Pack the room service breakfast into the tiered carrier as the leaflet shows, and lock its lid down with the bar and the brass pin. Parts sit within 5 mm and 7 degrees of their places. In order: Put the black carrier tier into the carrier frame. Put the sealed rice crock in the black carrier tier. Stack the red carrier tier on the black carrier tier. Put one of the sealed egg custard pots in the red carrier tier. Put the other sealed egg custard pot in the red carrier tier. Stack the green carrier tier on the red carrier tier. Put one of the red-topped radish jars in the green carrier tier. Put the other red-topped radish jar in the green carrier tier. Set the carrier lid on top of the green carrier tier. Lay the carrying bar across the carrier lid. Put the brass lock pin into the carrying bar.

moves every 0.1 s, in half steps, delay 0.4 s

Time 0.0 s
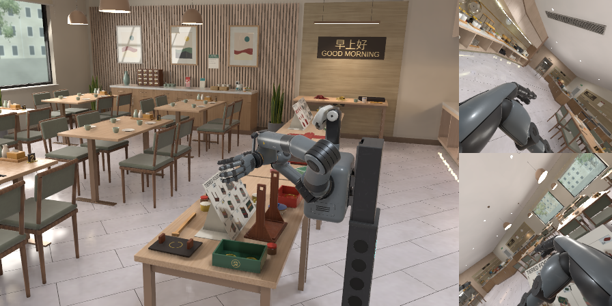C515 R531635735465506407407488534096t517487622i529606624m506607625r482607621e636695758 L494606609402518490489500599096t517513622i529394624m506393625r482393621e577584565

hold
R504486506493496501500 L487512503506500496500
R509466518482490500500 L469528504516502490500e478500504
R513444531470484498500 L449552507525502482500e462506503
R517424540458480499500 L437574508534500477500e430538487
R522406554447476498500 L433598508544496471500e409570476
R526390567441470497500 L436620503550490468500e409592476
R531384579438464493500 L452628502553484467500
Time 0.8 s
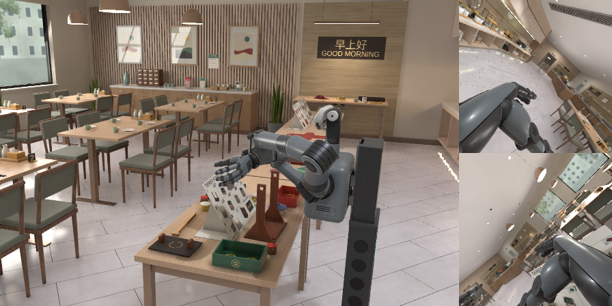C515 R533629738470497405405491531096t517487622i529606624m506607625r482607621e634695758 L490611610403523492490492599096t517513622i529394623m506393625r482393621e574585565

R532382586438464490500 L471620503550480469500
R531388593438462490500 L488604505543476473500
R529396596440460489500 L500590504540474475500
R522404597442460486500 L507580504538472479500
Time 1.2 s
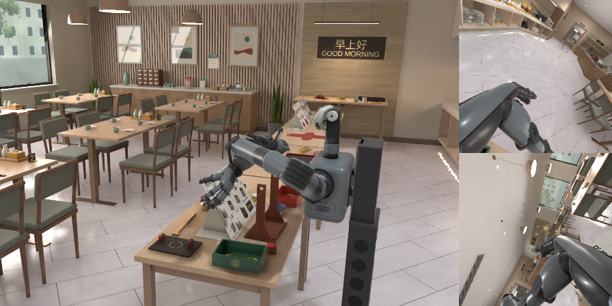C515 R539606751488459410401503512096t517487622i529606623m506607625r482607621e624693763 L476635611411546499479462590096t517513622i529394623m506393625r482393621e557598561

R514412595444458482500 L512568504535470480500
R506420593446456479500 L516558504531468480500
R500428592449456476500 L515552506530466482500
R493438588451456473500 L515548506529466483500
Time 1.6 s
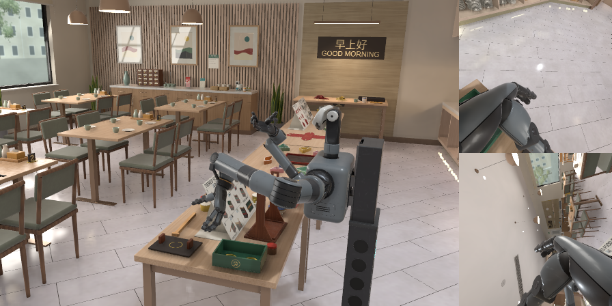C515 R546580773506423437403510479096t517487622i529606623m506607625r482607621e613685771 L474659612422563502454441567096t517513622i529394623m506393625r482393621e548614559

R485446587451456468500 L517542506529464483500
R478456583453458465500 L519536507527462482500
R470468579455458461500 L519530507525458482500
R464484574457460457500 L518526509525456482500
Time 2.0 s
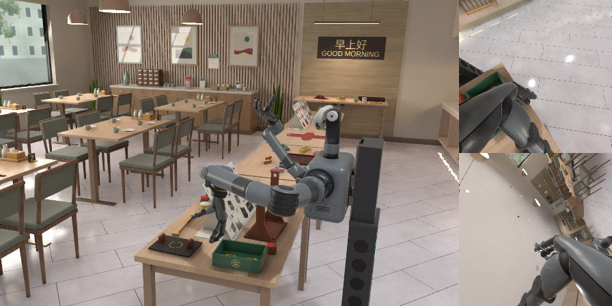C515 R547562795506404474418510444096t517487622i529606623m506607625r482607621e607675779 L477672613432573500432436537096t517513622i529394623m506393625r482393621e546621559

R462498575455462452500 L515524510527452482500e508528493
R465514572456466450500 L512518511527450482500e508530493
R470528572458468447500 L511510510526446480500
R476544569458472442500 L503502511527442478500
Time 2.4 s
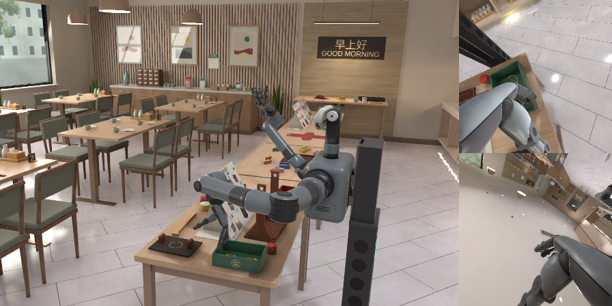C515 R540554814482402506443505418096t517487622i529606623m506607625r482607621e608663787 L482680614443582496418443500096t517513622i529394623m506393625r482393621e547626558

R484560566457476440500 L497496510527438478500
R495576558459478440500 L491488509525436477500
R503590551460480439500 L486482506525436477500
R509604539461482437500 L477476502527434478500
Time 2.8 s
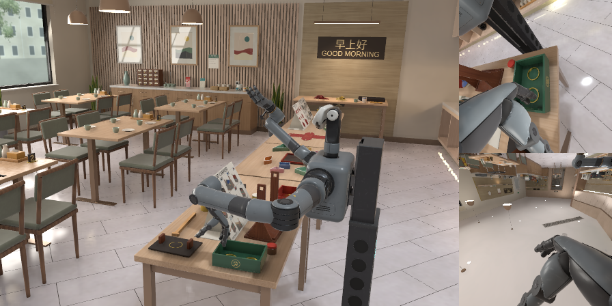C515 R532558831442423526467493406096t517487622i529606623m506607625r482607621e617651793 L485684616458590494420459456096t517513622i529394623m506393625r482393621e548632557

R512614524461482437500 L468470497528434481500
R510622507462480438500 L459460488529434483500e514518494
R507632495462478438500 L448454478529434483500e514516494
R504638479464478439500 L441448463530434486500e514512494
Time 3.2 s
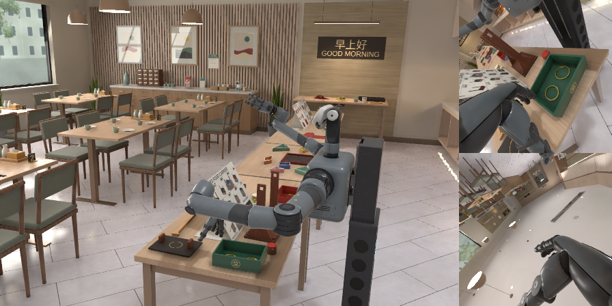C515 R530578844411467532475477406096t517487622i529606623m506607625r482607621e630638796 L483681618477597497448485416096t517513622i529394623m506393625r482393621e550636556

R500638464464476439500 L434440448531434491500
R499636450465474441500 L436438431531436496500
R495636439468474441500 L441438413528438499500
R493630431471472442500 L449444406523446503500
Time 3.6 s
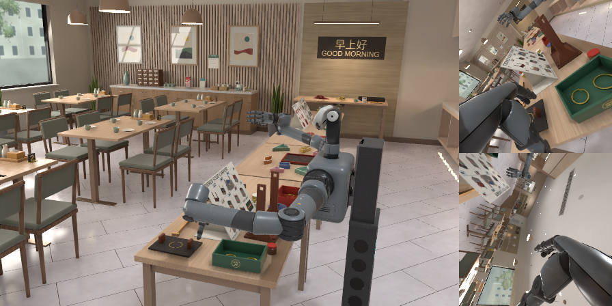C515 R532608844404520519475462411096t517487622i529606623m506607625r482607621e636631796 L473672615488599511496510401096t517513622i529394623m506393625r482393621e553639555

R492622424473472443500 L462452408520454506500
R492608424477474445500 L473462421516462504500
R491590430481478450500 L482472439512472504500
R493576436484480456500 L490484463505484503500
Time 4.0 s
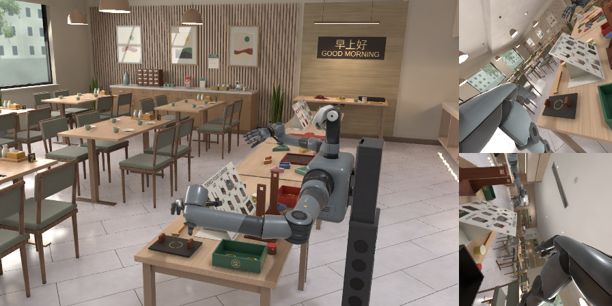C515 R532640831422561491472452417096t517487622i529606623m506607625r482607621e633632796 L460658598482595527542532415096t517513622i529394623m506393625r482393621e558641553

R494566441489480461500 L497494485
R496552451491484466500
R496540460494488472500 L499500502
R498526474496494482500
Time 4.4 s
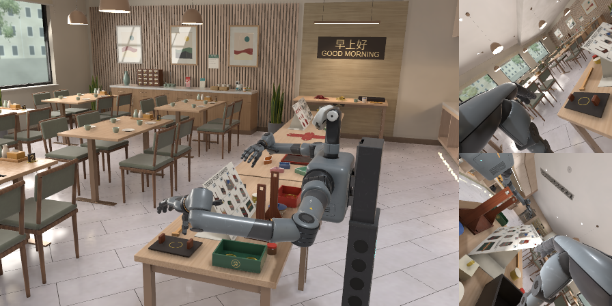C515 R531663814455583467467450420096t517487622i529606623m506607625r482607621e624637796 L454650582472591532561542433096t517513622i529394623m506393625r482393621e563642551

hold
hold
hold
hold
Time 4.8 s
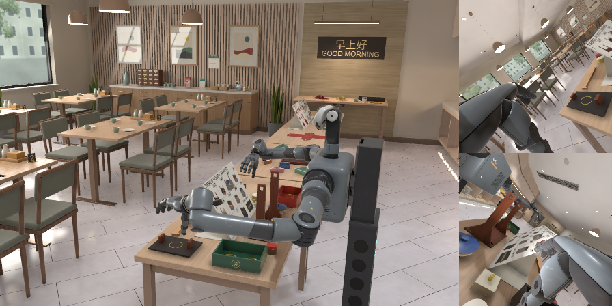C515 R531674804480588458465453419096t517487622i529606623m506607625r482607621e616640796 L454650582471591531562542434096t517513622i529394623m506393625r482393621e563642551

B500500499
B500500494
B500500484
B500500472
B500500461
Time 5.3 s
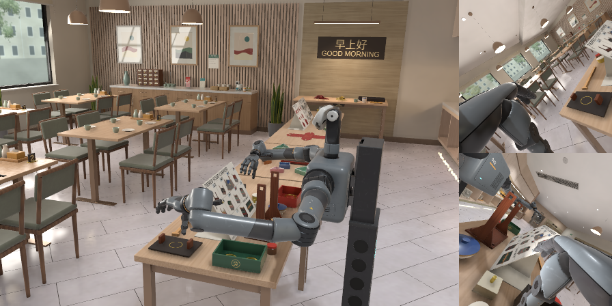C515 R531675803481588457464453419096t517487622i529606623m506607625r482607621e615641796 L454650582471591531562542434096t517513622i529394623m506393625r482393621e563642551

R503502504 L500498504 B500500452
L500500504 B500500445
B500500438
R502498501 B500500432
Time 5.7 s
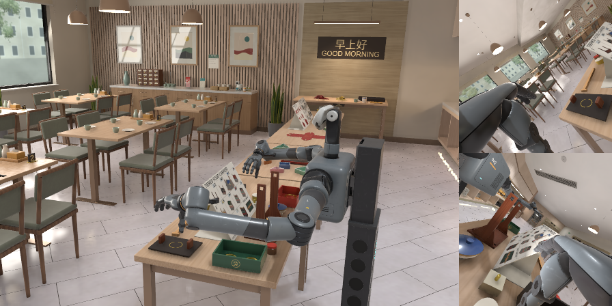C515 R537675807479588458460453421096t517487622i529606623m506607625r482607621e621641796 L451650588473591532559542431096t517513622i529394623m506393625r482393621e558642554

B500500427
R502500501 L501498503 B500500424
B500500421
R503500499 B500500421
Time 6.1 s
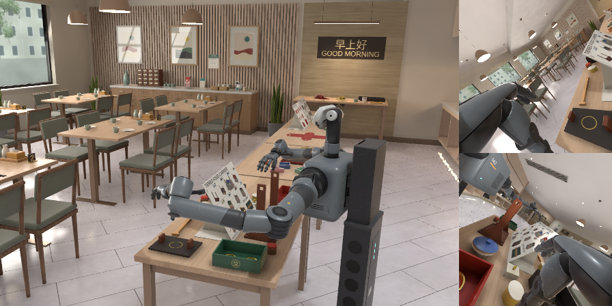C515 R562675819473588462448453429096t517487622i529606623m506607625r482607621e642641794 L440650618478591536547542422096t517513622i529394623m506393625r482393621e541642566

B500500422
B500500424
B500500428
B500500434
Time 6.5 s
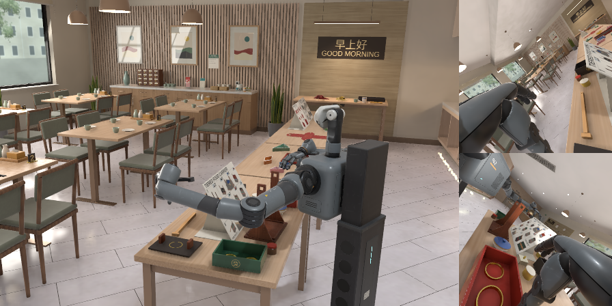C515 R599675829465588469433453442096t517487622i529606623m506607625r482607621e671641786 L435650661487591540528542414096t517513622i529394623m506393625r482393621e520642587

R498500499 B500500441
L499500497 B500500449
B500500458
R497498501 B500500467
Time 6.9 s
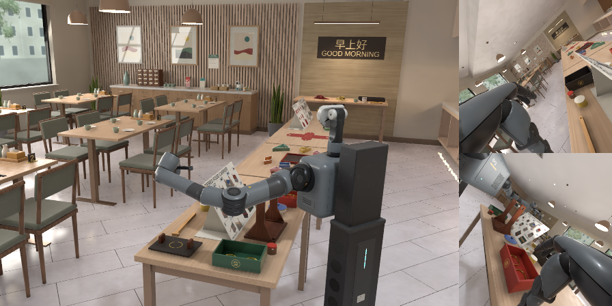C515 R638675830458588478422453459096t517487622i529606623m506607625r482607621e698640771 L439650705497591542507542410096t517513622i529394623m506393625r482393621e505642613

L499500497 B500500477
B500500488
R496500500 L497500496 B502500499
B507500512
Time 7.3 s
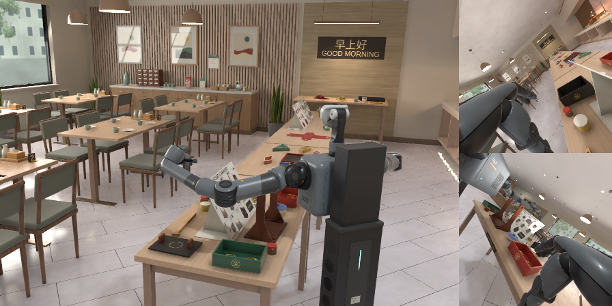C515 R662675826456588485416453471096t517487622i529606623m506607625r482607621e715641757 L447650731503591542494542409096t517513622i529394623m506393625r482393621e498642633

B516500527
R496502503500498500500 L497504501 B525501541
B533502552
R494502504 L495504502 B538502560
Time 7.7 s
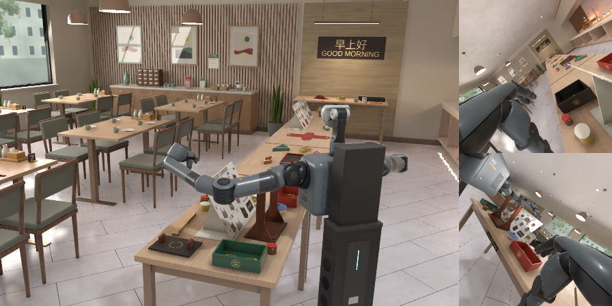C515 R671675823455588487415453477096t517487622i529606623m506607625r482607621e718641754 L451650741506591542488542410096t517513622i529394623m506393625r482393621e497642638

B543503565
R498498499 B546503570
L498500499500498500500 B548503573
B547503571
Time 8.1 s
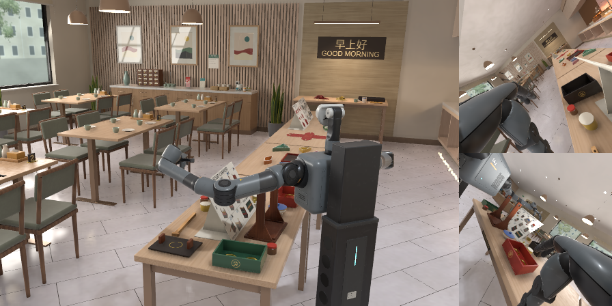C515 R649675837456588482419453466096t517487622i529606623m506607625r482607621e704641774 L440650730501591542499542409096t517513622i529394623m506393625r482393621e497642633

L501500498 B545503569
B540503562
B535502552
B529502542
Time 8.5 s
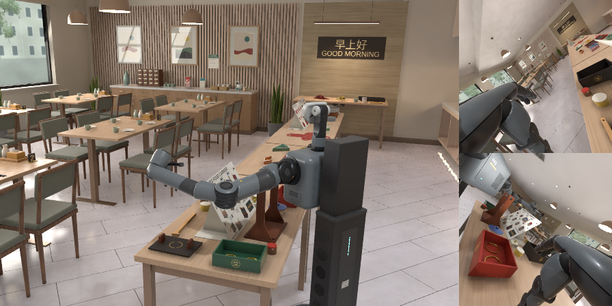C515 R604675858461588473427453450096t517487622i529606623m506607625r482607621e671641807 L422650709492591541518542411096t517513622i529394623m506393625r482393621e499642626

R504500500 L502498501 B521501530
B512501517
R507498499 L504496502 B503500506
B496500513
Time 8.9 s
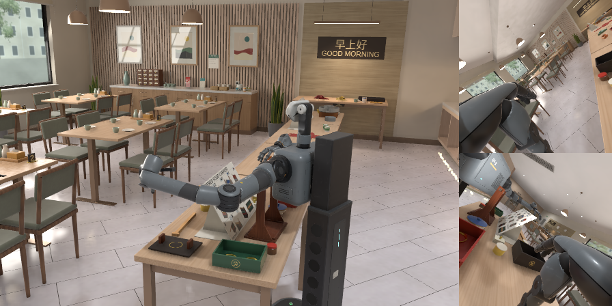C515 R558675867468588466439453436096t517487622i529606623m506607625r482607621e635641830 L410650685484591539536542417096t517513622i529394623m506393625r482393621e502642619

B491500530
R497498496 L501500494 B487500549
B484500563
R496498495 L499502493 B483499569
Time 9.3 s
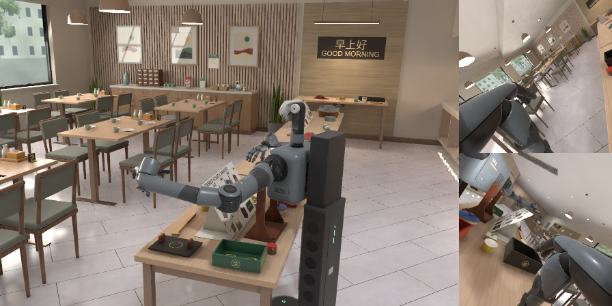C515 R544675868470588464443453433096t517487622i529606623m506607625r482607621e622641837 L406650678482591538541542419096t517513622i529394623m506393625r482393621e502642617

B483499569
B483499563
B486499553
B489500539
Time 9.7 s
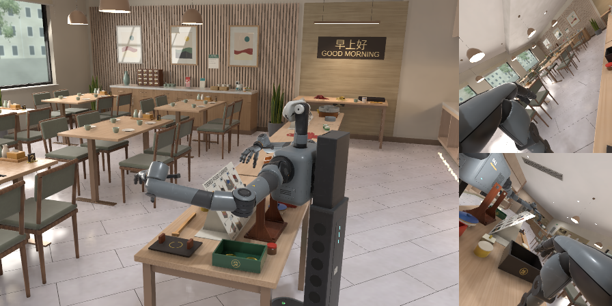C515 R530675858474588461451453427096t517487622i529606623m506607625r482607621e611641836 L416650653477591535550542424096t517513622i529394623m506393625r482393621e518642604

R501500503 L498500504 B494500522
L497500505
R502502505 L496500507500502500500
hold
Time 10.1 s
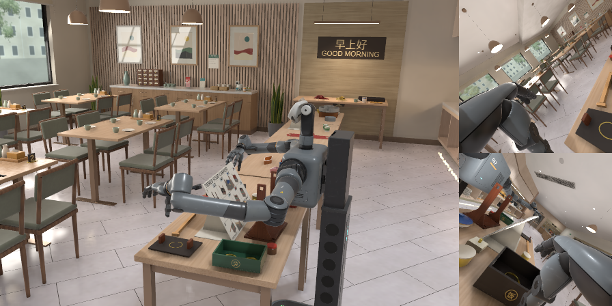C515 R509675840482588457466453419096t517487622i529606623m506607625r482607621e592641834 L436650616471591530563542435096t517513622i529394623m506393625r482393621e545642588

hold
hold
hold
hold
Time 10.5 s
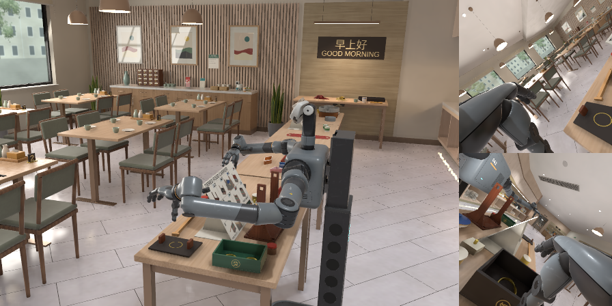C515 R505675835484588456469453417096t517487622i529606623m506607625r482607621e589641833 L441650609469591529566542438096t517513622i529394623m506393625r482393621e551642586

R496522498t500502501i500498501m500498500r500498500
R491542495500498500500t500507502i499493501m500492500r501492500
R489548495t500511501i499489501m500488500r501488500
R491540495t500511501i499488500m500488500r501488500
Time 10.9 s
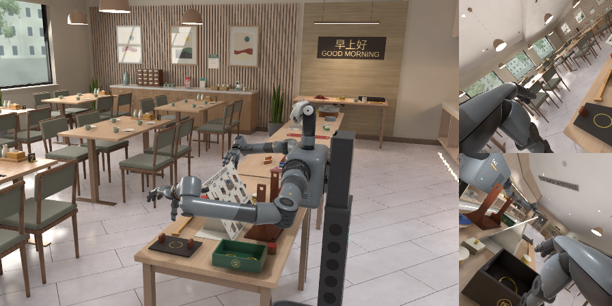C515 R505675836483588456469453417096t517487622i529606623m506607625r482607621e589641833 L440650610470591530565543437096t517513622i529394623m506393625r482393621e551642586

R495524497t500512500i499489500m500488500r501488500
R499508497t500511500i499488500m500488500r501488500
Rt500511500i499488500m500488500r501488500
R502498501t500511500i499488500m500488500r501488500
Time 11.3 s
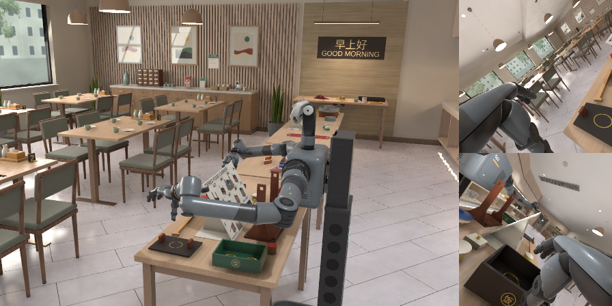C515 R504682835484588456470453417088t517494624i528598625m506599625r483599621e587644832 L440650610470591530565542437096t517513622i529394623m506393625r482393621e551642586

Rt500510500i499494500m500489500r501494500
Rt500509500i500495500m500495500r500495500
Rt500502500i500497500m500497500r500496500
Rt500503500i500497500
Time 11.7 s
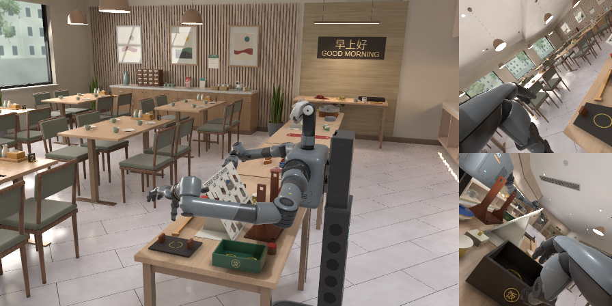C515 R503685835484588456470453417058t517508624i527582625m506584625r484583621e586645831 L440650610470591530565542437096t517513622i529394623m506393625r482393621e551642586

Rt500505499i500496499m500497499
Rt500501500i500499500m500499500
Rt499500500
Rt500499500
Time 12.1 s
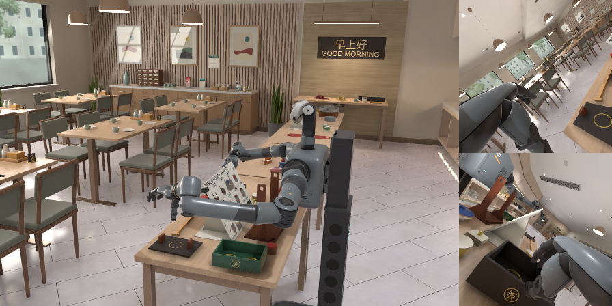C515 R503685835484588456470453417039t517519624i526575625m506574625r485576621e586645831 L440650610470591530565542437096t517513622i529394623m506393625r482393621e551642586

R500512500
R501534498
R501554498
R500562500
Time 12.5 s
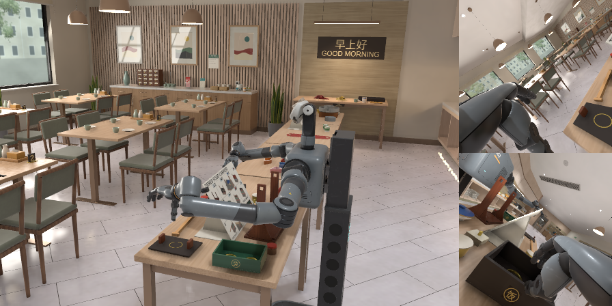C515 R503685835484588456470453417035t517521624i526573625m506573625r485573621e586645831 L440650610470591530565542437096t517513622i529394623m506393625r482393621e551642586

R500556500
R500546500
R500528500
R500512500
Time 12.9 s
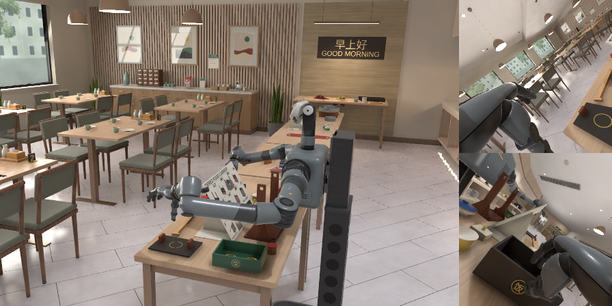C515 R503694834484588456470453417035t517521623i526573625m506573625r485573621e585648830 L440650610470591530565542437096t517513622i529394623m506393625r482393621e551642586

hold
hold
hold
Rt500505500i500495500m500495500r500495500
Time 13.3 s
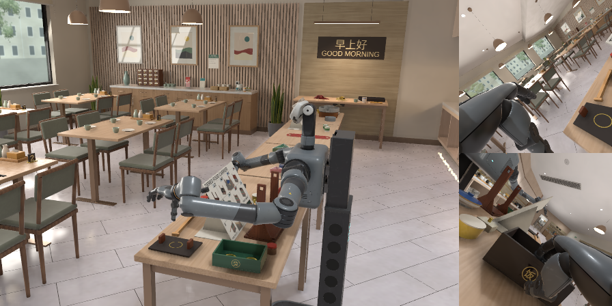C515 R503702835484588456470453417035t517521623i526573625m506573625r485573621e582653828 L440650610470591530565542437096t517513622i529394623m506393625r482393621e551642586

hold
R500498500500498500500i499494500m500495500r500495500
Rt500504500i499494500m500495500r500495500
R500500500i500499500m500495500r501494500
Rt500504500m500495500r500499500
Rt500504500m500495500
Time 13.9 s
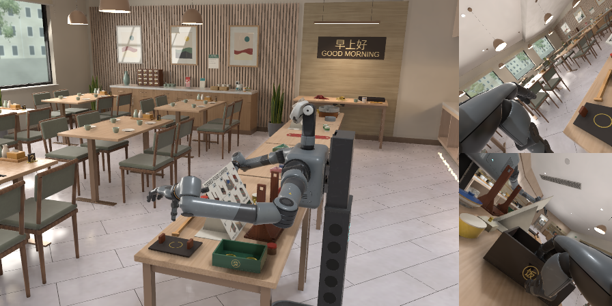C515 R503702835484588456470453417028t517524623i526569625m506569625r485569621e582653828 L440650610470591530565542437096t517513622i529394623m506393625r482393621e551642586

Rt500504500m500499500
Rt500504500m500500499
Rt500504500
Rt500504500
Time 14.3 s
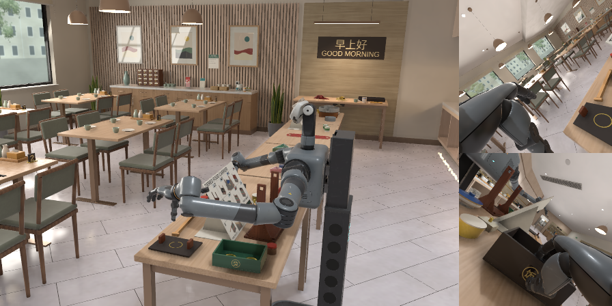C515 R503702834484588456471453417020t517528623i525566625m506564625r486565622e581653828 L440650610470591530565542437096t517513622i529394623m506393625r482393621e551642586

Rt499504500
Rt499504500
Rt500504500
Rt500504500
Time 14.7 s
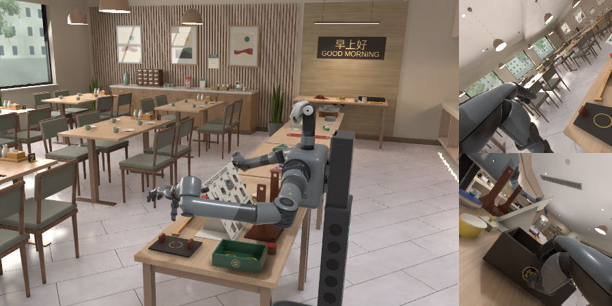C515 R503702834484588456471453417016t517533624i525567625m506564625r486566621e581653828 L440650610470591530565542437096t517513622i529394623m506393625r482393621e551642586

Rt500504500
Rt500500499i500498500r500499500
Rt502512495i499491498m500495498r500497499
Rt504524488i499484495m500491497r500495499
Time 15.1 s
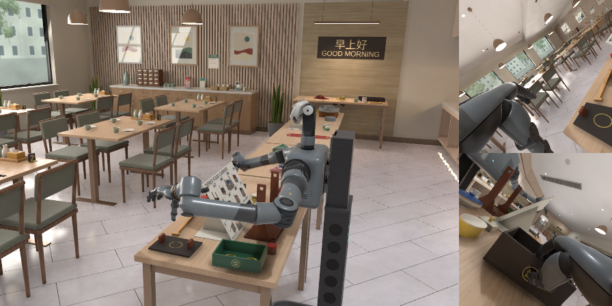C515 R503702834484588456471453417012t517537624i525567625m506564625r486566621e581653828 L440650610470591530565542437096t517513622i529394623m506393625r482393621e551642586

Rt505531483i498481493m500489496r500494498
R500488500500502500500
R499470502m500490495r500494498
R498456508497506501500t505529484r500495499
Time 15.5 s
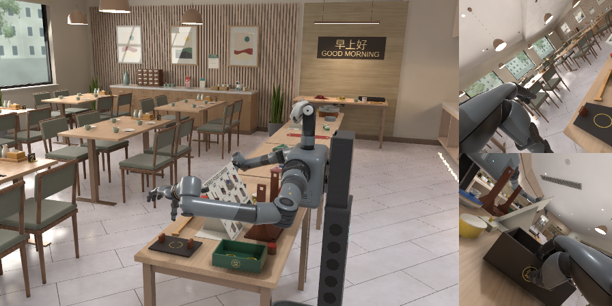C515 R503702834484588456471453417006t517541623i525564625m506564625r486565621e581653828 L440650610470591530565542437096t517513622i529394623m506393625r482393621e551642586

R498448517497514501500
R494444529499524502500
R491440543499534502500
R490436551497540501500
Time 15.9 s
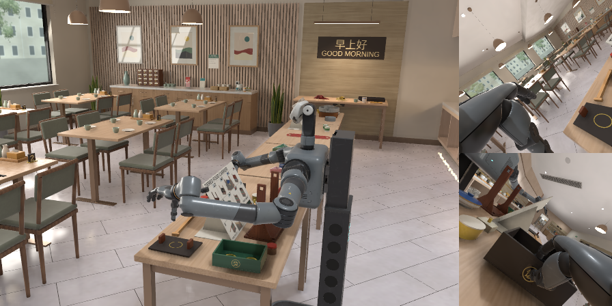C515 R503700835484589457470454417002t517543622i525562624m506562624r486563621e583651829 L440650610470591530565542437096t517513622i529394623m506393625r482393621e551642586

R486432553497544501500
R487434552499544502500
R489436548499542502500
R490446542499536502500
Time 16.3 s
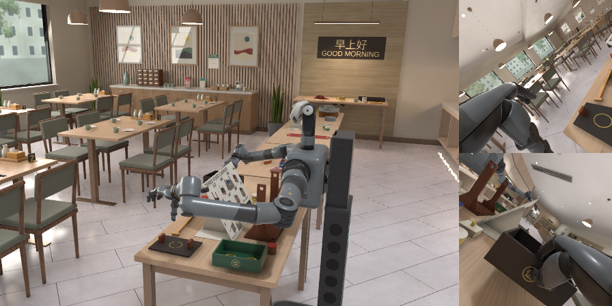C515 R501688841477589460456454423002t517543622i525562624m506562624r486563621e589646832 L440650610470591530565542437096t517513622i529394623m506393625r482393621e551642586

R492458534499528502500r500495498
R494472520498516504500
R498486508498506504500
R499496502499502502500
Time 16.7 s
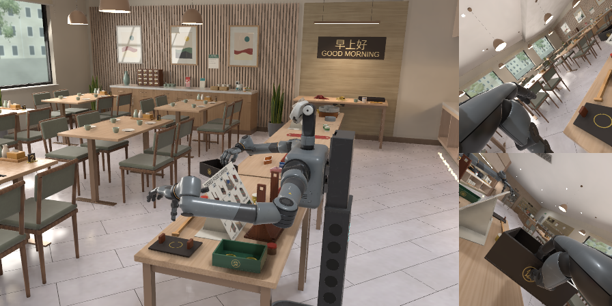C515 R498674853466589469433454442002t517543622i525562624m506562624r486563621e598639834 L440650610470591530565542437096t517513622i529394623m506393625r482393621e551642586

hold
hold
hold
hold
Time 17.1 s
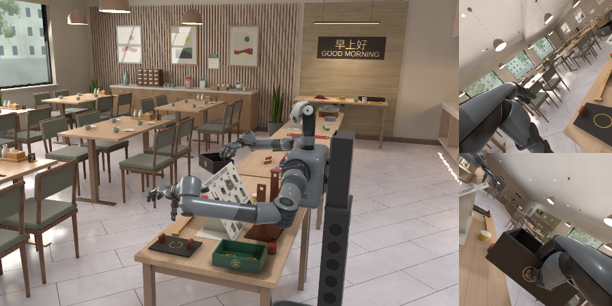C515 R496668858461588474426453452002t517543622i525562624m506561624r486562620e601636834 L440650610470591530565542437096t517513622i529394623m506393625r482393621e551642586

R503498499
hold
hold
hold
R501494498 L501496498
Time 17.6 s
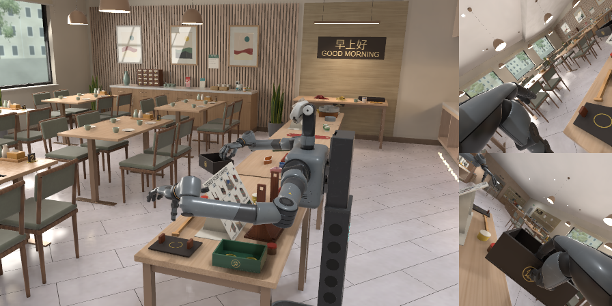C515 R496668858461588474426453452002t517543622i525562624m506561624r486562620e601637834 L440650610470591530565542437096t517513622i529394623m506393625r482393621e551642586

R501488498e502488501 L501490498e500490500
R500476500e500476500 L500480500e500478500
R500464500e500468500 L502468501e500468500
R501456498e502464501 L503460499e500464500
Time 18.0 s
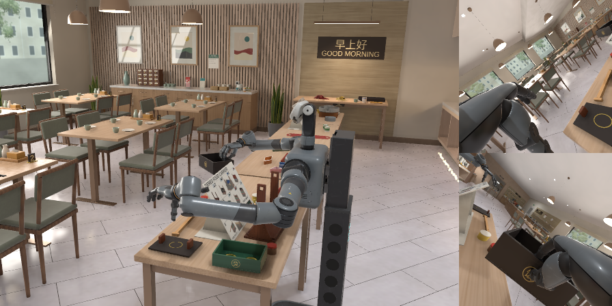C515 R496668858461588474426453452002t517543622i525562624m506561624r486562620e601636834 L440650610470591530565542437096t517513622i529394623m506393625r482393621e551642586

R501452498e502462501 L501454498e497460501
R503452499e502462501 L501454498e497460501
R502458501e502462501 L500460500e502458501
R500460500e500462500 L500464500e500462500
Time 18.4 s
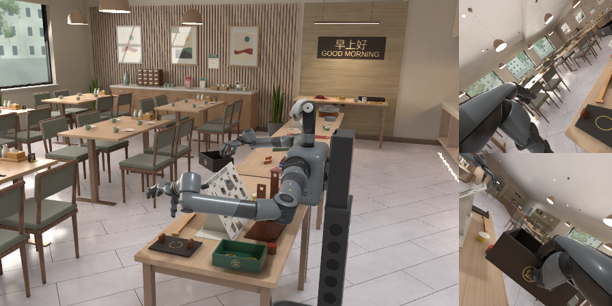C515 R496664858461588474426453452002t517543622i525562624m506561624r486562620e601632834 L440646610470591530565542437096t517513622i529394623m506393625r482393621e551637586

R500460500e500464500 L501464498e500464500
R501462498e502466501 L501464498e500466500
R501466498e502470501 L501468498e499470502
R500460500e500466500 L502464501e500464500
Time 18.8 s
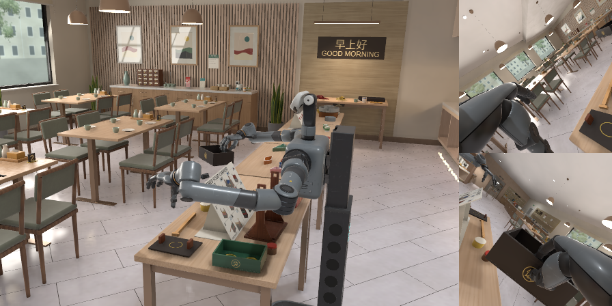C515 R496654858461588474426453452002t517543622i525562624m506561624r486562620e601623834 L440636610470591530565542437096t517513622i529394623m506393625r482393621e551628586

R502462501e500464500 L502466501e502464501
R502458501e502460501 L501460498e499462502
R501458498e502460501 L501458498e500458500
R501458498e502464501 L501462498e500462500
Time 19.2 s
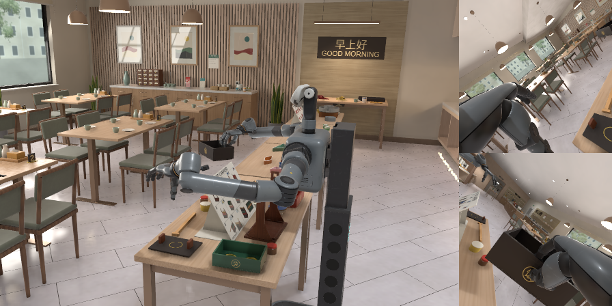C515 R496647858461588474426453452002t517543622i525562624m506561624r486562620e601615834 L440628610470591530565542437096t517513622i529394623m506393625r482393621e550621586

R503464499t504528485i499483493e500468500 L501466498e500466500
R502462501e500464500 L500462500e500462500
R500460500e500462500 L502462501e500462500
R500456500e500462500 L503460499e500460500
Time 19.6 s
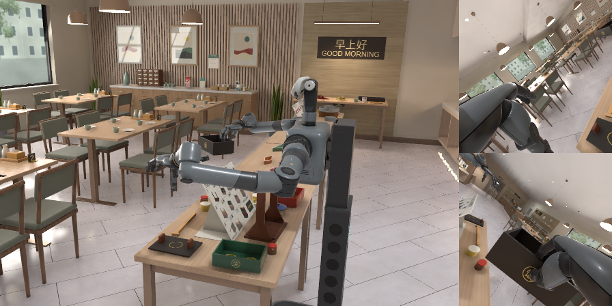C515 R496638858461588474426453452002t517543622i525562624m506561624r486562620e601606834 L440619610470591530565542437096t517513622i529394623m506393625r482393621e551612586

R501456498e502460501 L501460498e500460500
R501462498e502464501 L501466498e500464500
R501464498e500468500 L501468498e500468500
R502464501e500468500 L500464500e500466500
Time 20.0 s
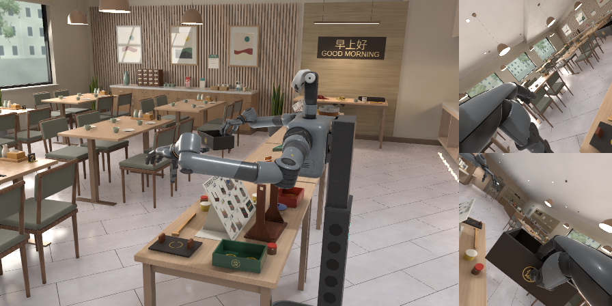C515 R496630858461588474426453452002t517543622i525562624m506561624r486562620e601598834 L440611610470591530565542437096t517513622i529394623m506393625r482393621e551604586

R502466501e500470500 L500468500e500468500
R502474501e500472500 L501478498e502472501
R501486498 L501490498e502484501
hold
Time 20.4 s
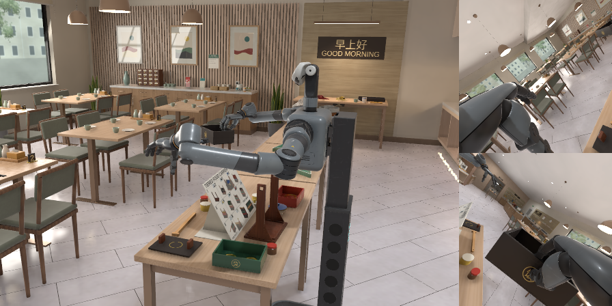C515 R496622858461588474426453452002t517543622i525562624m506561624r486562620e601590834 L440603610470591530565542437096t517513622i529394623m506393625r482393621e551596586

hold
R500496500
hold
hold
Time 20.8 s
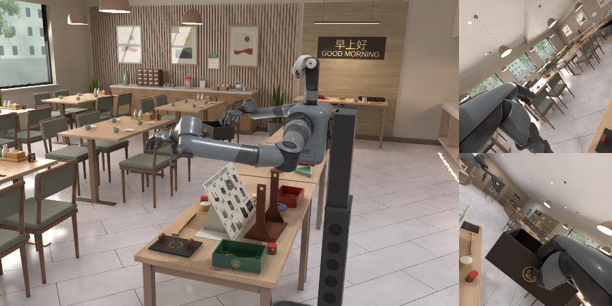C515 R496617858461588474426453452002t517543622i525562624m506561624r486562620e601584834 L440598610470591530565542437096t517513622i529394623m506393625r482393621e551590586

L503498499 B495500497
B485500490
B472500480
B460501473
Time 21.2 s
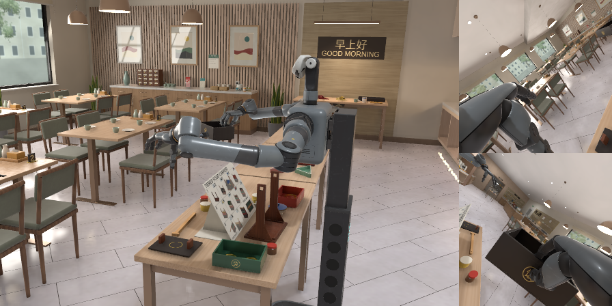C515 R496617858461588474426453452002t517543622i525562624m506561624r486562620e601584834 L440599610470591530565542437096t517513622i529394623m506393625r482393621e551590586

R517490498 L514490498 B451501467
R514490498 B444502463
B440502460
L499502497 B439502459
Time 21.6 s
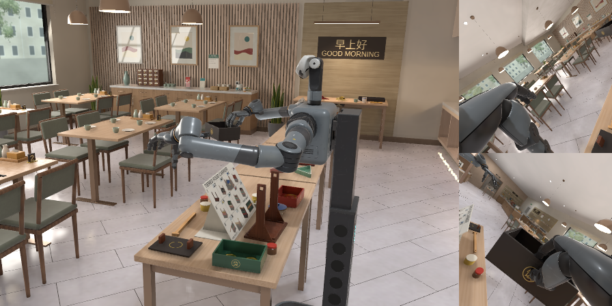C515 R510618860461589476424454455002t517543622i525562624m506561624r486562620e611584832 L443600615472591531563542434096t517513622i529394623m506393625r482393621e553590586

B443502462
B449502466
B457501472
B468501480
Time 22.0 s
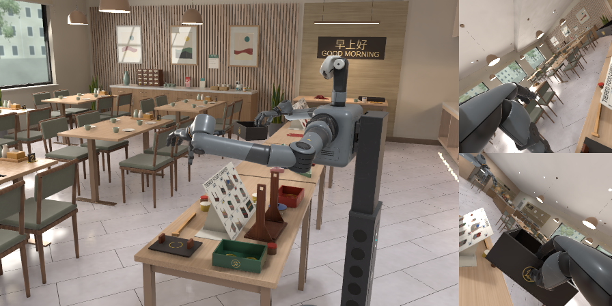C515 R554617860457588481419453465002t517543622i525562624m506561624r486562620e649584821 L459598625475591534554542427096t517513622i529394623m506393625r482393621e562590583

R491502500499500502500 L493504501 B481500488
R490502502 L492504498 B493500497
B496500508
B492500518
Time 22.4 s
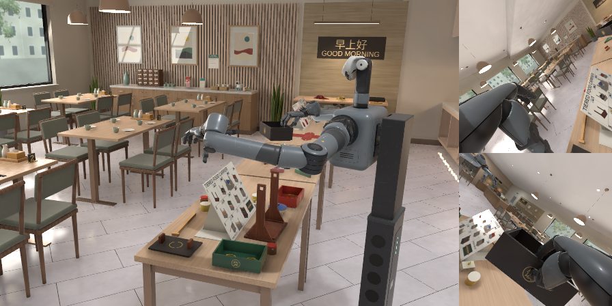C515 R588616856455588485416453472002t517543622i525562624m506561624r486562620e683584807 L471598631478590536547543423096t517513622i529394623m506393625r482393621e571590580

L501500498 B486500529
R507488490 L512494490 B481499539
L511494488 B475499550
R502492492 B471498558
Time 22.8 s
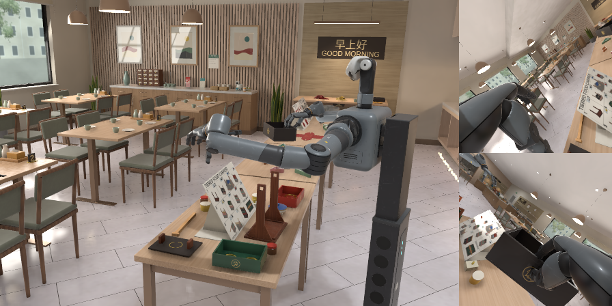C515 R594617854455588485416453473002t517543622i525562624m506561624r486562620e689585804 L474598630479591536546542422096t517513622i529394623m506393625r482393621e574590578

L502500496 B468498566
B466498572
R500498500 B464497575
B462497578
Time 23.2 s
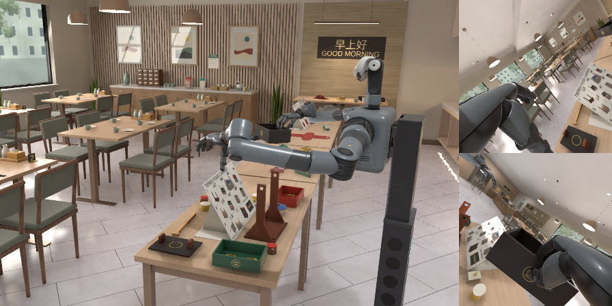C515 R581617842457588480419453464002t517543622i525562624m506561624r486562620e681585802 L487598606475591534555542428096t517513622i529394623m506393625r482393621e593590565

L506498496 B461497578
B461497577
B462497576
B465497571
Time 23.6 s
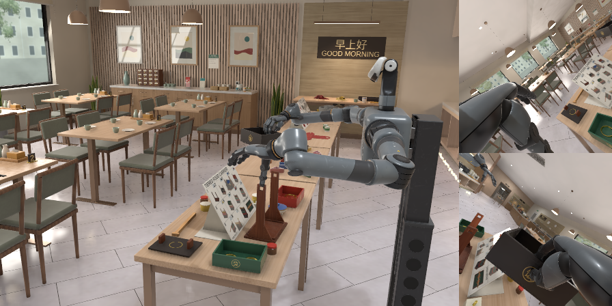C515 R557617811463588471430453446002t517543622i525562624m506561624r486562620e667585798 L524599559467591527571542443096t517513622i529394623m506393625r482393621e631590547

B468497564
B471498556
R500498504499500502500 L496498503 B475498547
B479499538
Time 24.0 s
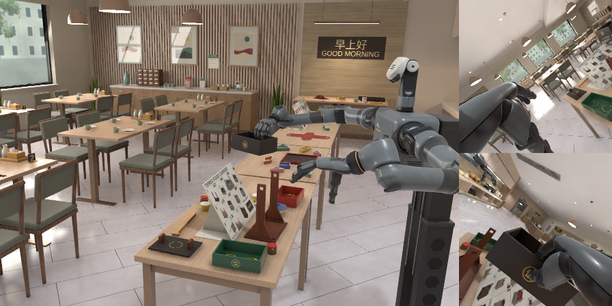C515 R544617776471588463445453431002t517543622i525562624m506561624r486562620e653585789 L571599523462591519582543461096t517513622i529394623m506393625r482393621e677590537

L496500503 B484499530
R498500504 L496500503 B490499520
Rt504527486r500496499 L495500502 B496499509
R496500503 L493502501
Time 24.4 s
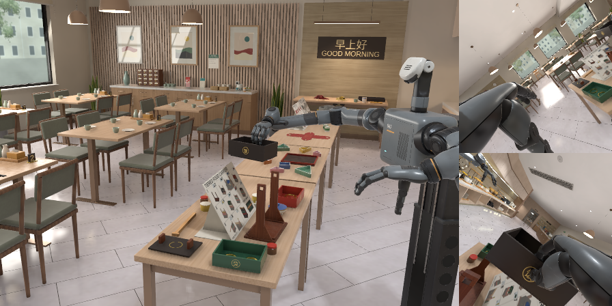C515 R540616750477588459458453423002t517543622i525562624m506561624r486562620e644585780 L608598505459590512587543476096t517513622i529394623m506393625r482393621e713590536

hold
hold
R504496500
hold
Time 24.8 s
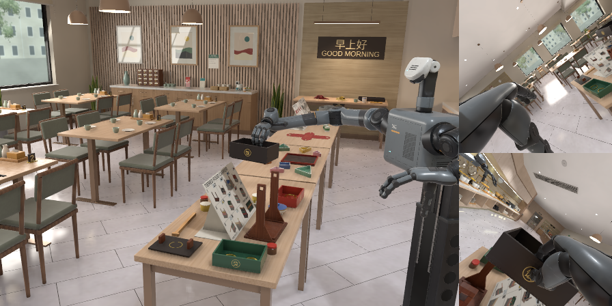C515 R540616743479588458462453421002t517543622i525562624m506561624r486562621e642584777 L620598502458590510588543480096t517513622i529394623m506393625r482393621e726590538

hold
hold
hold
hold
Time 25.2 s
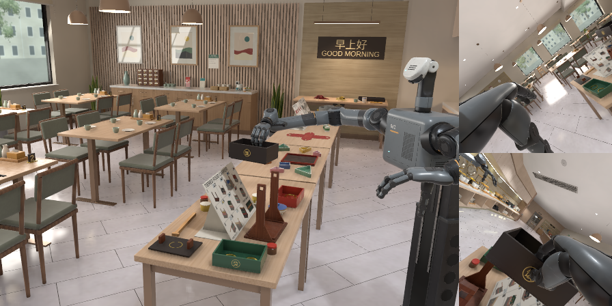C515 R540617743479588458461453421002t517543622i525562624m506561624r486562621e642584777 L619598502459591510588542480096t517513622i529394623m506393625r482393621e726590538

R516502477499508502500 B500500500
R530506450499516502500
R546510429497524501500
R557512415497528501500
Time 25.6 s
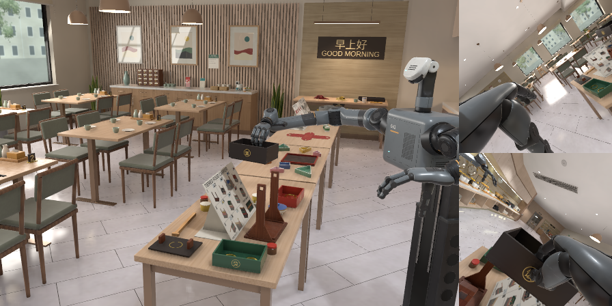C515 R539617743479588458461453421002t517543622i525562624m506561624r486562621e642584777 L619598502459591510588542480096t517513622i529394623m506393625r482393621e726590538

R564520411498528499500
R566526415500526500500
R566530428500522500500
R568532438498518499500
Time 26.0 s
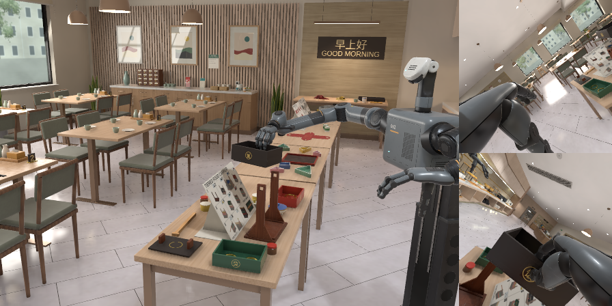C515 R546619731473588461451453427002t517543622i525562624m506561624r486562621e651579782 L619598502459591510588542480096t517513622i529394623m506393625r482393621e726590538

R570536448497516501500
R577544454499520502500
R581554461499528502500
R582564468499536502500e559590503
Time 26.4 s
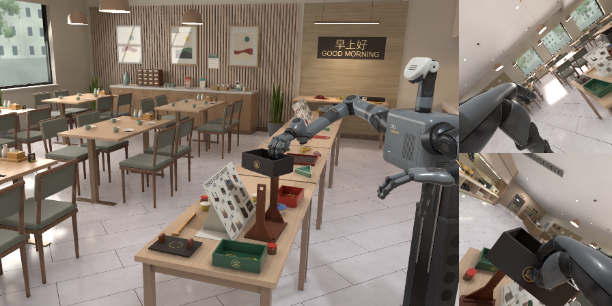C515 R560626714468589467437454437002t517543622i525562624m506561624r486562621e663570785 L619599502459591510588542480096t517513622i529394623m506393625r482393621e726590538

R575572473499542502500e554606492
R561576477499546502500e549624476
R550580476500550500500e543642455
R540584471498550499500e535646432
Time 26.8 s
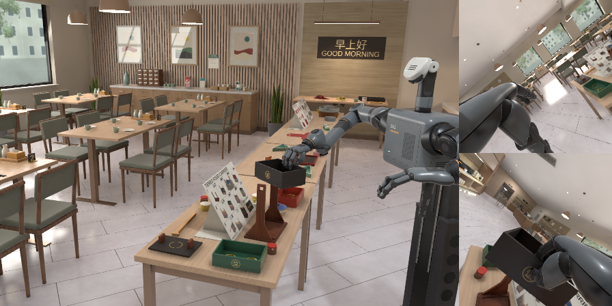C515 R577638705462589474427454450002t517543622i525562624m506561624r486562621e674581788 L619598502459591510588542480096t517513622i529394623m506393625r482393621e726590538

R530590464498550499500e526642414
R523594460500550500500e519628397
R520594456500548500500e513608387
R517592455500548500500m500490496r500495498e506590384
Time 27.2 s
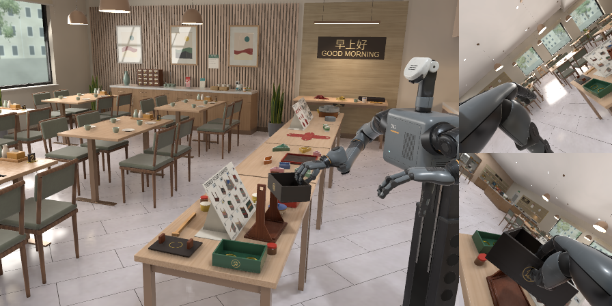C515 R590655701455589489413454480002t517543622i525562624m506561624r486562621e685608783 L619598502459591510588542480096t517513622i529394623m506393625r482393621e726590538

R512580459499542502500e499568394
R508564468499532502500e494544416
R504542479500522500500
R503518490
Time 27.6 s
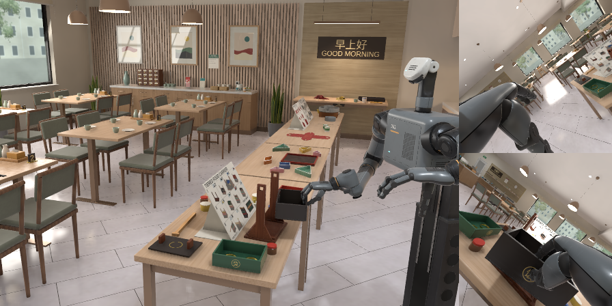C515 R595677692455589507412455514002t517543622i525562624m506561624r486562621e690636762 L619598502459591510588542480096t517513622i529394623m506393625r482393621e726590538

hold
hold
R501498503
hold
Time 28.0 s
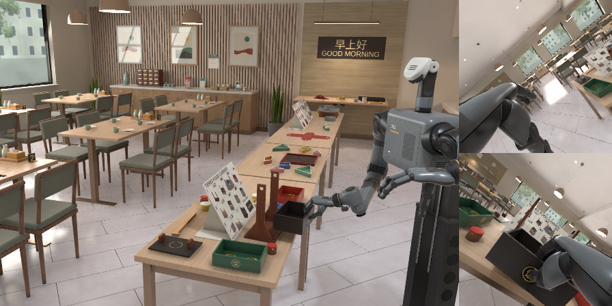C515 R596689686458589516417455533002t517543622i525562624m506561624r486561620e690647743 L619599502459591510588542480096t517513622i529394623m506393625r482393621e726590538

R501498503
hold
R499498502503502504500
hold
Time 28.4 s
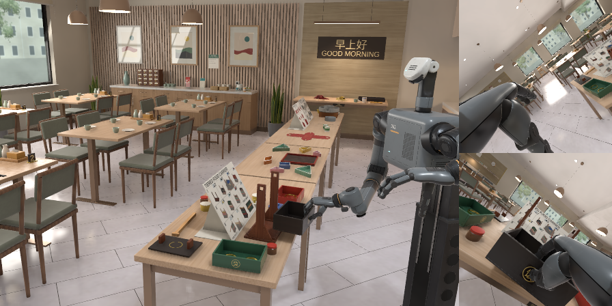C515 R596690686458589516417455533002t517543622i525562624m506561624r486561620e690648742 L619598502459591510588542480096t517513622i529394623m506393625r482393621e726590538

hold
R493496510496490498500
R481496519493482496500
R465498525495486497500
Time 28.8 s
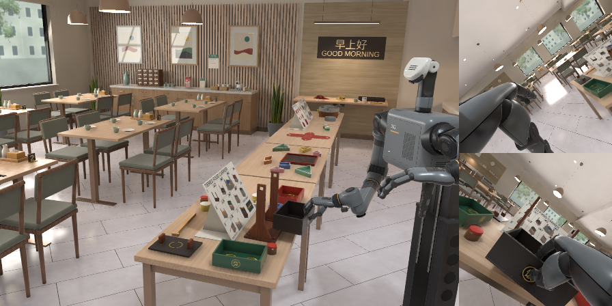C515 R596690687458589517417454533002t517543622i525562624m506561624r486561620e690648742 L619598502459591510588542480096t517513622i529394623m506393625r482393621e726590538

R450500526
R437506526498498499500
R431514525497500496500
R428514526e453498500
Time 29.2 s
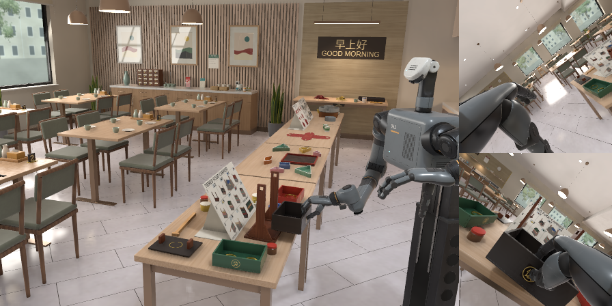C515 R593690689459590511414458528002t517543622i525562624m506561624r486561620e689646747 L619598502459591510588542480096t517513622i529394623m506393625r482393621e726590538

R433512526
R442508526
R454506519
R475500510
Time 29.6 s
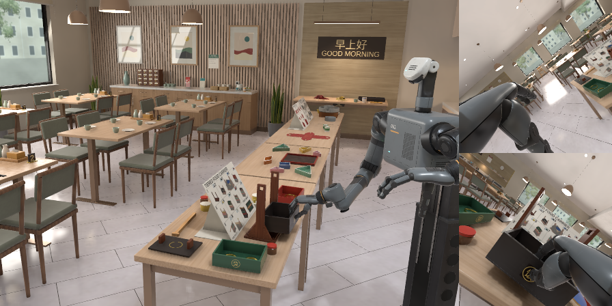C515 R578692695461592509412461528002t517543622i525562624m506561624r486561620e682645748 L619598502459591510588542480096t517513622i529394623m506393625r482393621e726590538

R495498502
hold
hold
hold
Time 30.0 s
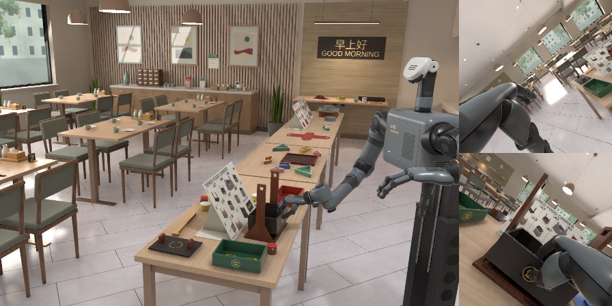C515 R566695700461592509413461528002t517543622i525562624m506561624r486561620e674645748 L619598502459591510588542480096t517513622i529394623m506393625r482393621e726590538

hold
R501498498
Rt504526487m500490495r500496499
hold
hold
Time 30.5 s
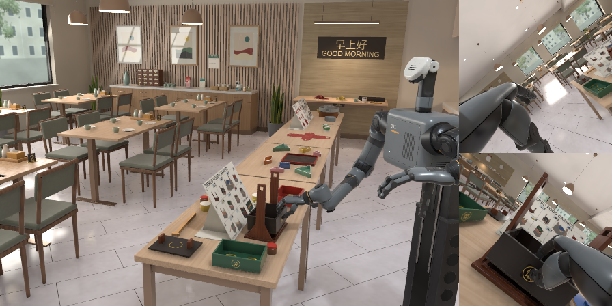C515 R566695700461592509413460528002t517543622i525562624m506561624r486561620e673645747 L619598502459591510588542480096t517513622i529394623m506393625r482393621e726590538

R500502500
R500508500
R501512498
R501510498
R501506503
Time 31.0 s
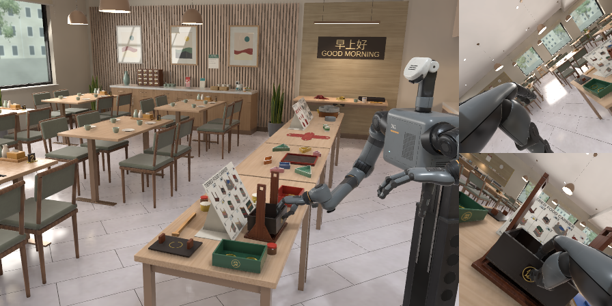C515 R566695699461592509413460528002t517543622i525562624m506561624r486561621e673645747 L619598502459591510588542480096t517513622i529394623m506393625r482393621e726590538

R504502506
R501500507
R496498503
R493498501
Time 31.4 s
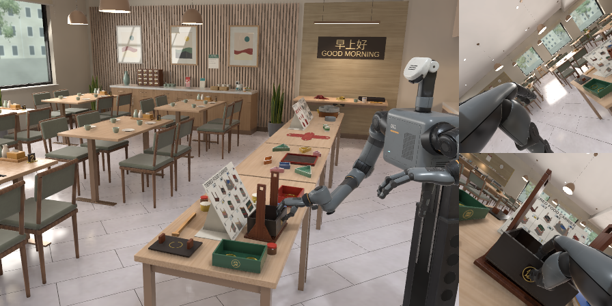C515 R566697699461592509413460528002t517543622i525562624m506561624r486561621e673645746 L619598502459591510588542480096t517513622i529394623m506393625r482393621e726590538

R493498501
R500502500502500505500
R505508498504500509500
R507510499
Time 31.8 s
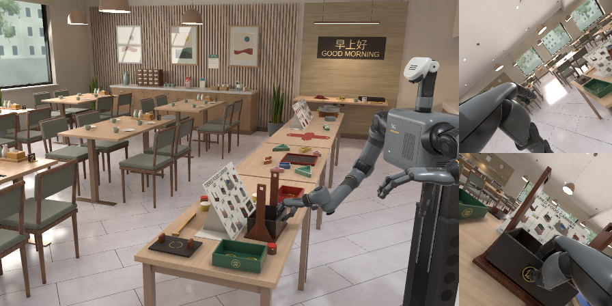C515 R566698700461592509413460528002t517543622i525562624m506561624r486561621e673645747 L619598502459591510588542480096t517513622i529394623m506393625r482393621e726590538

R504506497
hold
hold
hold
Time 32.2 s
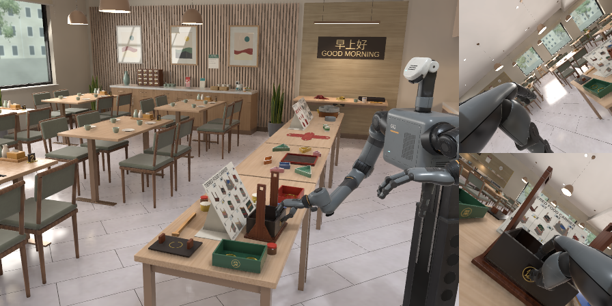C515 R565699700459591510414458527002t517543622i525562624m506561624r486561621e673645746 L619598502459591510588542480096t517513622i529394623m506393625r482393621e726590538

R502500501t502514494i500491497m500495498r500498499
Rt500499500i500499500m500499500r500499500
Ri500501500m500501500r500501500
Rt500499500i500501500m500501500r500502500
Rt500499500i500502500m500502500r500502500
Rt500498500i500502500m500502500r500503500
Rt500485501i501509500m500509500r499508500
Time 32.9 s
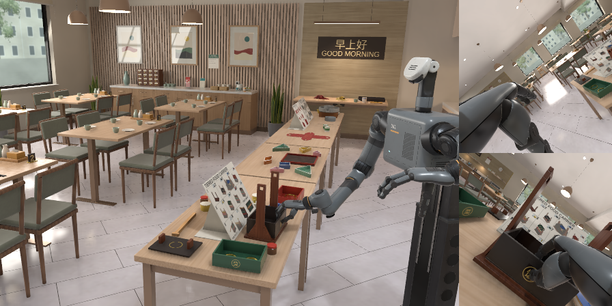C515 R566700700458590510414457527004t517541622i525563624m506562624r486562621e673646746 L619598502459591510588542480096t517513622i529394623m506393625r482393621e726590538

Rt500480501i501512500m500511500r499510500
Rt500484501i501508500m500508500r499507500
Ri500502500m500502500
Ri500498500
Ri500497500
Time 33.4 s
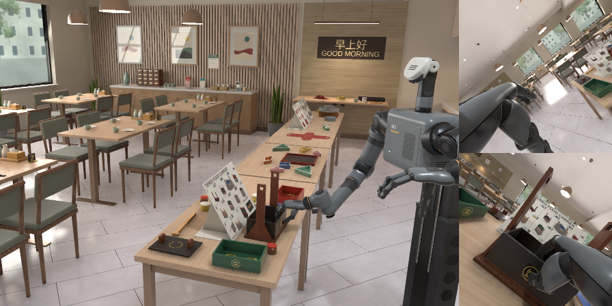C515 R566700700458590510414456527021t517532623i526570624m506569624r485569621e673646746 L619598502459591510588542480096t517513622i529394623m506393625r482393621e726590538

hold
hold
hold
hold
hold
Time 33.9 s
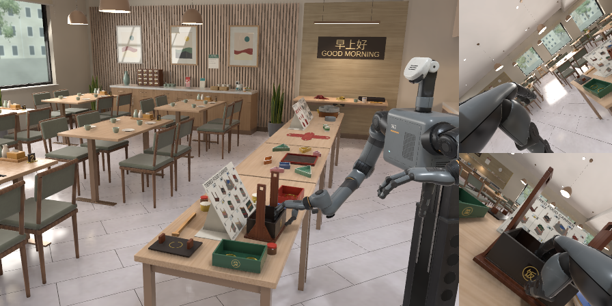C515 R566700700458590511414456527036t517521624i526573624m506573624r485573621e673646746 L619598502459591510588542480096t517513622i529394623m506393625r482393621e726590538

R500498500
R497486501
R496464503
R502448510499500497500e502490521
R510444523498500495500e510486532
R525454544498504490500e525482540
R543474569498506483500
R550484586496510478500
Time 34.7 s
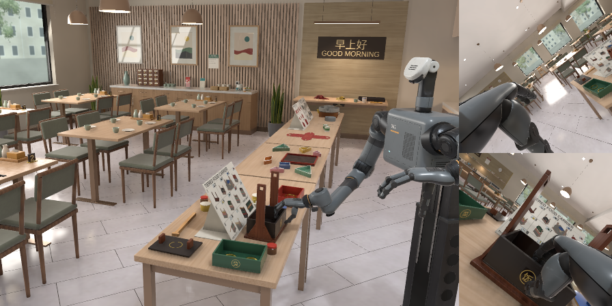C515 R565696700458590510414456527036t517520624i526573624m506573624r485573621e673645747 L619598502459591510588542480096t517513622i529394623m506393625r482393621e726590538

R546490594493516474500
R531498597491520473500e525470538
R511504600489520474500e509470534
R490510603490514477500e497472532
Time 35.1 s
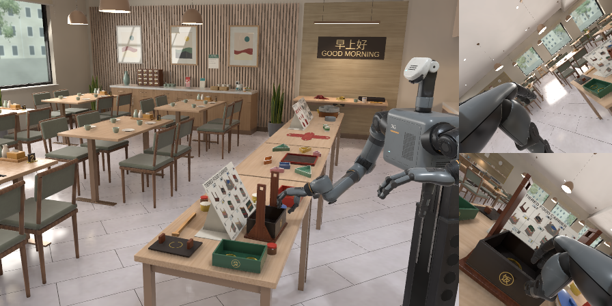C515 R571687710465593510412464530036t517520624i526573624m506573624r485573621e678641756 L619598502459591510588542480096t517513622i529394623m506393625r482393621e726590538

R473514601492504480500e484470535
R463516598496496487500e476466533
R457516592497490489500
R460514578497488492500
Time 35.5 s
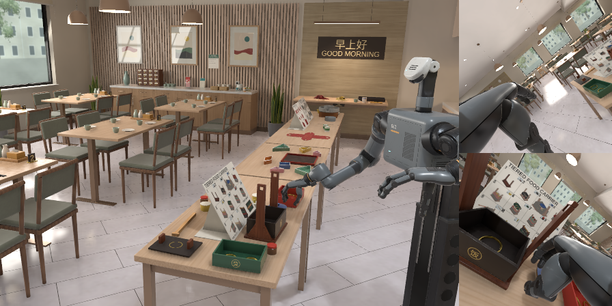C515 R579686731485599506411484544036t517520624i526573624m506573624r485573621e685634764 L619598502459590510588543480096t517513622i529394623m506393625r482393621e726590538

R469512560498490495500
R481506537499494497500
R492502516
hold
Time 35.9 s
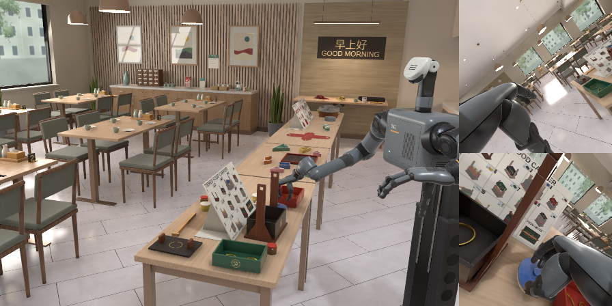C515 R573689750496600502410496544036t517520624i526573624m506573624r485573621e680627771 L619598502459591510588542480096t517513622i529394623m506393625r482393621e726590538

hold
hold
R502524501
R504544502
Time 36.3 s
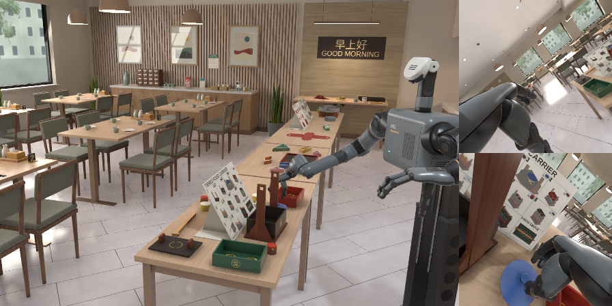C515 R567691761500600500407500538036t517520624i526573624m506573624r485573621e676624773 L619598502459591510588542480096t517513622i529394623m506393625r482393621e726590538

R502546501
R502538501
R502522501
hold
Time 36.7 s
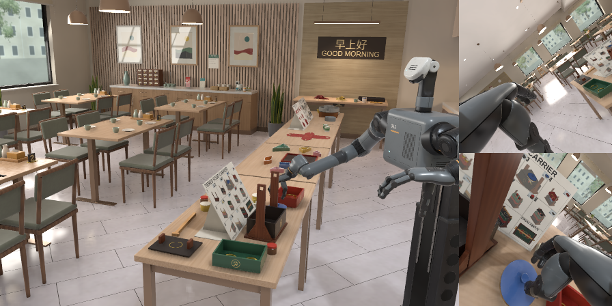C515 R567693762500600500407500538036t517520624i526573624m506573624r485573621e676625773 L619598502459591510588542480096t517513622i529394623m506393625r482393621e726590538

hold
hold
Rt500503500i500498500m500498500r500497500
Rt500505500i500496500m500496500r500495500
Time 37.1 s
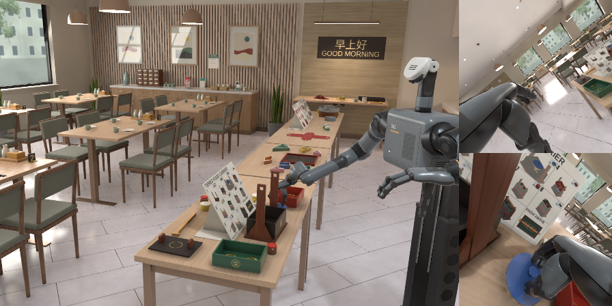C515 R567701762500600500407500538036t517520624i526573624m506573624r485573621e675628770 L619598502459591510588542480096t517513622i529394623m506393625r482393621e726590538

Rt500505500i500496500m500496500
Rt500505500i500496500m500496500r500495500
Rt500505500i500496500m500496500r500495500
Rt500505499i500496500m500496500r500495500
Rt500506499i500496500m500496500r500495500
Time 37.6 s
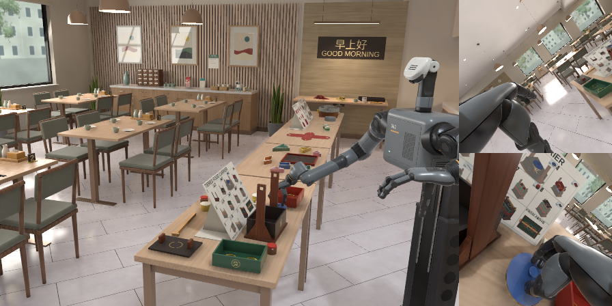C515 R567701762500600500407500538033t517522624i526571624m506571624r485571621e676628770 L619598502459591510588542480096t517513622i529394623m506393625r482393621e726590538

Rt500505500i500496500m500496500r500495500
Ri500496500m500496500r500495500
Rt500499500i500495500m500496500r500495500
Ri500500499m500496500r500495500
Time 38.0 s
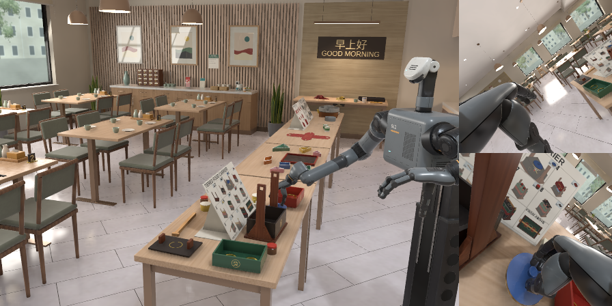C515 R568701762500600500407500538023t517526624i525566624m506566624r486565621e676628770 L619598502459591510588543480096t517513622i529394623m506393625r482393621e726590538

R500504500i500500499m500495500r500495500
Ri500501500m500495500r500495500
Rt501507499i500498500m500499500r500501500
Rt502521494i499490497m500496498
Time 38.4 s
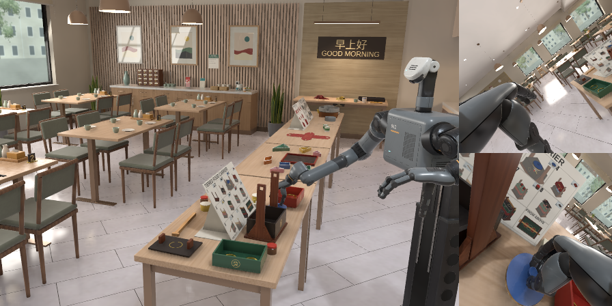C515 R567701762500600500407500538016t516529624i525563625m506561624r486558621e675628770 L619598502459591510588543480096t517513622i529394623m506393625r482393621e726590538

Rt504532487i499483493m500492495
R500500500t505534484i499481492m500490495
R500482500t505534485i498480492m500489495
R498460499t505533485r500499500e502480519
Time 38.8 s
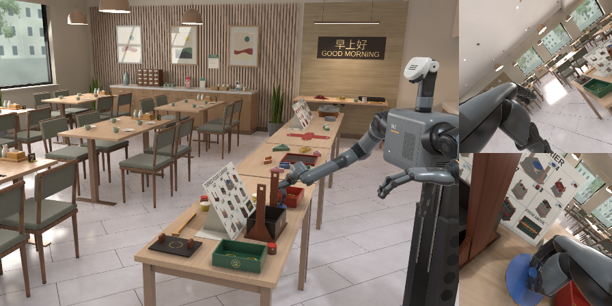C515 R567701762500600500407500538015t516528623i525563625m506558625r487554621e675628770 L619598502459591510588542480096t517513622i529394623m506393625r482393621e726590538

R495440497500502500500e498474521
R494428495500504500500t506532485m500488494e495478518
R476420485500506500500e479484510
R456418475500508500500e456488502
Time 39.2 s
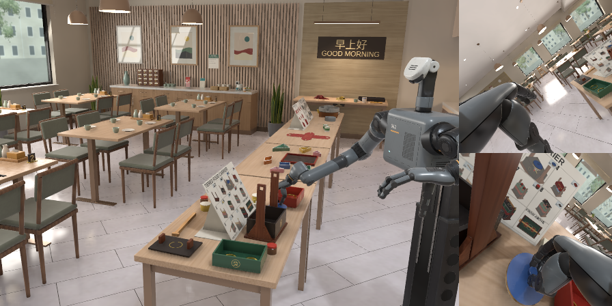C515 R568700762500600500407500538011t516533623i525562624m506558624r487556621e676628770 L619598502459591510588542480096t517513622i529394623m506393625r482393621e726590538

R438422468
R427430462500504500500
R422436460
R422440455
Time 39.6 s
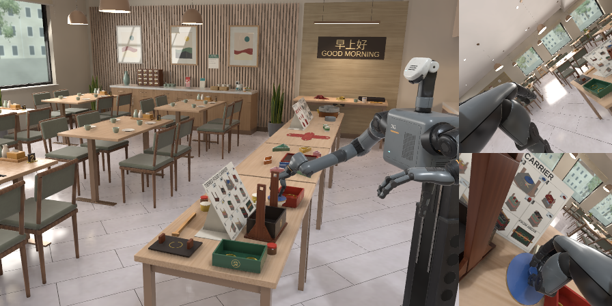C515 R565686760500600500409500541010t515533623i525562624m506558624r487555621e674624774 L619598502459591510588542480096t517513622i529394623m506393625r482393621e726590538

R427448445
R439458430
R463476414502498501500
R488494401502496501500
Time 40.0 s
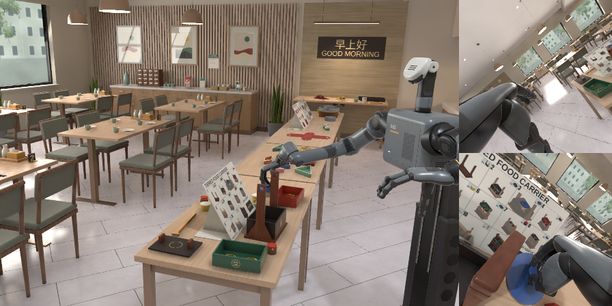C515 R549671752500600500410500544010t515533623i525562624m506558624r487555621e659623770 L619598502459591510588542480096t517513622i529394623m506393625r482393621e726590538

R515510402500494500500e486516470
R532522406499494502500e500520478
R542530414499494502500e510526480
R545532422e513526480
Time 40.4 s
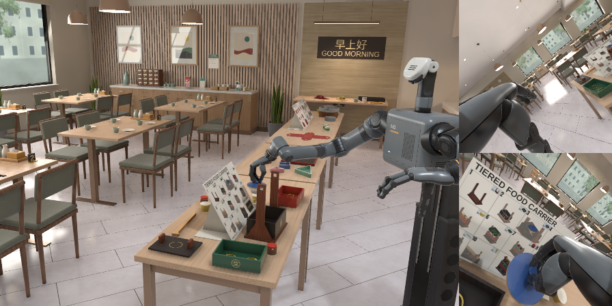C515 R536663737500600500410500543010t515533623i525562624m506558624r487555621e643623760 L619598502459591510588542480096t517513622i529394623m506393625r482393621e726590538

R538526439500496500500
R529518457498496499500
R516510477
hold
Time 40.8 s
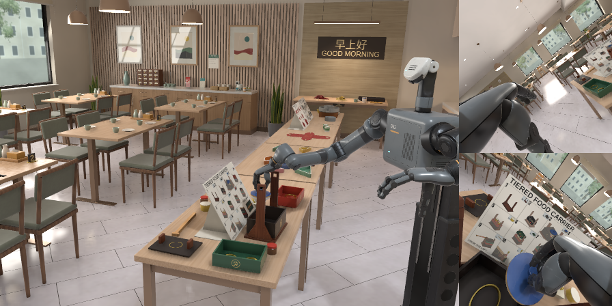C515 R542668716500600500408500540010t516533623i525562624m506558624r487555621e642628754 L619598502459591510588542480096t517513622i529394623m506393625r482393621e726590538

hold
hold
hold
hold
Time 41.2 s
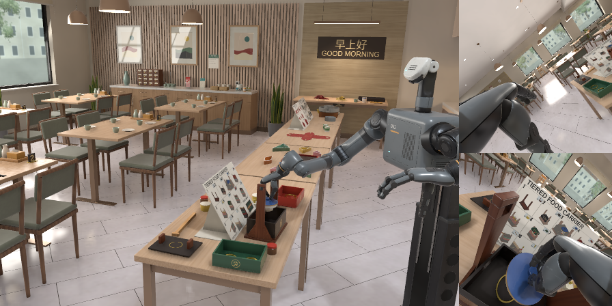C515 R548673706500600500407500538010t516533623i525562624m506558624r487555621e644631751 L619599502459591510588542480096t517513622i529394623m506393625r482393621e726590538

R503520504499500497500
R504548506t507532485i498479491
R503566504499500497500
R502566501
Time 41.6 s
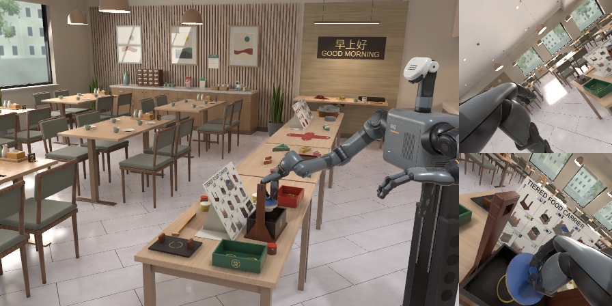C515 R548673706500600500407500538010t516533623i525562624m506558624r487555621e644631751 L619598502459591510588542480096t517513622i529394623m506393625r482393621e726590538

R503558499
R503544499
R501526498
R500516500
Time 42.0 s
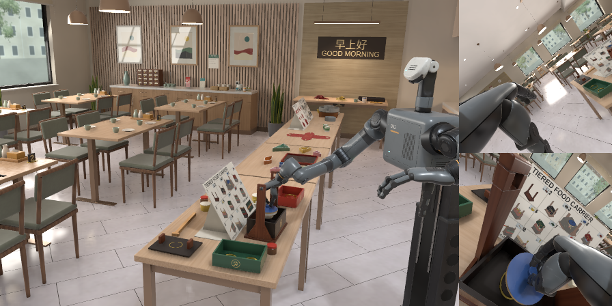C515 R548684707503600499407503538010t516533623i525562624m506558624r487555621e645633750 L619598502459591510588542480096t517513622i529394623m506393625r482393621e726590538

R500512500
R502510501
R502506501e498496504
hold
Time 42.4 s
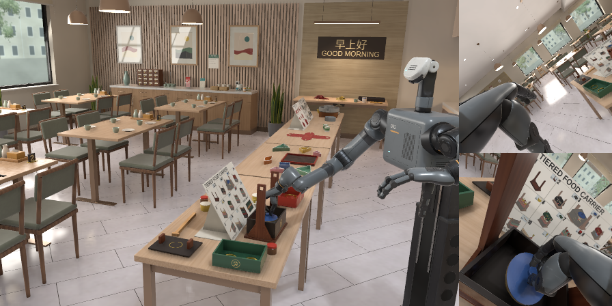C515 R549693707503600499407503538010t516533623i525562624m506558624r487555621e647635747 L619598502459591510588542480096t517513622i529394623m506393625r482393621e726590538

hold
hold
R500500500t503517494i499489496m500494497
Rt500501500i500499500m500499500
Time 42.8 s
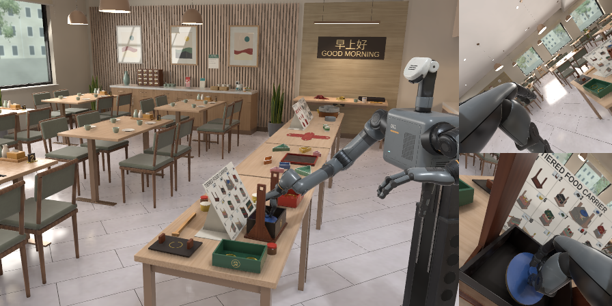C515 R549696707502600499407502538010t516533623i525562624m506558624r487555621e647635747 L619598502459591510588542480096t517513622i529394623m506393625r482393621e726590538

Rt500499500i500501500m500501500r500501500
Rt500499500i500502500m500502500r500502500
Rt500499500i500502500m500502500r500503500
Rt500498500i500502500m500503500r500504500
Rt501492500i501509500m500511500r499509500
Rt501490500i501511500m500513500r499513500
Rt501493500i501506500r499512500
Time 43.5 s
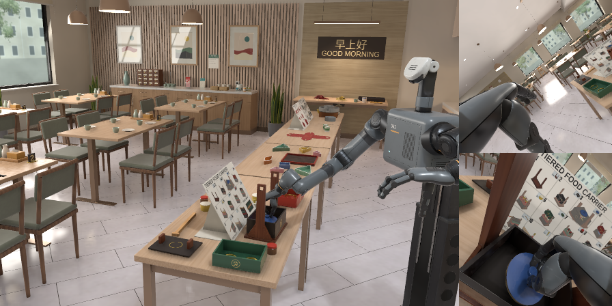C515 R549695707502600499407502538015t516530623i525564625m506560624r487556621e646635747 L619598502459591510588542480096t517513622i529394623m506393625r482393621e726590538

Rt500497500i500501500m500504500
hold
Ri500499500m500499500
hold
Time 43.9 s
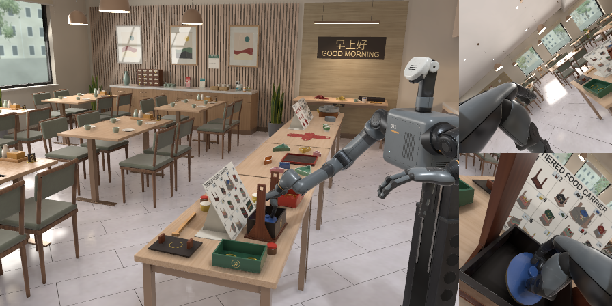C515 R549696707502600499407502538031t517524623i526572625m506570624r486566621e646635747 L619598502459591510588542480096t517513622i529394623m506393625r482393621e726590538

R500498500
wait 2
R500486500
R500462500
R508450502501496503500
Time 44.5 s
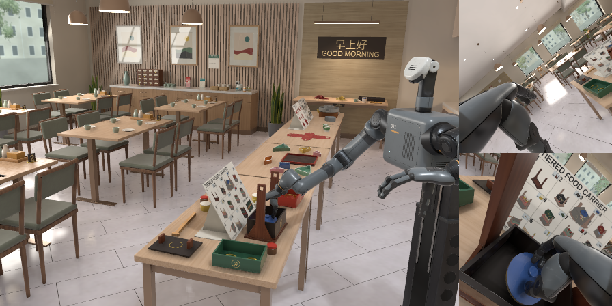C515 R549695707502600499407502538036t517520623i526573625m506573624r485573621e646635747 L619598502459591510588542480096t517513622i529394623m506393625r482393621e726590538

R519452503504488509500
R537464508508480515500
R556480513510468521500
R572494517507460522500e579472579
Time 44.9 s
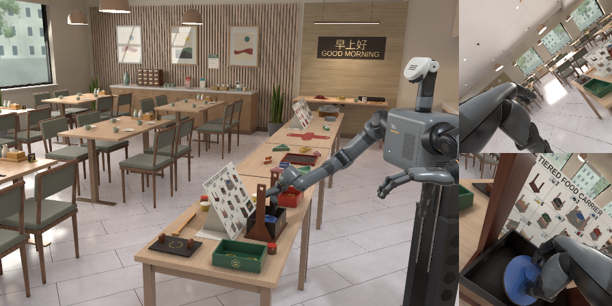C515 R549690707502600499407502537036t517521623i526573625m506573624r485573621e646635748 L619598502459591510588542480096t517513622i529394623m506393625r482393621e726590538

R581498522502456517500e585456584
R586500526498454512500e584442582
R587500527496452507500
R588500530495452504500
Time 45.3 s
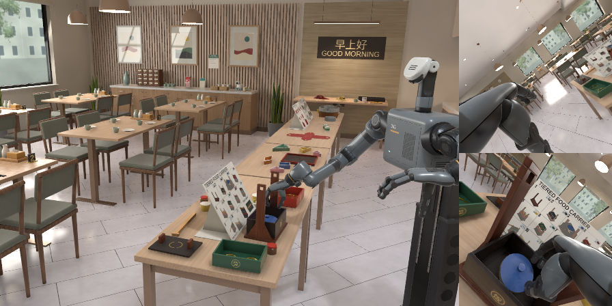C515 R558683709489599504402488519036t517521623i526573625m506573624r485573621e655633758 L619599502459591510588542480096t517513622i529394623m506393625r482393621e726590538

R586500538496452503500
R586504551496460503500
R578506567495474502500
R565508583494490504500
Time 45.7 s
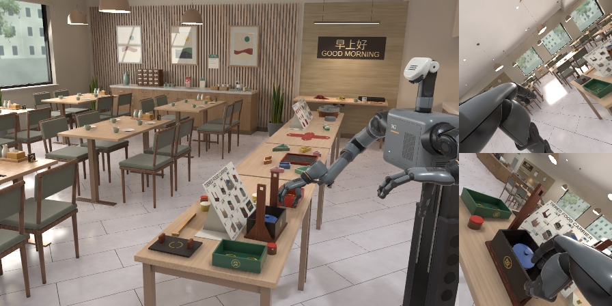C515 R576683714479598498403479484036t517521623i526573625m506573624r485573621e673620776 L619598502459591510588543480096t517513622i529394623m506393625r482393621e726590538

R553510595495502506500
R542512602496512507500
R532512604499522506500
R526514606499528506500
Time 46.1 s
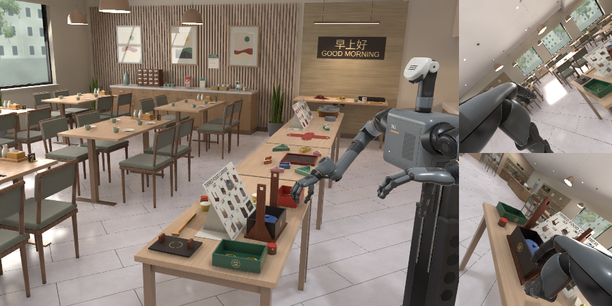C515 R594683726478597490411476461036t517521623i526573625m506573624r485573621e690604785 L619598502459591510588543480096t517513622i529394623m506393625r482393621e726590538

R522514606498530508500
R517514606500534509500
R514514604500536509500
R512514603500538509500
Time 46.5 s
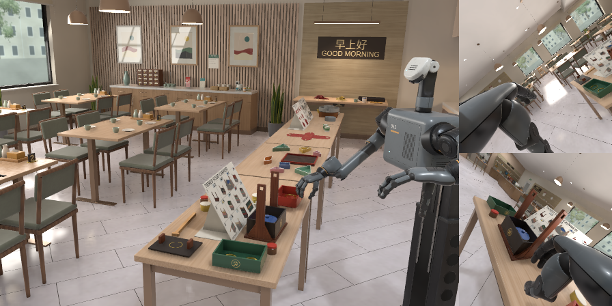C515 R602685748472596490409471472036t517521623i526573625m506573624r485573621e710604780 L619598502459591510588543480096t517513622i529394623m506393625r482393621e726590538

R508512603503540508500
R506512602503542508500
R501512598503540508500
R501512586504536506500
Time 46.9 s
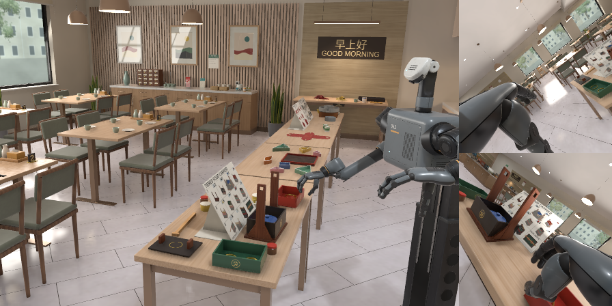C515 R605688772464593497407464496036t517521623i526573625m506573624r485573621e723612770 L619598502459591510588542480096t517513622i529394623m506393625r482393621e726590538

R500508565504528505500
R501504541503520504500
R500502518
hold
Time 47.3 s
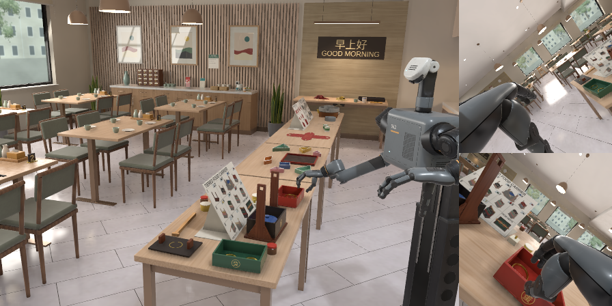C515 R606690794460591510412458523036t517521623i526573625m506573624r485573621e725623759 L619598502459591510588542480096t517513622i529394623m506393625r482393621e726590538

hold
hold
R498520499
R496542498500502500500
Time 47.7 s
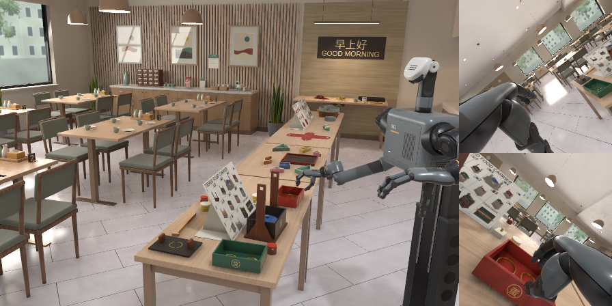C515 R606691802459590515416456533036t517521623i526573625m506573624r485573621e723630753 L619598502459591510588542480096t517513622i529394623m506393625r482393621e726590538

R496552498
R499552497
R501546498
R500534500
R500518500
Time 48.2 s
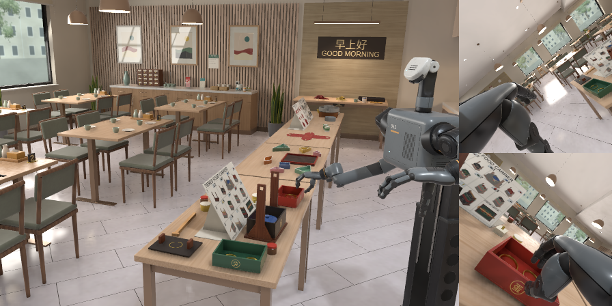C515 R606696801459590516416456533036t517521623i526573625m506573624r485573621e720633751 L619598502459591510588542480096t517513622i529394623m506393625r482393621e726590538

hold
R500500500
hold
Rt500502500i500497500m500497500r500497500
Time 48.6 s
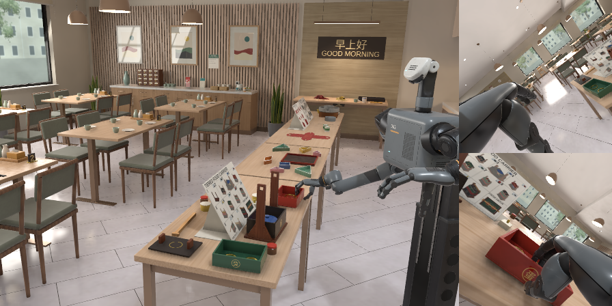C515 R606705801459590516416456533036t517521623i526573625m506573624r485573621e716639746 L619598502459591510588542480096t517513622i529394623m506393625r482393621e726590538

Rt500505500i500495500m500495500r500495500
Rm500495500r500495500
Rt500504500i500495500m500495500r500495500
Rt500503500i500495500m500495500r500495500
Rt500503500i500495500m500495500r500495500
Rt500503500i500495500m500495500r500495500
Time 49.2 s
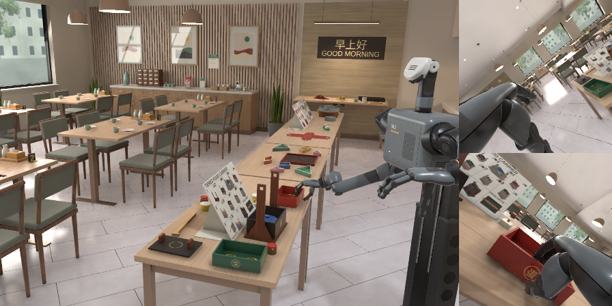C515 R606706801459590516416456533031t517523623i526570625m506570624r485570621e715639745 L619598502459591510588542480096t517513622i529394623m506393625r482393621e726590538

Rt500504500i500495500m500495500r500499500
Rt500504500i500495500m500501500r500501500
Rt500504500i499495500m500502500
Rt500504500i500499500
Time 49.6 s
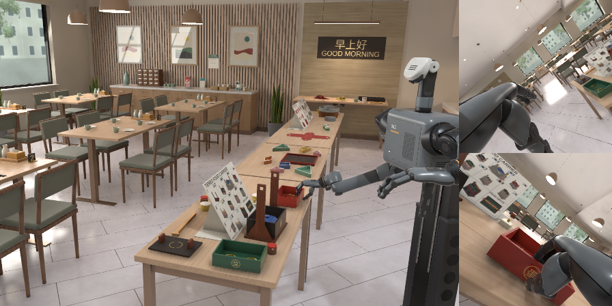C515 R606706801459590516416456533021t517527623i525564625m506564625r486564621e715639745 L619598502459591510588542480096t517513622i529394623m506393625r482393621e726590538

Rt500504500i500500499
Rt500504500
Rt500504500
Rt500504500
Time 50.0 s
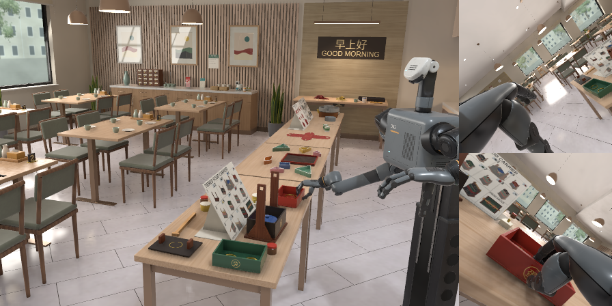C515 R606706801459590516416456533013t517531623i525560625m506563625r486564621e715639745 L619598502459591510588542480096t517513622i529394623m506393625r482393621e726590538

Rt500501500m500499500r500499500
Rt501512496i499493498m500496499r500497499
Rt503525489i499486495m500492497r500495498
R500496500t505533482i498480491m500490495r500495498
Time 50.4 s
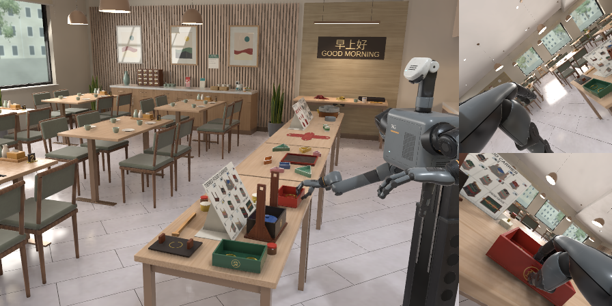C515 R606706801459590516416456533009t517537624i525560624m506563625r486564621e715639745 L619598502459591510588542480096t517513622i529394623m506393625r482393621e726590538

R503478499t505531483
R510460494i498479491m500490496
R529460483
R550466472
R573474459
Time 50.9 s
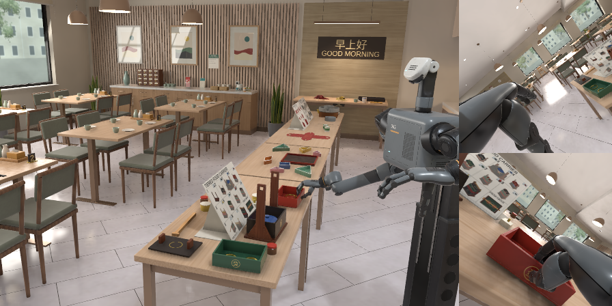C515 R606706801460590516416457533002t517541622i525559624m506560624r486562620e715639746 L619598502459591510588542480096t517513622i529394623m506393625r482393621e726590538

R585476449
R587474441
R581468434502494501500
R566460428502486501500
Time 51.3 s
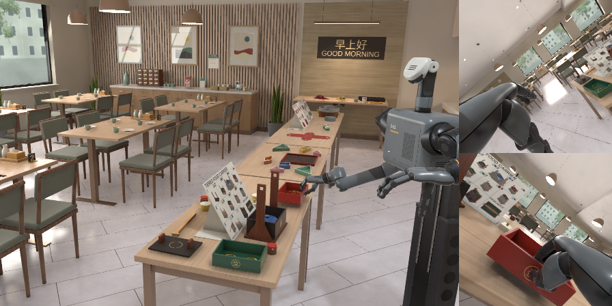C515 R612699798460590516416457533002t517541622i525559624m506560624r486562620e725633745 L619598502459591510588542480096t517513622i529394623m506393625r482393621e726590538

R547452423499478502500
R510446429499470502500e534444508
R475446435499466502500e511472526
R451450439498464499500e497486550
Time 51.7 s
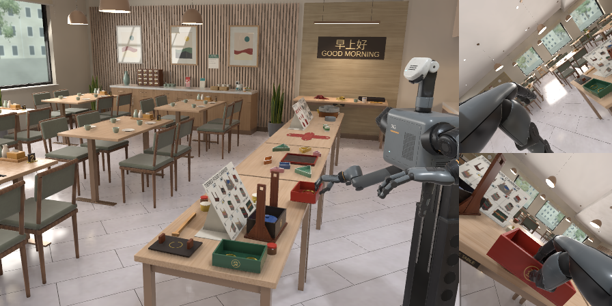C515 R631693785460590516416457532002t517541622i525559624m506560624r486562620e741625731 L619598502459591510588542480096t517513622i529394623m506393625r482393621e726590538

R432454440498464499500e481484585
R424458434499470502500e468480601
R427466424499480502500
R435472412499490502500
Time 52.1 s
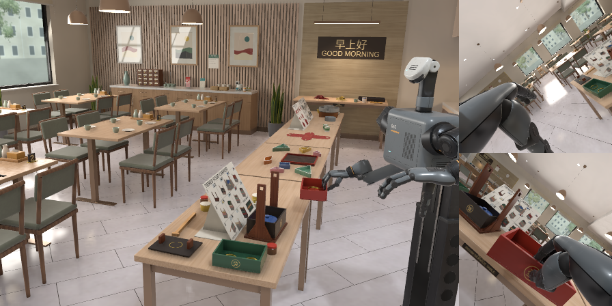C515 R634682769457590508411457515002t517541622i525559624m506560624r486562620e749613731 L619598502459591510588543480096t517513622i529394623m506393625r482393621e726590538

R443478405499498502500
R450486400499506502500
R457494397499512502500t506529485
R462498395499518502500
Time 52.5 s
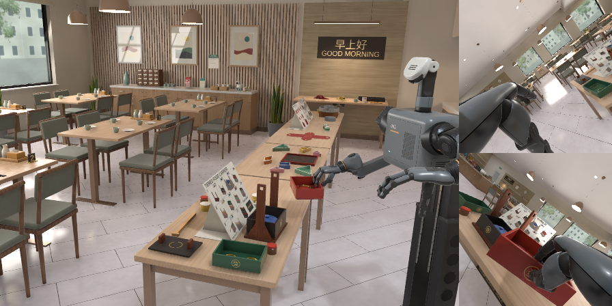C515 R621674756458591499409458497002t517541622i525559624m506560624r486562620e742608752 L619598502459591510588542480096t517513622i529394623m506393625r482393621e726590538

R466500395500522500500
R469504394500524500500
R472506393500526500500e443612419
R474510392500526500500e443604401
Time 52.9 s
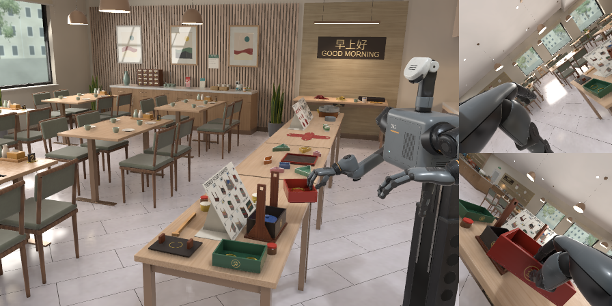C515 R608671732458591499409458499002t517541622i525559624m506560624r486562620e727610768 L619598502459591510588542480096t517513622i529394623m506393625r482393621e726590538

R477510396500526500500e447588389
R481508409500524500500e452564397
R487506430501520503500
R492504458499512502500
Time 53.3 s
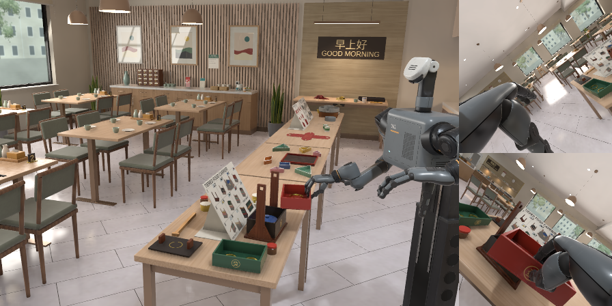C515 R601672709459591507411458516002t517541622i525559624m506559624r486561620e713633757 L619598502459591510588542480096t517513622i529394623m506393625r482393621e726590538

R498500483
hold
hold
hold
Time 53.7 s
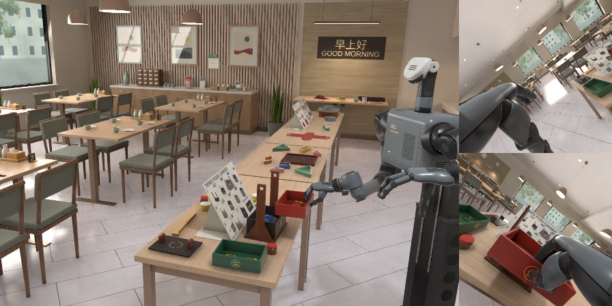C515 R596675689461591515415458532002t517541622i525559624m506559624r486561620e703648735 L619599502459591510588542480096t517513622i529394623m506393625r482393621e726590538

R500498500501500503500
R496498503
R481496511499496502500
R464496517496492503500
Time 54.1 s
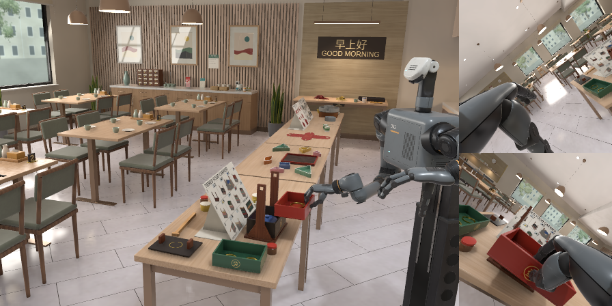C515 R596675687461591515415458534002t517541622i525559624m506559624r486561620e702649732 L619598502459591510588542480096t517513622i529394623m506393625r482393621e726590538

R453500521
R445506523498498499500
R438510524499500497500i498478490m500490495
R438514524
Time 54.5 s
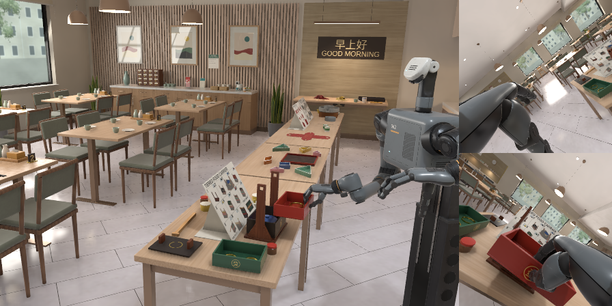C515 R594675688461591514415458533002t517541622i525559624m506559624r486561620e701649733 L619599502459591510588542480096t517513622i529394623m506393625r482393621e726590538

R438512524500500500500e453504505
R442510524e453502507
R451508522e462500503
R460506516e470498501
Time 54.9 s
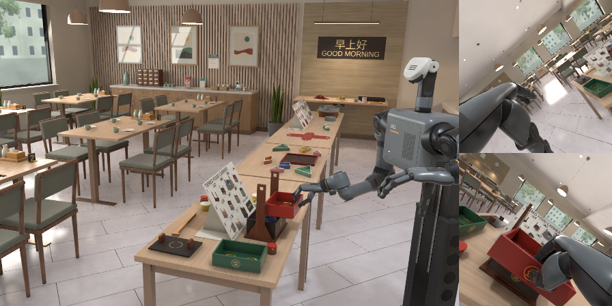C515 R584676692461591512414460531002t517541622i525559624m506559624r486561620e693650734 L619598502459591510588542480096t517513622i529394623m506393625r482393621e726590538

R480500508
hold
hold
R503498499
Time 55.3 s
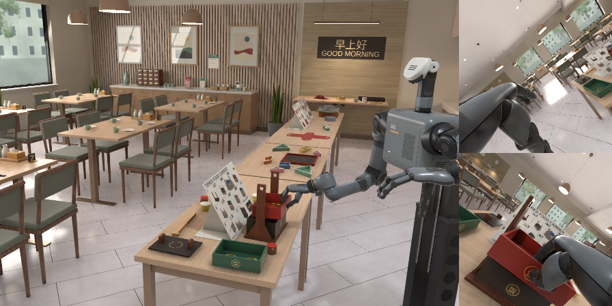C515 R569679698462592511414461532002t517541622i525559624m506559624r486561620e683651734 L619598502459591510588542480096t517513622i529394623m506393625r482393621e726590538

Rt505528486
R500504500
R500510500
R500512500
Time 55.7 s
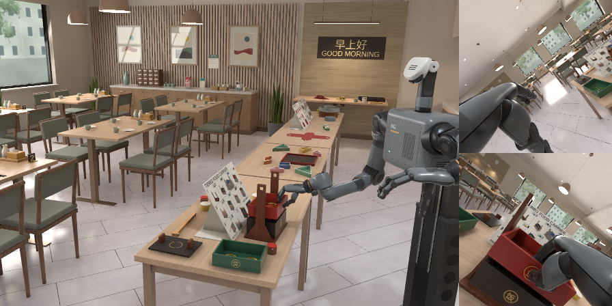C515 R566680699462592511414461532002t517541622i525559624m506559624r486561620e681650734 L619598502459591510588542480096t517513622i529394623m506393625r482393621e726590538

R500510500
R503506504
R502502505
R498500504
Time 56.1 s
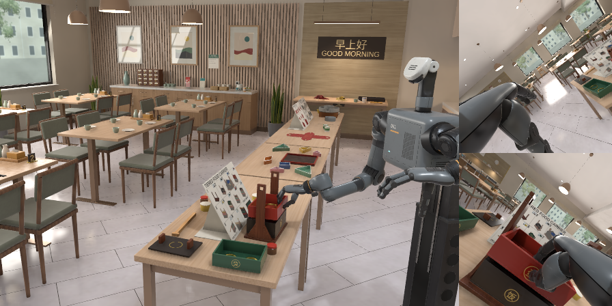C515 R566681699462592511414460532002t517541622i525559624m506559624r486561620e682650734 L619598502459591510588542480096t517513622i529394623m506393625r482393621e726590538

R495498502
R495498502
R496498500
R500504500502500505500
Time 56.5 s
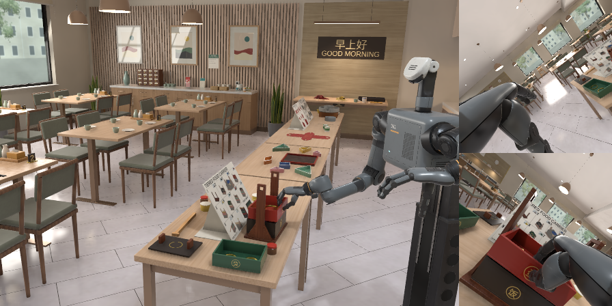C515 R566683700462592511414460532002t517541622i525559624m506559624r486561620e682650735 L619598502459591510588542480096t517513622i529394623m506393625r482393621e726590538

R505508498502500510500
R505508498
R503504499
hold
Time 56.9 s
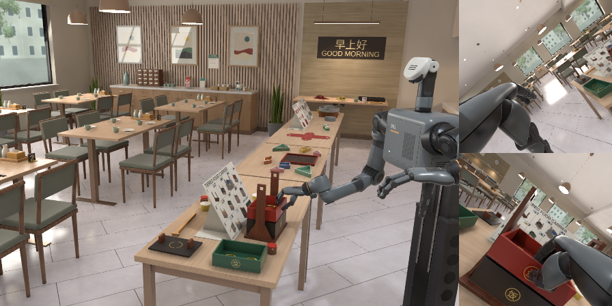C515 R565683700462592511414460532002t517541622i525559624m506559624r486561620e681650734 L619598502459591510588542480096t517513622i529394623m506393625r482393621e726590538

hold
R502500501t505527487i498479490m500491496
Rt502513495i499490496m500496498r500499500
Rt500499500i500500501m500499500r500501500
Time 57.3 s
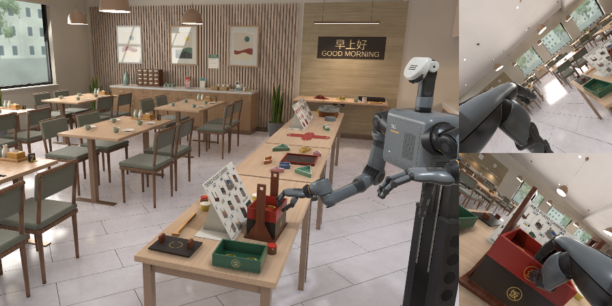C515 R565685700459590512415457531002t517541622i525559624m506559624r486561620e682650735 L619598502459591510588542480096t517513622i529394623m506393625r482393621e726590538

Ri500501500m500501500
Rt500499500i500501500m500501500r500502500
Rt500498500i500501499m500502500r500502500
Rt500497500i500502500m500503500r500503500
R500500500t500487500i501509499m500509499r499509500
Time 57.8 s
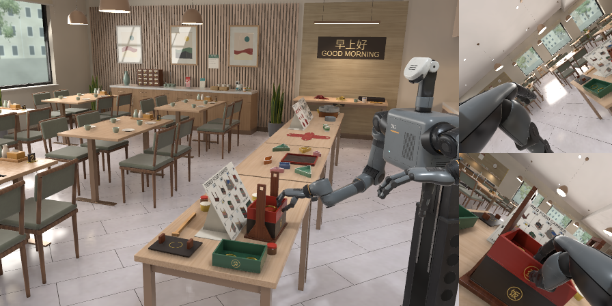C515 R565685700458590512415457531004t517540623i525560625m506560624r486561620e682650735 L619598502459591510588542480096t517513622i529394623m506393625r482393621e726590538

Rt500483501i501515500m500514500r499514501
Rt500480501i502517500m500516501r499516501
Rt500481501i502517501m500517501r498518500
Rt500481500i502516500m500518500r498517500
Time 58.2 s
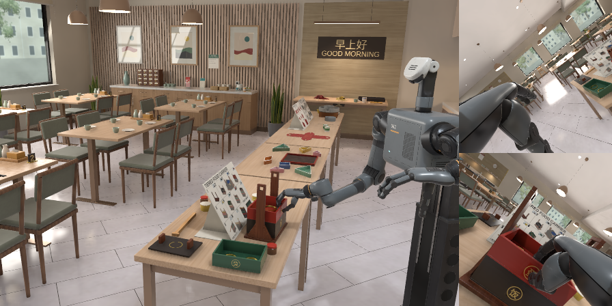C515 R566685700458590512416457531011t517536623i525563625m506563624r486565620e682650735 L619598502459591510588542480096t517513622i529394623m506393625r482393621e726590538

Rt500484500i501513500m500515500r499515500
Ri501507500m500507500r499507500
Ri500502500r500501500
Rr500498500
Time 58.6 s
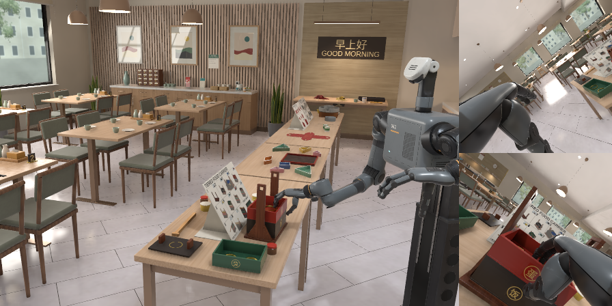C515 R566685700458590512416457531056t517512624i527585625m506584625r484586621e682650735 L619598502459591510588542480096t517513622i529394623m506393625r482393621e726590538

hold
hold
hold
hold
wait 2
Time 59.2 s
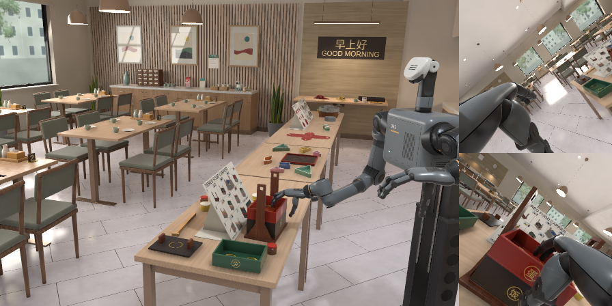C515 R566685700458590512416457531078t517499624i528593625m506594625r483595621e682650735 L619598502459591510588542480096t517513622i529394623m506393625r482393621e726590538

R500498500
R499484502
R496462503
R503450511501500498500
R516448522
R538466540e536490534
R558490562
R563504578501500498500
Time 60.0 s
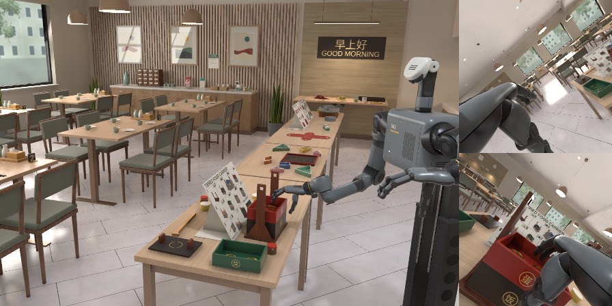C515 R565680700458590512416457531078t517499624i528594625m506594625r483595621e682650735 L619598502459591510588542480096t517513622i529394623m506393625r482393621e726590538

R557508586504502497500
R542512594505502496500
R525516596505502494500e537462551
R503518598506502492500
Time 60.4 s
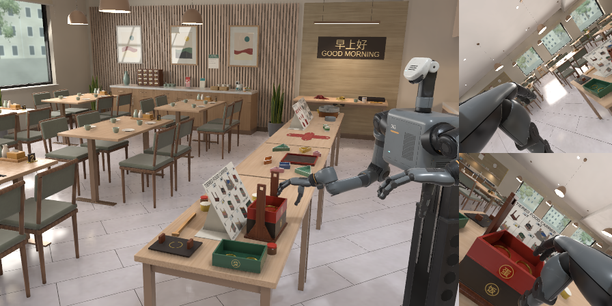C515 R575674711459590512415457531078t517499624i528594625m506594625r483595621e690648742 L619599502459591510588542480096t517513622i529394623m506393625r482393621e726590538

R483518599505502491500
R467520598505502489500
R455518592507502490500e457484536
R448518588506502492500e449484534
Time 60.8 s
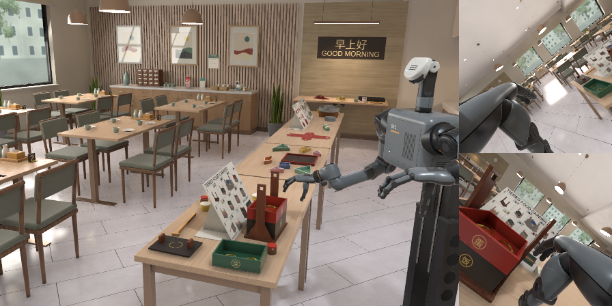C515 R583677732463591516414459531078t517499624i528594625m506594625r483595621e703640752 L619598502459590510588543480096t517513622i529394623m506393625r482393621e726590538

R445518584506502492500e445488528
R443518585504502493500e442488524
R444520583501502494500e443486523
R446522587498502495500
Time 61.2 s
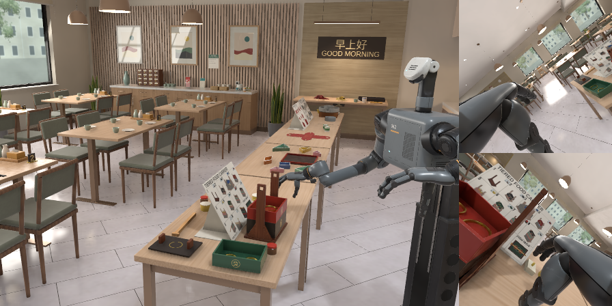C515 R575681753470593520411465530078t517499624i528594625m506594625r483595621e698636761 L619598502459591510588543480096t517513622i529394623m506393625r482393621e726590538

R448524588496500495500
R448524588494500495500
R449526586491502495500
R452526585489502499500
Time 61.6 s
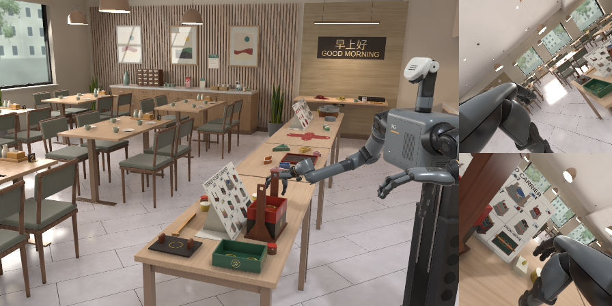C515 R562686772475594522410469531078t517499624i528594625m506594625r483595621e685632767 L619598502459591510588542480096t517513622i529394623m506393625r482393621e726590538

R456528581488502498500
R462524570489502499500
R469516556491500500500
R483510534493500501500
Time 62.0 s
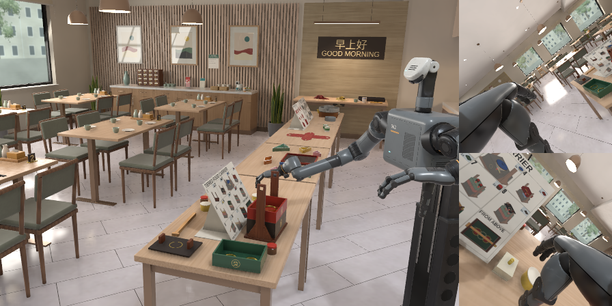C515 R551691792479596517409474533078t517499624i528594625m506594625r483594621e671629769 L619598502459591510588542480096t517513622i529394623m506393625r482393621e726590538

R494502515
hold
hold
R501504498
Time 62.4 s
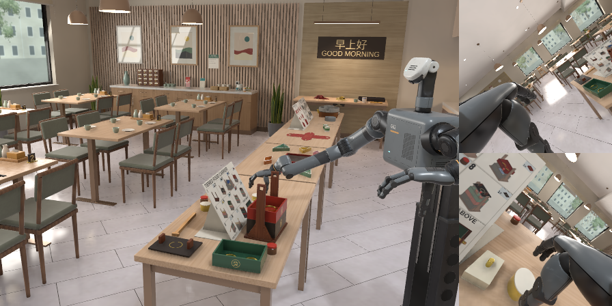C515 R543695806480597509409478536078t517499624i528594625m506594625r483594621e656623768 L619598502459591510588542480096t517513622i529394623m506393625r482393621e726590538

R498520499
R497534501
R500542500
R500542500
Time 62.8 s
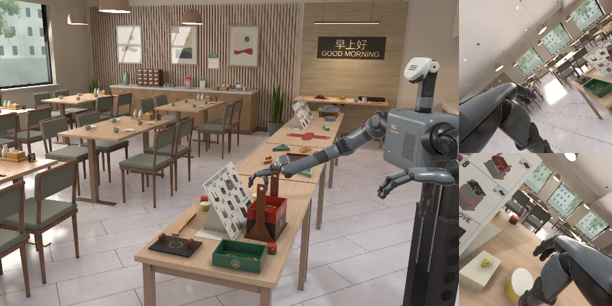C515 R543696806479597508410478536078t517499624i528594625m506594625r483594621e654623768 L619598502459591510588543480096t517513622i529394623m506393625r482393621e726590538

R500538500
R500528500
R499514502
hold
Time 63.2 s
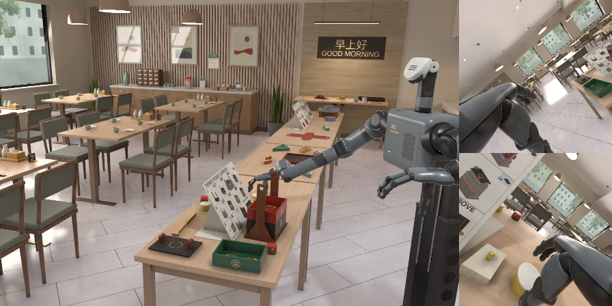C515 R543703806479598508410478536078t517499624i528594625m506594625r483594621e651625764 L619598502459591510588542480096t517513622i529394623m506393625r482393621e726590538

hold
hold
Rt500504500i500496500m500495500r500495500
Rt500510500i499490500m500489500r501490500
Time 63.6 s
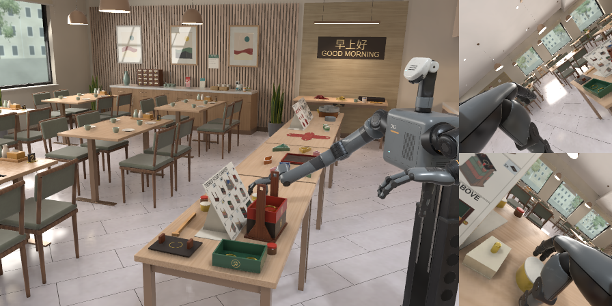C515 R543708807479597508410478536078t517499624i528594625m506594625r483594621e646626759 L619598502459591510588542480096t517513622i529394623m506393625r482393621e726590538

Rt500511500i499489500m500489500r501489500
Rt500510500i499490500m500489500r501489500
Rt500508500i500496500m500495500r500495500
Rt500498500i500500499m500499500r500496500
Rt501504499i500497499m500499499r500496500
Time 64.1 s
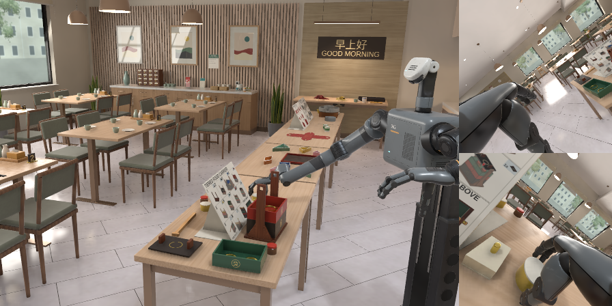C515 R543708807479597508410478536064t517506624i527586625m506586625r484587621e645626759 L619598502459591510588542480096t517513622i529394623m506393625r482393621e726590538

Rt501511499i499493499m500497499
Rt501517499i499491500m500495499
hold
R501488498t501517498i499488499m500492499r500497500
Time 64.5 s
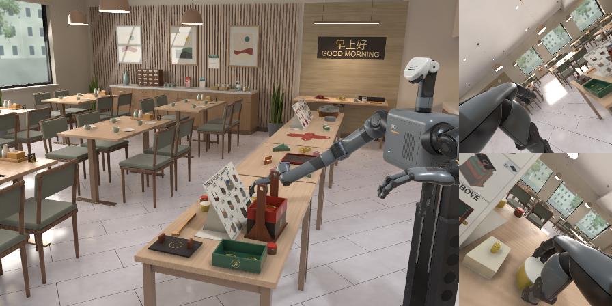C515 R543708807479597508410478536056t517509624i527582625m506581625r485579621e645626759 L619598502459591510588542480096t517513622i529394623m506393625r482393621e726590538

R499468497
R497452492500504500500
R493444478500508500500t501518498e535494527
R488436462500510500500e532496521
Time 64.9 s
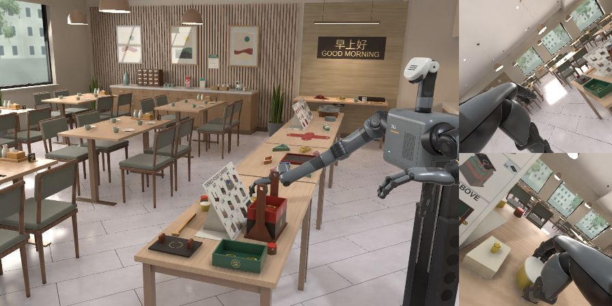C515 R543708807479597508410478536052t516512624i527581625m506581625r485576621e645626759 L619598502459591510588542480096t517513622i529394623m506393625r482393621e726590538

R483426446500514500500e525500513
R480420438500514500500
R478418430500512500500
R479422426
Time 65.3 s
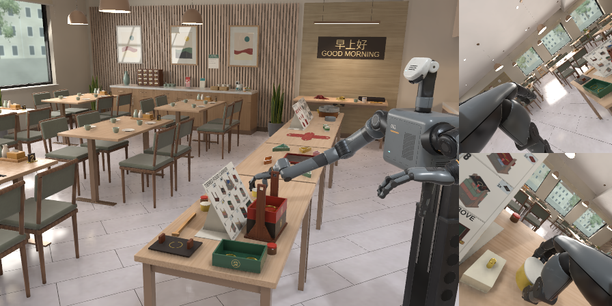C515 R542698803480598509411478540052t516511624i527580625m506579625r485574621e652625765 L619598502459591510588542480096t517513622i529394623m506393625r482393621e726590538

R480424420498498499500
R483436415498490499500
R486446405499482497500
R491460399499482497500e489494499
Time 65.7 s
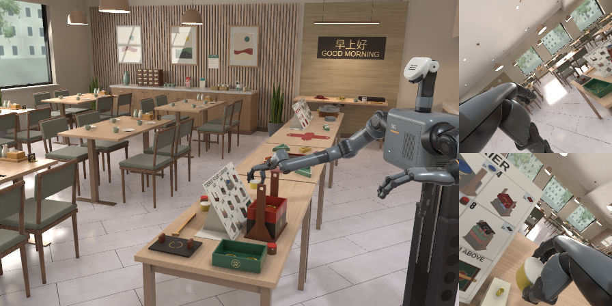C515 R537680789481597511416477549052t516511624i527579625m506579625r485574621e656625767 L619598502459591510588542480096t517513622i529394623m506393625r482393621e726590538

R495468396500486500500t503518498i499490499m500494499e486502493
R497474393500490500500e482510482
R498478391498494499500e477514475
R500482392498496499500e475516469
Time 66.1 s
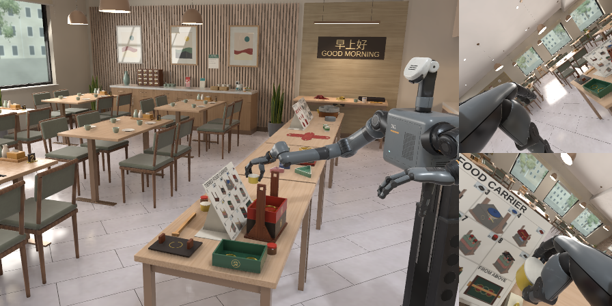C515 R534667769481598509411478541052t516511624i527579625m506579625r485574621e655624767 L619598502459591510588542480096t517513622i529394623m506393625r482393621e726590538

R504486392e475518465
R513490392e480518465
R526496397
R547506414
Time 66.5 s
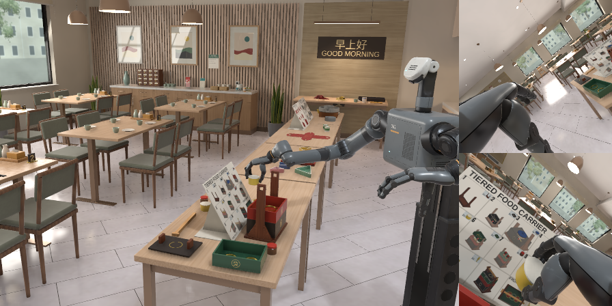C515 R533662746480598508409479536052t517511624i527580625m506579625r485574621e651626763 L619598502459591510588542480096t517513622i529394623m506393625r482393621e726590538

R568518438
R572526470499502497500
R562526494
R541518503498502499500
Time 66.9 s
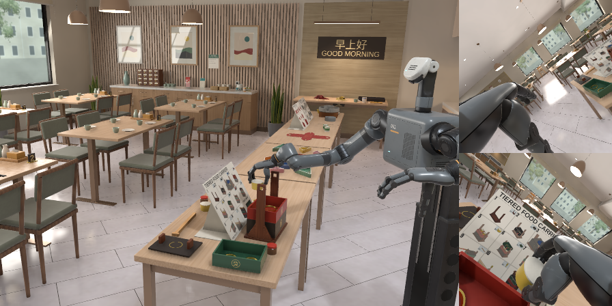C515 R537661722480598508409479535052t517511624i527580625m506579625r485574621e648630756 L619598502459591510588542480096t517513622i529394623m506393625r482393621e726590538

R519508503
hold
hold
hold
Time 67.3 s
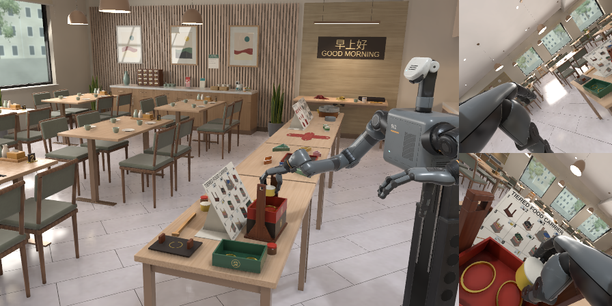C515 R552666717481598508409480536052t517511624i527580625m506579625r485574621e656635755 L619598502459591510588542480096t517513622i529394623m506393625r482393621e726590538

hold
R501520503499500497500e501498503
R501544503497500496500e504502500
R501556503e509508496
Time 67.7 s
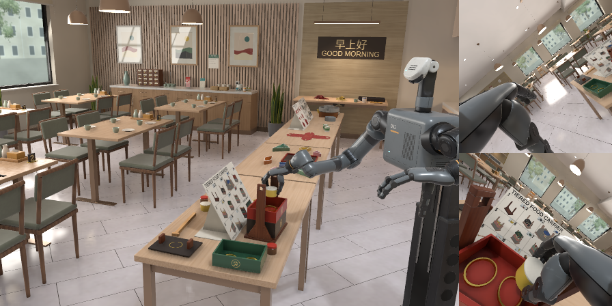C515 R553667717481598507409480537052t517511624i527580625m506579625r485574621e658636756 L619598502459591510588542480096t517513622i529394623m506393625r482393621e726590538

R500556500e510510494
R500546500t501518498
R503532499
R502520501
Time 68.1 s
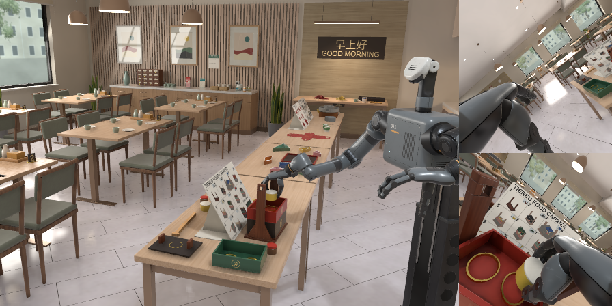C515 R553673717483598506409482537052t517511624i527580625m506579625r485574621e659636756 L619598502459591510588542480096t517513622i529394623m506393625r482393621e726590538

R500514500
R500514500
R500512500
hold
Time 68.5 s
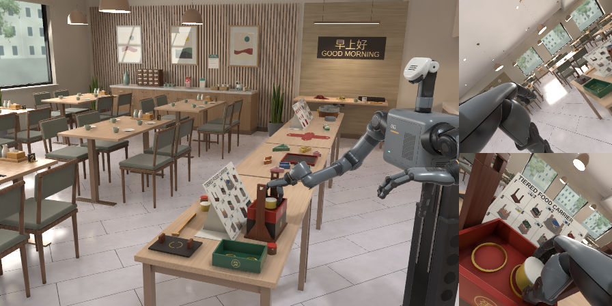C515 R553682717483598506409482537052t517511624i527580625m506579625r485574621e660638755 L619598502459591510588542480096t517513622i529394623m506393625r482393621e726590538

hold
R502502501t501514499i500492499m500495499
Rt500505500i500497500m500498500
Rt500499500i500501500m500501500r500501500
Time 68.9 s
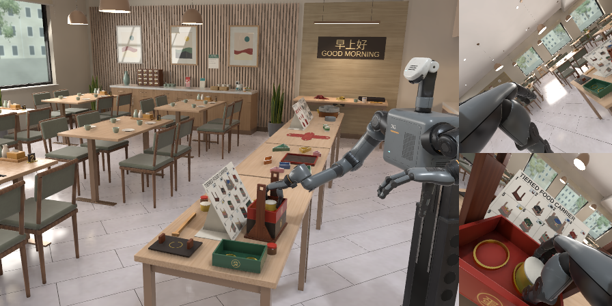C515 R553685717483598506409482537052t516511624i527580625m506579625r485574621e660638754 L619598502459591510588542480096t517513622i529394623m506393625r482393621e726590538

Rt500499500i500501500r500502500
Rt500498500i500502500m500502500r500503500
Rt500498500i500502500m500503500r500503500
Rt500495500i501506500m500506500r499507500
Rt500491500i501510500m500511500r499515500
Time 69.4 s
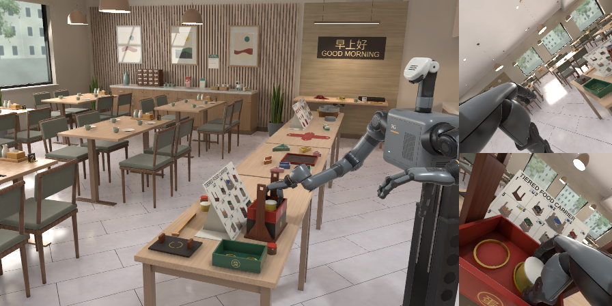C515 R553685717483598506409482537055t516510624i527581625m506581625r485574621e661638754 L619598502459591510588542480096t517513622i529394623m506393625r482393621e726590538

Ri501510500m500510500r499516500
hold
hold
hold
R500498500t501500500
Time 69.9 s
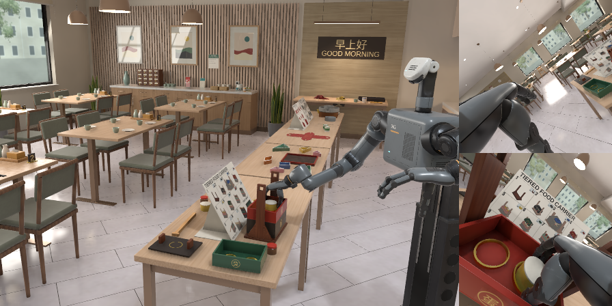C515 R553685717483598506409482537067t516504624i527588625m506588625r484583622e661638754 L619598502459591510588542480096t517513622i529394623m506393625r482393621e726590538

hold
R500496500
R500478500
R500456500
R500440500
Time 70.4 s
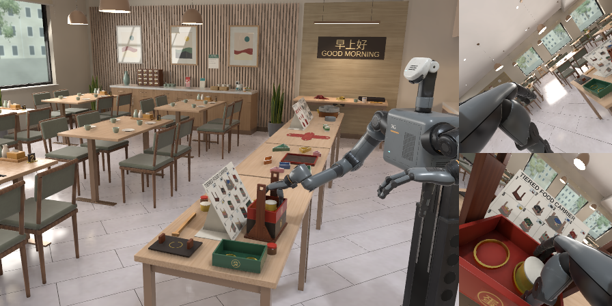C515 R553685717483598506409482537078t517499624i528594625m506594625r483594621e661638754 L619598502459591510588542480096t517513622i529394623m506393625r482393621e726590538

R499432497501496503500e491482518
R500424491504484505500
R499414488508472506500
R501408489504468509500
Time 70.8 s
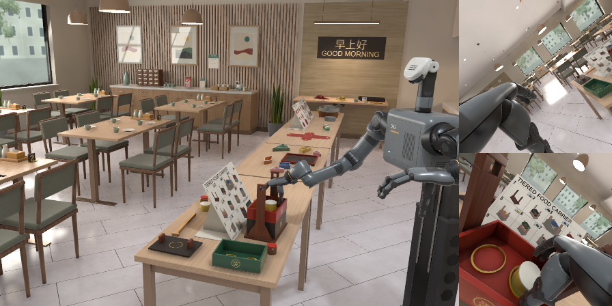C515 R553678717483598506409482537078t517499624i528594625m506594625r483594621e660638754 L619598502459591510588542480096t517513622i529394623m506393625r482393621e726590538

R502406492500468509500
R505402494500466509500e501456546
R505402494500464509500e500450547
R505408494500466509500e501450541
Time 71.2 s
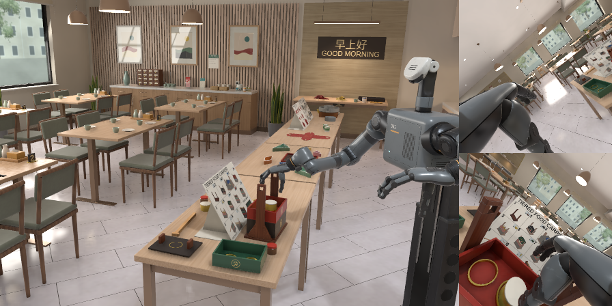C515 R553661715477597507405476522078t517499624i528594625m506594625r483594621e659633760 L619598502459591510588542480096t517513622i529394623m506393625r482393621e726590538

R507416495501470507500
R507432495499476506500
R505450496498482504500
R502472496497490501500
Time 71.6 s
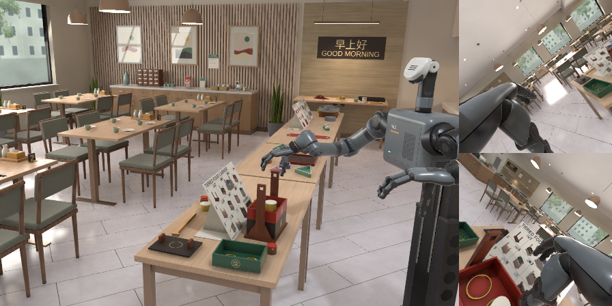C515 R553639713470595500405470497078t517499624i528594625m506594625r483594621e659624769 L619598502459591510588542480096t517513622i529394623m506393625r482393621e726590538

hold
hold
hold
hold
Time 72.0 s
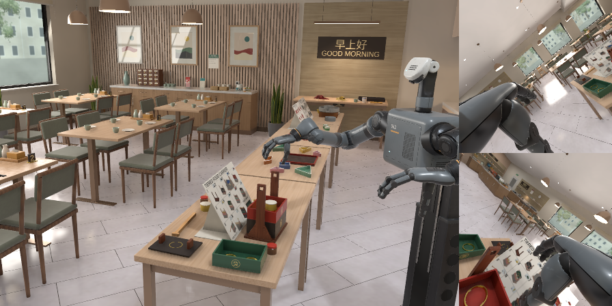C515 R554625712466594494408466481078t517499624i528594625m506594625r483594621e659616775 L619598502459591510588542480096t517513622i529394623m506393625r482393621e726590538

hold
R499502502
hold
R499500502
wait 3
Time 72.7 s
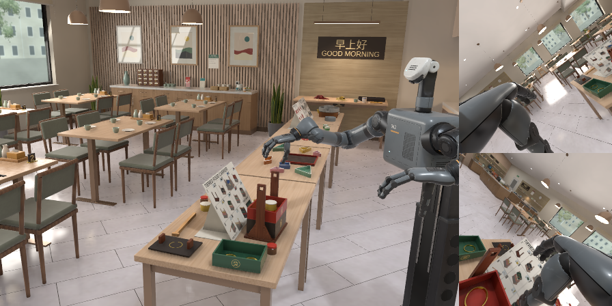C515 R554625712467594493408466481078t517499624i528594625m506594625r483594621e659615775 L619598502459591510588542480096t517513622i529394623m506393625r482393621e726590538

B504500495
B510500485
B518500474
R494504504 L490502502 B525499464
L487502503 B532499454
B537498447
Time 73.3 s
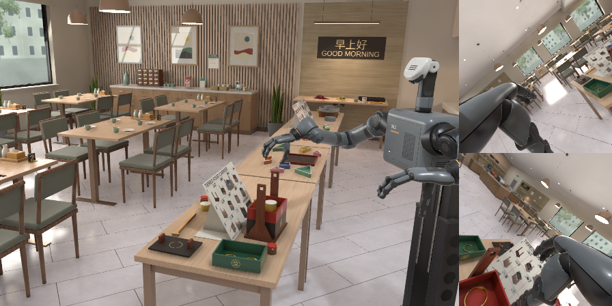C515 R554625713466594493408466482078t517499624i528594625m506594625r483594621e659615776 L618598502459590510588543479096t517513622i529394623m506393625r482393621e725590538

B542498441
R501502503500502500500 L498500504 B547497434
B551497429
B554496425
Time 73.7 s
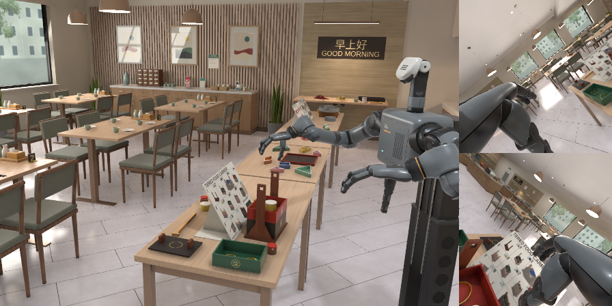C515 R550625727466594497406466492078t517499624i528594625m506594625r483594621e661615779 L591598511460590514585543470096t517513622i529394623m506393625r482393621e701590535

B555496423
B556496422
B555496424
B554496425
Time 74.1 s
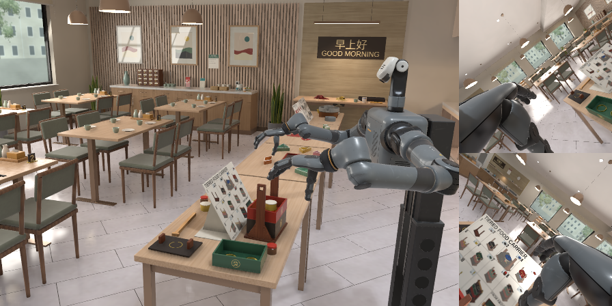C515 R546625756466594504407466511078t517499624i528594625m506594625r483594621e665615784 L542598536464590522578543454096t517513622i529394623m506393625r482393621e655590538

B551496428
B548497434
B545497439
B540497445
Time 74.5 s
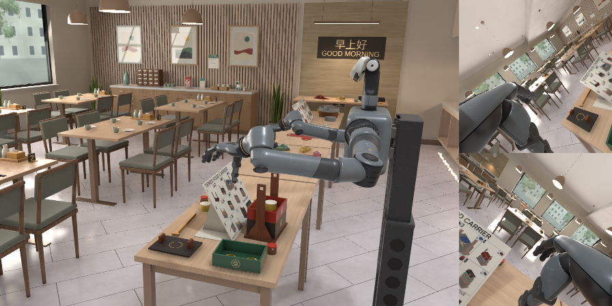C515 R547625791468594512412466533078t517499624i528594625m506594625r483594621e670615790 L491599578470591530565542436096t517513622i529394623m506393625r482393621e601590553

B533498453
L506496496 B527498465
R505496496 B521499474
B513499483
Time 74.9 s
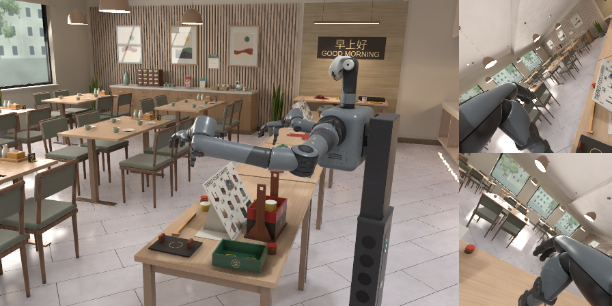C515 R556625821471594519421466551078t517499624i528594625m506594625r483594621e676615793 L456599625477591536550542424096t517513622i529394623m506393625r482393621e558590576

R498498495 L502500492 B505499492
B502499502
B503499513
B505499528
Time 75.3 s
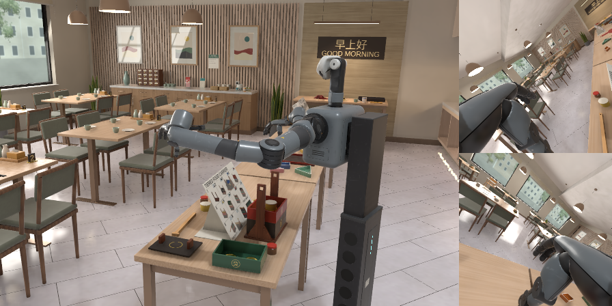C515 R564626837474594522428466560078t517499624i528594625m506594625r483594621e679615795 L441598655482591538540542419096t517513622i529394623m506393625r482393621e536590594

R496500503500498500500 L497502501 B508500542
R493502501 L496502498 B510500554
L497502496 B511500563
R497498496 B513500570
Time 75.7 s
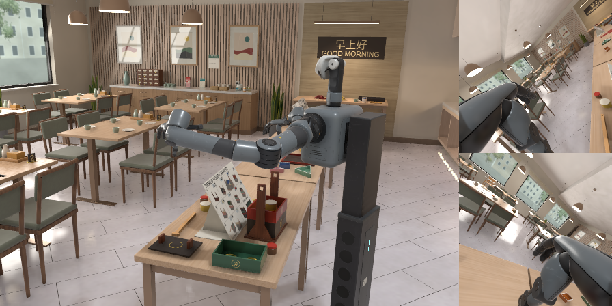C515 R561625837474594522428466560078t517499624i528594625m506594625r483594621e677615796 L440598654481591538540542419096t517513622i529394623m506393625r482393621e535590594

B514500576
L501500498 B514500579
B515501580
B515501578
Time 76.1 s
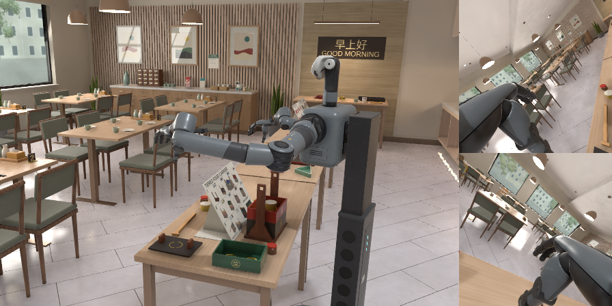C515 R536626829471594517419466548078t517499624i528594625m506594625r483594621e657615805 L443598630476591535552542426096t517513622i529394623m506393625r482393621e547590585

B513500573
B512500564
B511500554
B508500544
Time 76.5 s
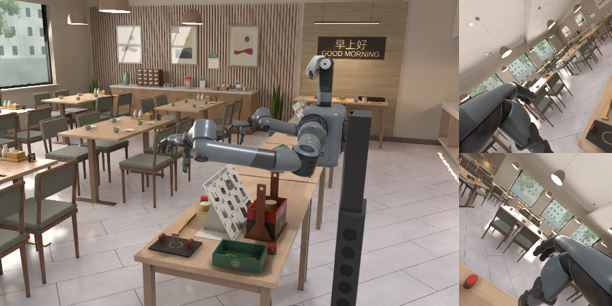C515 R502625809467594511411466529078t517499624i528594625m506594625r483594621e624615813 L455598594469591529567542439096t517513622i529394623m506393625r482393621e566590573

R503500504 L500498504 B506500532
L500498504 B504500517
R503500504 L498498504
L498498504
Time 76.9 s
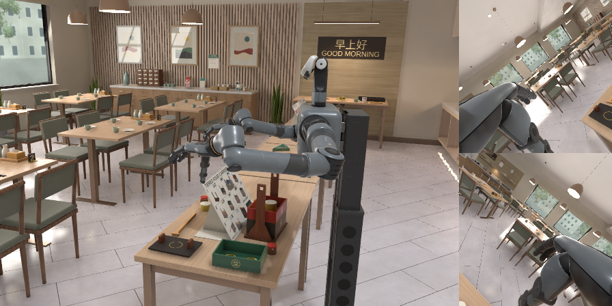C515 R476625786466594505407466512078t517499624i528594625m506594625r483594621e596615813 L471599566464590523577543453096t517513622i529394623m506393625r482393621e584590567

hold
hold
R500500500
hold
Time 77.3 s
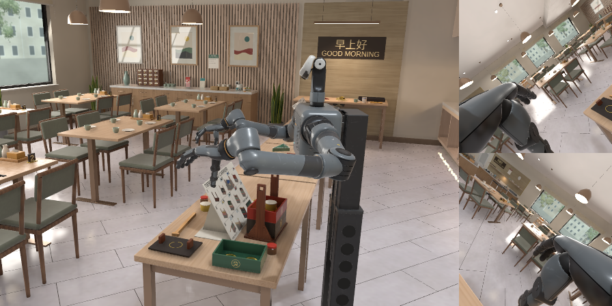C515 R469625777466594502406466505078t517499624i528594625m506594625r483594621e587615812 L478599558463590520580543458096t517513622i529394623m506393625r482393621e591590566

hold
hold
R505524507505496507500 L507520513498508499500t500496501i500504501m500505500r500505500
R511550514512488515500 L515542523497518496500t500490502i499510501m500511500r501511500
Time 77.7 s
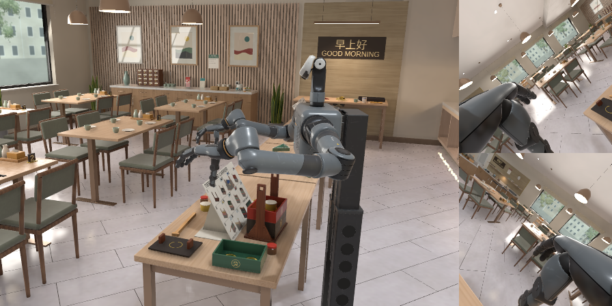C515 R469625778466594502406466506078t517499624i528594625m506594625r483594621e587615812 L477598558463591520580542458096t517513622i529394623m506393625r482393621e590590566

R516578517514478516500 L521560533498526495500t500490501i499512501m500512500r501512500
R520594517512468515500 L526570541497532496500t500488500i499512500m500512500r501512500
R520604513506460510500 L528580546496534495500t500489500i499511500m500512500r501512500
R519606507504454506500 L529584549496534495500t500488500i499511500m500512500r501512500
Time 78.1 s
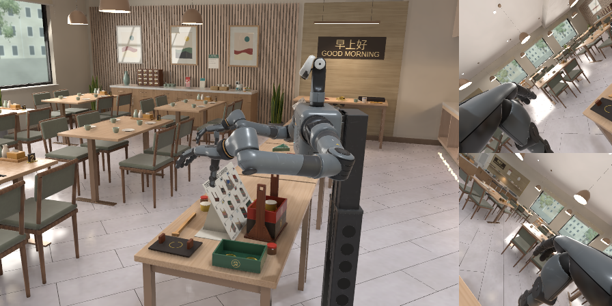C515 R469627779464593503407464504078t517499624i528594625m506594625r483594621e589616812 L478600560463591521579542455096t517512622i529395624m506394625r482394621e590591566

R517604502502452501500 L527584548497536496500t500486500i499511500m500512500r501512500
R517598498500450496500 L526582545497536496500t500488500i499511500m500512500r501512500
R512580499499458493500 L523572539499530497500t500501500i500501500m500501500r500505500
R508564506501466494500e417420520 L521562533498526499500t500492499i500505499m500503499r500504500
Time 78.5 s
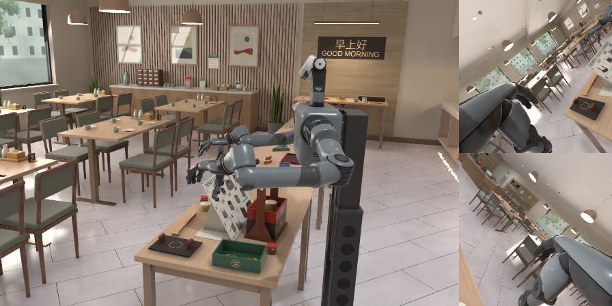C515 R473646782453588502413455480078t517499624i528594625m506594625r483594621e602617811 L483616568472593525568538437069t517497624i527412625m506411625r484411621e591596567

R507562504502466492500e421458504 L519558532498524499500t499500500i500503500m500503500
R505574494504460488500e412494491 L524568537500528500500t500496500i500504500
R496586482506454485500 L527578543500534500500t500493499i500504500m500502500
R479584467508458480500 L527584548503536499500t502478496i499511498m500505499
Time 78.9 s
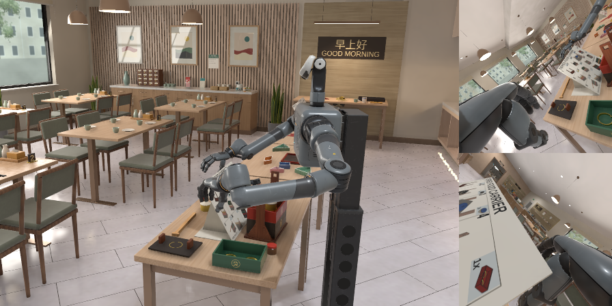C515 R477667781456589486425456450078t517499624i528594625m506594625r483594621e593598819 L490633579481594530551535421045t517484624i526423625m506423625r485425621e590602568

R463574454510468476500 L525584547503534499500t500499500i500501500m500501500
R457548453509482478500 L529586544503534499500i500496500e478540520
R461522462508494484500 L529584544504536500500
R479506480505498491500 L531582545506536501500
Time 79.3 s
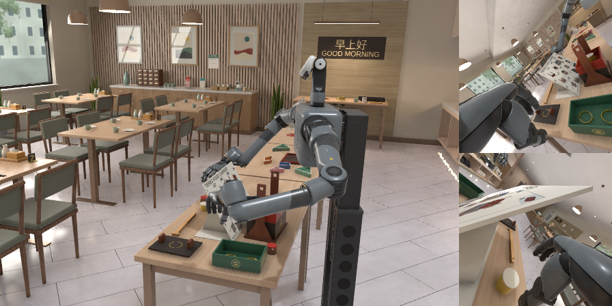C515 R478684779469592478441463428078t517499624i528594625m506594625r483594621e574596818 L495649587488594532532534412037t517480623i526427625m506426625r485426621e587608570

R494500495 L530582547506534501500
L528580546506532501500
R500500500 L524574541507532499500
L518560534505526498500
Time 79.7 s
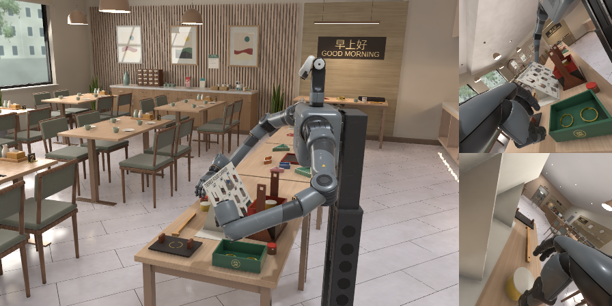C515 R470696770487597480449476418078t517499624i528594625m506594625r483594621e554600808 L501668598498593537507537407034t517478623i526428624m506428624r485426621e582616575

L514544525503518499500
L510524512500510500500
hold
L500498500500500500500
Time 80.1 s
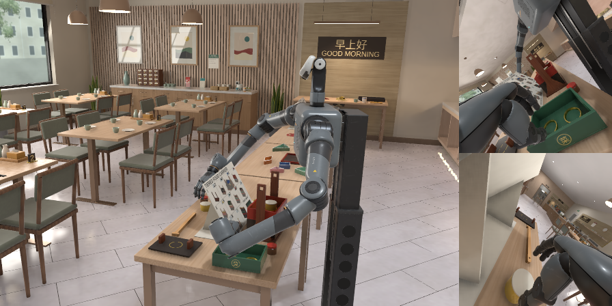C515 R469696770488597481449478417078t517499624i528594625m506594625r483594621e553601807 L508685608508591542483542411035t517479623i526427624m506427624r485426621e575623581

hold
hold
hold
hold
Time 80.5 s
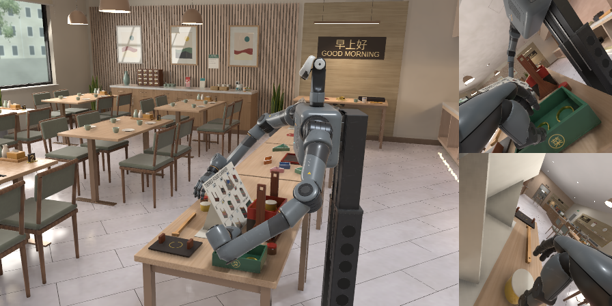C515 R469696769488597481448477417078t517499624i528594625m506594625r483594621e553601807 L510691612512590542475544414035t517479623i526427624m506427624r485426621e571626583

R500498500
hold
hold
hold
R500518500 L503522495
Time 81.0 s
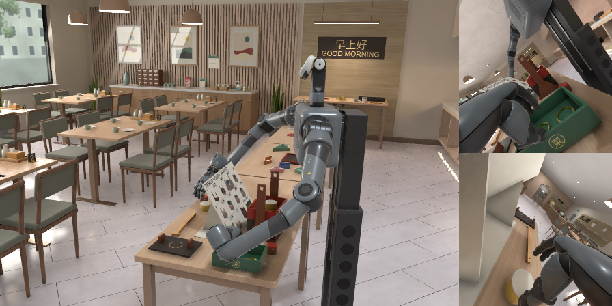C515 R469696769488597481448477417078t517499624i528594625m506594625r483594621e553601807 L510691612512590542475544414035t517479623i526427624m506427624r485426621e571626583

R497536501 L503542490
R498544499 L502552492
R498542499 L500554496
R500536500 L499546497
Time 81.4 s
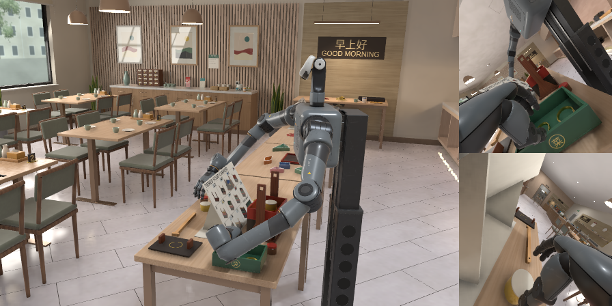C515 R469696769488597481448477417078t517499624i528594625m506594625r483594621e553600807 L510692611512590542475544414035t517479623i526427624m506427624r485426621e571626583

R502528501 L498534499
R502514501 L500518500
hold
hold
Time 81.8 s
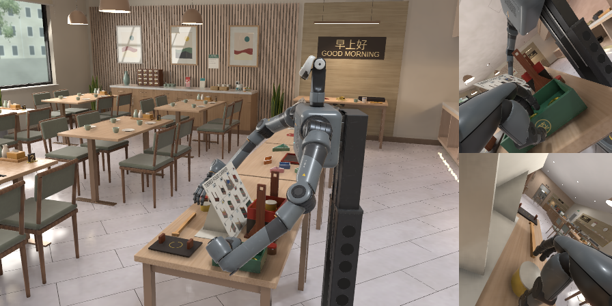C515 R469705769488597481449477417078t517499624i528594625m506594625r483594621e551607803 L510703610512590543476544414035t517479623i526427624m506427624r485426621e567629588

hold
Rt500505500i500495500m500495500r500496500 Lt500495500i500503500m500505500r500505500
Rt500510500i499489500m500489500r501490500
Rt500511500i499489500m500488500r501489500 Li500503500m500505500r500505500
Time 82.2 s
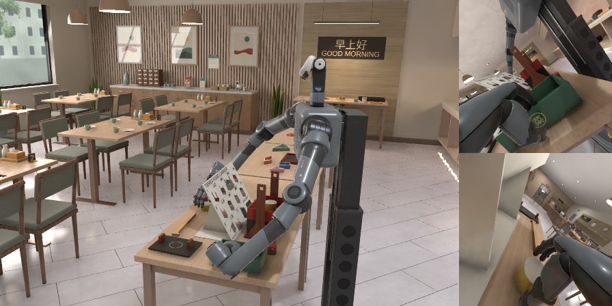C515 R469708769488597481449477417078t517499624i528594625m506594625r483594621e551610801 L510707610512590543475544414035t517479623i526427624m506427624r485426621e563630590

Rt500510500i499490500m500494500r501489499 Lt500497500i500503500m500505500r500505500
Rt500503500i500495500m500495500r500496500 Lt500497500i500503500m500505500r500505500
Rt500504500m500498500r500495500 Lt500497500i500503500m500505500r500505500
Rt501519498i499490499m500494499 Lt500497500i500503500m500505500r500505500
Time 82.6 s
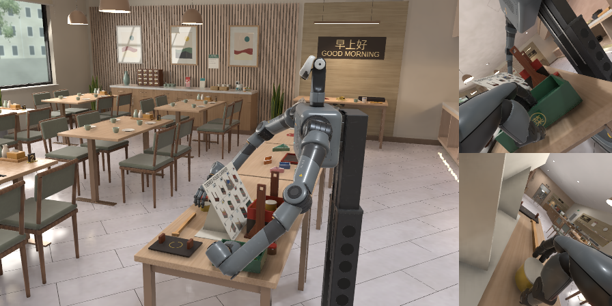C515 R469708769488597481448477417068t517504624i527588625m506589625r484590621e551610801 L510707610512590542475544414029t517475623i526429624m506431625r485430621e564630590

Rt502533493i499482497m500491497 Lt500497501i500503501m500500499r500500499
Rt503536491i498480496m500490497 Lt500496500i500503500m500499499
Rt503534492i498479496m500487497r500498500 Lt500495500i500504500m500498500r500498500
Rt504528494i499482497m500487498r500496500 Lt500494500i500505500
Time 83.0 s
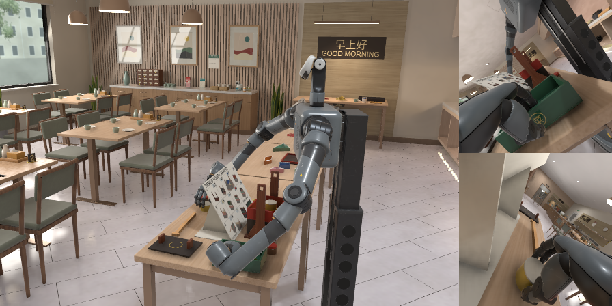C515 R469708769488597481448477417054t517510624i527581625m506581625r485579621e551610801 L510707610512590542475544414020t517472623i525433624m506437625r486436621e564630590

Rt503522496i499485498m500490499
Rt503516498i499489499m500492499 Lt500495500i500501500
Rt503512499i499491499m500494499r500499500 Lt500495500
Rt502509499i499493499m500495499 Lt500495500
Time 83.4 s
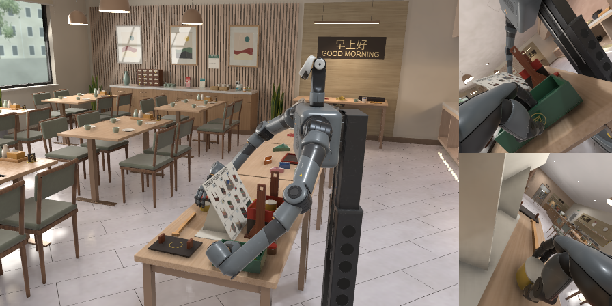C515 R469708769488597481448478417051t516514624i527580625m506581624r485576621e551610801 L510707610512590542475544414013t517467624i525437625m506437624r486435621e564630590

Rt502507500i500494500 Lt501493497i500506498m500502499r500501500
Rt501509500 Lt502481491i499514495m500506498r500503499
Rt501514499i499492500m500495500 Lt504470483i498521491m500510496r500505498
R502488501t501519498i499490499m500494500 L502488501t505468483i498522491m500510496r500505498
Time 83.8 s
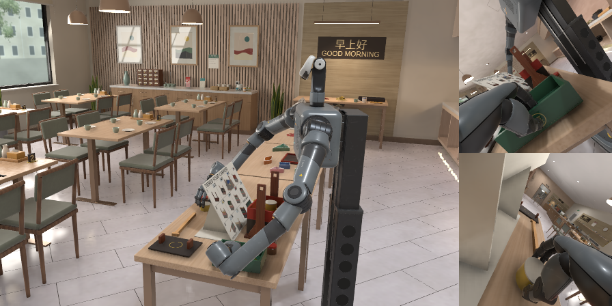C515 R469708769488597481448477417052t517512624i527580625m506581625r485574621e551610801 L510707610512590542475544414008t517462624i525438625m506436625r486435621e564630590

R503468504500502500500t502521497i499488498m500493499 L502466501t505470483
R507452513500504500500t502520497i499489498 L500446500
R516446526500508500500t502517498i499491499 L502432501
R526440541500516500500t502515498i499492499m500494499 L502428501t506470484
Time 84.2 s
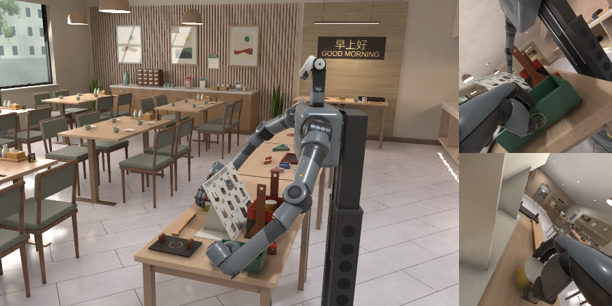C515 R469708769488597481448478417052t517511624i527580625m506580625r485573621e551610801 L510707610512590542476544413002t516458622i525439624m506439624r486437620e564630590

R535430554500524500500t501513499m500495499 L501434503e523486482
R537416551499532502500t501512499i499493499 L501454503
R535406532497538501500 L502480501
R524404497498544499500t501512499m500496499
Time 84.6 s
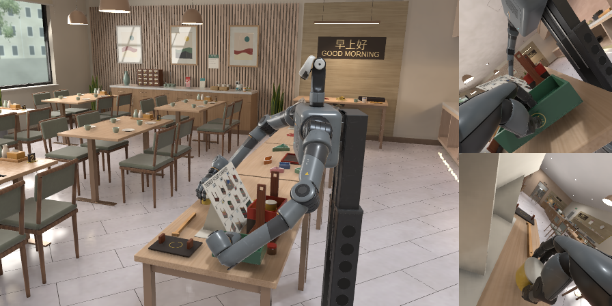C515 R471698773487598482444478420052t517511624i527580625m506580625r485573621e554603807 L510695610512590541475543413002t516458622i525440624m506439624r486437620e569627585

R509412453500546500500
R496420424500544500500t501513499
R489422416501544498500 L498498499
R484422418500544500500t501514498m500495499
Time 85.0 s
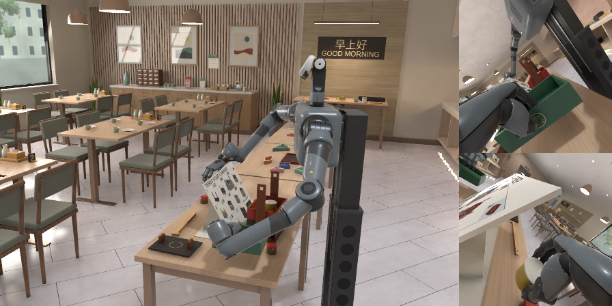C515 R479679783482597486425477438052t517511624i527580625m506580625r485573621e571587818 L510687610512590541475543413002t516458622i525440624m506439624r486437620e573624582

R483422419499544502500
R482420421500544500500 L500498500503500499500
R482418421500544500500t501514499
R481420423502544501500e417542469
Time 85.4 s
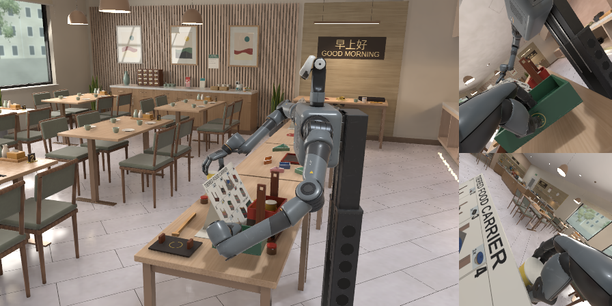C515 R477661767479598493408478467052t517511624i527580624m506580625r485573621e580583821 L510687610512590542475543413002t516458622i525440624m506439624r486437620e573624582

R480422425502542501500e400540453
R484432435500536500500
R486444448500528500500
R492464467503518499500
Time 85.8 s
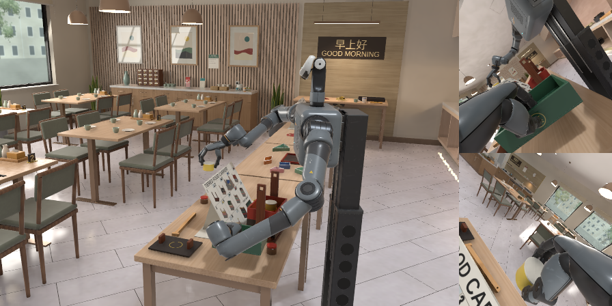C515 R473643750478597499403478500052t517511623i527580624m506580625r485573621e571590818 L510687610512590542476544414002t516458622i525440624m506439624r486437620e573624582

R498484486503508499500
R501496498500502500500
hold
hold
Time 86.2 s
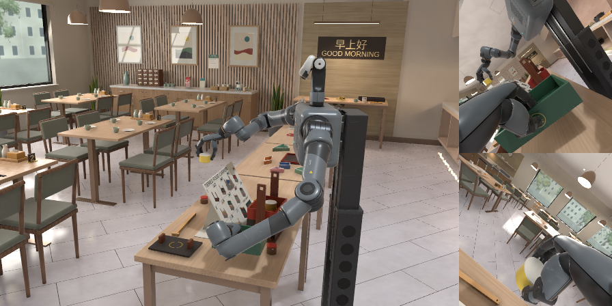C515 R470630737478597505406477525052t517511623i527580624m506580625r485573621e553597808 L510687610512590542476544414002t516458622i525440624m506439624r486437620e573624582

hold
hold
B495500500
Lt507471485m500509496 B487500500
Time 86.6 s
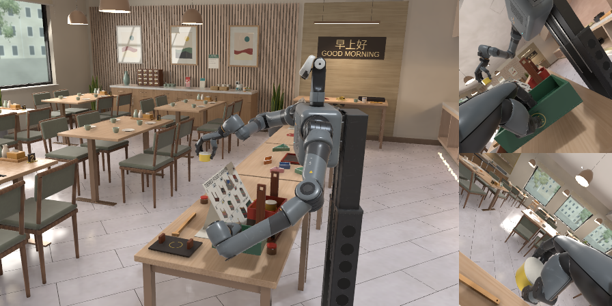C515 R470629736479597506406478527052t517511623i527580624m506580625r485573621e549597806 L510687610512590542476544414002t516458622i525440624m506439624r486437620e573624582

B477500499
B468500499
R510494498 B460500498
B453500498
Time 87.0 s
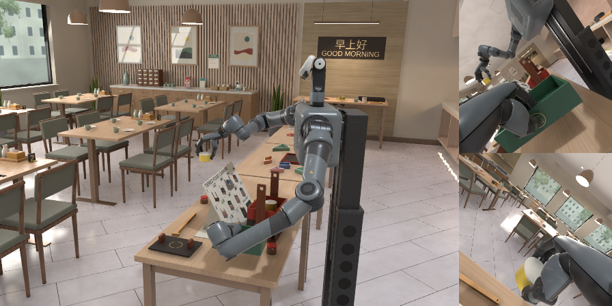C515 R470629736479598506406478526052t517511623i527580624m506580625r485573621e550597806 L511687610512590542476544414002t516458622i525440624m506439624r486437620e573624582

B446500498
B441500498
L504496500 B437500498
B434500499
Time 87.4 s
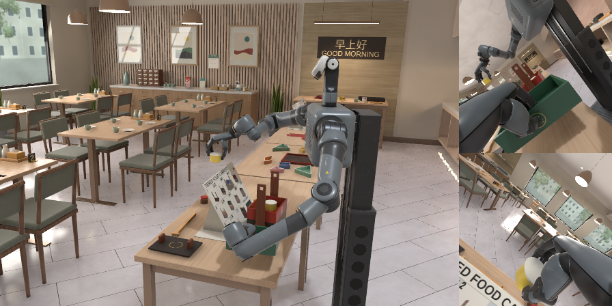C515 R486629735479598506406478526052t517511623i527580624m506580625r485573621e563597805 L527687609512590542476544414002t517458622i525440624m506439624r486438620e587624581

B432500499
R502498501 B432500500
B434500500
B435500500
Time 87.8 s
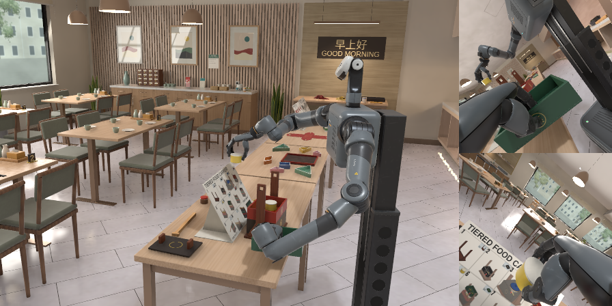C515 R513629734479598506406478527052t517511623i527580624m506580625r485573621e589597804 L553687608512590542476544414002t517458622i525440624m506439624r486438620e612624580

B439500500
B445500500
B451500500
Lt505471485i498522490 B459500500
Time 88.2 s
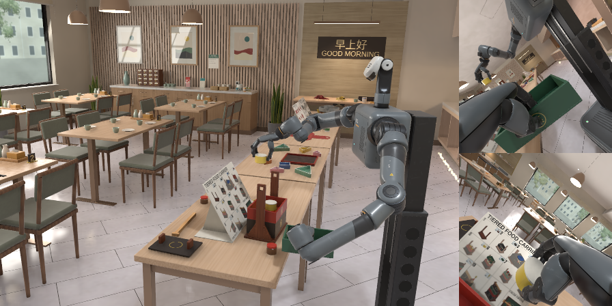C515 R543629733478597506406478527052t517511623i527580624m506580625r485573621e619597802 L583687607512590542475544414002t517458622i525440624m506439624r486438620e642624579

B466500500
B475500499
B484500499
B493500500
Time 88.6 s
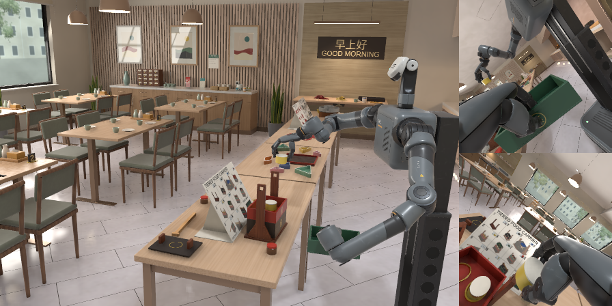C515 R567629732478597506406477527052t517511623i527580624m506580625r485573621e644597801 L607687605512590542475544414002t517458622i525440624m506439624r486438620e667624577

hold
hold
hold
hold
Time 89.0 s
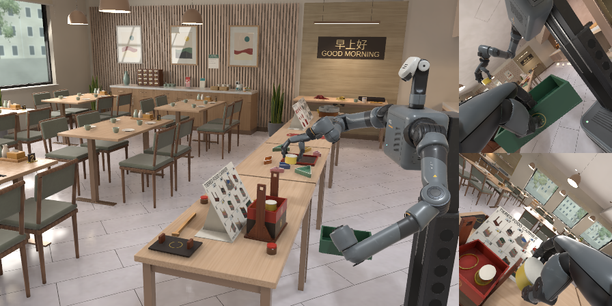C515 R577629732478597506406477527052t517511623i527580624m506580625r485573621e656597801 L617687605512590542475544414002t517458622i525440624m506439624r486438620e678624577

hold
hold
hold
hold
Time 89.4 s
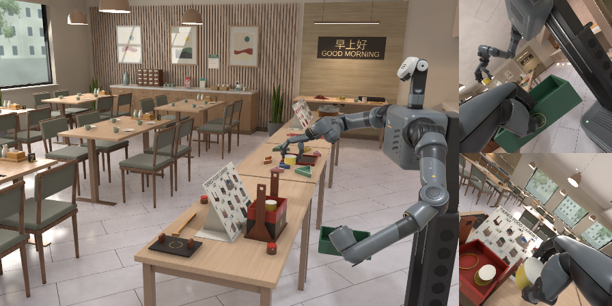C515 R576629732479598506406478527052t517511623i527580624m506580625r485573621e656597801 L616687605512590542475544414002t517458622i525440624m506439624r486438620e678624577

R486510479500498500500
R470522458500496500500
R457538440500494500500
R446550430500492500500
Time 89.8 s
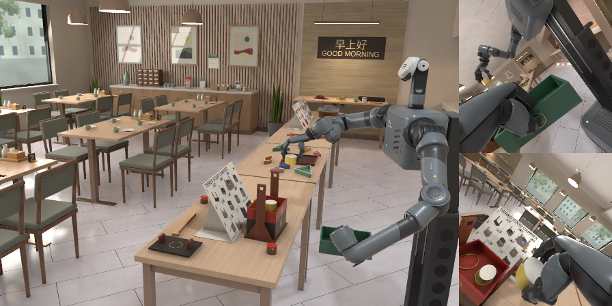C515 R576629731479597506406478527052t517511623i527580624m506580625r485573621e656597801 L616687605512590542475544414002t517458622i525440624m506439624r486438620e679624577

R442560430498492499500
R442564434498492499500e459522436
R443570439500490500500e465520437
R444572442500490500500e470522435
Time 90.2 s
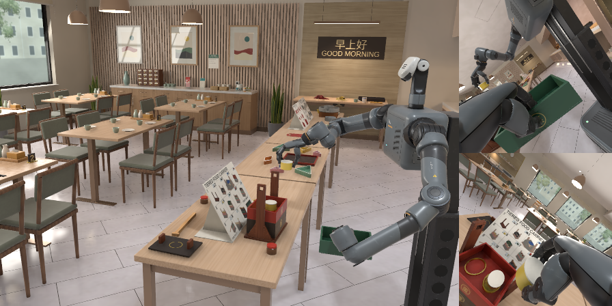C515 R569635721479598506405478524052t517511623i527580624m506580625r485573621e649602794 L616687605512590542475544414002t517458622i525440624m506439624r486438620e679624577

R445574445498492499500e476522434
R447570450497492501500e479520435
R458560460499494502500e485516445
R472542472499496502500
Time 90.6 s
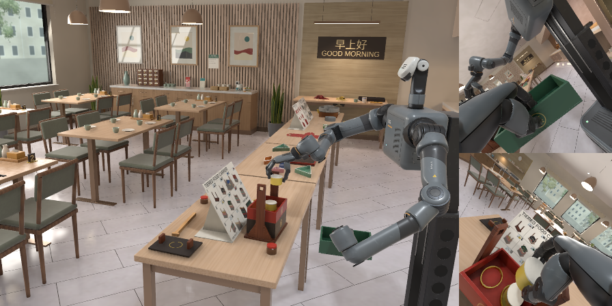C515 R556651707480598504404480517052t517511623i527580624m506580625r485573621e640607779 L616687605512590542475544414002t517458622i525440624m506439624r486438620e679624577

R485520486
hold
hold
hold
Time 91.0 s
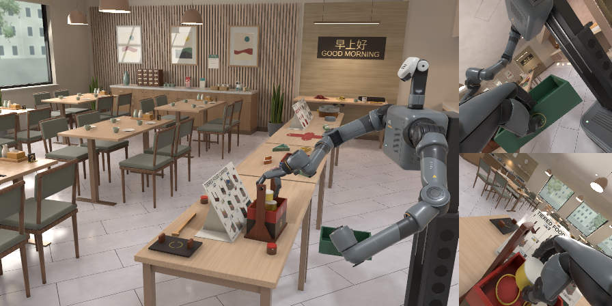C515 R545665697481598503403480513052t517511623i527580624m506580625r485573621e635611765 L616687605512590542475544414002t517458622i525440624m506439624r486438620e679624577

Lt506472486m500509495
hold
R501510503
R500530504499500497500
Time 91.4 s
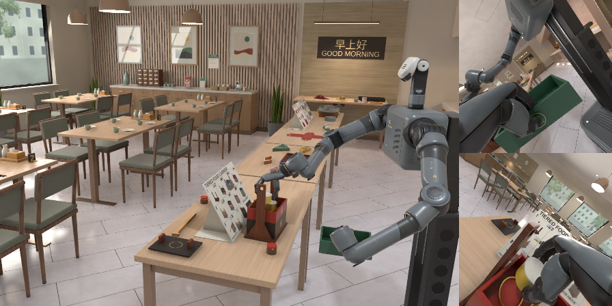C515 R544667695480598503403480512052t517511623i527580624m506580625r485573621e635612762 L616687605512590542475544414002t517458622i525440624m506439624r486438620e679624577

R497548505500500496500
R498556504
R500552500
R502538501
R502524501
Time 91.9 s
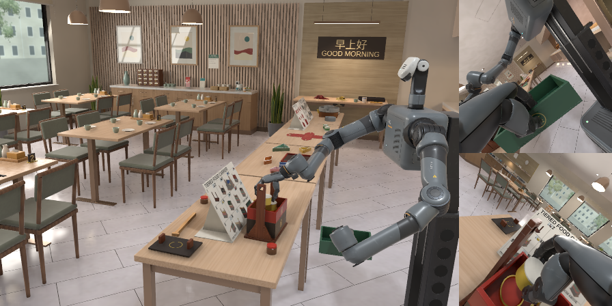C515 R544670696481598502403481512052t517511623i527580624m506580625r485573621e635613761 L616687605512590542475544414002t517458622i525440624m506440623r486438620e679624577

R502516501
R502514501e499498497
R502512501
R499508502
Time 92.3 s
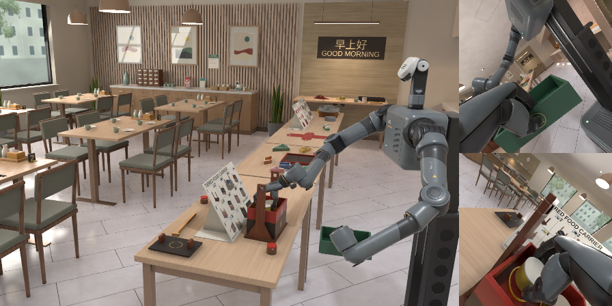C515 R543681696482598503402482512052t517511623i527580624m506580625r485573621e637617757 L616687605512590542475544414002t517458622i525440624m506440623r486438620e679624577

hold
hold
hold
Rt500510500i500495500m500497500 L504494484500488500500
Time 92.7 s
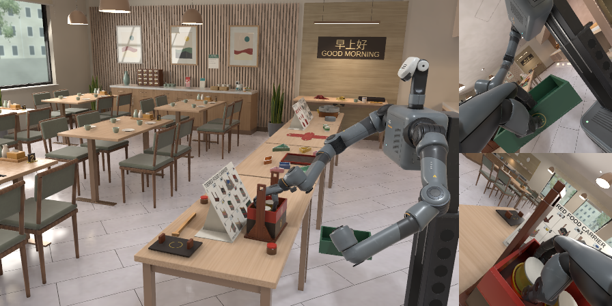C515 R544684696482598502402482512052t517511623i527580624m506580625r485573621e637618756 L616687605512590542475544414002t517458622i525440624m506440623r486438620e679624577

Rt500503500i500498500m500499500 L509490469500474500500
Rt500499500i500501500m500501500r500501500 L514486455503464499500
Ri500501500m500501500r500502500 L518486451503456499500
Rt500499500i500502500m500502500r500503500 L520486456502452501500
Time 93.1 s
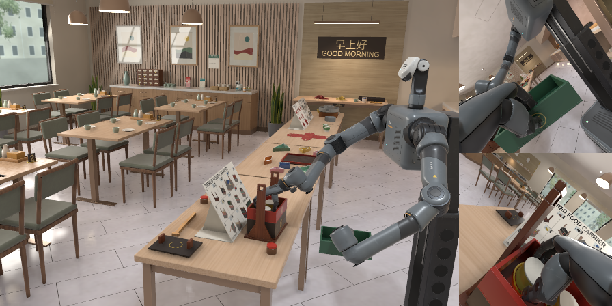C515 R544685696482598502402482512052t517511623i527579624m506579625r485573621e637618756 L616687605512590542475544414002t517458622i525440624m506440623r486438620e679624577

R502496501t500498500i500503500m500503500r500503500 L520488465502450501500
R502474501t500495500i501506500m500507500r499507500 L522490475501450498500
R502452501t500493500i501509500m500509500r499515500 L525492486501450498500
R500436504t500495500 L527494496502450501500e597502525
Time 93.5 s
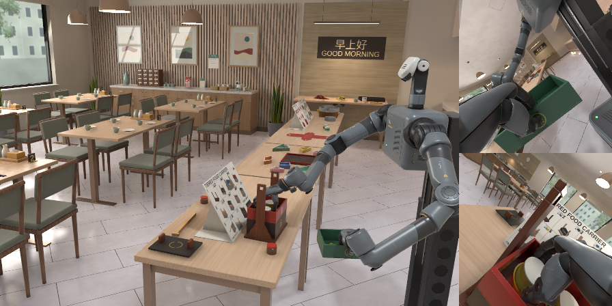C515 R543685696482598503402482512055t517509624i527581624m506580625r485574621e637618756 L619685596501590544499544410002t517459622i525440624m506440623r486438620e691622573

R501428512500502500500t500498500 L529496506502452501500
R501424532501506503500 L529500517502450501500
R502426553500510504500e503472551 L528502528502450501500
R502424566500512504500e506470555 L528502541502450501500
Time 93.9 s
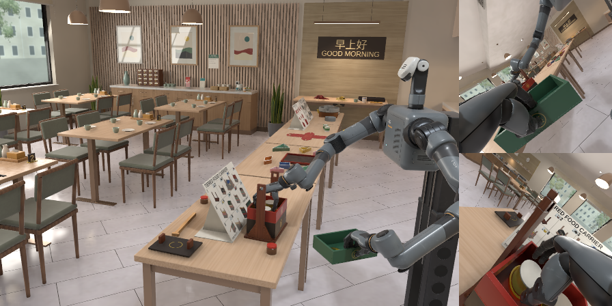C515 R544680696482598502402482512066t517504624i527587625m506587625r484583621e636617758 L623683590485590540533543416002t517459622i525440624m506440623r486438620e710620573

R503424569502512505500e508470554 L528502555502452501500
R504426572502512505500e511470553 L518498574502454501500
R504426574502512505500 L505490595502458501500
R505430577504510505500 L489482605499466502500
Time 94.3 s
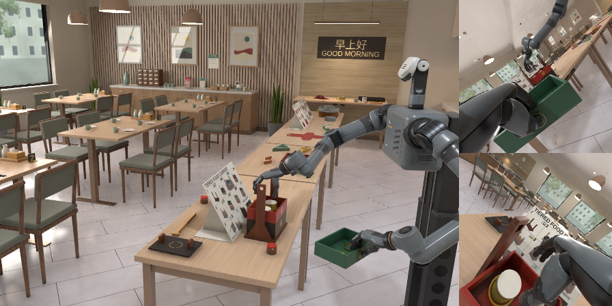C515 R544666701480598503403480515072t517502624i528591625m506591625r483591621e636611767 L628683592473590533559543431002t517459622i525440624m506440623r486438620e731620582

R504440579504508505500 L479480602500476500500
R505458570503506504500 L477480585502486501500
R505476561503504504500e525480540 L479484568502492501500
R505482556503504504500e525482535 L477484562502496501500
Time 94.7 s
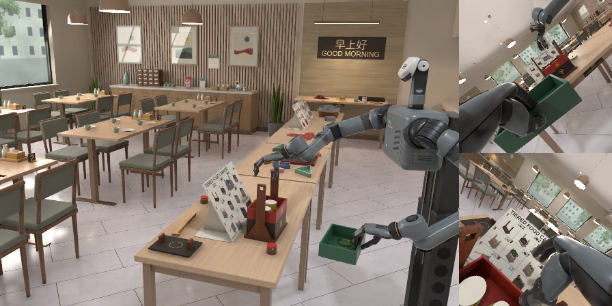C515 R544647719476597506406475525072t517502624i528591625m506591625r483591621e639605779 L632683608463591520581542460002t517459622i525440624m506440623r486438620e747619597

R505484565502506505500e530484538 L472478571501496503500e386464389
R506490580501508507500 L466474584502496501500e375490420
R505496581500508504500 L460474590500496500500
R505498568500506504500 L459472593497500501500
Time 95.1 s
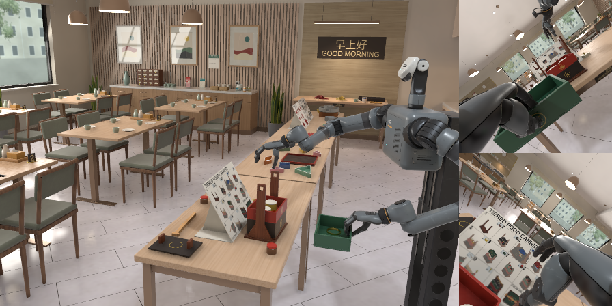C515 R545637735473596509409471529072t517502624i528591625m506591625r483591621e644600789 L627680627461591514586542471002t517459622i525440624m506440623r486438620e744615589

R505498543 L457470592
L456470590500504500500
L453468591500506500500
R499500497 L451468592500506500500t505472486i498523489m500508496r500502500e408558547
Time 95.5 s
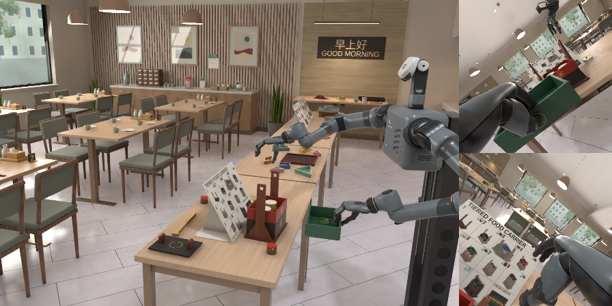C515 R546634751469595512411467533072t517502624i528591625m506591625r483591621e652597798 L619675644460590514587543474002t517459622i525440624m506440623r486438620e719613572

L451468590501506503500e410550553
L455468587501508503500
L462472575
L471478557502504501500r500504499
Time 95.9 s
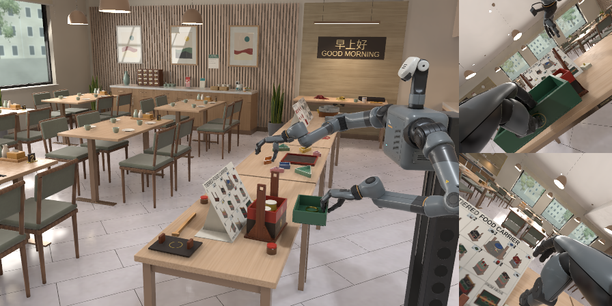C515 R547634756468594512412466534072t517502624i528591625m506591625r483591621e655596800 L608669665461591513586542472002t517459622i525440624m506440623r486439620e699628578

L482486531501504503500
L492492512
hold
L503496499
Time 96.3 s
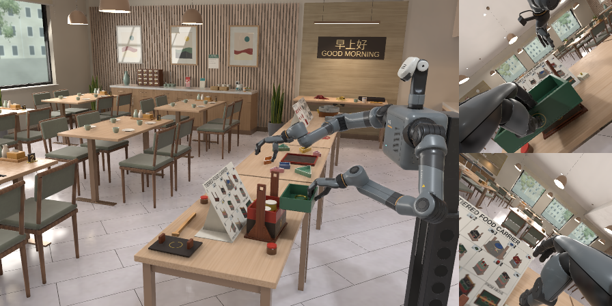C515 R547634756468594512412466534072t517502624i528591625m506591625r483591621e655596800 L598663684461591515585541468002t517459622i525441624m506440623r486438621e681637590

hold
hold
hold
R502500501
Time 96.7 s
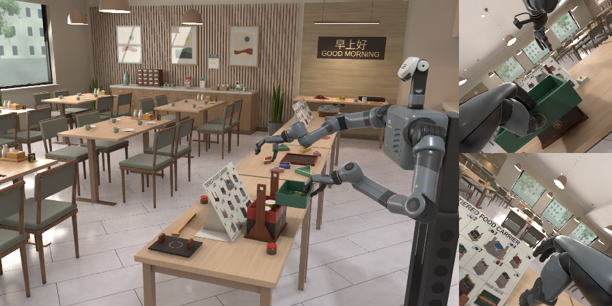C515 R547634756468594512412466534072t517502624i528591625m506591625r483591621e655596800 L595661688461591516585542467002t517459623i525441624m506440623r486439621e677639593

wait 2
L498498499
L483496498498502499500
L464494500497506496500
L451498508
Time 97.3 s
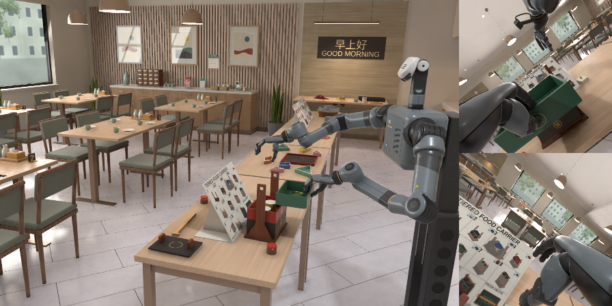C515 R547634756468594512412466534072t517502624i528591625m506591625r483591621e655596800 L595661688461591516585542467002t517459623i525441624m506440623r486439621e677639593

L443504518e452494523
L438508524498500499500e448496532
L434512527499500497500e449498539
L436512528
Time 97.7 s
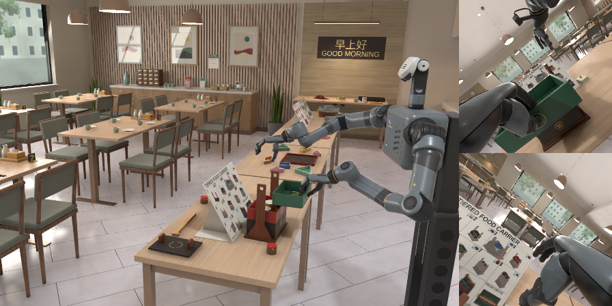C515 R547634756468594512412466534072t517502624i528591625m506591625r483591621e655596800 L592661688463592515585540465002t517459623i525441624m506440623r486439621e673638593

L440510525
L447508520
L458506516
L478502509
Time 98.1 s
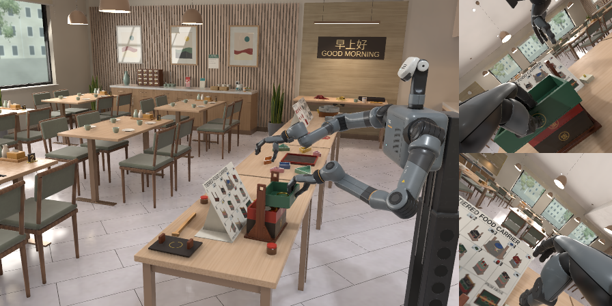C515 R547634756468594512412466534072t517502624i528591625m506591625r483591621e655596800 L578663693466593515585537464002t517459623i525441624m506440623r486439621e662637600

hold
hold
hold
hold
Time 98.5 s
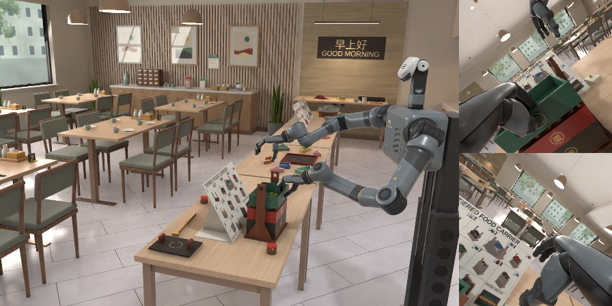C515 R547634756468594512412466534072t517502624i528591625m506591625r483591621e655596800 L565666698466593515585537464002t517459623i525441624m506440623r486439621e655636607

hold
L500504500
L501508498
L502512496t505473487r500504498
L503512499
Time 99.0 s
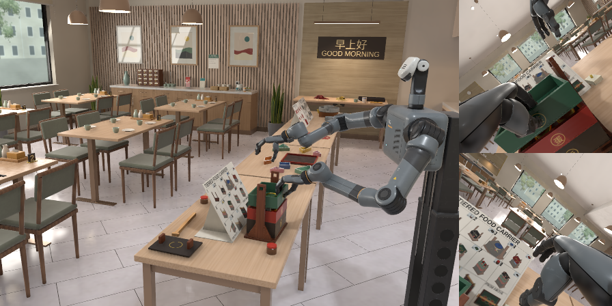C515 R547634756468594512412466534072t517502624i528591625m506591625r483591621e655596800 L565666698466593515585537464002t517459623i525441624m506440623r486439621e654636608

L503506504
L502500505
L498498504
L495498502
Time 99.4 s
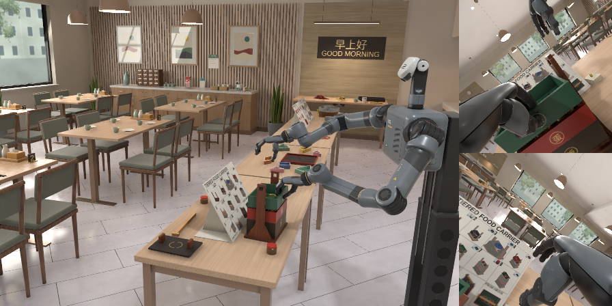C515 R547634756468594512412466534072t517502624i528591625m506591625r483591621e655596800 L565668697466593515585537464002t517459623i525441624m506440623r486439620e655637608

L493498501
L496498500
L500504500502500505500
L504508497504500509500
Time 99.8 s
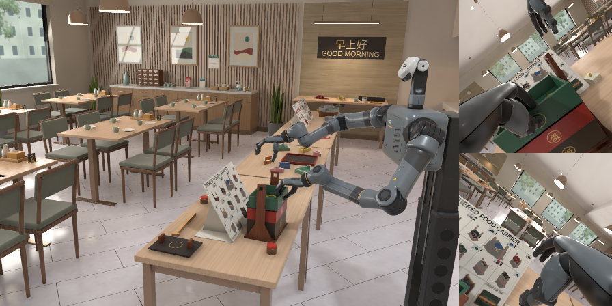C515 R547634756468594512412466534072t517502624i528591625m506591625r483591621e655596800 L565669698466593515585538464002t517459623i525441624m506440623r486439620e655637609

L504508497
L503506499501500503500
L501504498
hold
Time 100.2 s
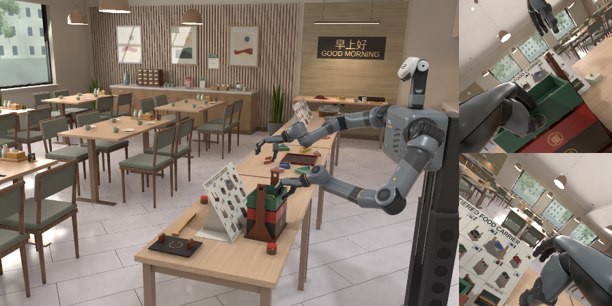C515 R547634756468594512412466534072t517502624i528591625m506591625r483591621e655596800 L564670698464592515585539464002t517459623i525441624m506440623r486439620e655638609

L501504498
hold
Lt504479491i499517493m500505498r500502499
Lt501493497i500506498m500502499r500501500
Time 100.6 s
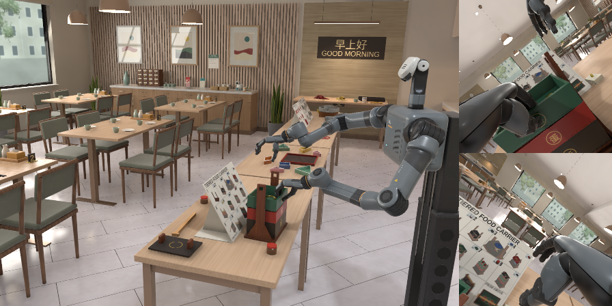C515 R547634756468594512412466534072t517502624i528591625m506591625r483591621e655596800 L564671698462591516584541464002t517459623i525441624m506440623r486439620e657639609

Lt500501500i500499500m500499500r500499500
Lt500501500i500499500m500499500r500499500
Lt500502500i500499500m500499500r500498500
Lt500502500i500499500m500498500r500498500
Lt500508500i500495500m500494500r500495500
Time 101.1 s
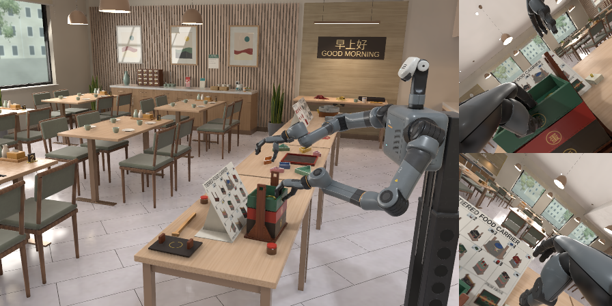C515 R547634756468594512412466534072t517502624i528591625m506591625r483591621e655596800 L564671698462591516584541464003t517459623i525440624m506439623r486438620e657639609

Lt500516501i501489500m500488501r499489500
Lt500520501i501485500m500484501r499485501
Lt500520501i502483500m500482501r498483501
Lt500518500i501484500m500484500r499485501
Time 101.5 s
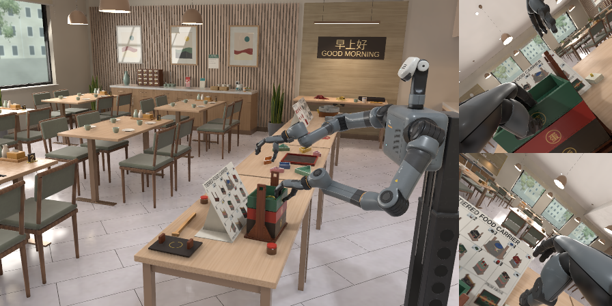C515 R547634756468594512412466534072t517502624i528591625m506591625r483591621e655596800 L564671698462591516584541464008t517462623i525438625m506437623r486436620e657639609

Li501491500m500491500r499490500
Li500497500m500497500r500497499
Lm500502500r500501499
Lm500502500
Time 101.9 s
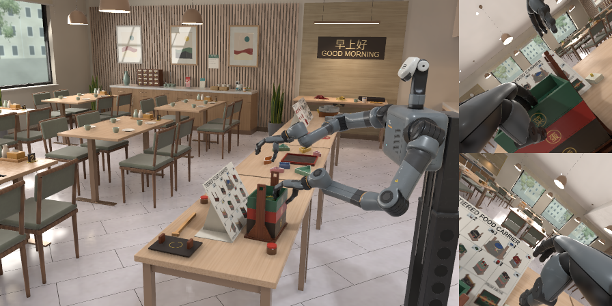C515 R547634756468594512412466534072t517502624i528591625m506591625r483591621e655596800 L564671698462591516584542464045t517482624i526422625m506420625r484420621e657639609

Lr500501500
hold
hold
hold
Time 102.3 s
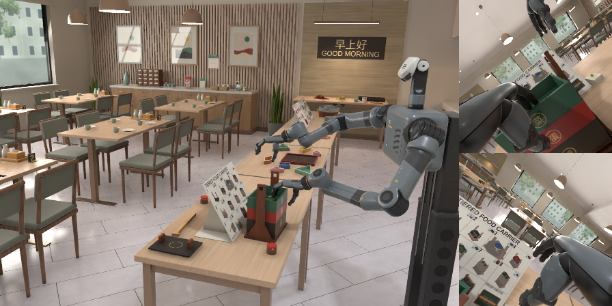C515 R547634756468594512412466534072t517502624i528591625m506591625r483591621e655596800 L564671698462591516584542464064t517494624i527413625m506413625r484412621e657639609

L500498500
L500494500
L497474501e486488493
L496454498e480480487
L494448481
L492454458499500497500
L492472428499498497500
L489492404497494496500
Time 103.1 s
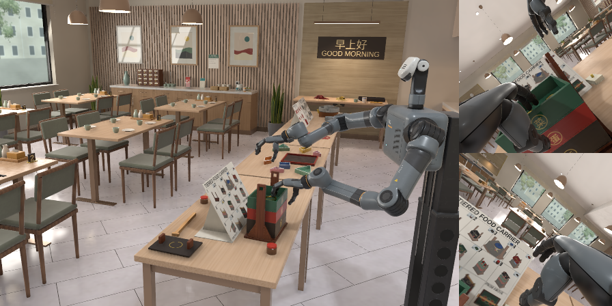C515 R547634756468594512412466534072t517502624i528591625m506591625r483591621e655596800 L564669698462591517583542464064t517494624i527413625m506413625r484413621e656638609

L483508394496490494500
L476520398496486491500e513474453
L470540410497486489500
R499500502 L467562424497488489500
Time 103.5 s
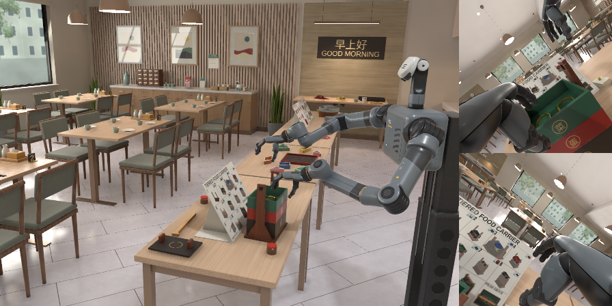C515 R547634757468594512412466534072t517502624i528591625m506591625r483591621e655596800 L563659689462591516584541465064t517494624i527413625m506413625r484413621e655633601

L469580439496496491500
L473588448497504496500
L476592454499510497500
L480590460501510498500
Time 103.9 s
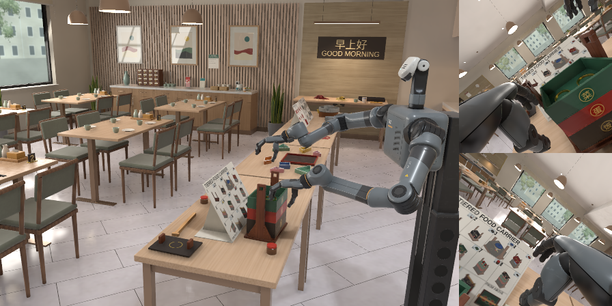C515 R547634756468594512412466534072t517502624i528591625m506591625r483591621e655596800 L558664667467594511589535471064t517494624i527413625m506413625r484413621e659628590

L483570471500510500500
L489554481500508500500
L494526490
hold
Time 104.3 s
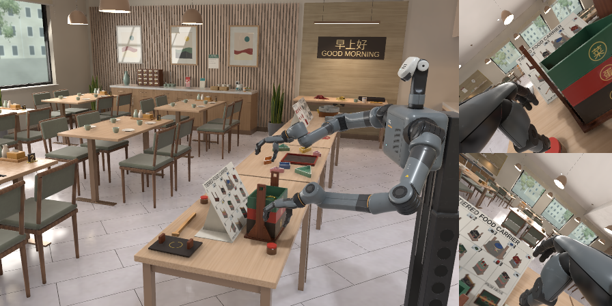C515 R547634756468594512412466534072t517502624i528591625m506591625r483591621e655596800 L552683655472596509591529469064t517494624i527413625m506413625r484413621e659629591

hold
hold
L500500500
L500512500
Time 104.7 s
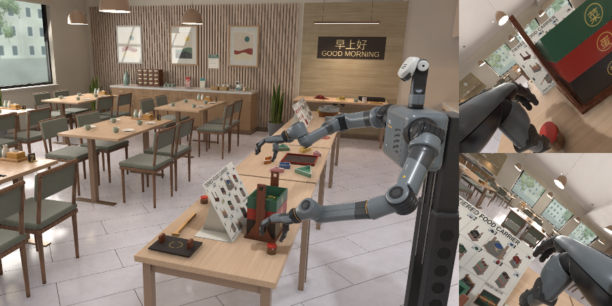C515 R547634756468594512412466534072t517502624i528591625m506591625r483591621e655596800 L549695650473596511589529464064t517494624i527413625m506413625r484413621e658630594

L500530496
L501542494
L499546497
L499542497
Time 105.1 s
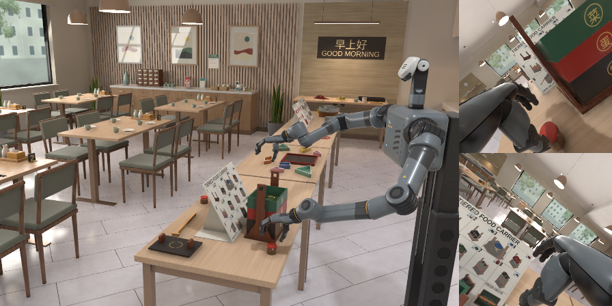C515 R547634756468594512412466534072t517502624i528591625m506591625r483591621e655596800 L549695650473596511589529464064t517494624i527413625m506413625r484413621e658630594

L500534500
L500524500
hold
hold
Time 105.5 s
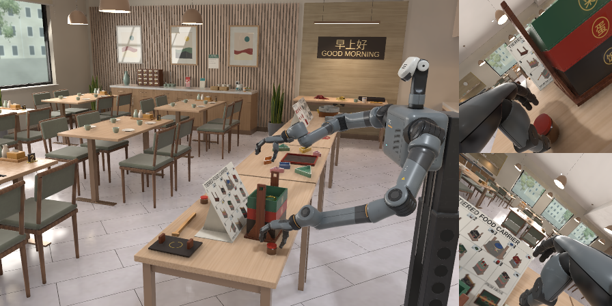C515 R547634756468594512412466534072t517502624i528591625m506591625r483591621e655596800 L549704649473596511589529464064t517494624i527413625m506413625r484413621e659634598

hold
hold
Lt500495500i500505500m500506500r501506500
Lt500489500i499510500m500511500r501511500
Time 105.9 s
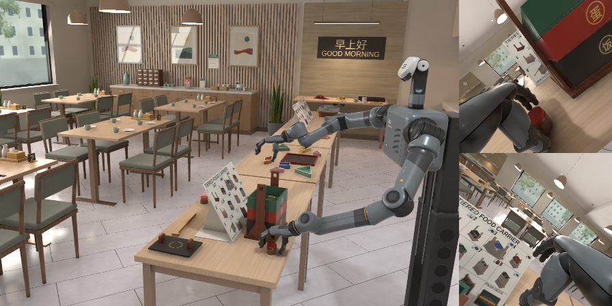C515 R547634756468594512412466534072t517502624i528591625m506591625r483591621e655596800 L549709649473596511589529464064t517494624i527413625m506413625r484413621e659636602

Lt500489500i499511500m500512500r501512500
Lt500489500i499511500m500510500r501507500
Lt500496500i499505500r500505500
Lt500499499i500502499m500501499r500505500
Lt501492499i500504499m500502499
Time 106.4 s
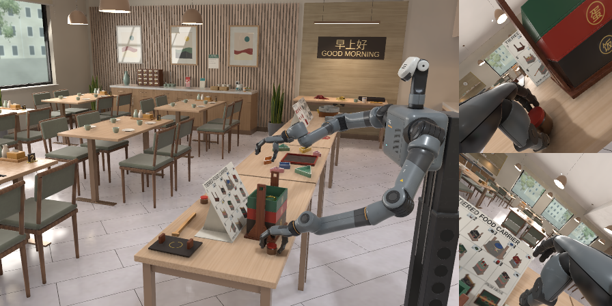C515 R547634756468594512412466534072t517502624i528591625m506591625r483591621e655596800 L549709649473596511589529464050t517487624i527420625m506421625r485421621e659636602

Lt501485497i499508498m500503498
L502490501t501484498m500504499
L502470501t501483497i499511498m500506499r500502500
L510454503500502500500t502483497m500507499r500503500
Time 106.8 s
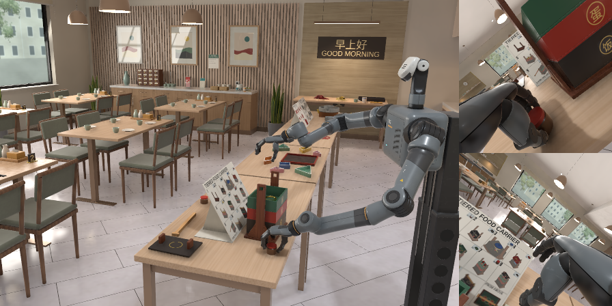C515 R547634756468594512412466534072t517502624i528591625m506591625r483591621e655596800 L549709649473596511589529464042t516484624i526425625m506426625r485429621e659636602

L521448507500506500500e501468451
L533442515501508498500
L543430522501510498500
L549422532499510497500
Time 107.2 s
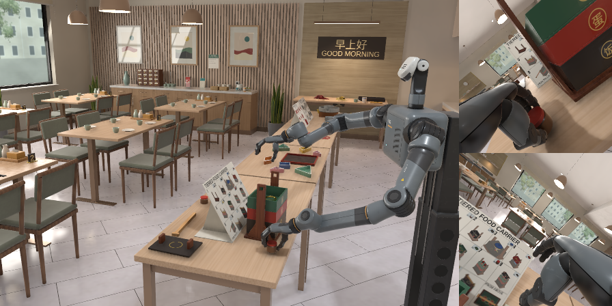C515 R547634756468594512412466534072t517502624i528591625m506591625r483591621e655596800 L550705649473596511589529464040t516482623i526426624m506426624r485431621e659635600

L549418541499508497500
L543416552500508500500
L538418558500506500500
L533420562
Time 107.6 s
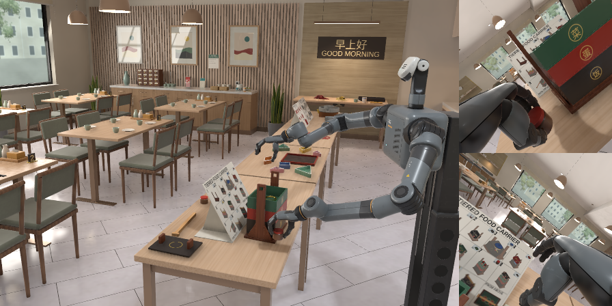C515 R547634756468594512412466534072t517502624i528591625m506591625r483591621e655596800 L557691653474596512586529459039t516482623i526426624m506426625r486433621e661628589

L529422567
L515424571499498497500
L499428576e446492535
L475440575498496499500e436494550
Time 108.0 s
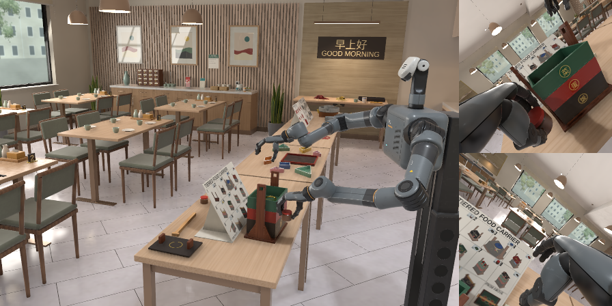C515 R547634756468594512412466534072t517502624i528591625m506591625r483591621e655596800 L566672665475596513585529455039t516482623i526426624m506426625r486433621e661622582

L446458569498492499500e434498567
L425476558500492500500e437498573
L414492545500492500500e445494571
L421504531500492500500e459494562
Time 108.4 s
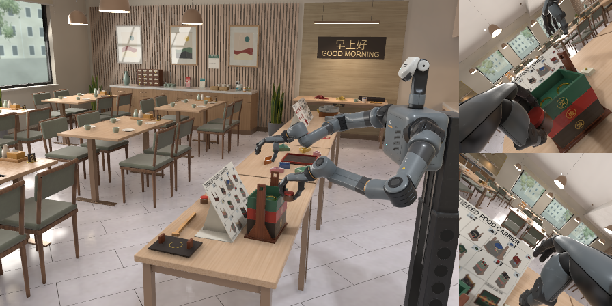C515 R547634756468594512412466534072t517502624i528591625m506591625r483591621e655596800 L568656681475596513586528456039t516482623i526426624m506426625r486433621e653620587

L436506519502494501500e471494548
L460506508501496503500e484496530
L483502502
hold
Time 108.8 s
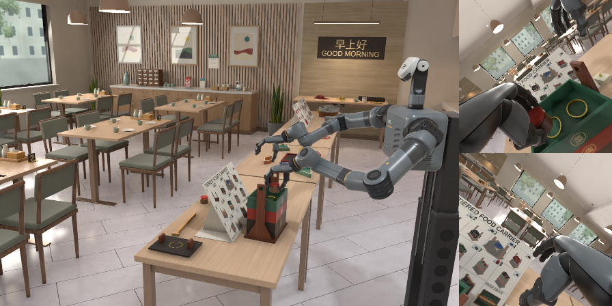C515 R547634756468594512412466534072t517502624i528591625m506591625r483591621e655596800 L551652692476596510589526462039t516482623i526426624m506426625r486433621e639619602

Lt503483497
hold
L499512497
L496532498498500499500
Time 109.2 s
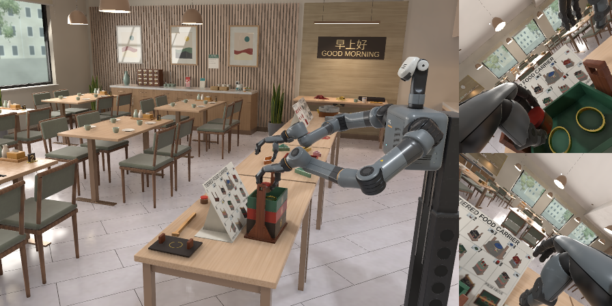C515 R547634756468594512412466534072t517502624i528591625m506591625r483591621e655596800 L544653694475596510589527464039t516482623i526426624m506426625r486433621e635618610

L498548499
L498554499
L500550500
L502536501
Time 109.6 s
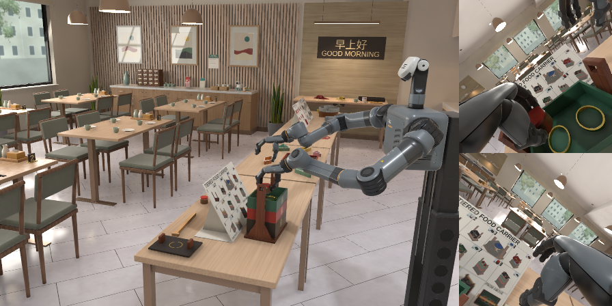C515 R547634756468594512412466534072t517502624i528591625m506591625r483591621e655596800 L544654694475596510589527464039t517482624i526426624m506427625r486433621e635619610

L501524498
L500516500
L500514500
L500512500
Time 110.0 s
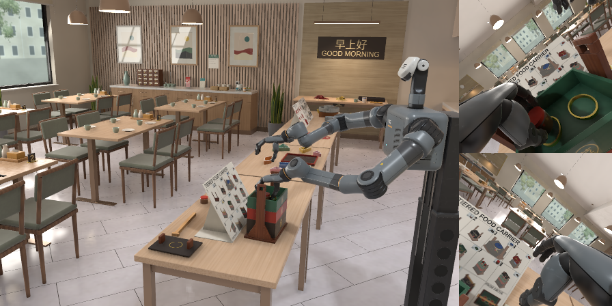C515 R547634756468594512412466534072t517502624i528591625m506591625r483591621e655596800 L544667694475597509589526464039t517482624i526426624m506427625r486433621e637622613

L501508498
hold
L501502498
hold
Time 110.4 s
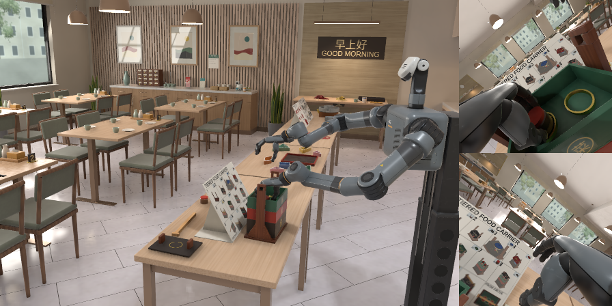C515 R547634756468594512412466534072t517502624i528591625m506591625r483591621e655596800 L544671694475596509589526464039t517482624i526426624m506427625r486433621e638624614

L500502500
Lt501491499i500505500m500503500
Lt501500500i500501500m500501500
Lt500501500i500499500m500499500r500499500
Lt500502500i500499500m500498500r500498500
Lt500502500i500498500m500498500r500497500
Lt500502500i500497500m500497500r500496500
Lt500507500i501491500m500491500r499488500
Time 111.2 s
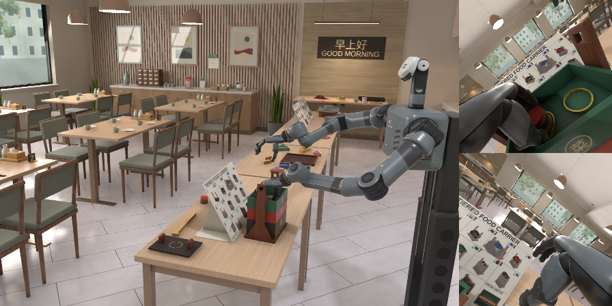C515 R547634756468594512412466534072t517502624i528591625m506591625r483591621e655596800 L544671694475596509589527464041t517483624i526425625m506426625r486433621e638625614

Lt500512500i501487500m500487500r499485501
Lt500515500i501484500m500484500r498480500
Lt500511500m500488500r499484500
Lt500508500
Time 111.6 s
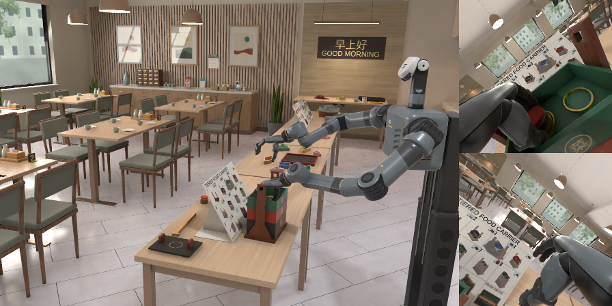C515 R547634756468594512412466534072t517502624i528591625m506591625r483591621e655596800 L544672694475596509589526464046t517485624i526423625m506423625r485430621e638625614

hold
Lt500503499
hold
Lt500495501i500503501m500501500
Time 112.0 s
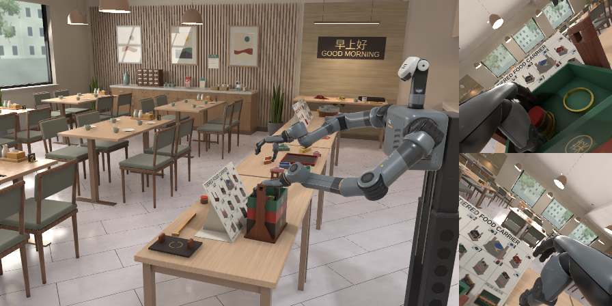C515 R547634756468594512412466534072t517502624i528591625m506591625r483591621e655596800 L544672694475596509589526464077t517500624i528406625m506406625r483408621e638625614

Lt500490501i500506500m500503499
L501486498t500492501i500505500m500502499
L500462500t500504499i500497499m500498500
L498442499e484474483
L499432497
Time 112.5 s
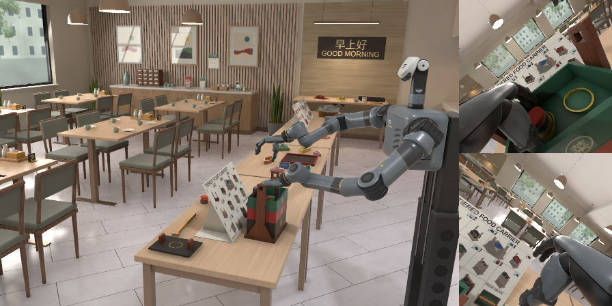C515 R547634756468594512412466534072t517502624i528591625m506591625r483591621e655596800 L543671694475596509589526464081t517502624i528404625m506405625r483405621e638625614

L492426485502496501500
L482422466504490505500
L478430442505486507500
L485450420505486507500
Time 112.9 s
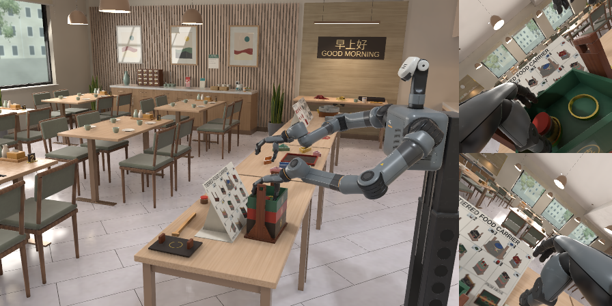C515 R547634756468594512412466534072t517502624i528591625m506591625r483591621e655596800 L543664694475596509589527464078t517500624i528406625m506405625r483405621e637622612

L491472403504484505500e527488440
L499492396501484503500
L505504395499486502500
L509514395500488500500
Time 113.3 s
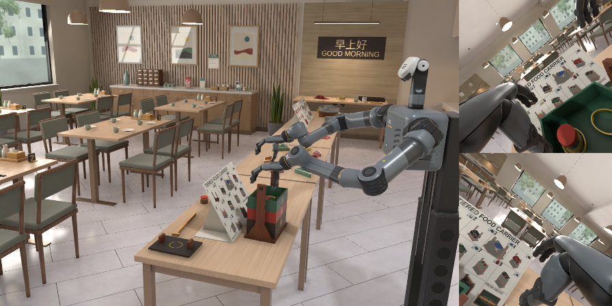C515 R547634757468594512412466534072t517502624i528591625m506591625r483591621e655596800 L540648687471595510591531470081t517502624i528405624m506404625r483404621e636617606

L511520400500488500500
L512526398498488499500
L514528399499488497500e543488455
L514530399499488497500e543486457
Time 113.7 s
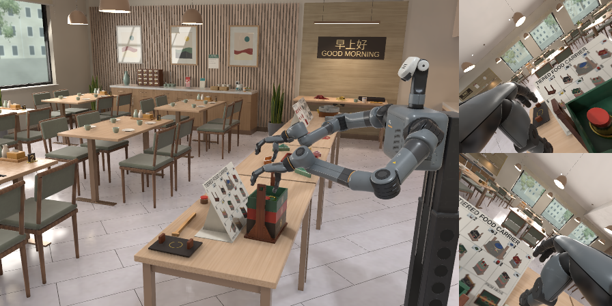C515 R547634756468594512412466534072t517502624i528591625m506591625r483591621e655596800 L540645664467594508592534482081t517502624i528405624m506404625r483404621e643616593

L513532401498488499500e544488462
L513532401498488499500
L513534401498488499500
L513536401498488499500
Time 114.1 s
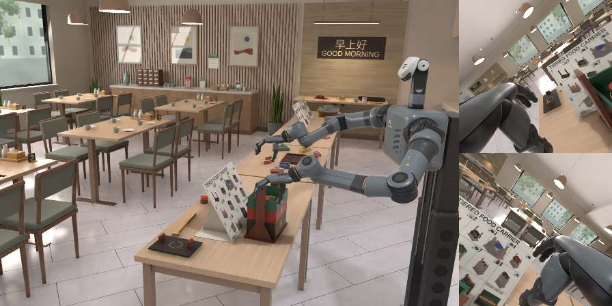C515 R547634756468594512412466534072t517502624i528591625m506591625r483591621e655596800 L542650641467594505594533490081t517502624i528405624m506404625r483404621e654615582

L513536401500488500500
L512536403500488500500
L511538404500488500500
L512540403500486500500e525500490
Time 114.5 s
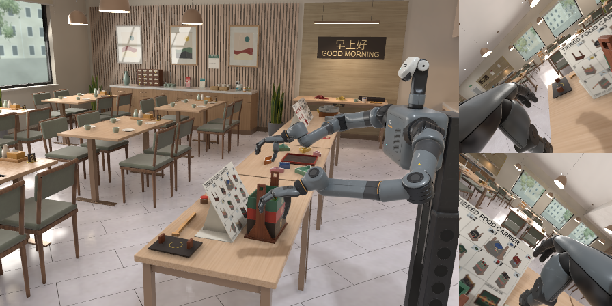C515 R547634756468594512412466534072t517502624i528591625m506591625r483591621e655596800 L546657619468595501595532498081t517502624i528405624m506404625r483404621e663612575

L512542403497486501500e521504495
L509542404499488502500
L508544410499488502500
L507546412499486502500
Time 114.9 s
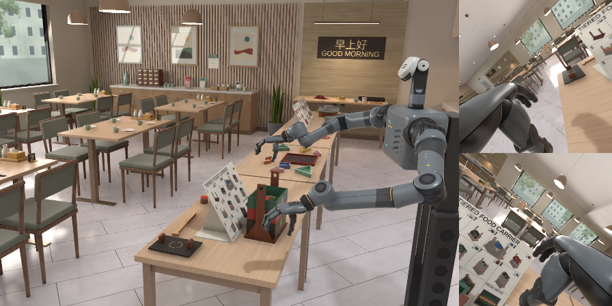C515 R547634756468594512412466534072t517502624i528591625m506591625r483591621e655596800 L548665597468595498595532506081t517502624i528405624m506404625r483404621e671612571

L505540424501488503500
L503534441501492503500
L503522463499494502500
L501508485
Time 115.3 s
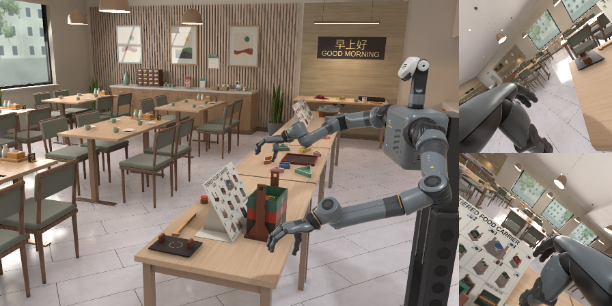C515 R547634756468594512412466534072t517502624i528591625m506591625r483591621e655596800 L551674578468595495593533514081t517502624i528405624m506404625r483404621e675614571

hold
hold
hold
hold
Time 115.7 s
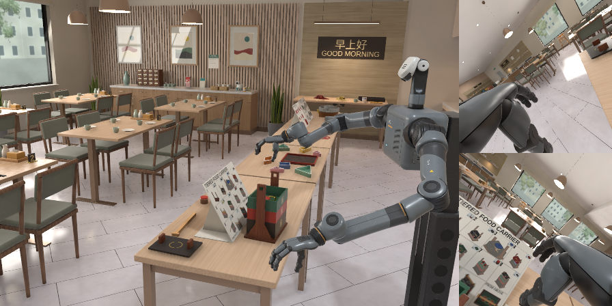C515 R547634756468594512412466534072t517502624i528591625m506591625r483591621e655596800 L552682562467594493592534522081t517502624i528405624m506404625r483404621e676619574

hold
B504500508
B511500522
R496502498 L499502497 B518501539
R492504494 L496506494 B524501552
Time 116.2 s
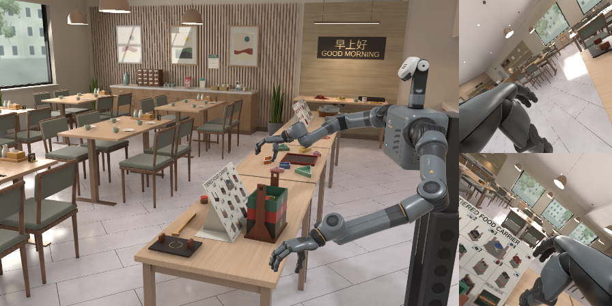C515 R547634756468594512412466534072t517502624i528591625m506591625r483591621e655596800 L552683562467594492591534522081t517502624i528405624m506404625r483404621e676619574

L497506492 B529502561
L500502496 B532502567
R499498497 B533502569
B533502566
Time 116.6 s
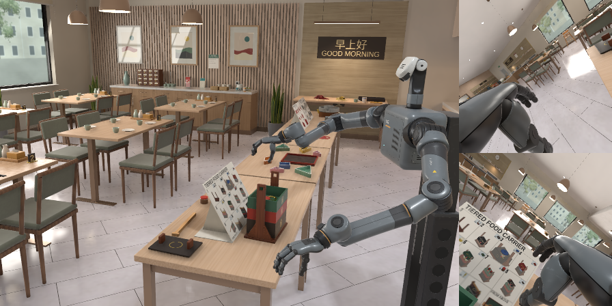C515 R539634747467594510411466529072t517502624i528591625m506591625r483591621e644596796 L556682553467594490590534528081t517502624i528405624m506404625r483404621e678619572

B530502562
R502500501 B526502554
B521501541
B514501526
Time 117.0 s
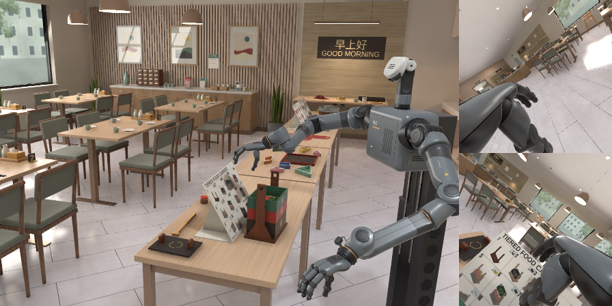C515 R517634708466594504406466510072t517502624i528591625m506591625r483591621e609596779 L573683522470594484583534545081t517502624i528405624m506404625r483404621e689619566

R504498506 L500496504 B506500511
R503498511 L498494508 B505500497
B511500485
B520500473
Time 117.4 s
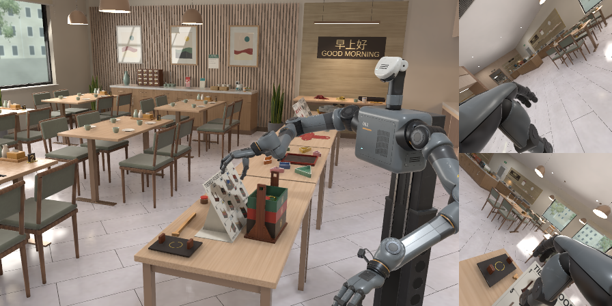C515 R504634674466594498406466494072t517502624i528591625m506591625r483591621e583596759 L591683500473594479574534559081t517502624i528405624m506404625r483404621e698619563

R491506500 L490506497 B530499460
L488508498 B538498449
B545498440
R497502505 B550497435
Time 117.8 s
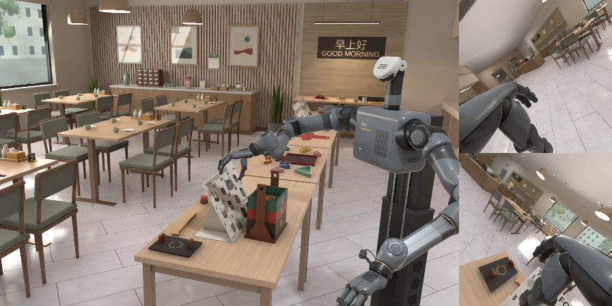C515 R502633673466594498406466494072t517502624i528591625m506591625r483591621e580596758 L589682499473594479573534559081t517502624i528405624m506404625r483404621e695619562

L500496504 B555496428
L498498504 B558496424
R496502503 B559496424
B559495424
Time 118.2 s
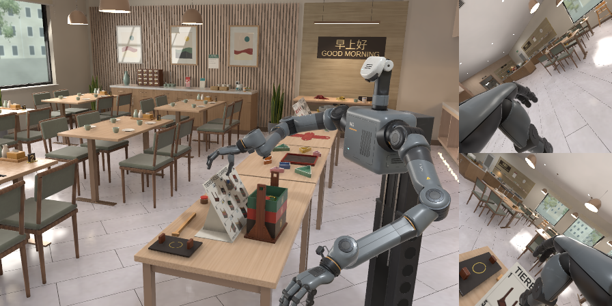C515 R486634693466594503406466507072t517502624i528591625m506591625r483591621e577596767 L547683509471594483581534548081t517502624i528405624m506404625r483404621e662619556

B557495425
B553496432
B549497441
B544497447
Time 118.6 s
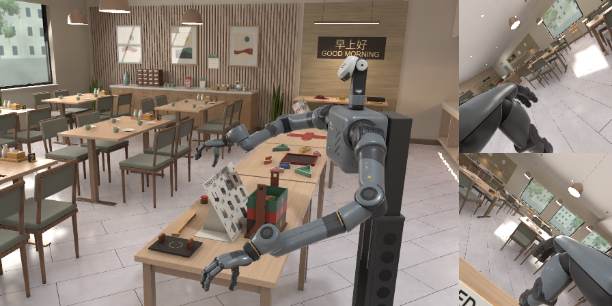C515 R470634731468594510410466528072t517502624i528591625m506591625r483591621e575596782 L488683537468594490590534528081t517502624i528405624m506404625r483404621e610619557

R503498495 B536498454
L504498497 B528498466
R504496497 L506498496 B519499479
L507496495 B509499490
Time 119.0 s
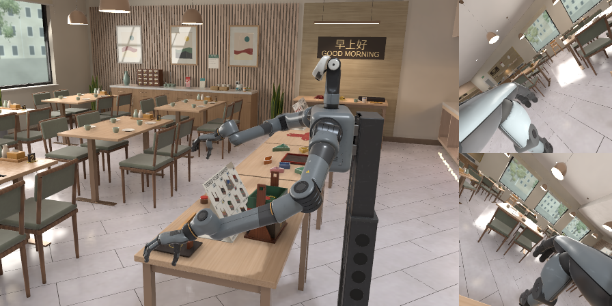C515 R463634769471594517418466547072t517502624i528591625m506591625r483591621e576596796 L438683576466594497594534508081t517502624i528405624m506404625r483404621e562619569

R504494493 L506496492
hold
R504496497
hold
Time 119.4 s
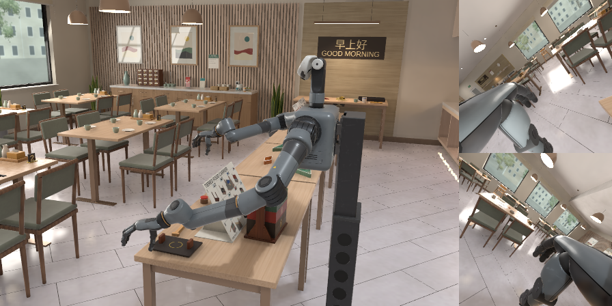C515 R461635790473594520424467556072t517502624i528591625m506591625r483591621e577596803 L415683601467594501594533497081t517502624i528405624m506404625r483404621e538619580

hold
R499502502
hold
hold
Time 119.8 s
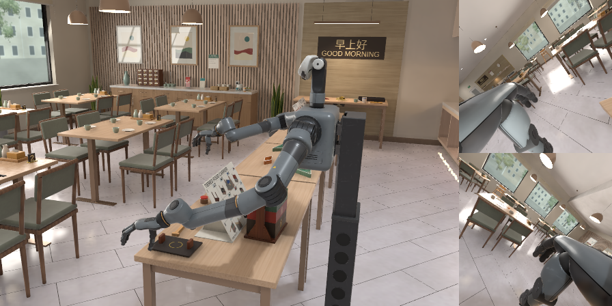C515 R462634789473594520424466556072t517502624i528591625m506591625r483591621e577596803 L416682600466594501594534498081t517502624i528405624m506404625r483404621e538619580

hold
R501504503500498500500t500501500i500499500m500499500 B500500500
R501522512498490499500m500499500r500496500
R502544521496478498500t500510501i500494501m500497500
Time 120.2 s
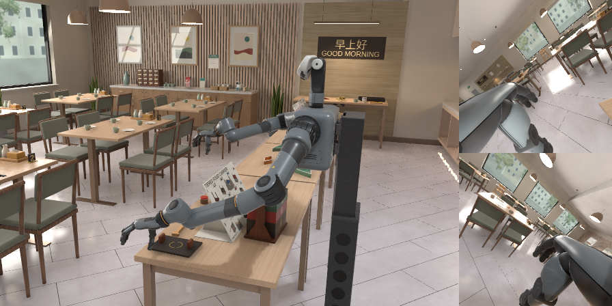C515 R462634790473594520424466556072t517502624i528591625m506591625r483591621e577596803 L415682601466594501594534497081t517502624i528405624m506404625r483404621e538619580

R504566531495466497500t500502500i500497500m500498500r500499500
R502582539494460499500t500506500i500496500m500498500r500499500
R498592539494456499500t501516499i499491500m500495500
R494598537496452498500t500502500i500498500m500499500e504504500
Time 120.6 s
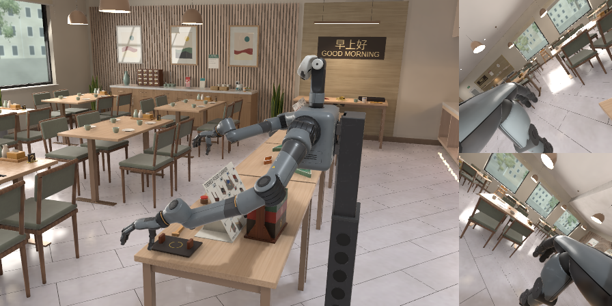C515 R462636791472594519423467554071t517503624i528590624m506590625r484590621e579597804 L415683601466594501594534497081t517502624i528405624m506404625r483404621e537619580

R493600530496452498500t500494500i500503500
R495600522498454499500
R502600505500456500500
R507596490502458501500
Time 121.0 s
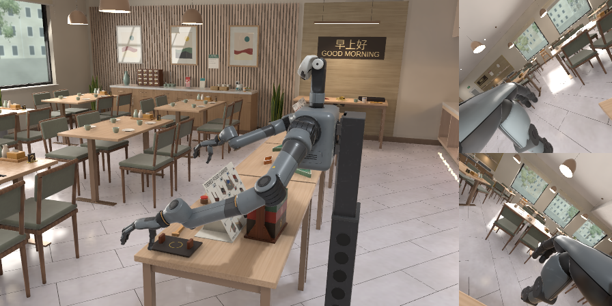C515 R462653798471595507410470531056t517512624i527584625m506587625r484587621e585599805 L415682601466594501594534497081t517502624i528405624m506404625r483404621e537619580

R515588476504462502500
R519580467504470502500
R519564467502478501500
R516544474502484501500
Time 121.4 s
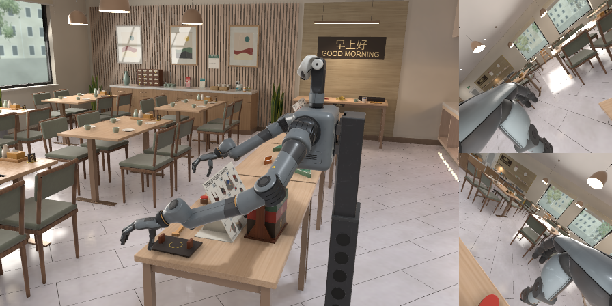C515 R461675802472596496404472498063t517507624i527586625m506587625r484587621e579599803 L415682601466594501594534497081t517502624i528405624m506404625r483404621e538619580

R507522486502492501500
hold
R500500500
hold
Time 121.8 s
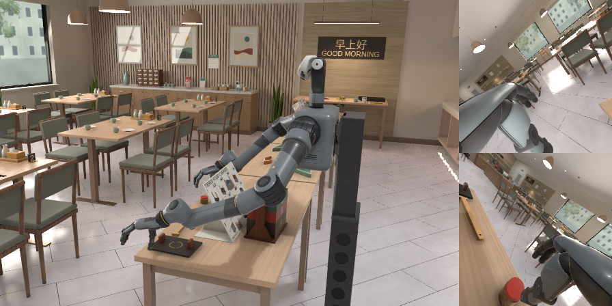C515 R465693795472596491408471474063t517507624i527586625m506587625r484587621e572604798 L415682601466594501594534497081t517502624i528405624m506404625r483404621e538619580

R501502503
R501518507
R500536509
R501546507
R500548504
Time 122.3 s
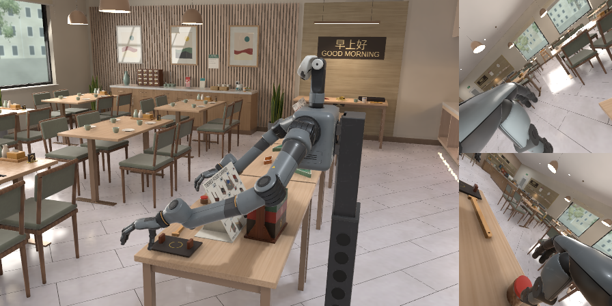C515 R466695793472596491409471471063t517507624i527586625m506587625r484587621e572606797 L415682601466594501594534497081t517502624i528405624m506404625r483404621e537619580

R501540503
R500530500
R500516500
hold
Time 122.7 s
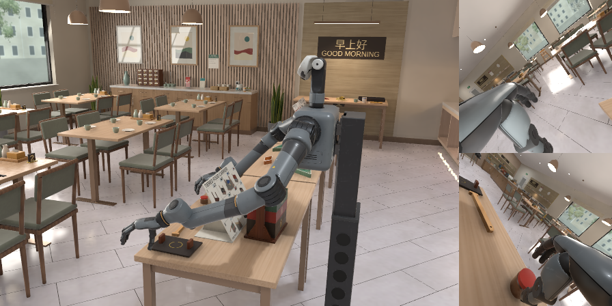C515 R466702795472596491409471471063t517507624i527586625m506587625r484587621e569611793 L415682601466594501594534497081t517502624i528405624m506404625r483404621e537619580

hold
hold
Rt500504500i500495500m500494500r500495500
R500500500t500510500i499490500m500489500r501489500
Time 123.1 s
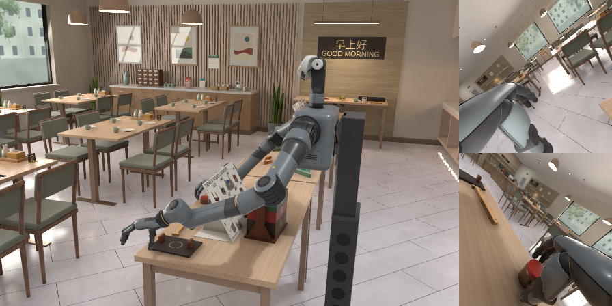C515 R466709795472596491409471471063t517507624i527586625m506587625r484587621e566616788 L415682601466594501594534497081t517502624i528405624m506404625r483404621e537619580

Rt500511500i499489500m500488500r501488500
Rt500510500i499490500m500493500r501489500
Rt500497500m500495500r500494500
Rt500501499i500498499m500499499r500496500
Rt501510498i500495499m500498499
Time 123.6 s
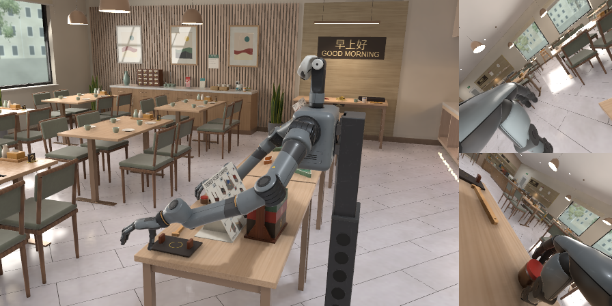C515 R466709795472596491409471471054t517511624i527581625m506581625r484582621e566616788 L415682601466594501594534497081t517502624i528405624m506404625r483404621e537619580

Rt501518497i500493498m500498499
R502488501m500497499 L500498487500498500500
R502468501500498500500t502517497i499489498m500494499r500498500 L500494462500494500500
R507448504500494500500r500497500 L502490445500492500500
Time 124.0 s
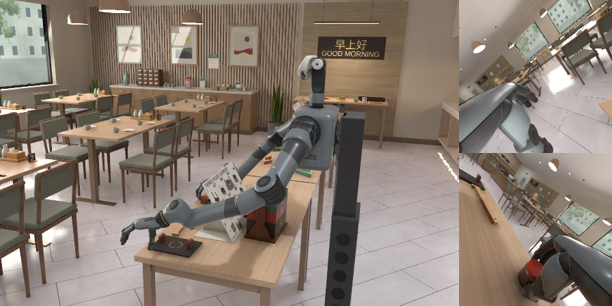C515 R466709795472596491409471471043t517514624i526574625m506574624r485571621e566616788 L415682601466594501594534497081t517502624i528405624m506404625r483404621e538619580

R517438506500486500500 L502490443499492502500
R527430509500488500500 L501492458499492502500
R531412505 L500496482500496500500
R534400500498510499500
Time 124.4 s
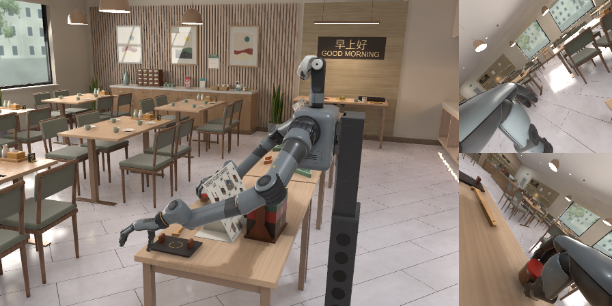C515 R466704796472596491409471470040t516517623i526575624m506574624r485569621e568613791 L415682595466594500594534500081t517502624i528405624m506404625r483404621e538618579

R532396494498524499500 L500498500
R531396480498528499500
R526398462500526500500
R520408443500520500500
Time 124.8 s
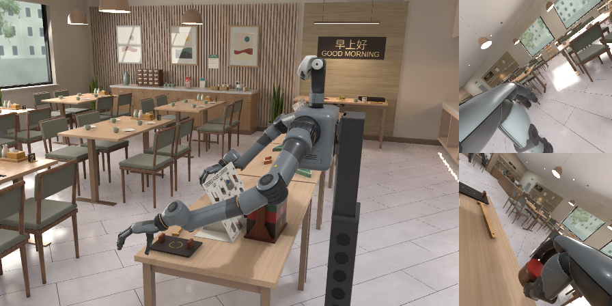C515 R471687797473596490411471465040t516517623i526574624m506574625r486567621e575600801 L415680588466594499594534504081t517502624i528405624m506404625r483404621e539617577

R517422428500510500500
R512434416
R511442409
R509446404500496500500
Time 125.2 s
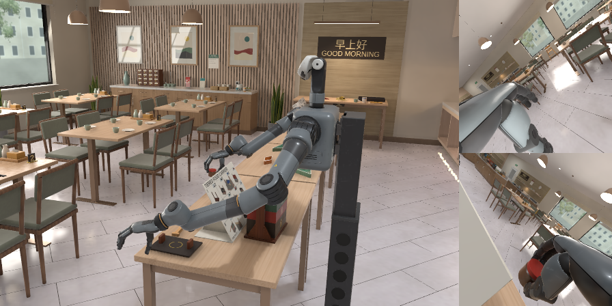C515 R478665791471596495406471484040t516517623i526574624m506574625r486567621e594591809 L415680588466594499594534504081t517502624i528405624m506404625r483404621e539617577

R509450399500492500500
R509456399498488499500
R508458398498486499500
R505462399500486500500
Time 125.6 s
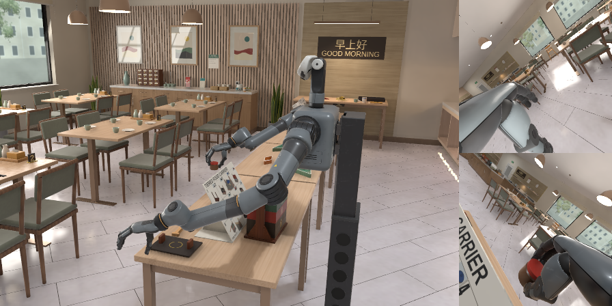C515 R481651773471596496405471486040t516517623i526574624m506574625r486567621e598588809 L415680588466594499594534504081t517502624i528405624m506404625r483404621e539617577

R506462397500486500500e454506492
R505464399500486500500e449504490
R507466400500486500500
R506472415500488500500
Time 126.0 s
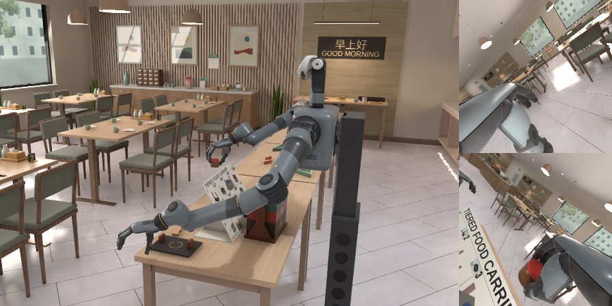C515 R482641750472596493407471478040t516517623i526574624m506574625r486567621e594588809 L415680588466594499594534504081t517502624i528405624m506404625r483404621e539617577

R504478432497490501500
R501484458497492501500
R502492483500496500500
hold
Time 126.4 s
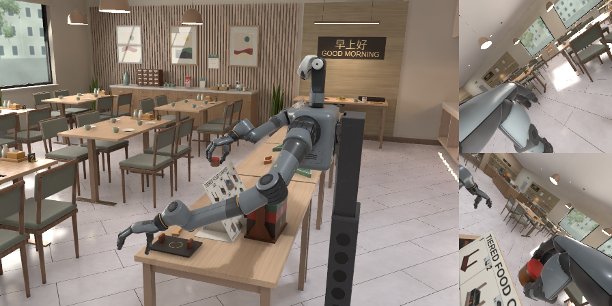C515 R484633728473596491409471469040t517517623i526574624m506574625r486567621e583590806 L415680588466594499594534504081t517502624i528405624m506404625r483404621e539617577

hold
hold
B498500497
B491500487
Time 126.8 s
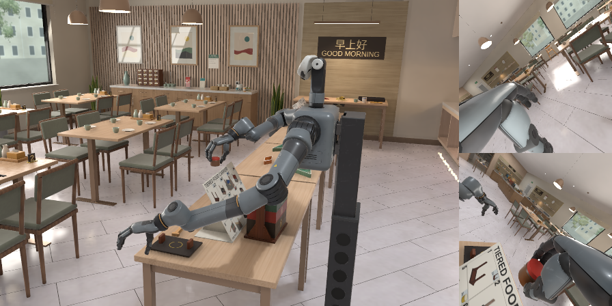C515 R484631720473596489411471465040t517517623i526574624m506574625r486567621e576592804 L415680588466594499594534504081t517502624i528405624m506404625r483404621e539617577

B481500471
R508496502 L505494503 B472501455
B464502442
R510496503 L506492505 B458503434
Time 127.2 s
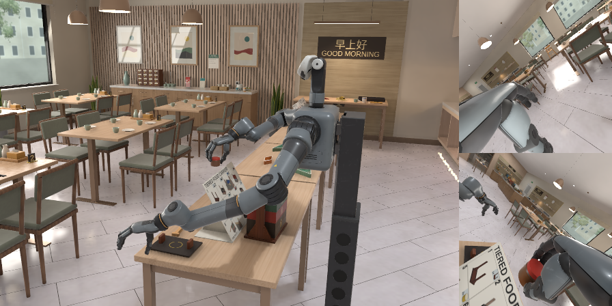C515 R484631720473596489411471466040t517517623i526574624m506574625r486567621e577592804 L415681589466594499594534503081t517502624i528405624m506404625r483404621e539617577

B454503431
R501498498 L500502500 B452503428
B453504428
B455504431
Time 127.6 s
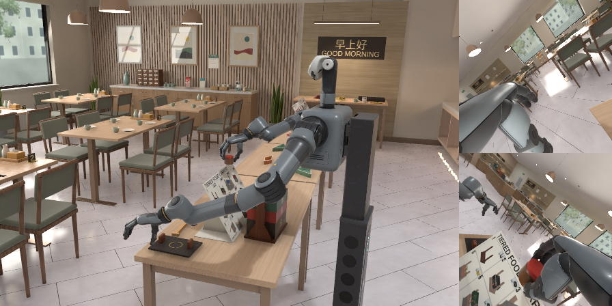C515 R504631732472596493407471478040t517517623i526574624m506574625r486567621e603592802 L417680612466594504593534490081t517502624i528405624m506404625r483404621e538617582

R500500500500502500500 B459503440
B466502453
R495500497 L496502498 B474502464
L493506496 B483501476
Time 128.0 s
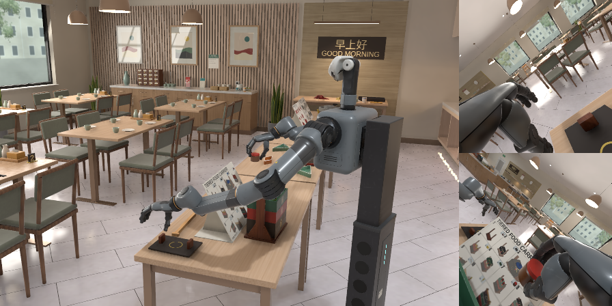C515 R534631744471596499404471497040t517517623i526574624m506574625r486567621e649592792 L425680642467594510590534472081t517502624i528405624m506404625r483404621e538617591

R493502501 B493501491
R492502503 L496504498
R494502504t503517497m500494498
hold
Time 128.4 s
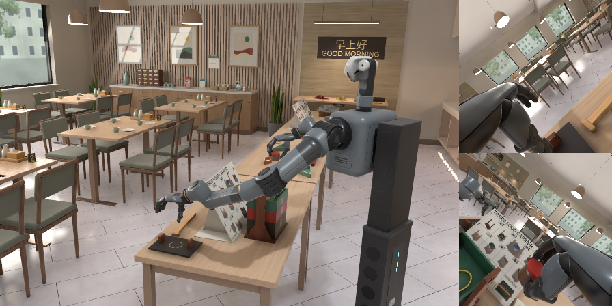C515 R561631748471596504405471514040t517517623i526574624m506574625r486567621e681592777 L437680667469594516584535457081t517502624i528405624m506404625r483404621e539617597

hold
hold
R495502475 L495514493496500491500 B500500500
R485508450500498500500 L485532486489500481500
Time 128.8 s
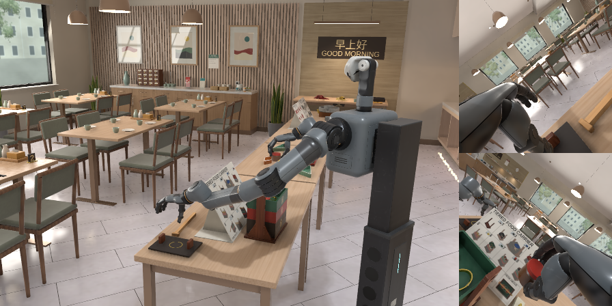C515 R561631748471596504405471514040t517517623i526574624m506573624r486567621e683592775 L436681666470594515584534457081t517502624i528405624m506404625r483404621e539617596

R477514427501496498500 L478542477485492477500
R473518412501496498500 L480548474486486475500
R474524406500494500500 L487542477490494477500
R476536411498492499500e436542480 L492528485491504482500
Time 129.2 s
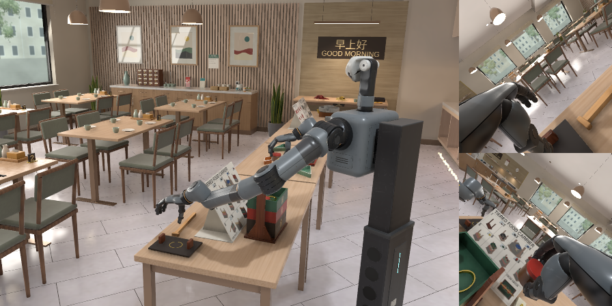C515 R561631744471596504405471514040t517517623i526574624m506573624r486567621e682593775 L436683665474596514585529456081t517502624i528405624m506404625r483404621e538615597

R484558431498496499500e451542477 L497512492496506491500
R490574454500502500500
R495570475500504500500
R500552487500504500500
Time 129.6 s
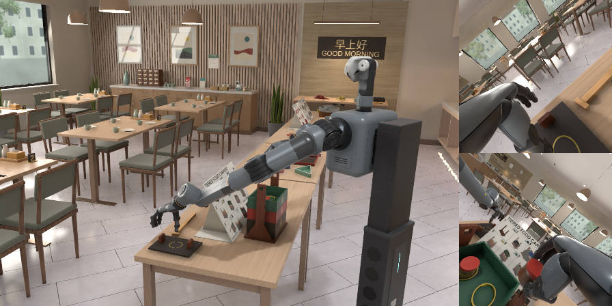C515 R555637725472596503405472510040t517517623i526574624m506573624r486567621e669603773 L433692660491599504590510458081t517502624i528405624m506404625r483404621e529608606

R503528495
hold
R500500500
hold
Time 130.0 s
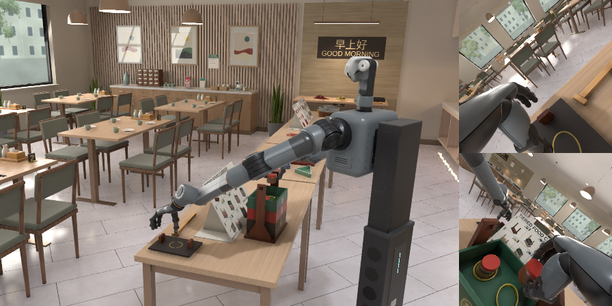C515 R553650716473596503404473511040t517517623i526574624m506573624r486567621e661613768 L433693660493600503590508456081t517502624i528405624m506404625r483404621e528606609

hold
hold
Lt499489501i500499501m500499500r500499500
Rt501517497 Lt497484502
Lt496485501
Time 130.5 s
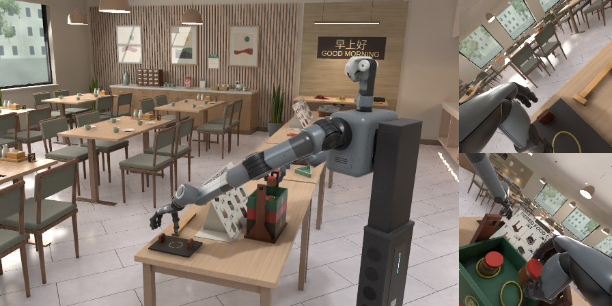C515 R553654716473596504405473512040t517517623i526574624m506573624r486567621e662616766 L433693660493600503590508456081t517502624i528405624m506404625r483404621e528606609

Lt499484500
Lt501484499i500499499
Lt502485499
Lt502485498i500500499
Lt503485498
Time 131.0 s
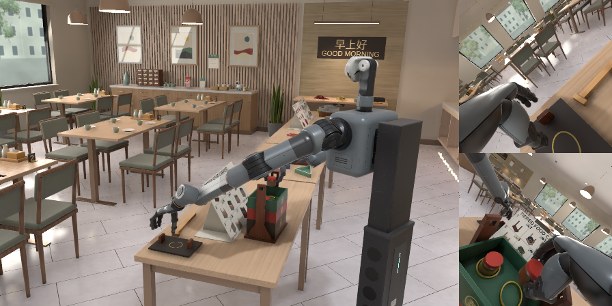C515 R553654716473596503405473512040t517517623i526574624m506573624r486567621e662615766 L433693660493600503590508456067t513486625i528404625m506403625r483404621e528606609

Lt503486497
Lt503486497
Lt502487496
Lt502491497
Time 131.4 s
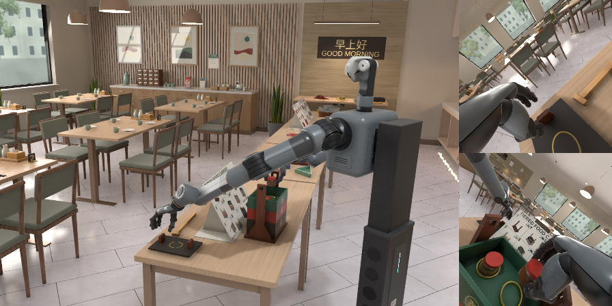C515 R553654716473596504405473512040t517517623i526574624m506573624r486567621e662615766 L433693660493600503590508456047t516467624i528403624m506403625r483404621e528606609

R502502501 L500502500
R502520505 L502522501t501497499
R503542508 L504542502t500498499
R501554507 L502552501t500498499
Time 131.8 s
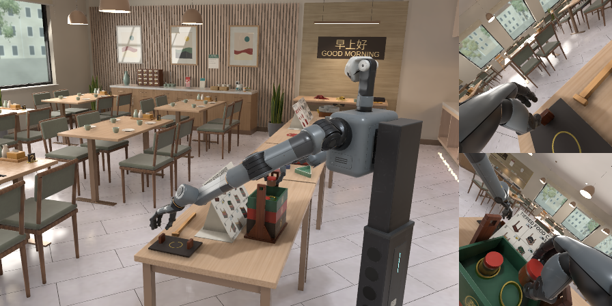C515 R553654716473596504405473512040t517517623i526574624m506573624r486567621e662615766 L433693660493600503590508456030t519450620i528404624m506403625r483404621e528606609

R500556504498500499500e508518488 L500554500t500499499
R501548503e505514491 L499548502
R502536501e505512491 L497536501t500499499
R500522500 L498518499
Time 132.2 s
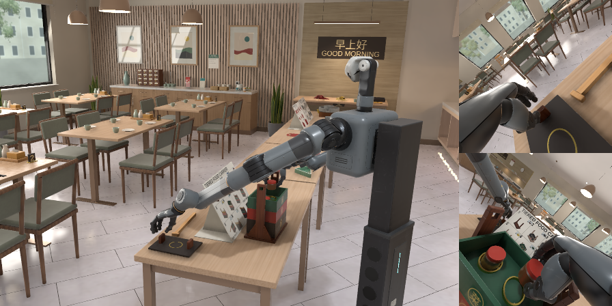C515 R553658717473596504404473512040t517517623i526574624m506573624r486567621e663617765 L433698660493600503590507456027t520447618i528404624m506403625r483404621e528609612

R501514498
R501512498
R501510498
R500506500
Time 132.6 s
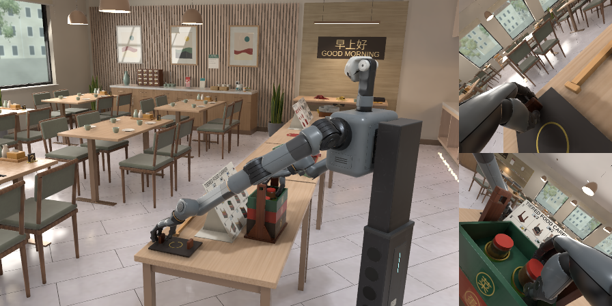C515 R553670717473596503404473512040t517517623i526574624m506573624r486567621e665621763 L433709660494600504590507456025t520445617i528404624m506403625r483404621e529615622

hold
hold
Lt503490494i499506501m500507500r501506500
Lt504485490i499508501m500508500r501508501
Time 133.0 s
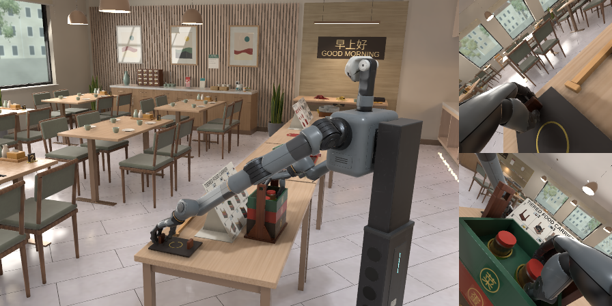C515 R553672717473596503404473512040t517517623i526574624m506573624r486567621e665622762 L433709660493600503590507456025t520445617i528404624m506403625r483404621e529615623

R502502501 Lt504486489i499508501m500507500r501508500
Lt504487488i499508500m500506500r501506500
Lt503487488m500506500
Lt503487488r500503499
Lt503488488
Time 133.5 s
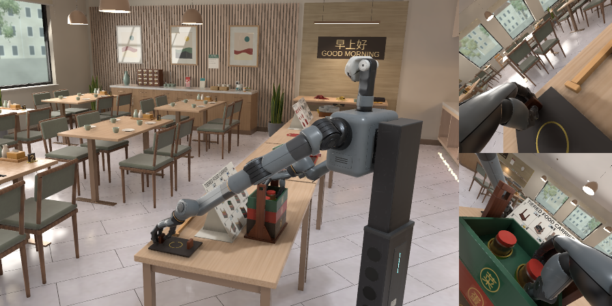C515 R553672717474596503404473512040t517517623i526574624m506573624r486567621e665623762 L433709660493600503590507456010t523436611i528409625m506410625r484410622e529615623

hold
Lt502488488i499508501
hold
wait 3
L502496501
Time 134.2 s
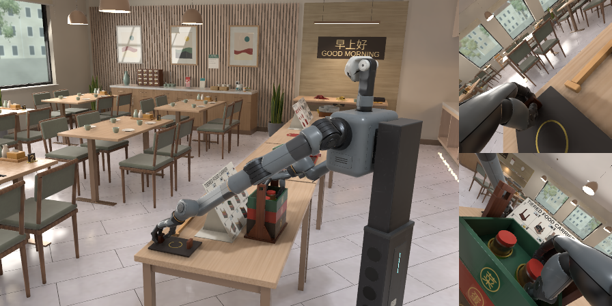C515 R553672717474596503404473512040t517517623i526574625m506573624r486567621e665623762 L433709660493600503590507456007t524433608i528408624m506410625r484416621e529615623

hold
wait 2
Rt501508499i500495499m500497499 L502478501500502500500
Rt499500500i500499500m500499500 L502456501
Rt500499500i500501500m500501500r500501500 L501444503500504500500
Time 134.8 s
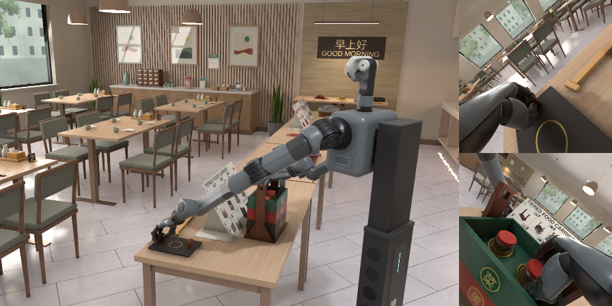C515 R553672717474596503404473512040t517517623i526574625m506573624r486567621e665623762 L433709660493600503590507456008t523433608i528407625m506410625r484416621e529615622

R500500500t500498500i500501500m500502500r500502500 L504440509501506498500
Rt500498500i500502500m500502500r500503500 L504426513501510498500
R502496501t500497500i500502500m500502500r500504500 L504412518498514499500e485430463
R502476501t500491500i501507500m500508500r499512500 L507400522499516497500e485422468
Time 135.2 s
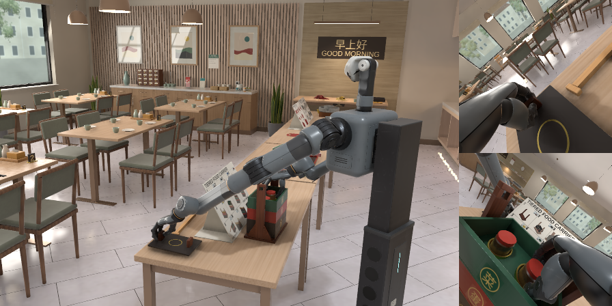C515 R553672717474596503404473512041t517517623i526575625m506574624r486567621e665623762 L433706660493600503589508456008t523433608i528407625m506410625r484416621e529613617

R502450501t500493500r499512500 L511396522501518498500e488422471
R503432499502502501500t500497500r499510500 L514394525501520498500
R503422499502504501500 L518396527499522497500
R508414506501510503500e493470519 L520398531499524497500
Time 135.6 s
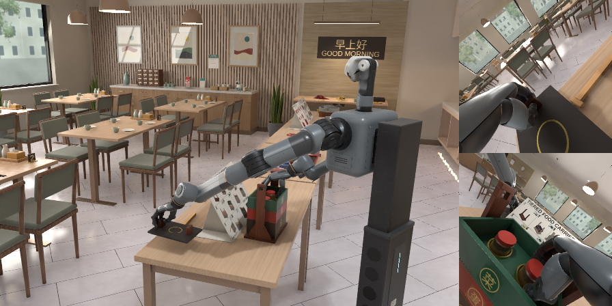C515 R553672717474596503404474512046t517515623i526578625m506577624r485571621e665622762 L433689663493600503586508449008t523433608i528407625m506410625r484416621e526602608

R516408517504516505500e497468519 L523398534501526498500
R533424542504520505500e522472518 L533402537501530498500
R545448566503524504500e551476519 L542408540499532497500
R554480582501522503500e575476516 L558422545499536497500
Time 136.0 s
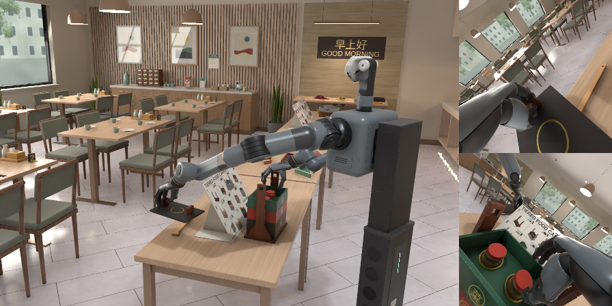C515 R553658717473596504405473513058t517509623i527584625m506584624r484583621e664618765 L436667668494600504577507437008t523433608i528407625m506410625r484416621e525586603

R557506590499518502500 L570436552501540498500
R556524592500516500500 L582452556501542498500
R553534588500514500500 L586466556499542497500
R551540585498512499500e578470493 L589478555499540497500
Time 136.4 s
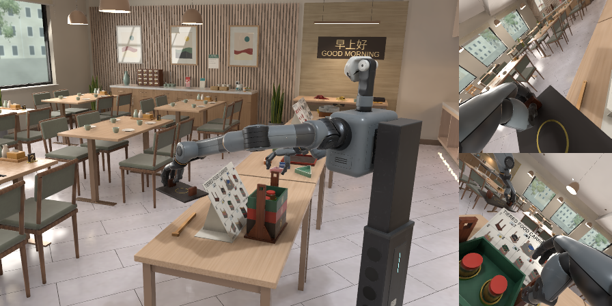C515 R558643724471595509408469524058t517509623i527584625m506584624r484584621e669611769 L441648675495600505564507424008t523433608i528407625m506410625r484416621e526576599

R551544585498510499500e570466491 L588482557501538498500
R550546586498510499500 L590486557501536498500
R548546586498510499500 L592490557500532500500
R549548584498510499500 L591496554498530499500
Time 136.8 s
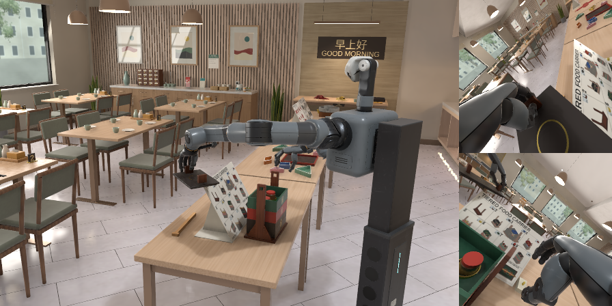C515 R572646746472595513413469538058t517509623i527584625m506584624r484584621e689606770 L459636688497600506535506407008t523433608i528407625m506410625r484416621e527572598

R549548584500512500500 L591500554499530497500
R548546586500512500500e531488487 L591500554499530497500e488510523
R548546586500512500500e524494488 L592498552500530500500
R548546586500512500500e520502488 L592500548500530500500
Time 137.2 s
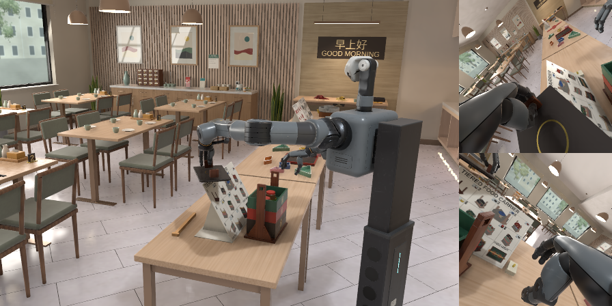C515 R583656765473595514416470545058t517509623i527584625m506584624r484584621e703600768 L479633700498600506509506401008t523433608i528407625m506410625r484416621e526572599

R548546586501512503500e518508487 L594502544498532499500
R547544587503514504500 L593500541498532499500
R545544586504516502500 L587500536500530500500
R543542583504516502500 L571500528501524498500
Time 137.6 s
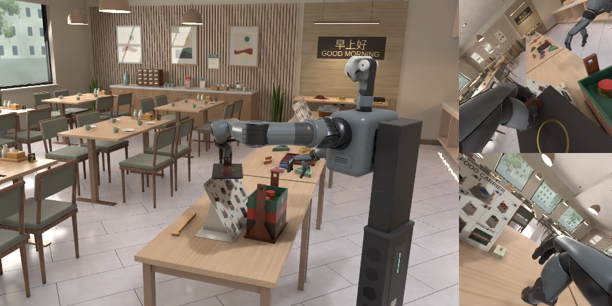C515 R593666784475596515420471552058t517509623i527584625m506584624r484584621e710598764 L499633713500600506486506401008t523433608i528407625m506409625r484416621e524575603

R540538579503516504500 L553500519499518497500
R533530567503514504500 L528500510498510499500
R523522548504510502500 L508498502500504500500
R512510524
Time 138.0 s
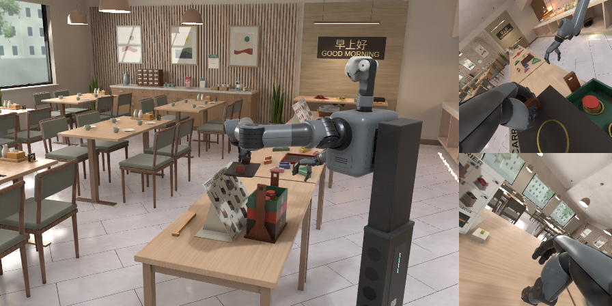C515 R604676804475595519426469560058t517509623i527584625m506584624r484584621e713602761 L519634722501600505463505407008t523433608i528407625m506410625r484416621e522579610

R504502506
hold
hold
hold
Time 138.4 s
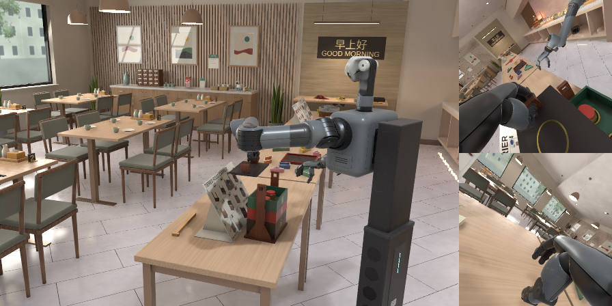C515 R611683819476594523433466566058t517509623i527584625m506584624r484584621e713609758 L527634725502600504455505411008t523433608i528407625m506409625r484416621e521581614

hold
hold
L501500498
hold
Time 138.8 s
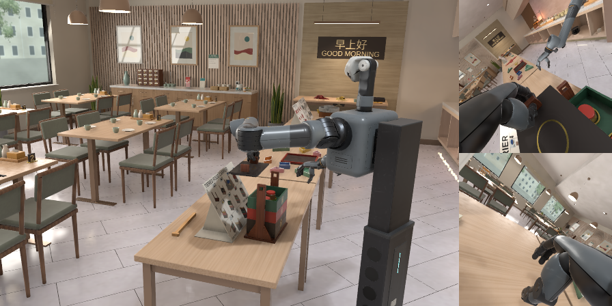C515 R612684820476594524433466566058t517509623i527584625m506584624r484584621e713610758 L527634725502600505455505411008t523433608i528407625m506409625r484416621e521581614

hold
hold
L521498490
L543496482501502498500
L554496474503502495500
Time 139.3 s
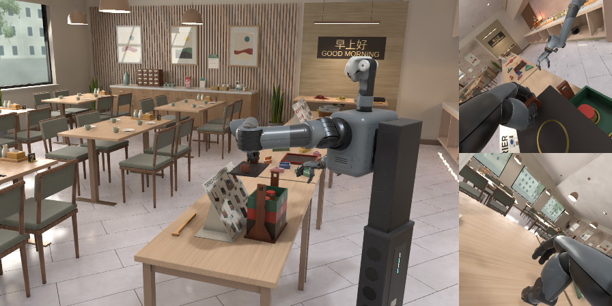C515 R612684820476594524433466566058t517509623i527584625m506584624r484584621e713610758 L527634725502600505455505411008t523433608i528407625m506410625r484416621e521581613

L560496470503502495500e508482468
L559498472502502496500e511480470
L553500476502502496500e509484473
L539514482502502496500e506494485
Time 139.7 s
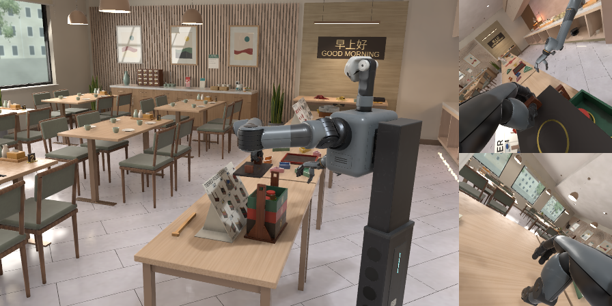C515 R612684820476594524433466566058t517509623i527584625m506584624r484584621e713610758 L533634722504600506454507411008t523433608i528407625m506409625r484416621e521580611

L526530489
L512538495
L505540498
L504540497
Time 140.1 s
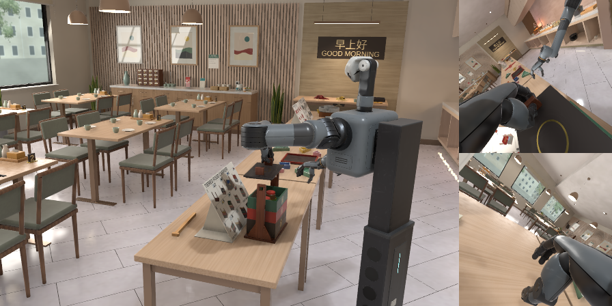C515 R612684820476594524433466566058t517509623i527584625m506584624r484584621e713610758 L545634717506599508453510412008t523433608i528407625m506409625r484416621e524577605

L504540500
L504542500
L504536502
L500522500
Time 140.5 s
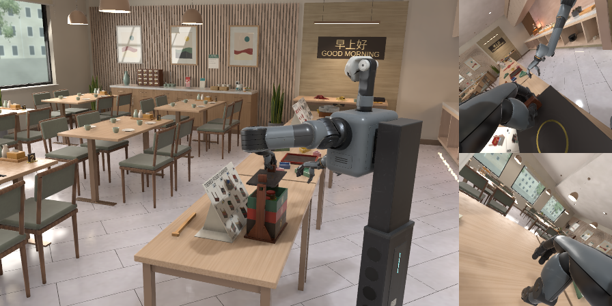C515 R612684820476594524433466566058t517509623i527584625m506584624r484584621e713610758 L547642716507599508453511412008t523433608i528407625m506409625r484416621e524580604

hold
hold
hold
hold
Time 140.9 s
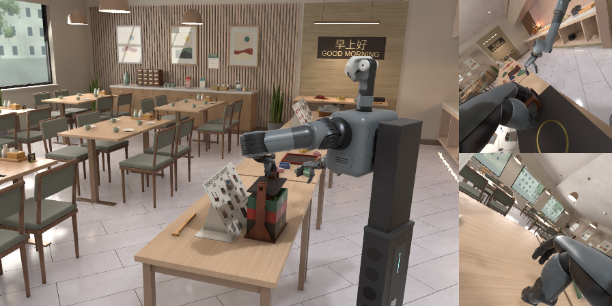C515 R612684820476594524433466566058t517509623i527584625m506584624r484584621e713610758 L548652716507599508453510412008t523433608i528407625m506409625r484416621e524585605

L507506499
L513516497
L510520498
L505518498
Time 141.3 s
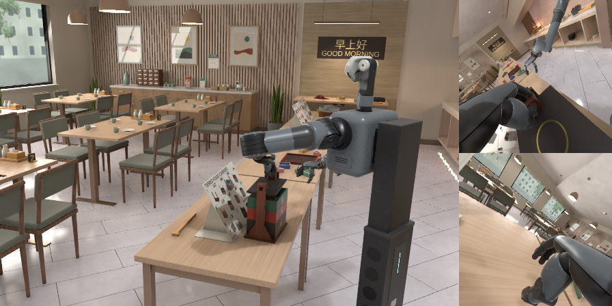C515 R612684820476594524433466566058t517509623i527584625m506584624r484584621e713610758 L548652716507599508453511412008t523433608i528407625m506409625r484416621e524585605

L503516499
L502514501
L501514503t504489489
L501514503
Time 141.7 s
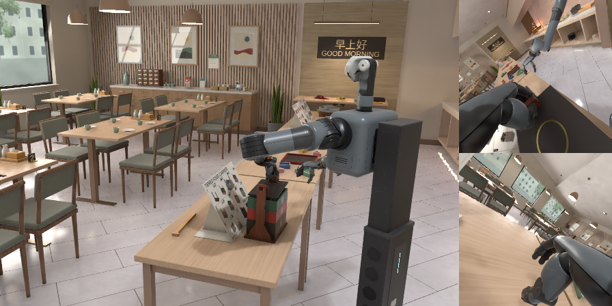C515 R612684820476594524433466566058t517509623i527584625m506584624r484584621e713610758 L550656716507599508453510412008t523433608i528407625m506409625r484416621e524587606

L502514501m500505500
L502512501
Lt502489490i499507501
L500502500t501489490
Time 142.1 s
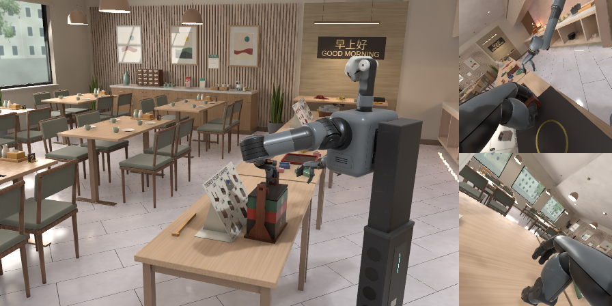C515 R612684819476594524433466566058t517509623i527584625m506584624r484584621e713610758 L550659716507599509453511412008t524432608i528407625m506410625r484416621e524589606

hold
hold
L499494502
L499484502
L496474503
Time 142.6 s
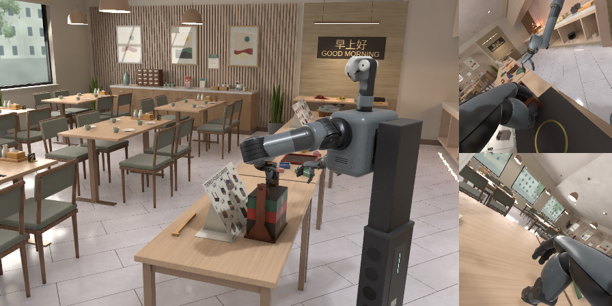C515 R612684819476594524433466566058t517509623i527584625m506584624r484584621e713610758 L550661716507599509453511412007t524432607i528406625m506410625r484416621e524590606

L495468502
L493464501
L493466501
L496478500
hold
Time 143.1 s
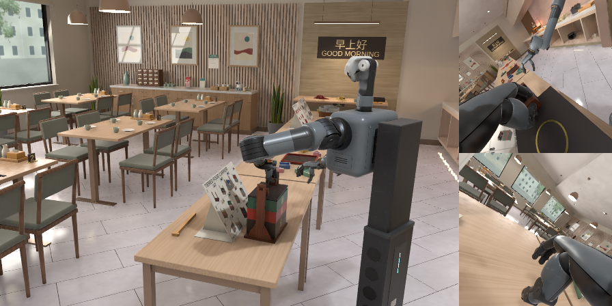C515 R612684820476594524433466566058t517509623i527584625m506584624r484584621e713610758 L550658716507599508453510412008t523432608i528406625m506410626r484416621e524589606

hold
hold
L506508496499498497500
L512516495497498496500
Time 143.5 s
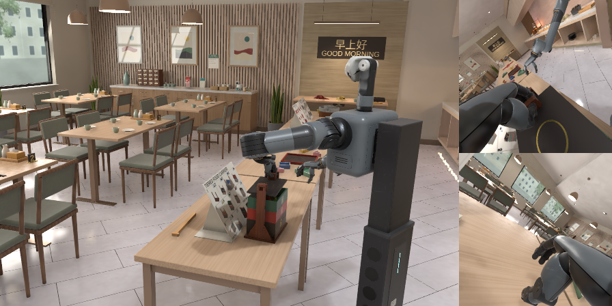C515 R612684820476594524433466566058t517509623i527584625m506584624r484584621e713610758 L548652716507599508453511412009t523432608i528406625m506409625r484416621e524585605

L508518497497498496500
L503516499
L502516501e498502504
L502516501
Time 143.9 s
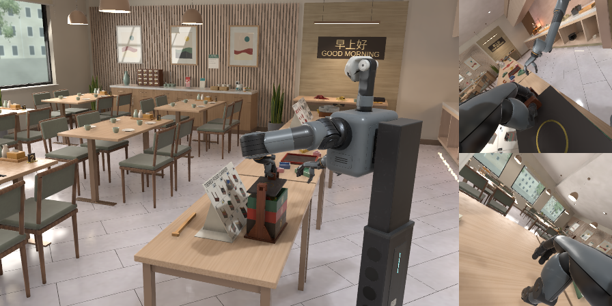C515 R612684820476594524433466566058t517509623i527584625m506584624r484584621e713610758 L549653716508599508453511412008t523432608i528406625m506409625r484416621e524586605

L501514503
L502516501
L500514500
L500510500
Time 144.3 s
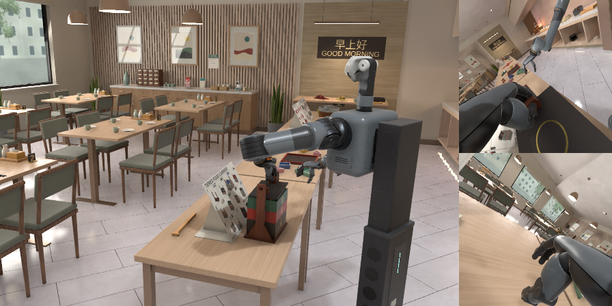C515 R612684820476594524433466566058t517509623i527584625m506584624r484584621e713610758 L550657715509599507454511412008t523432607i528406625m506409625r484416621e524588606

L500506500
hold
hold
Lt498515510i500498500m500498500
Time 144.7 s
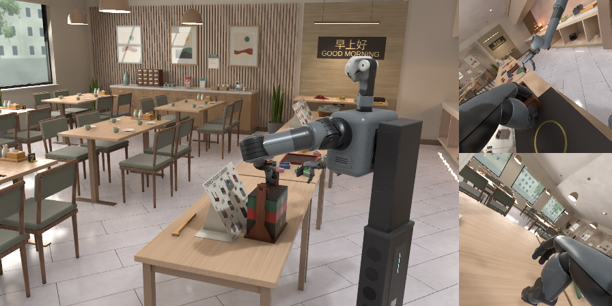C515 R612684820476594524433466566058t517509623i527584625m506584624r484584621e713610758 L550661716509599507455511412008t523432607i528406625m506409625r484416621e524589607

Lm500496500
Lt499516510m500495500
Lt497514507m500494500
Lt498505502
Lt499500500i500503501m500496500
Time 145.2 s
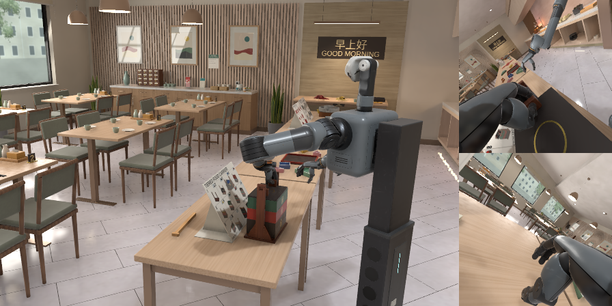C515 R612684820476594524433466566058t517509623i527584625m506584624r484584621e713610758 L550661716509599508455511412010t523433608i528405625m506410625r484416621e524590607

Lt500497499i500504501m500497500
Li499506501
Li499507501m500498500
hold
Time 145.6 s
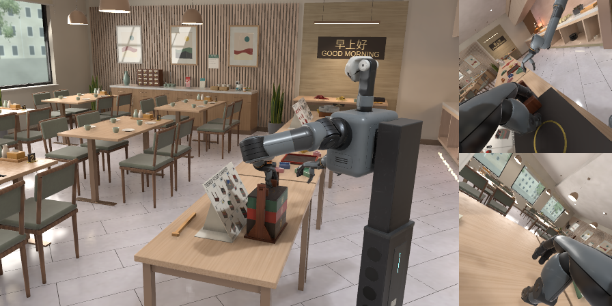C515 R612684819476594524433466566058t517509623i527584625m506584624r484584621e713610758 L550661715509599508455511412031t520452620i528403624m506407625r484416621e524590607

hold
L502484501i500503500m500497500
L500464500i500502500
L499450502i500500499
L499446502i500497500
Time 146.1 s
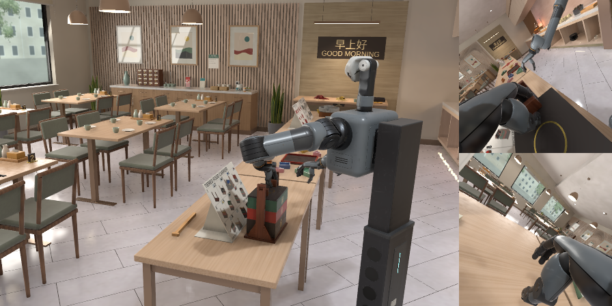C515 R612684820476594524433466566058t517509623i527584625m506584624r484584621e713610758 L550661716509599508455511412026t520449619i528406625m506407626r484416621e524590607

L493436501502500501500i500496500
L479428502504498500500i500498500
L451434504508496497500m500499500
L422442507513494496500
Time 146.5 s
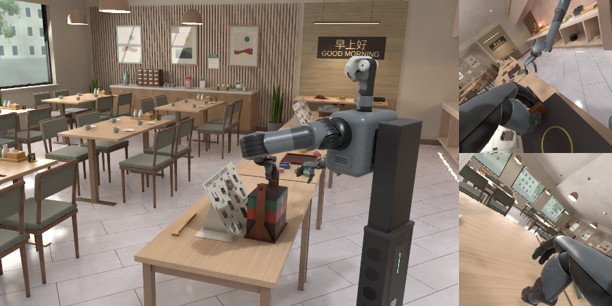C515 R612684820476594524433466566058t517509623i527584625m506584624r484584621e713610758 L550653716509599507455511412026t520449619i528407624m506406626r484416621e524586606

L407446506517492493500
L407446506517492493500t499501500i500499500
L410448508516492495500
L417450509515492497500
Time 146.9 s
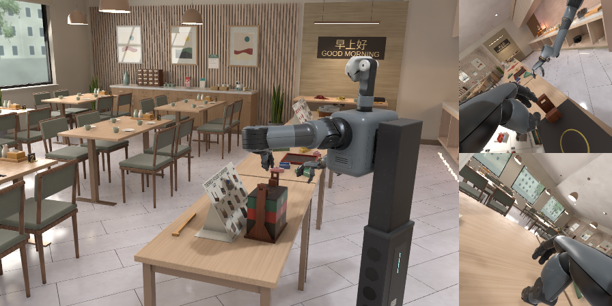C515 R612684820476594524433466566058t517509623i527584625m506584624r484584621e713610758 L542638717510599513457516411028t520449619i528404625m506404626r484416621e524579603

L434460506513494497500
L451472504510496498500e497498505
L472486501
L491494500
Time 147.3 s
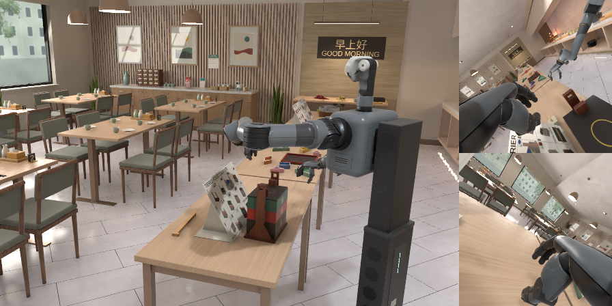C515 R612684820476594524433466566058t517509623i527584625m506584624r484584621e713610758 L522626718513596526463529412030t519450619i528403625m506404626r484416621e526576600

hold
hold
B501500501
B509500511
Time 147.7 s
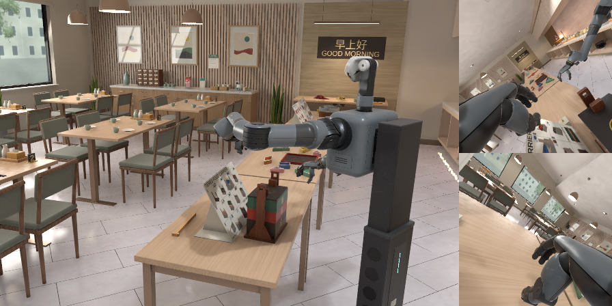C515 R612684820476594524433466566058t517509623i527584625m506584624r484584621e713610758 L513621719513594532465535413030t519450619i528403625m506404626r484416621e525576600

B524501529
R492502503 L494504504 B538502546
B543502552
L485508503499498497500 B538502545
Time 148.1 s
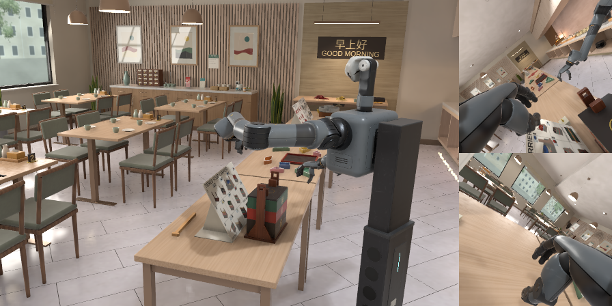C515 R611684820476594524433466566058t517509623i527584625m506584624r484584621e713610758 L513621719513594532466535413030t519450619i528403625m506404626r484416621e525576601

L499500497 B527501531
B512500510
R520490492 L522488491 B506500487
B510500470
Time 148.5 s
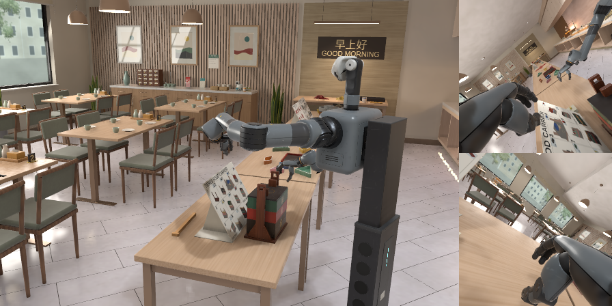C515 R576684825473594520425466557058t517509623i527584625m506584624r484584621e689610775 L492621712508594533478534409030t519450619i528403625m506404626r484416621e522576596

R511498501 L510494503499502502500 B518499455
R493510510500502500500 B524499444
R486514513 L482514518 B528498437
R495504506 B530498435
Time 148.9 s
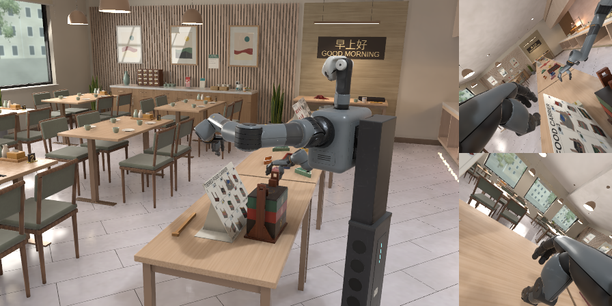C515 R570683827473594520424466555058t517509623i527584625m506584624r484584621e678609782 L488621712508594534480535408030t519450619i528403625m506404626r484416621e520575595

B528498437
B523499447
B518499460
R496498498 B512500476
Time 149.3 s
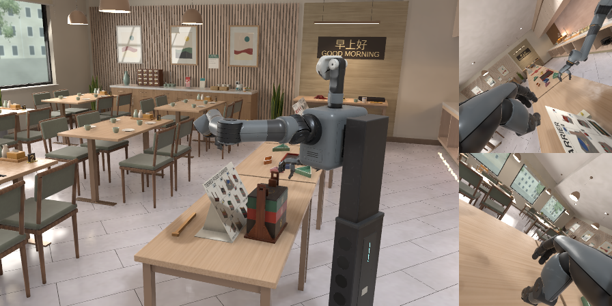C515 R590684844477594525435466568058t517509623i527584625m506584624r484584621e689610779 L489622746514594531464534413030t519450619i528403625m506404626r484416621e502576621

L491502495 B504500491
R493496496
hold
hold
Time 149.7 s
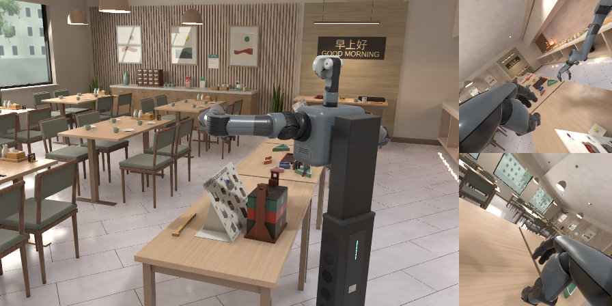C515 R610684853480594528446465576058t517509623i527584625m506584624r484584621e699610775 L497621770517594529452534419030t519450619i528403625m506404626r484416621e489576651

hold
R500504504
hold
R499500497500498500500
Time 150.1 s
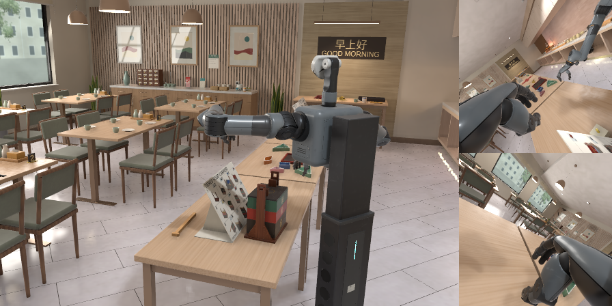C515 R611683854480594529447465577058t517509623i527584625m506584624r484584621e700610775 L496621772518594529451534420030t519450619i528403625m506404626r484416621e488576654

hold
R503498499500500500500
R500500500 L495500502499496502500t498524505i500505500m500502499r500504500
L475498510498484504500t498531505i499510500m500507499r500505500
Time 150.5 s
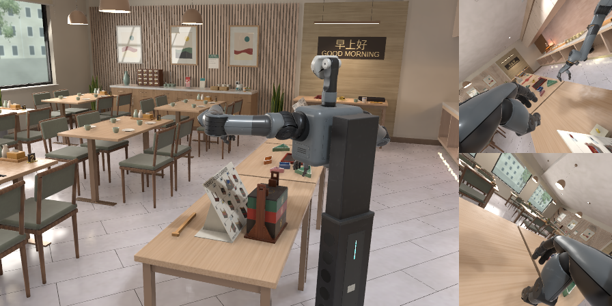C515 R611684854480594528446466577058t517509623i527584625m506584624r484584621e700610775 L496621773518594529451534420030t519450619i528403625m506404626r484416621e488576653

L453494512499472506500t498525503i499512500m500511499r500505500
L436492510498460508500i499512500m500512500r500505500
L426494504497452510500i499512500m500512500r500505500
L424498495495448509500i500502500m500504500r500499500
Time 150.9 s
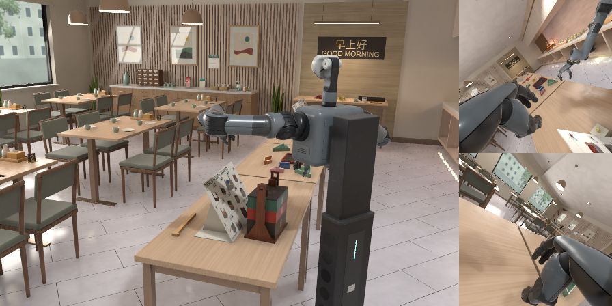C515 R611684854480594528446466577058t517509623i527584625m506584624r484584621e700610775 L495621773516594529453533418039t518462622i528407625m506406625r484418621e488576653

L427506485497448505500t501495500i500501500m500499500r500499500
L429512472498448504500t500501500i500503500m500503500r500502500
R500500500 L433518461497448501500m500505500
L436522454500448500500t500503500i500504500m500505500
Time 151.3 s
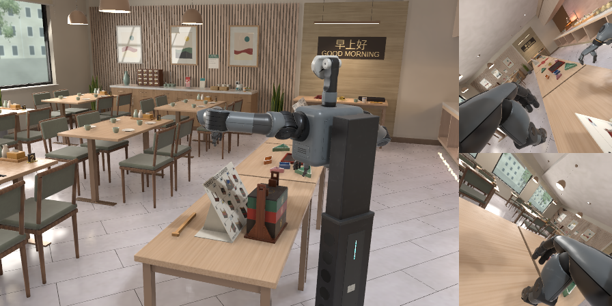C515 R611684854480594528446466577058t517509623i527584625m506584624r484584621e700610775 L482620775504595530474530408044t517480623i527421625m506419625r485424621e489571651

L438526446501450498500t500497500i500501500m500500499
L441530440502450496500t500501500m500501500
L443532437505450496500t500497500i500502500m500502500
L445536429505450496500t500501500i500501500
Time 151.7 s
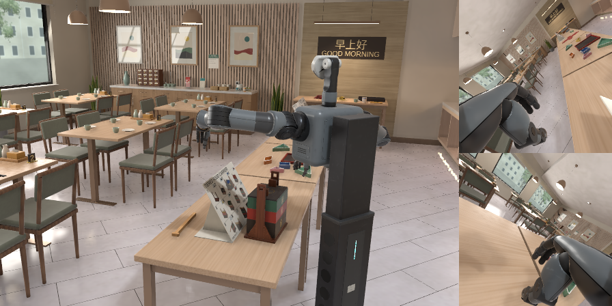C515 R611684854480594528446466577058t517509623i527584625m506584624r484584621e700610775 L465622767490596526516527405040t517480623i526424625m506423625r485425621e491567646

L447540423505452496500t500501500
L449546420505454496500
L454552420505458494500
L457560417504462493500
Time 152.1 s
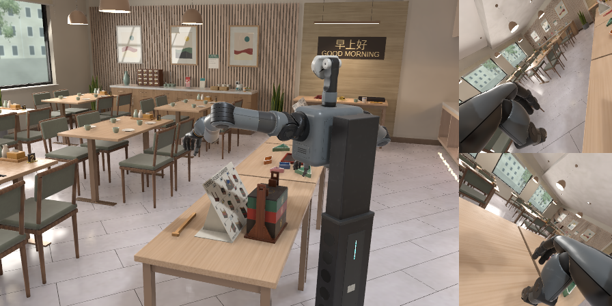C515 R611684854480594528446466577058t517509623i527584625m506584624r484584621e700610775 L451629753484596523551528418037t517479623i526426625m506425624r485426621e494564640

L463566418500468491500
L471572422498474490500
L478576425498480490500
L483580428497484487500
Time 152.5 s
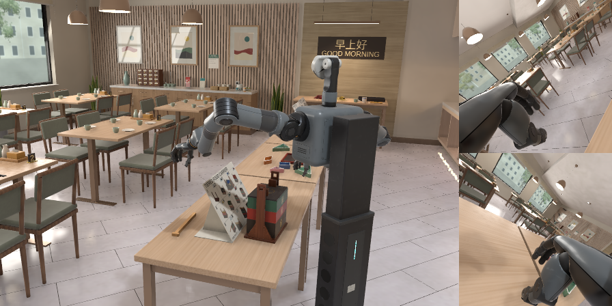C515 R611684854480594528446466577058t517509623i527584625m506584624r484584621e700610775 L441640735480596520576528441038t516480623i526426625m506426624r485426621e497560637

L487582428496490487500
L493586431496494487500
L495588435494498486500
L500590439492504485500
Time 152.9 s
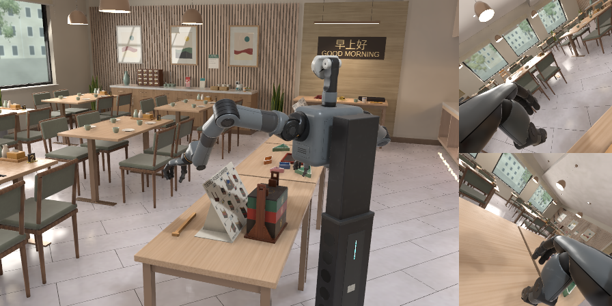C515 R611684854480594528446466577058t517509623i527584625m506584624r484584621e700610775 L435657718485598516587521456038t516480623i526426625m506426624r485426621e497561635

L505590442492506485500
L508588446492508485500
L510582451492510485500
L509566462493510487500
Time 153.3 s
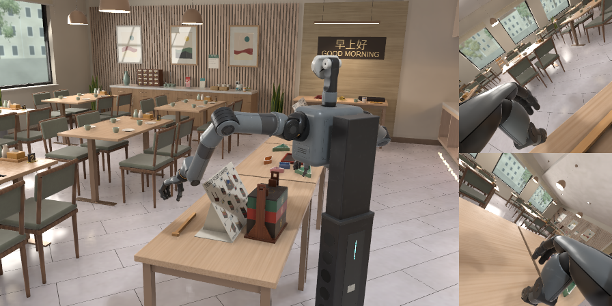C515 R611684854480594528446466577058t517509623i527584625m506584624r484584621e700610775 L434676703495599511590509458038t517480623i526426625m506426624r485426621e496569634

L507546474495506493500
L502522488
hold
hold
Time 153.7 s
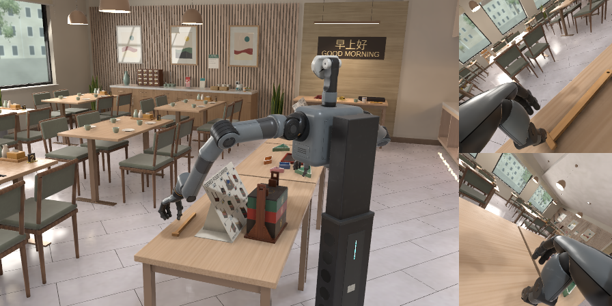C515 R611684854480594528446466577058t517509623i527584625m506584624r484584621e700610775 L436695691508600505587496452038t517480623i526426625m506426624r485426621e496581632

hold
L507514513500502500500
L514528525
L516534531
L515532528
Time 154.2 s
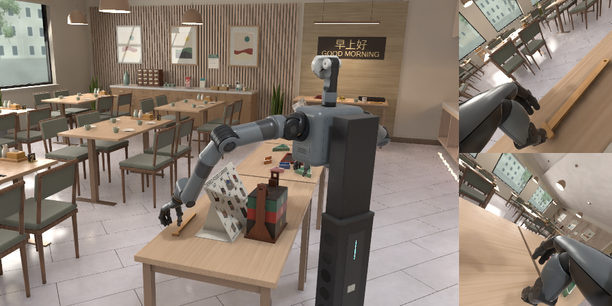C515 R611684854480594528446466577058t517509623i527584625m506584624r484584621e700610775 L436700689510599503586493450038t517480623i526426625m506426624r485426621e497586632

L515528523
L511526517e496520516
L508522515
L505520512500502500500
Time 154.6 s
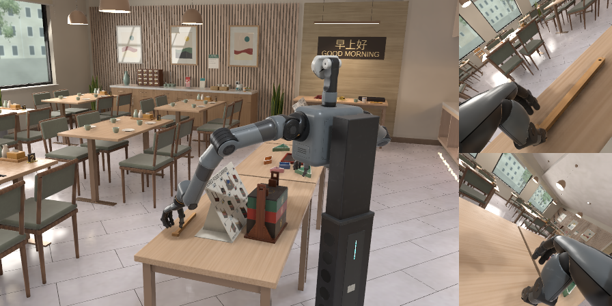C515 R611684854480594528446466577058t517509623i527584625m506584624r484584621e700610775 L439705693510599503586493449038t517480623i526426625m506426624r485426621e496590634

hold
hold
L502502501
Lm500499501
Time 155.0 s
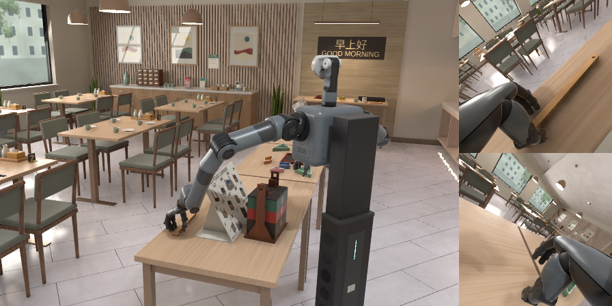C515 R611684854480594528446466577058t517509623i527584625m506584624r484584621e700610775 L441710697510599503586493449038t517480623i526426625m506426624r485426621e495595638

Lt500498500i500503500m500501501r500502500
Lt500496500i500505500m500504501r500504500
Lt500496500m500504500r500504500
Lt500496500i500505500m500505500r500504500
Lt500496500i500505500m500505500r500504500
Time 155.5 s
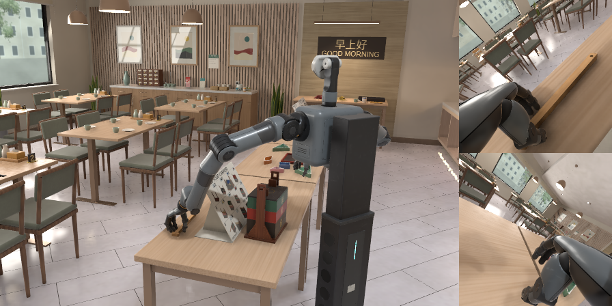C515 R611684854480594528446466577058t517509623i527584625m506584624r484584621e700610775 L442712698510599503586493449037t517480623i526426625m506427624r485426621e495596638

L501502498t500496500i500505500m500504500r500504500
Lt500496500i500505500m500504500r500504500
Lt500496500i500505500m500504500r500504500
Lt500496500i499505500m500504501r500504500
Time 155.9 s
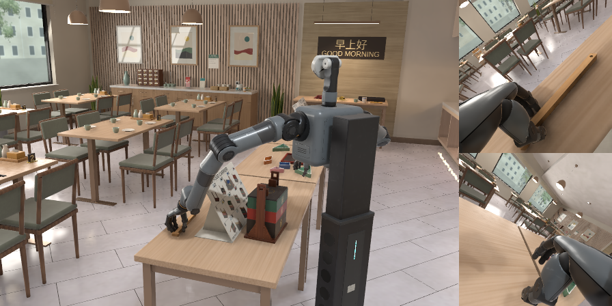C515 R611684854480594528446466577058t517509623i527584625m506584624r484584621e700610775 L442712698510599503586493449029t517476623i525432625m506431624r485430621e495596638

Lt500501500i500501500m500504501r500504500
Lt500501500m500504500r500504500
Lm500505500r500504500
Lm500505500r500504500
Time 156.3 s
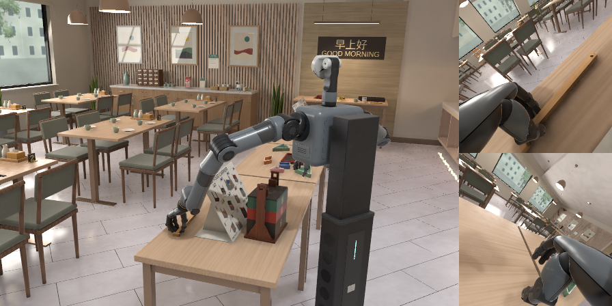C515 R611684854480594528446466577058t517509623i527584625m506584624r484584621e700610775 L442712698510599503586493449018t517472624i525438625m506437624r486436621e495597638

Lm500505500r500504500
Lt500497500i500502500m500500499r500505500
Lt502483496i499509497m500502498
Lt503470490i499516494m500506497
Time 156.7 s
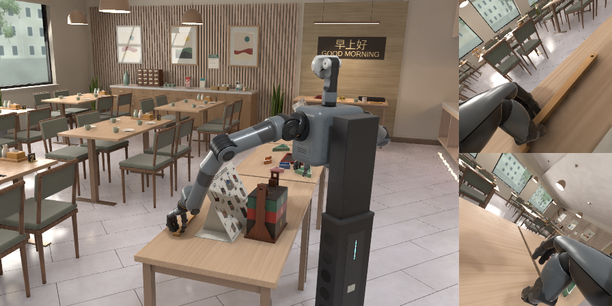C515 R611684854480594528446466577058t517509623i527584625m506584624r484584621e700610775 L442712698510599503586493449016t517473624i525438625m506443624r486441621e495597638

Lt504463483i498521491m500510495r500501500
L498498499t504466484m500511495
L496486494t505466484i498522490m500513494r500505498
L493474487m500514494
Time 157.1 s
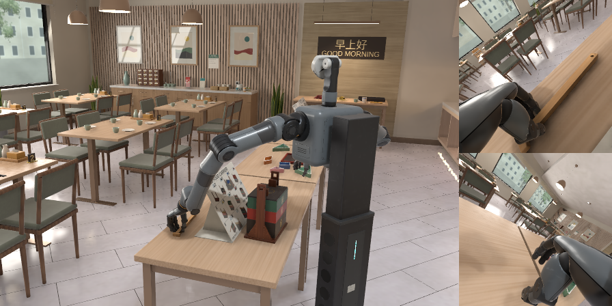C515 R611684854480594528446466577058t517509623i527584625m506584624r484584621e700610775 L442712698510599503586493449012t517470624i525439625m506444624r487446621e495597638

L490470479
L491472470
L484468460
L477466448
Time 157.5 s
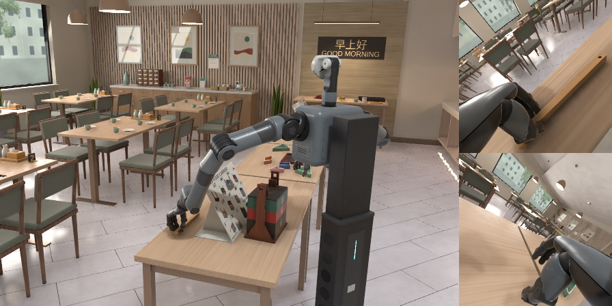C515 R611684854480594528446466577058t517509623i527584625m506584624r484584621e700610775 L441710697510599503586493449010t516468623i525440625m506443625r487446621e495595638

L475464440
L475464440500498500500
L483470455500490500500
L489478478500484500500
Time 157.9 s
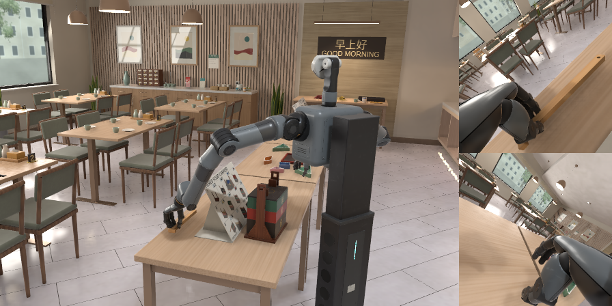C515 R611684854480594528446466577058t517509623i527584625m506584624r484584621e700610775 L438703690510599503586493449010t516468623i525440625m506443625r487446621e496590633

L488484514500484500500
L485490542500488500500
L480490553500488500500
L468482549500494500500
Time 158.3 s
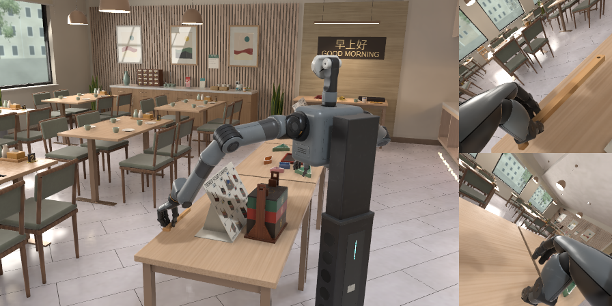C515 R611684854480594528446466577058t517509623i527584625m506584624r484584621e700610775 L434696678510599503588493453010t516468623i525440625m506443625r487446621e500584627

L451468542500504500500
L441460537500512500500
L432452537500518500500
L425446536500524500500
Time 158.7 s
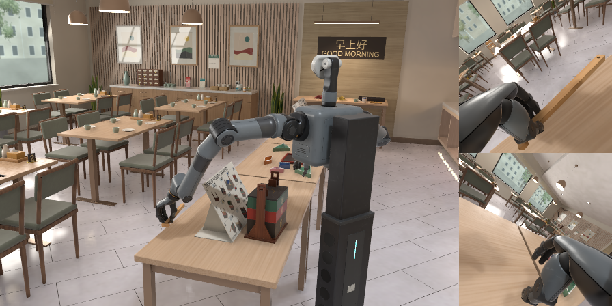C515 R611684854480594528446466577058t517509623i527584625m506584624r484584621e700610775 L430694688510599505592493461010t516468623i525440625m506443625r487446621e495580635

L437450531499524502500e486506540
L454462519499520502500t506466485m500514493r500506497e493512521
L477480506500512500500e495510513
hold
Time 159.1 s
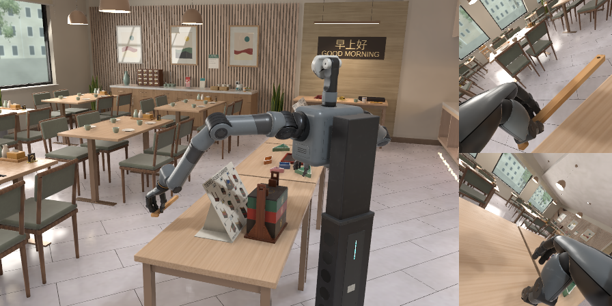C515 R611684854480594528446466577058t517509623i527584625m506584624r484584621e700610775 L416684696510599504587493452010t516468623i525440625m506443625r487447621e490576646

L501500498r500504498
hold
B500500501
B496500509
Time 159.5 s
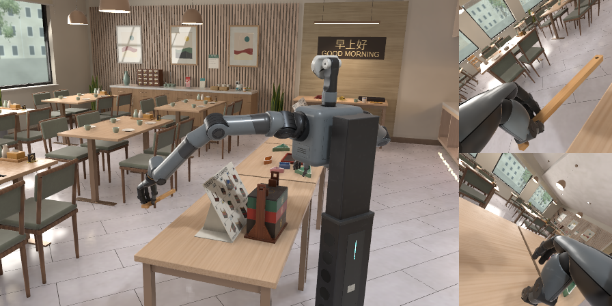C515 R611684854480594528446466577058t517509623i527584625m506584624r484584621e700610775 L408678699510599502580493441010t517468623i525440625m506444625r487447620e488578653

B488500523
R499496497 L501498494 B480499540
L502496488502498501500 B473499554
R499494493 B468498563
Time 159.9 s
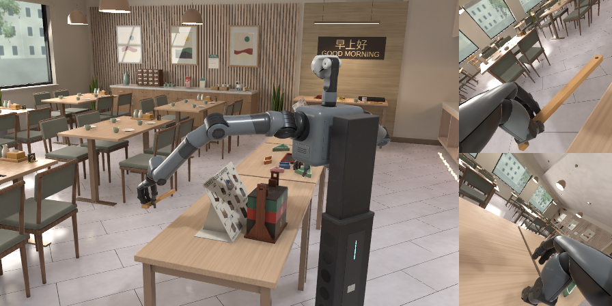C515 R611684854480594528446466577058t517509623i527584625m506584624r484584621e700610775 L408678699510599502581493441010t517468623i525440625m506444625r487447620e488578653

L503498495 B465498568
R500500500500498500500 B464498570
B465498567
B468498561
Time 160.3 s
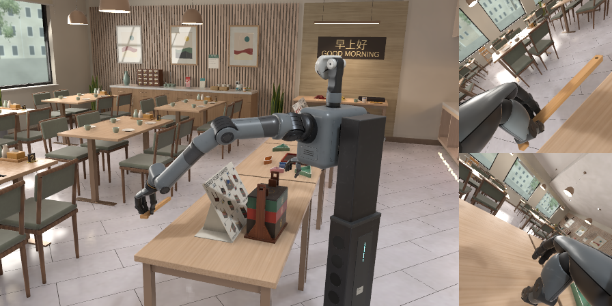C515 R594684844477594525437466569058t517509623i527584625m506584624r484584621e694610777 L413678664510599503588493453010t517468623i525440625m506444625r487447620e496578633

B474498551
R502502501 L498500504i498522491m500515493 B480499537
L496500507 B488499521
R501504507 B493500505
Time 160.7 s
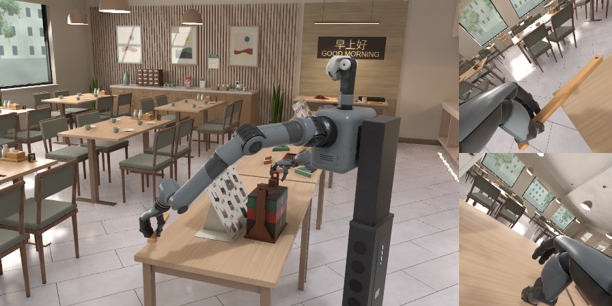C515 R573684826473594520424466556058t517509623i527584625m506584624r484584621e682610779 L428678615509599505595493470010t517468623i525440625m506444625r487447620e519578597

R500504509500502500500 L495500509 B488500499
B474500498
B460500500
B452500500
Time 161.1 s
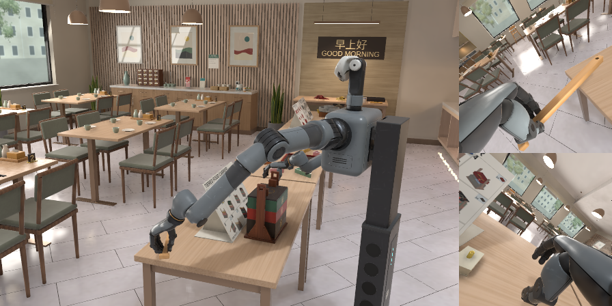C515 R561683811470594517418465546058t517509623i527584625m506584624r484584621e675610779 L444678584508599507598493482010t517468623i525440625m506444625r487448620e536578578

B452499501
B459499501
B471500499
B488500496
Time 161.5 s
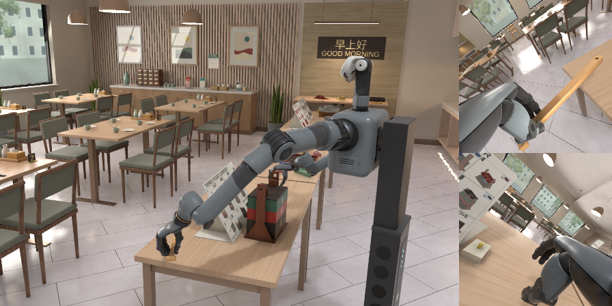C515 R572685806471594517418466547058t517509623i527584625m506584624r484584621e685610773 L453679580509599506598492482010t517469623i525440625m506444625r487448620e544578573

hold
hold
hold
Lm500515491r500503499
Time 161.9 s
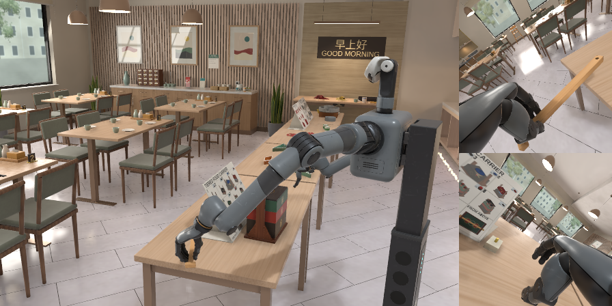C515 R587683796470594518419465547058t517509623i527584625m506584624r484584621e699610763 L469677570508599507598494482010t517469623i525440625m506444625r487448620e559578562

hold
hold
hold
hold
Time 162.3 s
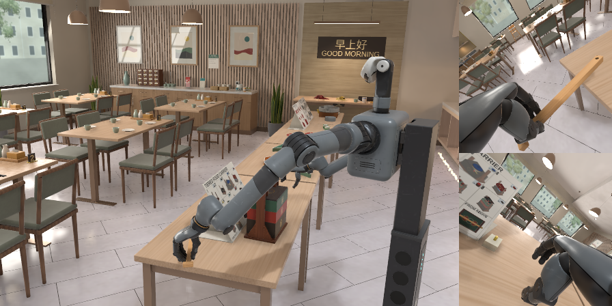C515 R586684797471594518419466547058t517509623i527584625m506584624r484584621e700610763 L467678571508599506598493481010t517469623i525440625m506444625r487448620e559578563

hold
hold
Rt500498501i500503501m500495499r500499499
Rt500491501i501510501m500482490r501485495
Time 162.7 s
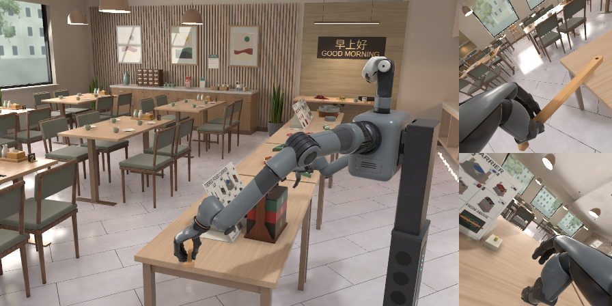C515 R586684797470594518419466547058t517509623i527584625m506584624r484584621e700610763 L467678571508599506598493482010t517469623i525440625m506444625r487448620e559578563

Rt500484500i501517500m500465471r503465479
Rt501482498i502517498m500470462r503462461
Rt501487498m500482464r501476454
Rt500494498m500494480
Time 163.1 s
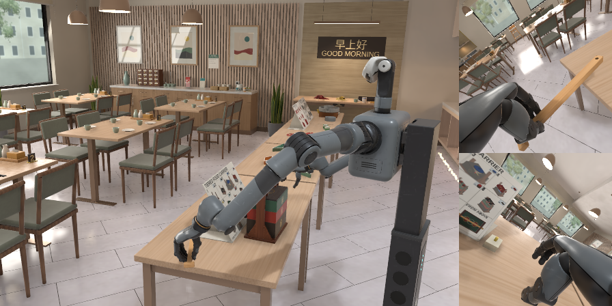C515 R586684797470594518419465547059t517508624i527586625m506580623r484582621e700610763 L467678571508599506598493482010t517469623i525440625m506444625r487448620e559578563

Rm500499492
Rm500499497r500500496
hold
hold
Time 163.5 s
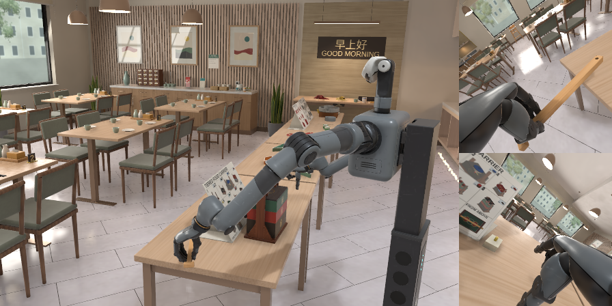C515 R586684797470594518419466547069t517489622i529604624m506545580r487541574e700610763 L467678571508599506598493482010t517469623i525440625m506444625r487448620e559578563

hold
hold
Lt504466485
hold
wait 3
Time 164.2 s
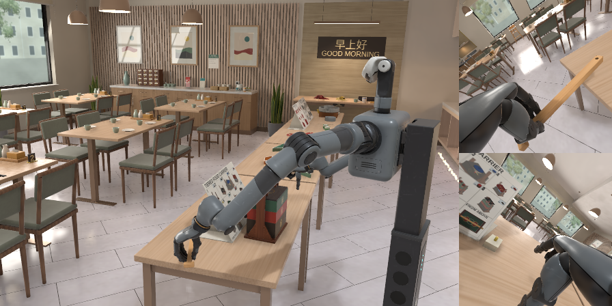C515 R586684797470594518419466547069t517488622i529604624m506543575r487541567e700610763 L467678571508599506598493482010t517469623i525440625m506444625r487448620e559578563

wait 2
R478504495498502495500t500504501i500499500 L522508514
R452506489494502490500t500513502i499494501 L546518528502502501500
R432510483492500485500t500518502i499489501 L567520541501504503500
R418514480491498482500t500515501i499491499 L581514553501506503500
R412514479490494479500t500512500 L585492557501508503500
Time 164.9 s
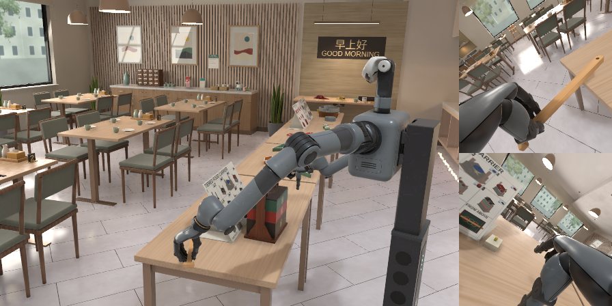C515 R586684797470594518419466547069t517488622i529604624m506543575r487541567e700610763 L467678571508599506598493482010t517469623i525440625m506444625r487448620e559578563

R407516479487490477500t500512500i500495499 L586474560502512501500
R406518481488488480500t500514500i499490500 L581456562502514501500
R406520481490488484500t500511500i499488500 L573444563502514501500
R411520481493490487500t500508500i499489500 L565436561502516501500
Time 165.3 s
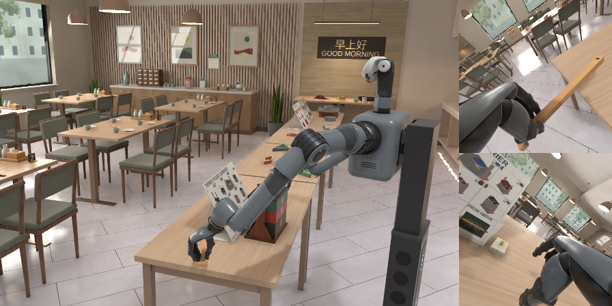C515 R575686794478597513416475549049t517502624i528593627m506543575r487541567e684608768 L478681578507600506598495480010t517469623i525440625m506444624r487448620e566574556

R418518480495492488500t500506500i499488500e390490461 L559430560502518501500
R434516484497494492500t500498500i500497500e409494458 L551426562503522499500
R454510490500496496500t500506498i499491498m500500498r500500498 L543428565504526500500
R476506494t500500499i500498500m500501500r500499500 L533436571504526502500
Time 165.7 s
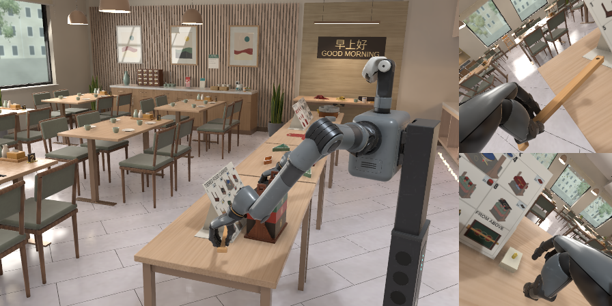C515 R552691789494600503410493542026t517519624i527580625m506543575r487541567e657604767 L498673593505600506595497470010t517469623i525440625m506444624r487448620e575563551

Rt500506499i499493499m500500499r500500499 L526446576502524501500
R502502501t500499501i500500501m500500501r500500501 L523474568500516500500
Rt500503500i500497499 L520494553
Rt500498501i500502501 L509500530503502499500
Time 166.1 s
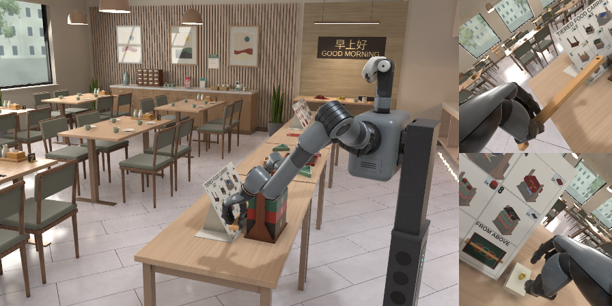C515 R537694785500600500407500538017t517523624i526571625m506543574r487541566e637603759 L509657607505600506589499455010t517469623i525440625m506444624r487448620e581550551

Rt500499500 L501500507
hold
hold
L505498516
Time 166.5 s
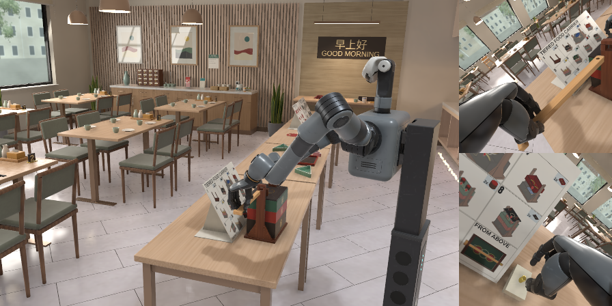C515 R537695785500600500407500538012t517526623i525566625m506544574r487540566e636603758 L514650622504600506583499444010t517469623i525440625m506444624r487448620e580546554

L509498530
L510498528499500497500
L509498522
L510498521500502500500
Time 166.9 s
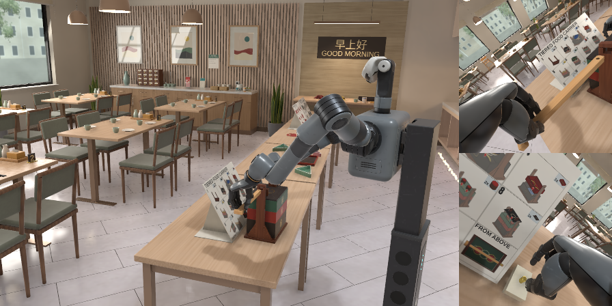C515 R536695785500600500407500538014t517525623i525568625m506544575r487540567e636604758 L514650623505600507583500444010t517469623i525440625m506444624r487448620e580547554

L510498523
L512498529
L512500529
L509500518
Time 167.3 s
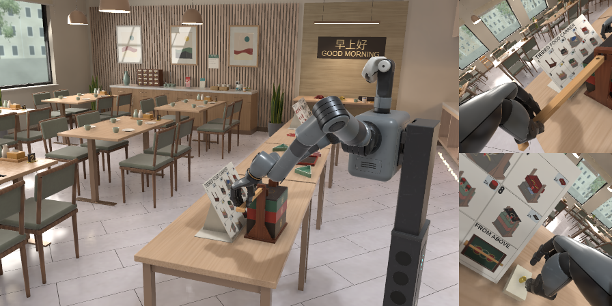C515 R536695785500600500407500538014t517525623i525568625m506544575r487540567e636604758 L516650628506600506583499444010t517469623i525440625m506444624r487448620e578549554

hold
hold
L500500500
hold
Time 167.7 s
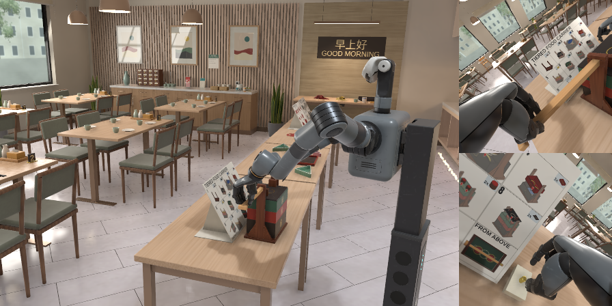C515 R536695785500600500407500538014t517525623i525568625m506544575r487540567e636604758 L518650634506600506583499444010t517469623i525440625m506444624r487448620e577553553

hold
L503500508
L506500519503502499500
L510498528
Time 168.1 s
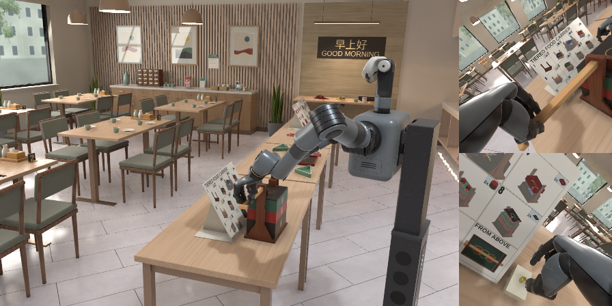C515 R536695785500600500407500538014t517525623i525568625m506544575r487540567e636604758 L519650635506600506583499444010t517469623i525440625m506444624r487448620e577554553

L512498533
L518500543
L525500556e479566498
L530498569e470582509
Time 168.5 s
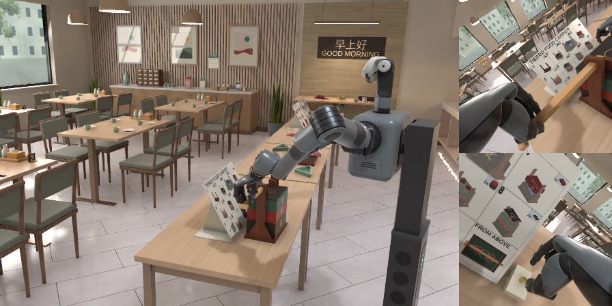C515 R536695785500600500407500538014t517525623i525568625m506544575r487540567e636604758 L519650637506600507582499443010t517469623i525440625m506444624r487448620e576556552

L533498580500502500500
L535500581
L535498576
L527498561
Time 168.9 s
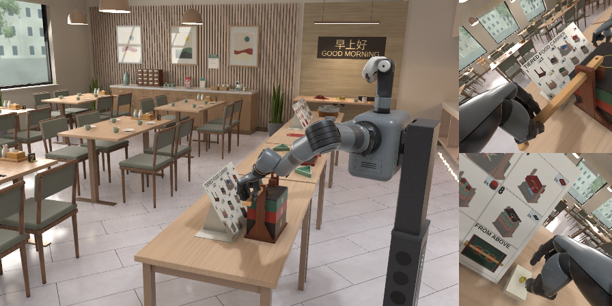C515 R536695785500600500407500538014t517525623i525568625m506544575r487540567e636604758 L523650646506600508582499443010t517469623i525440625m506444624r487448620e573567551

L522498545499502502500
L519496537i498522490m500515491r500501500
L517496533
L511498522500500500500
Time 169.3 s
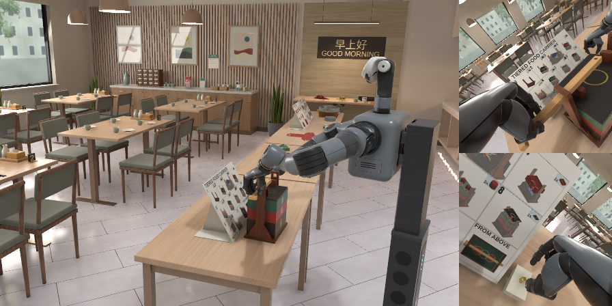C515 R536695785500600500407500538014t517525623i525568625m506544575r487540567e636604758 L530650664506600507582499443010t517469623i525440625m506444624r487448620e565588557

hold
Lr500503499
hold
Lt503474490i499517493m500512493r500502499
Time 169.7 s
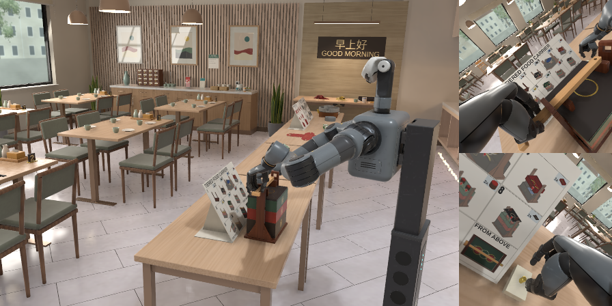C515 R536695785500600500407500538014t517525623i525568625m506544575r487540567e636604758 L533650672505600507582499443010t517469623i525440625m506444624r487448620e561597564

Lt501491498i500506498m500504498r500501500
Lt500501500i500499500m500499500r500499500
Lt500501500i500499500m500499500r500498500
Lt500501500i500499500m500499500r500497500
Lt500502500i500499500m500498500r500497500
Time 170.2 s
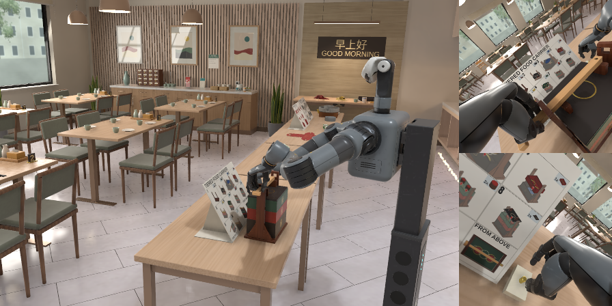C515 R536695785500600500407500538014t517525623i525568625m506544575r487540567e636604758 L534650674505600506582499443010t517469623i525440625m506444624r487448621e560598565

Lt500505499i500496499m500493499r499493500
Lt500509500i501490499m500489499r499490500
Lt500511500i502484499m500485500r499486500
Lt500507500i501485498r499489500
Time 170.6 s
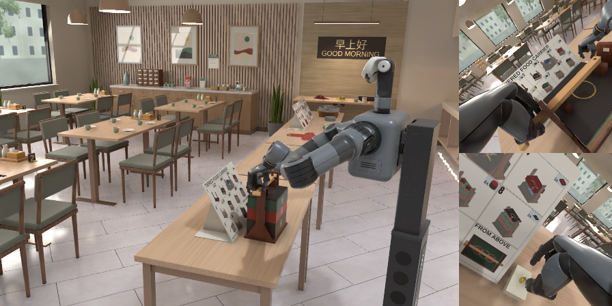C515 R536695785500600500407500538014t517525623i525568625m506544575r487540567e636604758 L534650674505600506582499443015t517471624i525437625m506442625r487446621e560598565

Li501489499r499489500
Lt500501500i500499500
Li500504501
Li499506501
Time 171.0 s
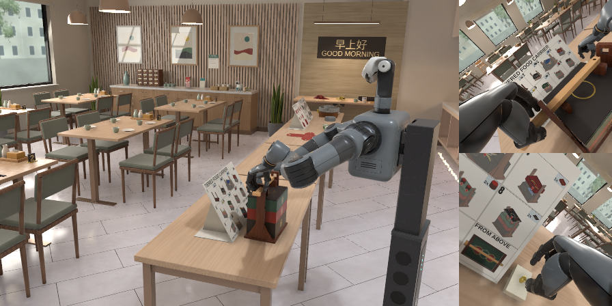C515 R536695785500600500407500538014t517525623i525568625m506544575r487540567e636604758 L534649674505600507582499443034t517479623i526427625m506430624r486435621e561598565

hold
hold
hold
hold
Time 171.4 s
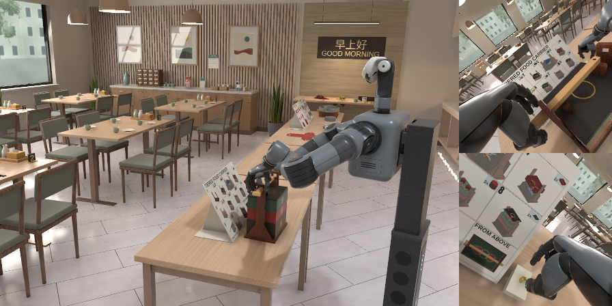C515 R536695785500600500407500538014t517525623i525568625m506544575r487540567e636604758 L534649674505600507582499443044t517483623i527420624m506424625r485424621e561598565

L500496500
L500476500
L503456504
L510456523499494506500
L520470549501486512500e472534558
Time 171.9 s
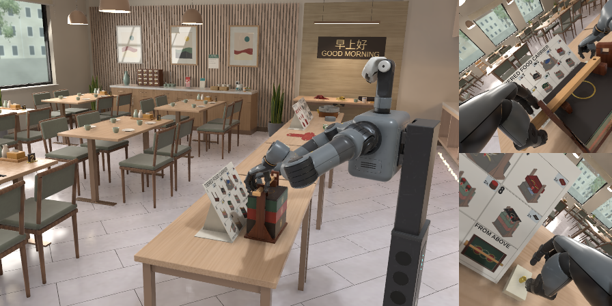C515 R536695785500600500407500538014t517525623i525568625m506544575r487540567e636604758 L534649674505600507582499443042t517483623i526424625m506424625r485424621e561598565

L530486576500480518500e464558596
L536498593499476520500
L540506597500482518500
L539514590500488513500
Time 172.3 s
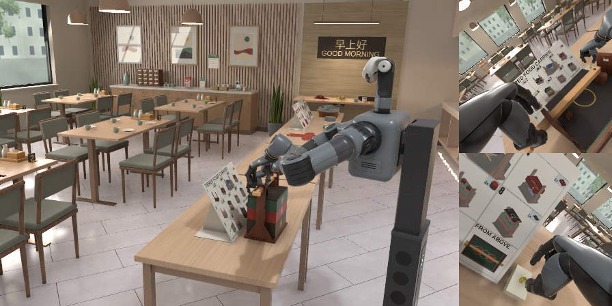C515 R536694785500600500407500538014t517525623i525568625m506544575r487540567e636604758 L536641677502600507584502446042t517483623i526424625m506424625r485424621e559597567

L530522569
L521528547e502514553
L510536523
L503538508
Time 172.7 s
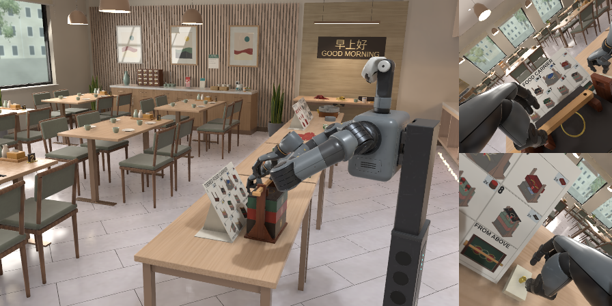C515 R536695785500600500407500538014t517525623i525568625m506544575r487540567e636604758 L543642697489599506590513459042t517483623i526424625m506424625r485424621e552610592

L500524500
hold
hold
L500500500
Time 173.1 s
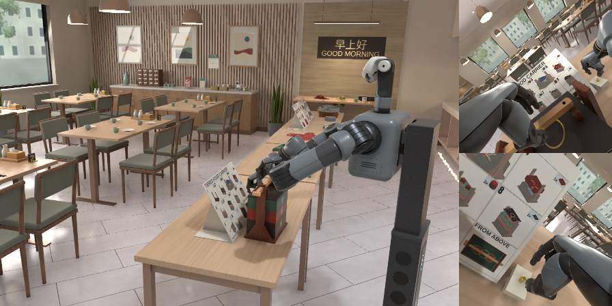C515 R536695785500600500407500538014t517525623i525568625m506544575r487540567e636604758 L547649706487599505591514460042t517483623i526424625m506424625r485424621e552614605

Lt500498500i500503500m500503500r500503500
Lt500495500i500505500m500505500r500505500
Lm500505500
Lt500496500i500505500m500505500r500505500
Lt500496500i500505500m500505500r500505500
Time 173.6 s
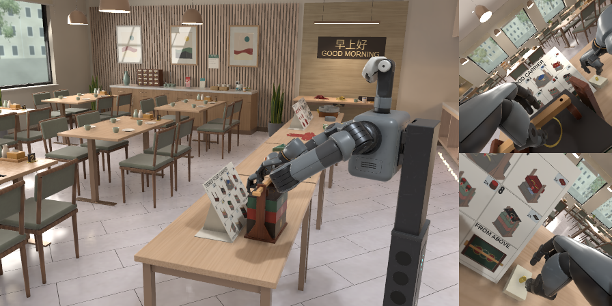C515 R536695785500600500407500538014t517525623i525568625m506544575r487540567e636604758 L547650706487599506591514460042t517483623i526424625m506424625r485424621e553616605

Lt500496500i500505500m500505500r500505500
Lt500496500i500505500m500505500r500505500
Lt500496500i500505500m500505500r500505500
Lt500496500i500505500m500505500r500505500
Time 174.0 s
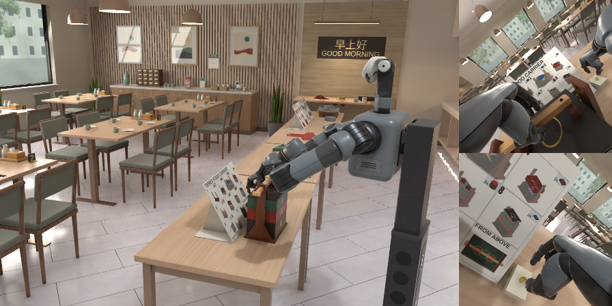C515 R536695785500600500407500538014t517525623i525568625m506544575r487540567e636604758 L547650706487599506591514460031t517478623i526430625m506431625r485430621e553616605

Lt500496500i500505500m500505500r500505500
Lt500496500i500505500m500505500r500505500
Lt500495500i500505500m500505500r500505500
Lt500498499i500501499m500501499r501506500
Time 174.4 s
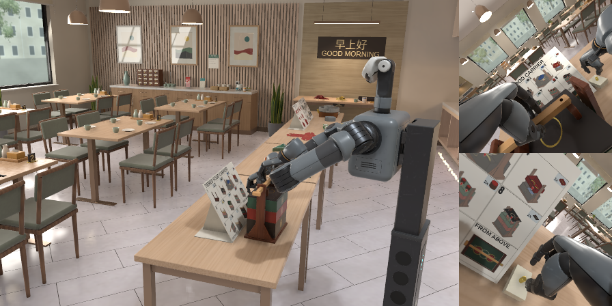C515 R536695785500600500407500538014t517525623i525568625m506544575r487540567e636604758 L547650706487599506591514460020t517473624i525437625m506437625r486436621e553616605

Lt501493498i500503499m500501499
Lt501489497i500505498m500502498r500502499
Lt501487497i500506498r500503499
Lt501487497i499506498m500504499
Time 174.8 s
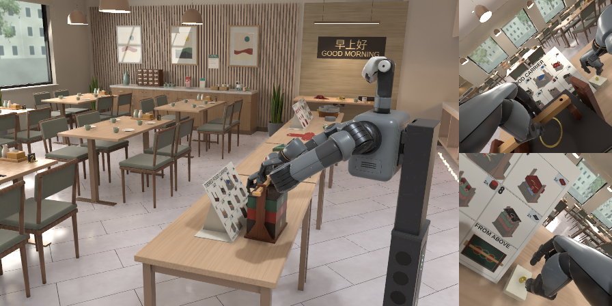C515 R536695785500600500407500538014t517525623i525568625m506544575r487540567e636604758 L547650706487599506591514460013t517471624i525441625m506442625r486442621e553616605

L504498506r500503499
L506498514
L509498518
L509500518
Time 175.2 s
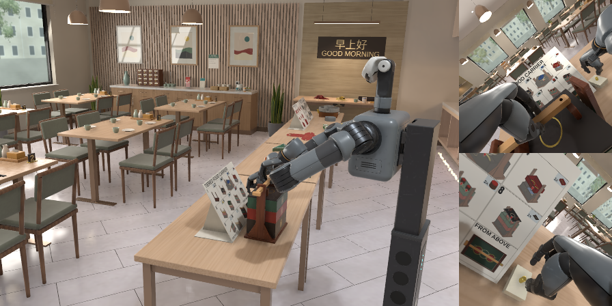C515 R536695785500600500407500538014t517525623i525568625m506544575r487540567e636604758 L547650706487599506591514460012t517470624i525441624m506442624r487443622e553616605

hold
hold
hold
L500498500
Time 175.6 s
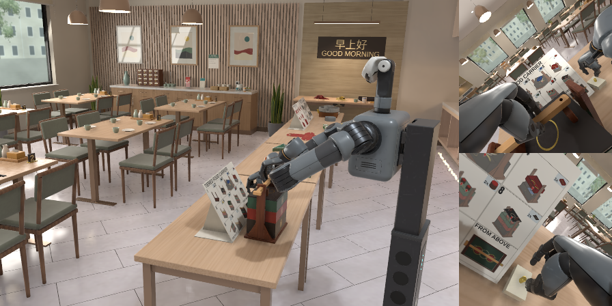C515 R536695785500600500407500538014t517525623i525568625m506544575r487540567e636604758 L548650709487599506591514460012t516470624i525441625m506442625r487443622e553616608

hold
R504512502 L503498504
R506534505 L507498508
R506546505 L509498514
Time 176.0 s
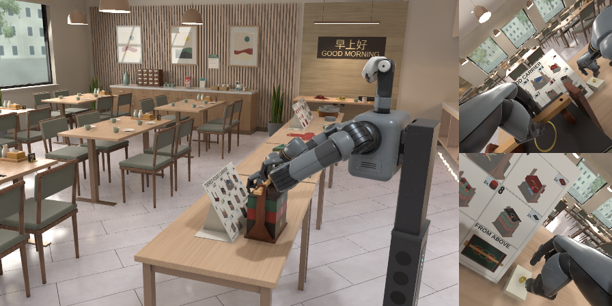C515 R536695785500600500407500538014t517525623i525568625m506544575r487540567e636604758 L548650710487599506591514460012t516470624i525441625m506442625r487443622e553616609

R502542501 L507498517
R500530500 L510498521
R500512500 L510500523
R502502501 L514498530e501496532
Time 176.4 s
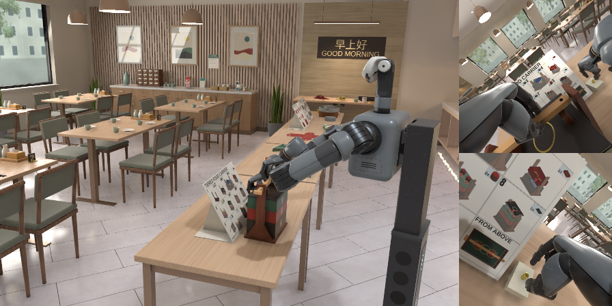C515 R537698786500600500407500538014t517525623i525568625m506544575r487540567e635606756 L549650711487599506591514460012t516470624i525441624m506442625r487443622e554617610

L515498532
L511500526
hold
L502498501
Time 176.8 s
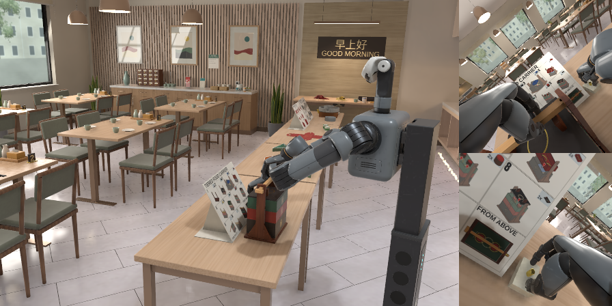C515 R537705786500600500407500538014t517525623i525568625m506544575r487540567e632610751 L551650715487599506591514460012t516470624i525441624m506442625r487443622e554617615

hold
Lt503487496r500504498
Rt500505500i499493499 Lt501493498i500503499m500502499r500502499
Lt499500500i500500501m500501500r500500501
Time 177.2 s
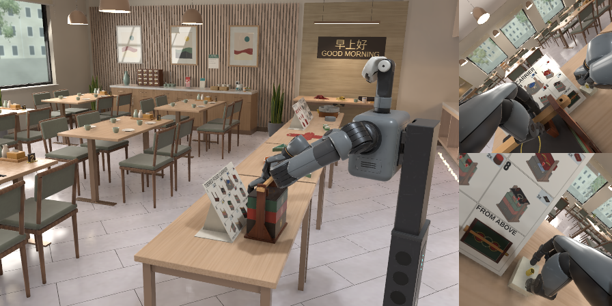C515 R538705786500600500407500538014t517525623i525568625m506544575r487540567e632610751 L553650720487599505591514460012t516470624i525442624m506442625r487443622e555617620

Ri499494499 Lt500501500i500499500m500499500r500499500
Rt500503500i500496500 Lt500501500i500498500m500498500r500498500
Rt500503500i500496500 L500500500t500502500i500498500m500497500r500497499
Rt500504500i500496500 Lt500502500i500497500m500497500r500497500
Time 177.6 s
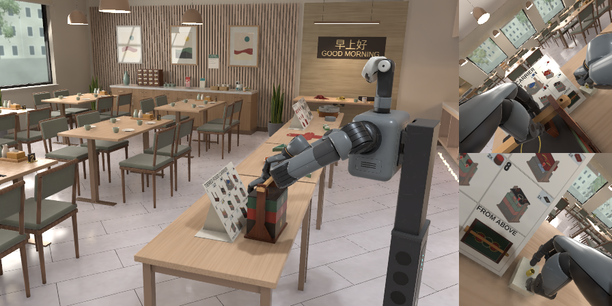C515 R537705786500600500407500538010t517527623i525564625m506544575r487540567e632610751 L553650720487599506591514460012t516471624i525441625m506442625r487443621e555617620

Rt500504500i500496500 Lt501507500i501491500m500490500r499488500
Rt500504500i500501500 Lt501505500i501491500r499491500
Rt501502499i500497499 Lt501503500r499493499
Rt501507498i499492497m500500498r500500498
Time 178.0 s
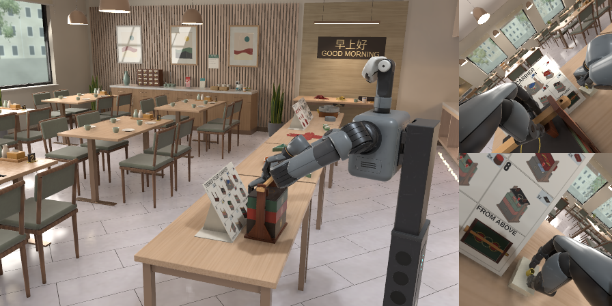C515 R538705786500600500407500538003t517532623i525558625m506544575r487540567e632610751 L553650720487599506591514460017t516473624i525439625m506439625r486440621e555617621

R500500500t501510497i499486495m500500497r500500497 Lt500499500
Rt501511496m500500497r500500497
R500492500t502512496m500500497r500500497 L500486500
R500476500m500500497r500500497 L500460500
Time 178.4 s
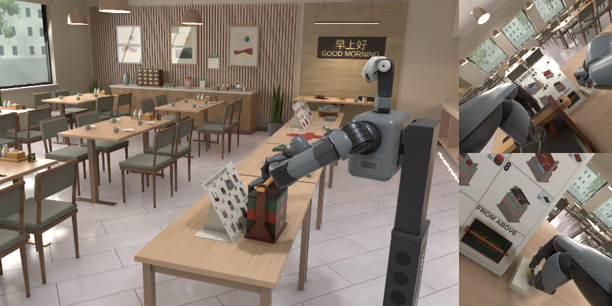C515 R538705786500600500407500538000t517534623i524558625m506544575r487540567e632610751 L553650720487599506591514460031t517478624i526430625m506430625r485430621e555617621

R502466501i499488495m500500497r500500497 L495446488499498502500
R503462499m500500497r500500497 L482450468501496503500
R504460493t503509497i499490496m500500497 L466464444502494505500e484486449
R507458481t503508498i499491497m500500497r500501497e526468533 L451480421503490508500e486486423
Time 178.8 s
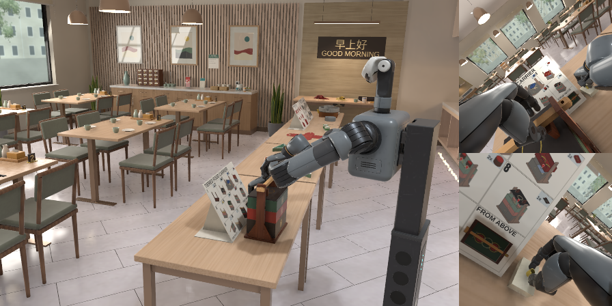C515 R537704786500600500407500538000t515535623i524556624m506544570r487541563e633610751 L552648720487599506591514460031t517477624i526430625m506430625r485429621e555617621

R515450467t504507498i500492497m500500497 L446490409504486509500e492488410
R521432455t504505499i500494498m500501498 L443494405504486509500e499486405
R527418447t503507498i499492497r500501499 L444494408503488511500e506482406
R532412442t503509498i499491497m500501499 L445496411503486513500e509476408
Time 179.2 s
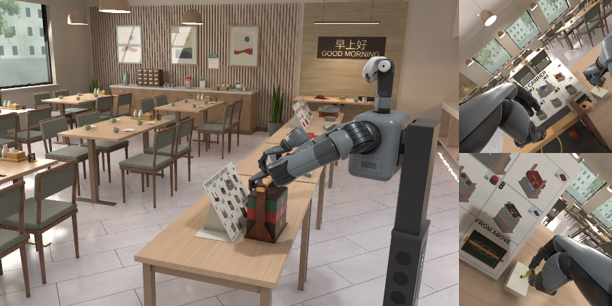C515 R538695785500600500407500538000t515535623i524556624m506544567r487541559e637605758 L547638712484598506592517464031t517477624i526430625m506430625r485429621e552614615

R531412440t503510497i499490496 L444502413501486512500
R529412439t503512497i499488496 L443510414502486510500
R529412439i499488495 L451512425503488508500
R529414439 L462510442501490507500
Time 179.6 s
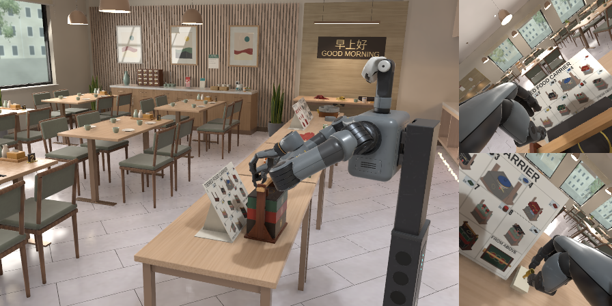C515 R543680775500600501407499538000t516534623i524556625m506545564r487542557e647596766 L534637691476597508593526474031t517477624i526430625m506430625r485429621e552610594

R532414438e526452511 L476506463e509480469
R535418437e523452507 L489502486e502486488
R533422436e518458505 L499500497499498502500
R534424434e516460504
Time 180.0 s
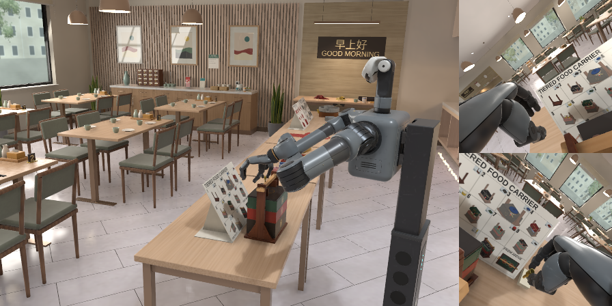C515 R549660762499600500407499538000t516534623i524556625m506545563r486542557e656586772 L522638673468595506593532483031t517477624i526430625m506430625r485429621e556605576

R530434441
R522450453
R514470469
Rt504510497i499490496
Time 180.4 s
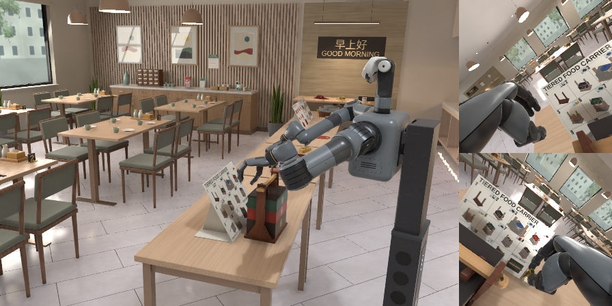C515 R557642748499600500407499538000t516534623i524556625m506545563r486542557e662576774 L520639670466594505593534485031t517477624i526430625m506430625r485429621e557602572

R501498498500498500500t503509498i499491497
Rt503505499i499495498
Rm500500501r500500501
R498506495
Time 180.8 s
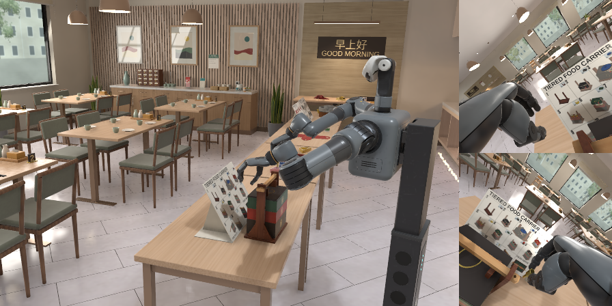C515 R561633738500600500407500538000t516534623i524556625m506545563r486542557e664571774 L520639670466594505593534485031t517477624i526430625m506430625r485429621e557602572

R496518487499500502500m500499502 L500500500
R495526484
R497524489497500501500
R500516496
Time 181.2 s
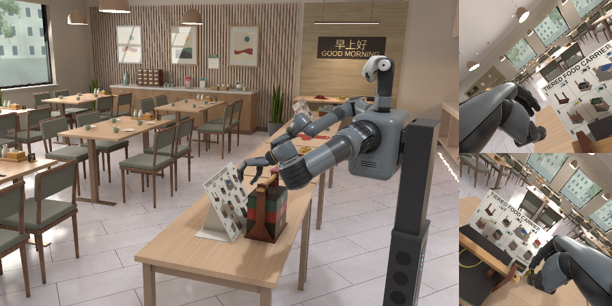C515 R561633739499600500407499537000t517534624i524557625m506545564r487542557e664571774 L520639670466594505593534485031t517477624i526430625m506430625r485429621e557602572

R501506498
hold
hold
hold
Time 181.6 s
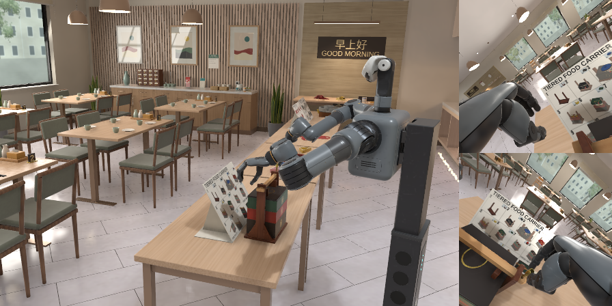C515 R560638736499600499407499537000t517534624i524557625m506544565r487542558e662574773 L520639670466594505593534485031t517477624i526430625m506430625r485429621e557602572

R500500500
hold
R499504502
R498506504
R498506504
R498506504
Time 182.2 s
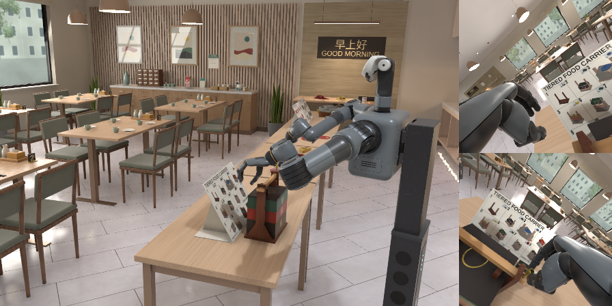C515 R560638736499600499407499537000t517534624i524557625m506544565r487542558e662575773 L520639670466594505593534485031t517477624i526430625m506430625r485429621e557602572

R499504502
R499504502
R499504502
R499504502
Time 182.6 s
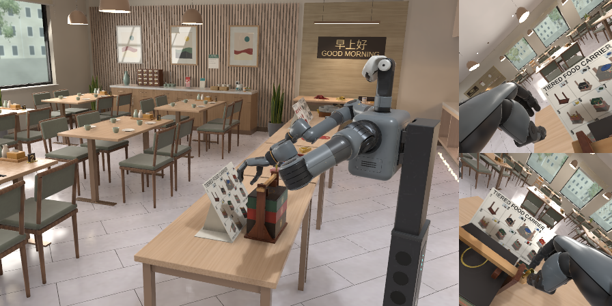C515 R560639736499600499407499537000t517534624i524557625m506544565r487542558e661575773 L520639670466594505593534485031t517477624i526430625m506430625r485429621e557602572

R499504502
R500504500
R500506500
R500506500
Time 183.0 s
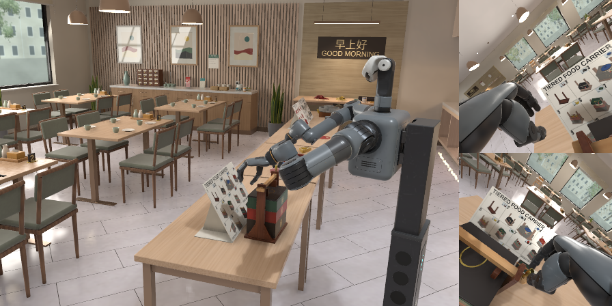C515 R560641737499600499407499537000t517534624i524557625m506544565r487542558e661576773 L520639670466594505593534485031t517477624i526430625m506430625r485429621e557602572

Rt500505498r500500501
R501500498
hold
hold
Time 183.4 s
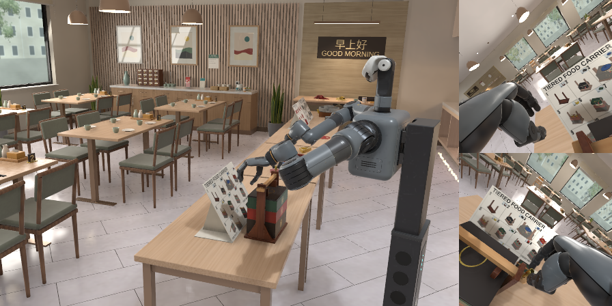C515 R559642737499600499407499537000t517534624i524557625m506544565r487542558e661577773 L520639670466594505593534485031t517477624i526430625m506430625r485429621e557602572

R500500500502512501500
R502502501502524501500
R503502499500530500500e479506496
R503500499500534500500
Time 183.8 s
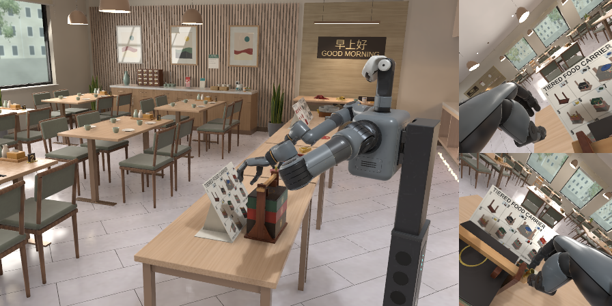C515 R559642737499600499407499537000t516534623i524556625m506544565r487542558e661577773 L520639670466594505593534485031t517477624i526430625m506430625r485429621e557602572

R503502499500530500500
R502502501500522500500t502506499
R502506501
R500510500500504500500
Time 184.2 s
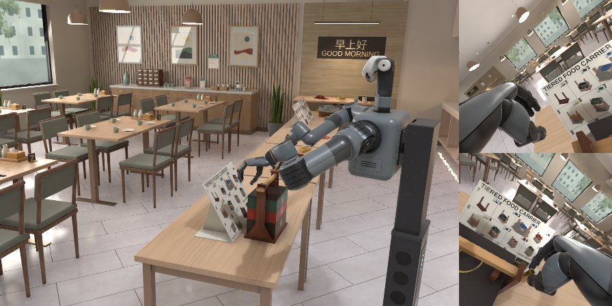C515 R560642737498600499414499551000t516534623i524556625m506544565r487542559e659578773 L520639670466594505593534485031t517477624i526430625m506430625r485429621e557602572

R500514500
R500514500
R500510500
hold
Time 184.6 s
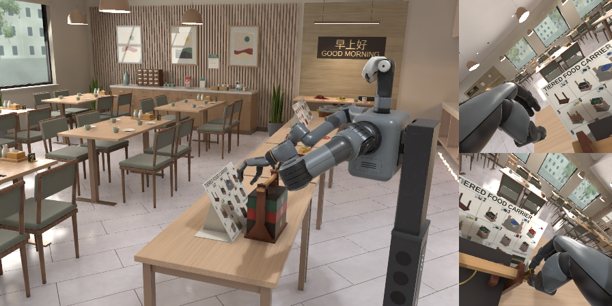C515 R560643737498600499423499564000t516534623i524556625m506544565r487542559e655580772 L520639670466594505593534485031t517477624i526430625m506430625r485429621e557602572

hold
hold
Rt501503499i500497499
Rt500499500i500499500
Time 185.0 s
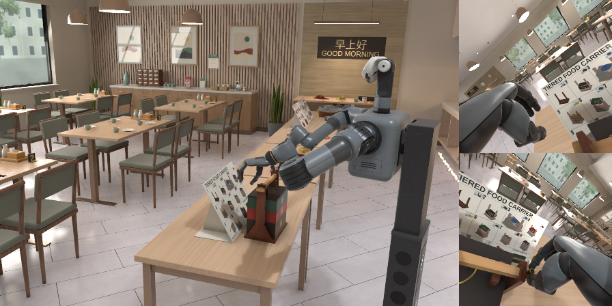C515 R560646737498600499424499565000t517534623i524556625m506544565r487542559e655581772 L520639670466594505593534485031t517477624i526430625m506430625r485429621e557602572

Ri500501500
Rt500499500i500502500
Rt500498500i500502500
Rt500497500i500503500
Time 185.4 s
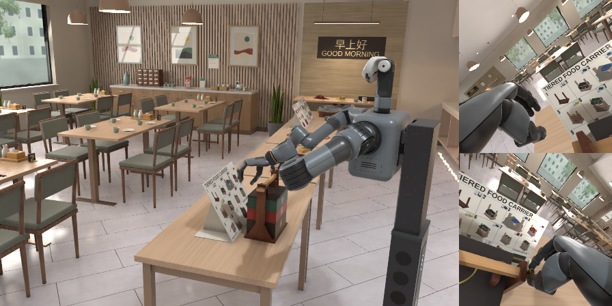C515 R560646737498600499424499565000t517534623i524556625m506544565r487542559e655582772 L520639670466594505593534485031t517477624i526430625m506430625r485429621e557602572

Rt501494500i501507500m500500504r500499503
Ri501507500m500500506r500499505
Rt500497500m500500506r500499505
Rm500500505r500499505
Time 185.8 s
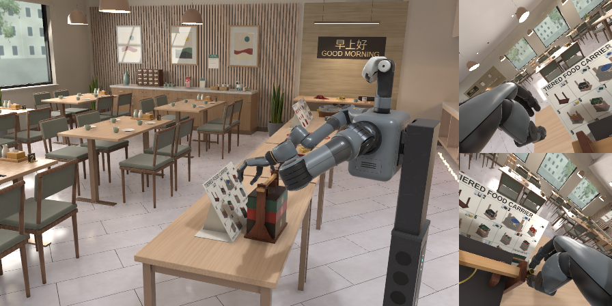C515 R560646737498600499424499565003t516532624i525559625m506544565r487542559e655582772 L520639670466594505593534485031t517477624i526430625m506430625r485429621e557602572

hold
R500498500m500500502
hold
hold
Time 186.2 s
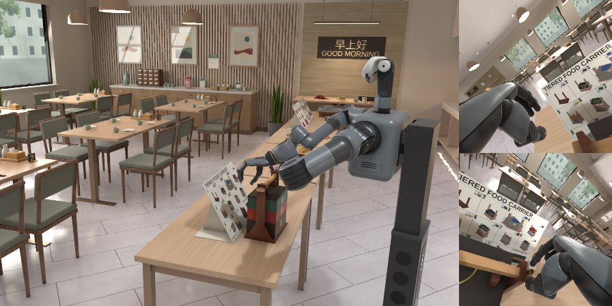C515 R560646737498600499424499565012t517526624i525566625m506544571r487541563e655582772 L520639670466594505593534485031t517477624i526430625m506430625r485429621e557602572

R502488501
R504468506e505478503
R503456515502500501500e511468505
R502452523504502502500
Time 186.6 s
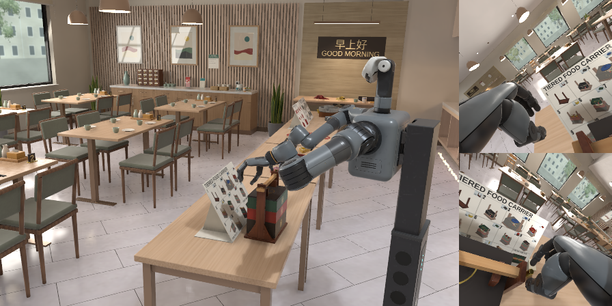C515 R560646737498600499424499565013t517526624i525566625m506544574r487540566e655581772 L520639670466594505593534485031t517477624i526430625m506430625r485429621e557602572

R495452540506504505500
R486450562511504513500
R481450576514506516500
R479448584516508517500
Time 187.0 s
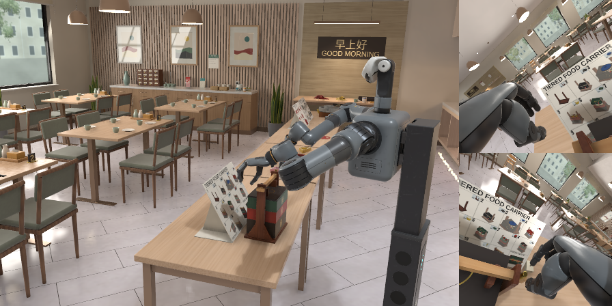C515 R560640739497600500424498565013t517526624i525566625m506544574r487540566e656577772 L520639670466594505593534485031t517477624i526430625m506430625r485429621e557602572

R478446586519508516500
R480448582519508516500
R482454570515506514500e513484500
R487464556512504511500
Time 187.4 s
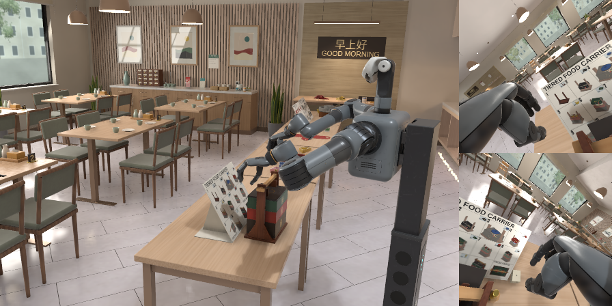C515 R558629751490599508427487567013t517526624i525566625m506544574r487540566e662573773 L520639670466594505593534485031t517477624i526430625m506430625r485429621e557602572

R491478536508502506500
R497490514
R501498503
hold
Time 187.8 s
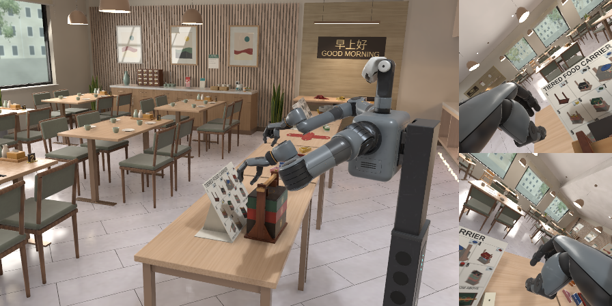C515 R553617770479595521433470568013t517526624i525566625m506544574r487540566e665570774 L520639670466594505593534485031t517477624i526430625m506430625r485429621e557603572

hold
hold
hold
R498500499
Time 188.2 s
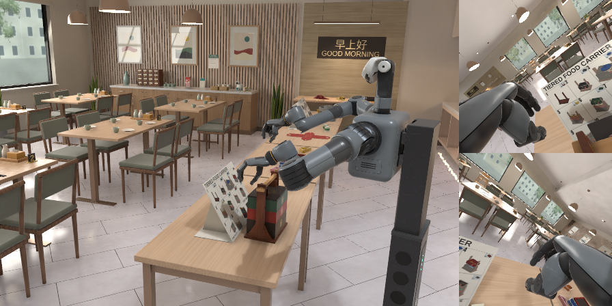C515 R552614774477594524435466568013t517526624i525566625m506544574r487540566e666570774 L520639670466594505593534485031t517477624i526430625m506430625r485429621e557603572

hold
hold
R500500500
hold
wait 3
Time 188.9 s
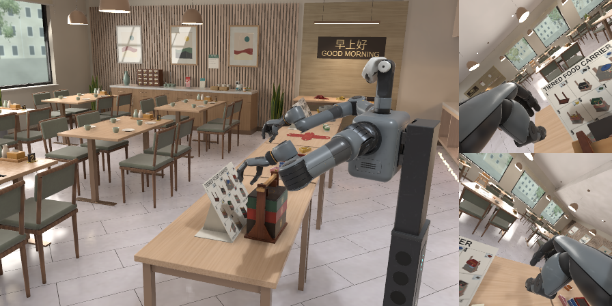C515 R551615774477594524435466568013t517526624i525566625m506544574r487540566e666570774 L520639670466594505593534485031t517477624i526430625m506430625r485429621e557603572

hold
hold
hold
hold
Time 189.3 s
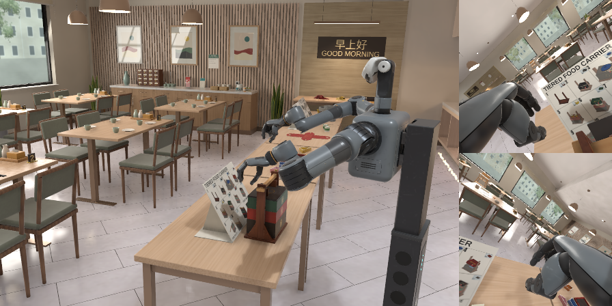C515 R551615774477594524435466568013t517526624i525566625m506544574r487540566e666570774 L520639670466594505593534485031t517477624i526430625m506430625r485429621e557603572

hold
hold
hold
hold
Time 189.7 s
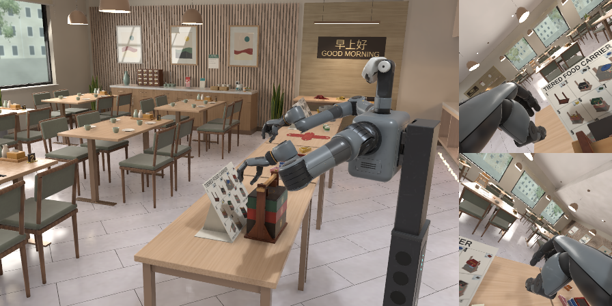C515 R551615774477594524435466568013t517526624i525566625m506544574r487540566e666570774 L520639670466594505593534485031t517477624i526430625m506430625r485429621e557603572

done
